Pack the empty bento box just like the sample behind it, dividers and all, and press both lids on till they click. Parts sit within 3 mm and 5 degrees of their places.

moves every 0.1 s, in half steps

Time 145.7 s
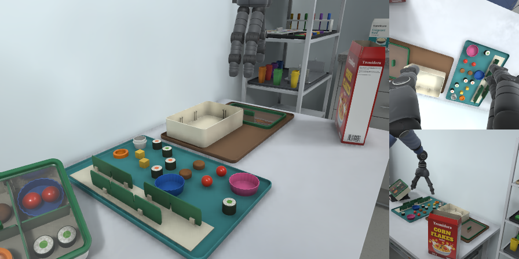C523 R534526412500600500459500409152t500408677i515590678m485590678e639402404

R500496497
B502504505
B506515516
B511530531
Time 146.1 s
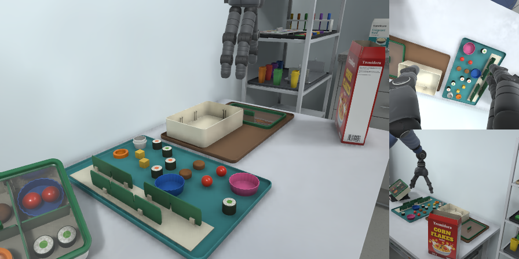C523 R525526407500600499462499408152t500408677i515590678m485590678e633402403

B515542544
R496496490 B518550552
B519552555
B518549552
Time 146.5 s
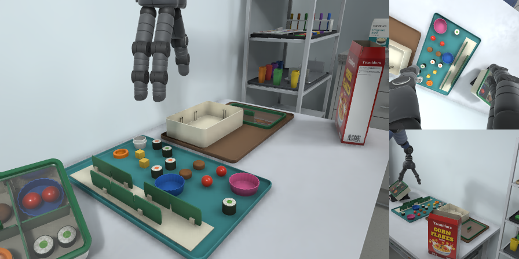C523 R484526370501600500477500403152t500408677i515590678m485590678e595402385

B515541544
B511529531
B506515516
hold
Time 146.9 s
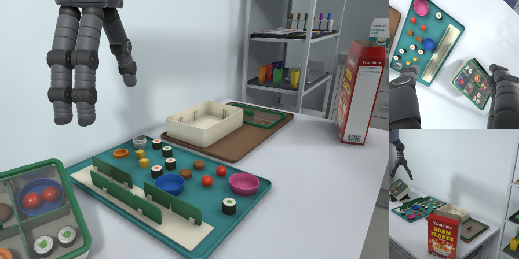C523 R468526351501600500484500401152t500408677i515590678m485590678e573402372

hold
hold
hold
hold
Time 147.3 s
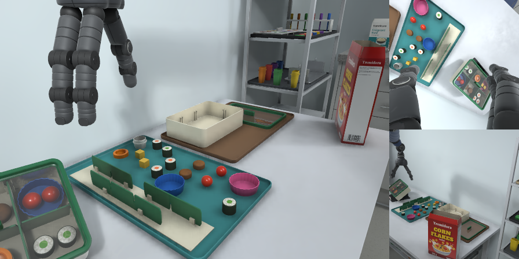C523 R468526352500600500484500401152t500408677i515590678m485590678e572402372

hold
hold
hold
R501504499e496510501
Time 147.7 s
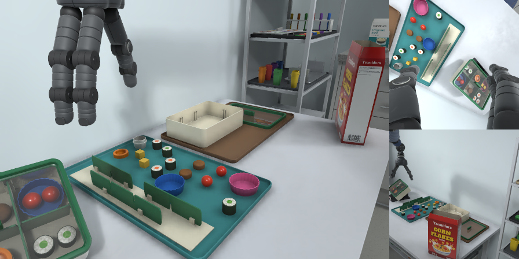C523 R468526352500600499484500401152t500408677i515590678m485590678e572402372

R501516496e496524501
R501532496e497540503
R500544497e496550504
R501552499e493554507
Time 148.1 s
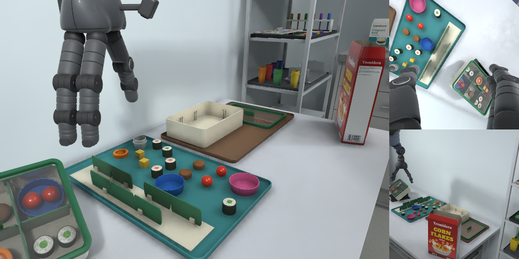C523 R468535352501600499484500401152t500408677i515590678m485590678e572409372

R503548497e496550507
R503538497e499546504
R503534497e497546503
R501536499e497546503
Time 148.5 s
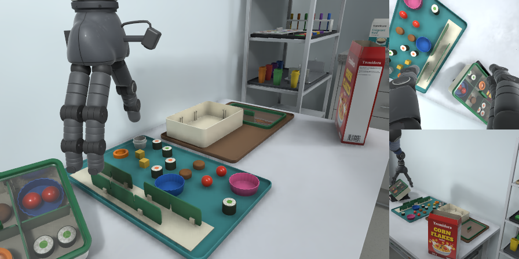C523 R468544352501600500484500401152t500408677i515590678m485590678e571418372

R501538499e497546503
R501536499e499546501
R500524497e501540499
hold
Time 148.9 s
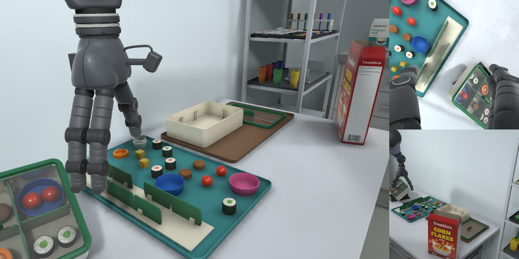C523 R468552352500600499484499401152t500408677i515590678m485590678e572427372

hold
R503496497
hold
hold
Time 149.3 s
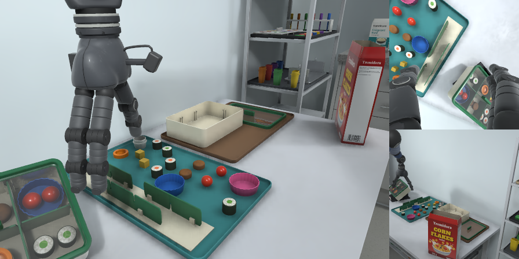C523 R468551352500600500484500401152t500408677i515590678m485590678e572427371

R500502514500494500500t500504500i500496500m500496500
R499506535500486500500t500512500i500488500m500488500
R496512561500476500500
R494518581501470501500t500510499i500489499m500489499
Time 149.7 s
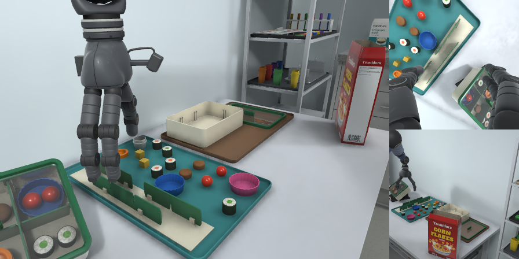C523 R467554362501600499497499400137t500419677i515579678m485579678e572428372

R493522593501466501500t500508499i500489499m500489499
R494522598501464501500t500507500i500489500m500489500
R494522598503464500500t500506500i500488500m500488500
R493522599503464500500t500506500i500487500m500487500
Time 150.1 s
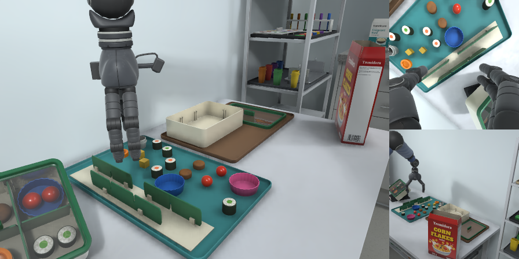C523 R465559383501600499523499403114t500428677i515565678m485565678e570431374

R491522598503464500500t500507500i500488500m500488500
R493522599501464501500t500508500i500488500m500488500
R494522595501466501500t500509500i500488500m500488500
R492518588503468503500t500509500i500488500m500488500
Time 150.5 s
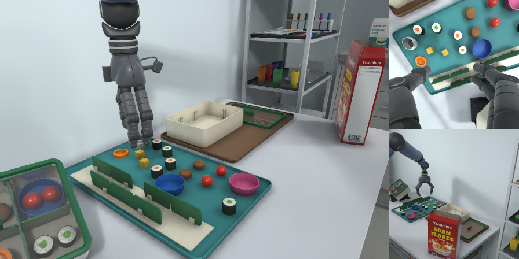C523 R463565404501600499548499412089t500438677i515550678m485550678e565434375

R495514568504474501500t500509500i500488500m500488500
R498508545503484500500t500510500i500488500m500488500
R500502520501492501500t500510500i500488500m500488500
Rt500511500i500488500m500488500
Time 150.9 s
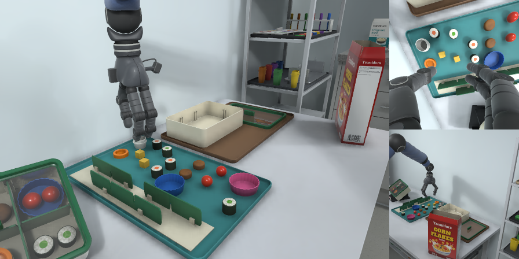C523 R462567413500600499557499418067t500448677i515538678m485538678e562435375

Rt500512500i500488500m500488500
Rt500512500i500488500m500488500
Rt500512500i500495500m500495500
Rt500512500i500495500m500495500
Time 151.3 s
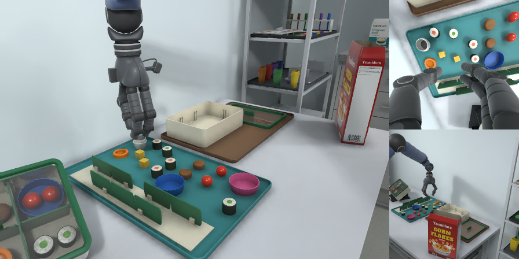C523 R462567413500600500557500418040t500462677i515525678m485525678e562435375

R500494497t500512500
R500492494t500501500i500498500m500498500
Rt500508497i500492498m500492498
Rt500505500i500499500m500499500
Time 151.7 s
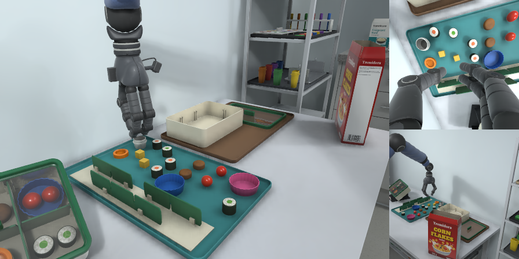C523 R462566412500600500557500418024t500473676i515519677m485519677e562435375

Rt500509498i500495498m500495498
Rt500498501i500503501m500503501
R503502497t500500501
R504518496
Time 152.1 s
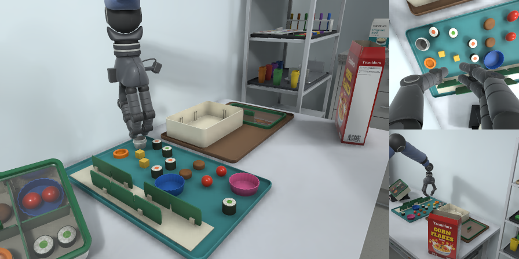C523 R462567412500600500557500418023t500476676i515521678m485521678e562435375

R508536494
R511554494
R511564494500498500500
R508562494
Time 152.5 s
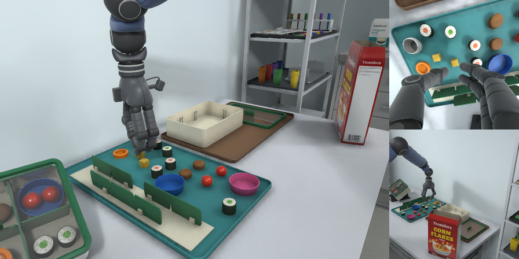C523 R464580411500600500558500419022t500477677i515521678m485521678e561440379

R504552496
R504540496
R503526497
R501510499
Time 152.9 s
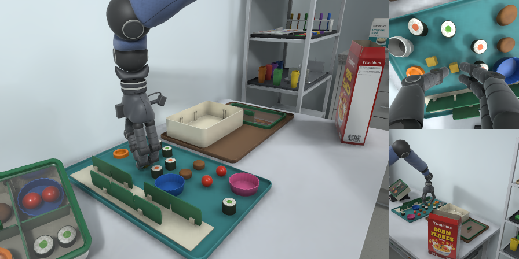C523 R464588411500600500558500419022t500477677i515521678m485521678e560445382

R501500499
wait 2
Rt500505500i500495500m500495500
hold
Rt500505500i500495500m500495500
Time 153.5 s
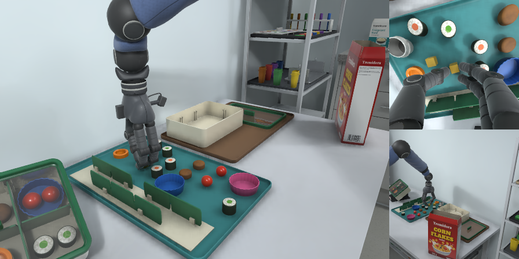C523 R464588411500600500558500419016t500480677i515519678m485518678e560445382

Rt500501500i500499500m500499500
Rt500501499i500499499
Rt500502499i500497499m500499499
hold
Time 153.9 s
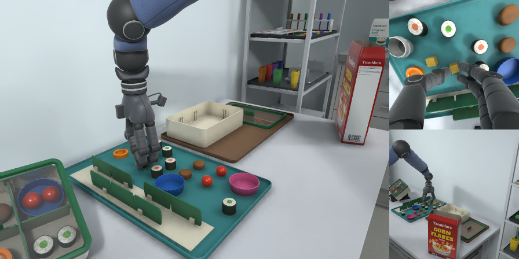C523 R464588411500600500558500419014t500481676i515518678m485517678e560445382

Rm500499500
hold
R501490499
R503474497
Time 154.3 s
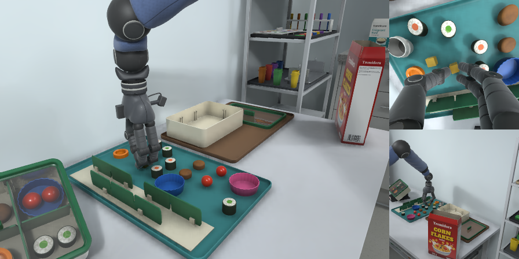C523 R464588411500600500558500419013t500481676i515518678m485516678e560445382

R506460494501502499500
R515454490501510499500
R531460486500520500500
R561476478500536500500
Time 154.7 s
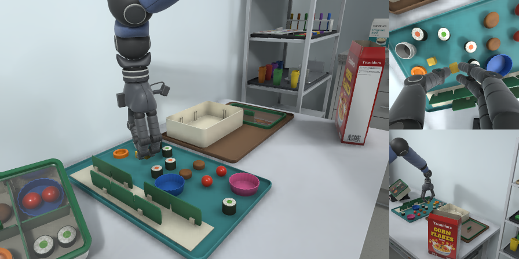C523 R468580410500600500552500414013t500481676i515518678m485516678e565441381

R582488468500548500500
R593492462500556500500
R599492459500560500500e591500516
R604492456499564499500e578466486
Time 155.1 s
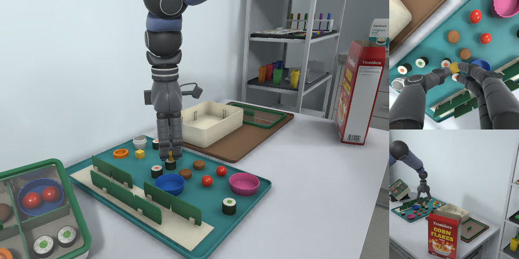C523 R487578403499600501514501401013t500481676i515518678m485516678e587442386

R604490456499564499500e566448470
R603490458499562499500e575470481
R599492462499560499500e586498498
R593494465499556499500
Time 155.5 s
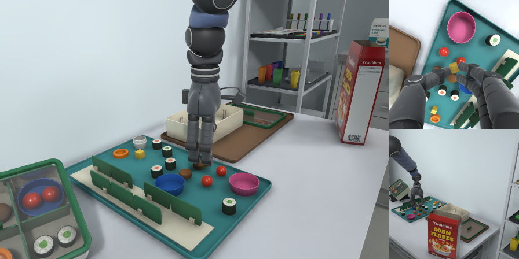C523 R506577395499600501474500404013t500481676i515518678m485516678e605435381

R586494467500552497500
R566494472500540497500
R545494480499526499500
R521496490499512499500
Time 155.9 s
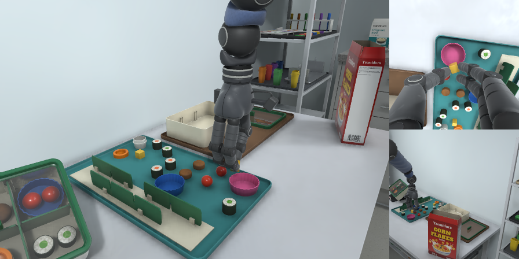C523 R523576389499600500442500419013t500481676i515518678m485516678e620436381

hold
R501498499
hold
hold
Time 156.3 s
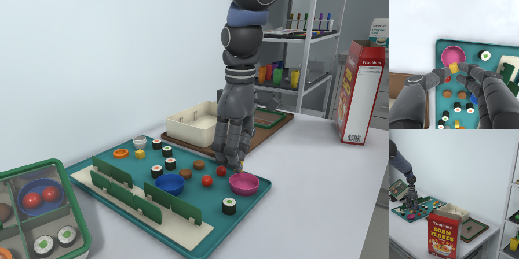C523 R524576388500600500440500420013t500481676i515518678m485516678e620436380

hold
R514498494500504500500
R527500490500506500500
R535504487500508500500
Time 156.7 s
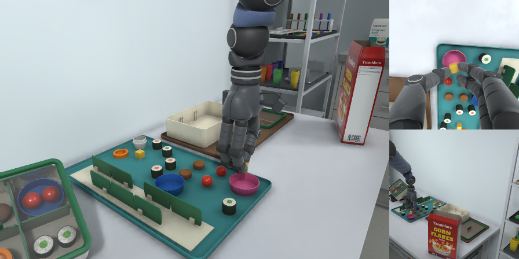C523 R527577387500600500438500422013t500481676i515518678m485516678e623436380

R534510488500508500500
R523520491e509510506
R507528496e493514513
R501528499
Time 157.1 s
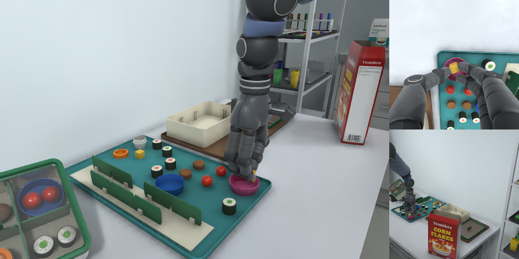C523 R531582386500600500436500423013t500481676i515518678m485516678e625438381

R501522499
hold
hold
R500496497
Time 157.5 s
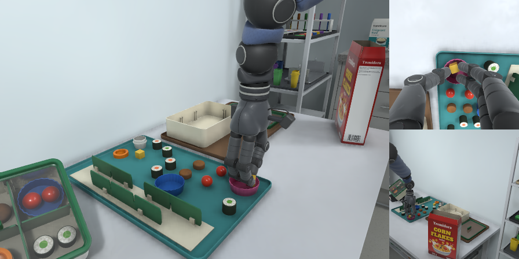C523 R531584386500600500436500423013t500481676i515518678m485516678e624439382

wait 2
R501496499
hold
R503496500
hold
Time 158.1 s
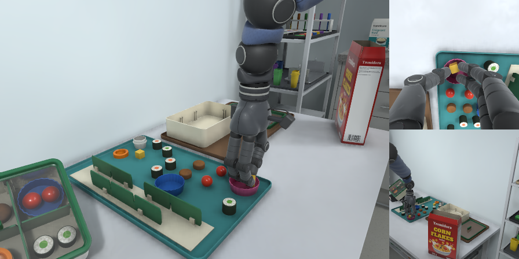C523 R531584386500600500436500423013t500481676i515518678m485516678e624439382

R501496499
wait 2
Rt500501500i500499500
Rt500499500i500499500
Rt500498500i500502500m500502500
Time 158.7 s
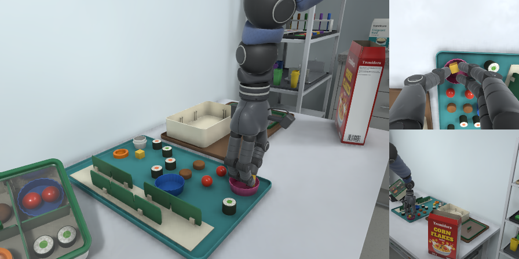C523 R531584386500600500436500423014t500481677i515518679m485516678e624439382

Rt500498500i500502500m500503500
hold
Rt500499500
R501484499
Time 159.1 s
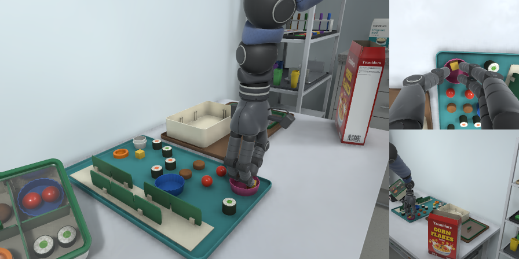C523 R531584386500600500436500423018t500479677i515520679m485519678e624439382

R501464499
R500448497m500501500
R501444496
R501456499m500501500
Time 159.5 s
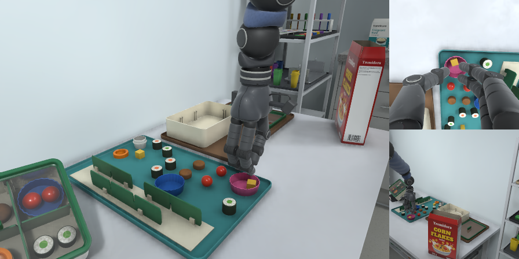C523 R531575386500600500436500423019t500478677i515520679m485519678e627435378

R501478499
hold
hold
hold
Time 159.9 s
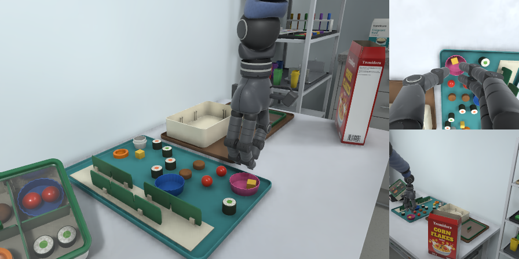C523 R531573386500600500436500423019t500478677i515520679m485520678e628434377

R489496503501490501500t500496500i500504500m500504500
R475498512501476501500t500494500i500506500m500506500
R454500522500460500500m500506500e446500512
R437502530500446500500e428498514
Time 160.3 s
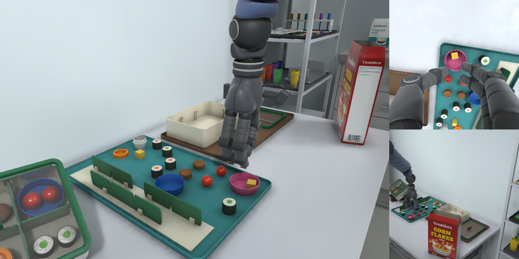C523 R525573389500600500449500414029t500473677i515524679m485525678e622433378

R425502536500436500500e418500512
R424502538501432501500e418502509
R423500539501432501500e417500505
R423498539501432501500e414498500
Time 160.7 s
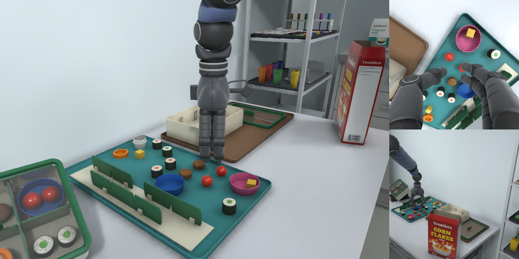C523 R509574398501600500496500400031t500473677i515526679m485526678e604432379

R423500539501432501500e412498495
R423500539501432501500e412498492
R424500538500434503500e414498491
R432500535500440503500
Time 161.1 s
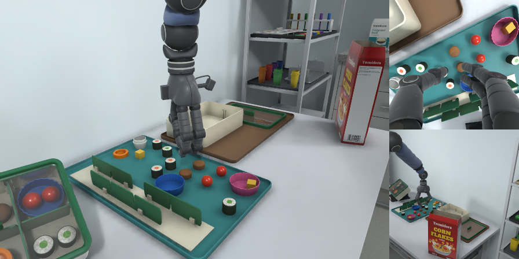C523 R492575406501600499545499411031t500473677i515526679m485526678e584430377

R451498525503456503500
R468496516503470503500
R486496506500486503500
R496496501500496503500
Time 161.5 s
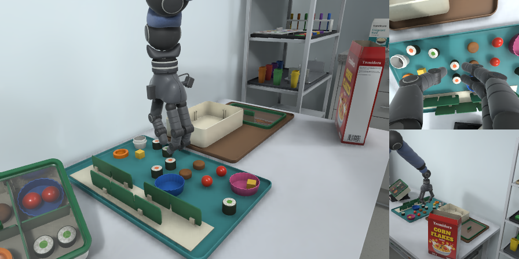C523 R484576410500600500565500424031t500473677i515526679m485526678e575430375

R501496499
hold
hold
hold
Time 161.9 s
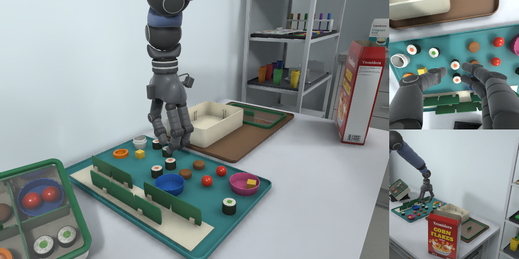C523 R483576410499600500565500424031t500473677i515526679m485526678e575430375

R501514499
R503530497501498499500
R503544497
R500544497500500500500
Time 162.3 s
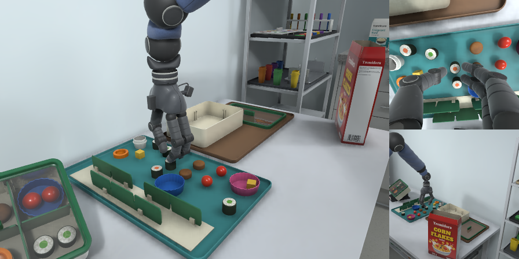C523 R483583410500600500566500424031t500473677i515526679m485526678e573433377

R503538497
R503526497
R501512496
R500502497
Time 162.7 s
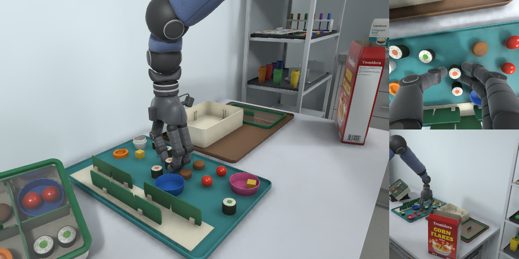C523 R484589410500600500565500424031t500473677i515526679m485526678e572436379

hold
R501496499
Rt500504500i500495500m500496500
Rt500505500i500494500m500495500
Rt500505500i500494499m500495500
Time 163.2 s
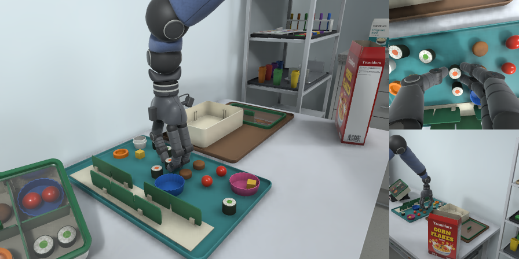C523 R484589410500600500565500424023t500476677i515521679m485523678e572437379

Rt500505500i500494499m500495500
Rt500501500m500495500
Rt500502499i500498499m500499499
Rt500503498i500498499m500499499
Rt500505498i500498499m500499499
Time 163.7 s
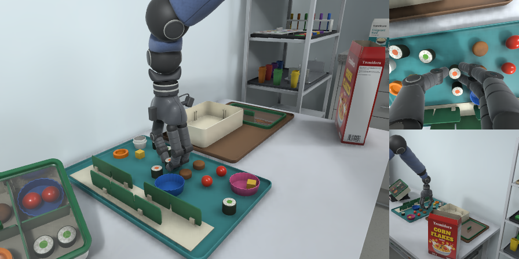C523 R484589410500600500565500424020t500477677i515519678m485521678e572437379

Rm500498500
Ri500497499
hold
R501494499
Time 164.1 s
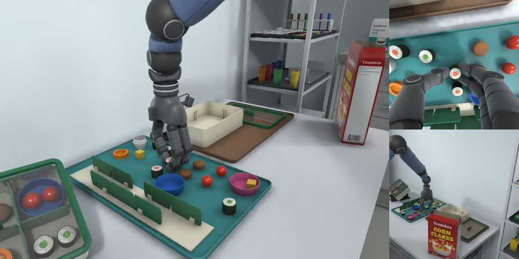C523 R484589410500600500565500424019t500479676i515520678m485521678e572437379

R501478499
R501458499
R504438510500496500500
R509428525500490500500e515486493
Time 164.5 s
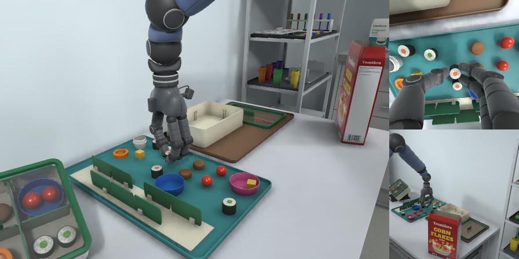C523 R484582411500600500566500425019t500479676i515519678m485521678e574433377

R512436554500482500500e517502505
R518454579500476500500e503508506
R519470595500470500500e484506502
R521474596501468499500
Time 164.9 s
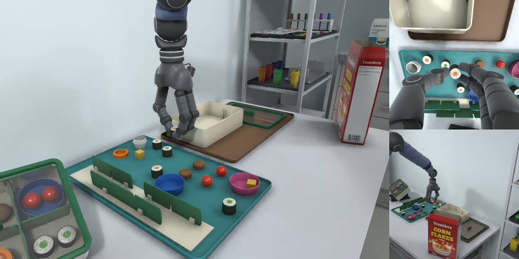C523 R487572427500600499578500437019t500479676i515519678m485520678e577432377

R522478597501468499500t500502500m500497499
R522484597501470499500
R522492597501470501500
R521498590501470501500
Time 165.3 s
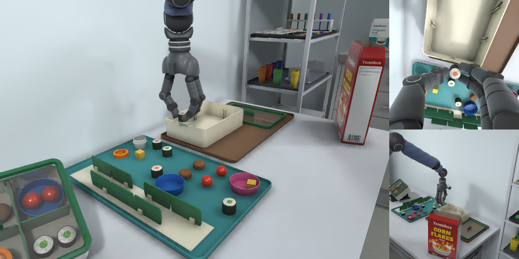C523 R491569445501600499589499454019t500478677i515519678m485520678e571434377

R518500571503476500500
R510500547503486500500
R506500520503494500500
R504498504
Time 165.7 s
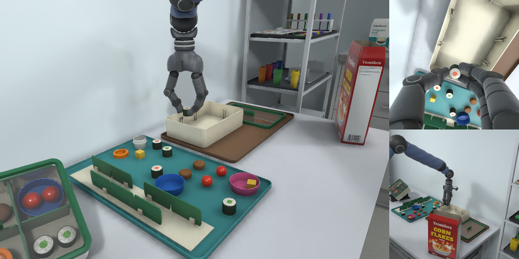C523 R493570460500600500595500468019t500478677i515519678m485520678e567437378

hold
hold
R500496497
hold
R500496497
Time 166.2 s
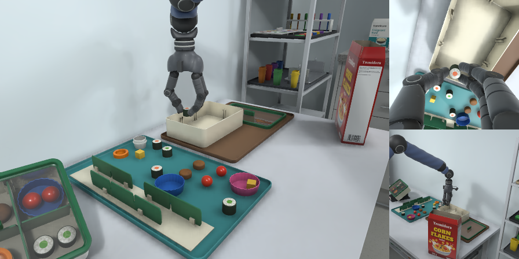C523 R493570460500600500595500469019t500478677i515519678m485520678e567437378

hold
R501496496
hold
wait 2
R501512499
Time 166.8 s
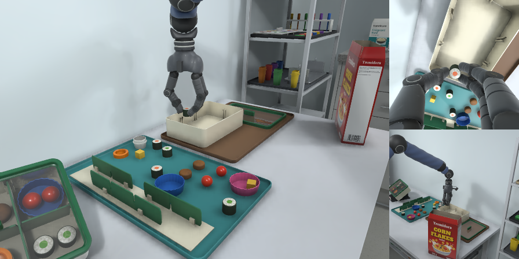C523 R493570459500600500595500469019t500478677i515519678m485520678e567436378

R501528499499498501500
R503546500
R503554500
R503548497
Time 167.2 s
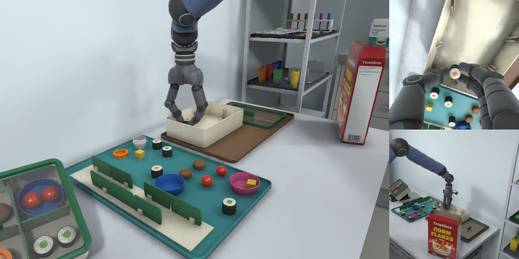C523 R493581460500600499595500469019t500478677i515519678m485520678e566441381

R503534497
R503524497
R500516497
R500508497501500501500
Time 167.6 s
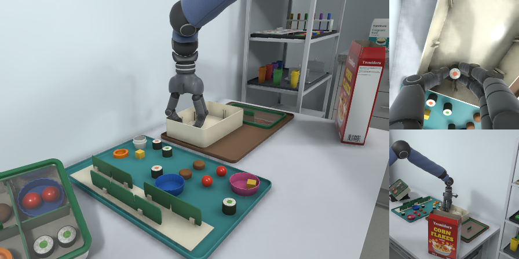C523 R493586460500600499595500469019t500478677i515519678m485520678e565445384

hold
hold
hold
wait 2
Rt500502499i500499500m500499499
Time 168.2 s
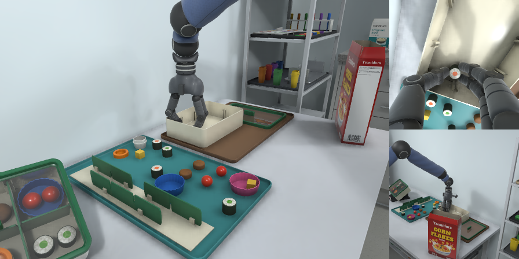C523 R493587460500600500595500469019t500478677i515519678m485520678e566445384

Rt500501500i500499500m500499500
Rt500498500i500502500m500502500
Rt500497500i500503500m500503500
Rt500496500i500504500m500504500
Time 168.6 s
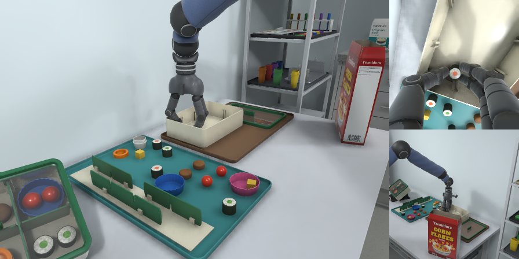C523 R493587460499600500595500469022t500477677i515521678m485521678e566445384

hold
Ri500502500
hold
R501486499i500501500
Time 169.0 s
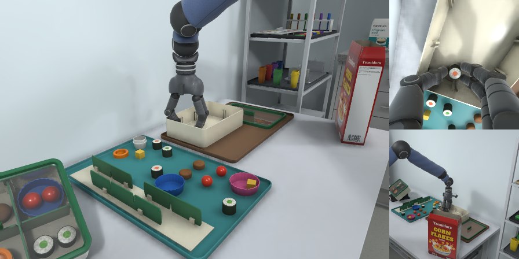C523 R493586460500600500595500469028t500474677i515524678m485524678e566445384

R501470499
R499452499500500503500
R496440499501500504500
R484442502504500513500
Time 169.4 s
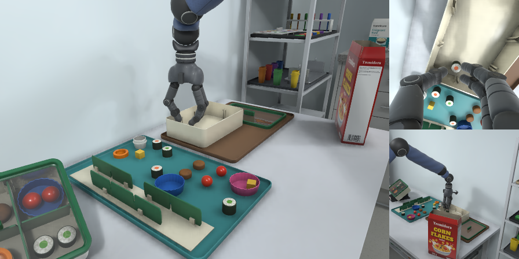C523 R492577460497600501595503469028t500474677i515524678m485524678e568441382

R468454507509500525500
R463468512510500530500
R469478509509500525500
R479486502506500517500
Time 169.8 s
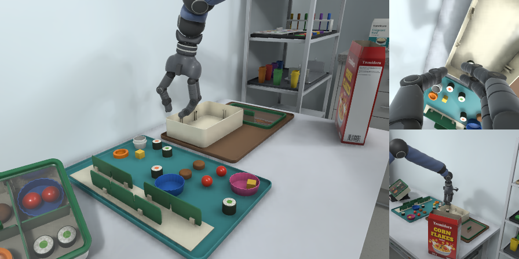C523 R485571462478597507593523470028t500474677i515524678m485524678e582440384

R491490497
R500494497500500503500
hold
hold
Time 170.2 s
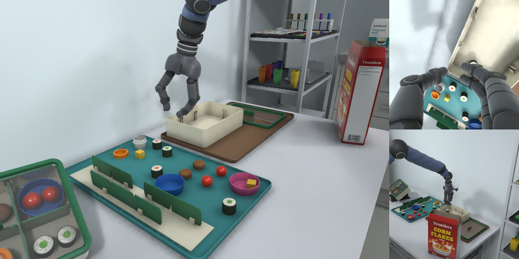C523 R484570462476597507592525470028t500474677i515524678m485524678e584441385

hold
hold
R503496497
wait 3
Rt500520496i500514501m500514501
Rt500529486i500521503m500521503
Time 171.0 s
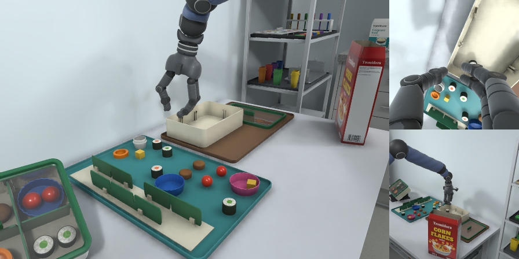C523 R484570462476597507592525470027t500478676i515527678m485527678e585441385

Rt500529485i500521503m500521503
Rt500526481i500521501m500521501
Rt500523478i500519499m500520499
Rt500520480i500518498m500518498
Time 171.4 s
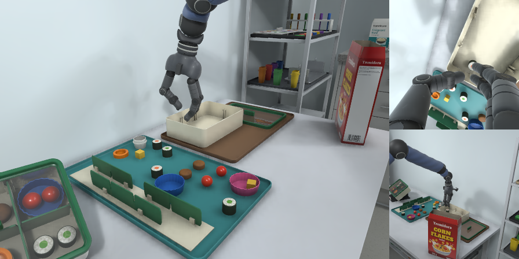C523 R484570462476597507592525470016t500514655i515553681m485553681e585441385

Rt500516482i500517497m500517497
Rt500512488
Rt500507488
Rt500502493
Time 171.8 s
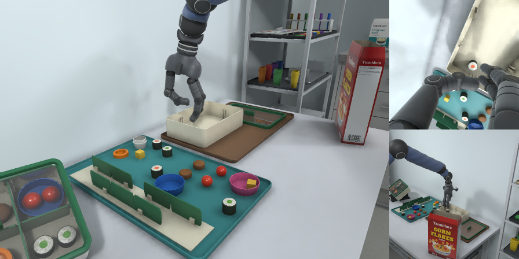C523 R484570462476597507592525470015t500531636i515569678m485569678e584441385

Rt500499497
Rt500498497
R503498497t500499497
R503508497t500500496
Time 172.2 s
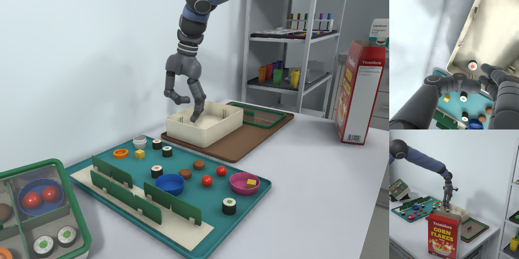C523 R484571462476597507592525470016t500531629i515570678m485570678e585441385

R501520499500502500500t500500495
R501536499t500500495
R501546499t500500497
R500542500
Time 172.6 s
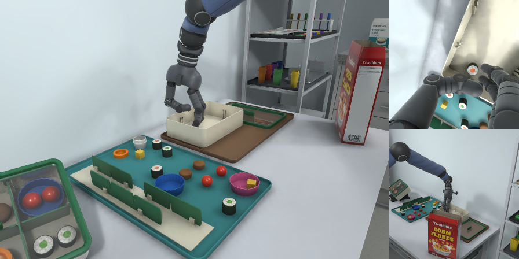C523 R484580463477597507592524469016t500531623i515570678m485570678e583445387

R497530500t500500501
R492512500503500500500
R486500503t500499497
R479496504
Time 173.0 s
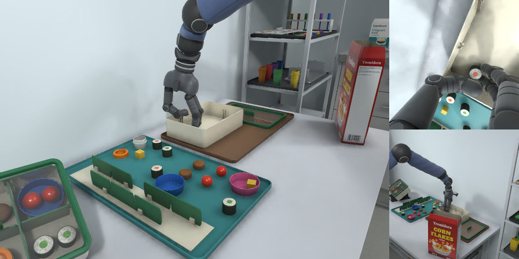C523 R482583463477597508592524470017t500531622i515570678m485570678e581448389

R476498505
R473496507
R476496507
R477494506t500500501
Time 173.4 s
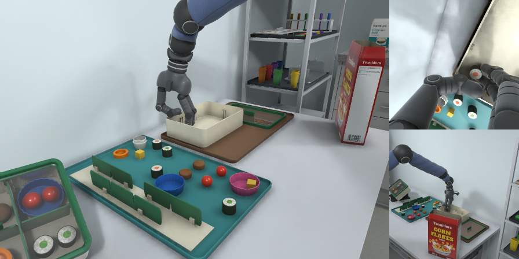C523 R477583465477597508592524470017t500530621i515570678m485570678e575450389

R479494504
R483494503t500501502
R489494503t500501502
Rt500501502
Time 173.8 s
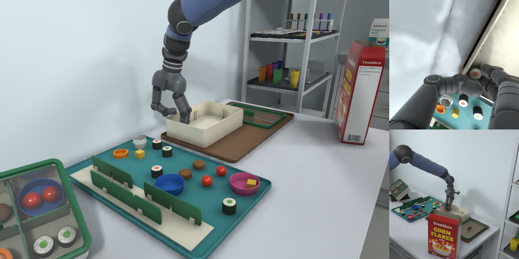C523 R473583467477597508592524470017t500531623i515570678m485570678e572451389

hold
R507498496t500499497
R511494494
R508480494499500499500t500497498
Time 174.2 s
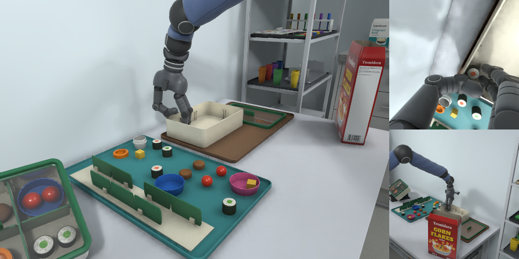C523 R474583466477597508592524470017t500530621i515570678m485570678e573450389

R504462496499500496500t500498498
R503440497499500493500t500500499
R504428496497500492500t500501500
R504434496497500492500t500501502
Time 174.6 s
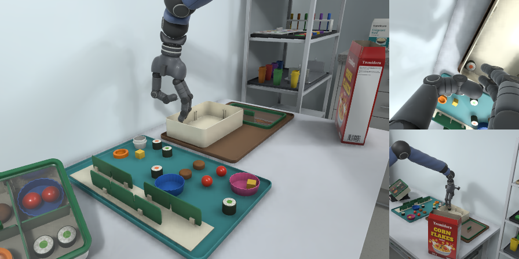C523 R474571466482598506593519469018t500530620i515570678m485570678e570445385

R506454497t500501502
R503476497t500501502
R501492499499500499500t500501503
R501496499t500501501
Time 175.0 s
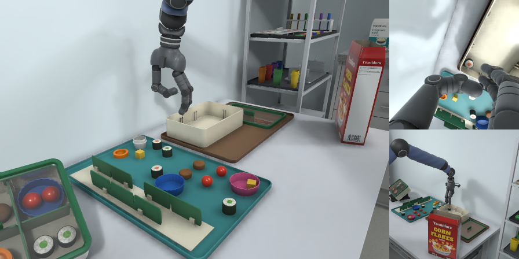C523 R475567466484599505594517469017t500531623i515570678m485570678e568442382

Rt500499498
hold
hold
R494500480501510499500t500478537i500491500m500491500
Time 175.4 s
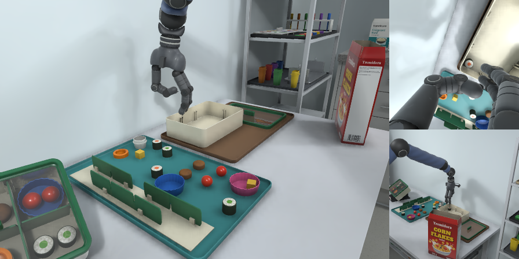C523 R475567465484599505593517468018t500530622i515570678m485570678e568442382

R485504458499520496500t500447556i500488500m500487500
R475508428496532493500i500488500m500487500
R466512408494544492500t500464522i500488500m500487500
R462516396494552492500t500452506i500488500m500488500
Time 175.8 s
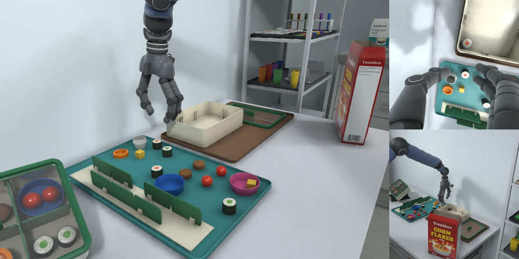C523 R469570450491599506582511444054t500478677i515555678m485554678e564440380

R461518394493552490500t500451501i500488500m500488500
R462518396491550492500t500465499i500488500m500488500
R464516403491548492500t500491497i500488500m500488500
R474510424491538494500t500509499i500488500m500488500
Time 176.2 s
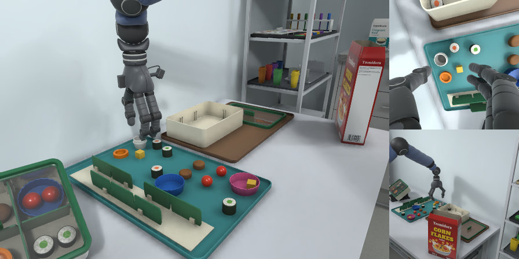C523 R461574429499600503557503418079t500439677i515540678m485540678e557441378

R482504449493524496500t500513499i500488500m500488500
R493502473496512499500t500512500i500488500m500488500
Rt500512500i500488500m500488500
R503496497t500512500i500495500m500495500
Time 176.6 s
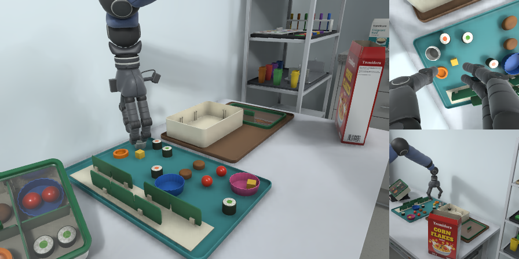C523 R459575424500600501550501413049t500454677i515526678m485526678e555442378

Rt500512500i500495500m500495500
Rt500512500i500496500
Rt500512500
Rt500512500i500498500
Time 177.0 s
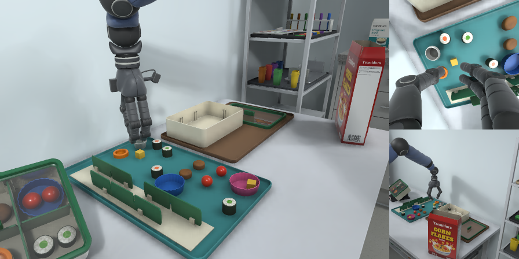C523 R459575424500600501550501413033t500467677i515523678m485523678e555442378

Rt500503499i500497499m500497499
Rt500510496i500491497m500490497
R501504499t500503499i500498499m500498499
R501520499t500511497i500494498m500494498
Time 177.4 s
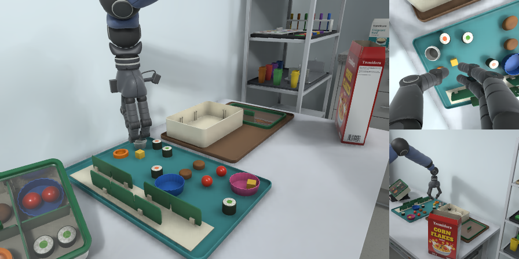C523 R459576424500600501550501413018t500477674i515517676m485517676e555443378

R501536499t500498502i500505502m500505502
R501544499499500499500t500500501i500501501m500500501
R503542497t500496503i500506502m500505502
R501532496i500503501
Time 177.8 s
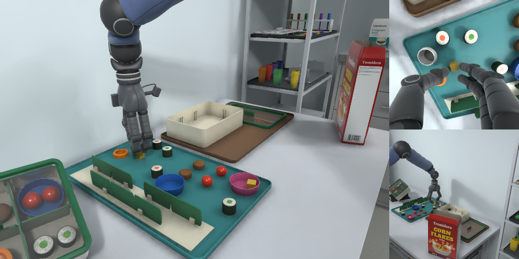C523 R459586424501600500550499413020t500477676i515520678m485520678e553447380

R501518496t500499501
R501504499m500502500
R501498499
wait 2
Rt500505500i500495500m500495500
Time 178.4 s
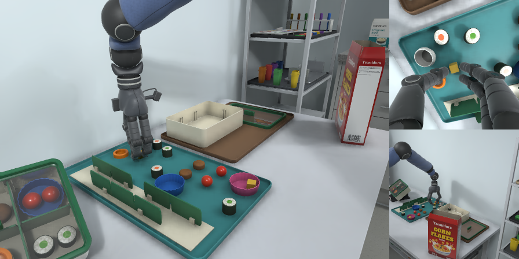C523 R459588424500600500550500413023t500476677i515521678m485522678e552449381

hold
Rt500505500i500495500
Rt500505500i500496500m500495500
Rt500502499i500499499m500500499
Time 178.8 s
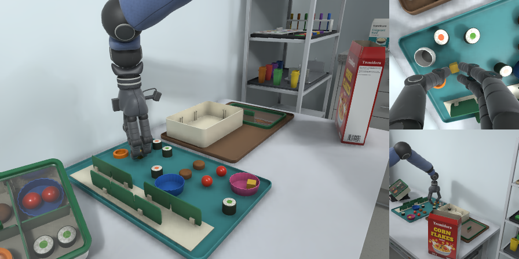C523 R459588424500600500550500413014t500481677i515518679m485517678e552449381

Rt500501499m500501500
hold
Ri500498499
hold
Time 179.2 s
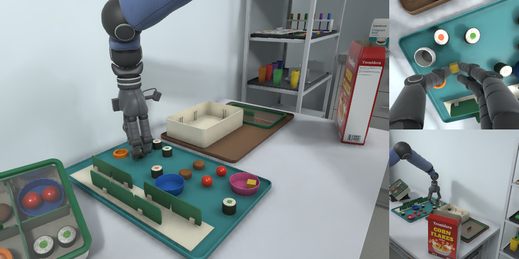C523 R459588424500600500550500413014t500481677i515518678m485517678e552449381

hold
R501478499
R503462497
R513452490500506500500
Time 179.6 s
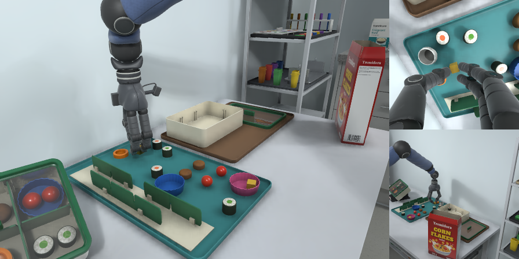C523 R459583424500600500550500413014t500481677i515518678m485517678e553447381

R527458484500512500500
R549470473500524500500
R572486461500536500500
R587492451500544500500
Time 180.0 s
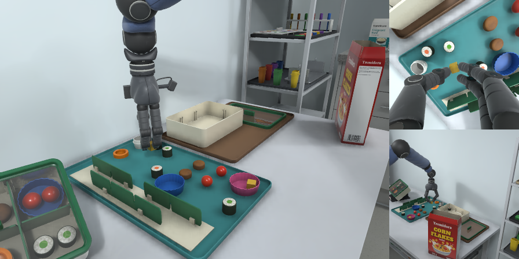C523 R471579418499600500531500405014t500481677i515518678m485517678e566444383

R596494445499548499500
R597492444499550499500
R593492445499548499500e584492506
R591492447499548499500e566460481
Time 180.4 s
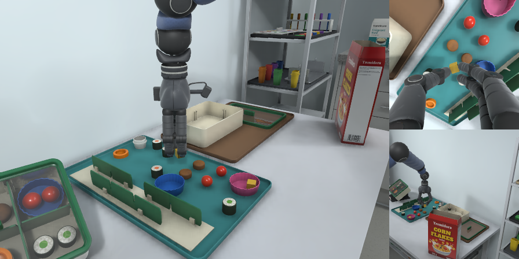C523 R491578406499600500495500400014t500481677i515518678m485517678e589444388

R594490447499548499500e562452471
R594492447499548499500e572474484
R594494449499548499500e582496496
R590494451499546499500
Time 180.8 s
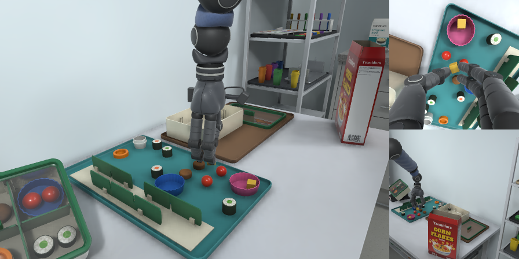C523 R511577395499600500460500408014t500481677i515518678m485517678e607437383

R584494454499542499500
R567494462499534499500
R546494473500524497500
R527494484499514496500
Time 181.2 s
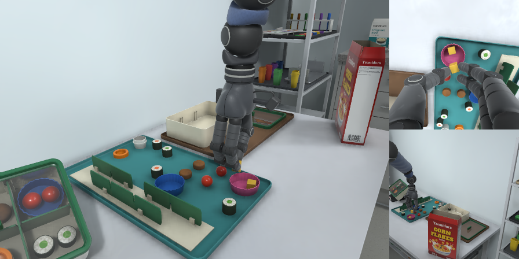C523 R523576388499600500441500419014t500481677i515518678m485517678e621438382

hold
hold
hold
hold
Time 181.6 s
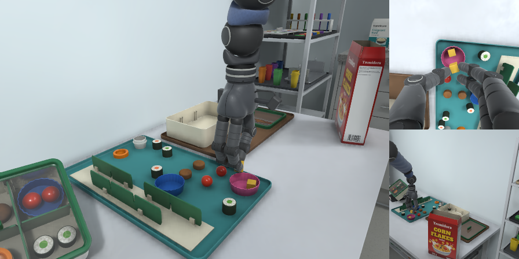C523 R524576388500600499440500420014t500481677i515518678m485517678e621438382

R501508499501504501500
R503520500501506501500
R503528500
R501528499500502500500
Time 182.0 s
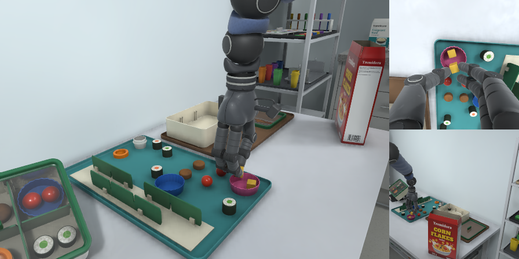C523 R524580389500600500438500422014t500481677i515518678m485517678e621440383

R503526497
R503518497
R503508497501500501500i500498500
hold
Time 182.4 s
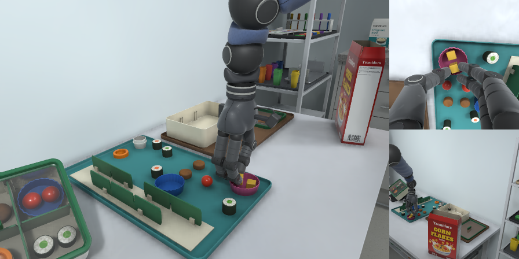C523 R524584389500600500437500422014t500481676i515518678m485517678e620443386

hold
hold
Ri500499500
Rt500501500i500500499
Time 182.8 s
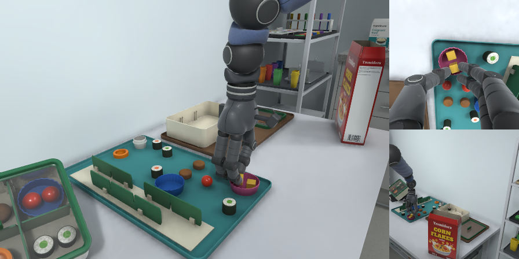C523 R524585389499600500437500422014t500481676i515518679m485518678e620443386

Rt500498500i500502500m500502500
hold
hold
hold
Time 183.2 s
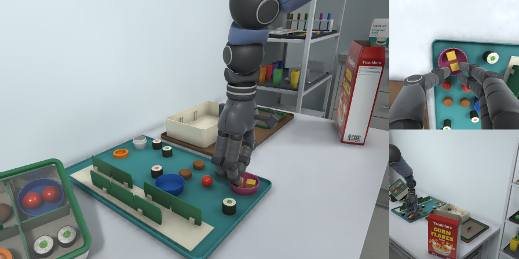C523 R524584389499600500437500422017t500479676i515520678m485519678e620443386

R501484499e497494494
R501464499e505480486
R501448499
R501444496t500499500
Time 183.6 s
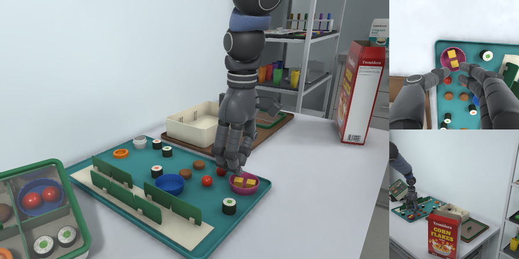C523 R524577389499600500437500422018t500479676i515520678m485519678e622439382

R501456499
R501478499
Rm500501500
hold
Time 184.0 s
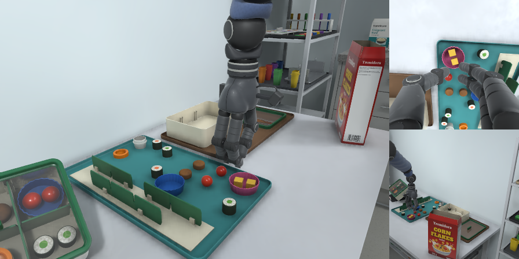C523 R524573389499600500437500422019t500478677i515520678m485520678e623436380

hold
R510500493t500492500i500509500m500508500
R518504490499502499500t500483500i500517500m500517500
R523506488t500477500i500524500m500524500
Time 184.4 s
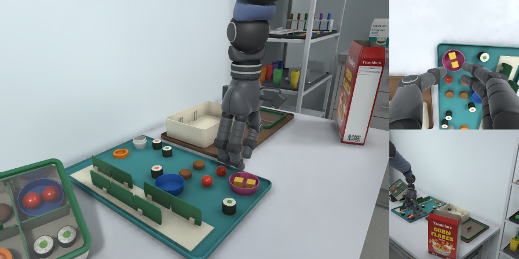C523 R527574387500600500437500423041t500467677i515530678m485530678e624436380

R520504491500502500500t500480500i500520500m500520500
R513500493500502500500
Rm500506500
hold
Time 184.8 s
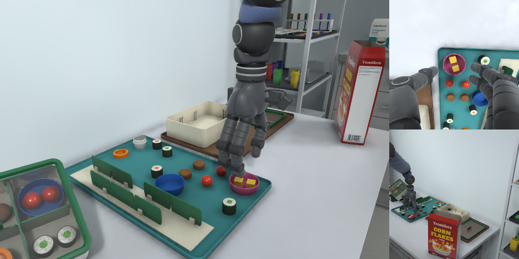C523 R529575387500600499436500423072t500452677i515546678m485546678e626437380

hold
R501514499
R501530499
R503542497
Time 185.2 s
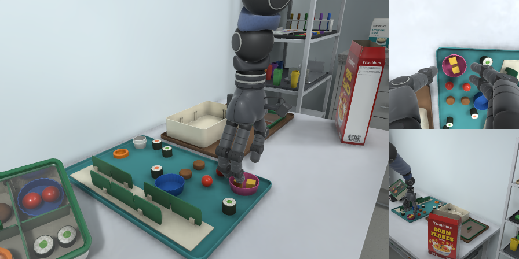C523 R529578387500600499436500423073t500451677i515546678m485547678e625439382

R503544497
R501538499501500501500e486524517
R500528497
R501512496
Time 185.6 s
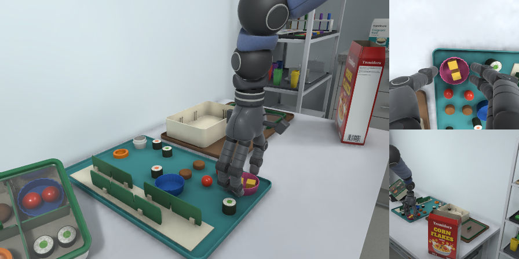C523 R529587387500600500436500423073t500451677i515546678m485547678e623443385

hold
hold
Rt500505500i500495500m500495500
hold
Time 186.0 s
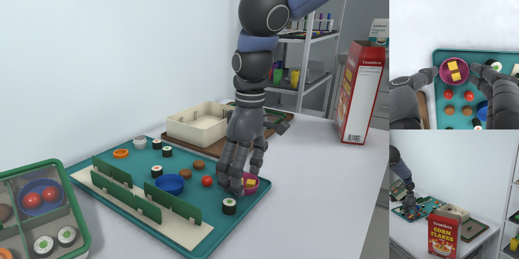C523 R529588386500600500436500423070t500453677i515545678m485545678e623443385

R501498499t500505500i500495500m500495500
Rt500500499i500495500m500495500
Rt500499500i500495500m500495500
Rt500503500i500498500m500499500
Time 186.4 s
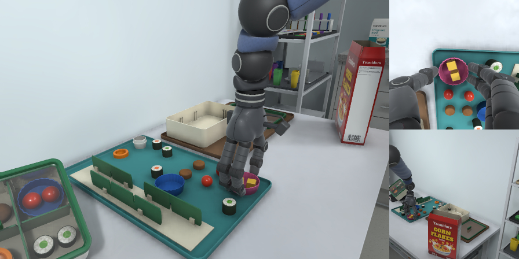C523 R529588386500600500436500423064t500453676i515539679m485540678e623443385

Rt500505500i500499499m500499500
Rt500507499i500498499m500498499
hold
hold
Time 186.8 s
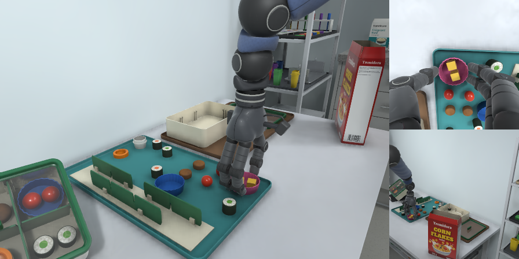C523 R529588387500600500436500423063t500454676i515539678m485539678e623443385

Rm500499500
hold
hold
R500482497
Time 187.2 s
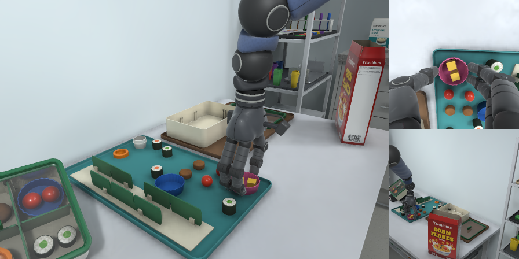C523 R529588387500600500436500423063t500454676i515539678m485539678e623443385

R499464499
R497444503500504500500t500505500i500497500m500498500
R497438511500512500500t500504500
R489446531500526500500m500497500
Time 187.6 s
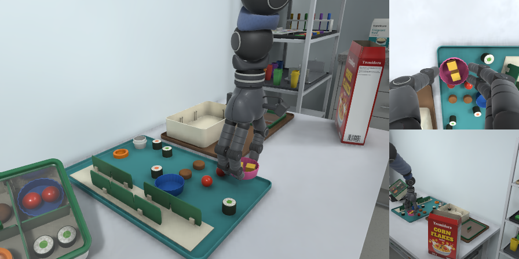C523 R528577389500600500431500427062t500456676i515539678m485540678e625439382

R481462554500542500500
R471472575500556500500
R466474589500568500500e468516519
R461476597500574500500
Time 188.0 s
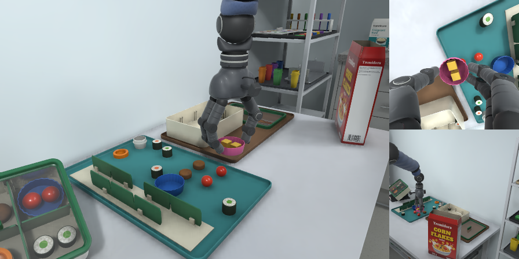C523 R521571406500600499407500464062t500456676i515539678m485540678e622440383

R463482595500576500500
R463484598503576500500
R463486598503576500500
R463488598503576500500e444534526
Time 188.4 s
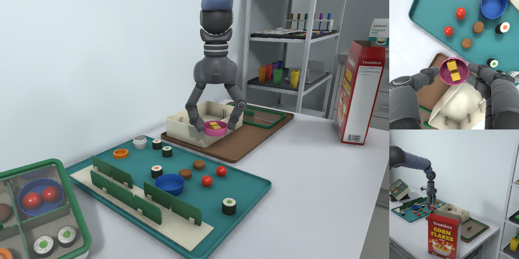C523 R513568428500600499402500520062t500456676i515539678m485540678e613446389

R462490599503578500500e438534523
R463492598503576500500e432538523
R466496595503572500500e431540522
R468500584501564501500e434536519
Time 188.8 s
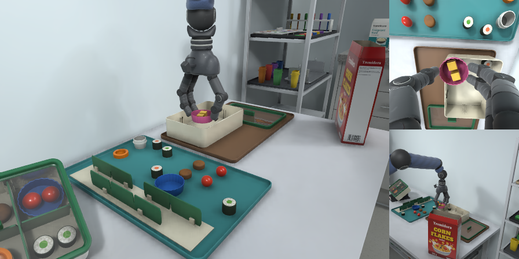C523 R505568449500600499427501568062t500456676i515539678m485540678e599453393

R474502570501554501500
R482500550503540500500
R489500531504526501500
R494498511504512501500
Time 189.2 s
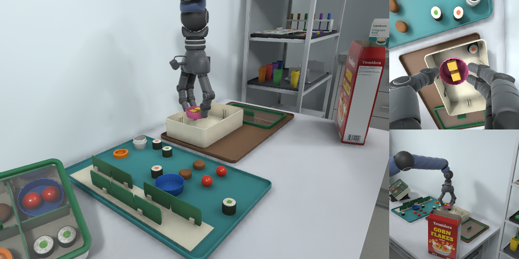C523 R501569458500600499446501584062t500456676i515539678m485540678e590457395

hold
hold
R501496499
R501498499
R501510499
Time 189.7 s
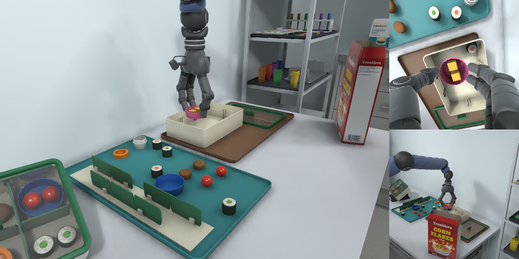C523 R501569459500600500448500585062t500456676i515539678m485540678e590457395

R499524499
R497542500
R499552499
R501550499
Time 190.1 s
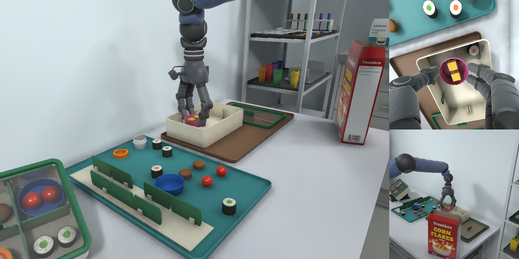C523 R500578459500600500447500585062t500456676i515539678m485540678e589462397

R501536499
R501524496
R501518496
R503510497
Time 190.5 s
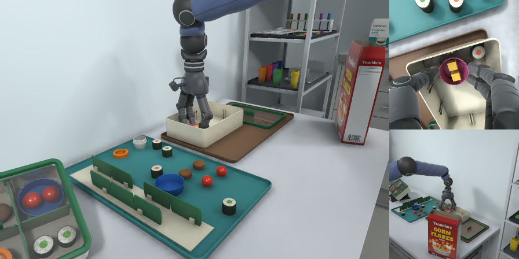C523 R500584459500600500447500585062t500456676i515539678m485540678e589466399

hold
hold
hold
hold
Rt500503500i500497500
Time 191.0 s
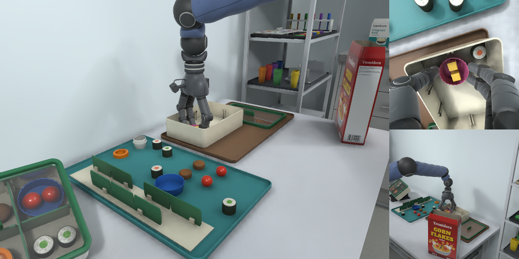C523 R500585459500600500447500585062t500456676i515539678m485540678e589466399

Rt500501500i500499500m500499500
Rt500499500i500501500m500501500
Rt500498500i500502500m500503500
Rt500497500i500504500m500504500
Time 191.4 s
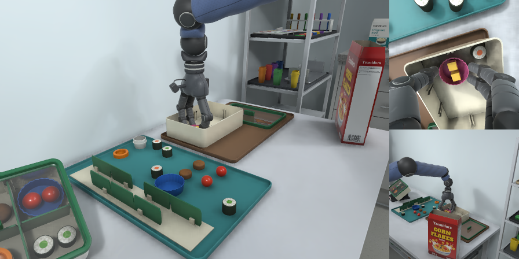C523 R500585459500600500447500585064t500454677i515540678m485541678e589466399

Rt500497500
Rt500499500i500504500m500504500
Ri500503500
R500494497t500501500
R500480497
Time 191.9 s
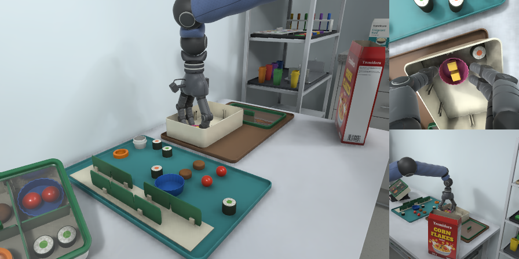C523 R500585459500600500447500585070t500452677i515545678m485545678e589466399

R503464497
R504448496497500497500
R506442494493500496500e463470483
R507448490484500490500e423456470
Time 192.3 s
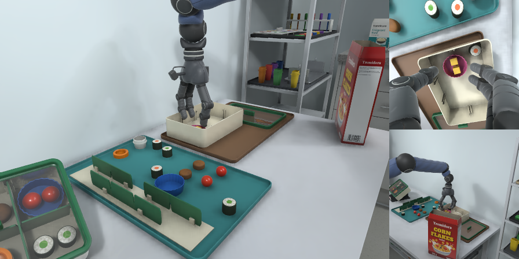C523 R501575459502600497447504585070t500453677i515545678m485546678e587461396

R513462484474500483500e384456456
R510472482474500483500e372468456
R507480487480500489500e395490470
R507486493489500494500
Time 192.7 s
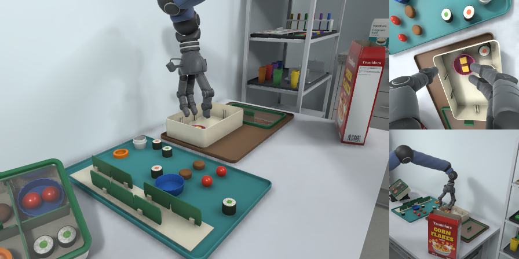C523 R503570456512597480449523583070t500453677i515545678m485546678e567452388

hold
hold
hold
hold
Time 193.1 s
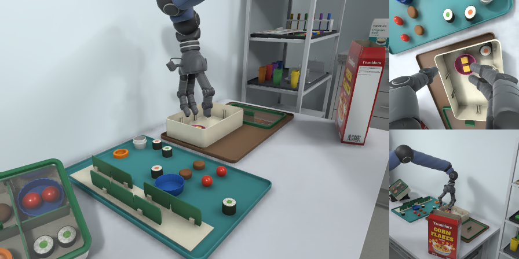C523 R503570455512597479449524582070t500453677i515545678m485546678e565452388

hold
Rt500519500i500521500m500520500
Rm500521499
Rt500529492i500519499m500519499
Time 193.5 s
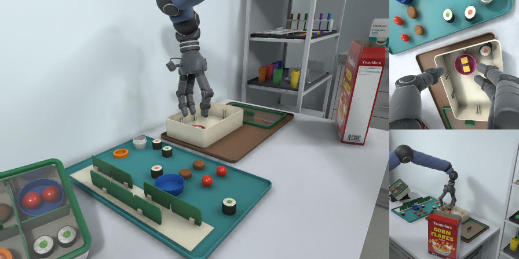C523 R503570455512597480449524582071t500469677i515563679m485562678e565452388

Rt500530487i500511499m500511499
Rt500529485m500506500
Rt500526482
Rt500522484
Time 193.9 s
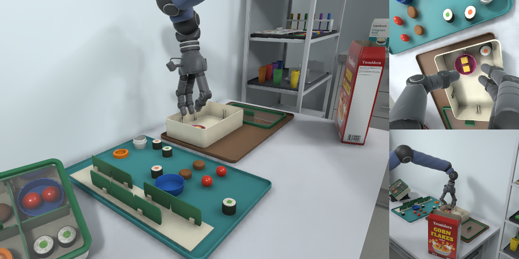C523 R503570455512597480449524582043t500504658i515570678m485570678e565452388

Rt500518486
Rt500515489
Rt500514489
Rt500513489
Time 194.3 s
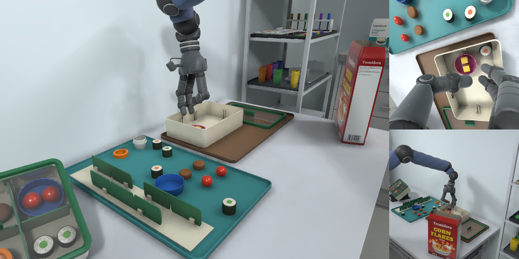C523 R503570455512597480449524582024t500524642i515570678m485570678e565452388

Rt500511488
R501498496t500507489
R501510496t500503492
R503524497t500500496
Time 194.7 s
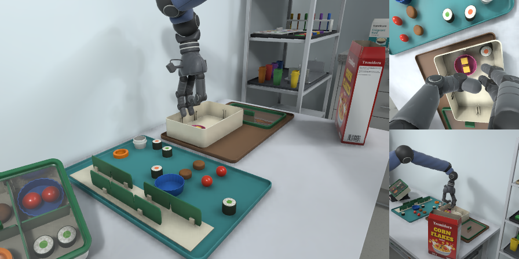C523 R503572455512597480449524582015t500533630i515570678m485570678e565452388

R503542497t500498497
R503550497t500498497
R504544493500500500500t500499496
R506528491t500500495
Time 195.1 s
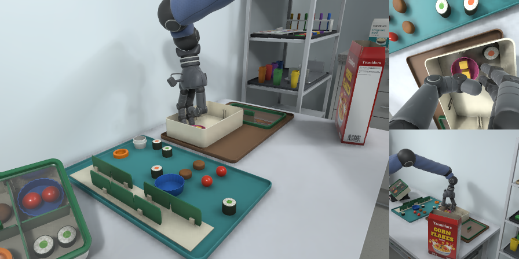C523 R503582455513597479449524582017t500531625i515570678m485570678e566458391

R510512484
R514502480t500500498
R515496476
R517494474t500500501
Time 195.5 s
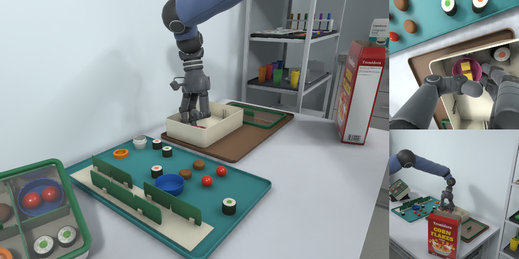C523 R505583451512597480449524582017t500531622i515570678m485570678e571458392

R518496473t500500502
R517498474t500500501
R511496480t500499497
R508494486
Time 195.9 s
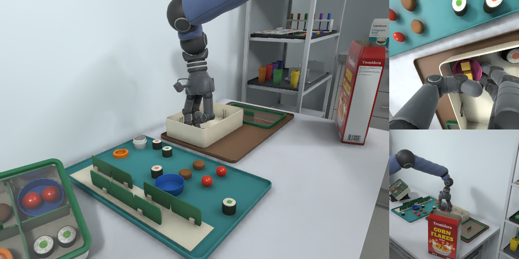C523 R508583447512597480449524582017t500531623i515570678m485570678e578457393

R506496491
hold
R500496503
R497494506t500500501
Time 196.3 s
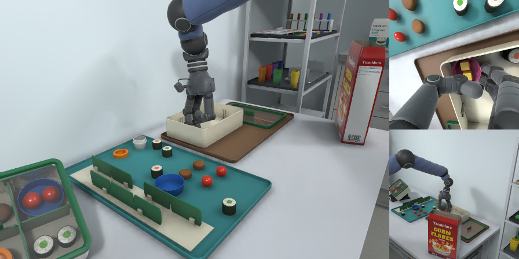C523 R508583447512597479449524582018t500530620i515570678m485570678e578457393

R496488507
R496478507t500501502
R497470503503500500500t500501502
R500462497504500501500t500501502
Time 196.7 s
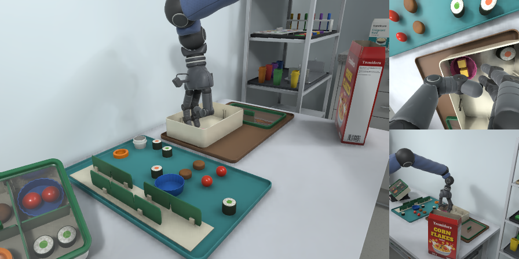C523 R507579448513597481449523583017t500531623i515570678m485570678e576455392

R503450497506500503500
R503440497507500504500t500499498
R503444497507500504500e511476489
R501458496
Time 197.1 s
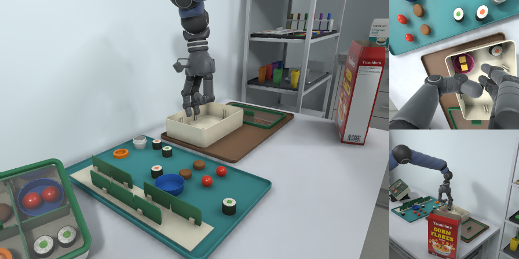C523 R507569448510598485448518584017t500531622i515570678m485570678e582449390

R501478496501500501500
hold
hold
Rt500500501
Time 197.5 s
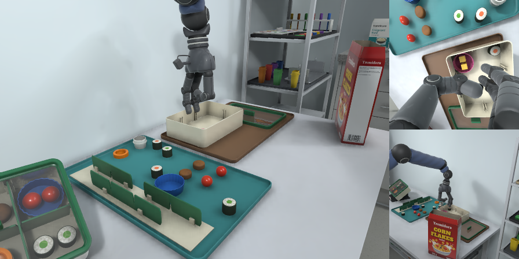C523 R507567448509598485448517584018t500530621i515570678m485570678e582448389

R500496494501496501500t500490523i500495500m500495500
R491498489504484501500t500447554i500488500m500487500
R481502482507466504500t500443550i500488500
R470506473509446508500t500454530i500488500m500487500
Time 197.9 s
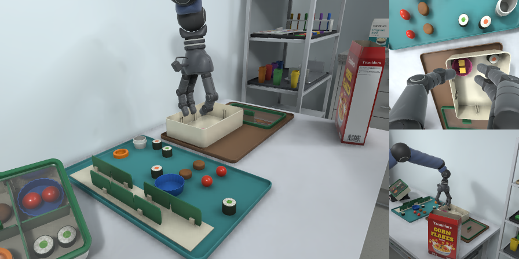C523 R504568446509599490434514574053t500484673i515560678m485559678e582446388

R461508465509434511500i500488500m500488500
R450512457510428513500t500457502i500488500m500488500e493482487
R440516450509426514500t500463500i500488500m500488500e486486489
R430520443504434513500t500477499i500488500m500488500
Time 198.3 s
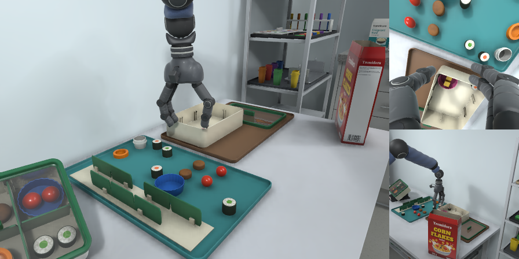C523 R493572437503600500405503530081t500442678i515546678m485545678e581441385

R426520441502448510500t500501498i500488500m500488500
R439516451500466506500t500511499i500488500m500488500
R459510465500480503500t500511500i500488500m500488500
R481502482t500512500i500489500m500490500
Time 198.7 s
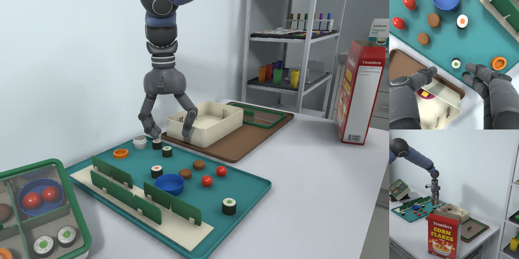C523 R481576428501600501400501507057t500451677i515531678m485531678e574440383

R496498493t500512500i500495500m500495500
R501496499t500512500i500496500m500497500
Rt500512500
Rt500512500
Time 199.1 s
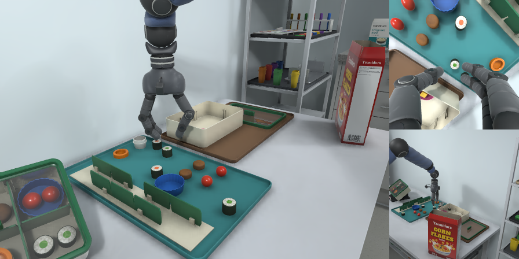C523 R480576428500600500400500507038t500466677i515526678m485527678e574441383

Rt500506499i500494499m500494499
Rt500503500i500500501m500499500
R503504497t500506498i500496499m500496499
R501520496t500502500i500503500m500503500
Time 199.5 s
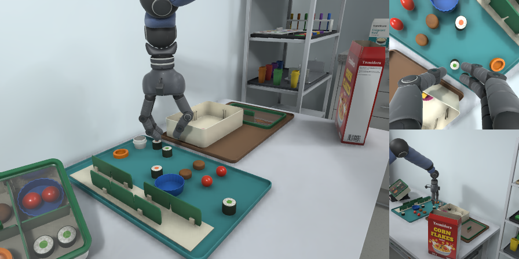C523 R480577427500600500400500508028t500473676i515523678m485523677e574441383

R501534496i500502500
R501542499499500501500m500503501
R503540497t500499501
R503534497e485522510
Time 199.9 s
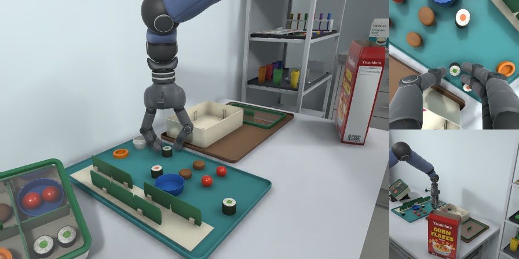C523 R480586427500600499400500508031t500473676i515526678m485527678e573446386

R501520496e484514504
Re490512504
hold
hold
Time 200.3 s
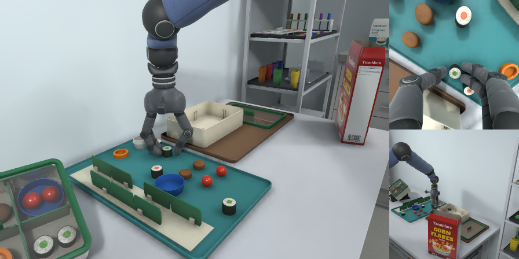C523 R480588427500600500400500508031t500472677i515526678m485527678e572447386

R501496499
Rt500505500i500495500m500495500
hold
Rt500505500i500495500m500495500
Rt500505500i500495500m500495500
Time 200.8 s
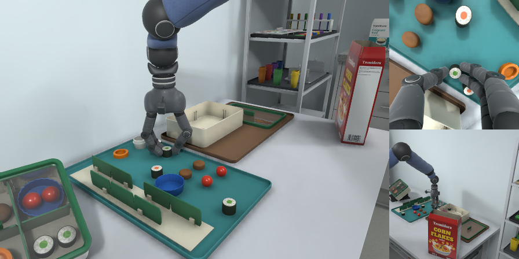C523 R480588427500600500400500508022t500477677i515521678m485522678e572447386

Rt500502500i500495500m500495500
Rt500503499i500498499m500498499
hold
hold
hold
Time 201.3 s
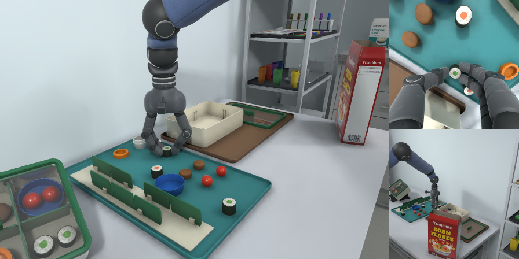C523 R480588427500600500400500508020t500478677i515520678m485521678e572447386

Rt500503499i500498500m500497500
hold
R501484499
R501464499
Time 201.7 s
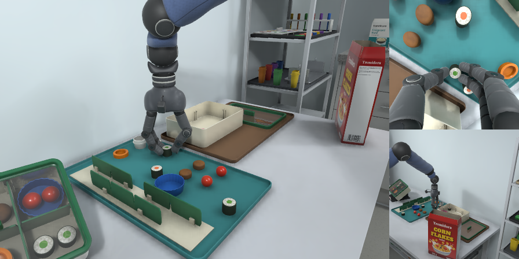C523 R480587427500600500400500508019t500478677i515520678m485520679e572447386

R501440499
R503420500
R513422513
R529440534
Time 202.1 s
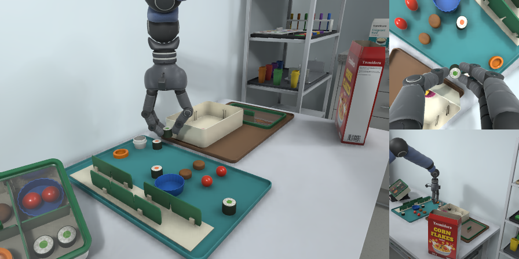C523 R482572429499600500400499507019t500478677i515520678m485520679e576440383

R543468559499502499500
R556486580e510510510
R565496588501504499500e510514513
R567496588t500504499i500497499e511518514
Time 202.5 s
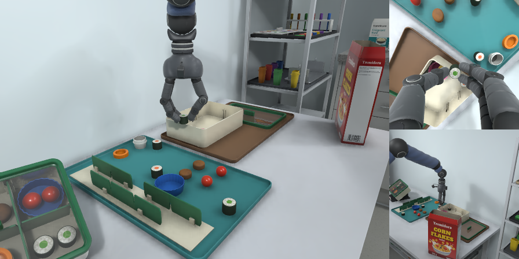C523 R494570447500600499400500510019t500478677i515520678m485520679e580440384

R567496588501504499500e507522515
R566496587e503524517
R566496590501502499500e499526516
R566496590503504500500e496530518
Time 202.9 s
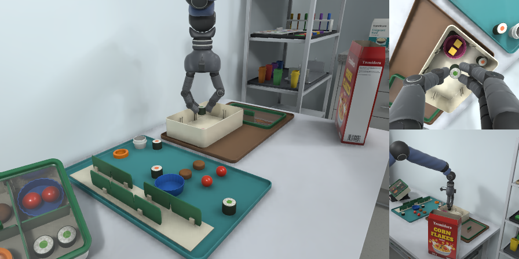C523 R508570466500600499401500511018t500479676i515520678m485520679e583443386

R566496587e492534520
R566498587500504500500e486536520
R557498576e482536519
R543496556
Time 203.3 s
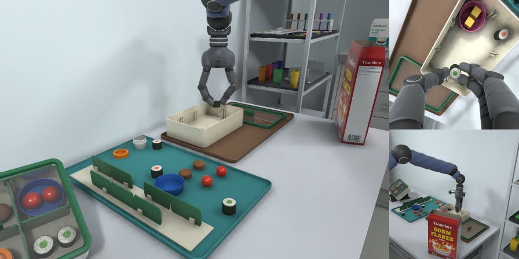C523 R521570484499600498401499514018t500479676i515520678m485520679e583449390

R526494531
R511494511
R503496500
R501496496503502500500
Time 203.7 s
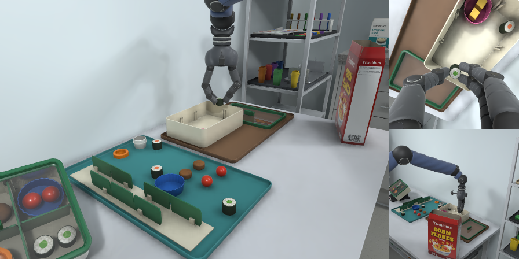C523 R523570487500600499401500514018t500479676i515520678m485520679e582450390

hold
hold
hold
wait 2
R500498497t500502499m500497498
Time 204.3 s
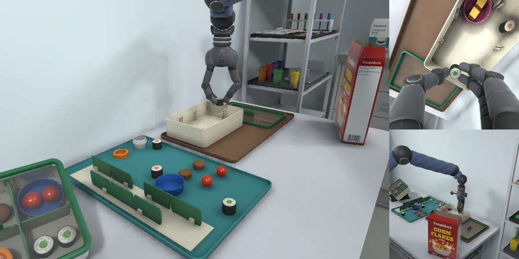C523 R523570487500600500401500514018t500479676i515520678m485520679e583450390

hold
hold
hold
R503510497
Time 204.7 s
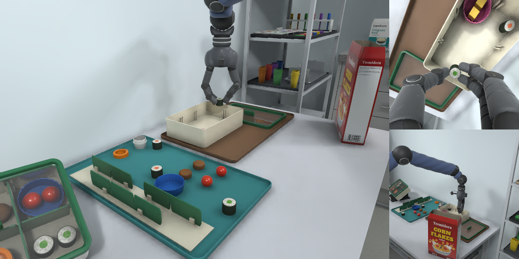C523 R523570487500600500401500514018t500479676i515519678m485520677e583450390

R503526497500498500500
R503544497
R501552499501500499500
R503546497
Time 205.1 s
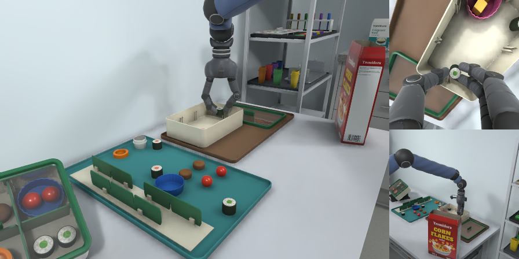C523 R523580487501600500401501514018t500479676i515519678m485520677e582455393

R503534497
R500522497
R501516499
R501508499
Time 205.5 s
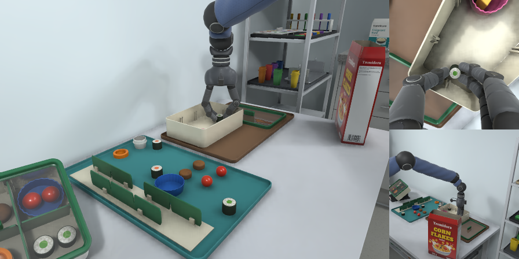C523 R523586487501600500401501514018t500479676i515519678m485520677e583458395

hold
hold
hold
hold
Rm500499500
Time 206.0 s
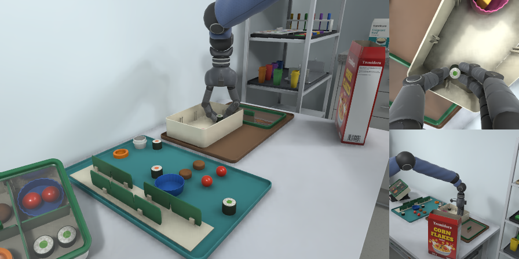C523 R523586487500600500401500514018t500479676i515519678m485520677e583459395

Rt500501500i500499500
Rt500499500i500501500m500501500
Rt500498500i500502500m500502500
Rt500496500i500504500m500504500
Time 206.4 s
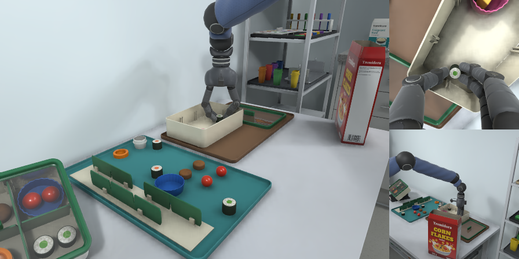C523 R523586487500600500401500514021t500477677i515521678m485521678e583459395

hold
Ri500503500m500502500
Ri500502500m500501500
R503494497t500499500m500501500
R503478497
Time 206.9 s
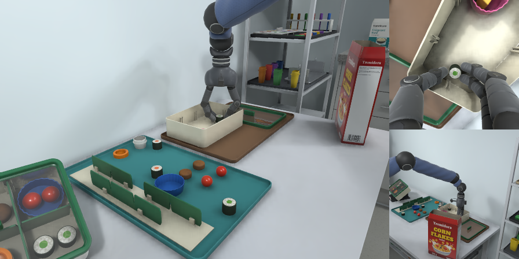C523 R523586487500600500401500514027t500474677i515524678m485524678e583458395

R501460496
R504444496500500497500
R513440496498500490500
R528446494497500480500
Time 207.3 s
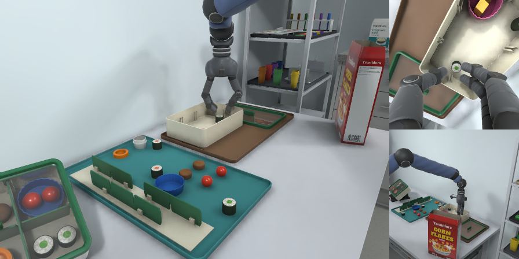C523 R524576487503600500401503514028t500474677i515525678m485524678e581453392

R540460491495500470500
R538472493495500470500
R525480494497500477500
R517488497498500487500
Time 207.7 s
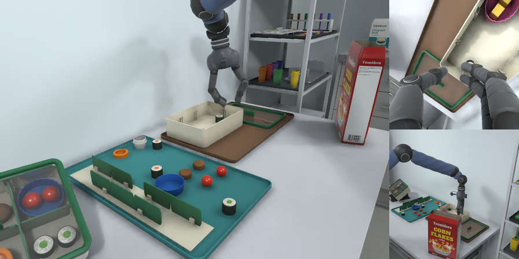C523 R531571486520598497403520514028t500474677i515525678m485524678e564450387

hold
hold
hold
Rt500520496i500515501m500515501
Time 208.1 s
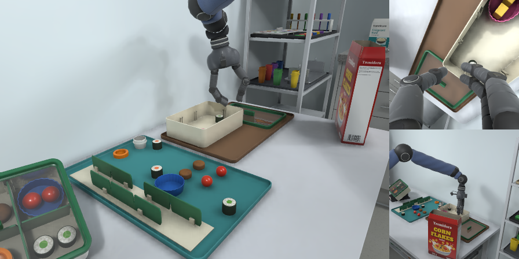C523 R532570486524597497404524513028t500474677i515525678m485524678e562451386

Rt500528487i500521503m500521503
Rt500529485i500521503m500521503
Rt500527481i500521501m500521501
Rt500523478i500519499m500520499
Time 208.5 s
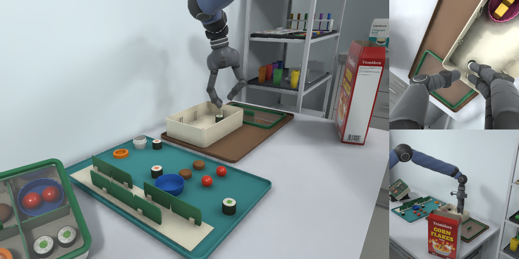C523 R532570486524597497404524513019t500506662i515548681m485548681e562451386

Rt500520480i500518498m500518498
Rt500516482i500517497m500517497
Rt500512488i500511498m500511498
Rt500507488
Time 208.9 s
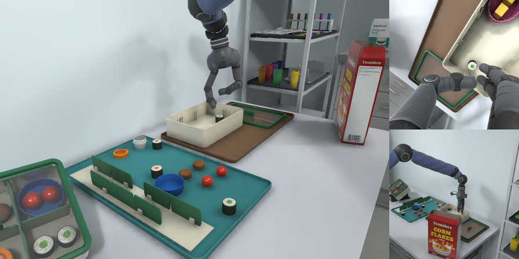C523 R532570486524597497404524513016t500530638i515568679m485568678e562451386

Rt500502493
Rt500499497
Rt500498497
Rt500499497
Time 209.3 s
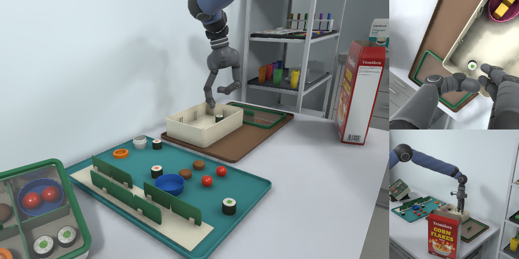C523 R532570486524597497404524513017t500531630i515570678m485570678e562451386

Rt500500495
R503496497t500500495
Rt500500495
R503496497t500500497
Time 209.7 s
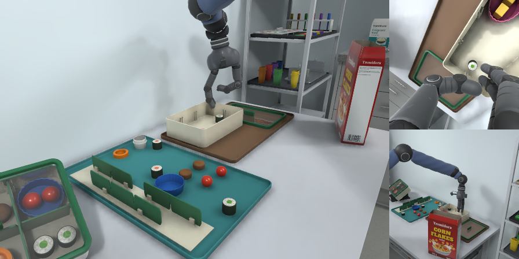C523 R532570486524597497404524513017t500531625i515570678m485570678e562451386

R503496497t500501499
Rt500501501
Rt500500501
R503504497t500499497
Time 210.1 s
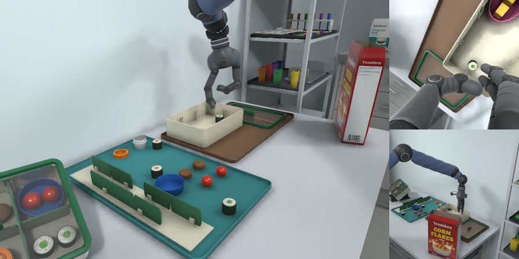C523 R533570486524597497404524513016t500532624i515570678m485570678e562451386

R500518497t500498497
R500534497t500499497
R501548499501500499500t500499499
R504548499e485538516
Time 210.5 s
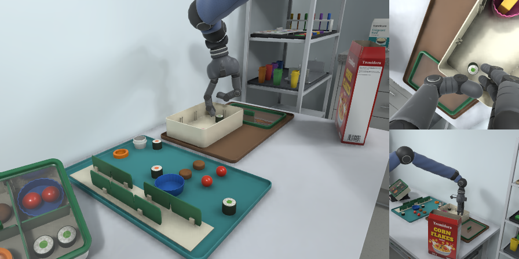C523 R533579486525597497404525514018t500530621i515570678m485570678e562454388

R507536496500500500500t500500501
R514518494
R520504494t500501502
R525498494t500501502
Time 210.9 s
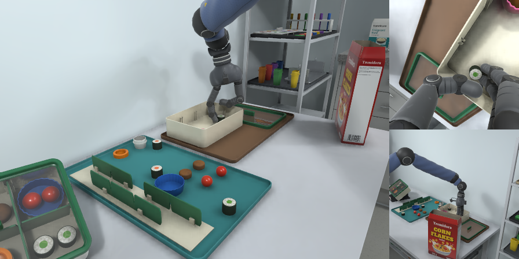C523 R536583485524597497404525514017t500531622i515570678m485570678e564456389

R530494493t500501502
R532496493
R530496493t500499498
R528496494t500499497
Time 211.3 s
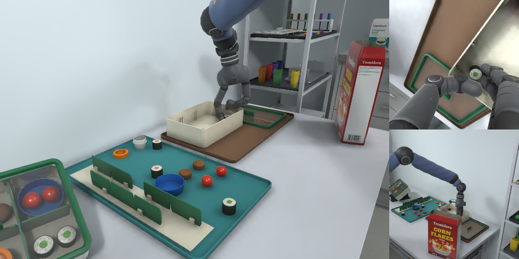C523 R542583484524597497404524514017t500531622i515570678m485570678e570454390

R521496496
R513498496
hold
R500496497t500500501
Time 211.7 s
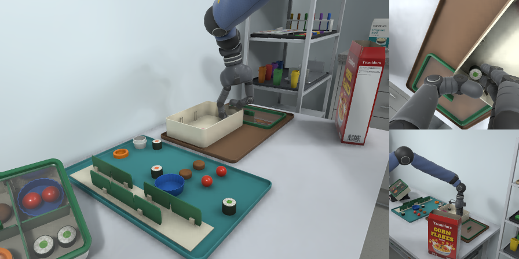C523 R544583484524597497404524514017t500530621i515570678m485570678e572453390

R494494497
R493486499t500500502
R494472497500500503500t500501502
R497452497500500506500t500501502
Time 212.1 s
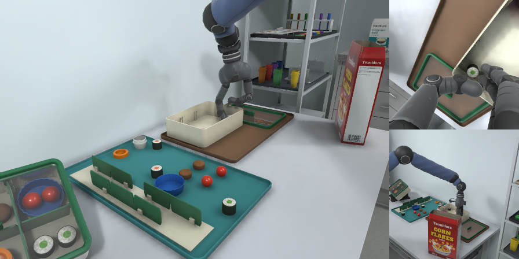C523 R542580484523597497404523514017t500531623i515570678m485570678e572452389

R499432499502500510500
R499430499503500508500t500499498
R497444497501500507500t500499497
R497466497
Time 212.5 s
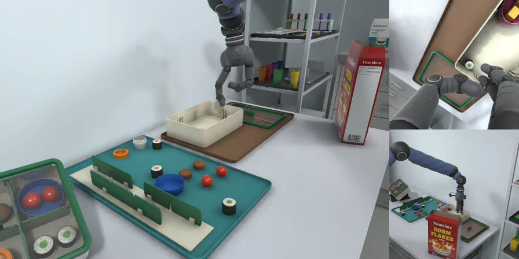C523 R541567484517598498402517514017t500531621i515570678m485570678e577445386

R501486499
hold
hold
Rt500500501
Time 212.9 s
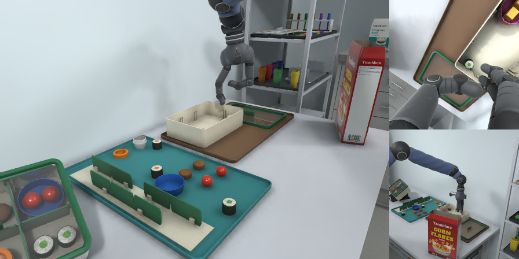C523 R541567484517598498403518514017t500531621i515570678m485570678e577445386

R496494493500492503500t500472541i500492500m500492500
R486494486500476506500t500442556i500489500m500488500
R474492478500456508500t500445546i500489500m500488500
R463490472499440513500t500458520i500489500m500488500e515476487
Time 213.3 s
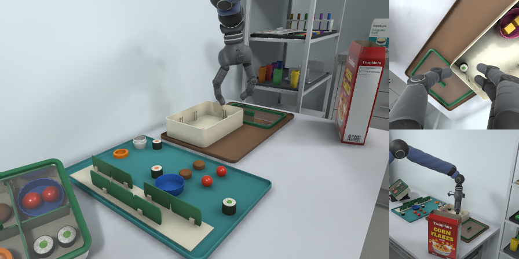C523 R537567482513599501401513491057t500479675i515559678m485559678e580441384

R453490468497430514500t500443504i500488500m500488500
R449492464497426514500t500455500i500488500m500488500
R444496462496424513500t500477497i500488500m500488500
R440496461496424510500t500507498i500488500m500488500
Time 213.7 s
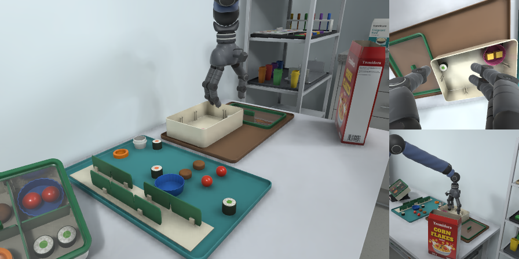C523 R525566474503600502420504440086t500436677i515545678m485545678e582434380

R436498457496424507500t500515499i500488500m500488500
R432500453496424504500t500513500i500488500m500488500e449492484
R426502450497424503500t500512500i500488500m500488500e436494479
R422504449499426501500t500512500i500494500m500495500
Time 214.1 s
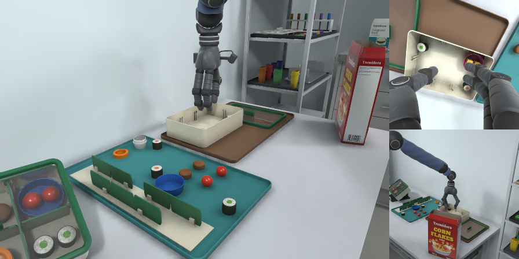C523 R510567464501600500465501406055t500454677i515531678m485531678e572430374

R420506447499426501500t500512500i500494500m500495500
R417506444499424501500t500512500i500496500m500496500e453512496
R416510443501428501500t500512500e473524513
R413514443501434501500t500503499i500496499m500497499e476532519
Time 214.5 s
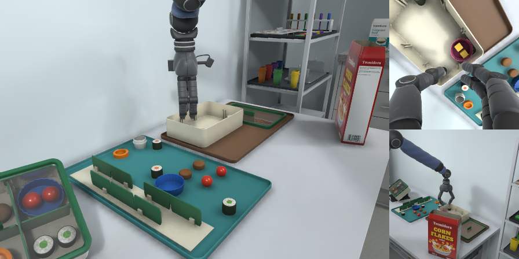C523 R494569454500600500513500401038t500467677i515527678m485527678e563430371

R412516442499444501500t500511497i500490497m500490497e469538520
R410518443499454501500t500502500i500499500m500499500e461540517
R423518450500466500500t500511498i500494499m500494499e466538517
R446516461500478500500t500499502i500505502m500505502e472534514
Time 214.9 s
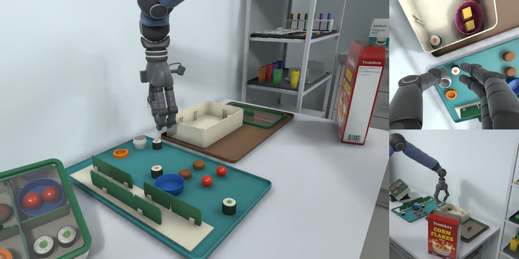C523 R473575442501600500549500413023t500475675i515521677m485521677e556436373

R470508476t500499501i500504501m500504501
R489500489500496503500
hold
hold
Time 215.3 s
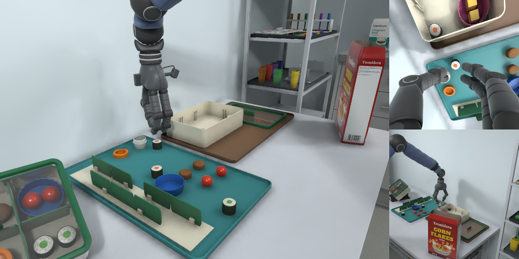C523 R471576440500600500551500414030t500473676i515526678m485526678e554437374

R501496499500502500500
hold
hold
R503512497
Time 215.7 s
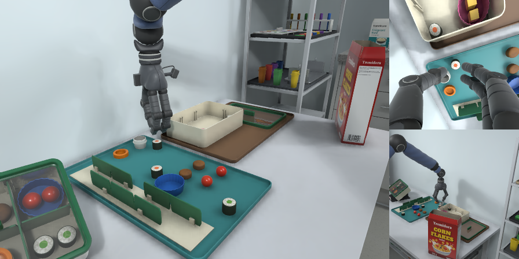C523 R470576440500600500551500414031t500473676i515526678m485526678e554437374

R504530496
R506544497
R503544497
R503536497500500500500
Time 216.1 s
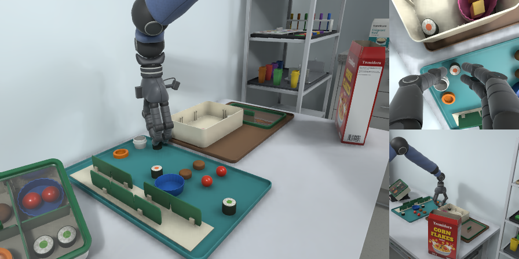C523 R471586440500600500551500414031t500473676i515526678m485526678e553441376

R503526497
R501512499
R500502497
hold
hold
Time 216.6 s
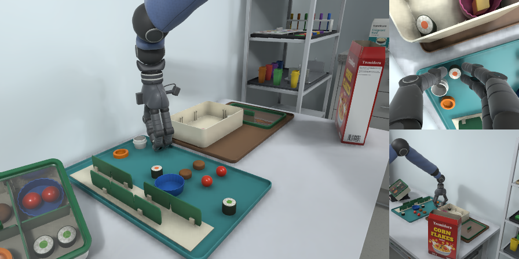C523 R471589440500600500551500414031t500473676i515526678m485526678e552444378

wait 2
Rt500505500i500495500m500495500
hold
Ri500495500m500495500
Rt500505500i500495500m500495500
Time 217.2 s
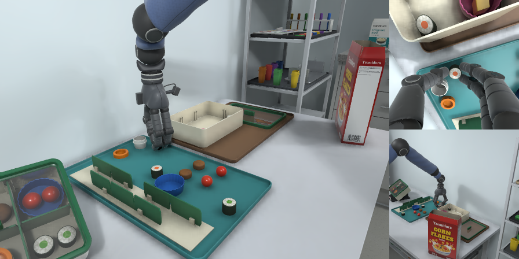C523 R471589440500600500551500414021t500477677i515521678m485521678e552444378

Rt500501500i500499500m500499500
Rt500502499i500498499m500498499
Rt500502499
Rt500504499i500497499m500497499
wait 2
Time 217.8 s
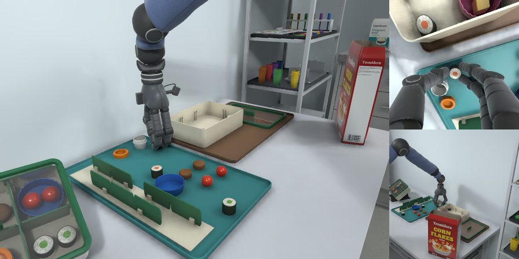C523 R471589440500600500551500414020t500478676i515520678m485521678e552444378

R501472499
R503450500500496500500
R509432506500482500500
R520432514500466500500e504480487
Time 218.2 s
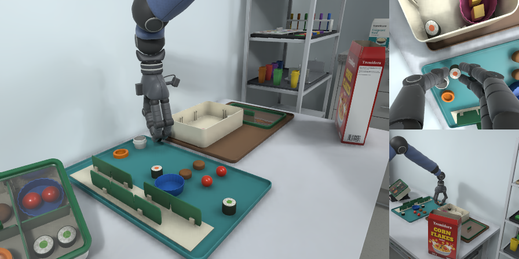C523 R472581441500600500555500417019t500479677i515520678m485521678e554439375

R530442527500448500500e508486494
R540460533499434499500e500490492
R541474538500426500500e490490487
R541480538501422499500e484492487
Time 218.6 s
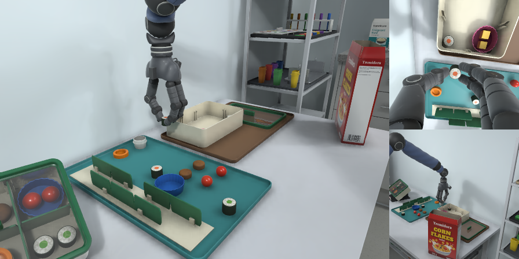C523 R479572448500600499586500450019t500479677i515520678m485521678e556434372

R543480539501420499500e484496490
R543484539500422500500e484500493
R544488538500422500500
R544490538501422501500
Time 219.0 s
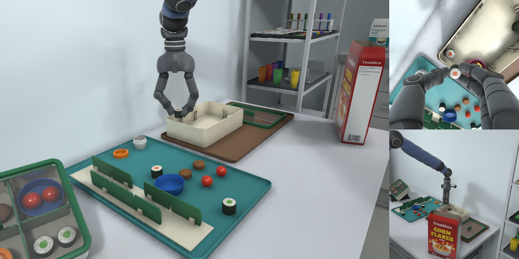C523 R488569456501600499600499506019t500479676i515519678m485521678e554431368

R544494538501422501500
R543498536500424500500
R534500531500436500500
R526500522500452500500
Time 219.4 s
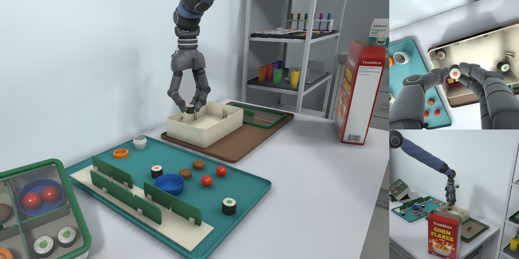C523 R496569463500600499585500553019t500479676i515519678m485521678e551431368

R516500513503474500500
hold
R503494497500500500500
hold
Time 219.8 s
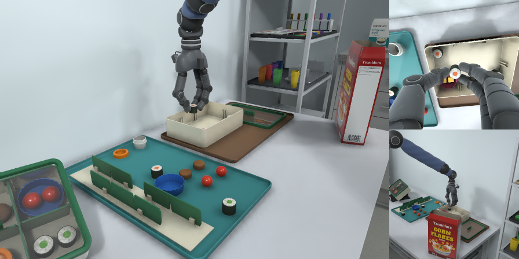C523 R498570466500600500575500566019t500479676i515519678m485520678e550432368

R501498499500500500500
hold
R500510497
R500526497
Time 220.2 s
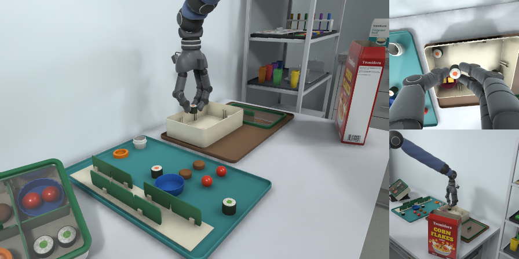C523 R498571466501600500575500566019t500479676i515519678m485520678e550432368

R499544499
R499554499501498501500
R500550497
R501538496
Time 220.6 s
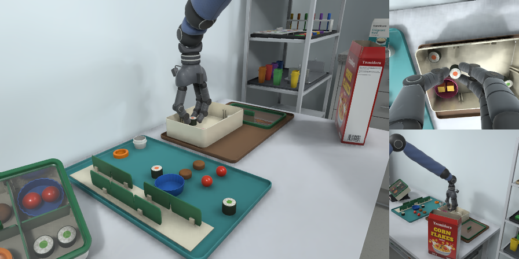C523 R498582466500600500574500567018t500479676i515519678m485520678e548438371

R503526497
R503518497
R501508499
hold
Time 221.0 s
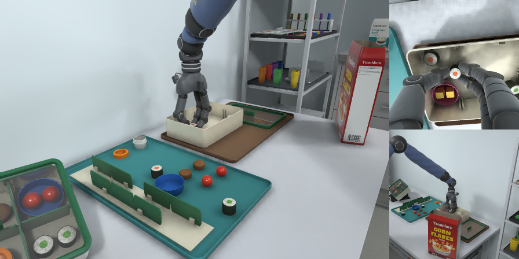C523 R498587466500600500574500567018t500479676i515519678m485520678e547440373

hold
Ri500499500
Rt500501500m500499500
Rt500499500i500501500m500501500
Rt500498500i500502500m500502500
Rt500496500i500504500m500504500
hold
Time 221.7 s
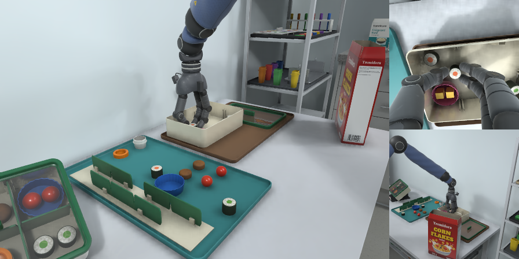C523 R498587466500600500574500567024t500476677i515522678m485523678e547440373

Ri500503500m500502500
R501496496
R501494496t500499500
R501480499i500501500
R501462499499500501500
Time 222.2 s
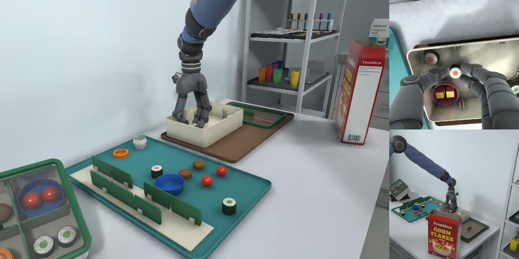C523 R498586466500600500574500567027t500474677i515524678m485524678e547440372

R497446494497500503500
R493440490494500506500
R483446480486500514500
R474458472480500523500
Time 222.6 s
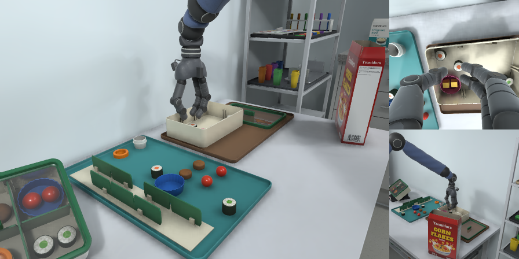C523 R496575464495600495574507567028t500474677i515525678m485524678e554435372

R476474473480500523500
R480480478483500517500
R489488486490500510500
R496492493
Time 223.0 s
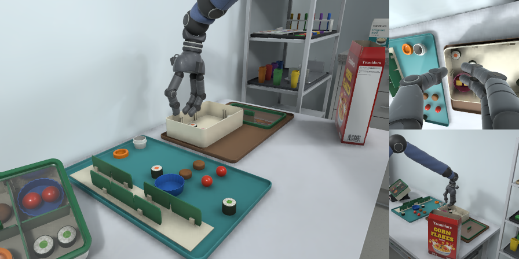C523 R491571460482597484572524565028t500474677i515525678m485524678e566436377

hold
hold
Rt500508500i500510500m500510500
Rt500524492i500517502m500518502
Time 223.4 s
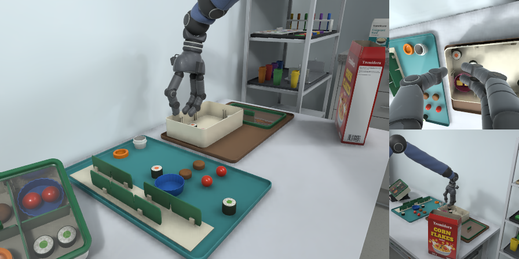C523 R491571459482597484572524565028t500475677i515526678m485526678e567436378

Rt500529485i500521503m500521503
Rt500528483i500521502m500521502
Rt500525480i500521501m500521501
Rt500522479i500519499m500519499
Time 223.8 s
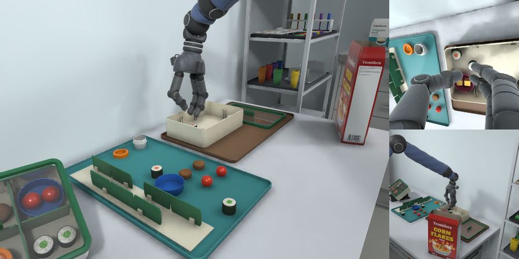C523 R491571459482597484572524565019t500510659i515552681m485551681e567436378

Rt500518481i500517498m500518498
Rt500515484i500513497m500513497
Rt500509485i500508498
Rt500504492
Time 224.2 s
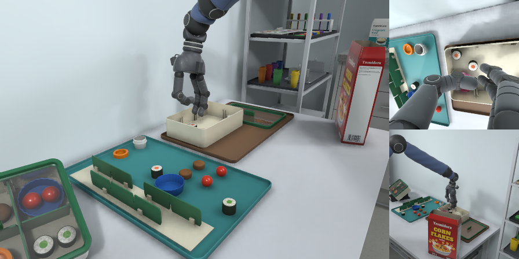C523 R491571459482597484572524565016t500531636i515569679m485569678e566436378

Rt500500496
Rt500499497
R503498497t500499496
R501508499t500500495
R501522499t500500495
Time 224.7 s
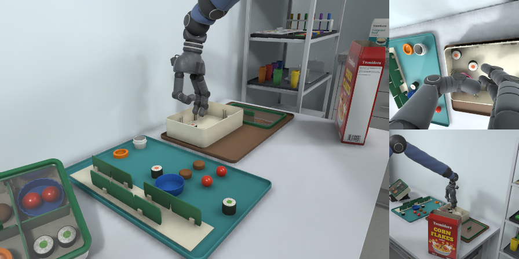C523 R491572459482597484572524565017t500531628i515570678m485571678e566437378

R503536500t500500496
R503544500500502500500t500500498
R500540497
R499530493
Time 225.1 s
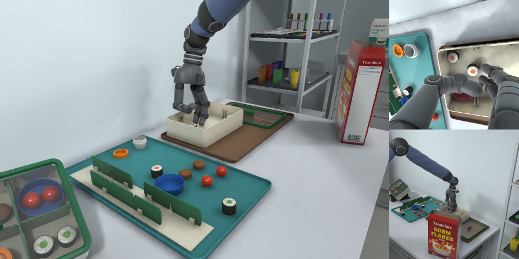C523 R491580460482597484573524564017t500531624i515570678m485571678e565441381

R494514489500500500500t500499497
R489502486t500499496
R484496482
R481494479
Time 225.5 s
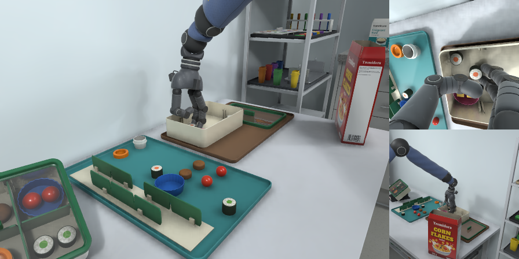C523 R488583457482597484573524564018t500530621i515570678m485571678e563442381

R483494480
R484496482t500500501
R490498485
R493496487t500501502
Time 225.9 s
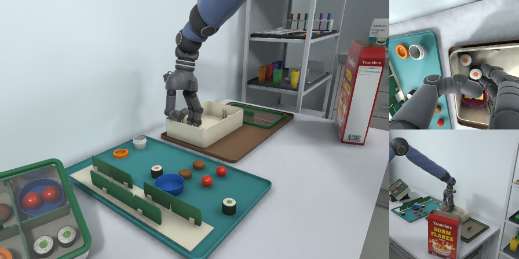C523 R485583454482597484573524564018t500530621i515570678m485571678e561441380

Rt500501502
Rt500501502
R504496501
R507494504t500499498
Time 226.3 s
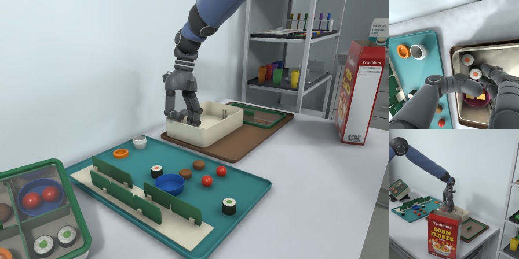C523 R484583453482597484573524564017t500531624i515570678m485571678e561441379

R507480504501500499500t500498497
R506462500503500497500
R504440499506500494500
R504428499506500494500
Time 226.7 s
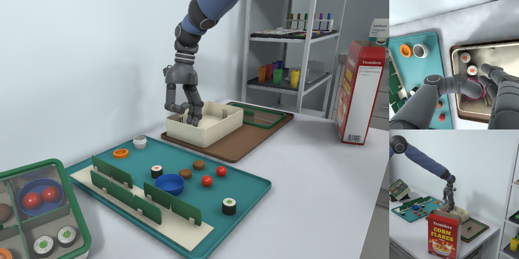C523 R486577454484598485573521565018t500530621i515570678m485571678e561437376

R503436500506500494500t500501501
R504454501504500496500
R501476501t500501502
Rt500501502
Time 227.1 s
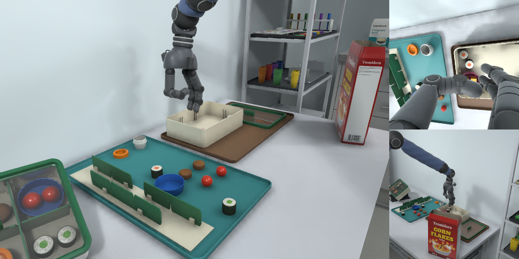C523 R486567455487598488574517565017t500531622i515570678m485571678e560431371

Rt500501502
hold
R501496493t500490520i500497500m500495500
R498498476501500499500t500447551i500489500m500488500
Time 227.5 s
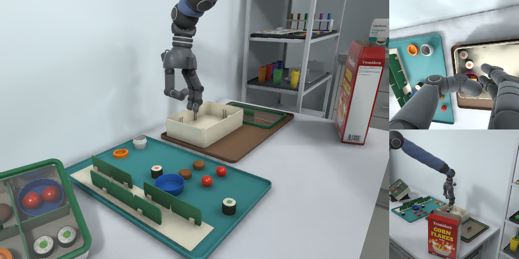C523 R486567455487598488574517565017t500530628i515570678m485570678e560431371

R494502455503502497500t500442549i500489500m500487500
R488506427506504494500i500489500m500487500e500486486
R485510404507504493500t500442509i500489500m500488500e517484491
R483512391506506491500t500450502i500488500m500488501e525490500
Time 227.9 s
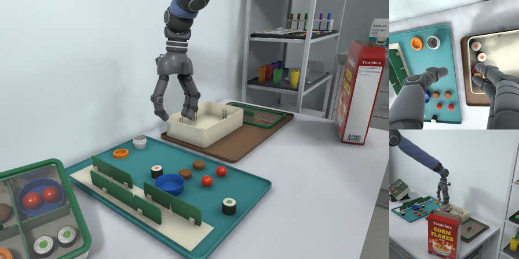C523 R483569441490599492576513564066t500467679i515557678m485554678e561426367

R483514391506506491500t500465498i500488500m500488500e523498508
R480516388506504491500t500495497i500488500m500488500e523510517
R482514390506504491500t500514499i500488500m500488500e523518525
R482512393504506493500t500516500i500488500m500488500e517530534
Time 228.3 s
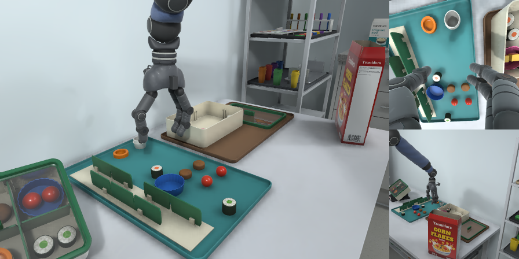C523 R479573418496600497579505561079t500439677i515542678m485540678e568425369

R482512396504506493500t500513500i500488500m500488500e512538539
R486510417504504493500t500511500i500488500m500495500e502540535
R491506444t500512500i500494500m500495500e497534528
R495502470500500497500t500512500i500495500m500496500e495524517
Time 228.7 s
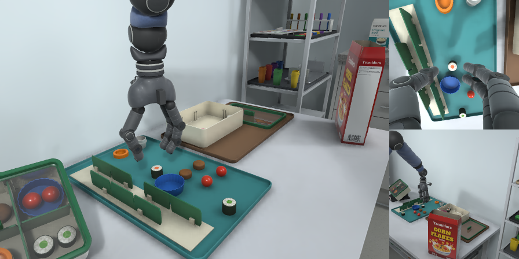C523 R476576401500600500581500559052t500455677i515529678m485530678e571431375

Rt500513500
Rt500513500
Rt500507498i500494499m500494499
R501498499t500504499i500499500m500499500
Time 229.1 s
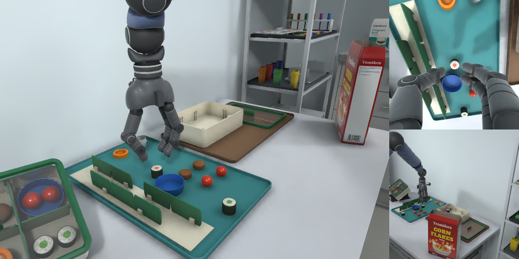C523 R476576399501600500581500559033t500470677i515526678m485526678e571432375

R501512499t500502500
R501528499499502501500i500502500m500502500
R500540500
R500544500m500501500
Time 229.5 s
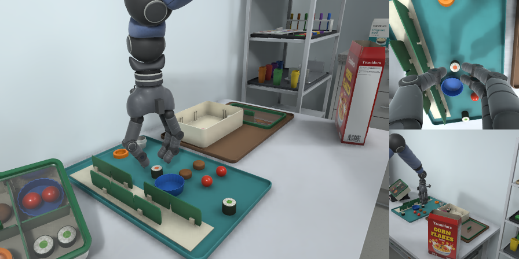C523 R476582400500600499581500558031t500472677i515526678m485526678e570435378

R501538499
R503528497
R503512497
hold
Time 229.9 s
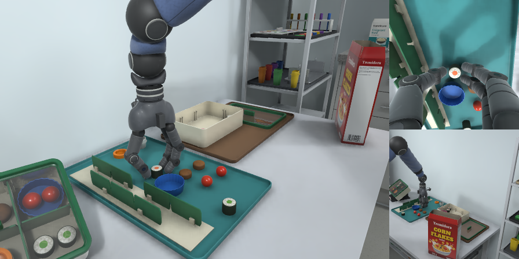C523 R476589400500600499581500558031t500472677i515526678m485526678e568439380

hold
hold
Rt500505500i500496500m500496500
Ri500495500
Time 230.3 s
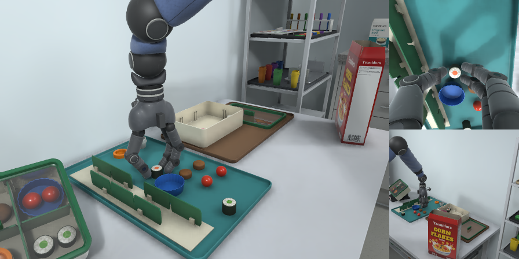C523 R476589400500600499581500558027t500474677i515524678m485524678e568439380

Rt500506500i500495500m500495500
Rt500506500i500495500m500495500
Rt500502500i500499500m500495500
Rt500502499m500499500
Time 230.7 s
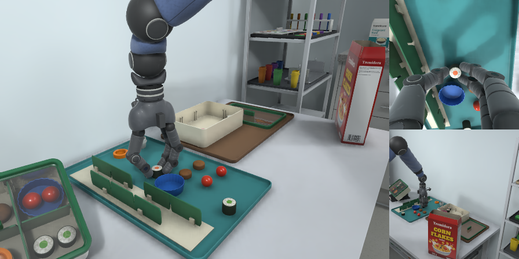C523 R476588400500600499581500558020t500478677i515522678m485520678e568439380

Rt500504498i500497499m500499499
hold
Ri500496499m500498499
hold
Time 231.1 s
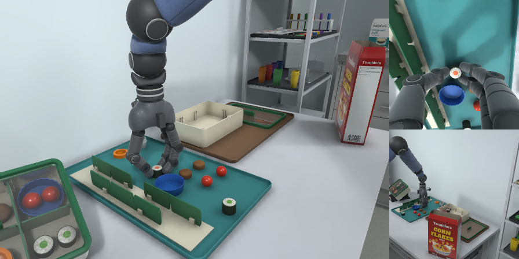C523 R476589400500600499581500558019t500479676i515521678m485521678e568439380

hold
R501478499
R501456501
R504438513500502500500
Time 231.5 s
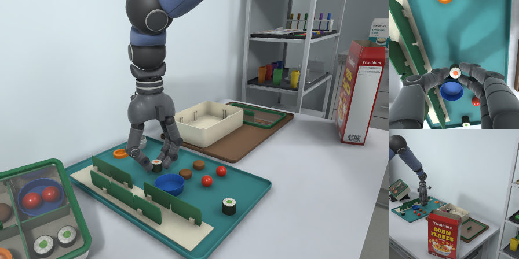C523 R476583400500600499581501558019t500479676i515521678m485520678e569437379

R510434530500504500500
R520446556500506500500
R525460580500508500500
R529472596500510497500
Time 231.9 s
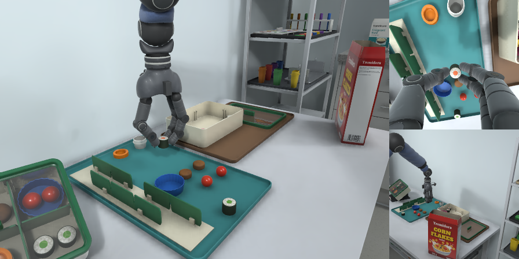C523 R480573414500600499584501554019t500479676i515521678m485520678e575433377

R531478600501510499500
R532482599501508499500
R534484597500510500500
R531486597501510501500
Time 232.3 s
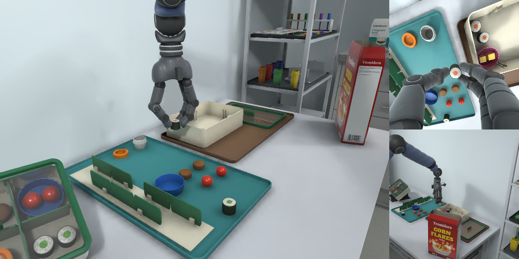C523 R486570433500600498587501549019t500479676i515521678m485520678e575435379

R531490597503510500500
R532492599501510499500
R531494600501510499500
R529498599503510500500
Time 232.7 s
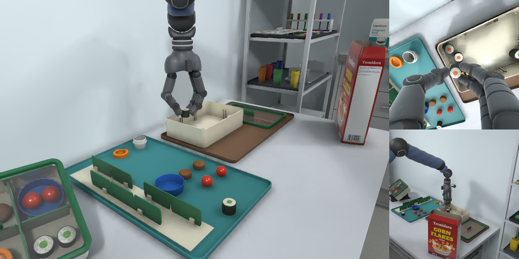C523 R492569455500600498591501542019t500479676i515521678m485520678e572440382

R529500593503508500500
R525502572503506500500
R516502546503506500500
R510498521
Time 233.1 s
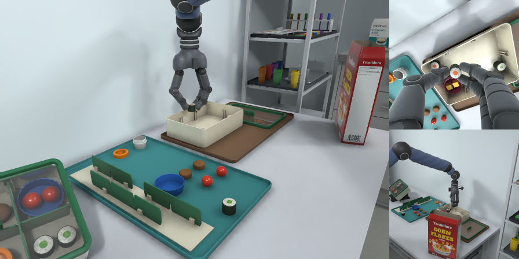C523 R497570472500600499593500537019t500479676i515521678m485520678e568446385

hold
hold
hold
hold
hold
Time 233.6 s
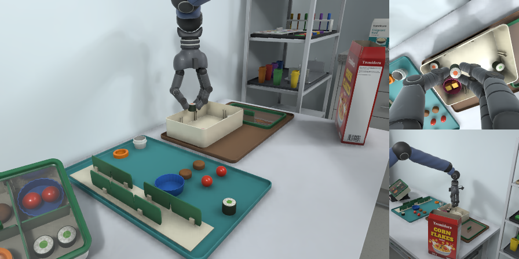C523 R497570472500600499593500537019t500479676i515521678m485520678e568446385

R500496497
R500496497
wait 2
R500512497e496526516
R499528499
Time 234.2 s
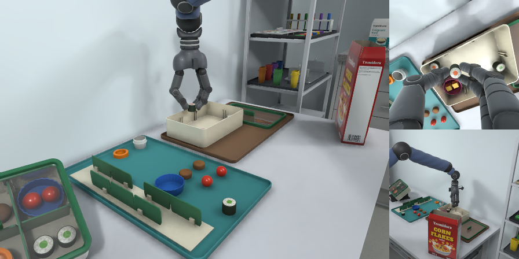C523 R497571472500600499593500537019t500479676i515521678m485520678e568447386

R500546500501498501500
R500552497
R501544496
R501534496
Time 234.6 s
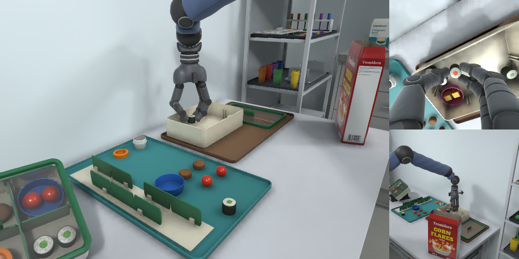C523 R496582472500600500593500537019t500479676i515521678m485520678e568453389

R500524497
R501516499
R501506499
hold
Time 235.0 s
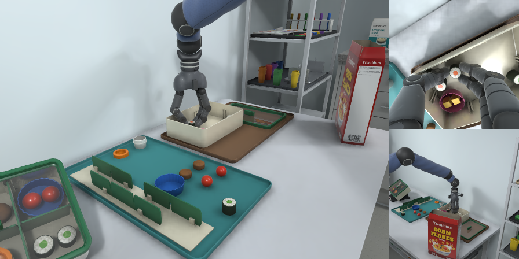C523 R496587473500600500593500537018t500479676i515520678m485520678e568455390

hold
Rt500502500
Rt500501500i500499500m500499500
Rt500499500i500501500m500501500
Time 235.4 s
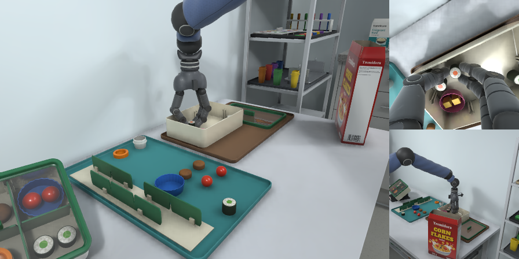C523 R496587472500600500593500538019t500479677i515520678m485520678e568455390

Rt500498500i500503500m500503500
Rt500496500i500504500m500504500
hold
hold
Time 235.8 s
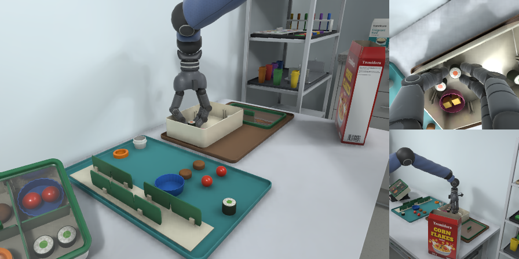C523 R496587472500600500593500537026t500475677i515524678m485524678e568455390

Ri500501500m500501500
R501492496t500499500m500501500
R501478496
R500460497
R497446497499500504500
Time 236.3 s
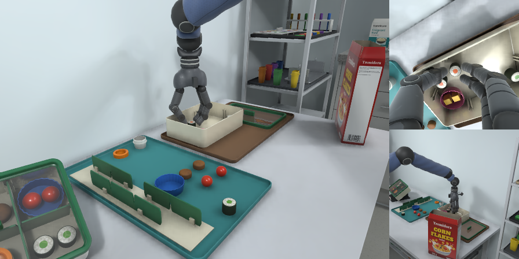C523 R496583472500600500593500537028t500474677i515525678m485525678e568453389

R491440494497500509500
R479448488492500520500
R464460485488500527500
R469474486488500527500
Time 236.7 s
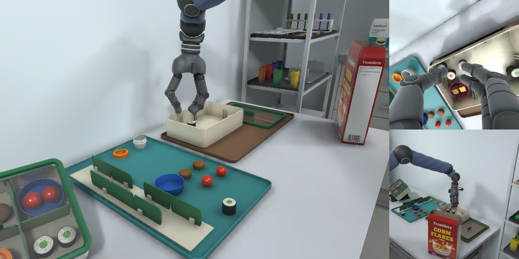C523 R491573470487599495592514537028t500474677i515525678m485525678e577451390

R474482489490500521500
R486488492
R497492494499500504500
hold
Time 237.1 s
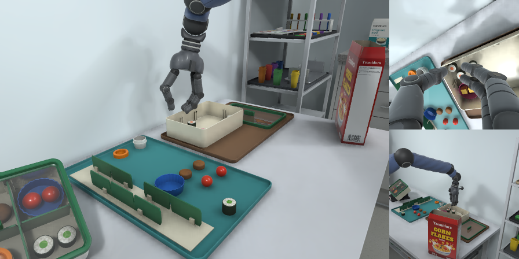C523 R487570469478597491590524536028t500474677i515525678m485525678e583454393

R503496497
hold
hold
Rt500520496i500514501m500515501
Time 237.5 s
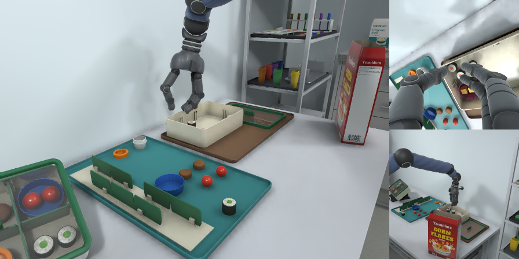C523 R487570469477597490590524536028t500474677i515525678m485525678e584454393

Rt500529486i500521503m500521503
Rt500529485i500521503m500521503
Rt500526481i500521501m500521501
Rt500523478i500519499m500520499
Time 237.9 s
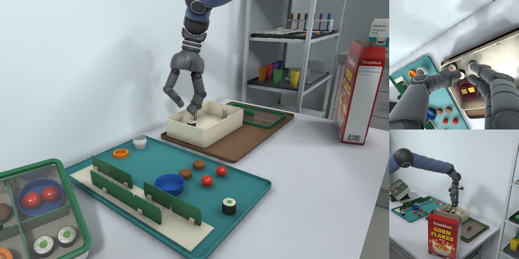C523 R487570469477597491590524536019t500506661i515548681m485548681e584454393

Rt500520480i500517498m500519498
Rt500516482i500516497m500516497
Rt500512488i500511498
Rt500507488m500506499
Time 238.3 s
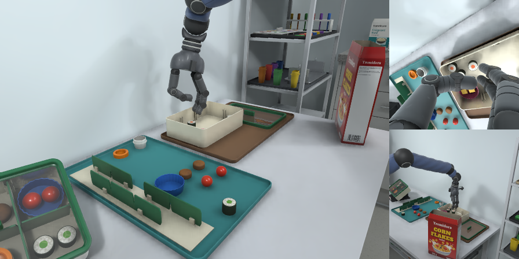C523 R487570469477597491590524536015t500530637i515567679m485568678e584454393

Rt500502493
Rt500499497
Rt500498498
R503498497t500499497
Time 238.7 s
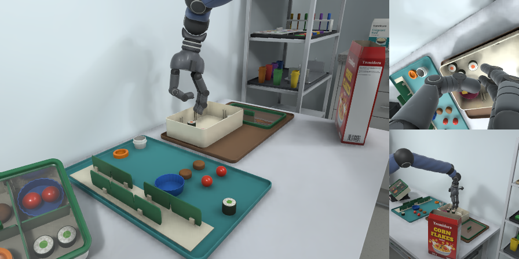C523 R487570469478597491590524536017t500531630i515570678m485571678e584454393

R503510497t500500496
R501524499t500500495
R501538499t500500495e493538518
R501546499501502501500t500500497
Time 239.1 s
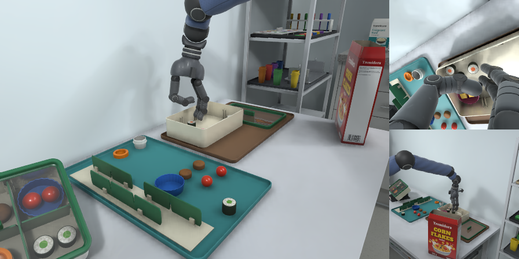C523 R487576469478597490590524536016t500531625i515570678m485571678e584457394

R500540497
R496528496t500500501
R489512492t500501500
R483502489t500499497
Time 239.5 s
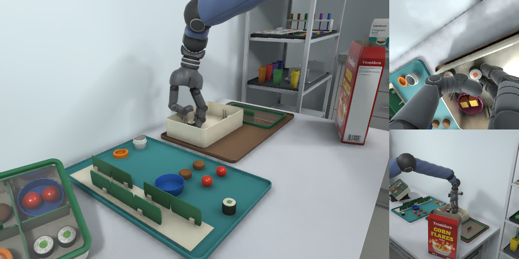C523 R486583468477597491590525536016t500532624i515570678m485571678e583461396

R479494488
R476494488
R476496488t500499499
R479496488500500500500
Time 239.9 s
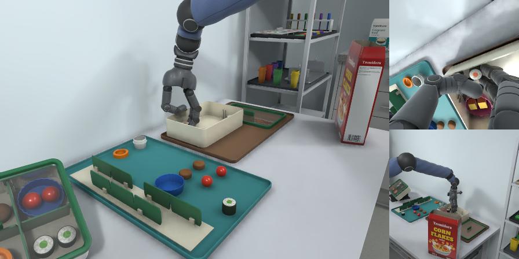C523 R481583467477597491590524536017t500530621i515570678m485571678e580461396

R483496489t500500501
R489494492
R494494494t500501502
Rt500501502
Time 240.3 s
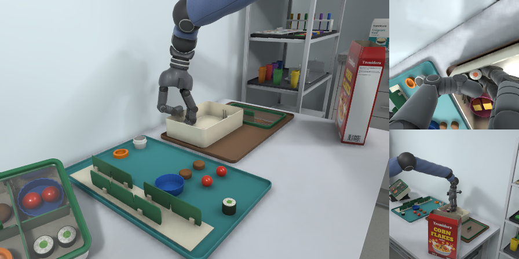C523 R478583465477597491590524536017t500531622i515570678m485571678e578461395

R506496500t500501502
R510494501
R510480501501500499500t500499498
R507462499501500496500t500499497
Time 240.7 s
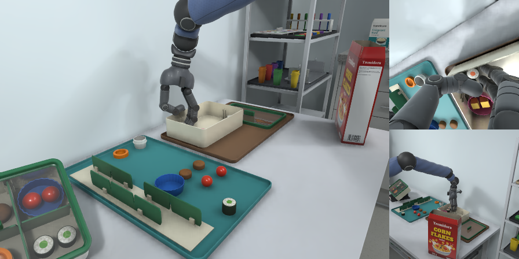C523 R479581466478597491590524536017t500531623i515570678m485571678e578460395

R504438499504500493500
R504426499504500490500
R503434497
R504456499501500496500
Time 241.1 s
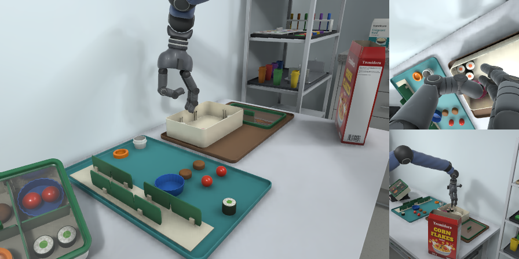C523 R480568466483598493591518536017t500530621i515570678m485571678e574451390

R506480500501500496500t500500501
R501490499t500501502
Rt500501502
Rt500501502
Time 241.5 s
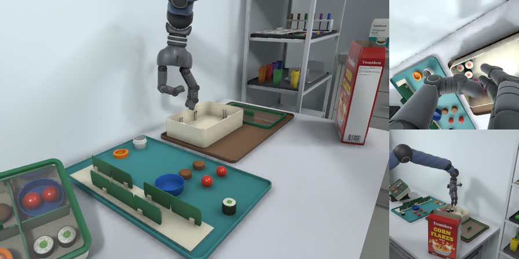C523 R480567466485599494592517536017t500531623i515570678m485571678e572450388

hold
R503496497t500499498
R503496497t500498497
hold
R503494497
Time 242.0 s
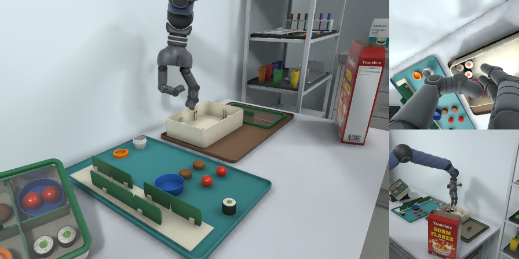C523 R480567466485599494592517536018t500530621i515570678m485571678e573449388

hold
R503496497t500501501
hold
R504496490501502499500t500473541i500493500m500492500
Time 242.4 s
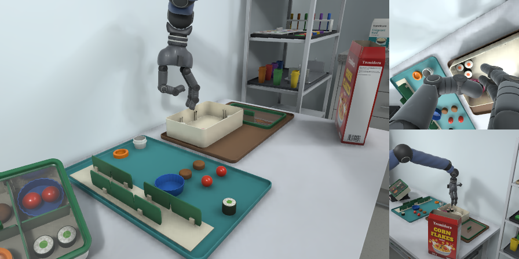C523 R480567466485599494592516536017t500530623i515570678m485571678e573449388

R510494476503508494500t500441555i500489500m500488500e494502500
R516492452504518487500i500489500m500488500e497490492
R526492428504528482500t500457521i500489500m500488500
R532494411504534482500t500443504i500489500m500488500
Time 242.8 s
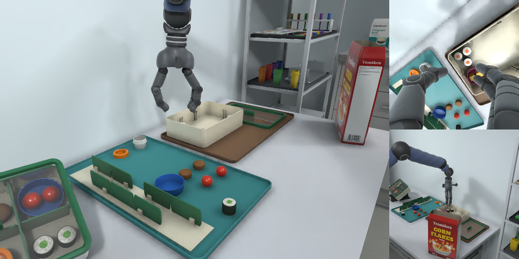C523 R485566455494600499597507522064t500470679i515556678m485556678e575445386

R536500403501538484500t500456500i500489500m500488500
R539508403500538489500t500477497i500488500m500488500
R539514403500538494500t500507498i500488500m500488500
R539516403499538499500t500515499i500488500m500488500
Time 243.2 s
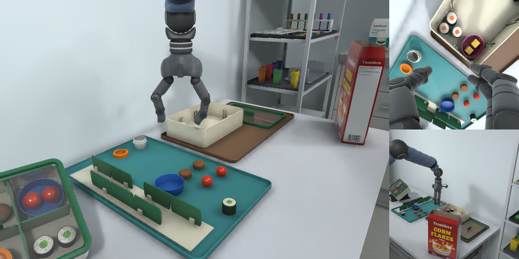C523 R492569435499600501600501493078t500441677i515542678m485541678e586441385

R538520401499540499500t500514500i500488500m500488500
R536524406499538499500t500511500i500487500m500488500
R533528409497536500500t500512500i500494500m500495500
R530526423497530500500t500512500i500494500m500495500
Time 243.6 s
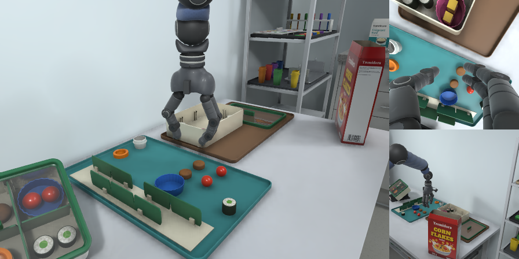C523 R500575415499600501594501466051t500457677i515530678m485530678e600445389

R522520443499520499500t500512500
R512510467499512499500t500512500
R505504486t500506498i500494498m500494498
R503498497t500503500i500500499m500499500
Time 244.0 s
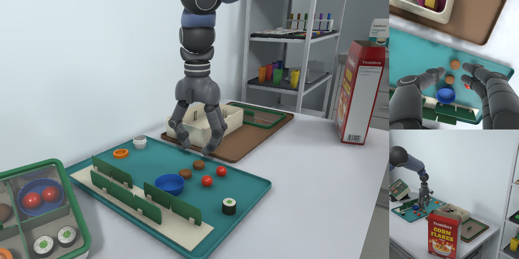C523 R502577410499600500591501459034t500469676i515525678m485526677e603448390

Rt500506499i500497499m500496499
Rt500513497i500492498m500492498
R503504497t500502499i500499500m500500501
R503520497499500499500t500497501i500504501m500504501
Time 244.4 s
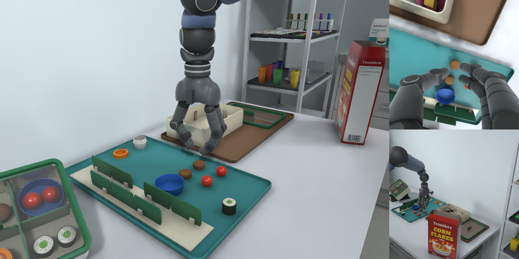C523 R502578410500600500591500459021t500477674i515521676m485521676e603448390

R503536497
R501542499
R501540499
R500530497
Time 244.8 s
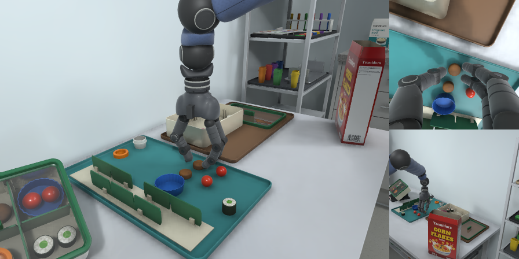C523 R502588410500600499591499459033t500471676i515527678m485527678e601453393

R501518496
R503506497
hold
hold
Rt500504500i500496500m500496500
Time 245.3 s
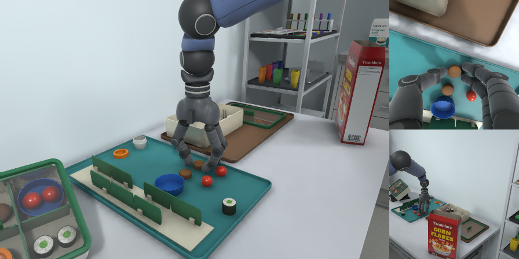C523 R502589410500600499591500459033t500471676i515527678m485527678e601454394

hold
Rt500504500i500496500m500496500
Rt500504500i500496500m500495500
Rt500504500i500496500
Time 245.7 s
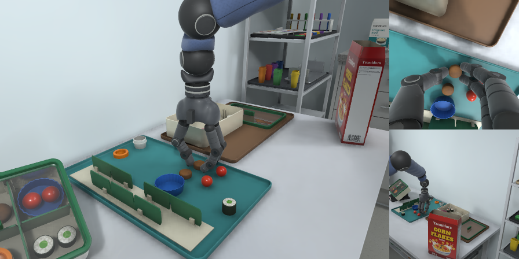C523 R502589410500600499591500459023t500476676i515523678m485522678e601454394

Rt500504500i500496500m500496500
Rt500501500i500499500m500499500
Rt500502499i500499499m500499499
Rt500504499i500497499m500497499
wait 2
R500476497
R501450499
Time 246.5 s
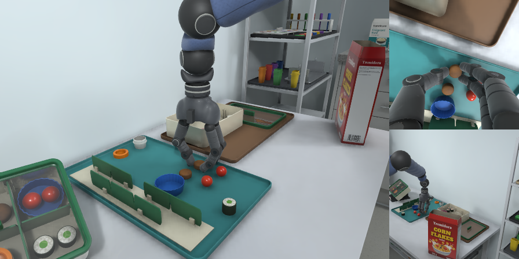C523 R502588410500600499591499459021t500478677i515522678m485521678e601454394

R500424500
R500416506500498500500
R502432530500488500500
R503456557500478500500
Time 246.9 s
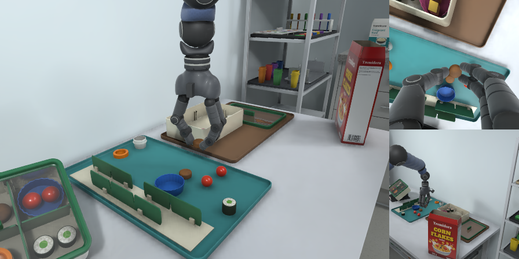C523 R502573412500600500593500463021t500478677i515522678m485521678e603446389

R505480583500468500500
R504492602500460500500
R504496610500456500500
R504498610501456501500
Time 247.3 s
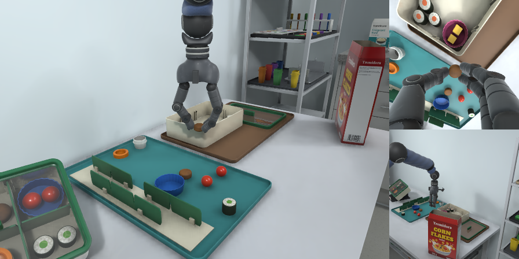C523 R503571433500600498599500489021t500478677i515522678m485521678e597443387

R505496609501456501500
R507496610503456500500
R505496612503458500500
R505496612503458503500
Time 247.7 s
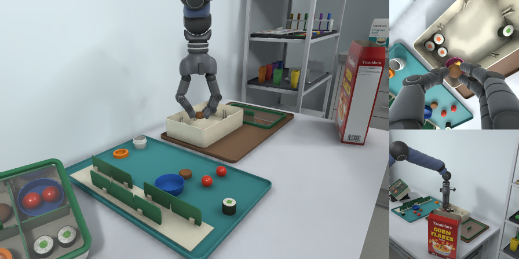C523 R504571457501600498598500522021t500478677i515522678m485521678e583444386

R504498607503458503500
R505498603504460501500
R505496581503468500500
R505496552501478501500
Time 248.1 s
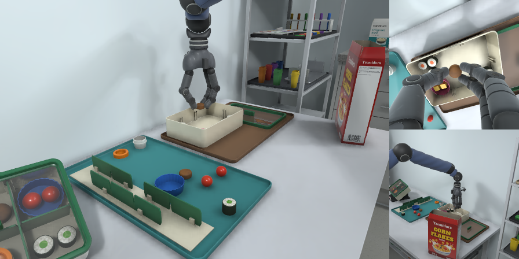C523 R504571479501600498588500548021t500478677i515522678m485521678e569449387

R503494525501488501500
hold
hold
R501498496
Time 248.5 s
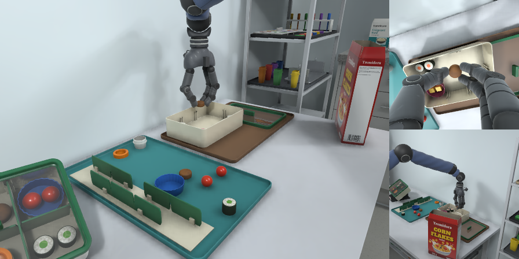C523 R504571482500600499585500553021t500478677i515522678m485521678e567450387

hold
hold
R501498499
hold
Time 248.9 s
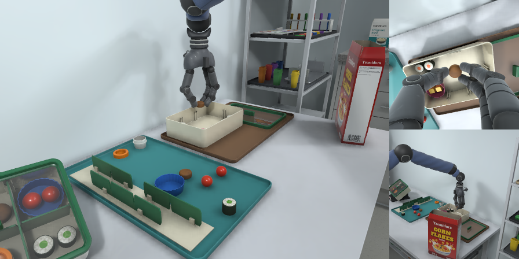C523 R504571482500600499585500553021t500478677i515522678m485521678e567450387

hold
R500496497
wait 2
R501510496501500501500
R501528496
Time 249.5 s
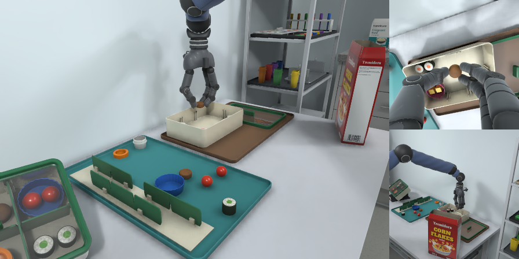C523 R504572482500600499585500553021t500478677i515522678m485521678e568451388

R503544497503500500500
R500550497e497542523
R500546497
R503536497
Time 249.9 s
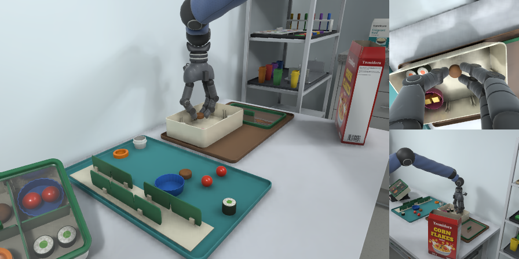C523 R504583482500600500585500553021t500478677i515522678m485521678e568456391

R503522497
R503514497
R501508499
hold
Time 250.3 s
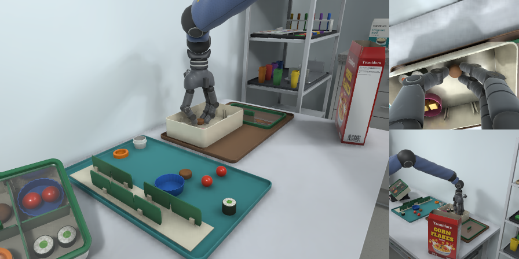C523 R504588482500600500585500553021t500478677i515522678m485521678e568458392

hold
R501496496
Rt500503499i500498500m500498500
Rt500501500i500499500m500499500
Rt500499500i500501500m500501500
Rt500498500i500502500m500502500
Rt500496500i500504500m500504500
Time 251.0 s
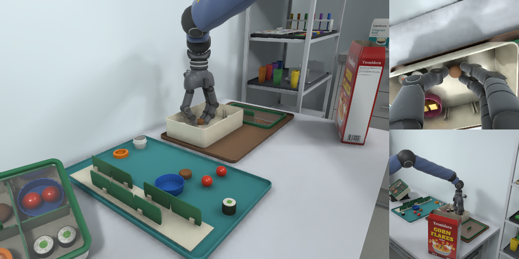C523 R504588482500600500585500553023t500477677i515523678m485522678e569458392

hold
Rt500497500i500502500
hold
R501492499t500498500
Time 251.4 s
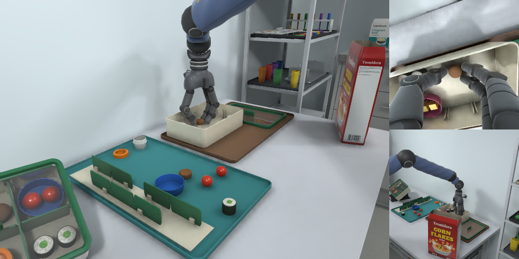C523 R504588482500600500585500553030t500473677i515526678m485525678e569458392

R501480499t500499500
R503462497
R501442496t500501500
R501428496
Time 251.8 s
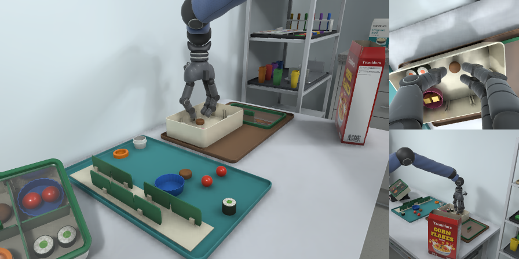C523 R504579482500600500585500553030t500473677i515526678m485525678e569455390

R500434497
R501454499
R501478499
R501490499
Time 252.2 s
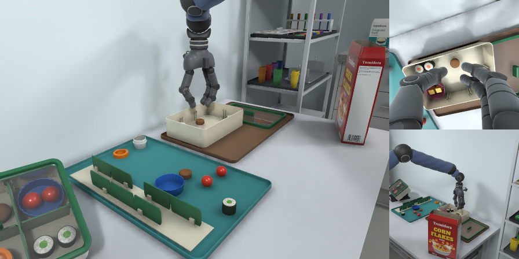C523 R504571482500600500585500553029t500473677i515526678m485525678e568450388

hold
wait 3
R501494496
hold
hold
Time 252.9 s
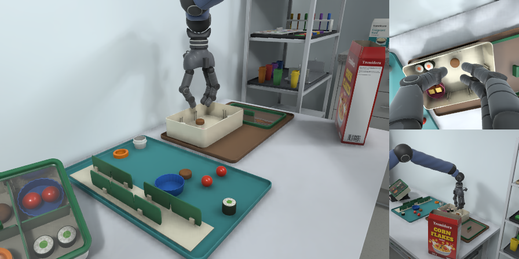C523 R504571482500600500585500553029t500473677i515526678m485525678e568450387

hold
R498492476500504500500t500498500i500502500m500503500
R495490451500510500500
R492486419501514501500m500502500e538482498
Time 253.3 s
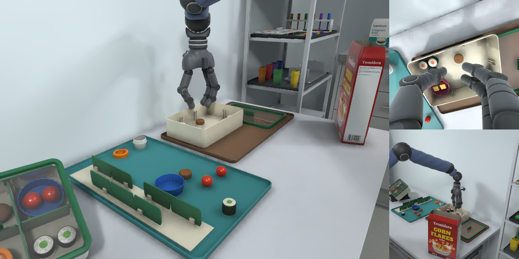C523 R503571477500600500587500550032t500472677i515527678m485527678e571447386

R489488397499518501500e547482498
R486492386499520501500e547482498
R485496384499522499500e538486498
R487500384499522499500
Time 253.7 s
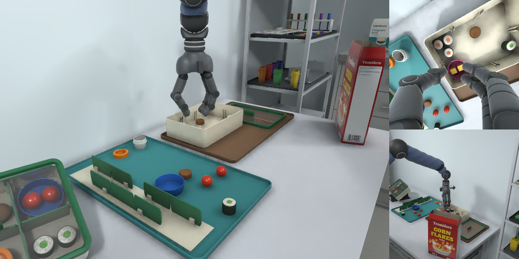C523 R500569452500600501594500535033t500471677i515527678m485527678e584441385

R487504384497522500500
R487506384497520500500
R486506386499520499500
R486510383499522499500
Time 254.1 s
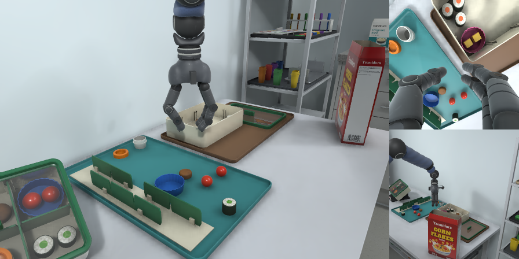C523 R497571427500600501598500520033t500471677i515527678m485527678e591439384

R486512386497522500500
R487516390499520501500
R489518394499518501500
R491516412497516500500
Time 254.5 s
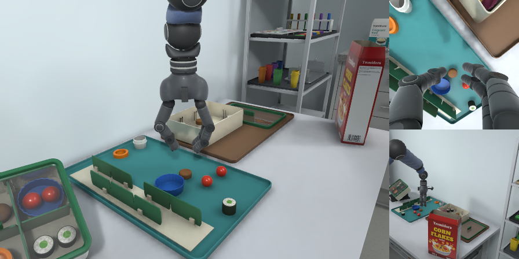C523 R494575404499600501600500505033t500471677i515527678m485527678e594440385

R492512439497512500500
R497506469
hold
hold
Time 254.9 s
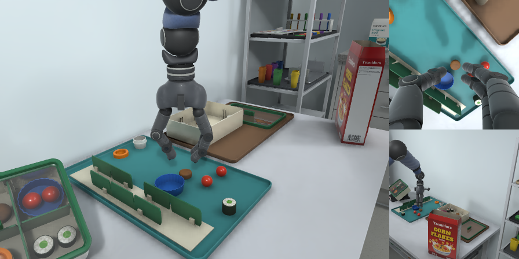C523 R493577399500600500600500501033t500471677i515527678m485527678e593441386

hold
R503512497
R503530497
R503542497
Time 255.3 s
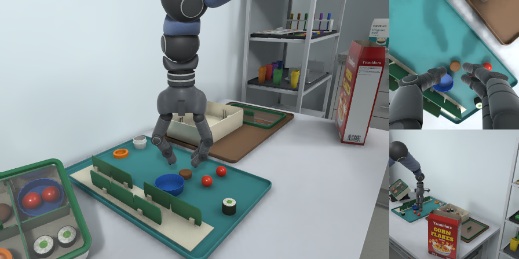C523 R493581399500600500600500501033t500471677i515527678m485527678e592443387

R503544497499500499500
R503536497
R503526497
R503512497
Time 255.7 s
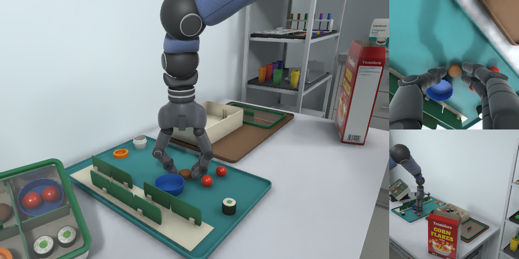C523 R494589398500600499600500501033t500471677i515527678m485527678e590447390

R501502499
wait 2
Rt500505500i500495500m500495500
Rt500506500i500494500m500494500
Ri500494500m500494500
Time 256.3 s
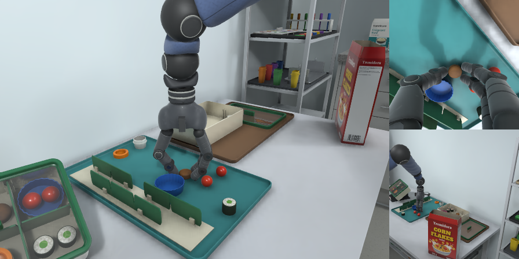C523 R493590399500600499600500501029t500474677i515525678m485525678e590448390

Rt500505500i500494500m500494500
Rt500503499i500498499m500498499
Rt500503499i500498499m500498499
hold
Rt500504499i500497499m500497499
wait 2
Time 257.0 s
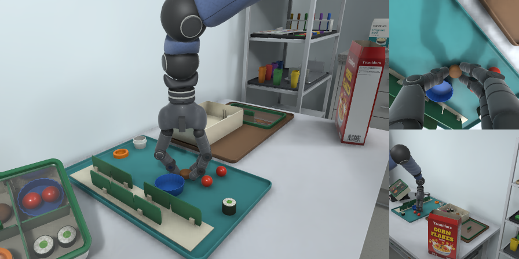C523 R493590399500600499600500501021t500478677i515521678m485521678e590448390

R503478497
R503458500
R502440510501502501500
R506434525500504500500
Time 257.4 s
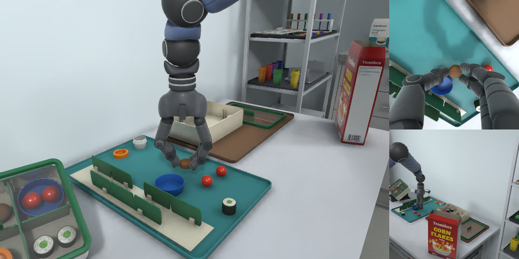C523 R494581400500600500600500500021t500478677i515521678m485521678e592444388

R511442555500510500500
R514458580500514500500
R517472595500516500500
R515478599501516499500
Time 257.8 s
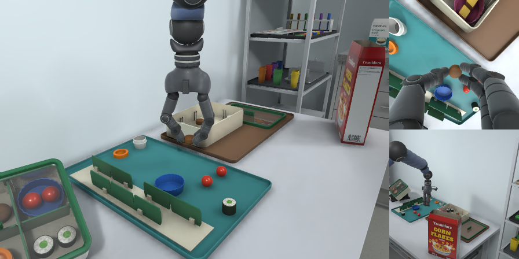C523 R497573418500600499600500490021t500478677i515521678m485521678e596442387

R518482599501516499500
R517484597501518499500
R518486599503518500500
R517488600503518500500
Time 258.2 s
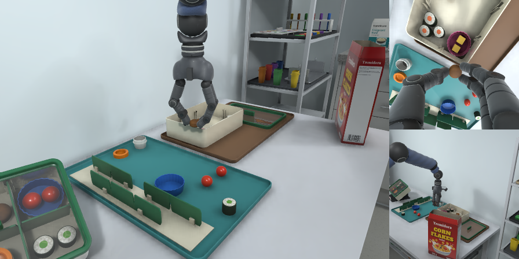C523 R499571437500600499598500479021t500478677i515521678m485521678e593444388

R518490602503516500500
R518494602501516499500
R518498596500518500500
R517500592501516501500
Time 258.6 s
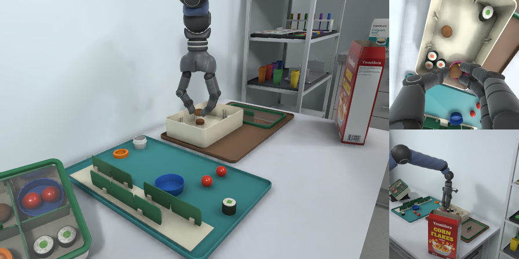C523 R503570461500600498594499465021t500478677i515521678m485521678e586448390

R515502571503512500500
R509500548503508500500
R503498520503504500500
hold
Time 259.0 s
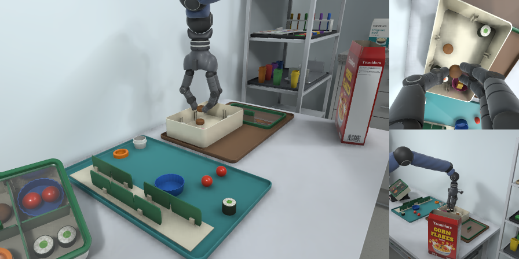C523 R505571471500600499592499461021t500478677i515521678m485521678e581452391

R503496497
hold
hold
hold
R499510499
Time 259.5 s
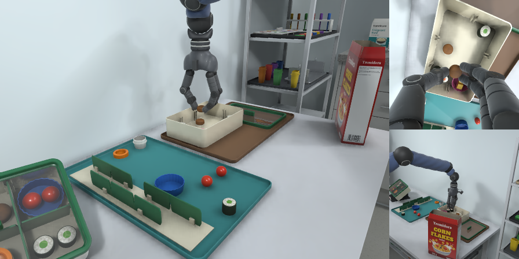C523 R505571471500600499592499461021t500478677i515521678m485521678e581452391

R499528499501500501500
R499546499
R501554499
R501546499
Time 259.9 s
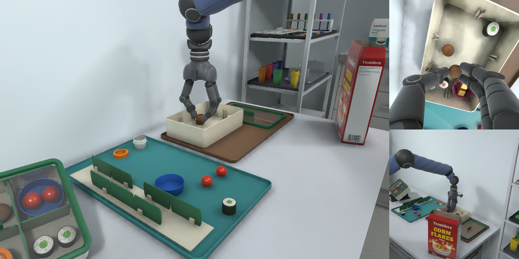C523 R504580471500600500592500461021t500478677i515521678m485521678e581457394

R500534497503500500500
R501524496
R501516496
R501506499
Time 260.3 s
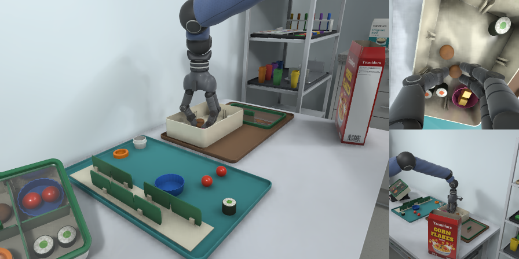C523 R504587471500600501592500461021t500478677i515521678m485521678e581460395

hold
R501496499
hold
Rt500503499i500498500m500498500
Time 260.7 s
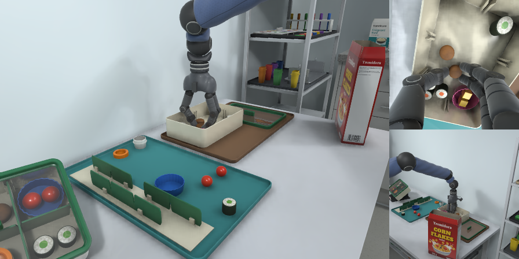C523 R504587471500600501592500461021t500478677i515522678m485522678e581460395

Rt500501500i500499500m500499500
Rt500499500i500501500m500501500
Rt500498500i500502500m500502500
Rt500496500i500504500m500504500
hold
Ri500502500
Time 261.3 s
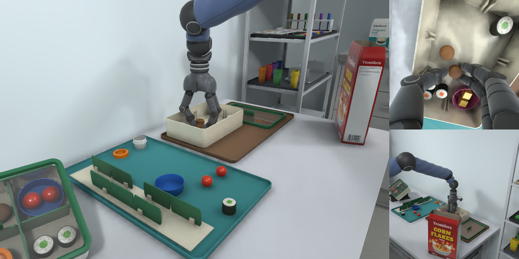C523 R504588471500600501592500461029t500474677i515525679m485525678e581460395

hold
R501492496e494516506
R501476496
R501458499499502501500
R499444501501506504500m500499500
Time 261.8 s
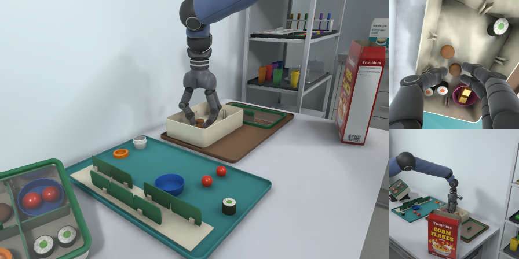C523 R504583471500600500592501460029t500474677i515525679m485526678e582459395

R492440506506510508500
R480446514510522518500e538492501
R473456522514532525500e559504508
R475468520514530525500e560518513
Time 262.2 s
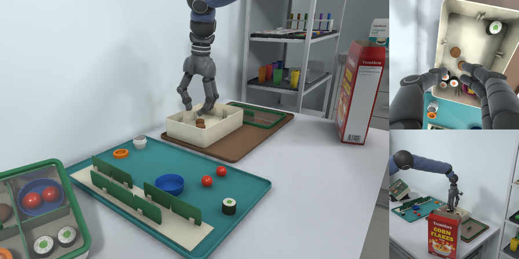C523 R500573475488599508584514447029t500474677i515525679m485525678e592456394

R482480513512522520500
R489488506507512510500
hold
hold
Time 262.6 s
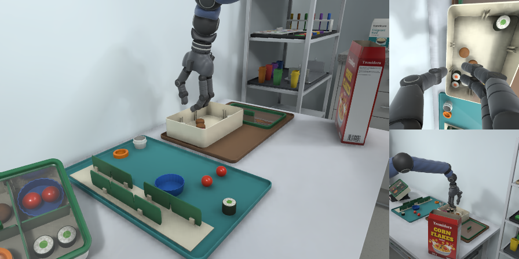C523 R497570477481597515576524440029t500474677i515525679m485525678e598458396

hold
hold
hold
R503498497
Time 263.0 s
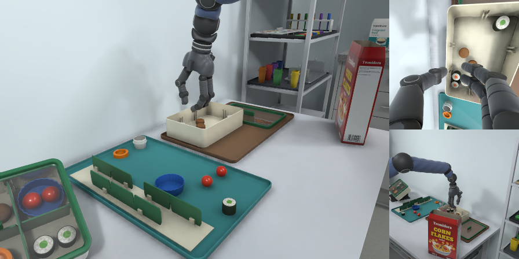C523 R497570477481597515576524440029t500474677i515525679m485525678e599458396

hold
R503496497
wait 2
Rt500511500i500513500m500513500
Rt500526490i500519502m500519502
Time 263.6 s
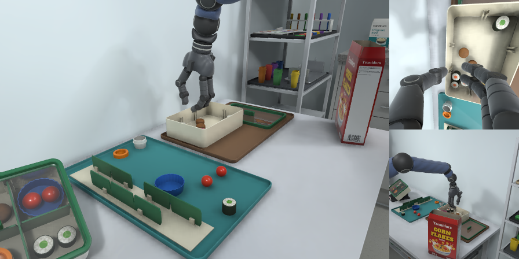C523 R497570477481597515576524440029t500475677i515528679m485527678e599458396

Rt500530485i500521503m500521503
Rt500528483i500521502m500521502
Rt500525480i500520500m500521500
Rt500522478i500517498m500518498
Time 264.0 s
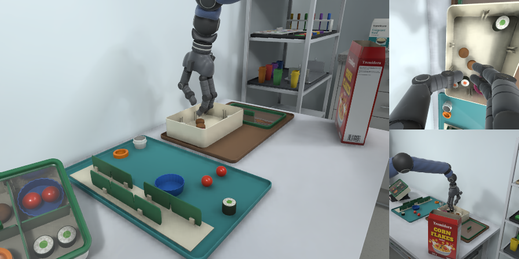C523 R497570477481597515576524440020t500511659i515554681m485553681e599458396

Rt500519479i500516497m500516497
Rt500514484m500511498
Rt500507486i500507498
Rt500502493
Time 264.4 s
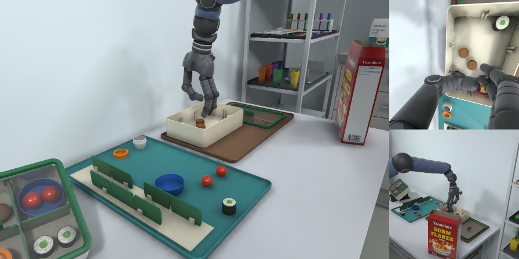C523 R497570477481597515576524440015t500532635i515569678m485569679e599458396

Rt500499497
Rt500499497
R503498497t500499496
R503508497t500500495
R501520499t500500495
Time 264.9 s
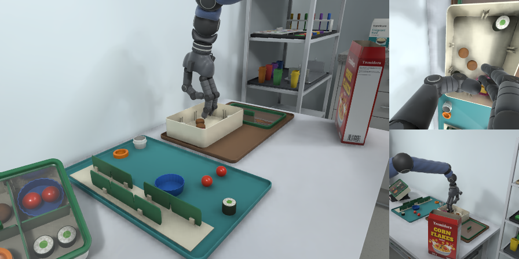C523 R497571477481597515576524440017t500531628i515570678m485570679e599458396

R501536499t500500495
R501544499t500500497
R501540499t500500499
R499530499t500500501
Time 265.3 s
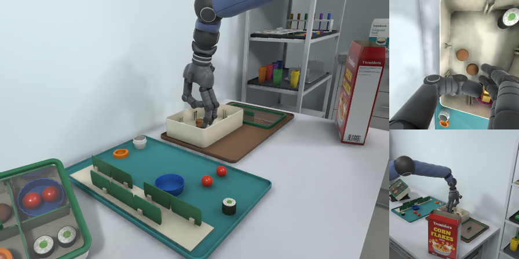C523 R497580477481597515576524440016t500531623i515570678m485570679e598463398

R494514503
R489502509t500499497
R483496512
R480496514
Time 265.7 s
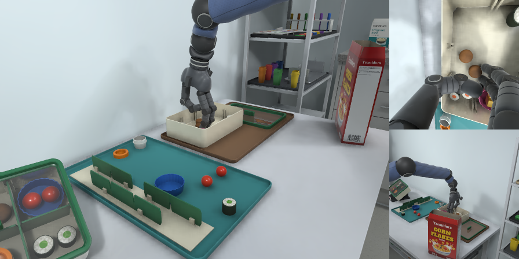C523 R494583479481597515576524440017t500531621i515571678m485570679e595465399

R482494513
R485496513
R489496509t500500501
R492496506
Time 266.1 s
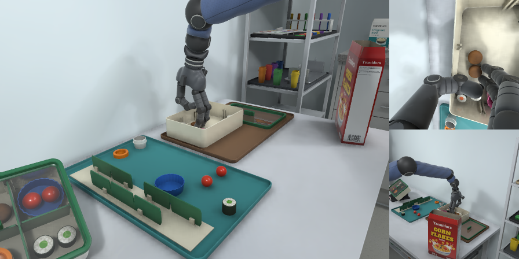C523 R491583482481597515576524440017t500530621i515571678m485570679e589465399

R496494501t500501502
Rt500501502
R506496494t500501502
R510494493
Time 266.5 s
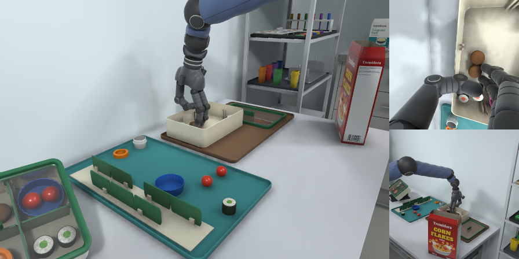C523 R490583483481597515576524440017t500531623i515571678m485570679e589465399

R510480493499500499500t500499497
R506462494497500497500
R503440494496500496500
R503428494494500492500
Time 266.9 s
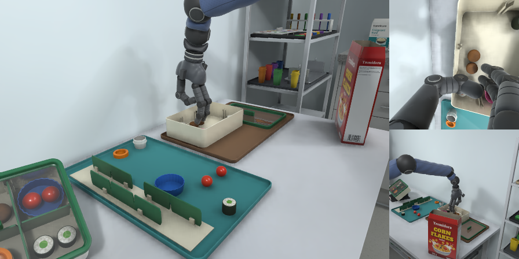C523 R491576482483598513577522440017t500530620i515571678m485570679e588461397

R504436496496500493500
R501454496496500496500t500500501
R506474497
Rt500501502
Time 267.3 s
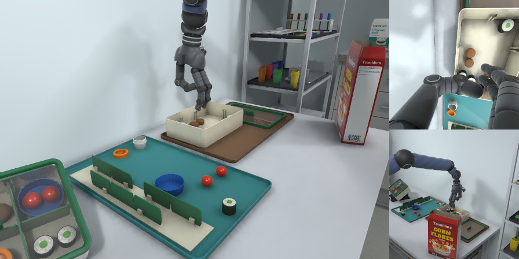C523 R492566481486599510577517439017t500530621i515571678m485570679e583456393

Rt500501502
Rt500501502
R500496494t500488523i500473500m500473499
R500498477501502499500t500442550i500477500m500477499
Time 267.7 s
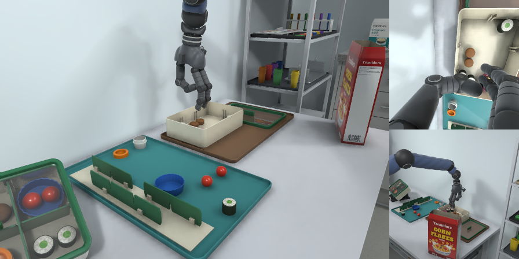C523 R492567481486599510577517439016t500531624i515570678m485569679e583455393

R498500453500504497500t500430548
R496502421497508497500t500439529m500496500
R493504398496508496500t500465508e521498501
R492506388496508496500t500484502i500499500
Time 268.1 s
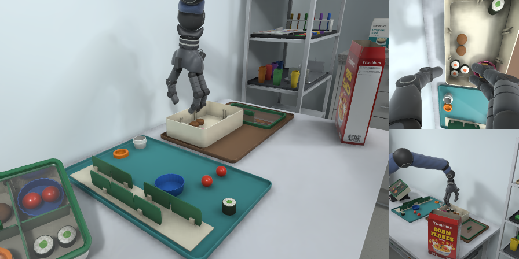C523 R491568466489599510575515435066t500459677i515548678m485548678e588453393

R492506386496510496500
R493506384494510494500t500497499
R493506384494510494500
R490506384494510494500
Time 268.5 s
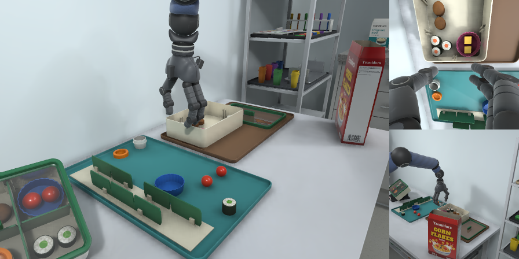C523 R489570442493599508570511430074t500452677i515548678m485548678e593451392

R492508386493508496500
R493508384493508496500
R493508384493510496500
R492506386493510496500
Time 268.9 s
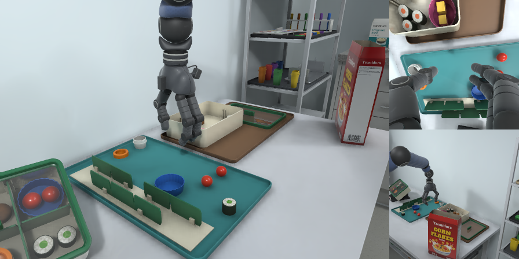C523 R487572418496600505565506425074t500451677i515548678m485548678e593449391

R492506386493510496500
R492506388494510497500
R493506393494508497500
R495504414494506497500
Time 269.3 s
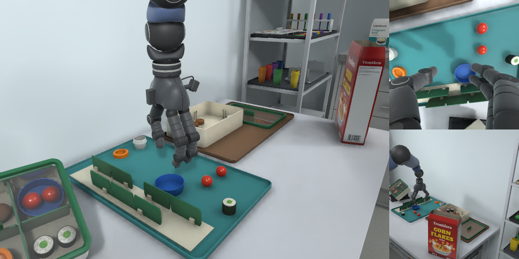C523 R485574394499600503560503420074t500451677i515548678m485548678e590448390

R495502439494504497500
R498500467
hold
R500496497
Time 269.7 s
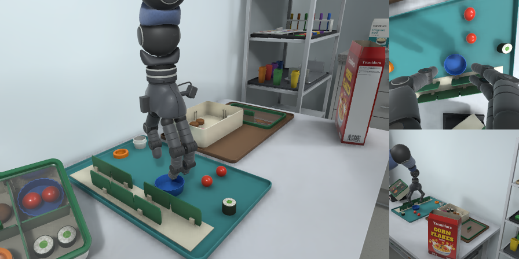C523 R485575386500600500558500419074t500451677i515548678m485548678e587448390

hold
hold
hold
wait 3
R503512497
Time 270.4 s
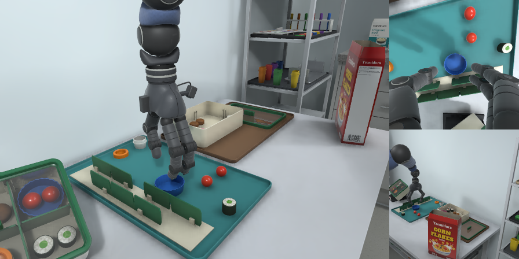C523 R484575386500600500559500419074t500451677i515548678m485548678e587448390

R506530497
R506542497
R504544499500502500500
R503536497
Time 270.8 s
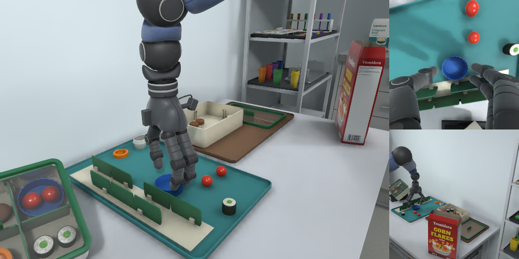C523 R485582386501600500558500419074t500451677i515548678m485548678e585452392

R503528497
R503512497
hold
hold
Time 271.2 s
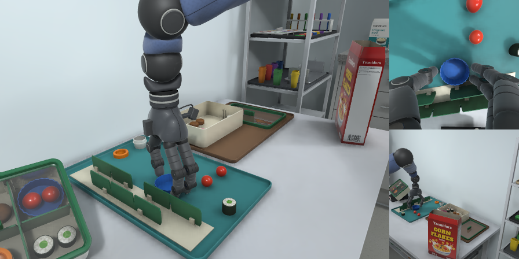C523 R485588386501600500558500418074t500451677i515548678m485548678e585454393

R500496497
Rt500504500i500496500m500496500
Rt500505500i500495500m500495500
Rt500505500i500495500m500495500
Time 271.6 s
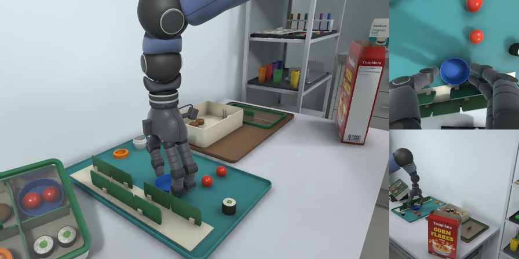C523 R485588386500600500558500418067t500455677i515544678m485544678e584454393

Rt500505500i500495500m500495500
Rt500505500i500495500m500495500
Rt500501500i500499500m500499500
Rt500503500i500498500m500498500
Rt500504499m500497499
Rt500505499i500497499m500496499
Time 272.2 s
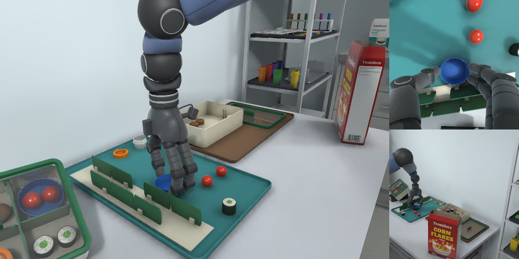C523 R485588386500600500558500418063t500457677i515542678m485542678e585454393

hold
Ri500496500
Ri500497500
hold
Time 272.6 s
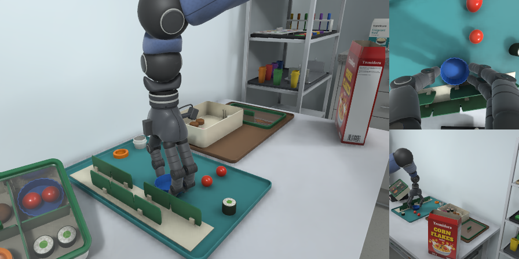C523 R485588386500600500558500418062t500457677i515541678m485542678e585454393

R501494499
R501476499
R503454500
R507440513
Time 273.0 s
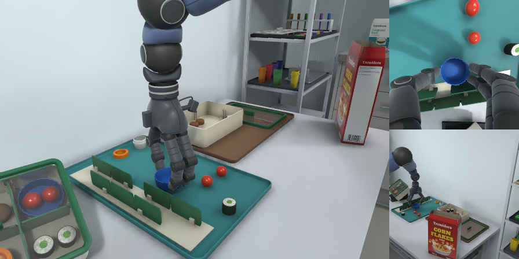C523 R485582387500600500558500418062t500457677i515542678m485542678e586452392

R513438532500502500500
R522450563500506500500
R532464587500506500500
R536474600500506500500
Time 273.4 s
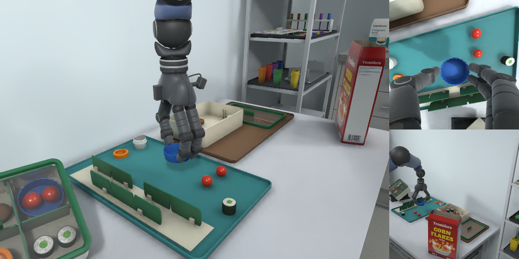C523 R490573402500600499555500417062t500457677i515541678m485542678e594450391

R536478600501508499500
R535482601503508500500
R535486601503508500500
R536486603501508499500
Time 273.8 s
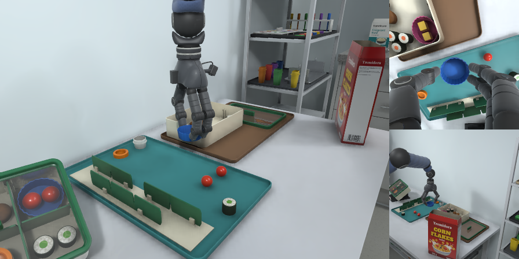C523 R497570421499600499551500414062t500457677i515541678m485542678e600451392

R536488603501508499500
R536490603503508500500
R538490604503508500500
R536490603503508500500
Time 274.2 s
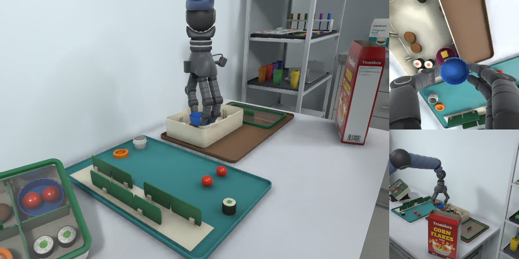C523 R506568447500600499545499411062t500457677i515541678m485542678e600452393

R536492603503508497500
R536494603501508499500
R536496600503506500500
R538500601503506500500
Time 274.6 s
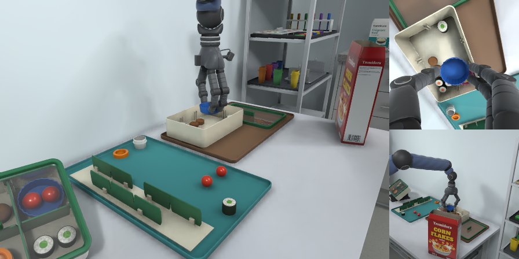C523 R513567469500600499541499409062t500457677i515541678m485542678e594454394

R535500596503508500500
R528502575
R520500551503504500500
R512498525
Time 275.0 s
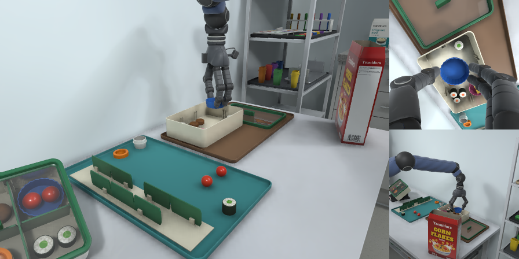C523 R518568484500600499537499407062t500457677i515541678m485542678e586458395

hold
hold
R500496494503500500500
hold
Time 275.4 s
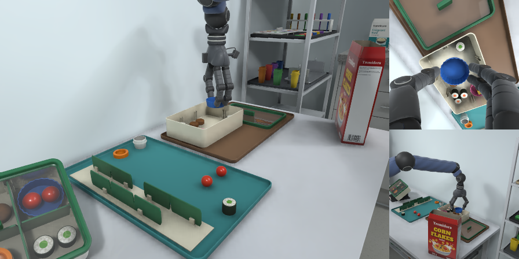C523 R518568484500600500537500407062t500457677i515541678m485542678e586458395

hold
R501512499
R500530500
R499548501
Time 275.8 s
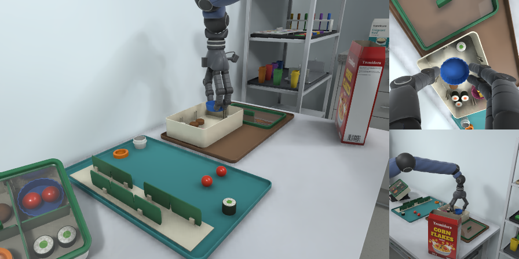C523 R518573485500600500537500407062t500457677i515541678m485542678e586460396

R500552500499500501500
R501546499
R503536497
R501524496
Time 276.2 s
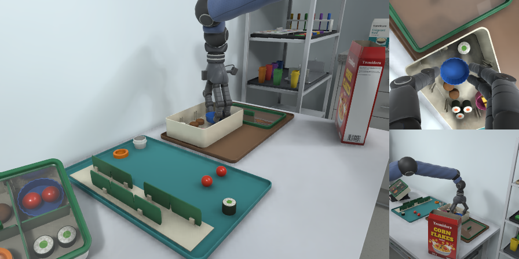C523 R518583485500600500537500407062t500457677i515541678m485542678e586466399

R501516496
hold
R501500499
hold
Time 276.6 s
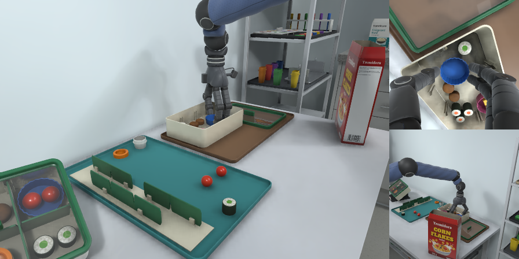C523 R518585485500600500537500407062t500457677i515541678m485542678e587467399

hold
Rt500503500m500498500
Rt500501500i500499500m500499500
Rt500499500i500501500m500501500
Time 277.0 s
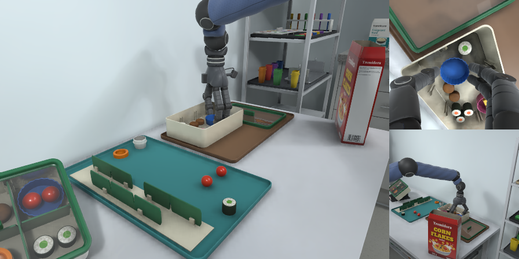C523 R518585485500600500537500407063t500457677i515542678m485542678e587467399

Rt500498500i500502500m500502500
Rt500497500i500504500m500504500
Rt500497500
Rm500502500
hold
R503494497
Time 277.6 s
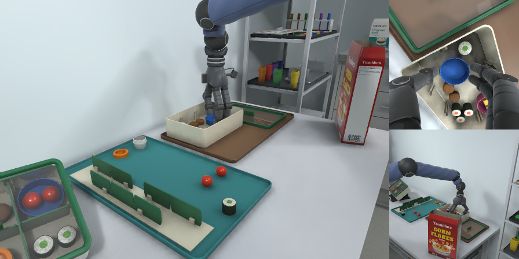C523 R518585485500600500537500407070t500453677i515545678m485545678e587467399

R503480497
R501462496
R501440496e483488495
R501428496
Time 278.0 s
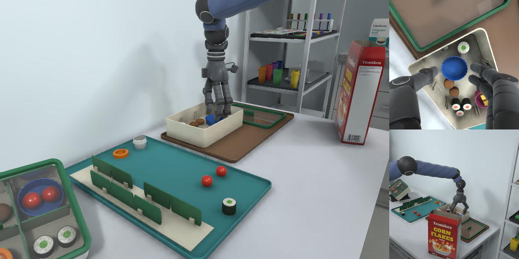C523 R518581485500600500537500407070t500453677i515545678m485545678e587464398

R500436497
R500454497
R503476497
hold
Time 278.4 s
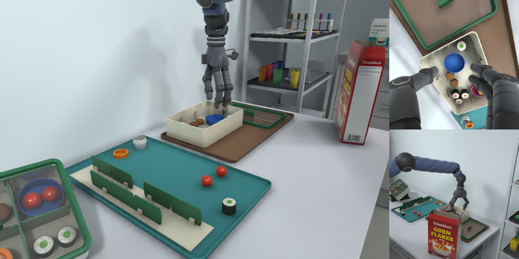C523 R518569485500600500537500407070t500453677i515545678m485545678e586460396

hold
hold
R500494480497494497500t500504500i500496500m500496500
R500492460493486496500t500512500i500488500m500488500
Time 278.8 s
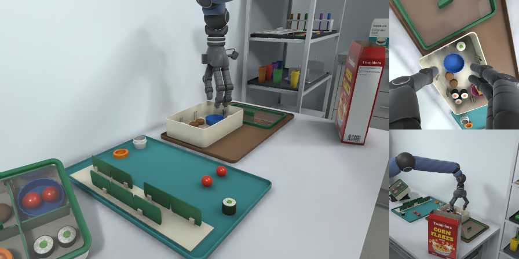C523 R518569484500600499538499408069t500454677i515545678m485545678e585459395

R499488432489478494500t500512500i500488500m500488500
R499488412487470493500t500512500i500488500m500488500
R497490397487466493500t500501500i500499500m500499500
R497494394487464493500t500508498i500494499m500494499
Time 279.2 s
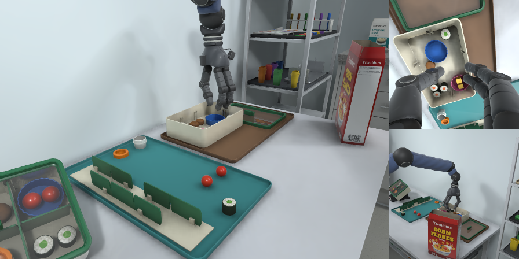C523 R517568467506599492556490418043t500467677i515532678m485532678e586452392

R497498391491464494500t500504500i500496500m500496500
R496500390494462494500t500505500i500495500m500495500e515476487
R499502390497462497500t500500501i500499500m500499500e524480490
R497504391497464500500t500511497i500491498m500491498
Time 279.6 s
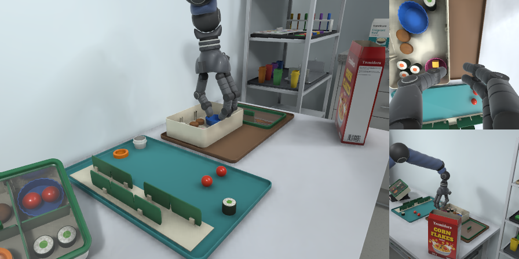C523 R517568444512599491576485436035t500471676i515529678m485529678e592444388

R497506391497464500500t500501500i500498500m500498500
R499506393497464500500t500508498i500494499m500494499
R499510393499464499500t500496501i500502501m500502501
R499512393499464501500
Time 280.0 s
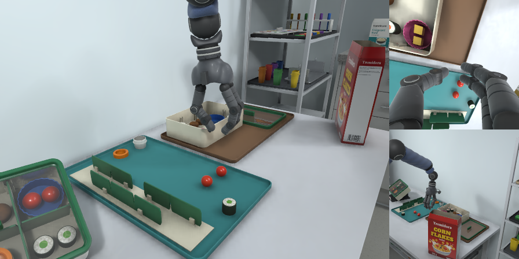C523 R516571421515599494590484459024t500477675i515524677m485524677e597439384

R499516395499466501500
R499516404497468500500t500498501
R498514425497476500500
R498510448499484501500
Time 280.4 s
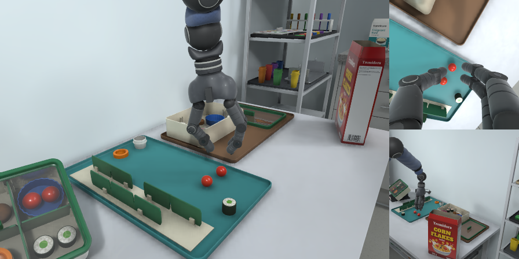C523 R516575402516599497597484481031t500472676i515526678m485526678e599437383

R500502475499492501500
R503498491
hold
R501498499500500500500
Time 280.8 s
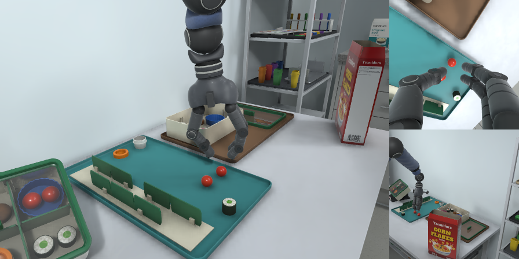C523 R516576399515599497598485484031t500472677i515526678m485526678e599437383

R500500497
R501512496
R503528497
R503542497
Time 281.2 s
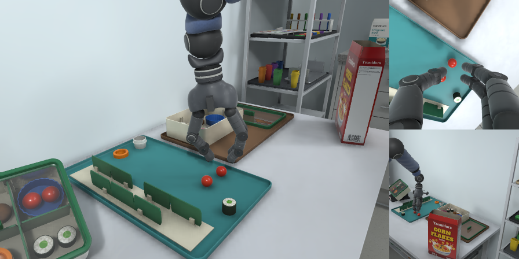C523 R516579398515599497598484484031t500472677i515526678m485526678e598438384

R501546496
R501538496500500500500
R503526497
R503512497
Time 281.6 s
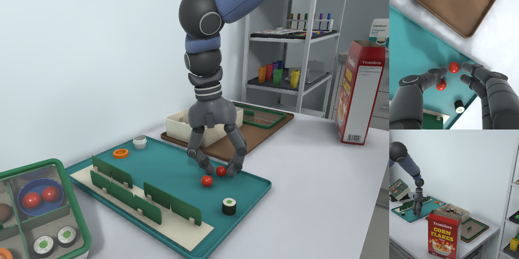C523 R516587398516599497597484484031t500472677i515526678m485526678e596443387

hold
hold
hold
Rt500504500i500496500m500496500
Rt500505500i500495500m500495500
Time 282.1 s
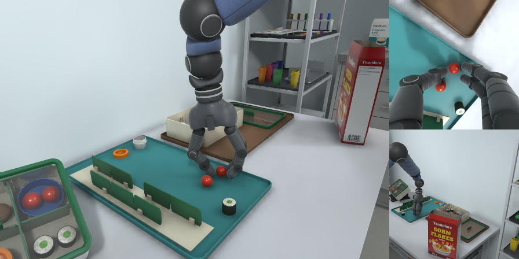C523 R516588398515599497597484484028t500474677i515524678m485524678e596444388

Rt500505500
Rt500505500i500495500m500495500
Rt500505500i500495500m500495500
Rt500501500i500499500m500499500
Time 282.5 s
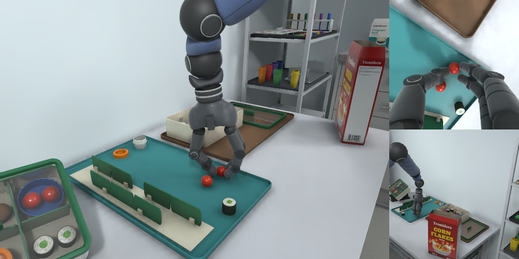C523 R516588398515599497597484484018t500479677i515521679m485518678e596444388

Rt500501499i500499499
hold
Rt500503499i500496499m500498500
hold
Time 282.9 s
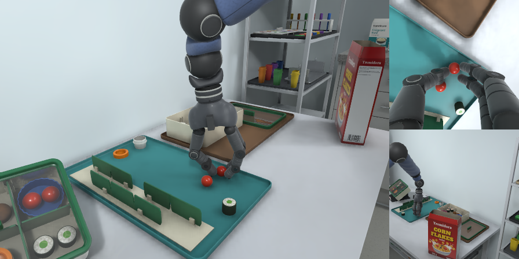C523 R516588398515599497597484484018t500479676i515521678m485519678e596444388

hold
R501480499
R500460500
R500440506
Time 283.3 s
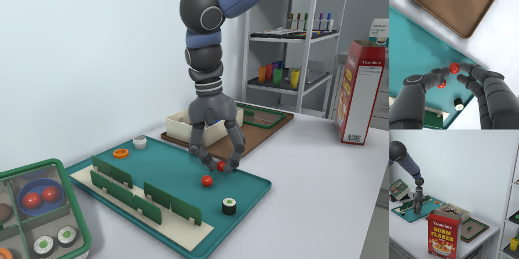C523 R516583398515599497598484484017t500479676i515520678m485517678e597442386

R502430518
R505440549
R505458578
R505472598
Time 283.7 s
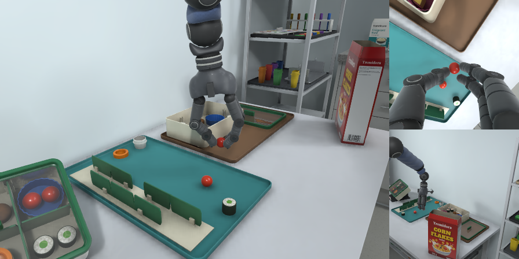C523 R516573408515599497598485484017t500479676i515520678m485517678e599436383

R505478606
R507480607
R507484607
R505488609
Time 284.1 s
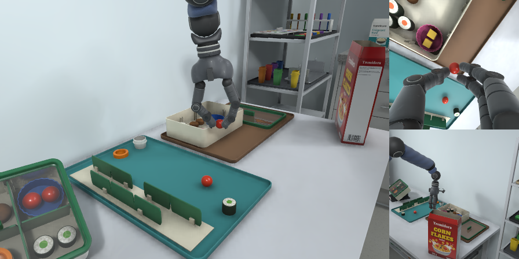C523 R517570432515599496598484484017t500479676i515520678m485517678e593437383

R507490610
R507490610503498500500
R505490609
R505494609
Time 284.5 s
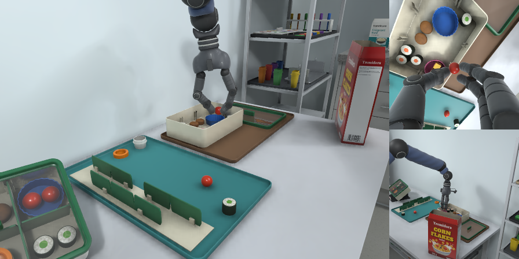C523 R518568459516599497598484485017t500479676i515520678m485517678e582441384

R505498609
R508502603
R507504596
R505504572
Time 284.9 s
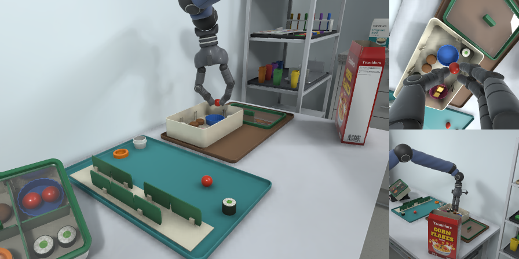C523 R519569481516599497598484485017t500479676i515520678m485517678e567450387

R503502545
R504498521
hold
hold
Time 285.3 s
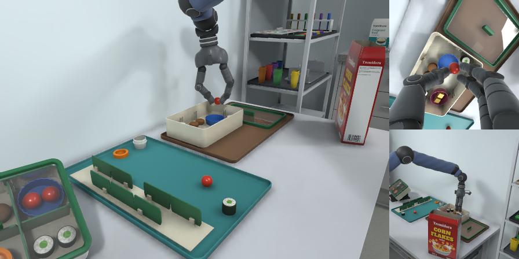C523 R519569485516599497598484485017t500479676i515520678m485517678e563454388

hold
hold
hold
R500514497500512500500
R499530499500524500500
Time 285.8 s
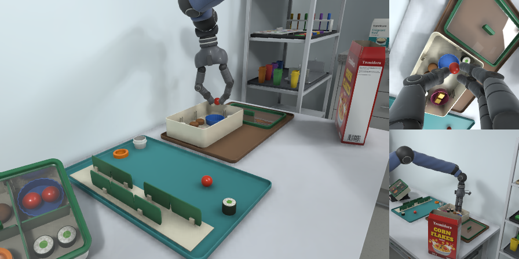C523 R519570485516599497597484482017t500479676i515520678m485517678e563455389

R497546500500524500500
R499550499501518501500
R501542499
R503526497
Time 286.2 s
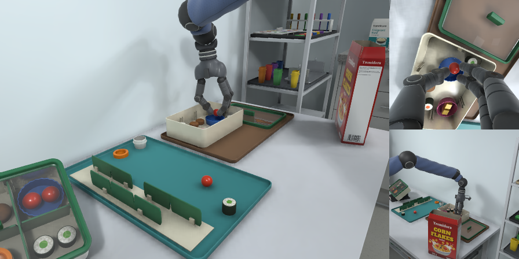C523 R518581486515599495594484470017t500479676i515520678m485517678e563462392

R501510496500500500500
hold
hold
hold
Rt500501500i500498500
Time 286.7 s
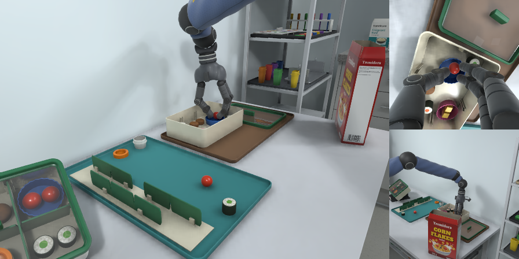C523 R518583486515599495594484470017t500479676i515520678m485517678e563463393

Rt500501500i500499500
Rt500498500i500502500m500502500
Rt500497500i500503500m500503500
Rt500497500i500503500m500504500
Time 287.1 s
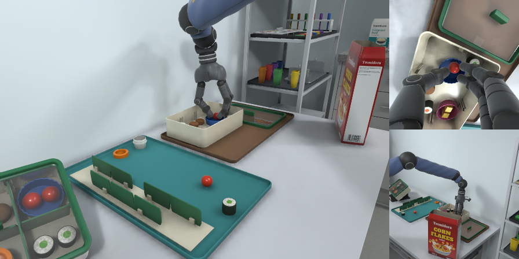C523 R518583486515599495594484470020t500478677i515522679m485518678e563463393

Ri500501500m500504500
Rm500503500
hold
R503484497
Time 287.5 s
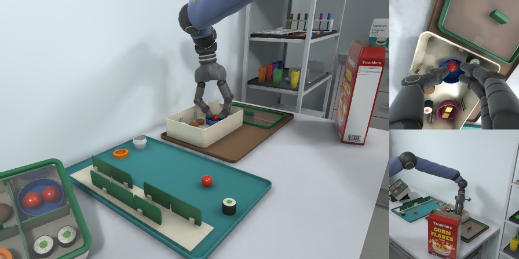C523 R518583486515599495594484470024t500476677i515523679m485522678e563463393

R503464497
R501448496
R501442496
R500454497
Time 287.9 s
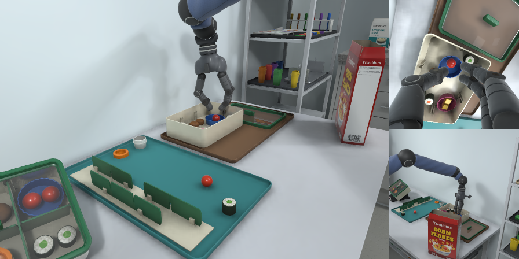C523 R519574485515599495594484470024t500476677i515523679m485522678e563458390

hold
R501494499
hold
hold
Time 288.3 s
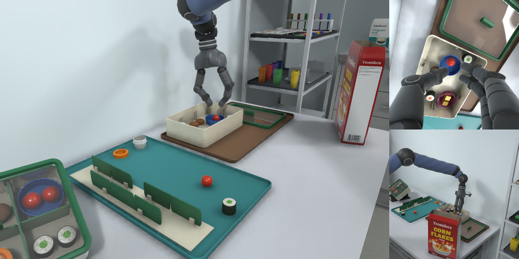C523 R518572486515599495594484470024t500476677i515523679m485522678e562457390

hold
hold
R503496494
hold
hold
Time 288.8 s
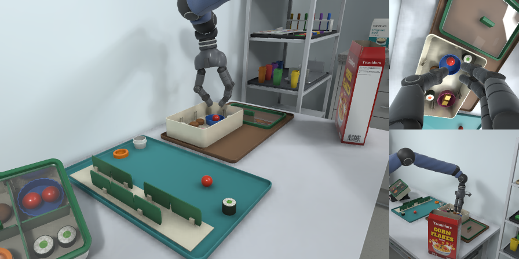C523 R518572485515599495594484470024t500476677i515523679m485522678e562457389

hold
R498494476500504500500t500496500i500503499m500504500e506510506
R494490449500510500500
R491486418500518500500
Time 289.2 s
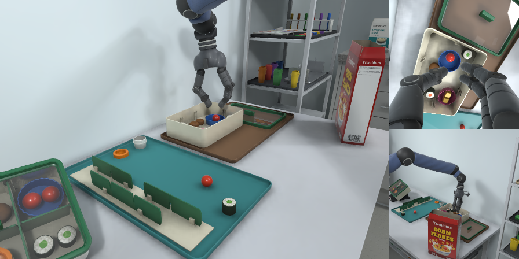C523 R518571481515599495593484466029t500473677i515525678m485525678e566455390

R489486397500522500500
R486490386500524500500
R486492383497524500500
R485496381497524500500
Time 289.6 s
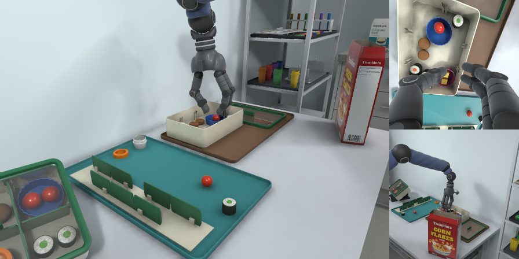C523 R514569458513599493586485451032t500472677i515526678m485526678e582448389

R486500383499526499500e544494504
R485502384499526499500e533490498
R486500383497526500500e531496500
R486502383497524500500
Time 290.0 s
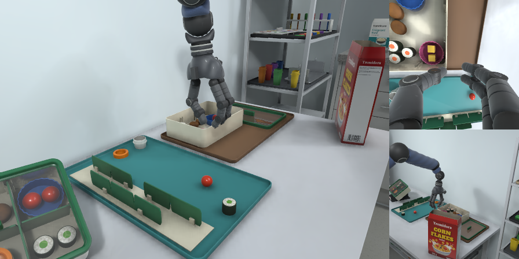C523 R511570433512599491575485436032t500472677i515526678m485526678e593445388

R486506383497524500500
R485508384497524500500
R486512383497526500500
R487514384497526500500
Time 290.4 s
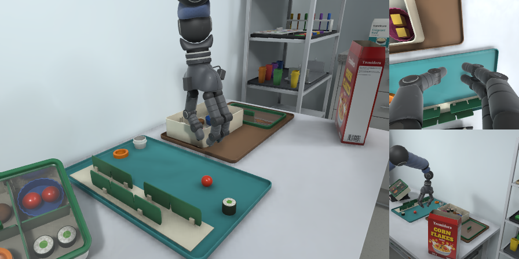C523 R508572409510599489562485423032t500472677i515526678m485526678e600448390

R486516391497524500500
R489514414497518500500
R494510438497512500500
R497506466
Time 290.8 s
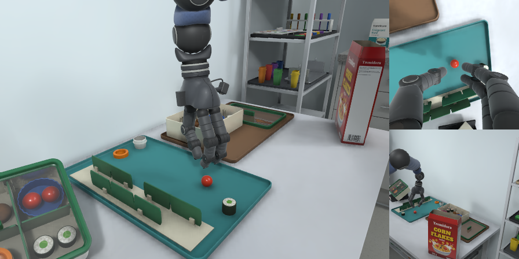C523 R505575390508599488551485416032t500472677i515526678m485526678e602452393

hold
R501498499499502501500
R501496499
hold
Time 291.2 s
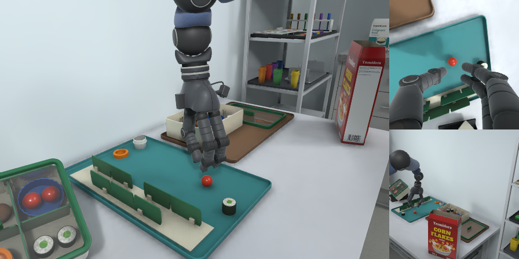C523 R505576389508599487550485415032t500472677i515526678m485526678e603453393

R503498497
R503512497
R503528497
R504540496499500499500
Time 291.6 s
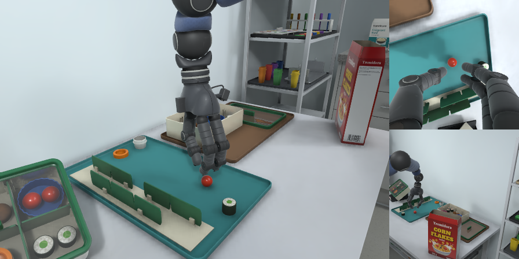C523 R505579389508599487550485415032t500472677i515526678m485526678e602455394

R504544496
R503538497
R501528499
R501512499
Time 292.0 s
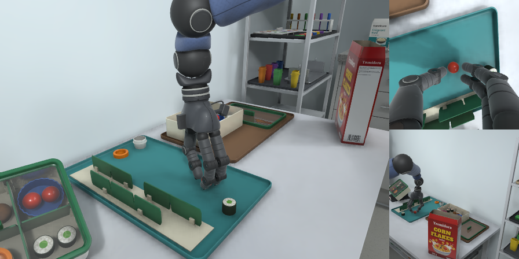C523 R505588389509599486550483415032t500472677i515526678m485526678e600460396

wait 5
R501498499
hold
hold
Rt500505500i500497500m500496500
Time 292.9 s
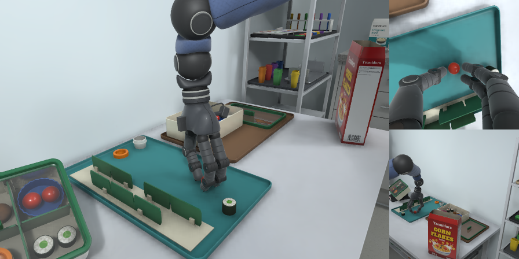C523 R505588389508599486550484415031t500472677i515526678m485526678e600460397

Ri500491500m500495500
Rt500505500i500496500m500495500
R501496499t500505500i500496500m500495500
Rt500501500i500501500m500495500
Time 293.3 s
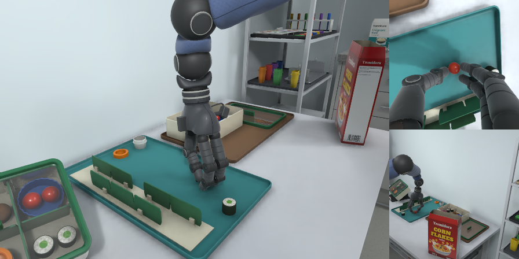C523 R505589389508599486550484415022t500477677i515521678m485522678e600460397

Rt500502499i500498499m500499499
hold
Rt500503499i500496499m500500499
hold
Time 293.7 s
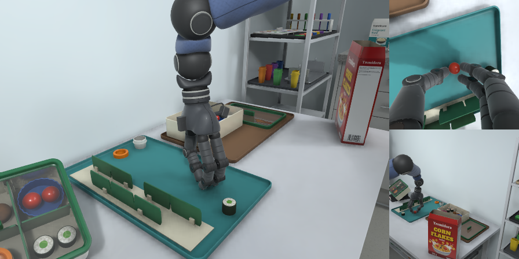C523 R505588389508599486550484415020t500478677i515521678m485519677e600460397

Rm500500501
Ri500497500
R501494499
R501480499
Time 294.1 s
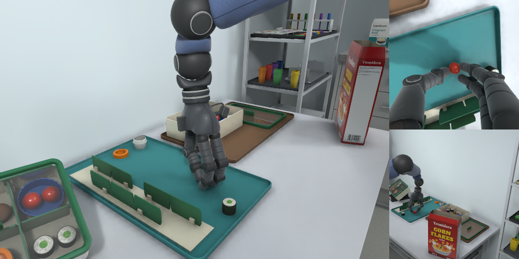C523 R505588389508599486550484415019t500479676i515521678m485520678e600460397

R501464499
R501444504
R502434516500502500500
R505442541500506500500
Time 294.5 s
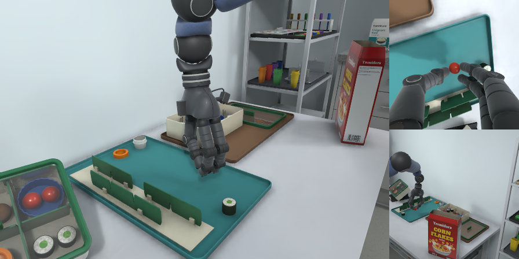C523 R505580390508599486550484415019t500479676i515521679m485519678e603455394

R508460569500512500500e501470484
R509472590500514500500e488460477
R511474600500516500500e484472485
R511478603501516499500
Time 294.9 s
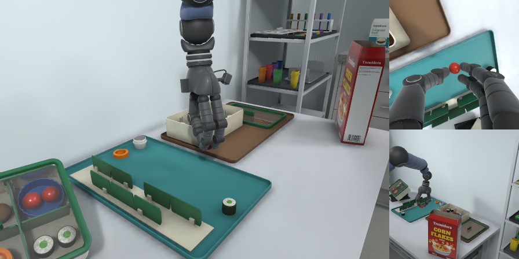C523 R507572408506599485541483411019t500479676i515521679m485519678e602448390

R512484605503518500500
R511490603503516500500
R512492605503516500500
R510490602501516499500
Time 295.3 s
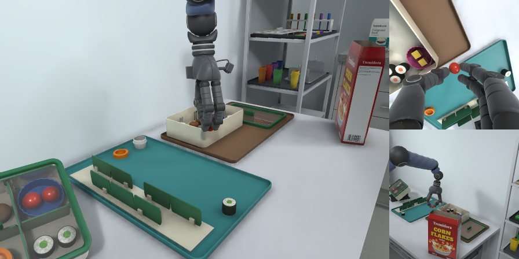C523 R509570429505599484531483407019t500479676i515521679m485519678e598449391

R511490603503518500500
R511492603503518500500
R512494605501516501500
R511496606503516500500
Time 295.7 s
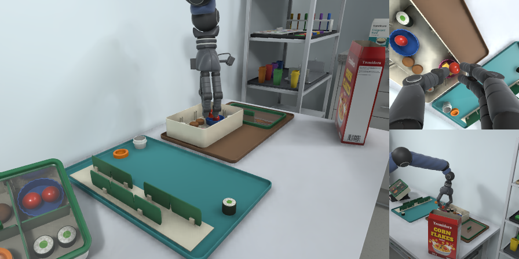C523 R511568451503599483519483403019t500479676i515521679m485519678e588452392

R511500603503516500500
R511502597503516500500
R509502588503514500500
R508502566503512500500e434536502
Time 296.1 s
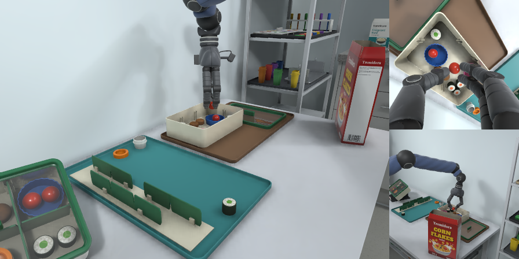C523 R513569476501599483507483402019t500479676i515521679m485519678e573459393

R506500542503508500500
R504498518
hold
hold
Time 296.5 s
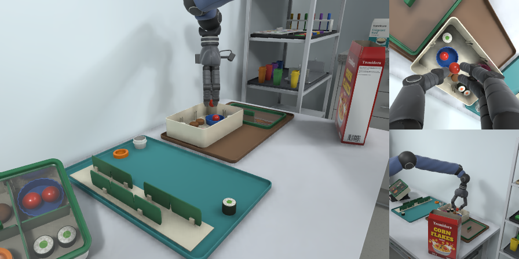C523 R513570482501599484503484401019t500479676i515521679m485519678e568461393

hold
hold
hold
R501514499
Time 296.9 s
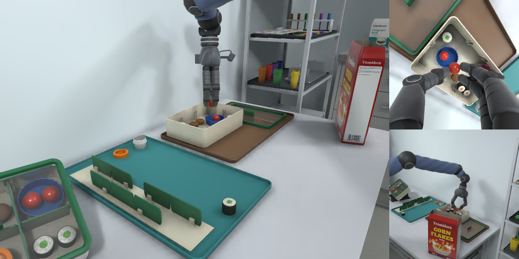C523 R513570482501599484503484401019t500479676i515521679m485519678e568461393

R503532500501500501500
R504546499
R503546497
R500536497
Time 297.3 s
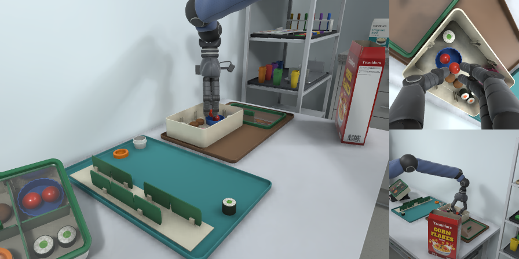C523 R513580482500599484503484401019t500479676i515521679m485519678e570465396

R501524496
R501512496
hold
hold
hold
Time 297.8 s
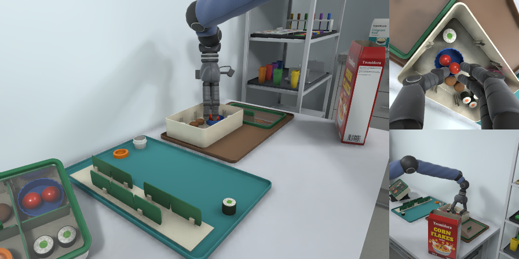C523 R513583482500599484503484401019t500479676i515521679m485519678e571467397

hold
R503496497t500501500
Ri500499500
Rt500499500i500501500m500501500
Rt500498500i500503500m500503500
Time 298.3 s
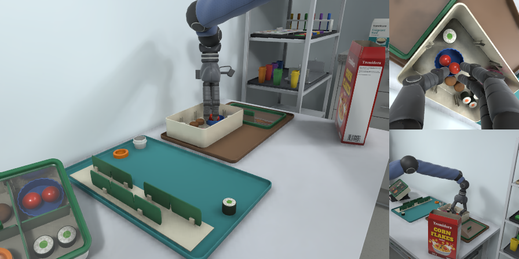C523 R513583482500599484503484401021t500478677i515522679m485520678e571467397

hold
hold
R501492496
R501474496m500501500
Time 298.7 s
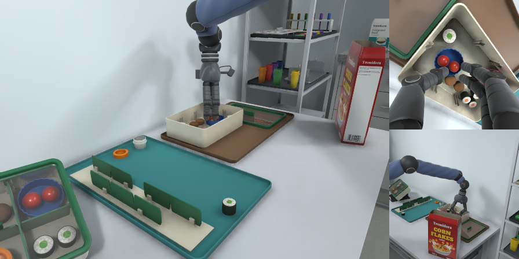C523 R513582482500599484503484401024t500476677i515524679m485522678e571467397

R503454497503500500500i500499500
R504448501513490501500e511484497
R507456507521480501500
R511468511525476503500
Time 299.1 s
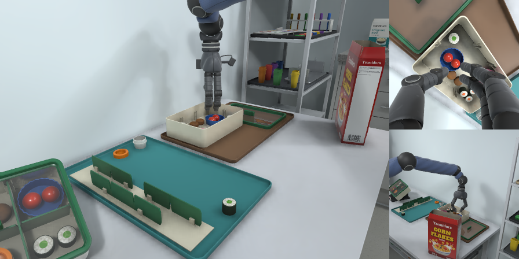C523 R514574484500600493511493401024t500476677i515523679m485523678e577461395

R510478513527476504500e554470494
R507482513528476505500e551464488
R506480511528476505500e548464485
R509480511528476508500e556474491
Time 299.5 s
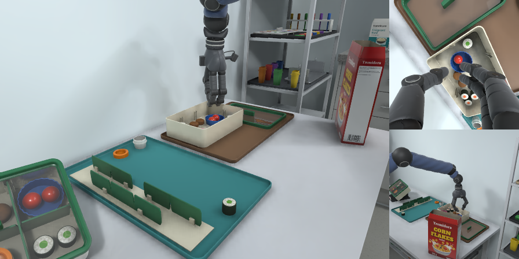C523 R515570488496599515530516406024t500476677i515523679m485523678e589452392

R509482508523480508500
R507488504514488505500
hold
hold
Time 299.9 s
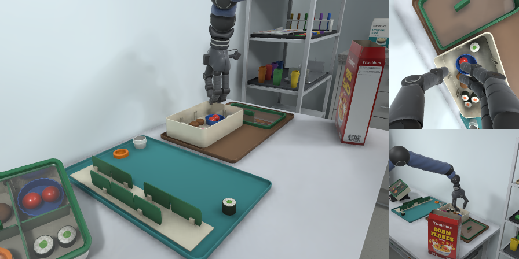C523 R516568489491597523536525410024t500476677i515523679m485523678e598448390

hold
Rt500516498i500512500m500513500
Rt500527488i500519503m500520503
Rt500529484i500521503m500521503
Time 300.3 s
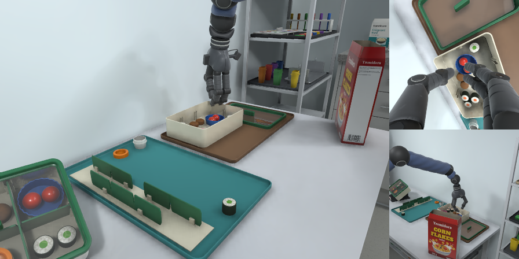C523 R516568489491597523536525410020t500490674i515532679m485533679e598448390

Rt500527482i500521502m500521502
Rt500524478i500519500m500520500
Rt500521478i500518499m500518499
Rt500517479i500516497m500517497
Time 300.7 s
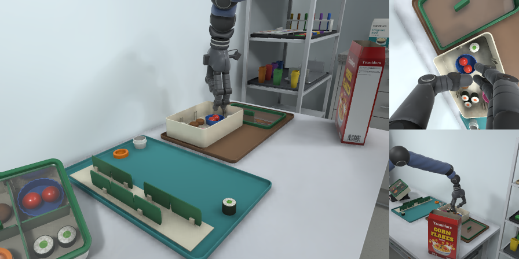C523 R516568489491597523536525410011t500526644i515559681m485560681e598448391

Rt500510482i500514497m500513497
Rt500504492
Rt500500495
Rt500499496
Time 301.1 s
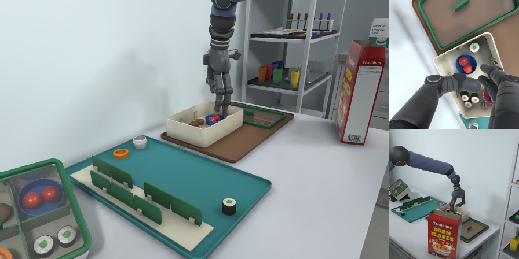C523 R516568489491597523536525410016t500532631i515570678m485570678e598448390

Rt500500496
R500498497t500500495
R500510497500496500500t500500496
R501524496500490500500t500500497
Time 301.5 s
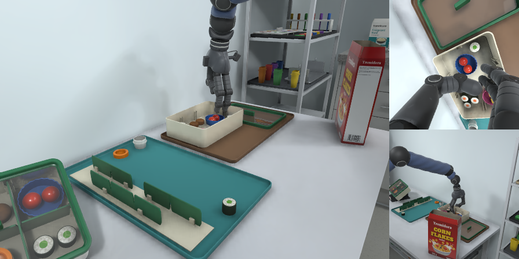C523 R516570489491597523538525411016t500531625i515570678m485570678e598449391

R501540496499484501500t500499496
R499550496499480501500
R499546496500486500500t500499496
R500534497t500499498
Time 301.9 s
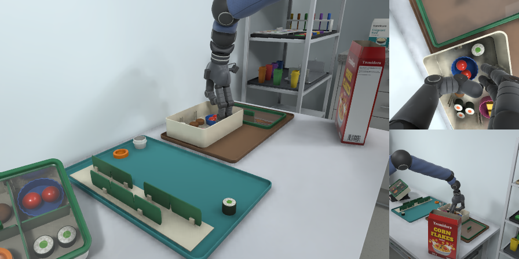C523 R516581489488597521547524415017t500530621i515570678m485570678e598454393

R499516499
R500508500t500500501
hold
R501498499t500501502
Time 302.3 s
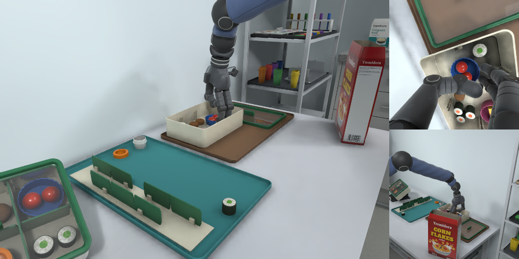C523 R515583489488597521547524415017t500530622i515570678m485570678e598455394

R500496500t500501502
R497496503t500501502
R497496506
R499496504500502500500t500499498
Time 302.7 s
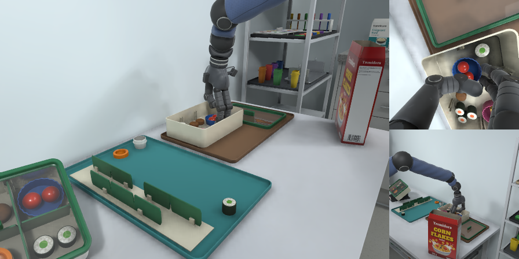C523 R515583490488597521547524415016t500531624i515570678m485570678e597456395

R500496506t500498497
R499496507500504500500
R499496507500504500500
R499496507501504501500
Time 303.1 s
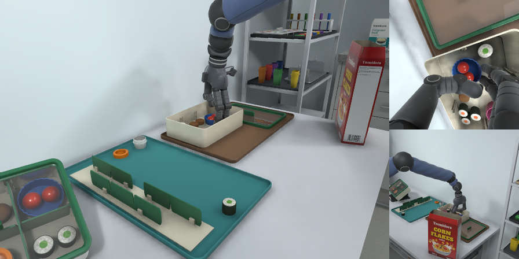C523 R514583492489597521545524414018t500530621i515570678m485570678e595457395

R499494507501504501500t500501500
R500494506500504500500t500501501
R499496507500504500500t500501502
R499496507500506500500t500501502
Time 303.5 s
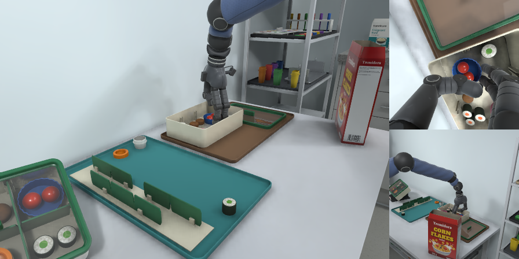C523 R514583494489597521542524412017t500531622i515570678m485570678e593458396

R500496508t500501502
R499494507501504501500
R500496506501504501500t500499498
R500496506500504500500t500498497
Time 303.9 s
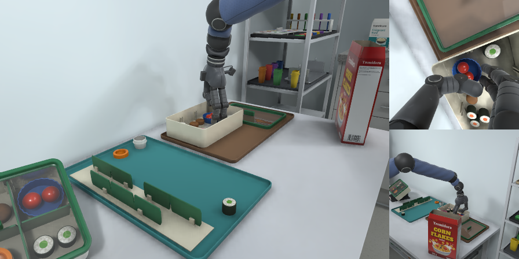C523 R513583496490597522539524411017t500531622i515570678m485570678e592459396

R499496507500504500500
R499496507501504499500
R499494507500504500500
R499494507500504500500t500501500
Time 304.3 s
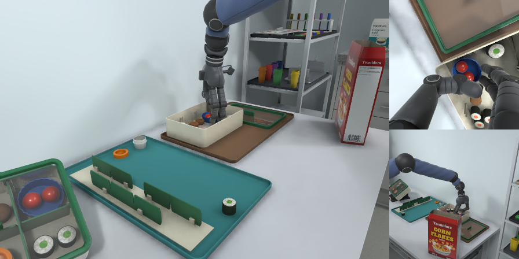C523 R513583498491597522537523410018t500530621i515570678m485570678e589460396

R500496506t500501501
R500496506t500501502
R499496504t500501502
R500496503t500501502
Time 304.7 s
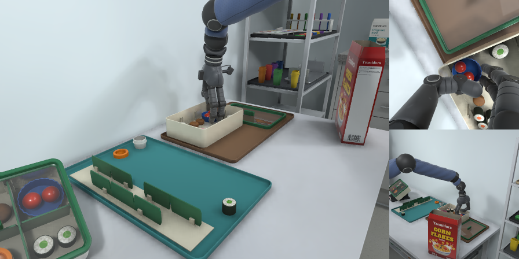C523 R512583500491597522536523410017t500531623i515570678m485570678e587461397

hold
Rt500499498
R503494494t500499497
R506494489
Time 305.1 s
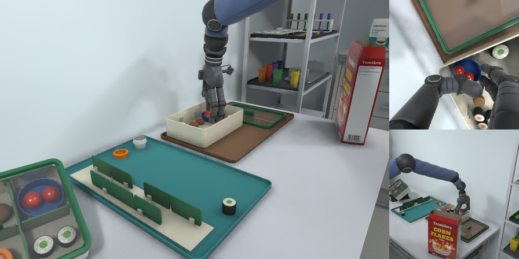C523 R512583500491597522536524410017t500530621i515570678m485570678e587461397

R505488486
R505480486
R503470491t500500501
R503462497496502499500
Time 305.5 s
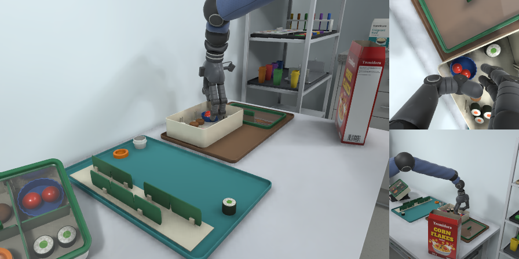C523 R513579498491597522536524410017t500531621i515570678m485570678e590458396

R501448499491502497500t500500502
R500438500491500497500t500501502
R501442499494500497500t500501502
R503458497494500497500
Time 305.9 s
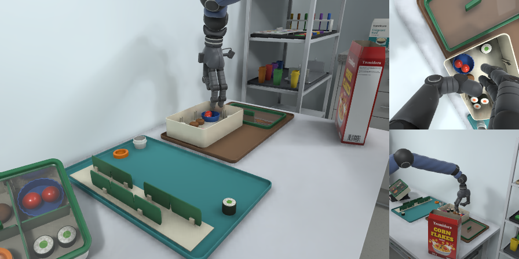C523 R513568498493598516536518408016t500531624i515570678m485570678e585454393

R501478499t500499498
R500492497t500498497
hold
hold
hold
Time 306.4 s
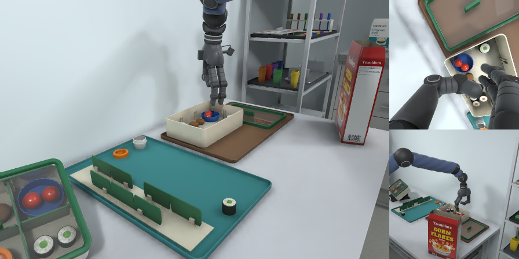C523 R513567498494599515536517408018t500530621i515570678m485570678e583453392

Rt500501500
R504496496500510500500t500501501
R507498490500530497500t500501502
R510498487497550494500t500501502
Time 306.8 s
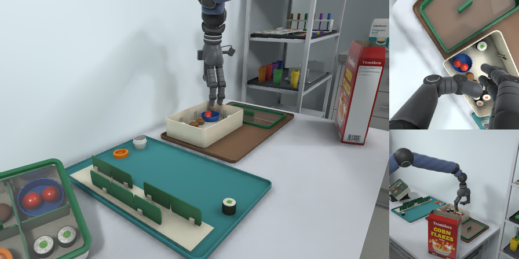C523 R514567497497599516523516404017t500531622i515570678m485570678e582454392

R511498483494566494500t500501502
R513498481494574494500
R515500481491576494500t500499498
R514498480491576494500t500498497
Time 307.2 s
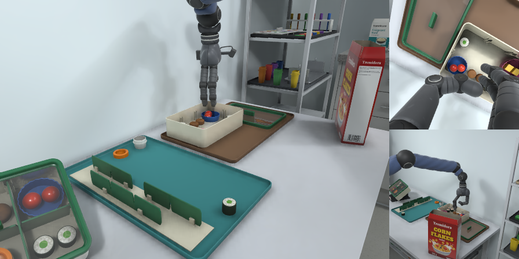C523 R517567494508599509469511405017t500531622i515570678m485570678e575458393

R514500480490576496500
R514500480491576497500e445542505
R517500483490576499500e449532501
R515498481490578502500t500501501e456526502
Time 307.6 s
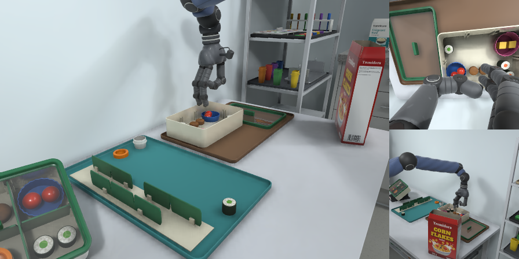C523 R519568490510599497423506436018t500530621i515570678m485570678e567463394

R515498481490576502500e475524503
R518500481492576503500t500501502e494522509
R518498481493576504500t500501502e519516513
R520500480492576506500t500501502e540518517
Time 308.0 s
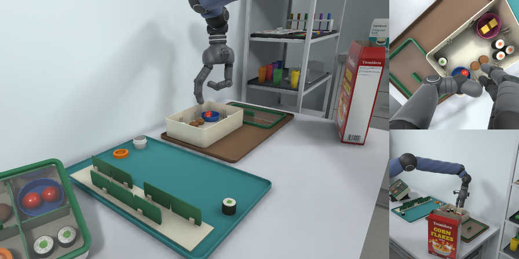C523 R522569487503599487401501488017t500531623i515570678m485570678e570464395

R518500481493572507500e558518521
R515500481494566506500t500499497e568524522
R514500483494556506500
R513500484497546506500
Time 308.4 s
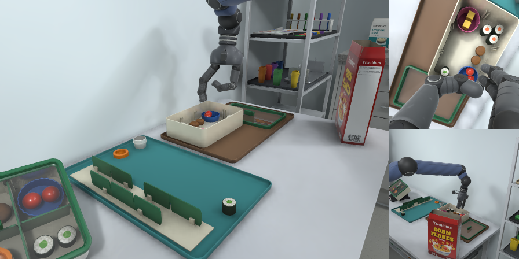C523 R525569484492598484406497533017t500530621i515570678m485570678e587466399

R511500486497542506500
R511498486499540504500
R510498487499536504500t500500501e548524511
R507498487497530503500e533512504
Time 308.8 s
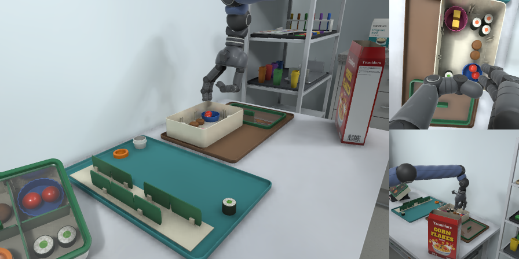C523 R526570482484598487419495559018t500530621i515570678m485570678e604472402

R504496490499516501500t500501502e510506501
Rt500501502
Rt500501502
hold
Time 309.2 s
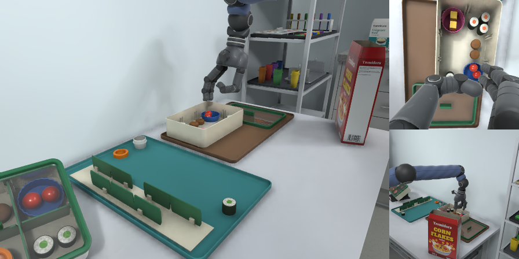C523 R527570481483598487422495562017t500531623i515570678m485570678e607472401

R503496497t500499498
Rt500499497i500506500m500506500
Ri500502502m500501502
Ri500502502m500501502
Ri500502501m500501502
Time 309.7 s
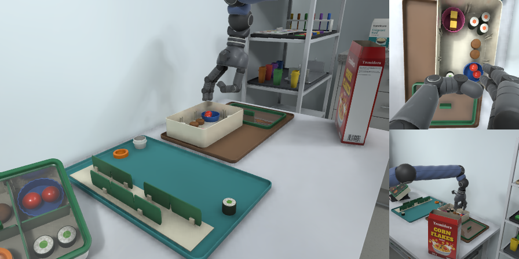C523 R527569482483598487422495562021t500530621i515574679m485574679e607472401

Rt500500501i500505501m500504501
Ri500506500m500505500
Rt500501502i500506500m500506500
Rt500501502i500507499m500506499
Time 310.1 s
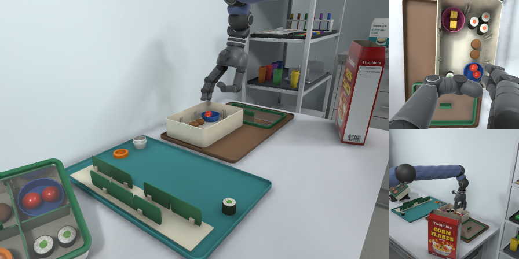C523 R527569482483598487422495562027t500531622i515581680m485580680e606472401

Rt500501503i500507499m500506500
Rt500500501i500507498m500506499
Rt500499498i500506499m500506499
Rt500498497i500504499m500506499
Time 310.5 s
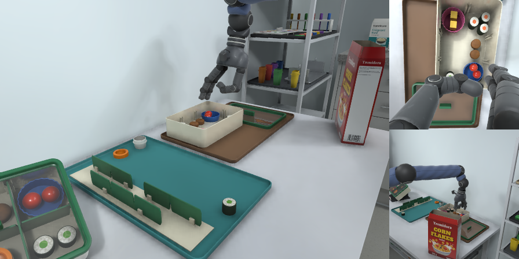C523 R527569482483598487422495562035t500531622i515590678m485587679e606472401

Rt500499497
hold
hold
Rt500501502
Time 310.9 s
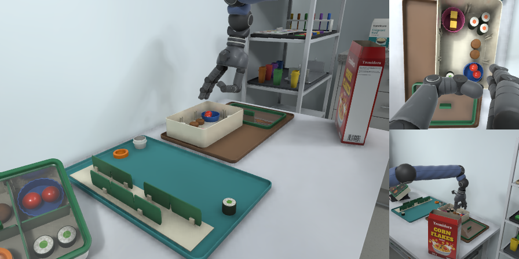C523 R527569482483598487422495562038t500531621i515590678m485591678e606472401

Rt500501504
Rt500501505
Rt500501505
Rt500501505
Rt500501503
R501500496
R501510496
R503522497e492510503
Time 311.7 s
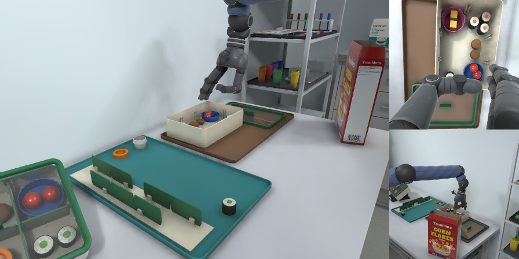C523 R527571481483598487422495562035t500533629i515591678m485591678e607472402

R504536499501502501500e496510504
R504540499
R503532497
R500520497
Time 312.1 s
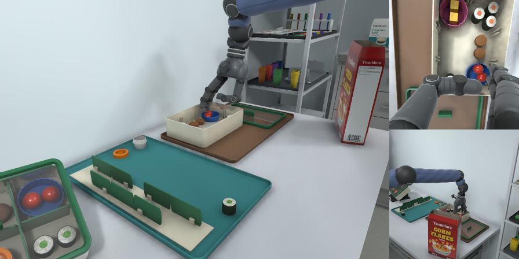C523 R527579482483598487422494563035t500533629i515591678m485591678e608475402

R500512497
R501510496
hold
R506498497
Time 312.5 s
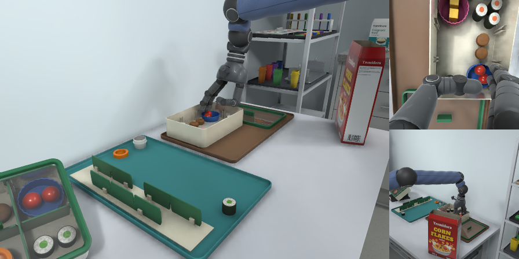C523 R527582482482598488422494563035t500533629i515591678m485591678e609476403

R508496497m500499499
R513496496m500500499
R514496494m500500498
R514496494m500500499
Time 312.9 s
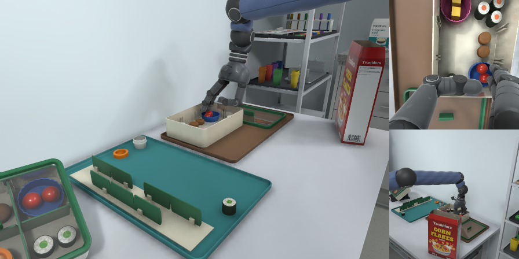C523 R529582482482598488422494563035t500533629i515591678m485591677e611477403

R514496494m500499500
R516496496m500499501
R516496496m500498502
R514498497m500494504
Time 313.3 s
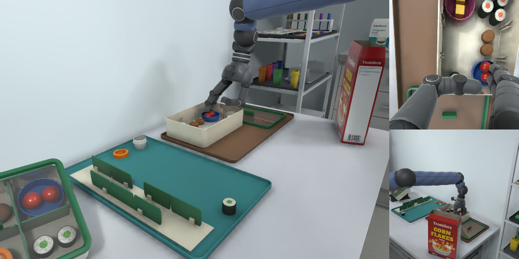C523 R531582481482598488422494563035t500533629i515591678m485591677e613477403

R514498497m500492505
R513498496
Rm500494503
Rm500498501
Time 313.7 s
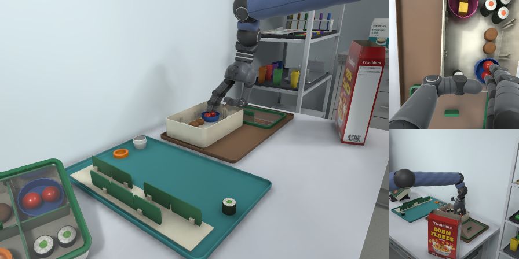C523 R533581481482598488422493563033t500533629i515591678m485587681e616477402

Rm500504497
R501498496m500508495
R503490494t500499496m500508495
R504476496t500498497m500508494
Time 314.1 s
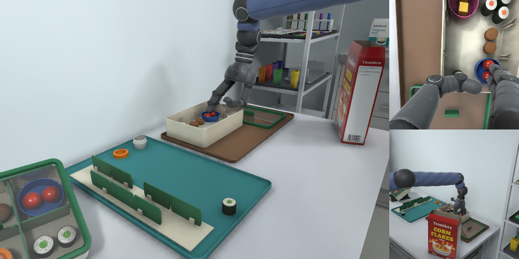C523 R534581481482598488422493563036t500533628i515591678m485592677e615477402

R503456497t500498497m500502498e472466492
R501444496t500499496m500498501e469450486
R501444496t500500498m500496503
R503458497t500501501m500496503
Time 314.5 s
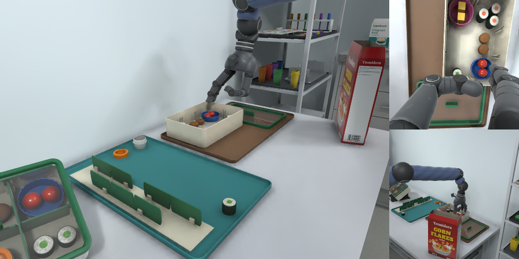C523 R534572481483598488422494563038t500531623i515591678m485593676e613467399

R503480497t500501504
Rt500501505
hold
hold
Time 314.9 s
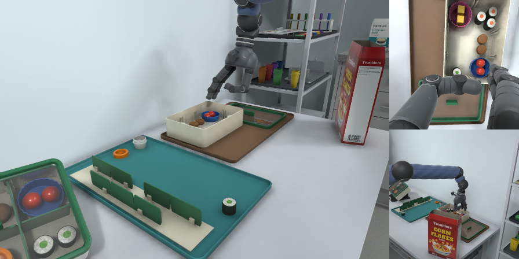C523 R534570481482598487422494563036t500532628i515591678m485591678e612466399

R493500496
R484510496
R473522496
R469530495
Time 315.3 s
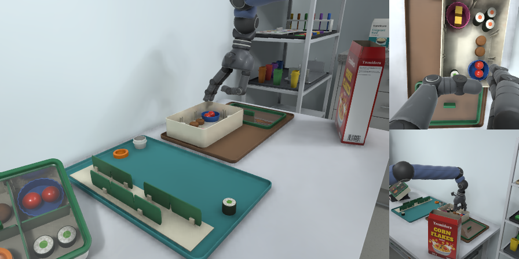C523 R530572481483598487422494563035t500533629i515591678m485591678e610468400

R474534495500500500500
R487534496
R496526496
R500518494
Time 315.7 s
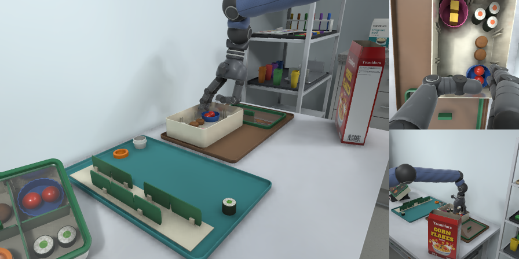C523 R526580481483598487422495563035t500533629i515591678m485591678e607472402

R501514496
R503510497
R501504499
hold
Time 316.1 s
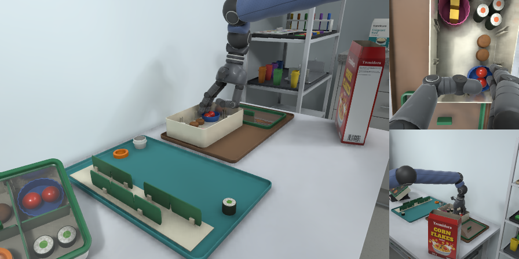C523 R526583481483598487422495563035t500533629i515591678m485591678e608474402

R506496497
R508496497
R510496496
R508496497
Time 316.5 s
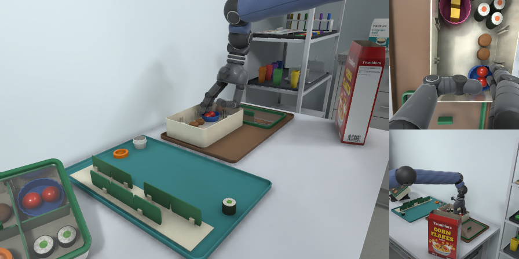C523 R527583481483598487422494563035t500533629i515591678m485591678e609474402

R507496499
hold
hold
R501494496
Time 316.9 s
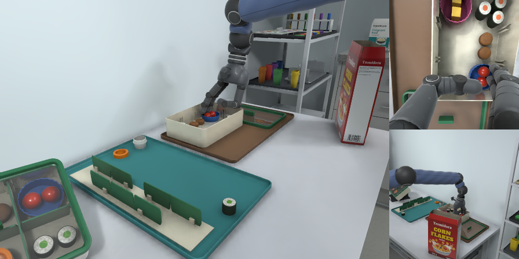C523 R528583481483598487422494563035t500533629i515591678m485591678e609474402

R499488496
R497480494
R499462496
R501448496
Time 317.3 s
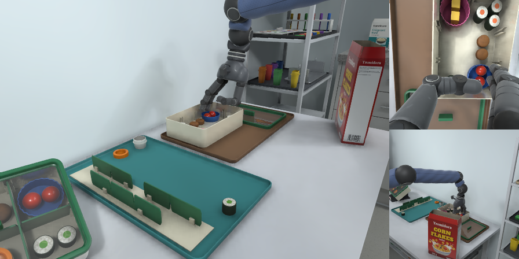C523 R527579481483598487422494563035t500533629i515591678m485591678e609472402

R503446497
R503454497
R500472497
R501490496
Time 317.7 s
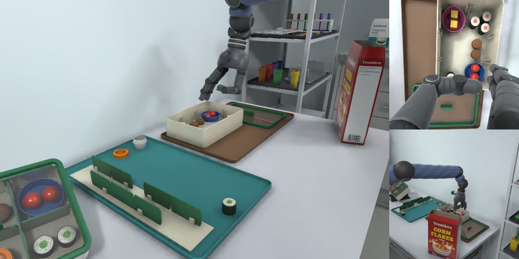C523 R527570481483598487422494563035t500533629i515591678m485591678e607467400

R503498497
R503496497
R503494497500498500500
R510496501500484500500
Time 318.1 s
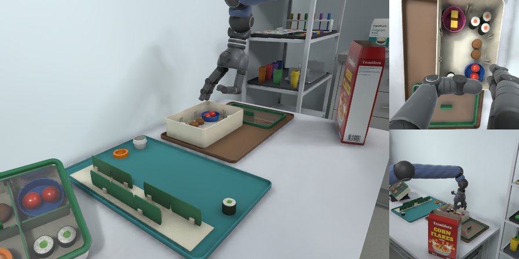C523 R527570481483598487422494562035t500533629i515591678m485591678e607467400

R518498507500468500500
R528498514500452500500e431480491
R534498519500440500500e415478487
R537498522501434501500
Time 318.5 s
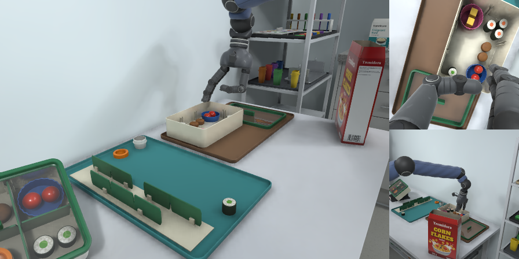C523 R532571484488598482406495533035t500533629i515591678m485591678e596462397

R540500522501432501500
R541500521500432500500
R537498519501432499500
R530498515503444500500
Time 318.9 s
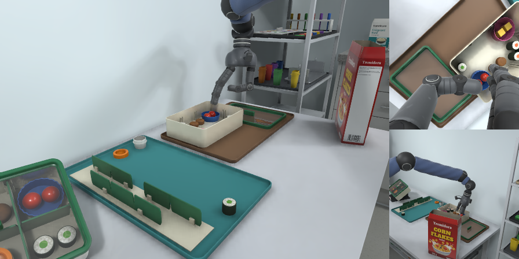C523 R541572489498598478402494483035t500533629i515591678m485591678e581459395

R524498510503458500500
R516498504500478500500
R506496500500492500500
hold
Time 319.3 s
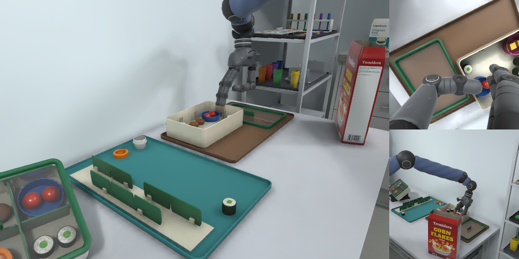C523 R544572491503598478407494463035t500533629i515591678m485591678e577458394

hold
R503508497
R506522497501502499500
R506538497
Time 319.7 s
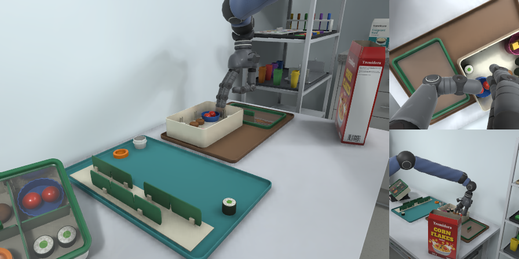C523 R544574491503598478407495464035t500533629i515591678m485591678e577459394

R504544499
R503536497
R503524497
R501514496
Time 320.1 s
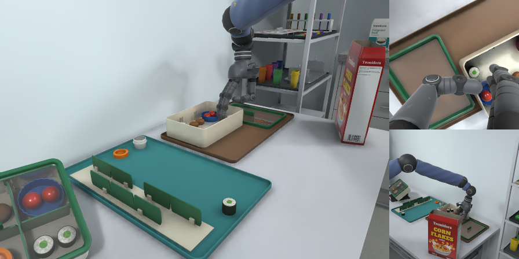C523 R545583491503598478407495464035t500533629i515591678m485591678e578464397

R503510497
R501504499
hold
R499496499
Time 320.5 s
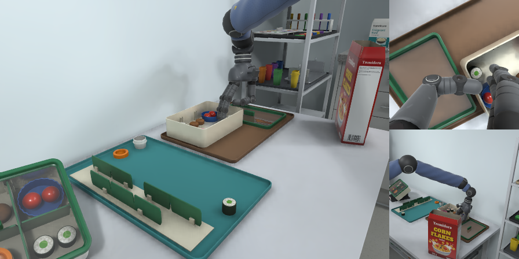C523 R545585491503598479407495464035t500533629i515591678m485591678e579465397

hold
R497496500
hold
hold
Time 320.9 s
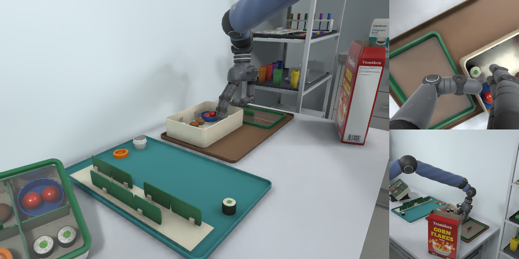C523 R544585491503598479407495464035t500533629i515591678m485591678e578465397

hold
hold
R501494499
R501488496
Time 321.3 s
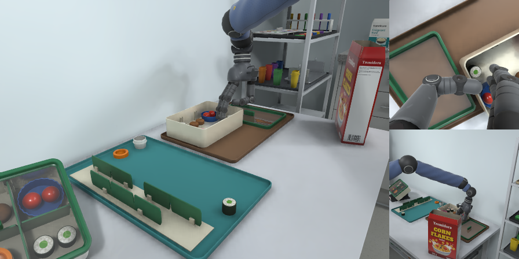C523 R544585492503598479407495464035t500533629i515591678m485591678e578465397

R504480493
R504462493
R503448494
R501446496
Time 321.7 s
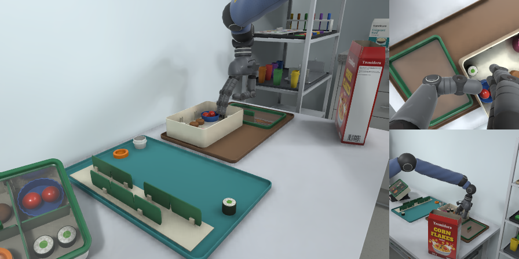C523 R544580491503598479407495464035t500533629i515591678m485591678e578461395

R500454497
R501470499
hold
R503498497
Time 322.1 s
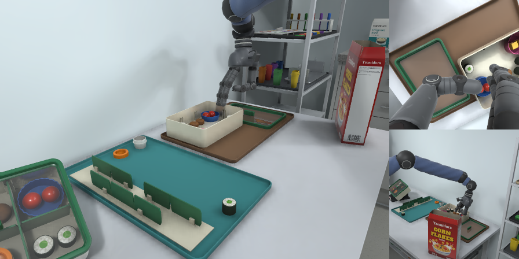C523 R544572491503598479407495464035t500533629i515591678m485591678e577458394

hold
R499496499
R489492506
R476490516
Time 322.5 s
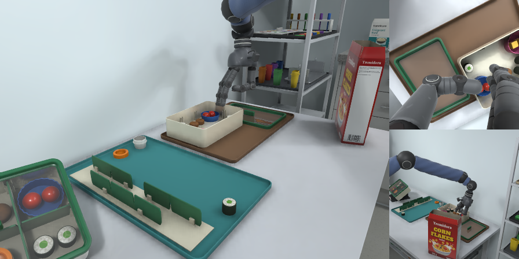C523 R543572492503598479407495464035t500533629i515591678m485591678e575459394

R461488526501500501500
R451486533
R459484530
R471488522
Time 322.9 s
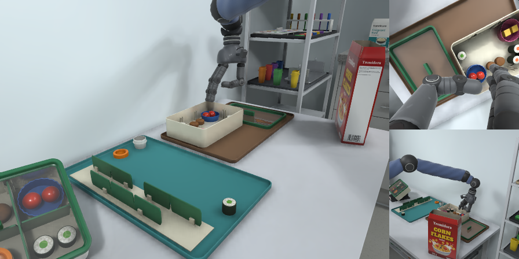C523 R534570499503598479407495464035t500533629i515591678m485591678e565468395

R485490510
hold
hold
R501496496
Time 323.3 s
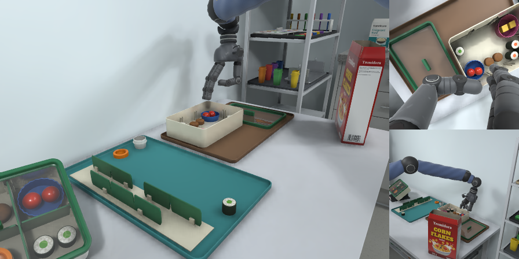C523 R532569500503598479407495464035t500533629i515591678m485591678e563470396

hold
hold
R501508496
R501522496
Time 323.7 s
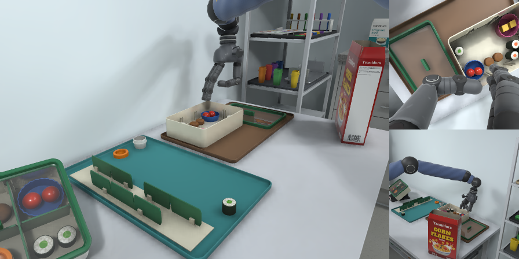C523 R532571500503598479407495464035t500533629i515591678m485591678e563471396

R503536497
R501542499
R500534497
R501522496500500500500
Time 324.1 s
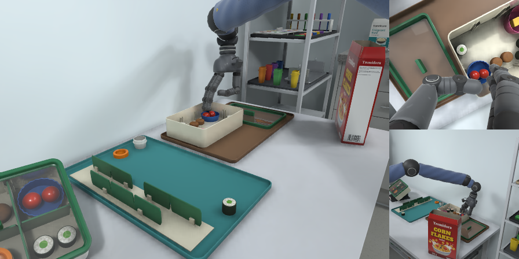C523 R532580500503598479407495464035t500533629i515591678m485591678e563475398

R501514496
R501512496
hold
R503500494
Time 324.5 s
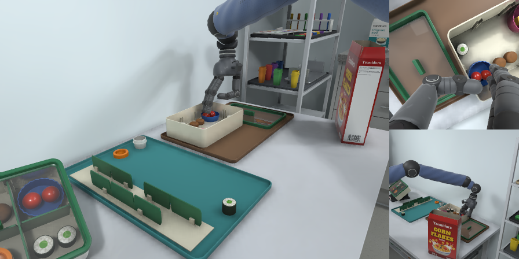C523 R532582500503598479407495464036t500533629i515591678m485591678e563476398

R506496491
R508496489m500499501
R510496487
R508496486m500497502
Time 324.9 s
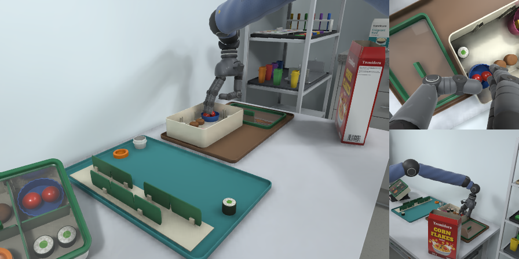C523 R533582499503598479407495464036t500533629i515591678m485592678e565474398

R508496486m500495502
R508498486m500494503
R508498486m500495502
R508498489m500495501
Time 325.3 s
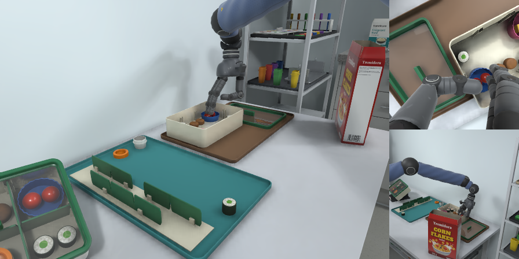C523 R534582496502598479407494464035t500533629i515591678m485589679e568471398

R506498491m500497500
Rm500500499
Rm500503498
Rm500505498
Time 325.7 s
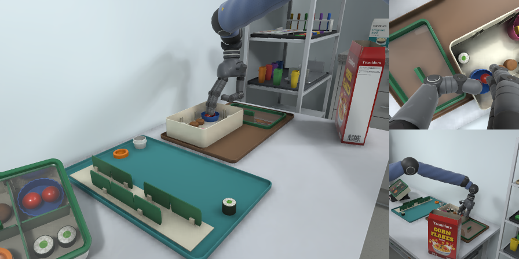C523 R535582496502598479407494464035t500532628i515591678m485590678e569470397

R503490497t500500499m500505498
R503478497t500500498m500503500
R501460496t500500499m500500501
R501446496t500500501m500497502
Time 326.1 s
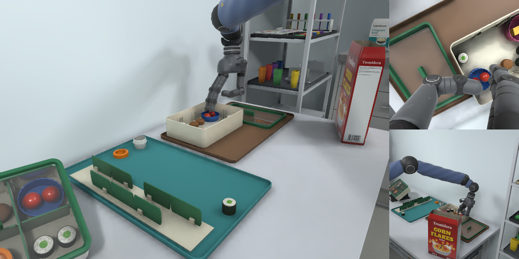C523 R535577496503598479407495464037t500533627i515591678m485594677e568468397

R500444497
R500452497
R501474496
R501490496m500499500
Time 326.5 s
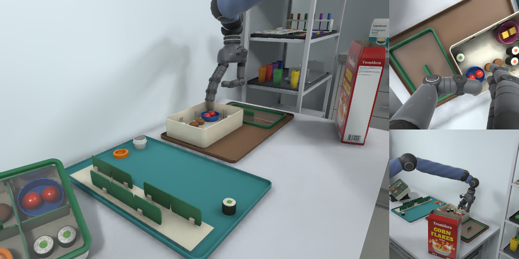C523 R535570496503598479407495464036t500533628i515591678m485592678e567465395

hold
hold
R498494476504498501500t500484523i500496500m500496500
R497492455509496503500t500440548i500488500m500488500
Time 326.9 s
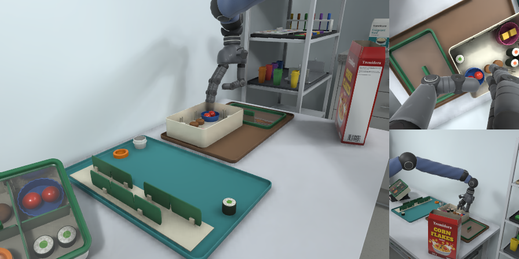C523 R534570493503598481407495463040t500525641i515588678m485588678e569462394

R495488445510494501500t500442543i500488500m500488500
R497490443510492501500i500489500m500489500
R494494443510492501500i500489499m500489499e554472494
R494494443509492503500i500489499m500489499e558480498
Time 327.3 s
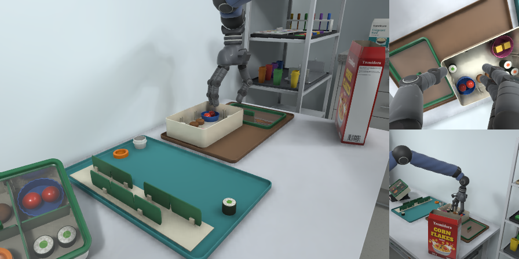C523 R533569482502599489409497458076t500473676i515571678m485571678e582450390

R494492438509492503500i500489500m500489500e561480495
R492492428509492503500i500488500m500488500
R492492419510490501500i500487500m500487500
R489492408509488503500i500488500m500488500
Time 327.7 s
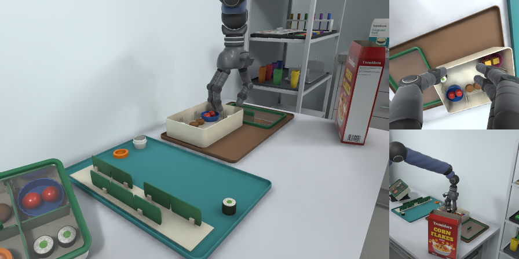C523 R531568467501600496412499452062t500472676i515557678m485557678e598442387

R488494395507486501500i500488500m500488500
R487496387504486501500i500488500m500488500
R487498387501486501500i500488500m500488500e537478483
R486500386499484501500i500488500m500488500e527480484
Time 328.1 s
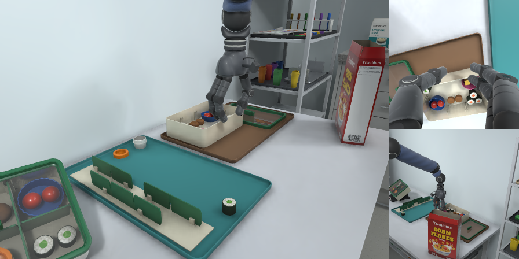C523 R528568446500600500417500444050t500472676i515545678m485545678e610435381

R487500387499484501500i500488500m500488500
R486502386499484501500i500488500m500488500
R487500387497484500500i500488500m500488500
R486500386497486500500t500506498i500497499m500497499e506490491
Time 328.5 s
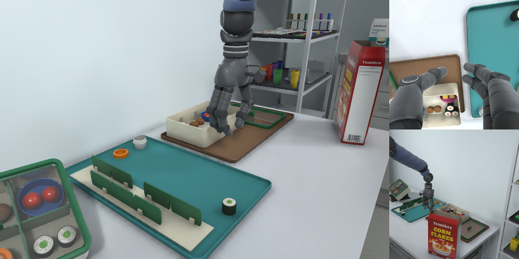C523 R525569422500600500424500435036t500472676i515531678m485531678e616431378

R486502386497486500500t500500501i500499500m500499500
R486504388499484501500t500503499i500497499m500497499
R486506388499484501500t500510497i500489498m500489498
R487508387497486500500t500499500i500501500m500501500e490498499
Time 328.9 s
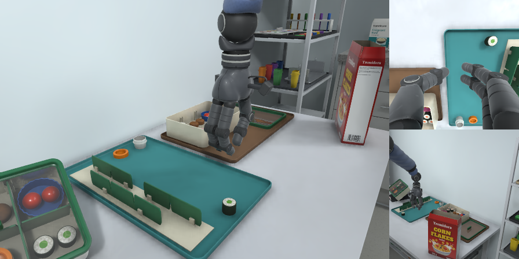C523 R522571395499600500433500426021t500480674i515524677m485524677e617429375

R487510387499486499500t500495501i500500501m500500501
R486510388499484499500t500492502
R487512393499486501500i500500501
R491512412499488501500e482506507
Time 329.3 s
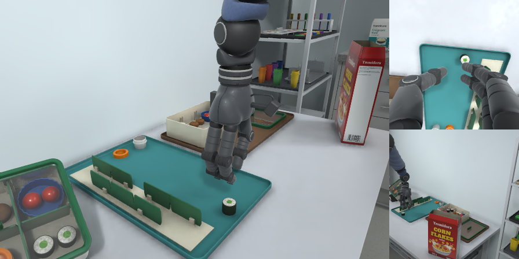C523 R519574372500600501441501419031t500473676i515526678m485526678e613428375

R494508438497492500500e482504504
R495502465497496500500e489504506
hold
hold
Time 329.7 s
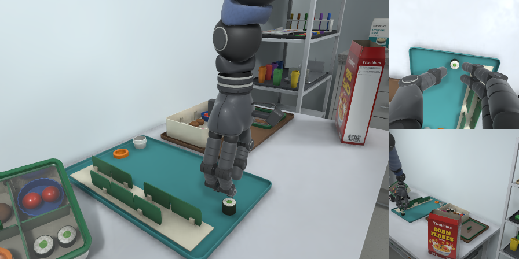C523 R518575366500600500444500417031t500472676i515526678m485526678e610427375

hold
hold
hold
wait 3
R501514499
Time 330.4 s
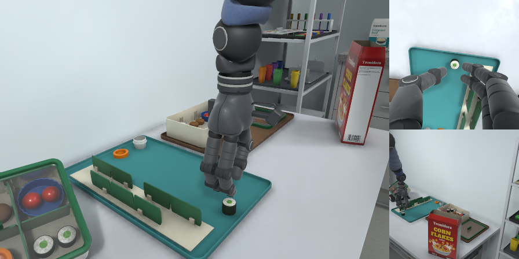C523 R518575366500600500444500417031t500472676i515526678m485526678e610427375

R501532499
R501546496
R501548496
R503540497
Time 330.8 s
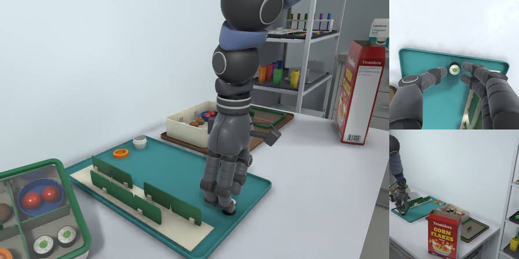C523 R518585366500600499444499417031t500472676i515526678m485526678e606433380

R503528497
R501514499
hold
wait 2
Rt500507500i500495500m500495500
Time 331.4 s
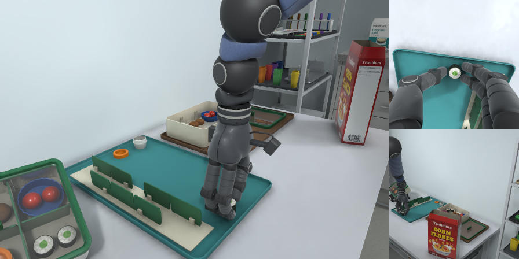C523 R518588366500600499444499417031t500472676i515526678m485526678e605435382

Rt500509500
Rt500504500i500495500m500495500
Rt500504500i500494500m500495500
Rt500501500i500498500m500499500
Rt500504499i500498499m500499499
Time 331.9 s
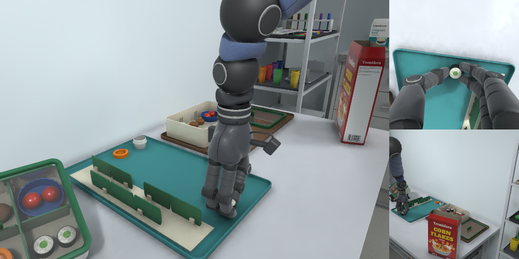C523 R518588366500600499444499417020t500478677i515521679m485521678e605435382

hold
Rt500505499i500497499m500497499
Rt500504499
hold
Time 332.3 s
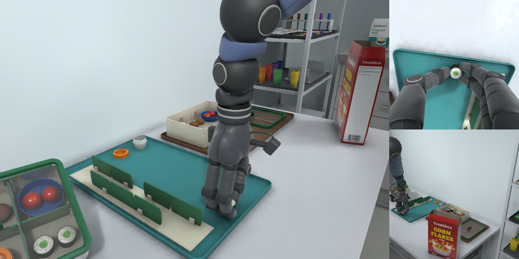C523 R518589366500600499444499417019t500480677i515522678m485521678e605435382

hold
R500474497e503486489
R501452501
R502438516
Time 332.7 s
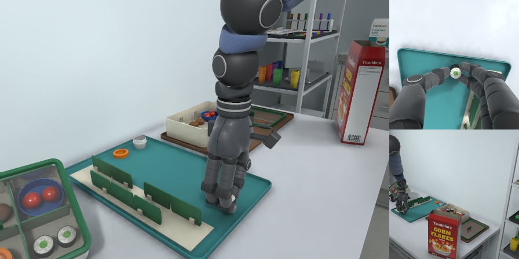C523 R518586366500600500444500417019t500480677i515521678m485521678e607432379

R505438538
R504450571
R504466596500502500500e517494491
R504478607
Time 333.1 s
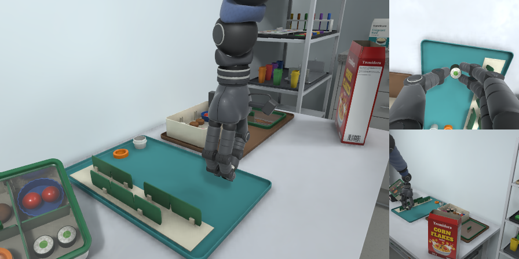C523 R519574381499600499443499418018t500480677i515521678m485521678e613428376

R505480609501502499500
R507482607501502499500
R507486610501504499500e486508509
R508488612e479508510
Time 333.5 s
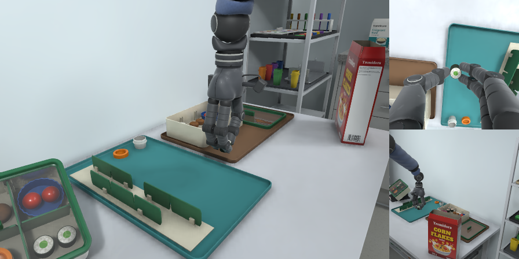C523 R520571405500600498442499419018t500480677i515521678m485521678e613429376

R507488610503502500500e476512513
R507490610503502500500e472516514
R505490609503502500500e466518517
R505492609503502500500e462522519
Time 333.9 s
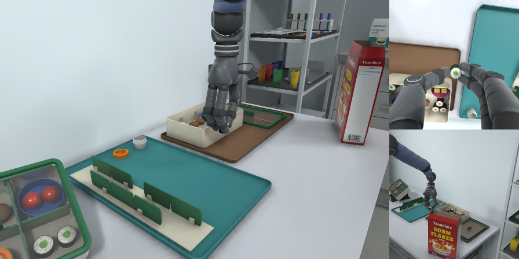C523 R521569429500600498441499420018t500480677i515521678m485521678e608431378

R505492609503502500500e459526522
R505496609503502500500e454530525
R505498612503502500500e449532526
R505500609503502500500e445540527
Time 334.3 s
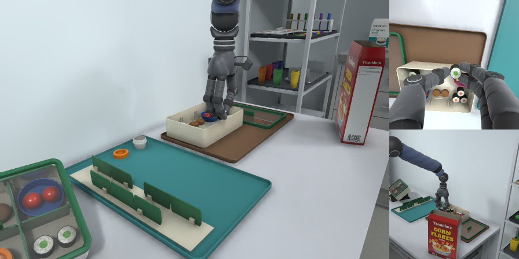C523 R522569453500600499439499420018t500480677i515521678m485521678e599436382

R505502603501502501500e445544527
R505502581501502501500
R505500555503502500500
R503498525
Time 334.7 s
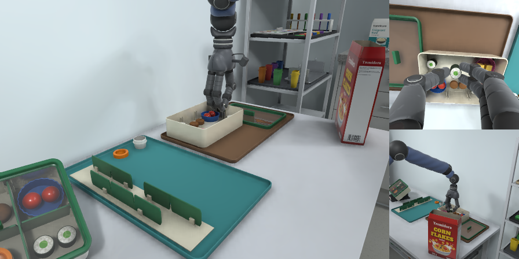C523 R523570472500600498438499421018t500480677i515521678m485521678e590442386

hold
hold
hold
R500512500501500501500
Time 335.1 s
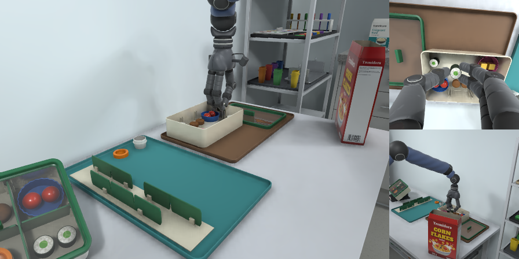C523 R523570473500600499438500421018t500480677i515521678m485521678e590442386

R501528501
R501546501501500501500
R500552500
R503546497
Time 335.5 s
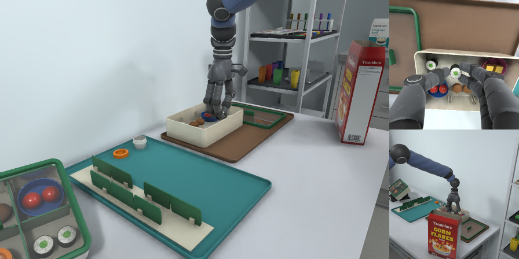C523 R522579473500600500438500421018t500480677i515521678m485521678e590448390

R503534497
R500522497
R500518497
R501508499
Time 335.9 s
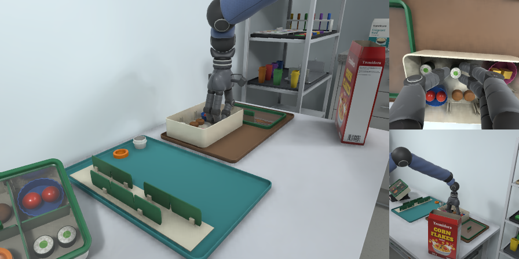C523 R522586473500600500438500421018t500480677i515521678m485521678e590451392

hold
hold
R503496497
Rm500499500
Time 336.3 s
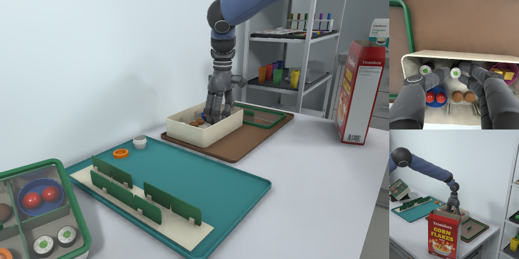C523 R522586473499600500438500421018t500480677i515521678m485521678e591451392

Rt500501500i500499500
Rt500499500i500501500m500501500
Rt500498500i500502500m500502500
Rt500496500i500504500m500504500
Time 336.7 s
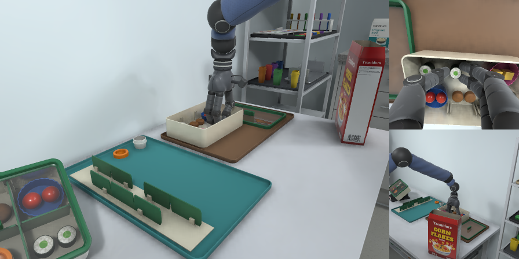C523 R523586473499600500438500421020t500479677i515522678m485521678e591451392

hold
Rt500497500i500502500m500502500
hold
R500492497
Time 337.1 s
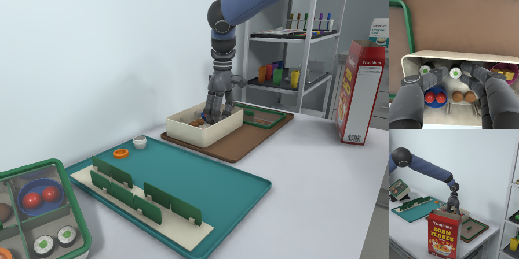C523 R523586473499600500438500421027t500475677i515525678m485524678e591451392

R500478497
R501462499
R506446500504500499500
R509440506508502494500
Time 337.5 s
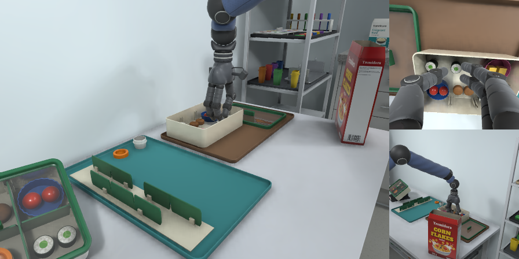C523 R523578474500600502438502421027t500475677i515525678m485524678e591448390

R517446517517502486500
R523460528524500481500
R522472527524500481500
R519480518517500486500
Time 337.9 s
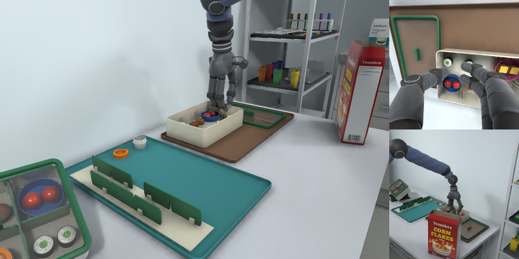C523 R527571480512598517439521424027t500475677i515525678m485524678e584440384

R511488508508500491500
hold
hold
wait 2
Rt500512500i500513500m500512500
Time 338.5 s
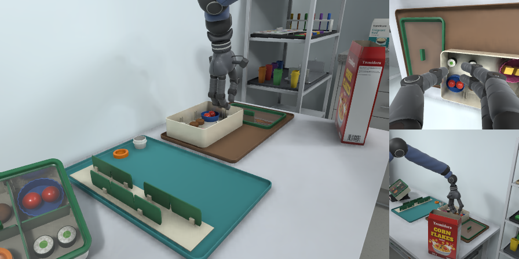C523 R528570481515597519440524424027t500475677i515525678m485524678e582439383

Rt500526489i500518502m500518502
Rt500529485i500521503m500521503
Rt500528482i500521501m500521501
Rt500524479i500521500m500521500
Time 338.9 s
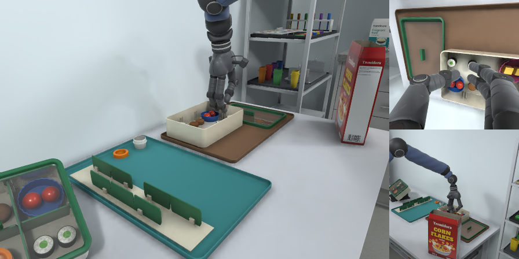C523 R528570481515597519440524424019t500501666i515544681m485543681e582439383

Rt500521478i500518499m500519499
Rt500518480i500517498m500518498
Rt500513485i500512497
Rt500507487i500507498
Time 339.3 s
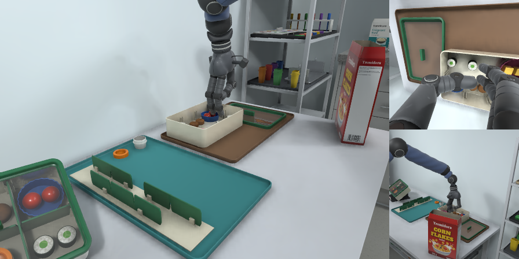C523 R528570481515597519440524424015t500530638i515567679m485568679e582439383

Rt500502494m500503499
Rt500499497
Rt500498497
R503498497t500499497
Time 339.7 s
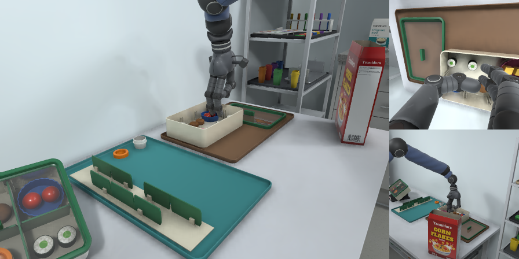C523 R528570481515597519440524424017t500531631i515570678m485570678e582439383

R503508497t500500496e487512507
R501522499t500500495
R501536499t500500495
R503546497
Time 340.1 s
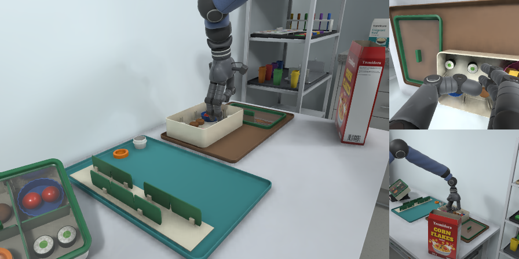C523 R528577481515597519440524424017t500531624i515570678m485571678e581441385

R504542499
R503530500t500501501
R506514506t500501500
R511502511t500499497
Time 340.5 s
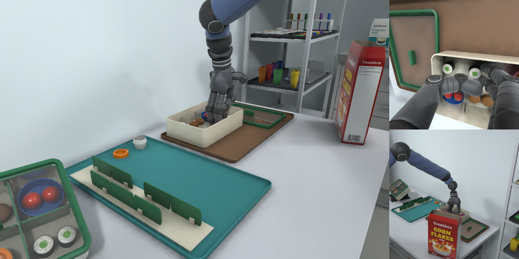C523 R529583482515597519440524424016t500532624i515570678m485571678e581445387

R517496517
R519496518
R519498518
R517498517501500499500
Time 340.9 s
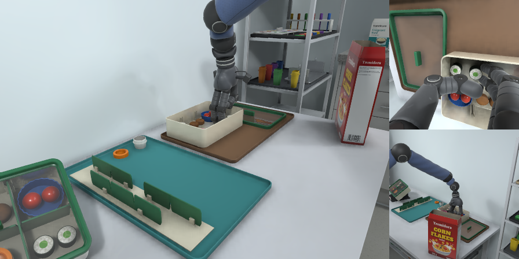C523 R533583486515597519440524424018t500530621i515570678m485571678e582447388

R513496513
R510494507t500500501
Rt500501502
Rt500501502
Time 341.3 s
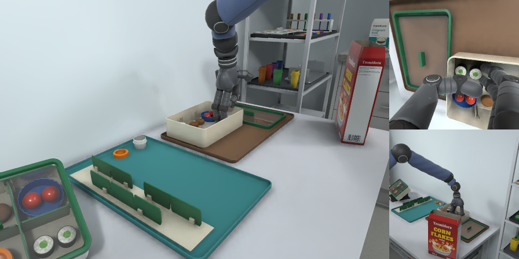C523 R534583488515597519440524424017t500531622i515570678m485571678e582447389

R497496494t500501502
R496494490
R496480490499500501500t500499498
R499462493497500503500t500499497
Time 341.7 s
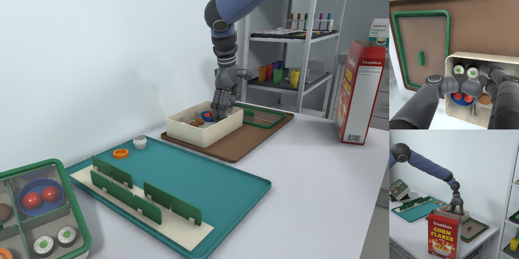C523 R533581487515597519440524424017t500531622i515570678m485571678e582446388

R500442494494500506500
R500430494493500507500
R499436496493500504500
R500452497494500503500t500500501
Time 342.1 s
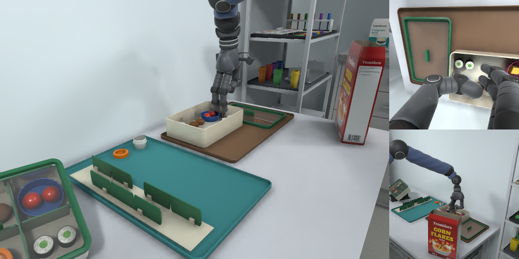C523 R533568486511598514439518423017t500530621i515570678m485571678e585441385

R500476497
Rt500501502
Rt500501502
Rt500501502
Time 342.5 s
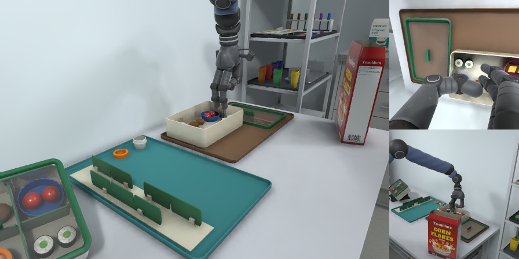C523 R533567486510599513439517423017t500531623i515570678m485571678e585441385

R499494496t500487524i500496500m500496500
R486494486497496503500t500438553i500488500m500488500
R469494475492494506500t500435548m500488500
R444494460489490509500i500488500m500488500
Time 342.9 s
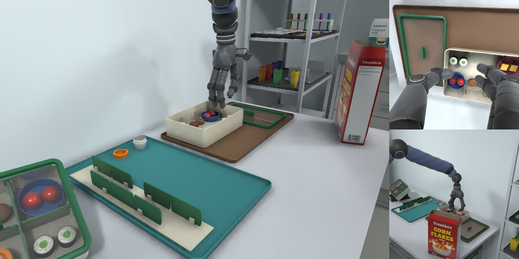C523 R528566483508599510441512420060t500477674i515560678m485560678e585441385

R423494447486486511500t500443506i500488500m500488500e472510503
R413494440486484509500i500488500m500488500e465512502
R409496439487484507500t500474498i500488500m500488500e460516503
R409500439490486507500t500503498i500488500m500488500e458514500
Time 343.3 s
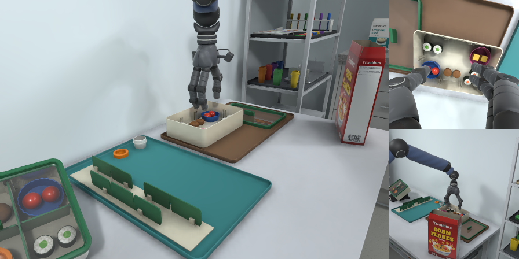C523 R508567470501600501450502413090t500433677i515546678m485546678e579441384

R410502437494486506500t500516499i500488500m500488500
R409504436496484504500t500516500i500490500m500489500
R410506437497484503500t500512500i500495500m500495500
R409508439499484501500t500512500i500497500m500496500
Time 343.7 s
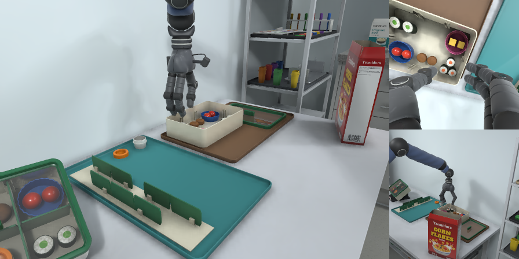C523 R489569457500600499460499408062t500451677i515535678m485535678e569440381

R409508439500484500500t500512500i500498500
R410508437500484503500t500512500
R412510439500484503500t500505499i500494499m500494499
R412512439499486501500t500503500i500499500m500500499
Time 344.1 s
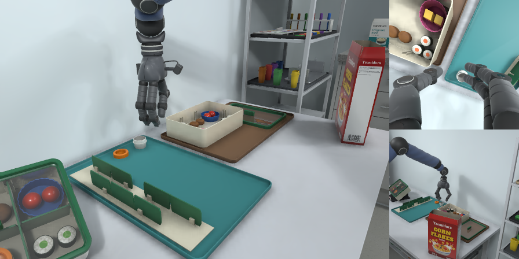C523 R471571446500600499470499405047t500463677i515533678m485533678e557441378

R410516437499486501500t500502500i500501500m500501500
R412518439500484503500
R420518444501486501500
R436512454501490501500
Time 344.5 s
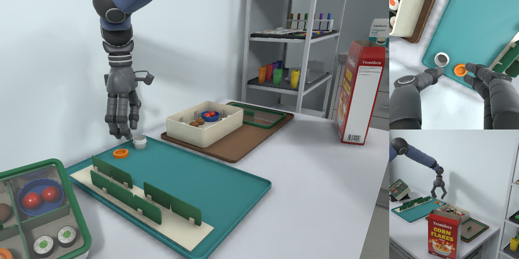C523 R450577432501600499481499402046t500465676i515534678m485533678e543444373

R456508468500492503500
R480502483
R496498493
hold
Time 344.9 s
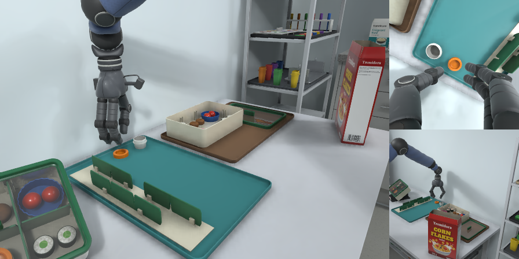C523 R446578429500600499484499401046t500465676i515534678m485533678e539445372

hold
R503512497
R503530497499500499500
R503542497
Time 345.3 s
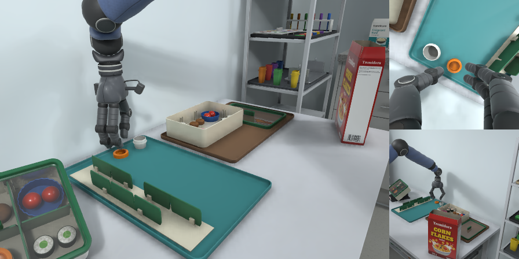C523 R446582429500600498484498401046t500465676i515534678m485533678e538447373

R500544497
R501538496
R503526497
R503512497
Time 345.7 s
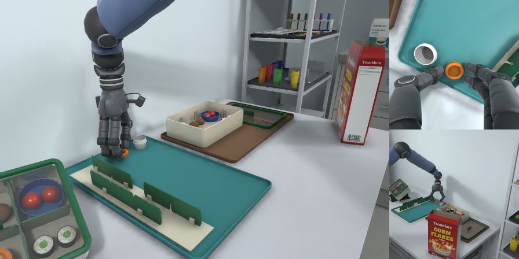C523 R446590429500600498484498401046t500465676i515534678m485533678e536451375

hold
hold
hold
Rt500505500i500495500m500495500
hold
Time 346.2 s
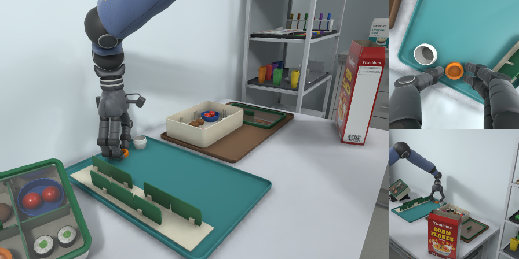C523 R446590429500600498484498401043t500466677i515532678m485531678e536452375

Ri500495500m500495500
Rt500505500i500495500m500495500
Rt500505500i500495500m500495500
Rt500506500
Rt500504499i500499500m500499500
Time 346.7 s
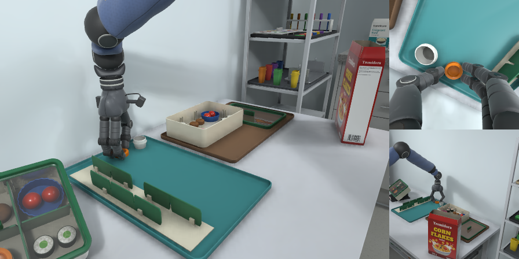C523 R446590429500600499484499401037t500467677i515526678m485526678e536452375

Rt500508497i500497498m500497498
Rt500513496i500493498m500494498
Ri500493498m500493498
Ri500493498
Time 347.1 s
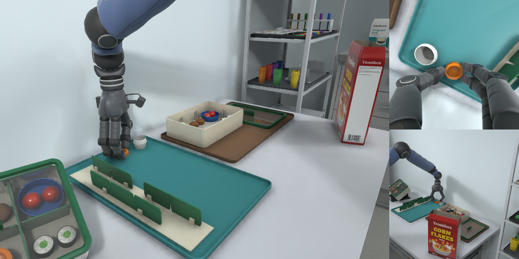C523 R446590429500600498484498401035t500468676i515526678m485526678e536452375

Ri500493498m500493498
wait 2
R503480497
R504458499
R509438506
R519432515
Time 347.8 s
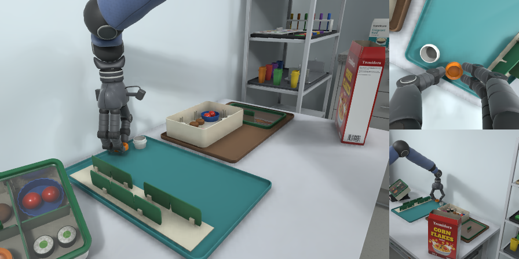C523 R447583429500600498484498401034t500469676i515526678m485526678e538448373

R537446539
R553468555
R552486553
R536490538
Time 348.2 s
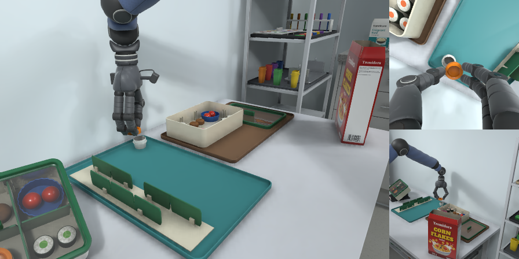C523 R456576439500600498484498401034t500469676i515526678m485526678e544445375

R517490517
hold
hold
hold
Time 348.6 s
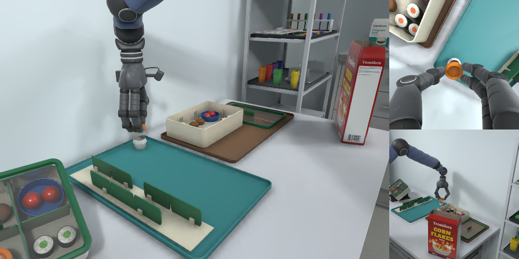C523 R458575442500600498484498401034t500469676i515526678m485526678e545445375

R503514497
R503530497
R503536497
R503530497
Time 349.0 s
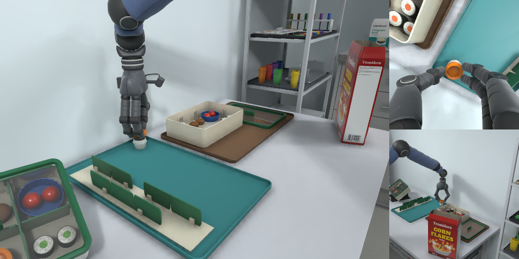C523 R458580442500600498484498401034t500469676i515526678m485526678e544448377

R503522497501500501500
R503514497
R501512499
hold
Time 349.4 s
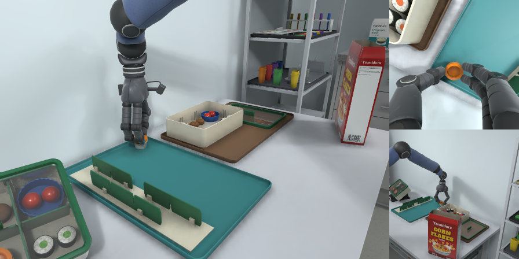C523 R458585442500600498484498401035t500469676i515526678m485526677e544450378

hold
hold
R501506499t500519494i500486496m500485496
R501514499t500530488i500477492m500477492
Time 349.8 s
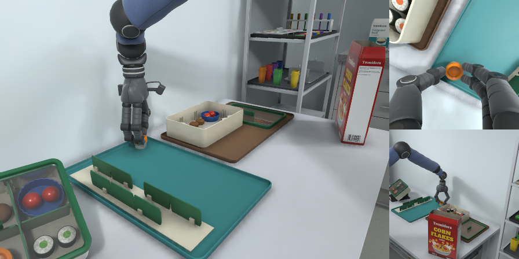C523 R458585442500600498484498401034t500470676i515526677m485526677e544450378

R501518499t500533486i500474490m500474490
R503522497
R503522497t500533486i500475491
hold
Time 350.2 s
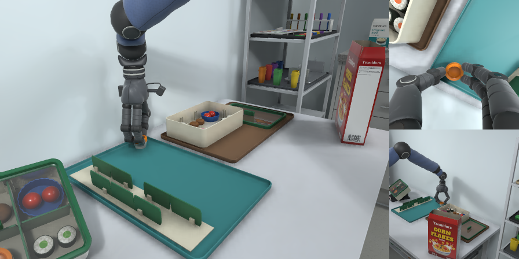C523 R458586442499600499484499401032t500470675i515525677m485526677e544451379

hold
R503506497t500528489i500479493m500478493
R503490497t500522492i500483495m500483495
R503468497t500519494i500486496m500485496e494486489
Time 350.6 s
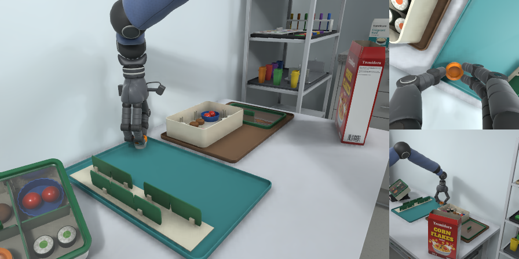C523 R458585442500600498484498401033t500470675i515526677m485526677e544450378

R501448496t500517495i500487496m500487496e494478483
R501440496t500515496i500488497m500488497e496482487
R503454497t500514496i500489497m500489497
R501474499t500514496i500490497
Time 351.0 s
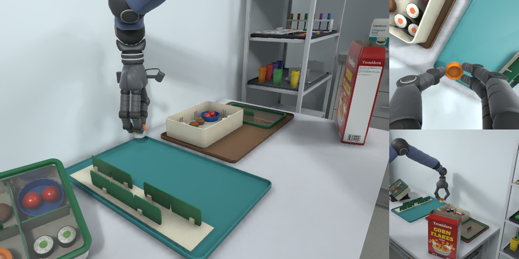C523 R458575442500600498484498401034t500470676i515526677m485526678e545444375

Rt500513496m500490497
Ri500491498
Rt500512497m500491498
hold
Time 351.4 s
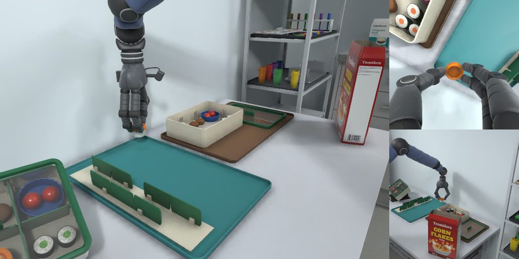C523 R458575442500600498484498401034t500469676i515526678m485526678e545444375

hold
R503496497
hold
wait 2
R501476496
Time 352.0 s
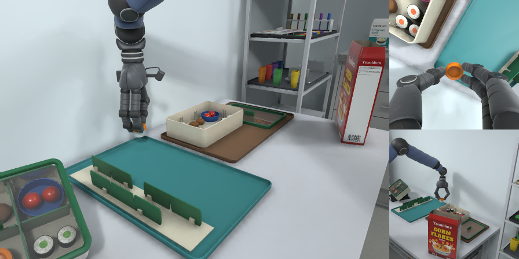C523 R458575442500600498484498401034t500469676i515526678m485527678e545444375

R503456497
R513442501500502500500
R530446510500506500500
R557466522500514500500
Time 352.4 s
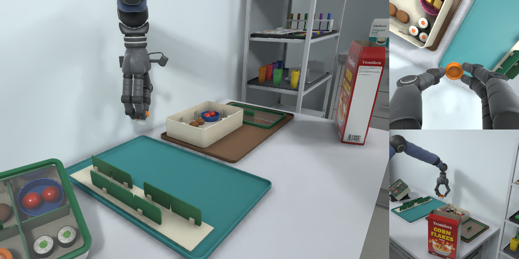C523 R461565443500600498482498402034t500469676i515526678m485527678e549439373

R582488533500520500500
R597502539499522499500
R599502538499524499500
R599500538501524499500
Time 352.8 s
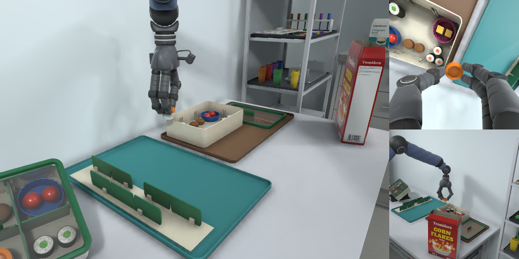C523 R482565452499600498464498407034t500469676i515526678m485526678e564438378

R601500537501524499500
R601500537500524497500
R599502538499524499500
R597500539500524500500
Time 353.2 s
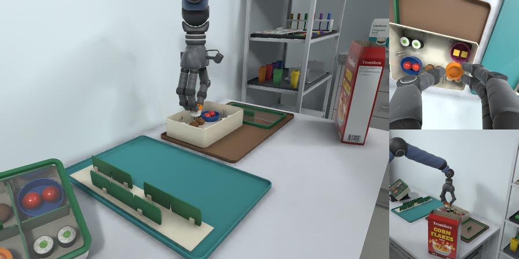C523 R501565460499600498450498413034t500469676i515526678m485526678e580439383

R594500536501522499500
R574498527501518499500
R550498518500512497500
R524498507
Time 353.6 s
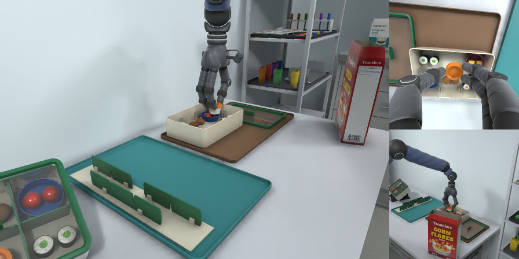C523 R517566466499600498439498421034t500469676i515526678m485526678e591440385

hold
hold
R501494499
R501498499
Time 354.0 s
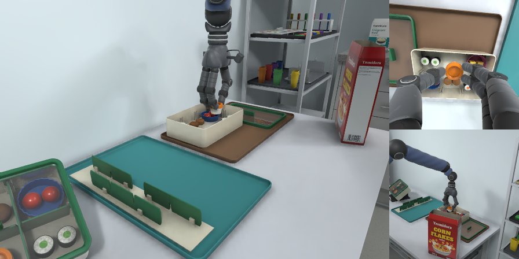C523 R518566467499600498439498421034t500469676i515526678m485526678e591440385

R501510499501502501500
R500526500e493524516
R501544501e489532520
R501552501
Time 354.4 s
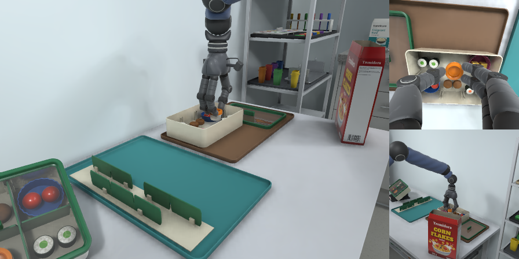C523 R518574467499600499438498422034t500469676i515526678m485526678e590443387

R501548499
R501534499
R503524497
R503516497
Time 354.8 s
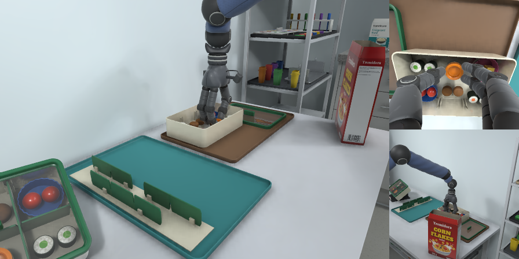C523 R518582467499600499438498422034t500469676i515526678m485526678e590448390

R503508497
hold
hold
Rt500508498i500493498m500493498
Rt500503499i500498499m500498499
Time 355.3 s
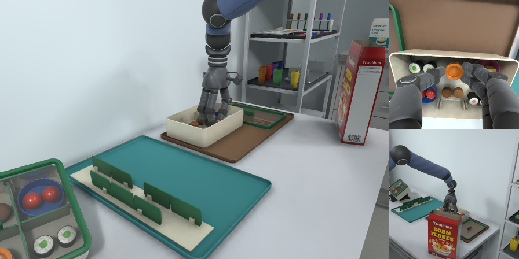C523 R518583467499600499438498422035t500469676i515526678m485527678e591449390

Rt500499500i500501500m500501500
Rt500498500i500502500m500502500
R500496497t500497500i500503500m500503500
Rt500497500m500503500
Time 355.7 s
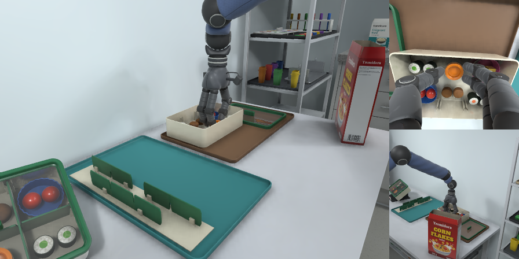C523 R518583467499600499438498422039t500467676i515529678m485529678e591449390

Ri500502500
Rt500501500i500503500m500503500
R503494497t500501500i500503500
R503480497
R501462499
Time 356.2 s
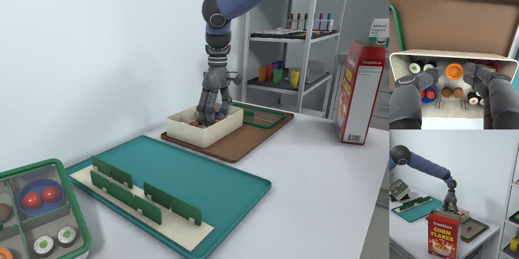C523 R518582467499600499438498422044t500466676i515532678m485533678e591448390

R500440497
R500428497501500499500
R500436497
R501454499501500499500
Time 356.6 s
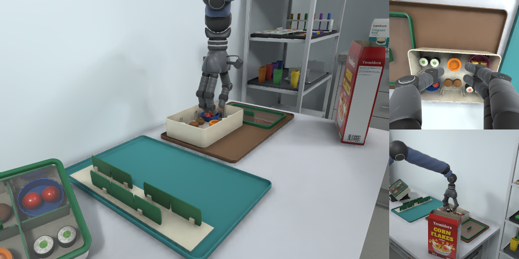C523 R518569467499600500438499422044t500466676i515533678m485533678e591441386

R501478499
R501490499
hold
hold
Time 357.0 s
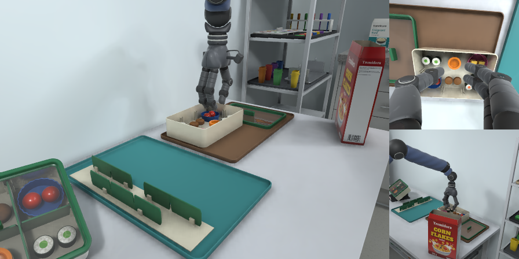C523 R518566467500600500438500422044t500466676i515533678m485533678e590440385

R493496479t500504500i500496500m500496500
R484498459t500511500i500488500m500488500
R472498434t500511500i500488500m500488500
R462500416i500493500m500493500e503492494
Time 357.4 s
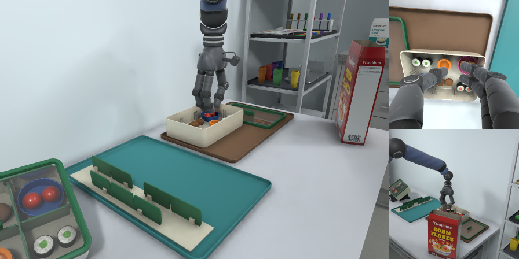C523 R513567457500600500438500422024t500476676i515523678m485523678e592438384

R457502404499500501500t500507498i500495498m500495498e500492494
R456502401t500502500i500497500m500497500
R456502401t500506499i500495499m500495499
R458502403t500514494i500488496m500488496
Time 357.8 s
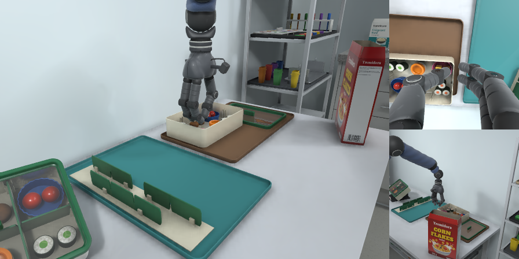C523 R503568437499600500438500422014t500482675i515518677m485518677e593435382

R458502403497500503500t500501500i500499500m500499500
R455502403t500507497i500493498m500493498e487504502
R455502403t500492504i500505503m500505503e479502499
R455502400497500500500e476502499
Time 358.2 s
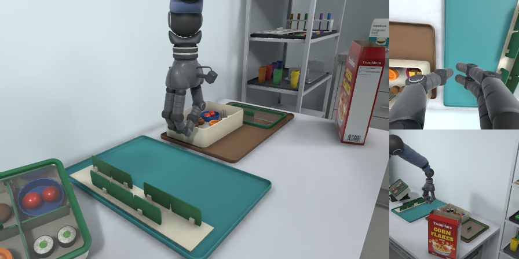C523 R495569419499600499438499422003t500487673i515513676m485513676e591434381

R456500401496500501500e476504502
R457500404
R456502401
R456502401497500503500
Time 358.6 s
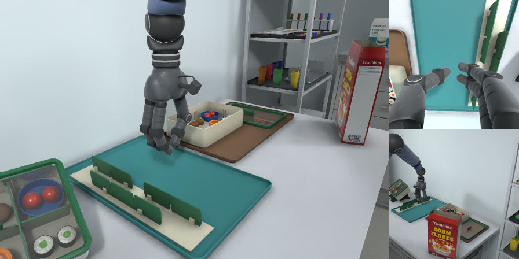C523 R484571395498600498438497422014t500481676i515517678m485517678e586433379

R456502401
R457502404e459502493
R457502404e453498491
R459500410e456500491
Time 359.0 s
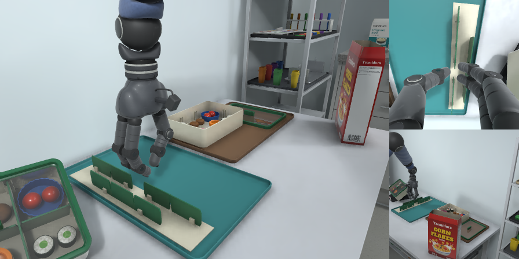C523 R474572375498600498438497422015t500480676i515517678m485518678e577432377

R468500430497500503500e466504495
R480500452
R491496475
hold
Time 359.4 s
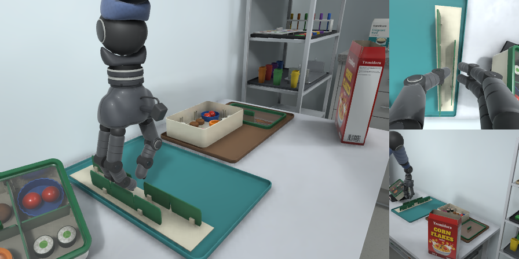C523 R470572366497600497438495422015t500480676i515518678m485518678e571431375

hold
hold
hold
R500510497
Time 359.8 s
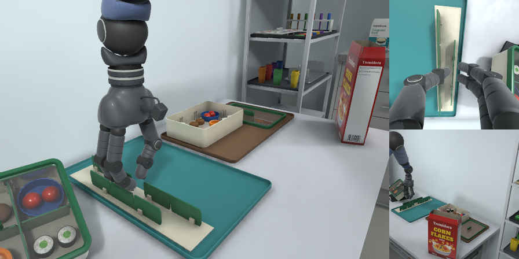C523 R470572366497600496438495422015t500480676i515518678m485518678e572432375

R501522496
R503534497500498500500
R503538497499498501500
R503534497
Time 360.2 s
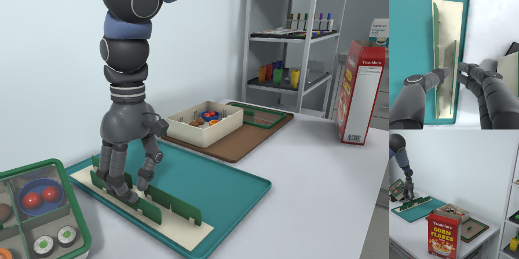C523 R470581366497600495438494421015t500480676i515518678m485518678e569435378

R503522497
hold
R501500496
hold
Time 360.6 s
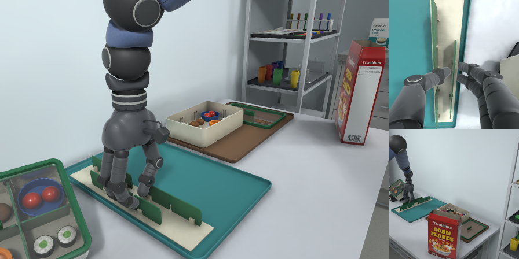C523 R470583365497600495438494421015t500480676i515518678m485518678e568437379

hold
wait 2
Rt500505500i500495500m500495500
R501496499
Ri500495500m500495500
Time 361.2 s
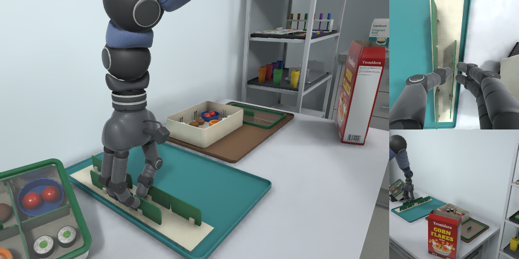C523 R470583366496600495438494421007t500485676i515514678m485514678e568437379

Rt500505500i500495500m500494500
Ri500495500m500495500
Rt500504500i500495500m500494500
Rt500502499i500498499m500497499
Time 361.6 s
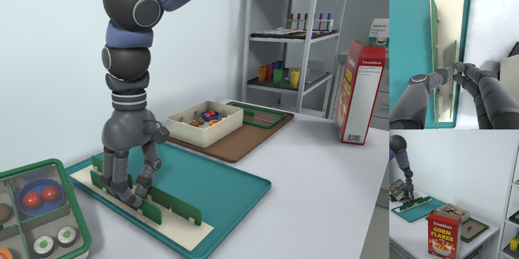C523 R470583366496600495438494421000t500487677i515510679m485509679e568437379

Rt500509496i500494497m500493497
Rt500515492i500489494m500489494
Rt500517492i500488494m500488494
Ri500487494m500487494
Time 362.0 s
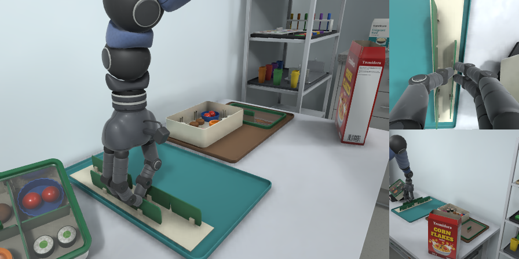C523 R470583366496600495438494421000t500489676i515509677m485509678e568437379

R501484499i500488495
R501462499
R501436499
R501416499
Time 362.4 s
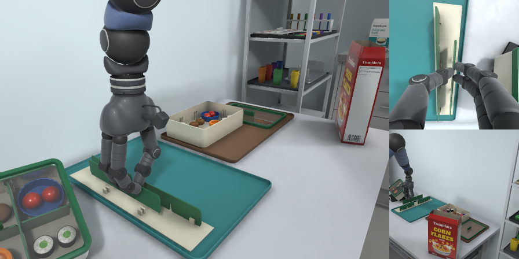C523 R470574366496600495438494422000t500489676i515509678m485508678e571434377

R509418511500494500500
R517438537501484499500e527474484
R528464566501474499500e524484490
R535486590500466500500e523494500
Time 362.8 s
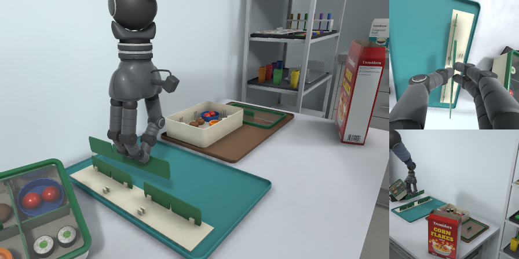C523 R474563376497600495450494414000t500489676i515509678m485508678e579428374

R542498603499460499500
R544498607500458500500
R544498604503458500500
R545498606503456500500
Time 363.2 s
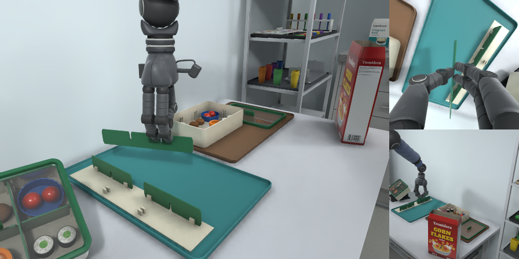C523 R484563399499600494479493402000t500489676i515509678m485508678e584427374

R545498606503456500500
R545498606503458500500e500520517
R545498606503458500500e495522517
R545500608501458499500
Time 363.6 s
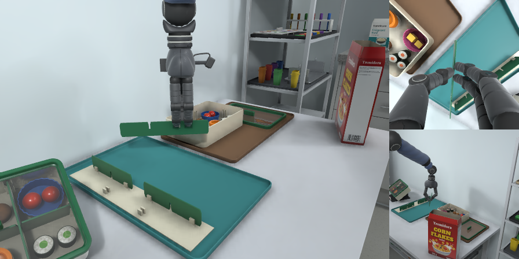C523 R493564423500600493511493401000t500489676i515509678m485508678e585429376

R542496606503458500500
R544496604503458500500
R544498604503458500500
R544500607503458500500
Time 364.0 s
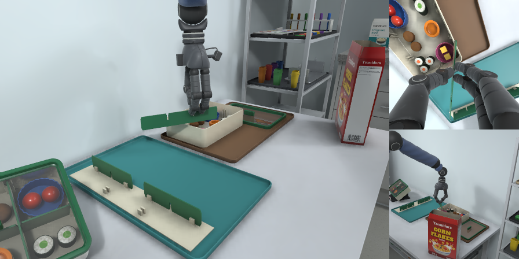C523 R502564446502600494541493409000t500489676i515509678m485508678e579430376

R544498607503458500500
R545498606503458500500
R544498604503458500500
R545498603501458501500
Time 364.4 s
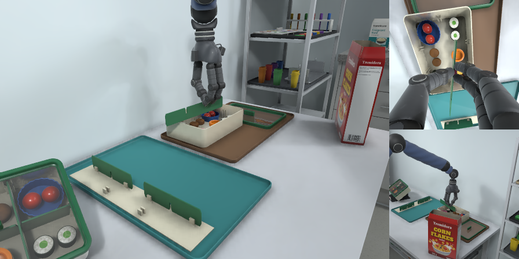C523 R511564469504600495567493426000t500489676i515509678m485508678e571434377

R539496589501464501500
R530498566503474500500
R517496537503484500500
R507496513
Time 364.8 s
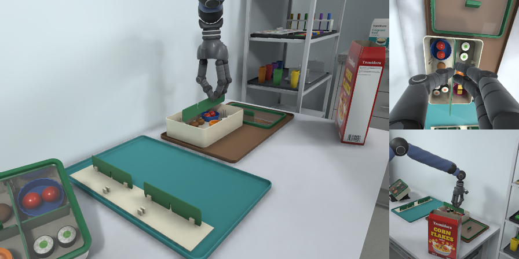C523 R516564482505600495579494439000t500489676i515509678m485508678e566440380

hold
hold
R500496497501500501500
hold
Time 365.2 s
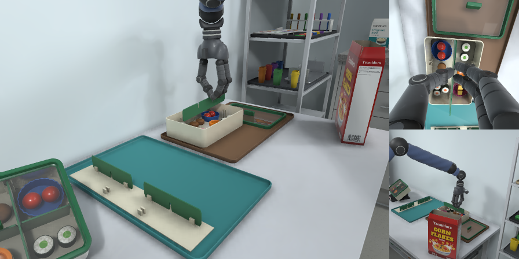C523 R516564482504600496579495439000t500489676i515509678m485508678e567440381

hold
hold
R503500497496498504500
R506508497490498507500
R507516499492500506500
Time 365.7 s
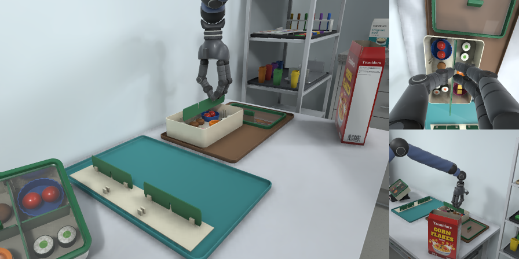C523 R517565482502600494579495439000t500489676i515509678m485508678e569442382

R504520499496500504500
R503512500
R504504501
R501504499507500496500
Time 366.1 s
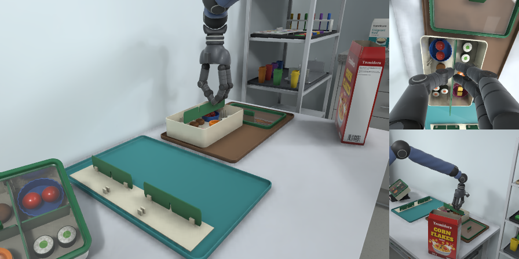C523 R517569482500600491580495440000t500489676i515509678m485508678e570444384

R499510496511500491500
R497512494510500493500
R500516494
R503520497
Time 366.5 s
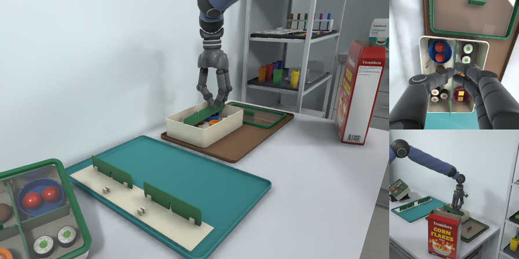C523 R517572482504600497579495439000t500489676i515509678m485508678e567443383

R503526497
R500528497
R500528497
R503520497
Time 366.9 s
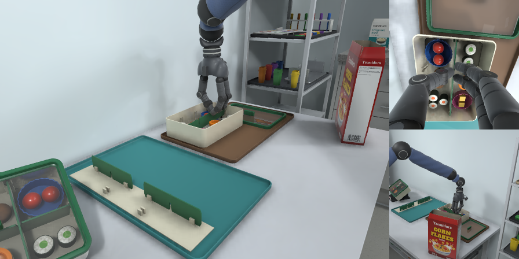C523 R517579482504600497579495439000t500489676i515509678m485508678e566447385

R503512497
R503504497
hold
hold
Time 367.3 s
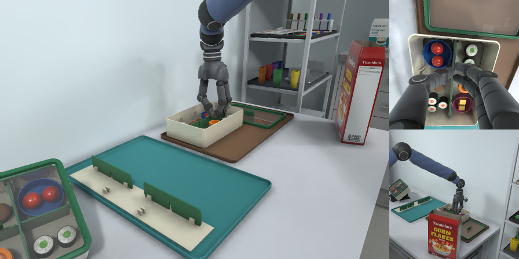C523 R517581482504600497579495439000t500489676i515509678m485508678e567448386

hold
Rt500512495i500491496m500490496
Rt500504499i500497499m500497499
Rt500499500i500501500m500501500
Rt500498500i500502500m500502500
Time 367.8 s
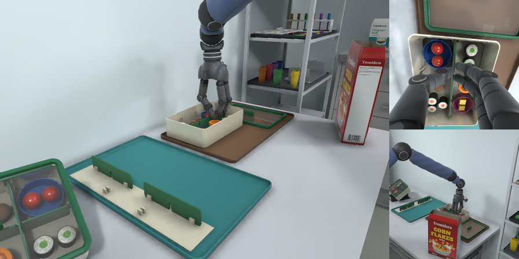C523 R517581482504600497579495439000t500487676i515511678m485510678e567448386

Rt500497500i500503500m500503500
hold
hold
Ri500502500m500502500
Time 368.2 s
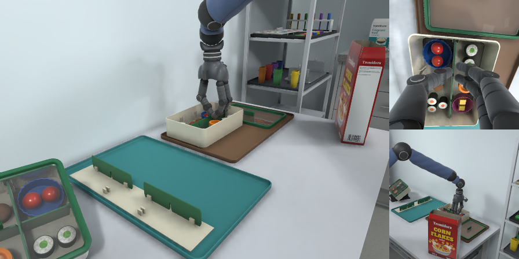C523 R517581482504600497579495439005t500485676i515513678m485512678e567448385

Rm500502500
R500484497
R500468497503500503500t500499500
R501448496504500504500
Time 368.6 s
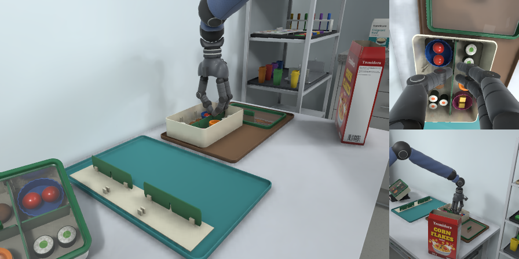C523 R517577482503600498579496439007t500485676i515514678m485514678e568446385

R504438496504500504500
R501444499504500504500
R500460497
R501480499
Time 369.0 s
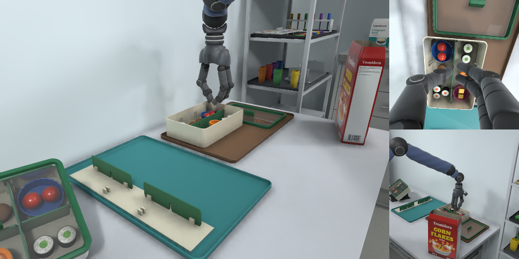C523 R517567481501600500579500439007t500484676i515514678m485514678e571440381

hold
hold
hold
R488496480499508501500t500496500i500504500m500504500
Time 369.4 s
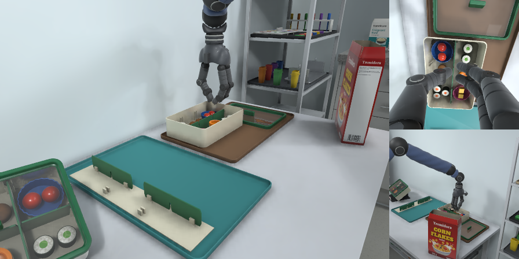C523 R517567482501600500579499439008t500484676i515514678m485514678e571439381

R470496462499518501500
R448498441500532500500
R433498426500542500500
R426500416499546499500
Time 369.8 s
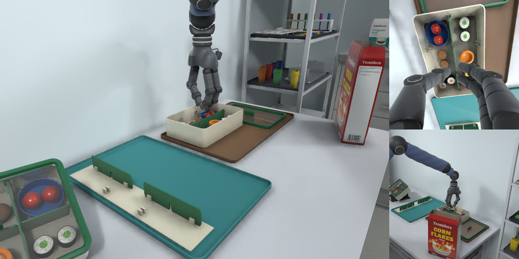C523 R507568471500600500564499424015t500480677i515518678m485518678e571438380

R423500413499548499500
R420500413497548500500
R423500413497548500500
R423500413497548500500
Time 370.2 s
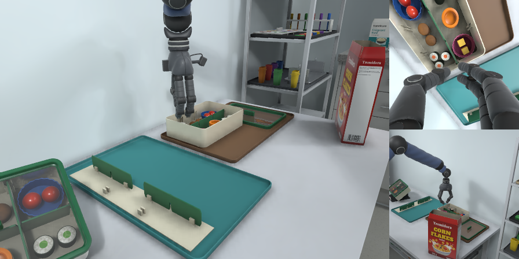C523 R488569450501600498529498404015t500480677i515518678m485518678e569438379

R423500413497548500500
R423500413496548501500
R423500413497548503500
R424500415499548501500
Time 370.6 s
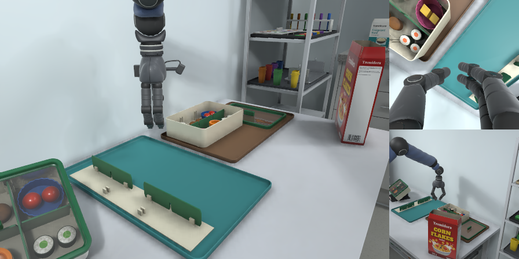C523 R471570432500600497494497400015t500480677i515518678m485518678e565440380

R423500413497550500500
R423500413496550501500
R423500413497548503500
R426500416497546503500
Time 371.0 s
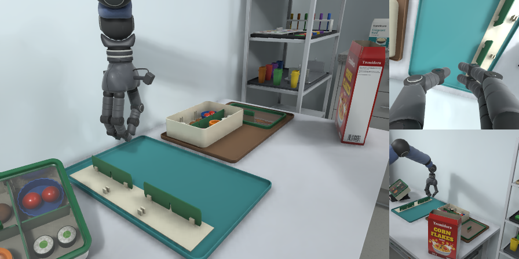C523 R453571414498600496459496409015t500480677i515518678m485518678e557444380

R430500420497544503500
R446500438499536501500
R463498455499524501500
R481496476499512501500
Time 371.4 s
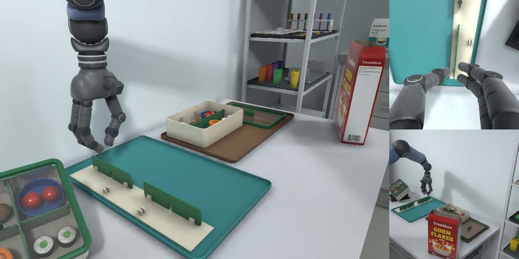C523 R443572402497600496439495421015t500480677i515518678m485518678e550446379

hold
hold
hold
R500510497
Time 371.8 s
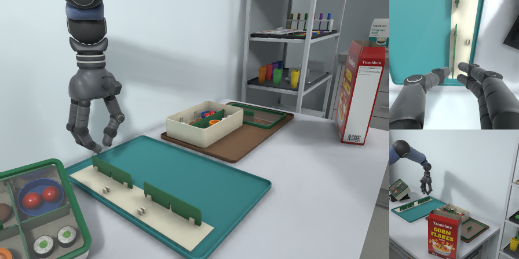C523 R442572402496600496439494421015t500480677i515518678m485518678e550447379

R499524496
R499536499
R499540499
R500534500
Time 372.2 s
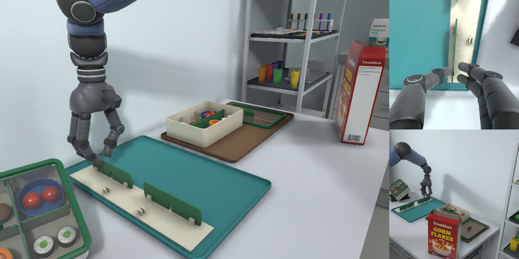C523 R441580402497600496439494421015t500480677i515518678m485518678e548450380

R501522499500502500500
R503508497
hold
hold
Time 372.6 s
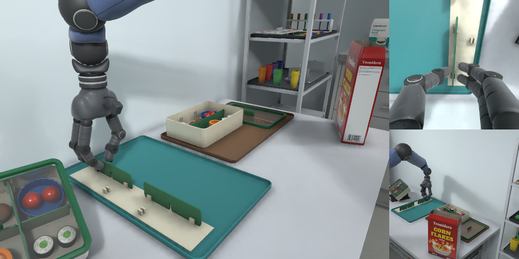C523 R442583402497600496438494422015t500480677i515518678m485518678e547452381

hold
Rt500504500i500495500m500496500
Rt500505500i500494500m500495500
Rt500505500m500495500
Rt500505500i500494500m500495500
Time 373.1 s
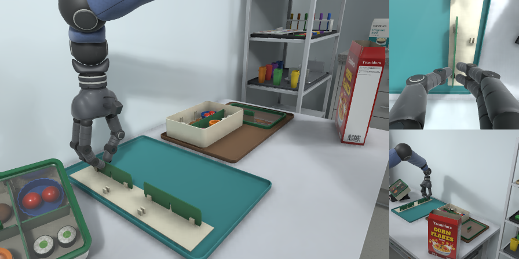C523 R442583402497600496438494422008t500484677i515514678m485514678e547452381

Rt500505500i500494500m500495500
Rt500505500i500494500m500495500
Rt500501499i500498499m500499499
Rt500507497i500494497m500495498
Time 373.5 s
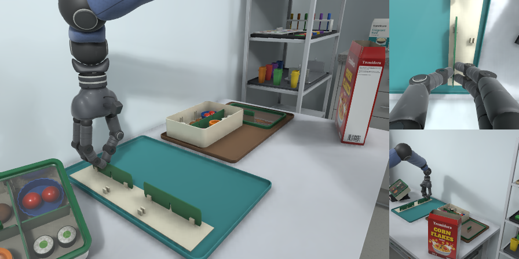C523 R442582402497600496438494422000t500488677i515510679m485510679e547452381

Rt500513493i500490494m500490495
Rt500517491i500487493m500487494
Rt500516492i500487494
R501492499
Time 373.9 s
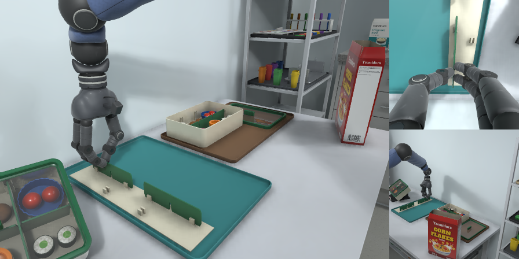C523 R442583402497600496438494422000t500489676i515509678m485509678e547452381

R501474499
R501450499
R501426499
R507414501
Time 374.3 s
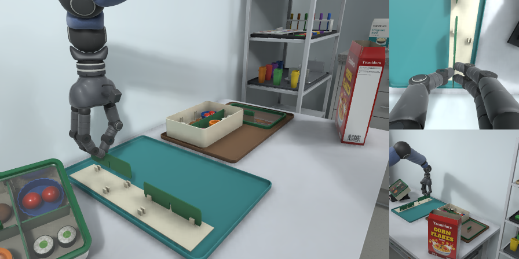C523 R442574402496600496438494422000t500489676i515509678m485509678e549448379

R520426520
R539450541
R556476566
R569492581
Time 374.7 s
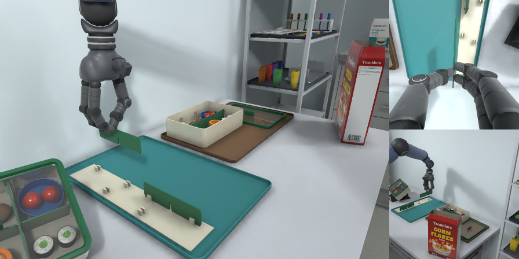C523 R449562411496600496438494422000t500489676i515509678m485509678e556443379

R575500587
R575500587
R575498587
R575498587
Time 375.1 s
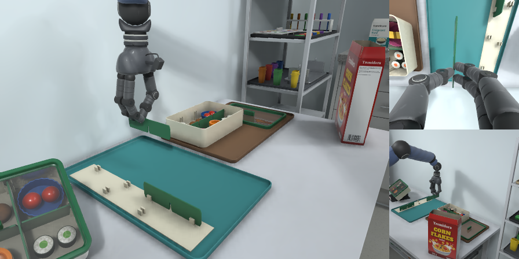C523 R464563430496600495438494422000t500489676i515509678m485509678e566445384

R575498587
R575498587e514512511
R575498587
R575498587
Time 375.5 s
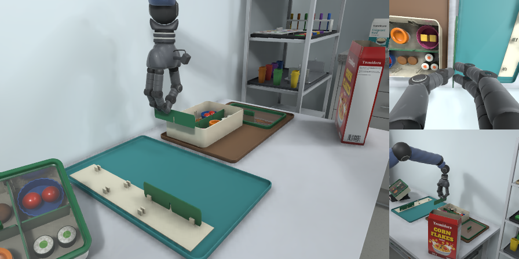C523 R480563449496600495438494422000t500489676i515509678m485509678e573447387

R575498587500500500500
R570498583
R554498564
R539498543
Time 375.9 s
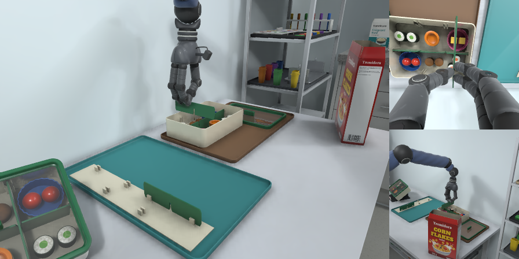C523 R494564467496600494438493422000t500489676i515509678m485509678e576450389

R520496520
R507496504
hold
R503496497501500499500
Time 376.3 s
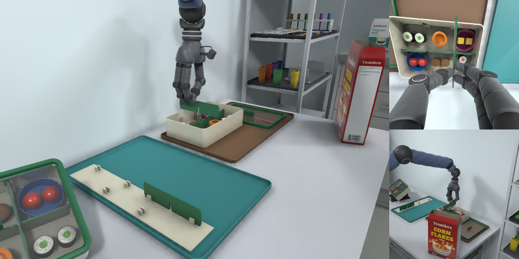C523 R497564470496600495438494422000t500489676i515509678m485509678e576451389

R503496497
R503500500497500492500
R500504503491502486500
R496514501491502486500
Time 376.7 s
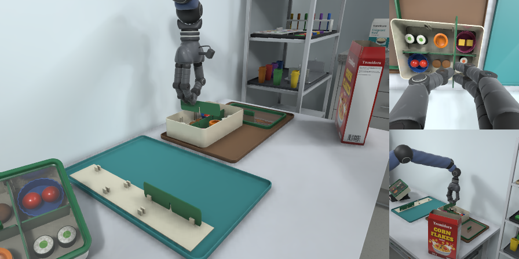C523 R497564470502600492437495422000t500489676i515509678m485509678e567451388

R500520500
R503514500499500496500
R501506501500500500500
R500506497506500506500
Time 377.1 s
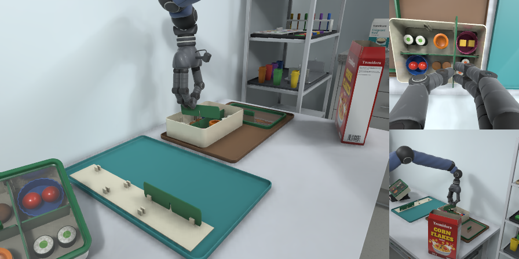C523 R496568471506599490437496422000t500489676i515509678m485509678e561454387

R506510494510500513500
R507510493510500513500
R506512494507500510500
R501518493
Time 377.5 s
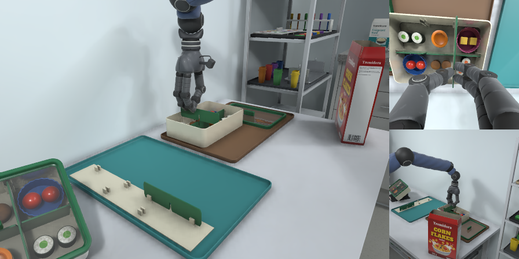C523 R497572470498600496437496422000t500489676i515509678m485509678e575454391

R501524496
R503530497
R503532497
R503524497
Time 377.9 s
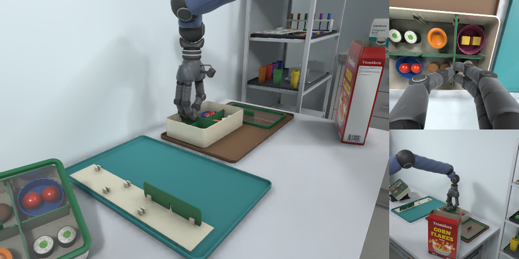C523 R497579470497600496437496422000t500489676i515509678m485509678e576458393

R501514499
hold
R503498497
hold
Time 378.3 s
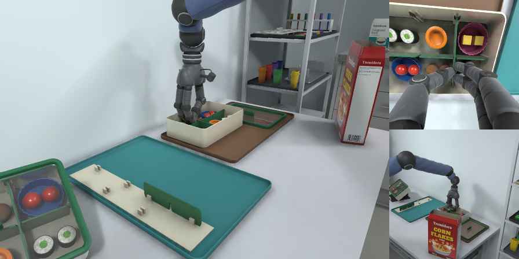C523 R497581470497600496437496422000t500489676i515509678m485509678e576459394

hold
Rt500512495i500490496m500491496
Rt500504499i500497499m500497499
Rt500499500i500501500m500501500
Rt500498500i500502500m500502500
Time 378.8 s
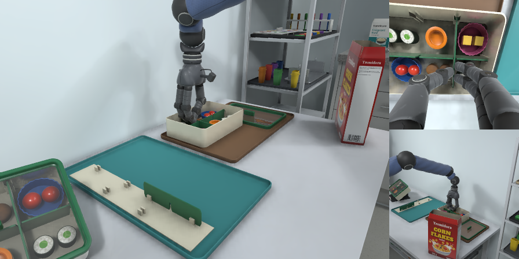C523 R497581470497600496437495422000t500488676i515510678m485510678e576459394

Rt500497500i500503500m500503500
hold
hold
Ri500502500m500501500
R500494497m500501500
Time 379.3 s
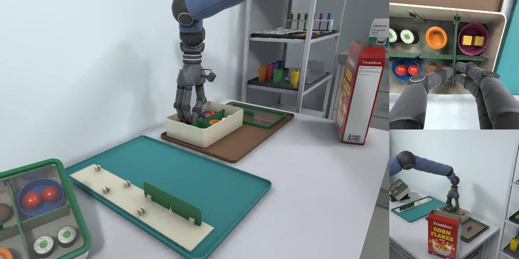C523 R497581470497600496437496422005t500485676i515513678m485513678e576459394

R500482497t500499500m500501500
R501468496501500499500i500501500m500501500
R501450496506500497500m500501500
R501438496507500496500
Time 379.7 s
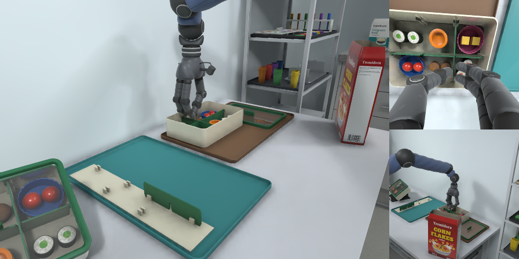C523 R497574470499600499437498422007t500484676i515514678m485514678e576456392

R500444497
R500462497503500497500
R501480499
hold
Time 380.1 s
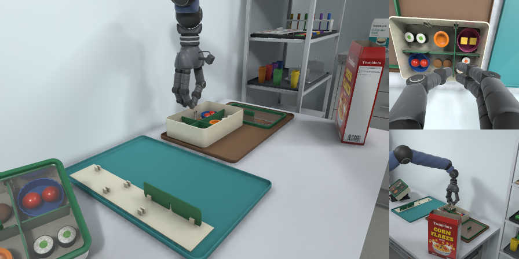C523 R497567470500600501437501422007t500484676i515514678m485514678e575451389

hold
hold
R498496482500486500500t500496500i500504500m500504500
R495496462500468500500
R491496441500448500500
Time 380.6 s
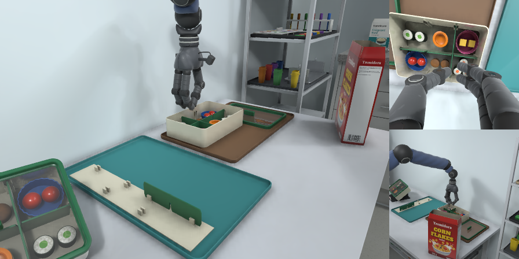C523 R496568467500600500446501416013t500482676i515517678m485517678e576449388

R489498425499432501500
R486500417499424501500
R488500415497422500500
R486498414497422500500
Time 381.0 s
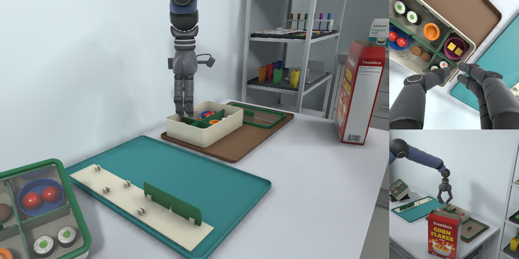C523 R493568450500600500497500400015t500480676i515518678m485518678e578440383

R485500415497422500500
R485500415497422500500
R486500414497422500500
R488500415499424499500e494482486
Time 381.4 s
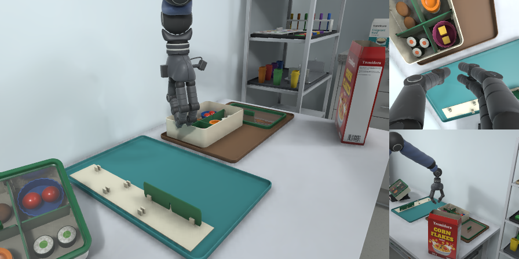C523 R490569432501600499553498415015t500480676i515518678m485518678e576430375

R488500415499424499500e507502504
R486500417497422500500e507506507
R486500414497422500500e504508507
R486498414499422499500e503512511
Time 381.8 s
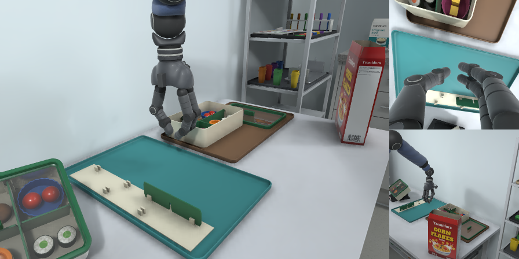C523 R487570417502600499587498451015t500480676i515518678m485518678e578429375

R486500414499422499500e499516513
R485500415499422499500e492508506
R486500414499422499500e487508504
R485500412500422497500e486508503
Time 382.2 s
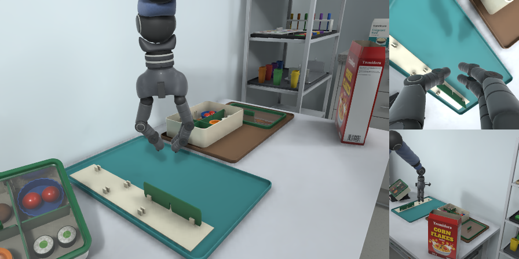C523 R484570399503600500600497507015t500480676i515518678m485518678e578429375

R486502414500422497500e489518511
R485500415500424500500e484510504
R488500421500428500500e489516511
R491498435500442500500e487514510
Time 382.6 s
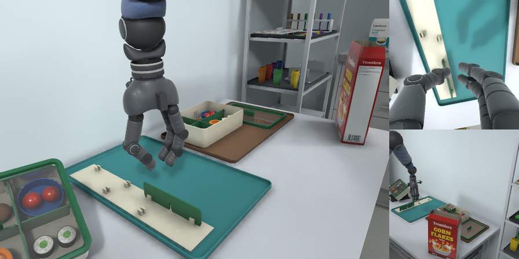C523 R480571379503600504576495565015t500480676i515518678m485518678e576431376

R494500455499460499500e486508503
R498498476499480499500
hold
hold
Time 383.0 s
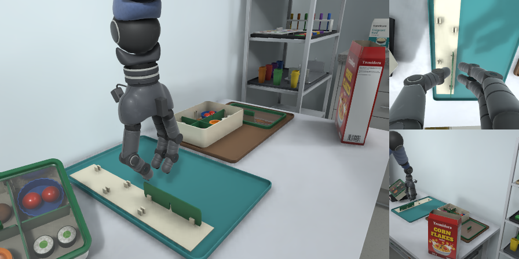C523 R479572373504600504562494578015t500480676i515518678m485518678e574431375

R501496499
R500498497
R501508496
R501522496500498500500
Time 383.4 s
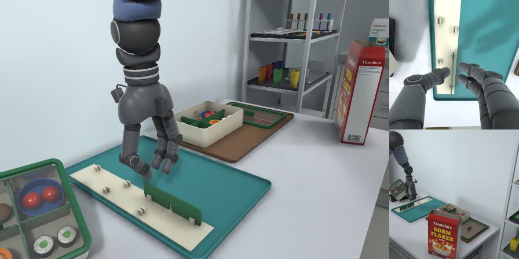C523 R479573373503600504562495578015t500480676i515518678m485518678e574431376

R501534496
R501540496
R504534496
R503522497
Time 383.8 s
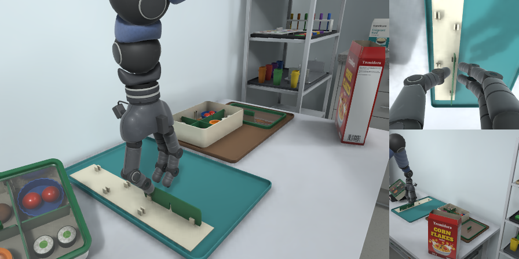C523 R479581372504600504562495579015t500480676i515518678m485518678e571435378

R503510497
hold
hold
R500496497
hold
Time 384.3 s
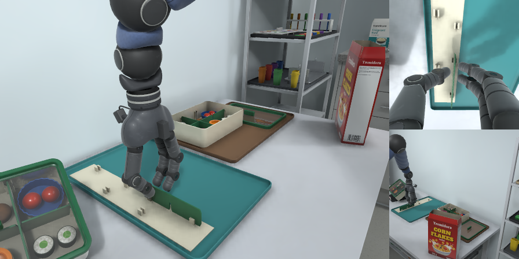C523 R480583372503600504562495579015t500480676i515518678m485518678e570436378

hold
Rt500505500i500495500m500495500
hold
Ri500495500m500495500
Rt500505500i500494500m500495500
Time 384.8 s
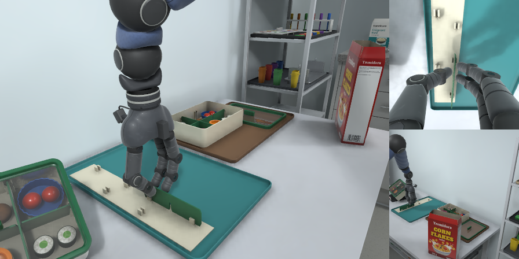C523 R479583372503600504562495579006t500485676i515514678m485514678e570436378

Ri500495500m500495500
Rt500505500i500494500m500495500
Rt500501500i500499500m500499500
Rt500506497i500495497m500496498
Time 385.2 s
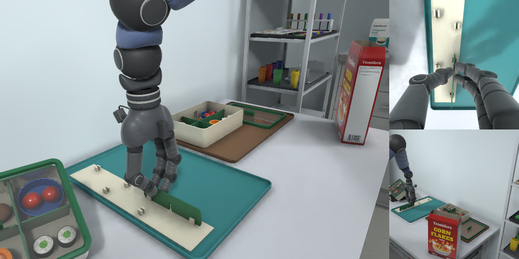C523 R479582372503600504562495579000t500488677i515510679m485510679e570436378

Rt500513493i500490494m500491495
Rt500517492i500487494m500487494
hold
R501484499i500487495
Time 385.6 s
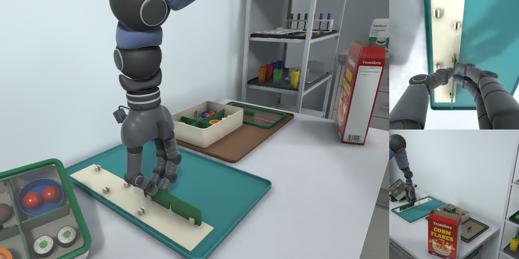C523 R480582372504600504562495579000t500490676i515509678m485509678e570436378

R501464499
R501442499
R503422497
R504418510
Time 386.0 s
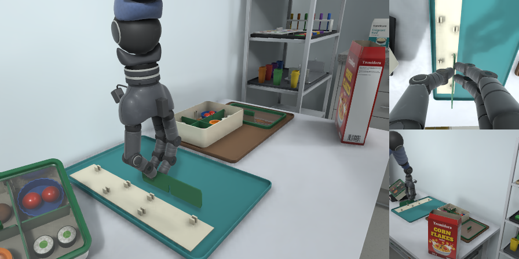C523 R480570372503600504562495579000t500490676i515509678m485509678e575431375

R509432531
R516458561
R522484586
R525496600
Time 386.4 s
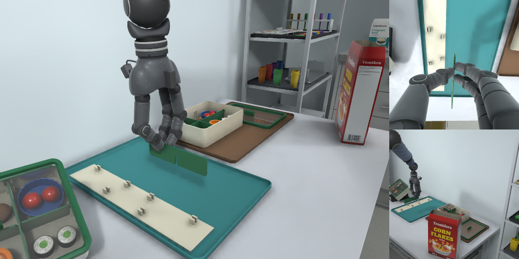C523 R483563387503600503562495579000t500490676i515509678m485509678e581428374

R528500606500500500500
R528498606
R529498604
R528498603
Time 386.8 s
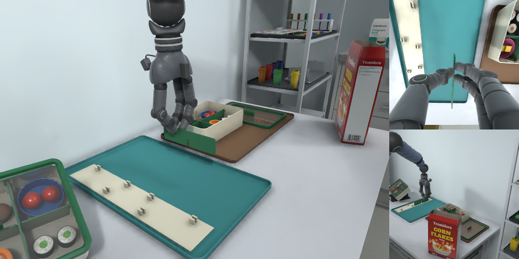C523 R489563410503600503562496579000t500490676i515509678m485509678e586431378

R527498604
R527498604e492522517
R527498604e489524517
R528498606e480526517
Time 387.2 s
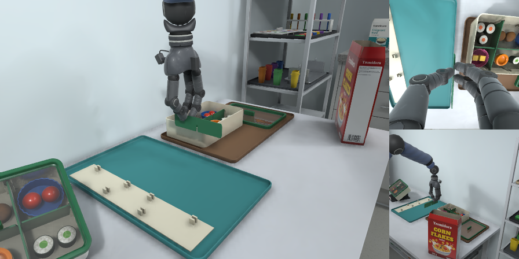C523 R494563433503600503562496579000t500490676i515509678m485509678e586434380

R528498606
R527498604
R529498604
R528498603
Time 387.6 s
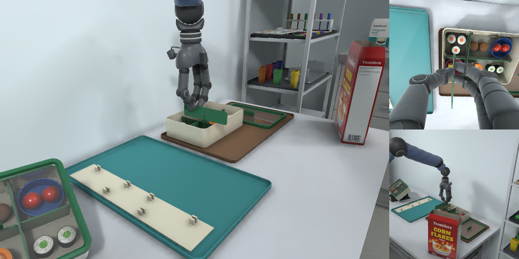C523 R500564456503600503562496579000t500490676i515509678m485509678e581438383

R527498604
R527496604
R527496602
R524498587
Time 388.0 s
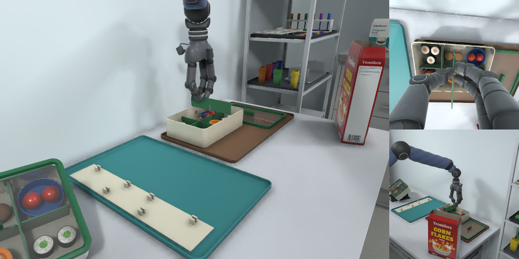C523 R506564479503600503562496579000t500490676i515509678m485509678e572445385

R519498566e463548520
R512496537
R506496514
hold
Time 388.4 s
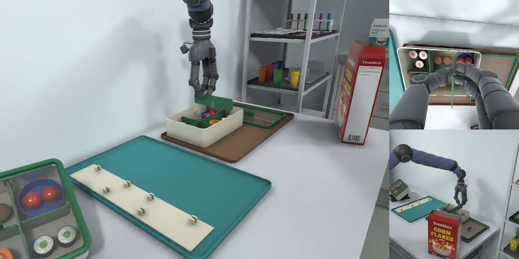C523 R508564486503600503561496579000t500490676i515509678m485509678e569450388

hold
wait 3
R500496497
R500496497
hold
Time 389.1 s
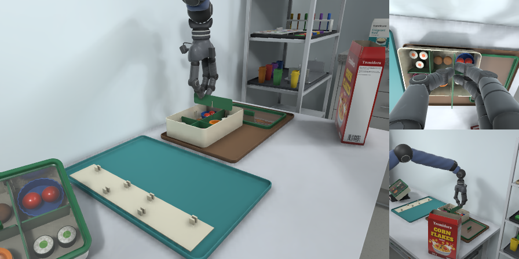C523 R507564486503600504561495579000t500490676i515509678m485509678e568450387

hold
R503500500496500493500
R503506503490502487500e402536491
R499516501490502487500
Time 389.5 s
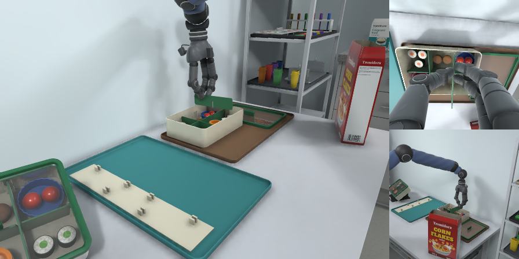C523 R507566487509600499562495578000t500490676i515509678m485509678e560452386

R500518500494502492500
R501512501
R500506500501500501500
R503506497507500507500
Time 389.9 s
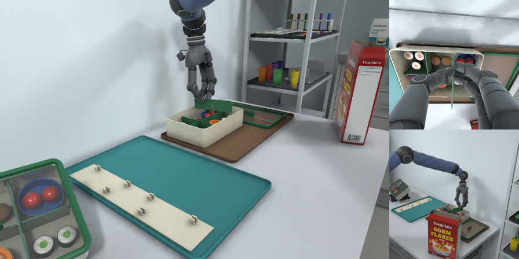C523 R507569488511599498562495578000t500490676i515509678m485509678e554455386

R506508494510500513500
R507510493510500513500
R504512493506500508500
R503518494
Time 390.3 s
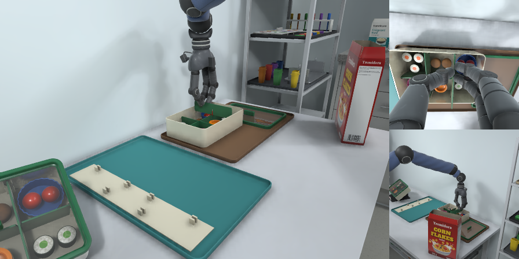C523 R507572487503600503562495578000t500490676i515509678m485509678e566452388

R501524496501500501500
R503528497
R503530497
R503526497
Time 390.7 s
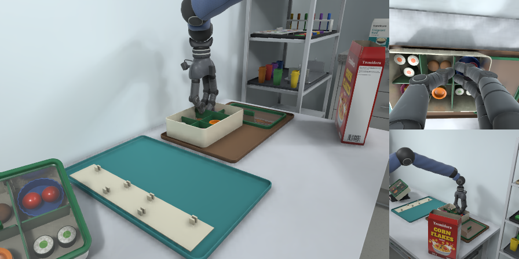C523 R508578487503600504562495578000t500490676i515509678m485509678e568455390

R501516496
R500504497
hold
hold
hold
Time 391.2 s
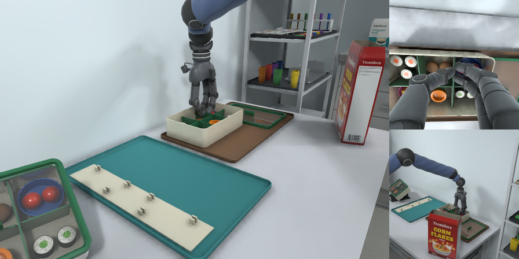C523 R507581487503600504563495578000t500490676i515509678m485510678e568456391

hold
Rt500511495i500490496m500491496
Rt500504499i500497499m500497499
Rt500499500i500501500m500501500
R503496497t500498500i500502500m500502500
Rt500497500i500503500m500503500
hold
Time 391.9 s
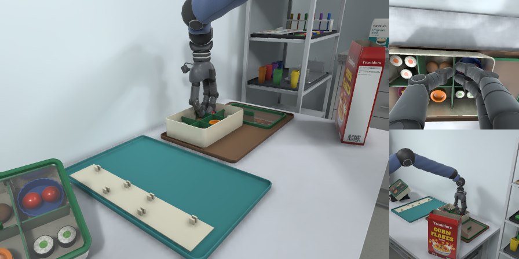C523 R508581487503600504563495578002t500487676i515512678m485512678e568456391

hold
Ri500502500
R500494497t500499500m500501500
R500482497499500501500
R503468497t500499500
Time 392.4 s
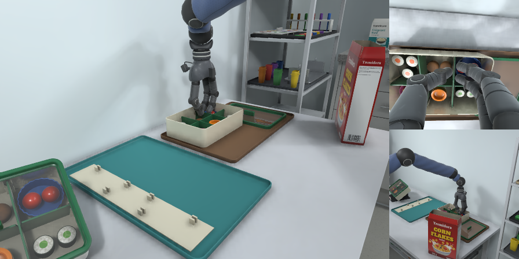C523 R507580487503600503563496578006t500485677i515514678m485514678e568456391

R503448497497500503500e497502500
R503438497496500504500
R501446499496500504500
R501462499496500501500
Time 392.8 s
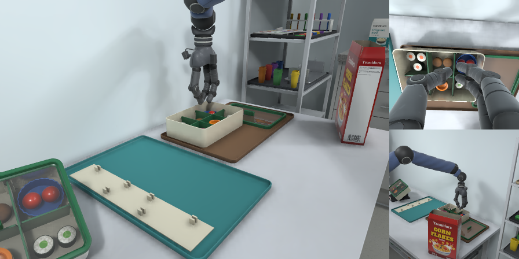C523 R508569487500600501563499578007t500485677i515514678m485514678e570452389

R501480499
hold
hold
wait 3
R501494496
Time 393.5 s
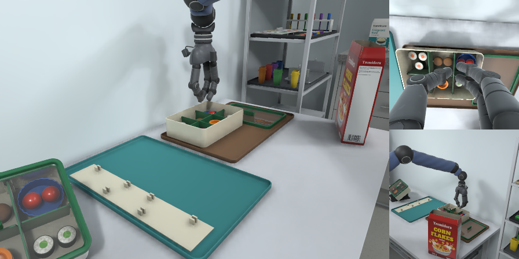C523 R508567487500600500563500578007t500485677i515514678m485514678e569452389

hold
R503496497
R503496497
hold
R507496499500510500500t500492500i500508500m500508500
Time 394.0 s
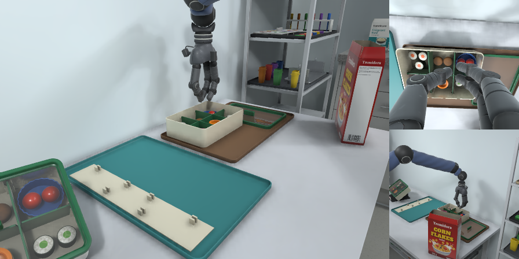C523 R508567487500600500563500578007t500484677i515514678m485514678e569452388

R516496504500526500500
R526498508500546500500
R534500511500564500500
R540498514500574500500
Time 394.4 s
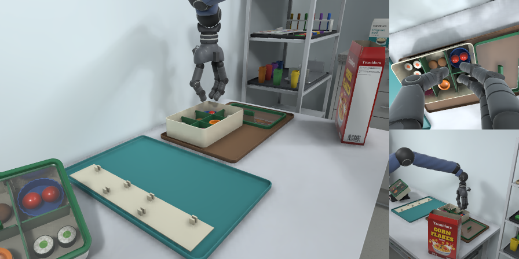C523 R513568489500600500588500548023t500477677i515522678m485522678e573454391

R540498514501574499500e516544527
R540498514500574497500
R540500514500576497500
R540498514500574497500
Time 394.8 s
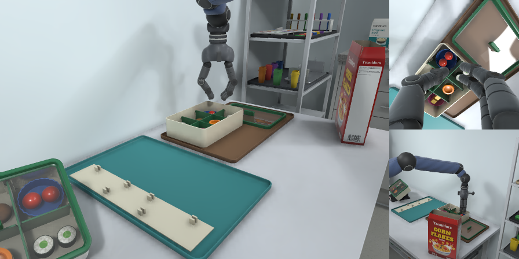C523 R522568493501600500600499494023t500477677i515522678m485522678e579461395

R541498512499574499500
R540498514499574499500
R541500515500576497500e489530511
R538498515500576497500e486520506
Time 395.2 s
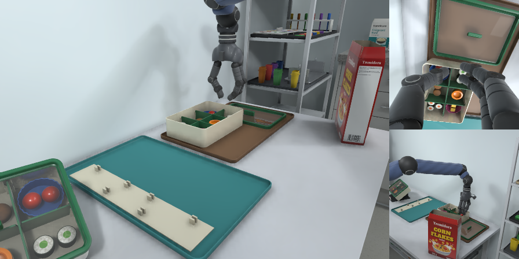C523 R530569497501600498581498442023t500477677i515522678m485522678e582466398

R540498514499576499500e486520506
R543498514499576499500e489524509
R541500512499574499500e492524509
R540500514499574499500e494520506
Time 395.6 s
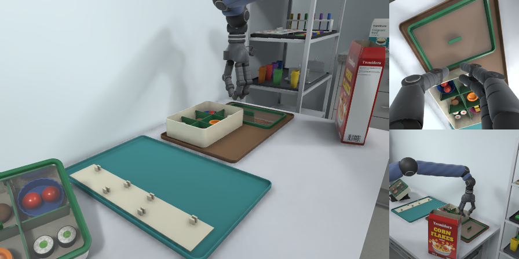C523 R538569501500600496538496408023t500477677i515522678m485522678e583467399

R540498514499576499500e492524509
R540496514499576499500e494524509
R540498514499576499500e500528508
R541500512499576499500e500526508
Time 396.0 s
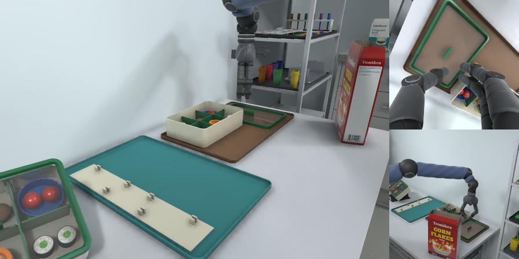C523 R546569505498600495483495402023t500477677i515522678m485522678e586469400

R541500512499576499500e503526508
R537498511500568500500e504522510
R530498510500554500500e501520507
R520498503500534500500
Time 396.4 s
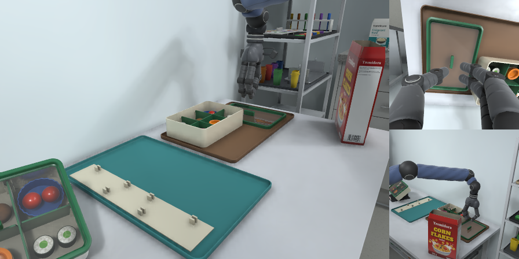C523 R553570508496600495441494420023t500477677i515522678m485522678e590471401

R510498498500516500500
hold
hold
hold
R501510496
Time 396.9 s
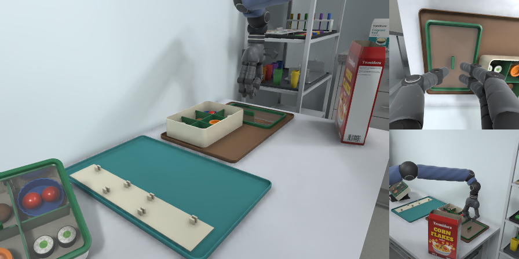C523 R554570508496600495438494422023t500477677i515522678m485522678e590472401

R501526496501498499500
R501546496
R501554496
R500552494
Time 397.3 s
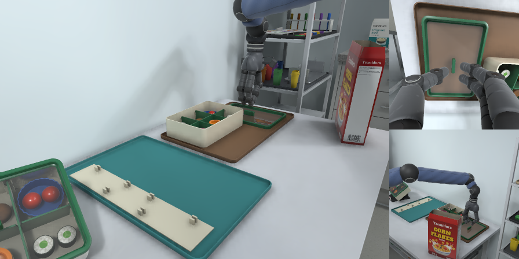C523 R554577508497600496438495421023t500477677i515522678m485522678e592476403

R501544496
R501532496
R501524496
R501512496
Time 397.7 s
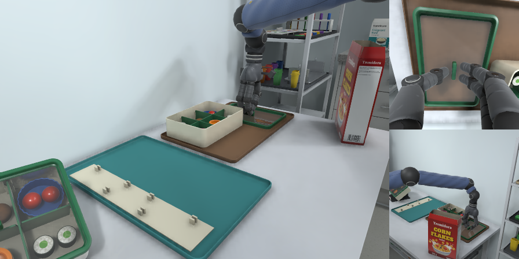C523 R553588508497600496438495421023t500477677i515522678m485522678e593480404

R503502494500498500500
hold
hold
R501496496t500504500i500495500m500496500
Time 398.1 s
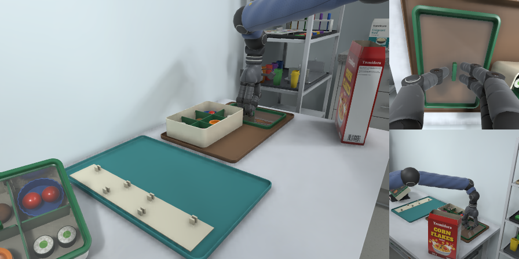C523 R553588508497600496439495421022t500477676i515522678m485522678e593480404

Rt500505500i500494500m500495500
Rm500495500
Rt500505500i500494500m500495500
Rt500505500i500494500m500495500
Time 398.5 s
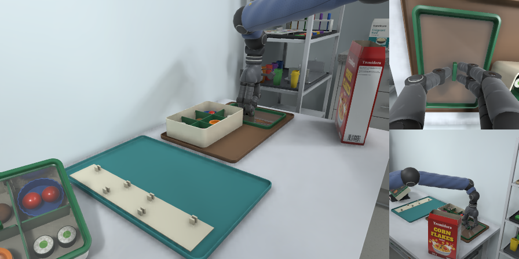C523 R553588508497600496439495421010t500483676i515516679m485516678e593480404

Rt500505500i500494500m500495500
Rt500502500i500500499m500495500
Rt500503499i500496498m500497499
Rt500510496i500491496m500493497
Rt500516492i500485494m500488494
Rt500517492i500485494m500487494
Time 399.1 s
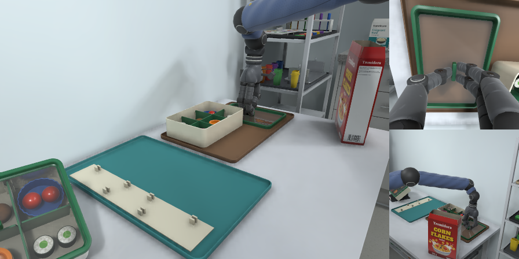C523 R553588508497600496439495421005t500486676i515513678m485513678e593480404

Rt500517492
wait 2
R503478494
R503458494
R501434496
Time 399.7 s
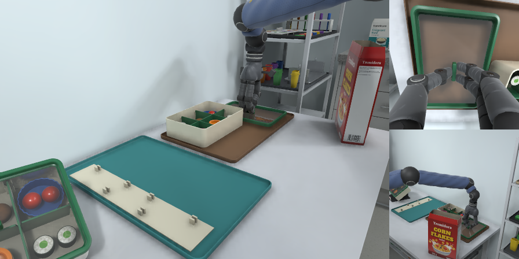C523 R554585508497600496439495421004t500486676i515513678m485513678e593478404

R501420496
R499412493500502500500
R496418490500506500500
R484438482500518500500
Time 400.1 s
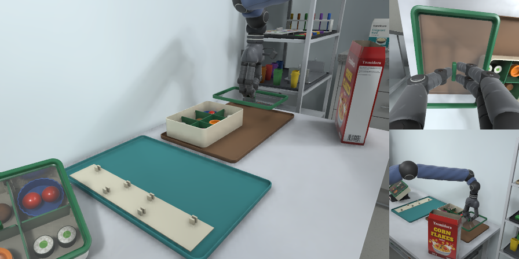C523 R553568508497600496438495422004t500486676i515513678m485513678e590470401

R469464469500534500500e496484493
R453486454500552500500
R443496444500564500500
R434502439500570500500
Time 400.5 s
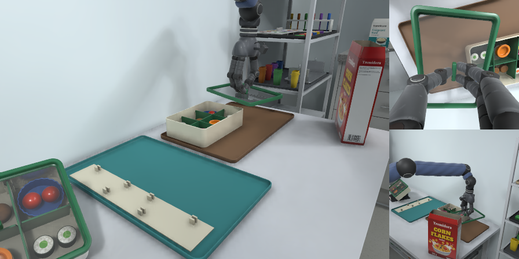C523 R545564501496600498418495443004t500486676i515513678m485513678e596466399

R430502437499572499500
R430502437497574500500
R430502437499574501500
R430502437500576503500
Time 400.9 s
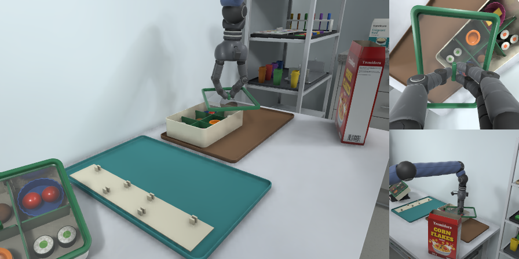C523 R530565489496600500400496493004t500486676i515513678m485513678e602470401

R431500439499574501500
R437498444499568501500e475492497
R443500450500560500500e467468488
R459498459500546500500e467464485
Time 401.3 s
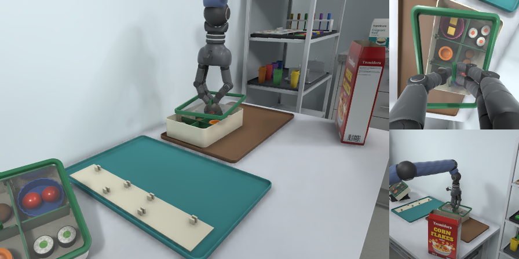C523 R513566476496600503413495548004t500486676i515513678m485513678e599468400

R474498472500530503500e476476490
R490496487500516503500e487492496
Re490502502
hold
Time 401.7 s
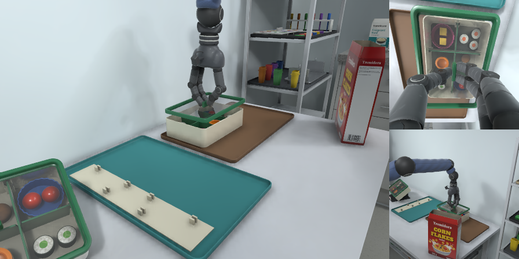C523 R510567472496600504421495561004t500486676i515513678m485513678e597463398

hold
R497508497499502501500e483502500
R494522497e479500499
R494524497501502501500e483504500
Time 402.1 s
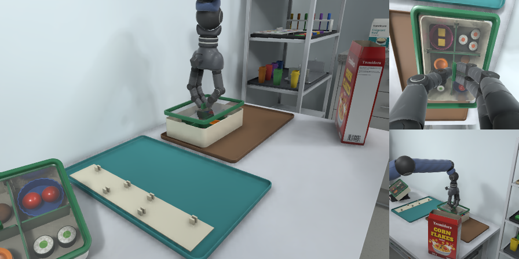C523 R509569472496600503421495561004t500486676i515513678m485513678e596462398

R497516497e490512504
R500508497
R503506497
R503506497
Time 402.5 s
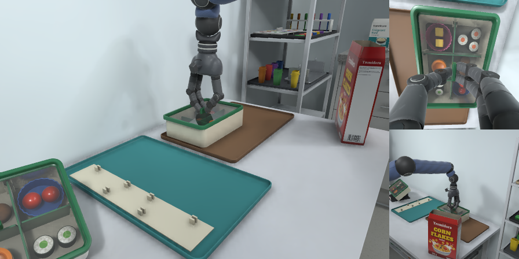C523 R508573472495600504422494562004t500486676i515513678m485513678e596463398

R503506497
R503512497
R503520497
R503526497
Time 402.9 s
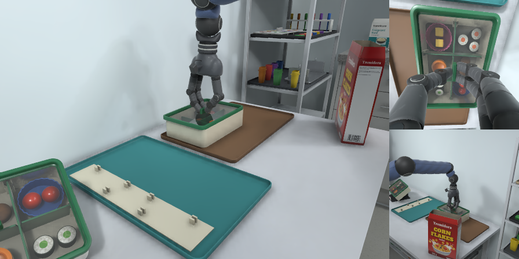C523 R508573472495600504422494562004t500486676i515513678m485513678e596464398

R501534499
R501540499
R501546499
hold
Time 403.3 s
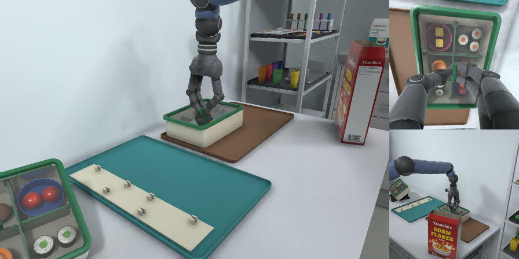C523 R508573472496600504422494562004t500487674i515513678m485513677e594464399

R503546500
hold
hold
R503532497
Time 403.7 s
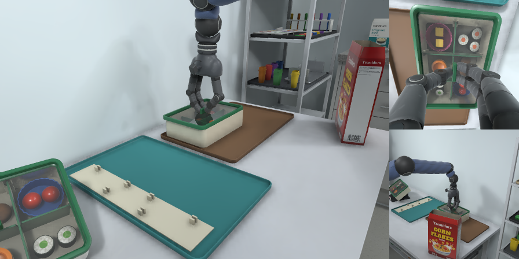C523 R508573472496600503422495562004t500487674i515513677m485513677e594465399

R503518497
R503504497
R503490497
R506484500
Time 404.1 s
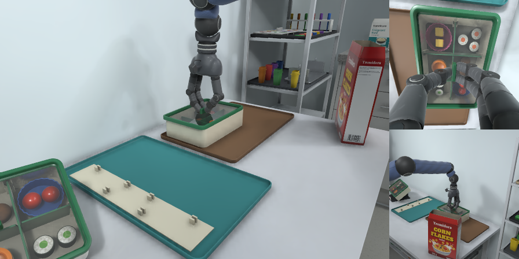C523 R508573473496600503421495562004t500486675i515513678m485513677e595464398

R510480501
hold
hold
hold
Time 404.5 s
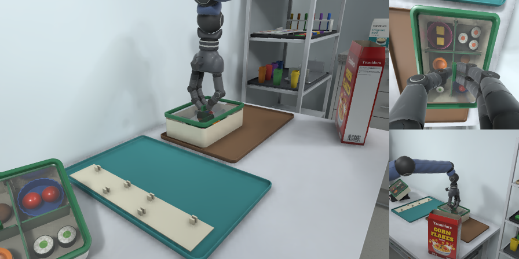C523 R509570473495600504421494562004t500486676i515513678m485513677e597463398

hold
hold
R503500497
R503506497500502500500
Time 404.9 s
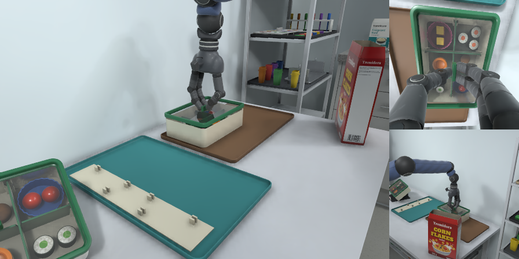C523 R509571473495600504421494562004t500486676i515513678m485513677e597463398

R503508497
R503508497
R503506497
R503504497
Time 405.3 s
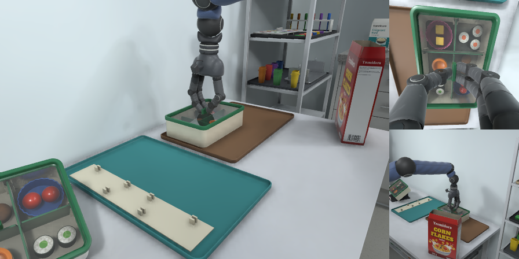C523 R509573473495600503422494562004t500486676i515513678m485513677e597464399

R503508497
R503512497
R503514497
R501520499
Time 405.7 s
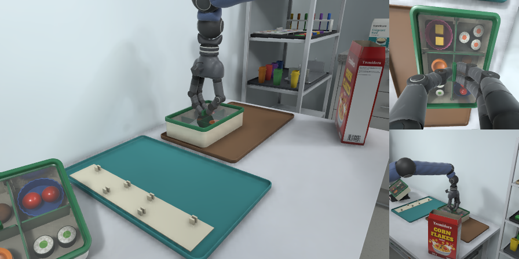C523 R510575473495600504422494562004t500486675i515513678m485513677e597465399

R501526499
R501530499
R503530497
hold
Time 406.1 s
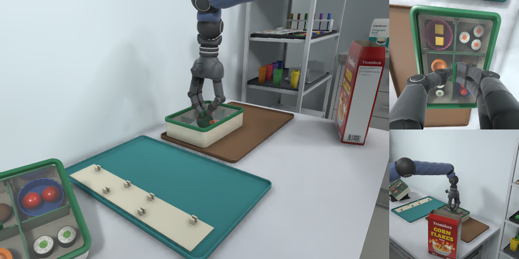C523 R509575473496600504422494562004t500487675i515513678m485513677e596466399

hold
R503518497
R503508497
R503496497
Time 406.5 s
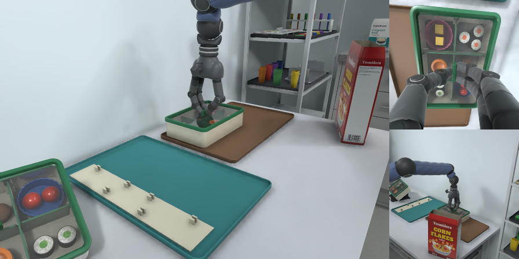C523 R509575473496600503422495562004t500486675i515513678m485513677e596466399

R503488497
R503486497
hold
hold
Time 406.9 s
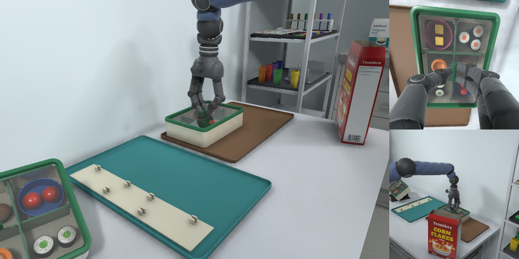C523 R509575473495600503422494562004t500486676i515513678m485513678e597465399

Rt500509497i500493498m500493498
Rt500499500i500499500m500499500
Rt500498500i500501500m500501500
Rt500497499i500502499m500502499
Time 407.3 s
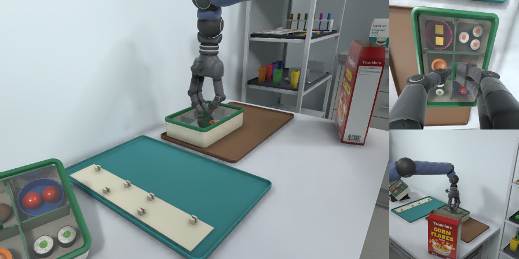C523 R509574473495600504422494562009t500484676i515514679m485515678e597465399

Rt500497499i500503499m500503499
Ri500503499m500503499
hold
Ri500503500m500502500
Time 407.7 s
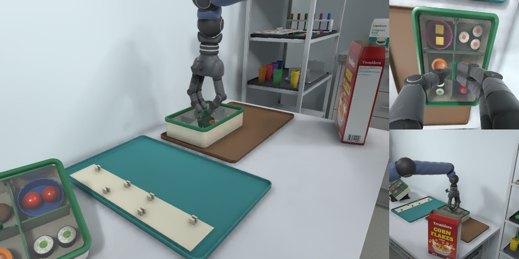C523 R510574473495600503422494562014t500481676i515517678m485518677e597465399

R501486496t500499501
R501464496499500499500t500498501m500501501
R503434494496500496500e456452476
R507410487496500493500e449426461
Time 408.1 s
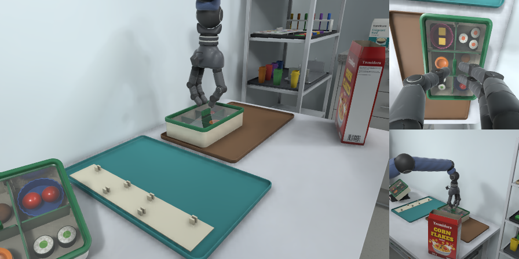C523 R510565473497600501422497562017t500479677i515519678m485519678e594460396

R514400469e471418455
R528408446497500497500e511426457
R540418430e535428456
R543430422e546432456
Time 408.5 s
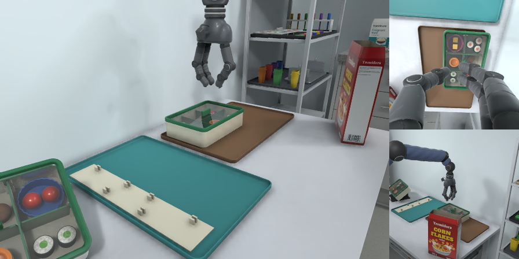C523 R516547461499600501422499562017t500479677i515519678m485519678e598441386

R537442427e546450464
R529454442
R519474466
R507490484
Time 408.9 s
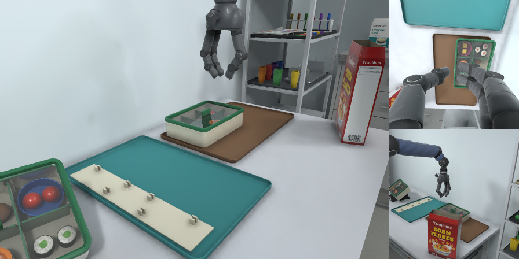C523 R521539451499600501422499563017t500479677i515519678m485519678e608432379

Rm500501500
hold
hold
hold
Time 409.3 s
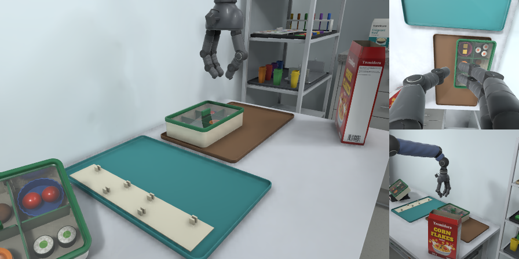C523 R521539451500600500422500563018t500479677i515519678m485520678e608432379

R503496497
hold
hold
hold
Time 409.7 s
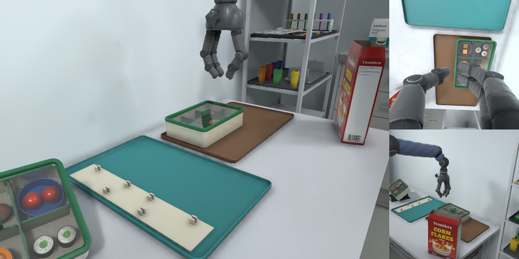C523 R521539451500600500422500562018t500479677i515519678m485520678e608432379

hold
hold
hold
hold
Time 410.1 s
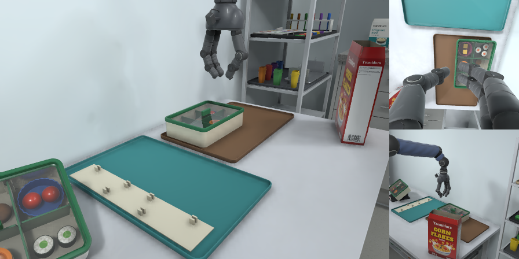C523 R521539451500600500422500562018t500479677i515519678m485520678e608432379

done
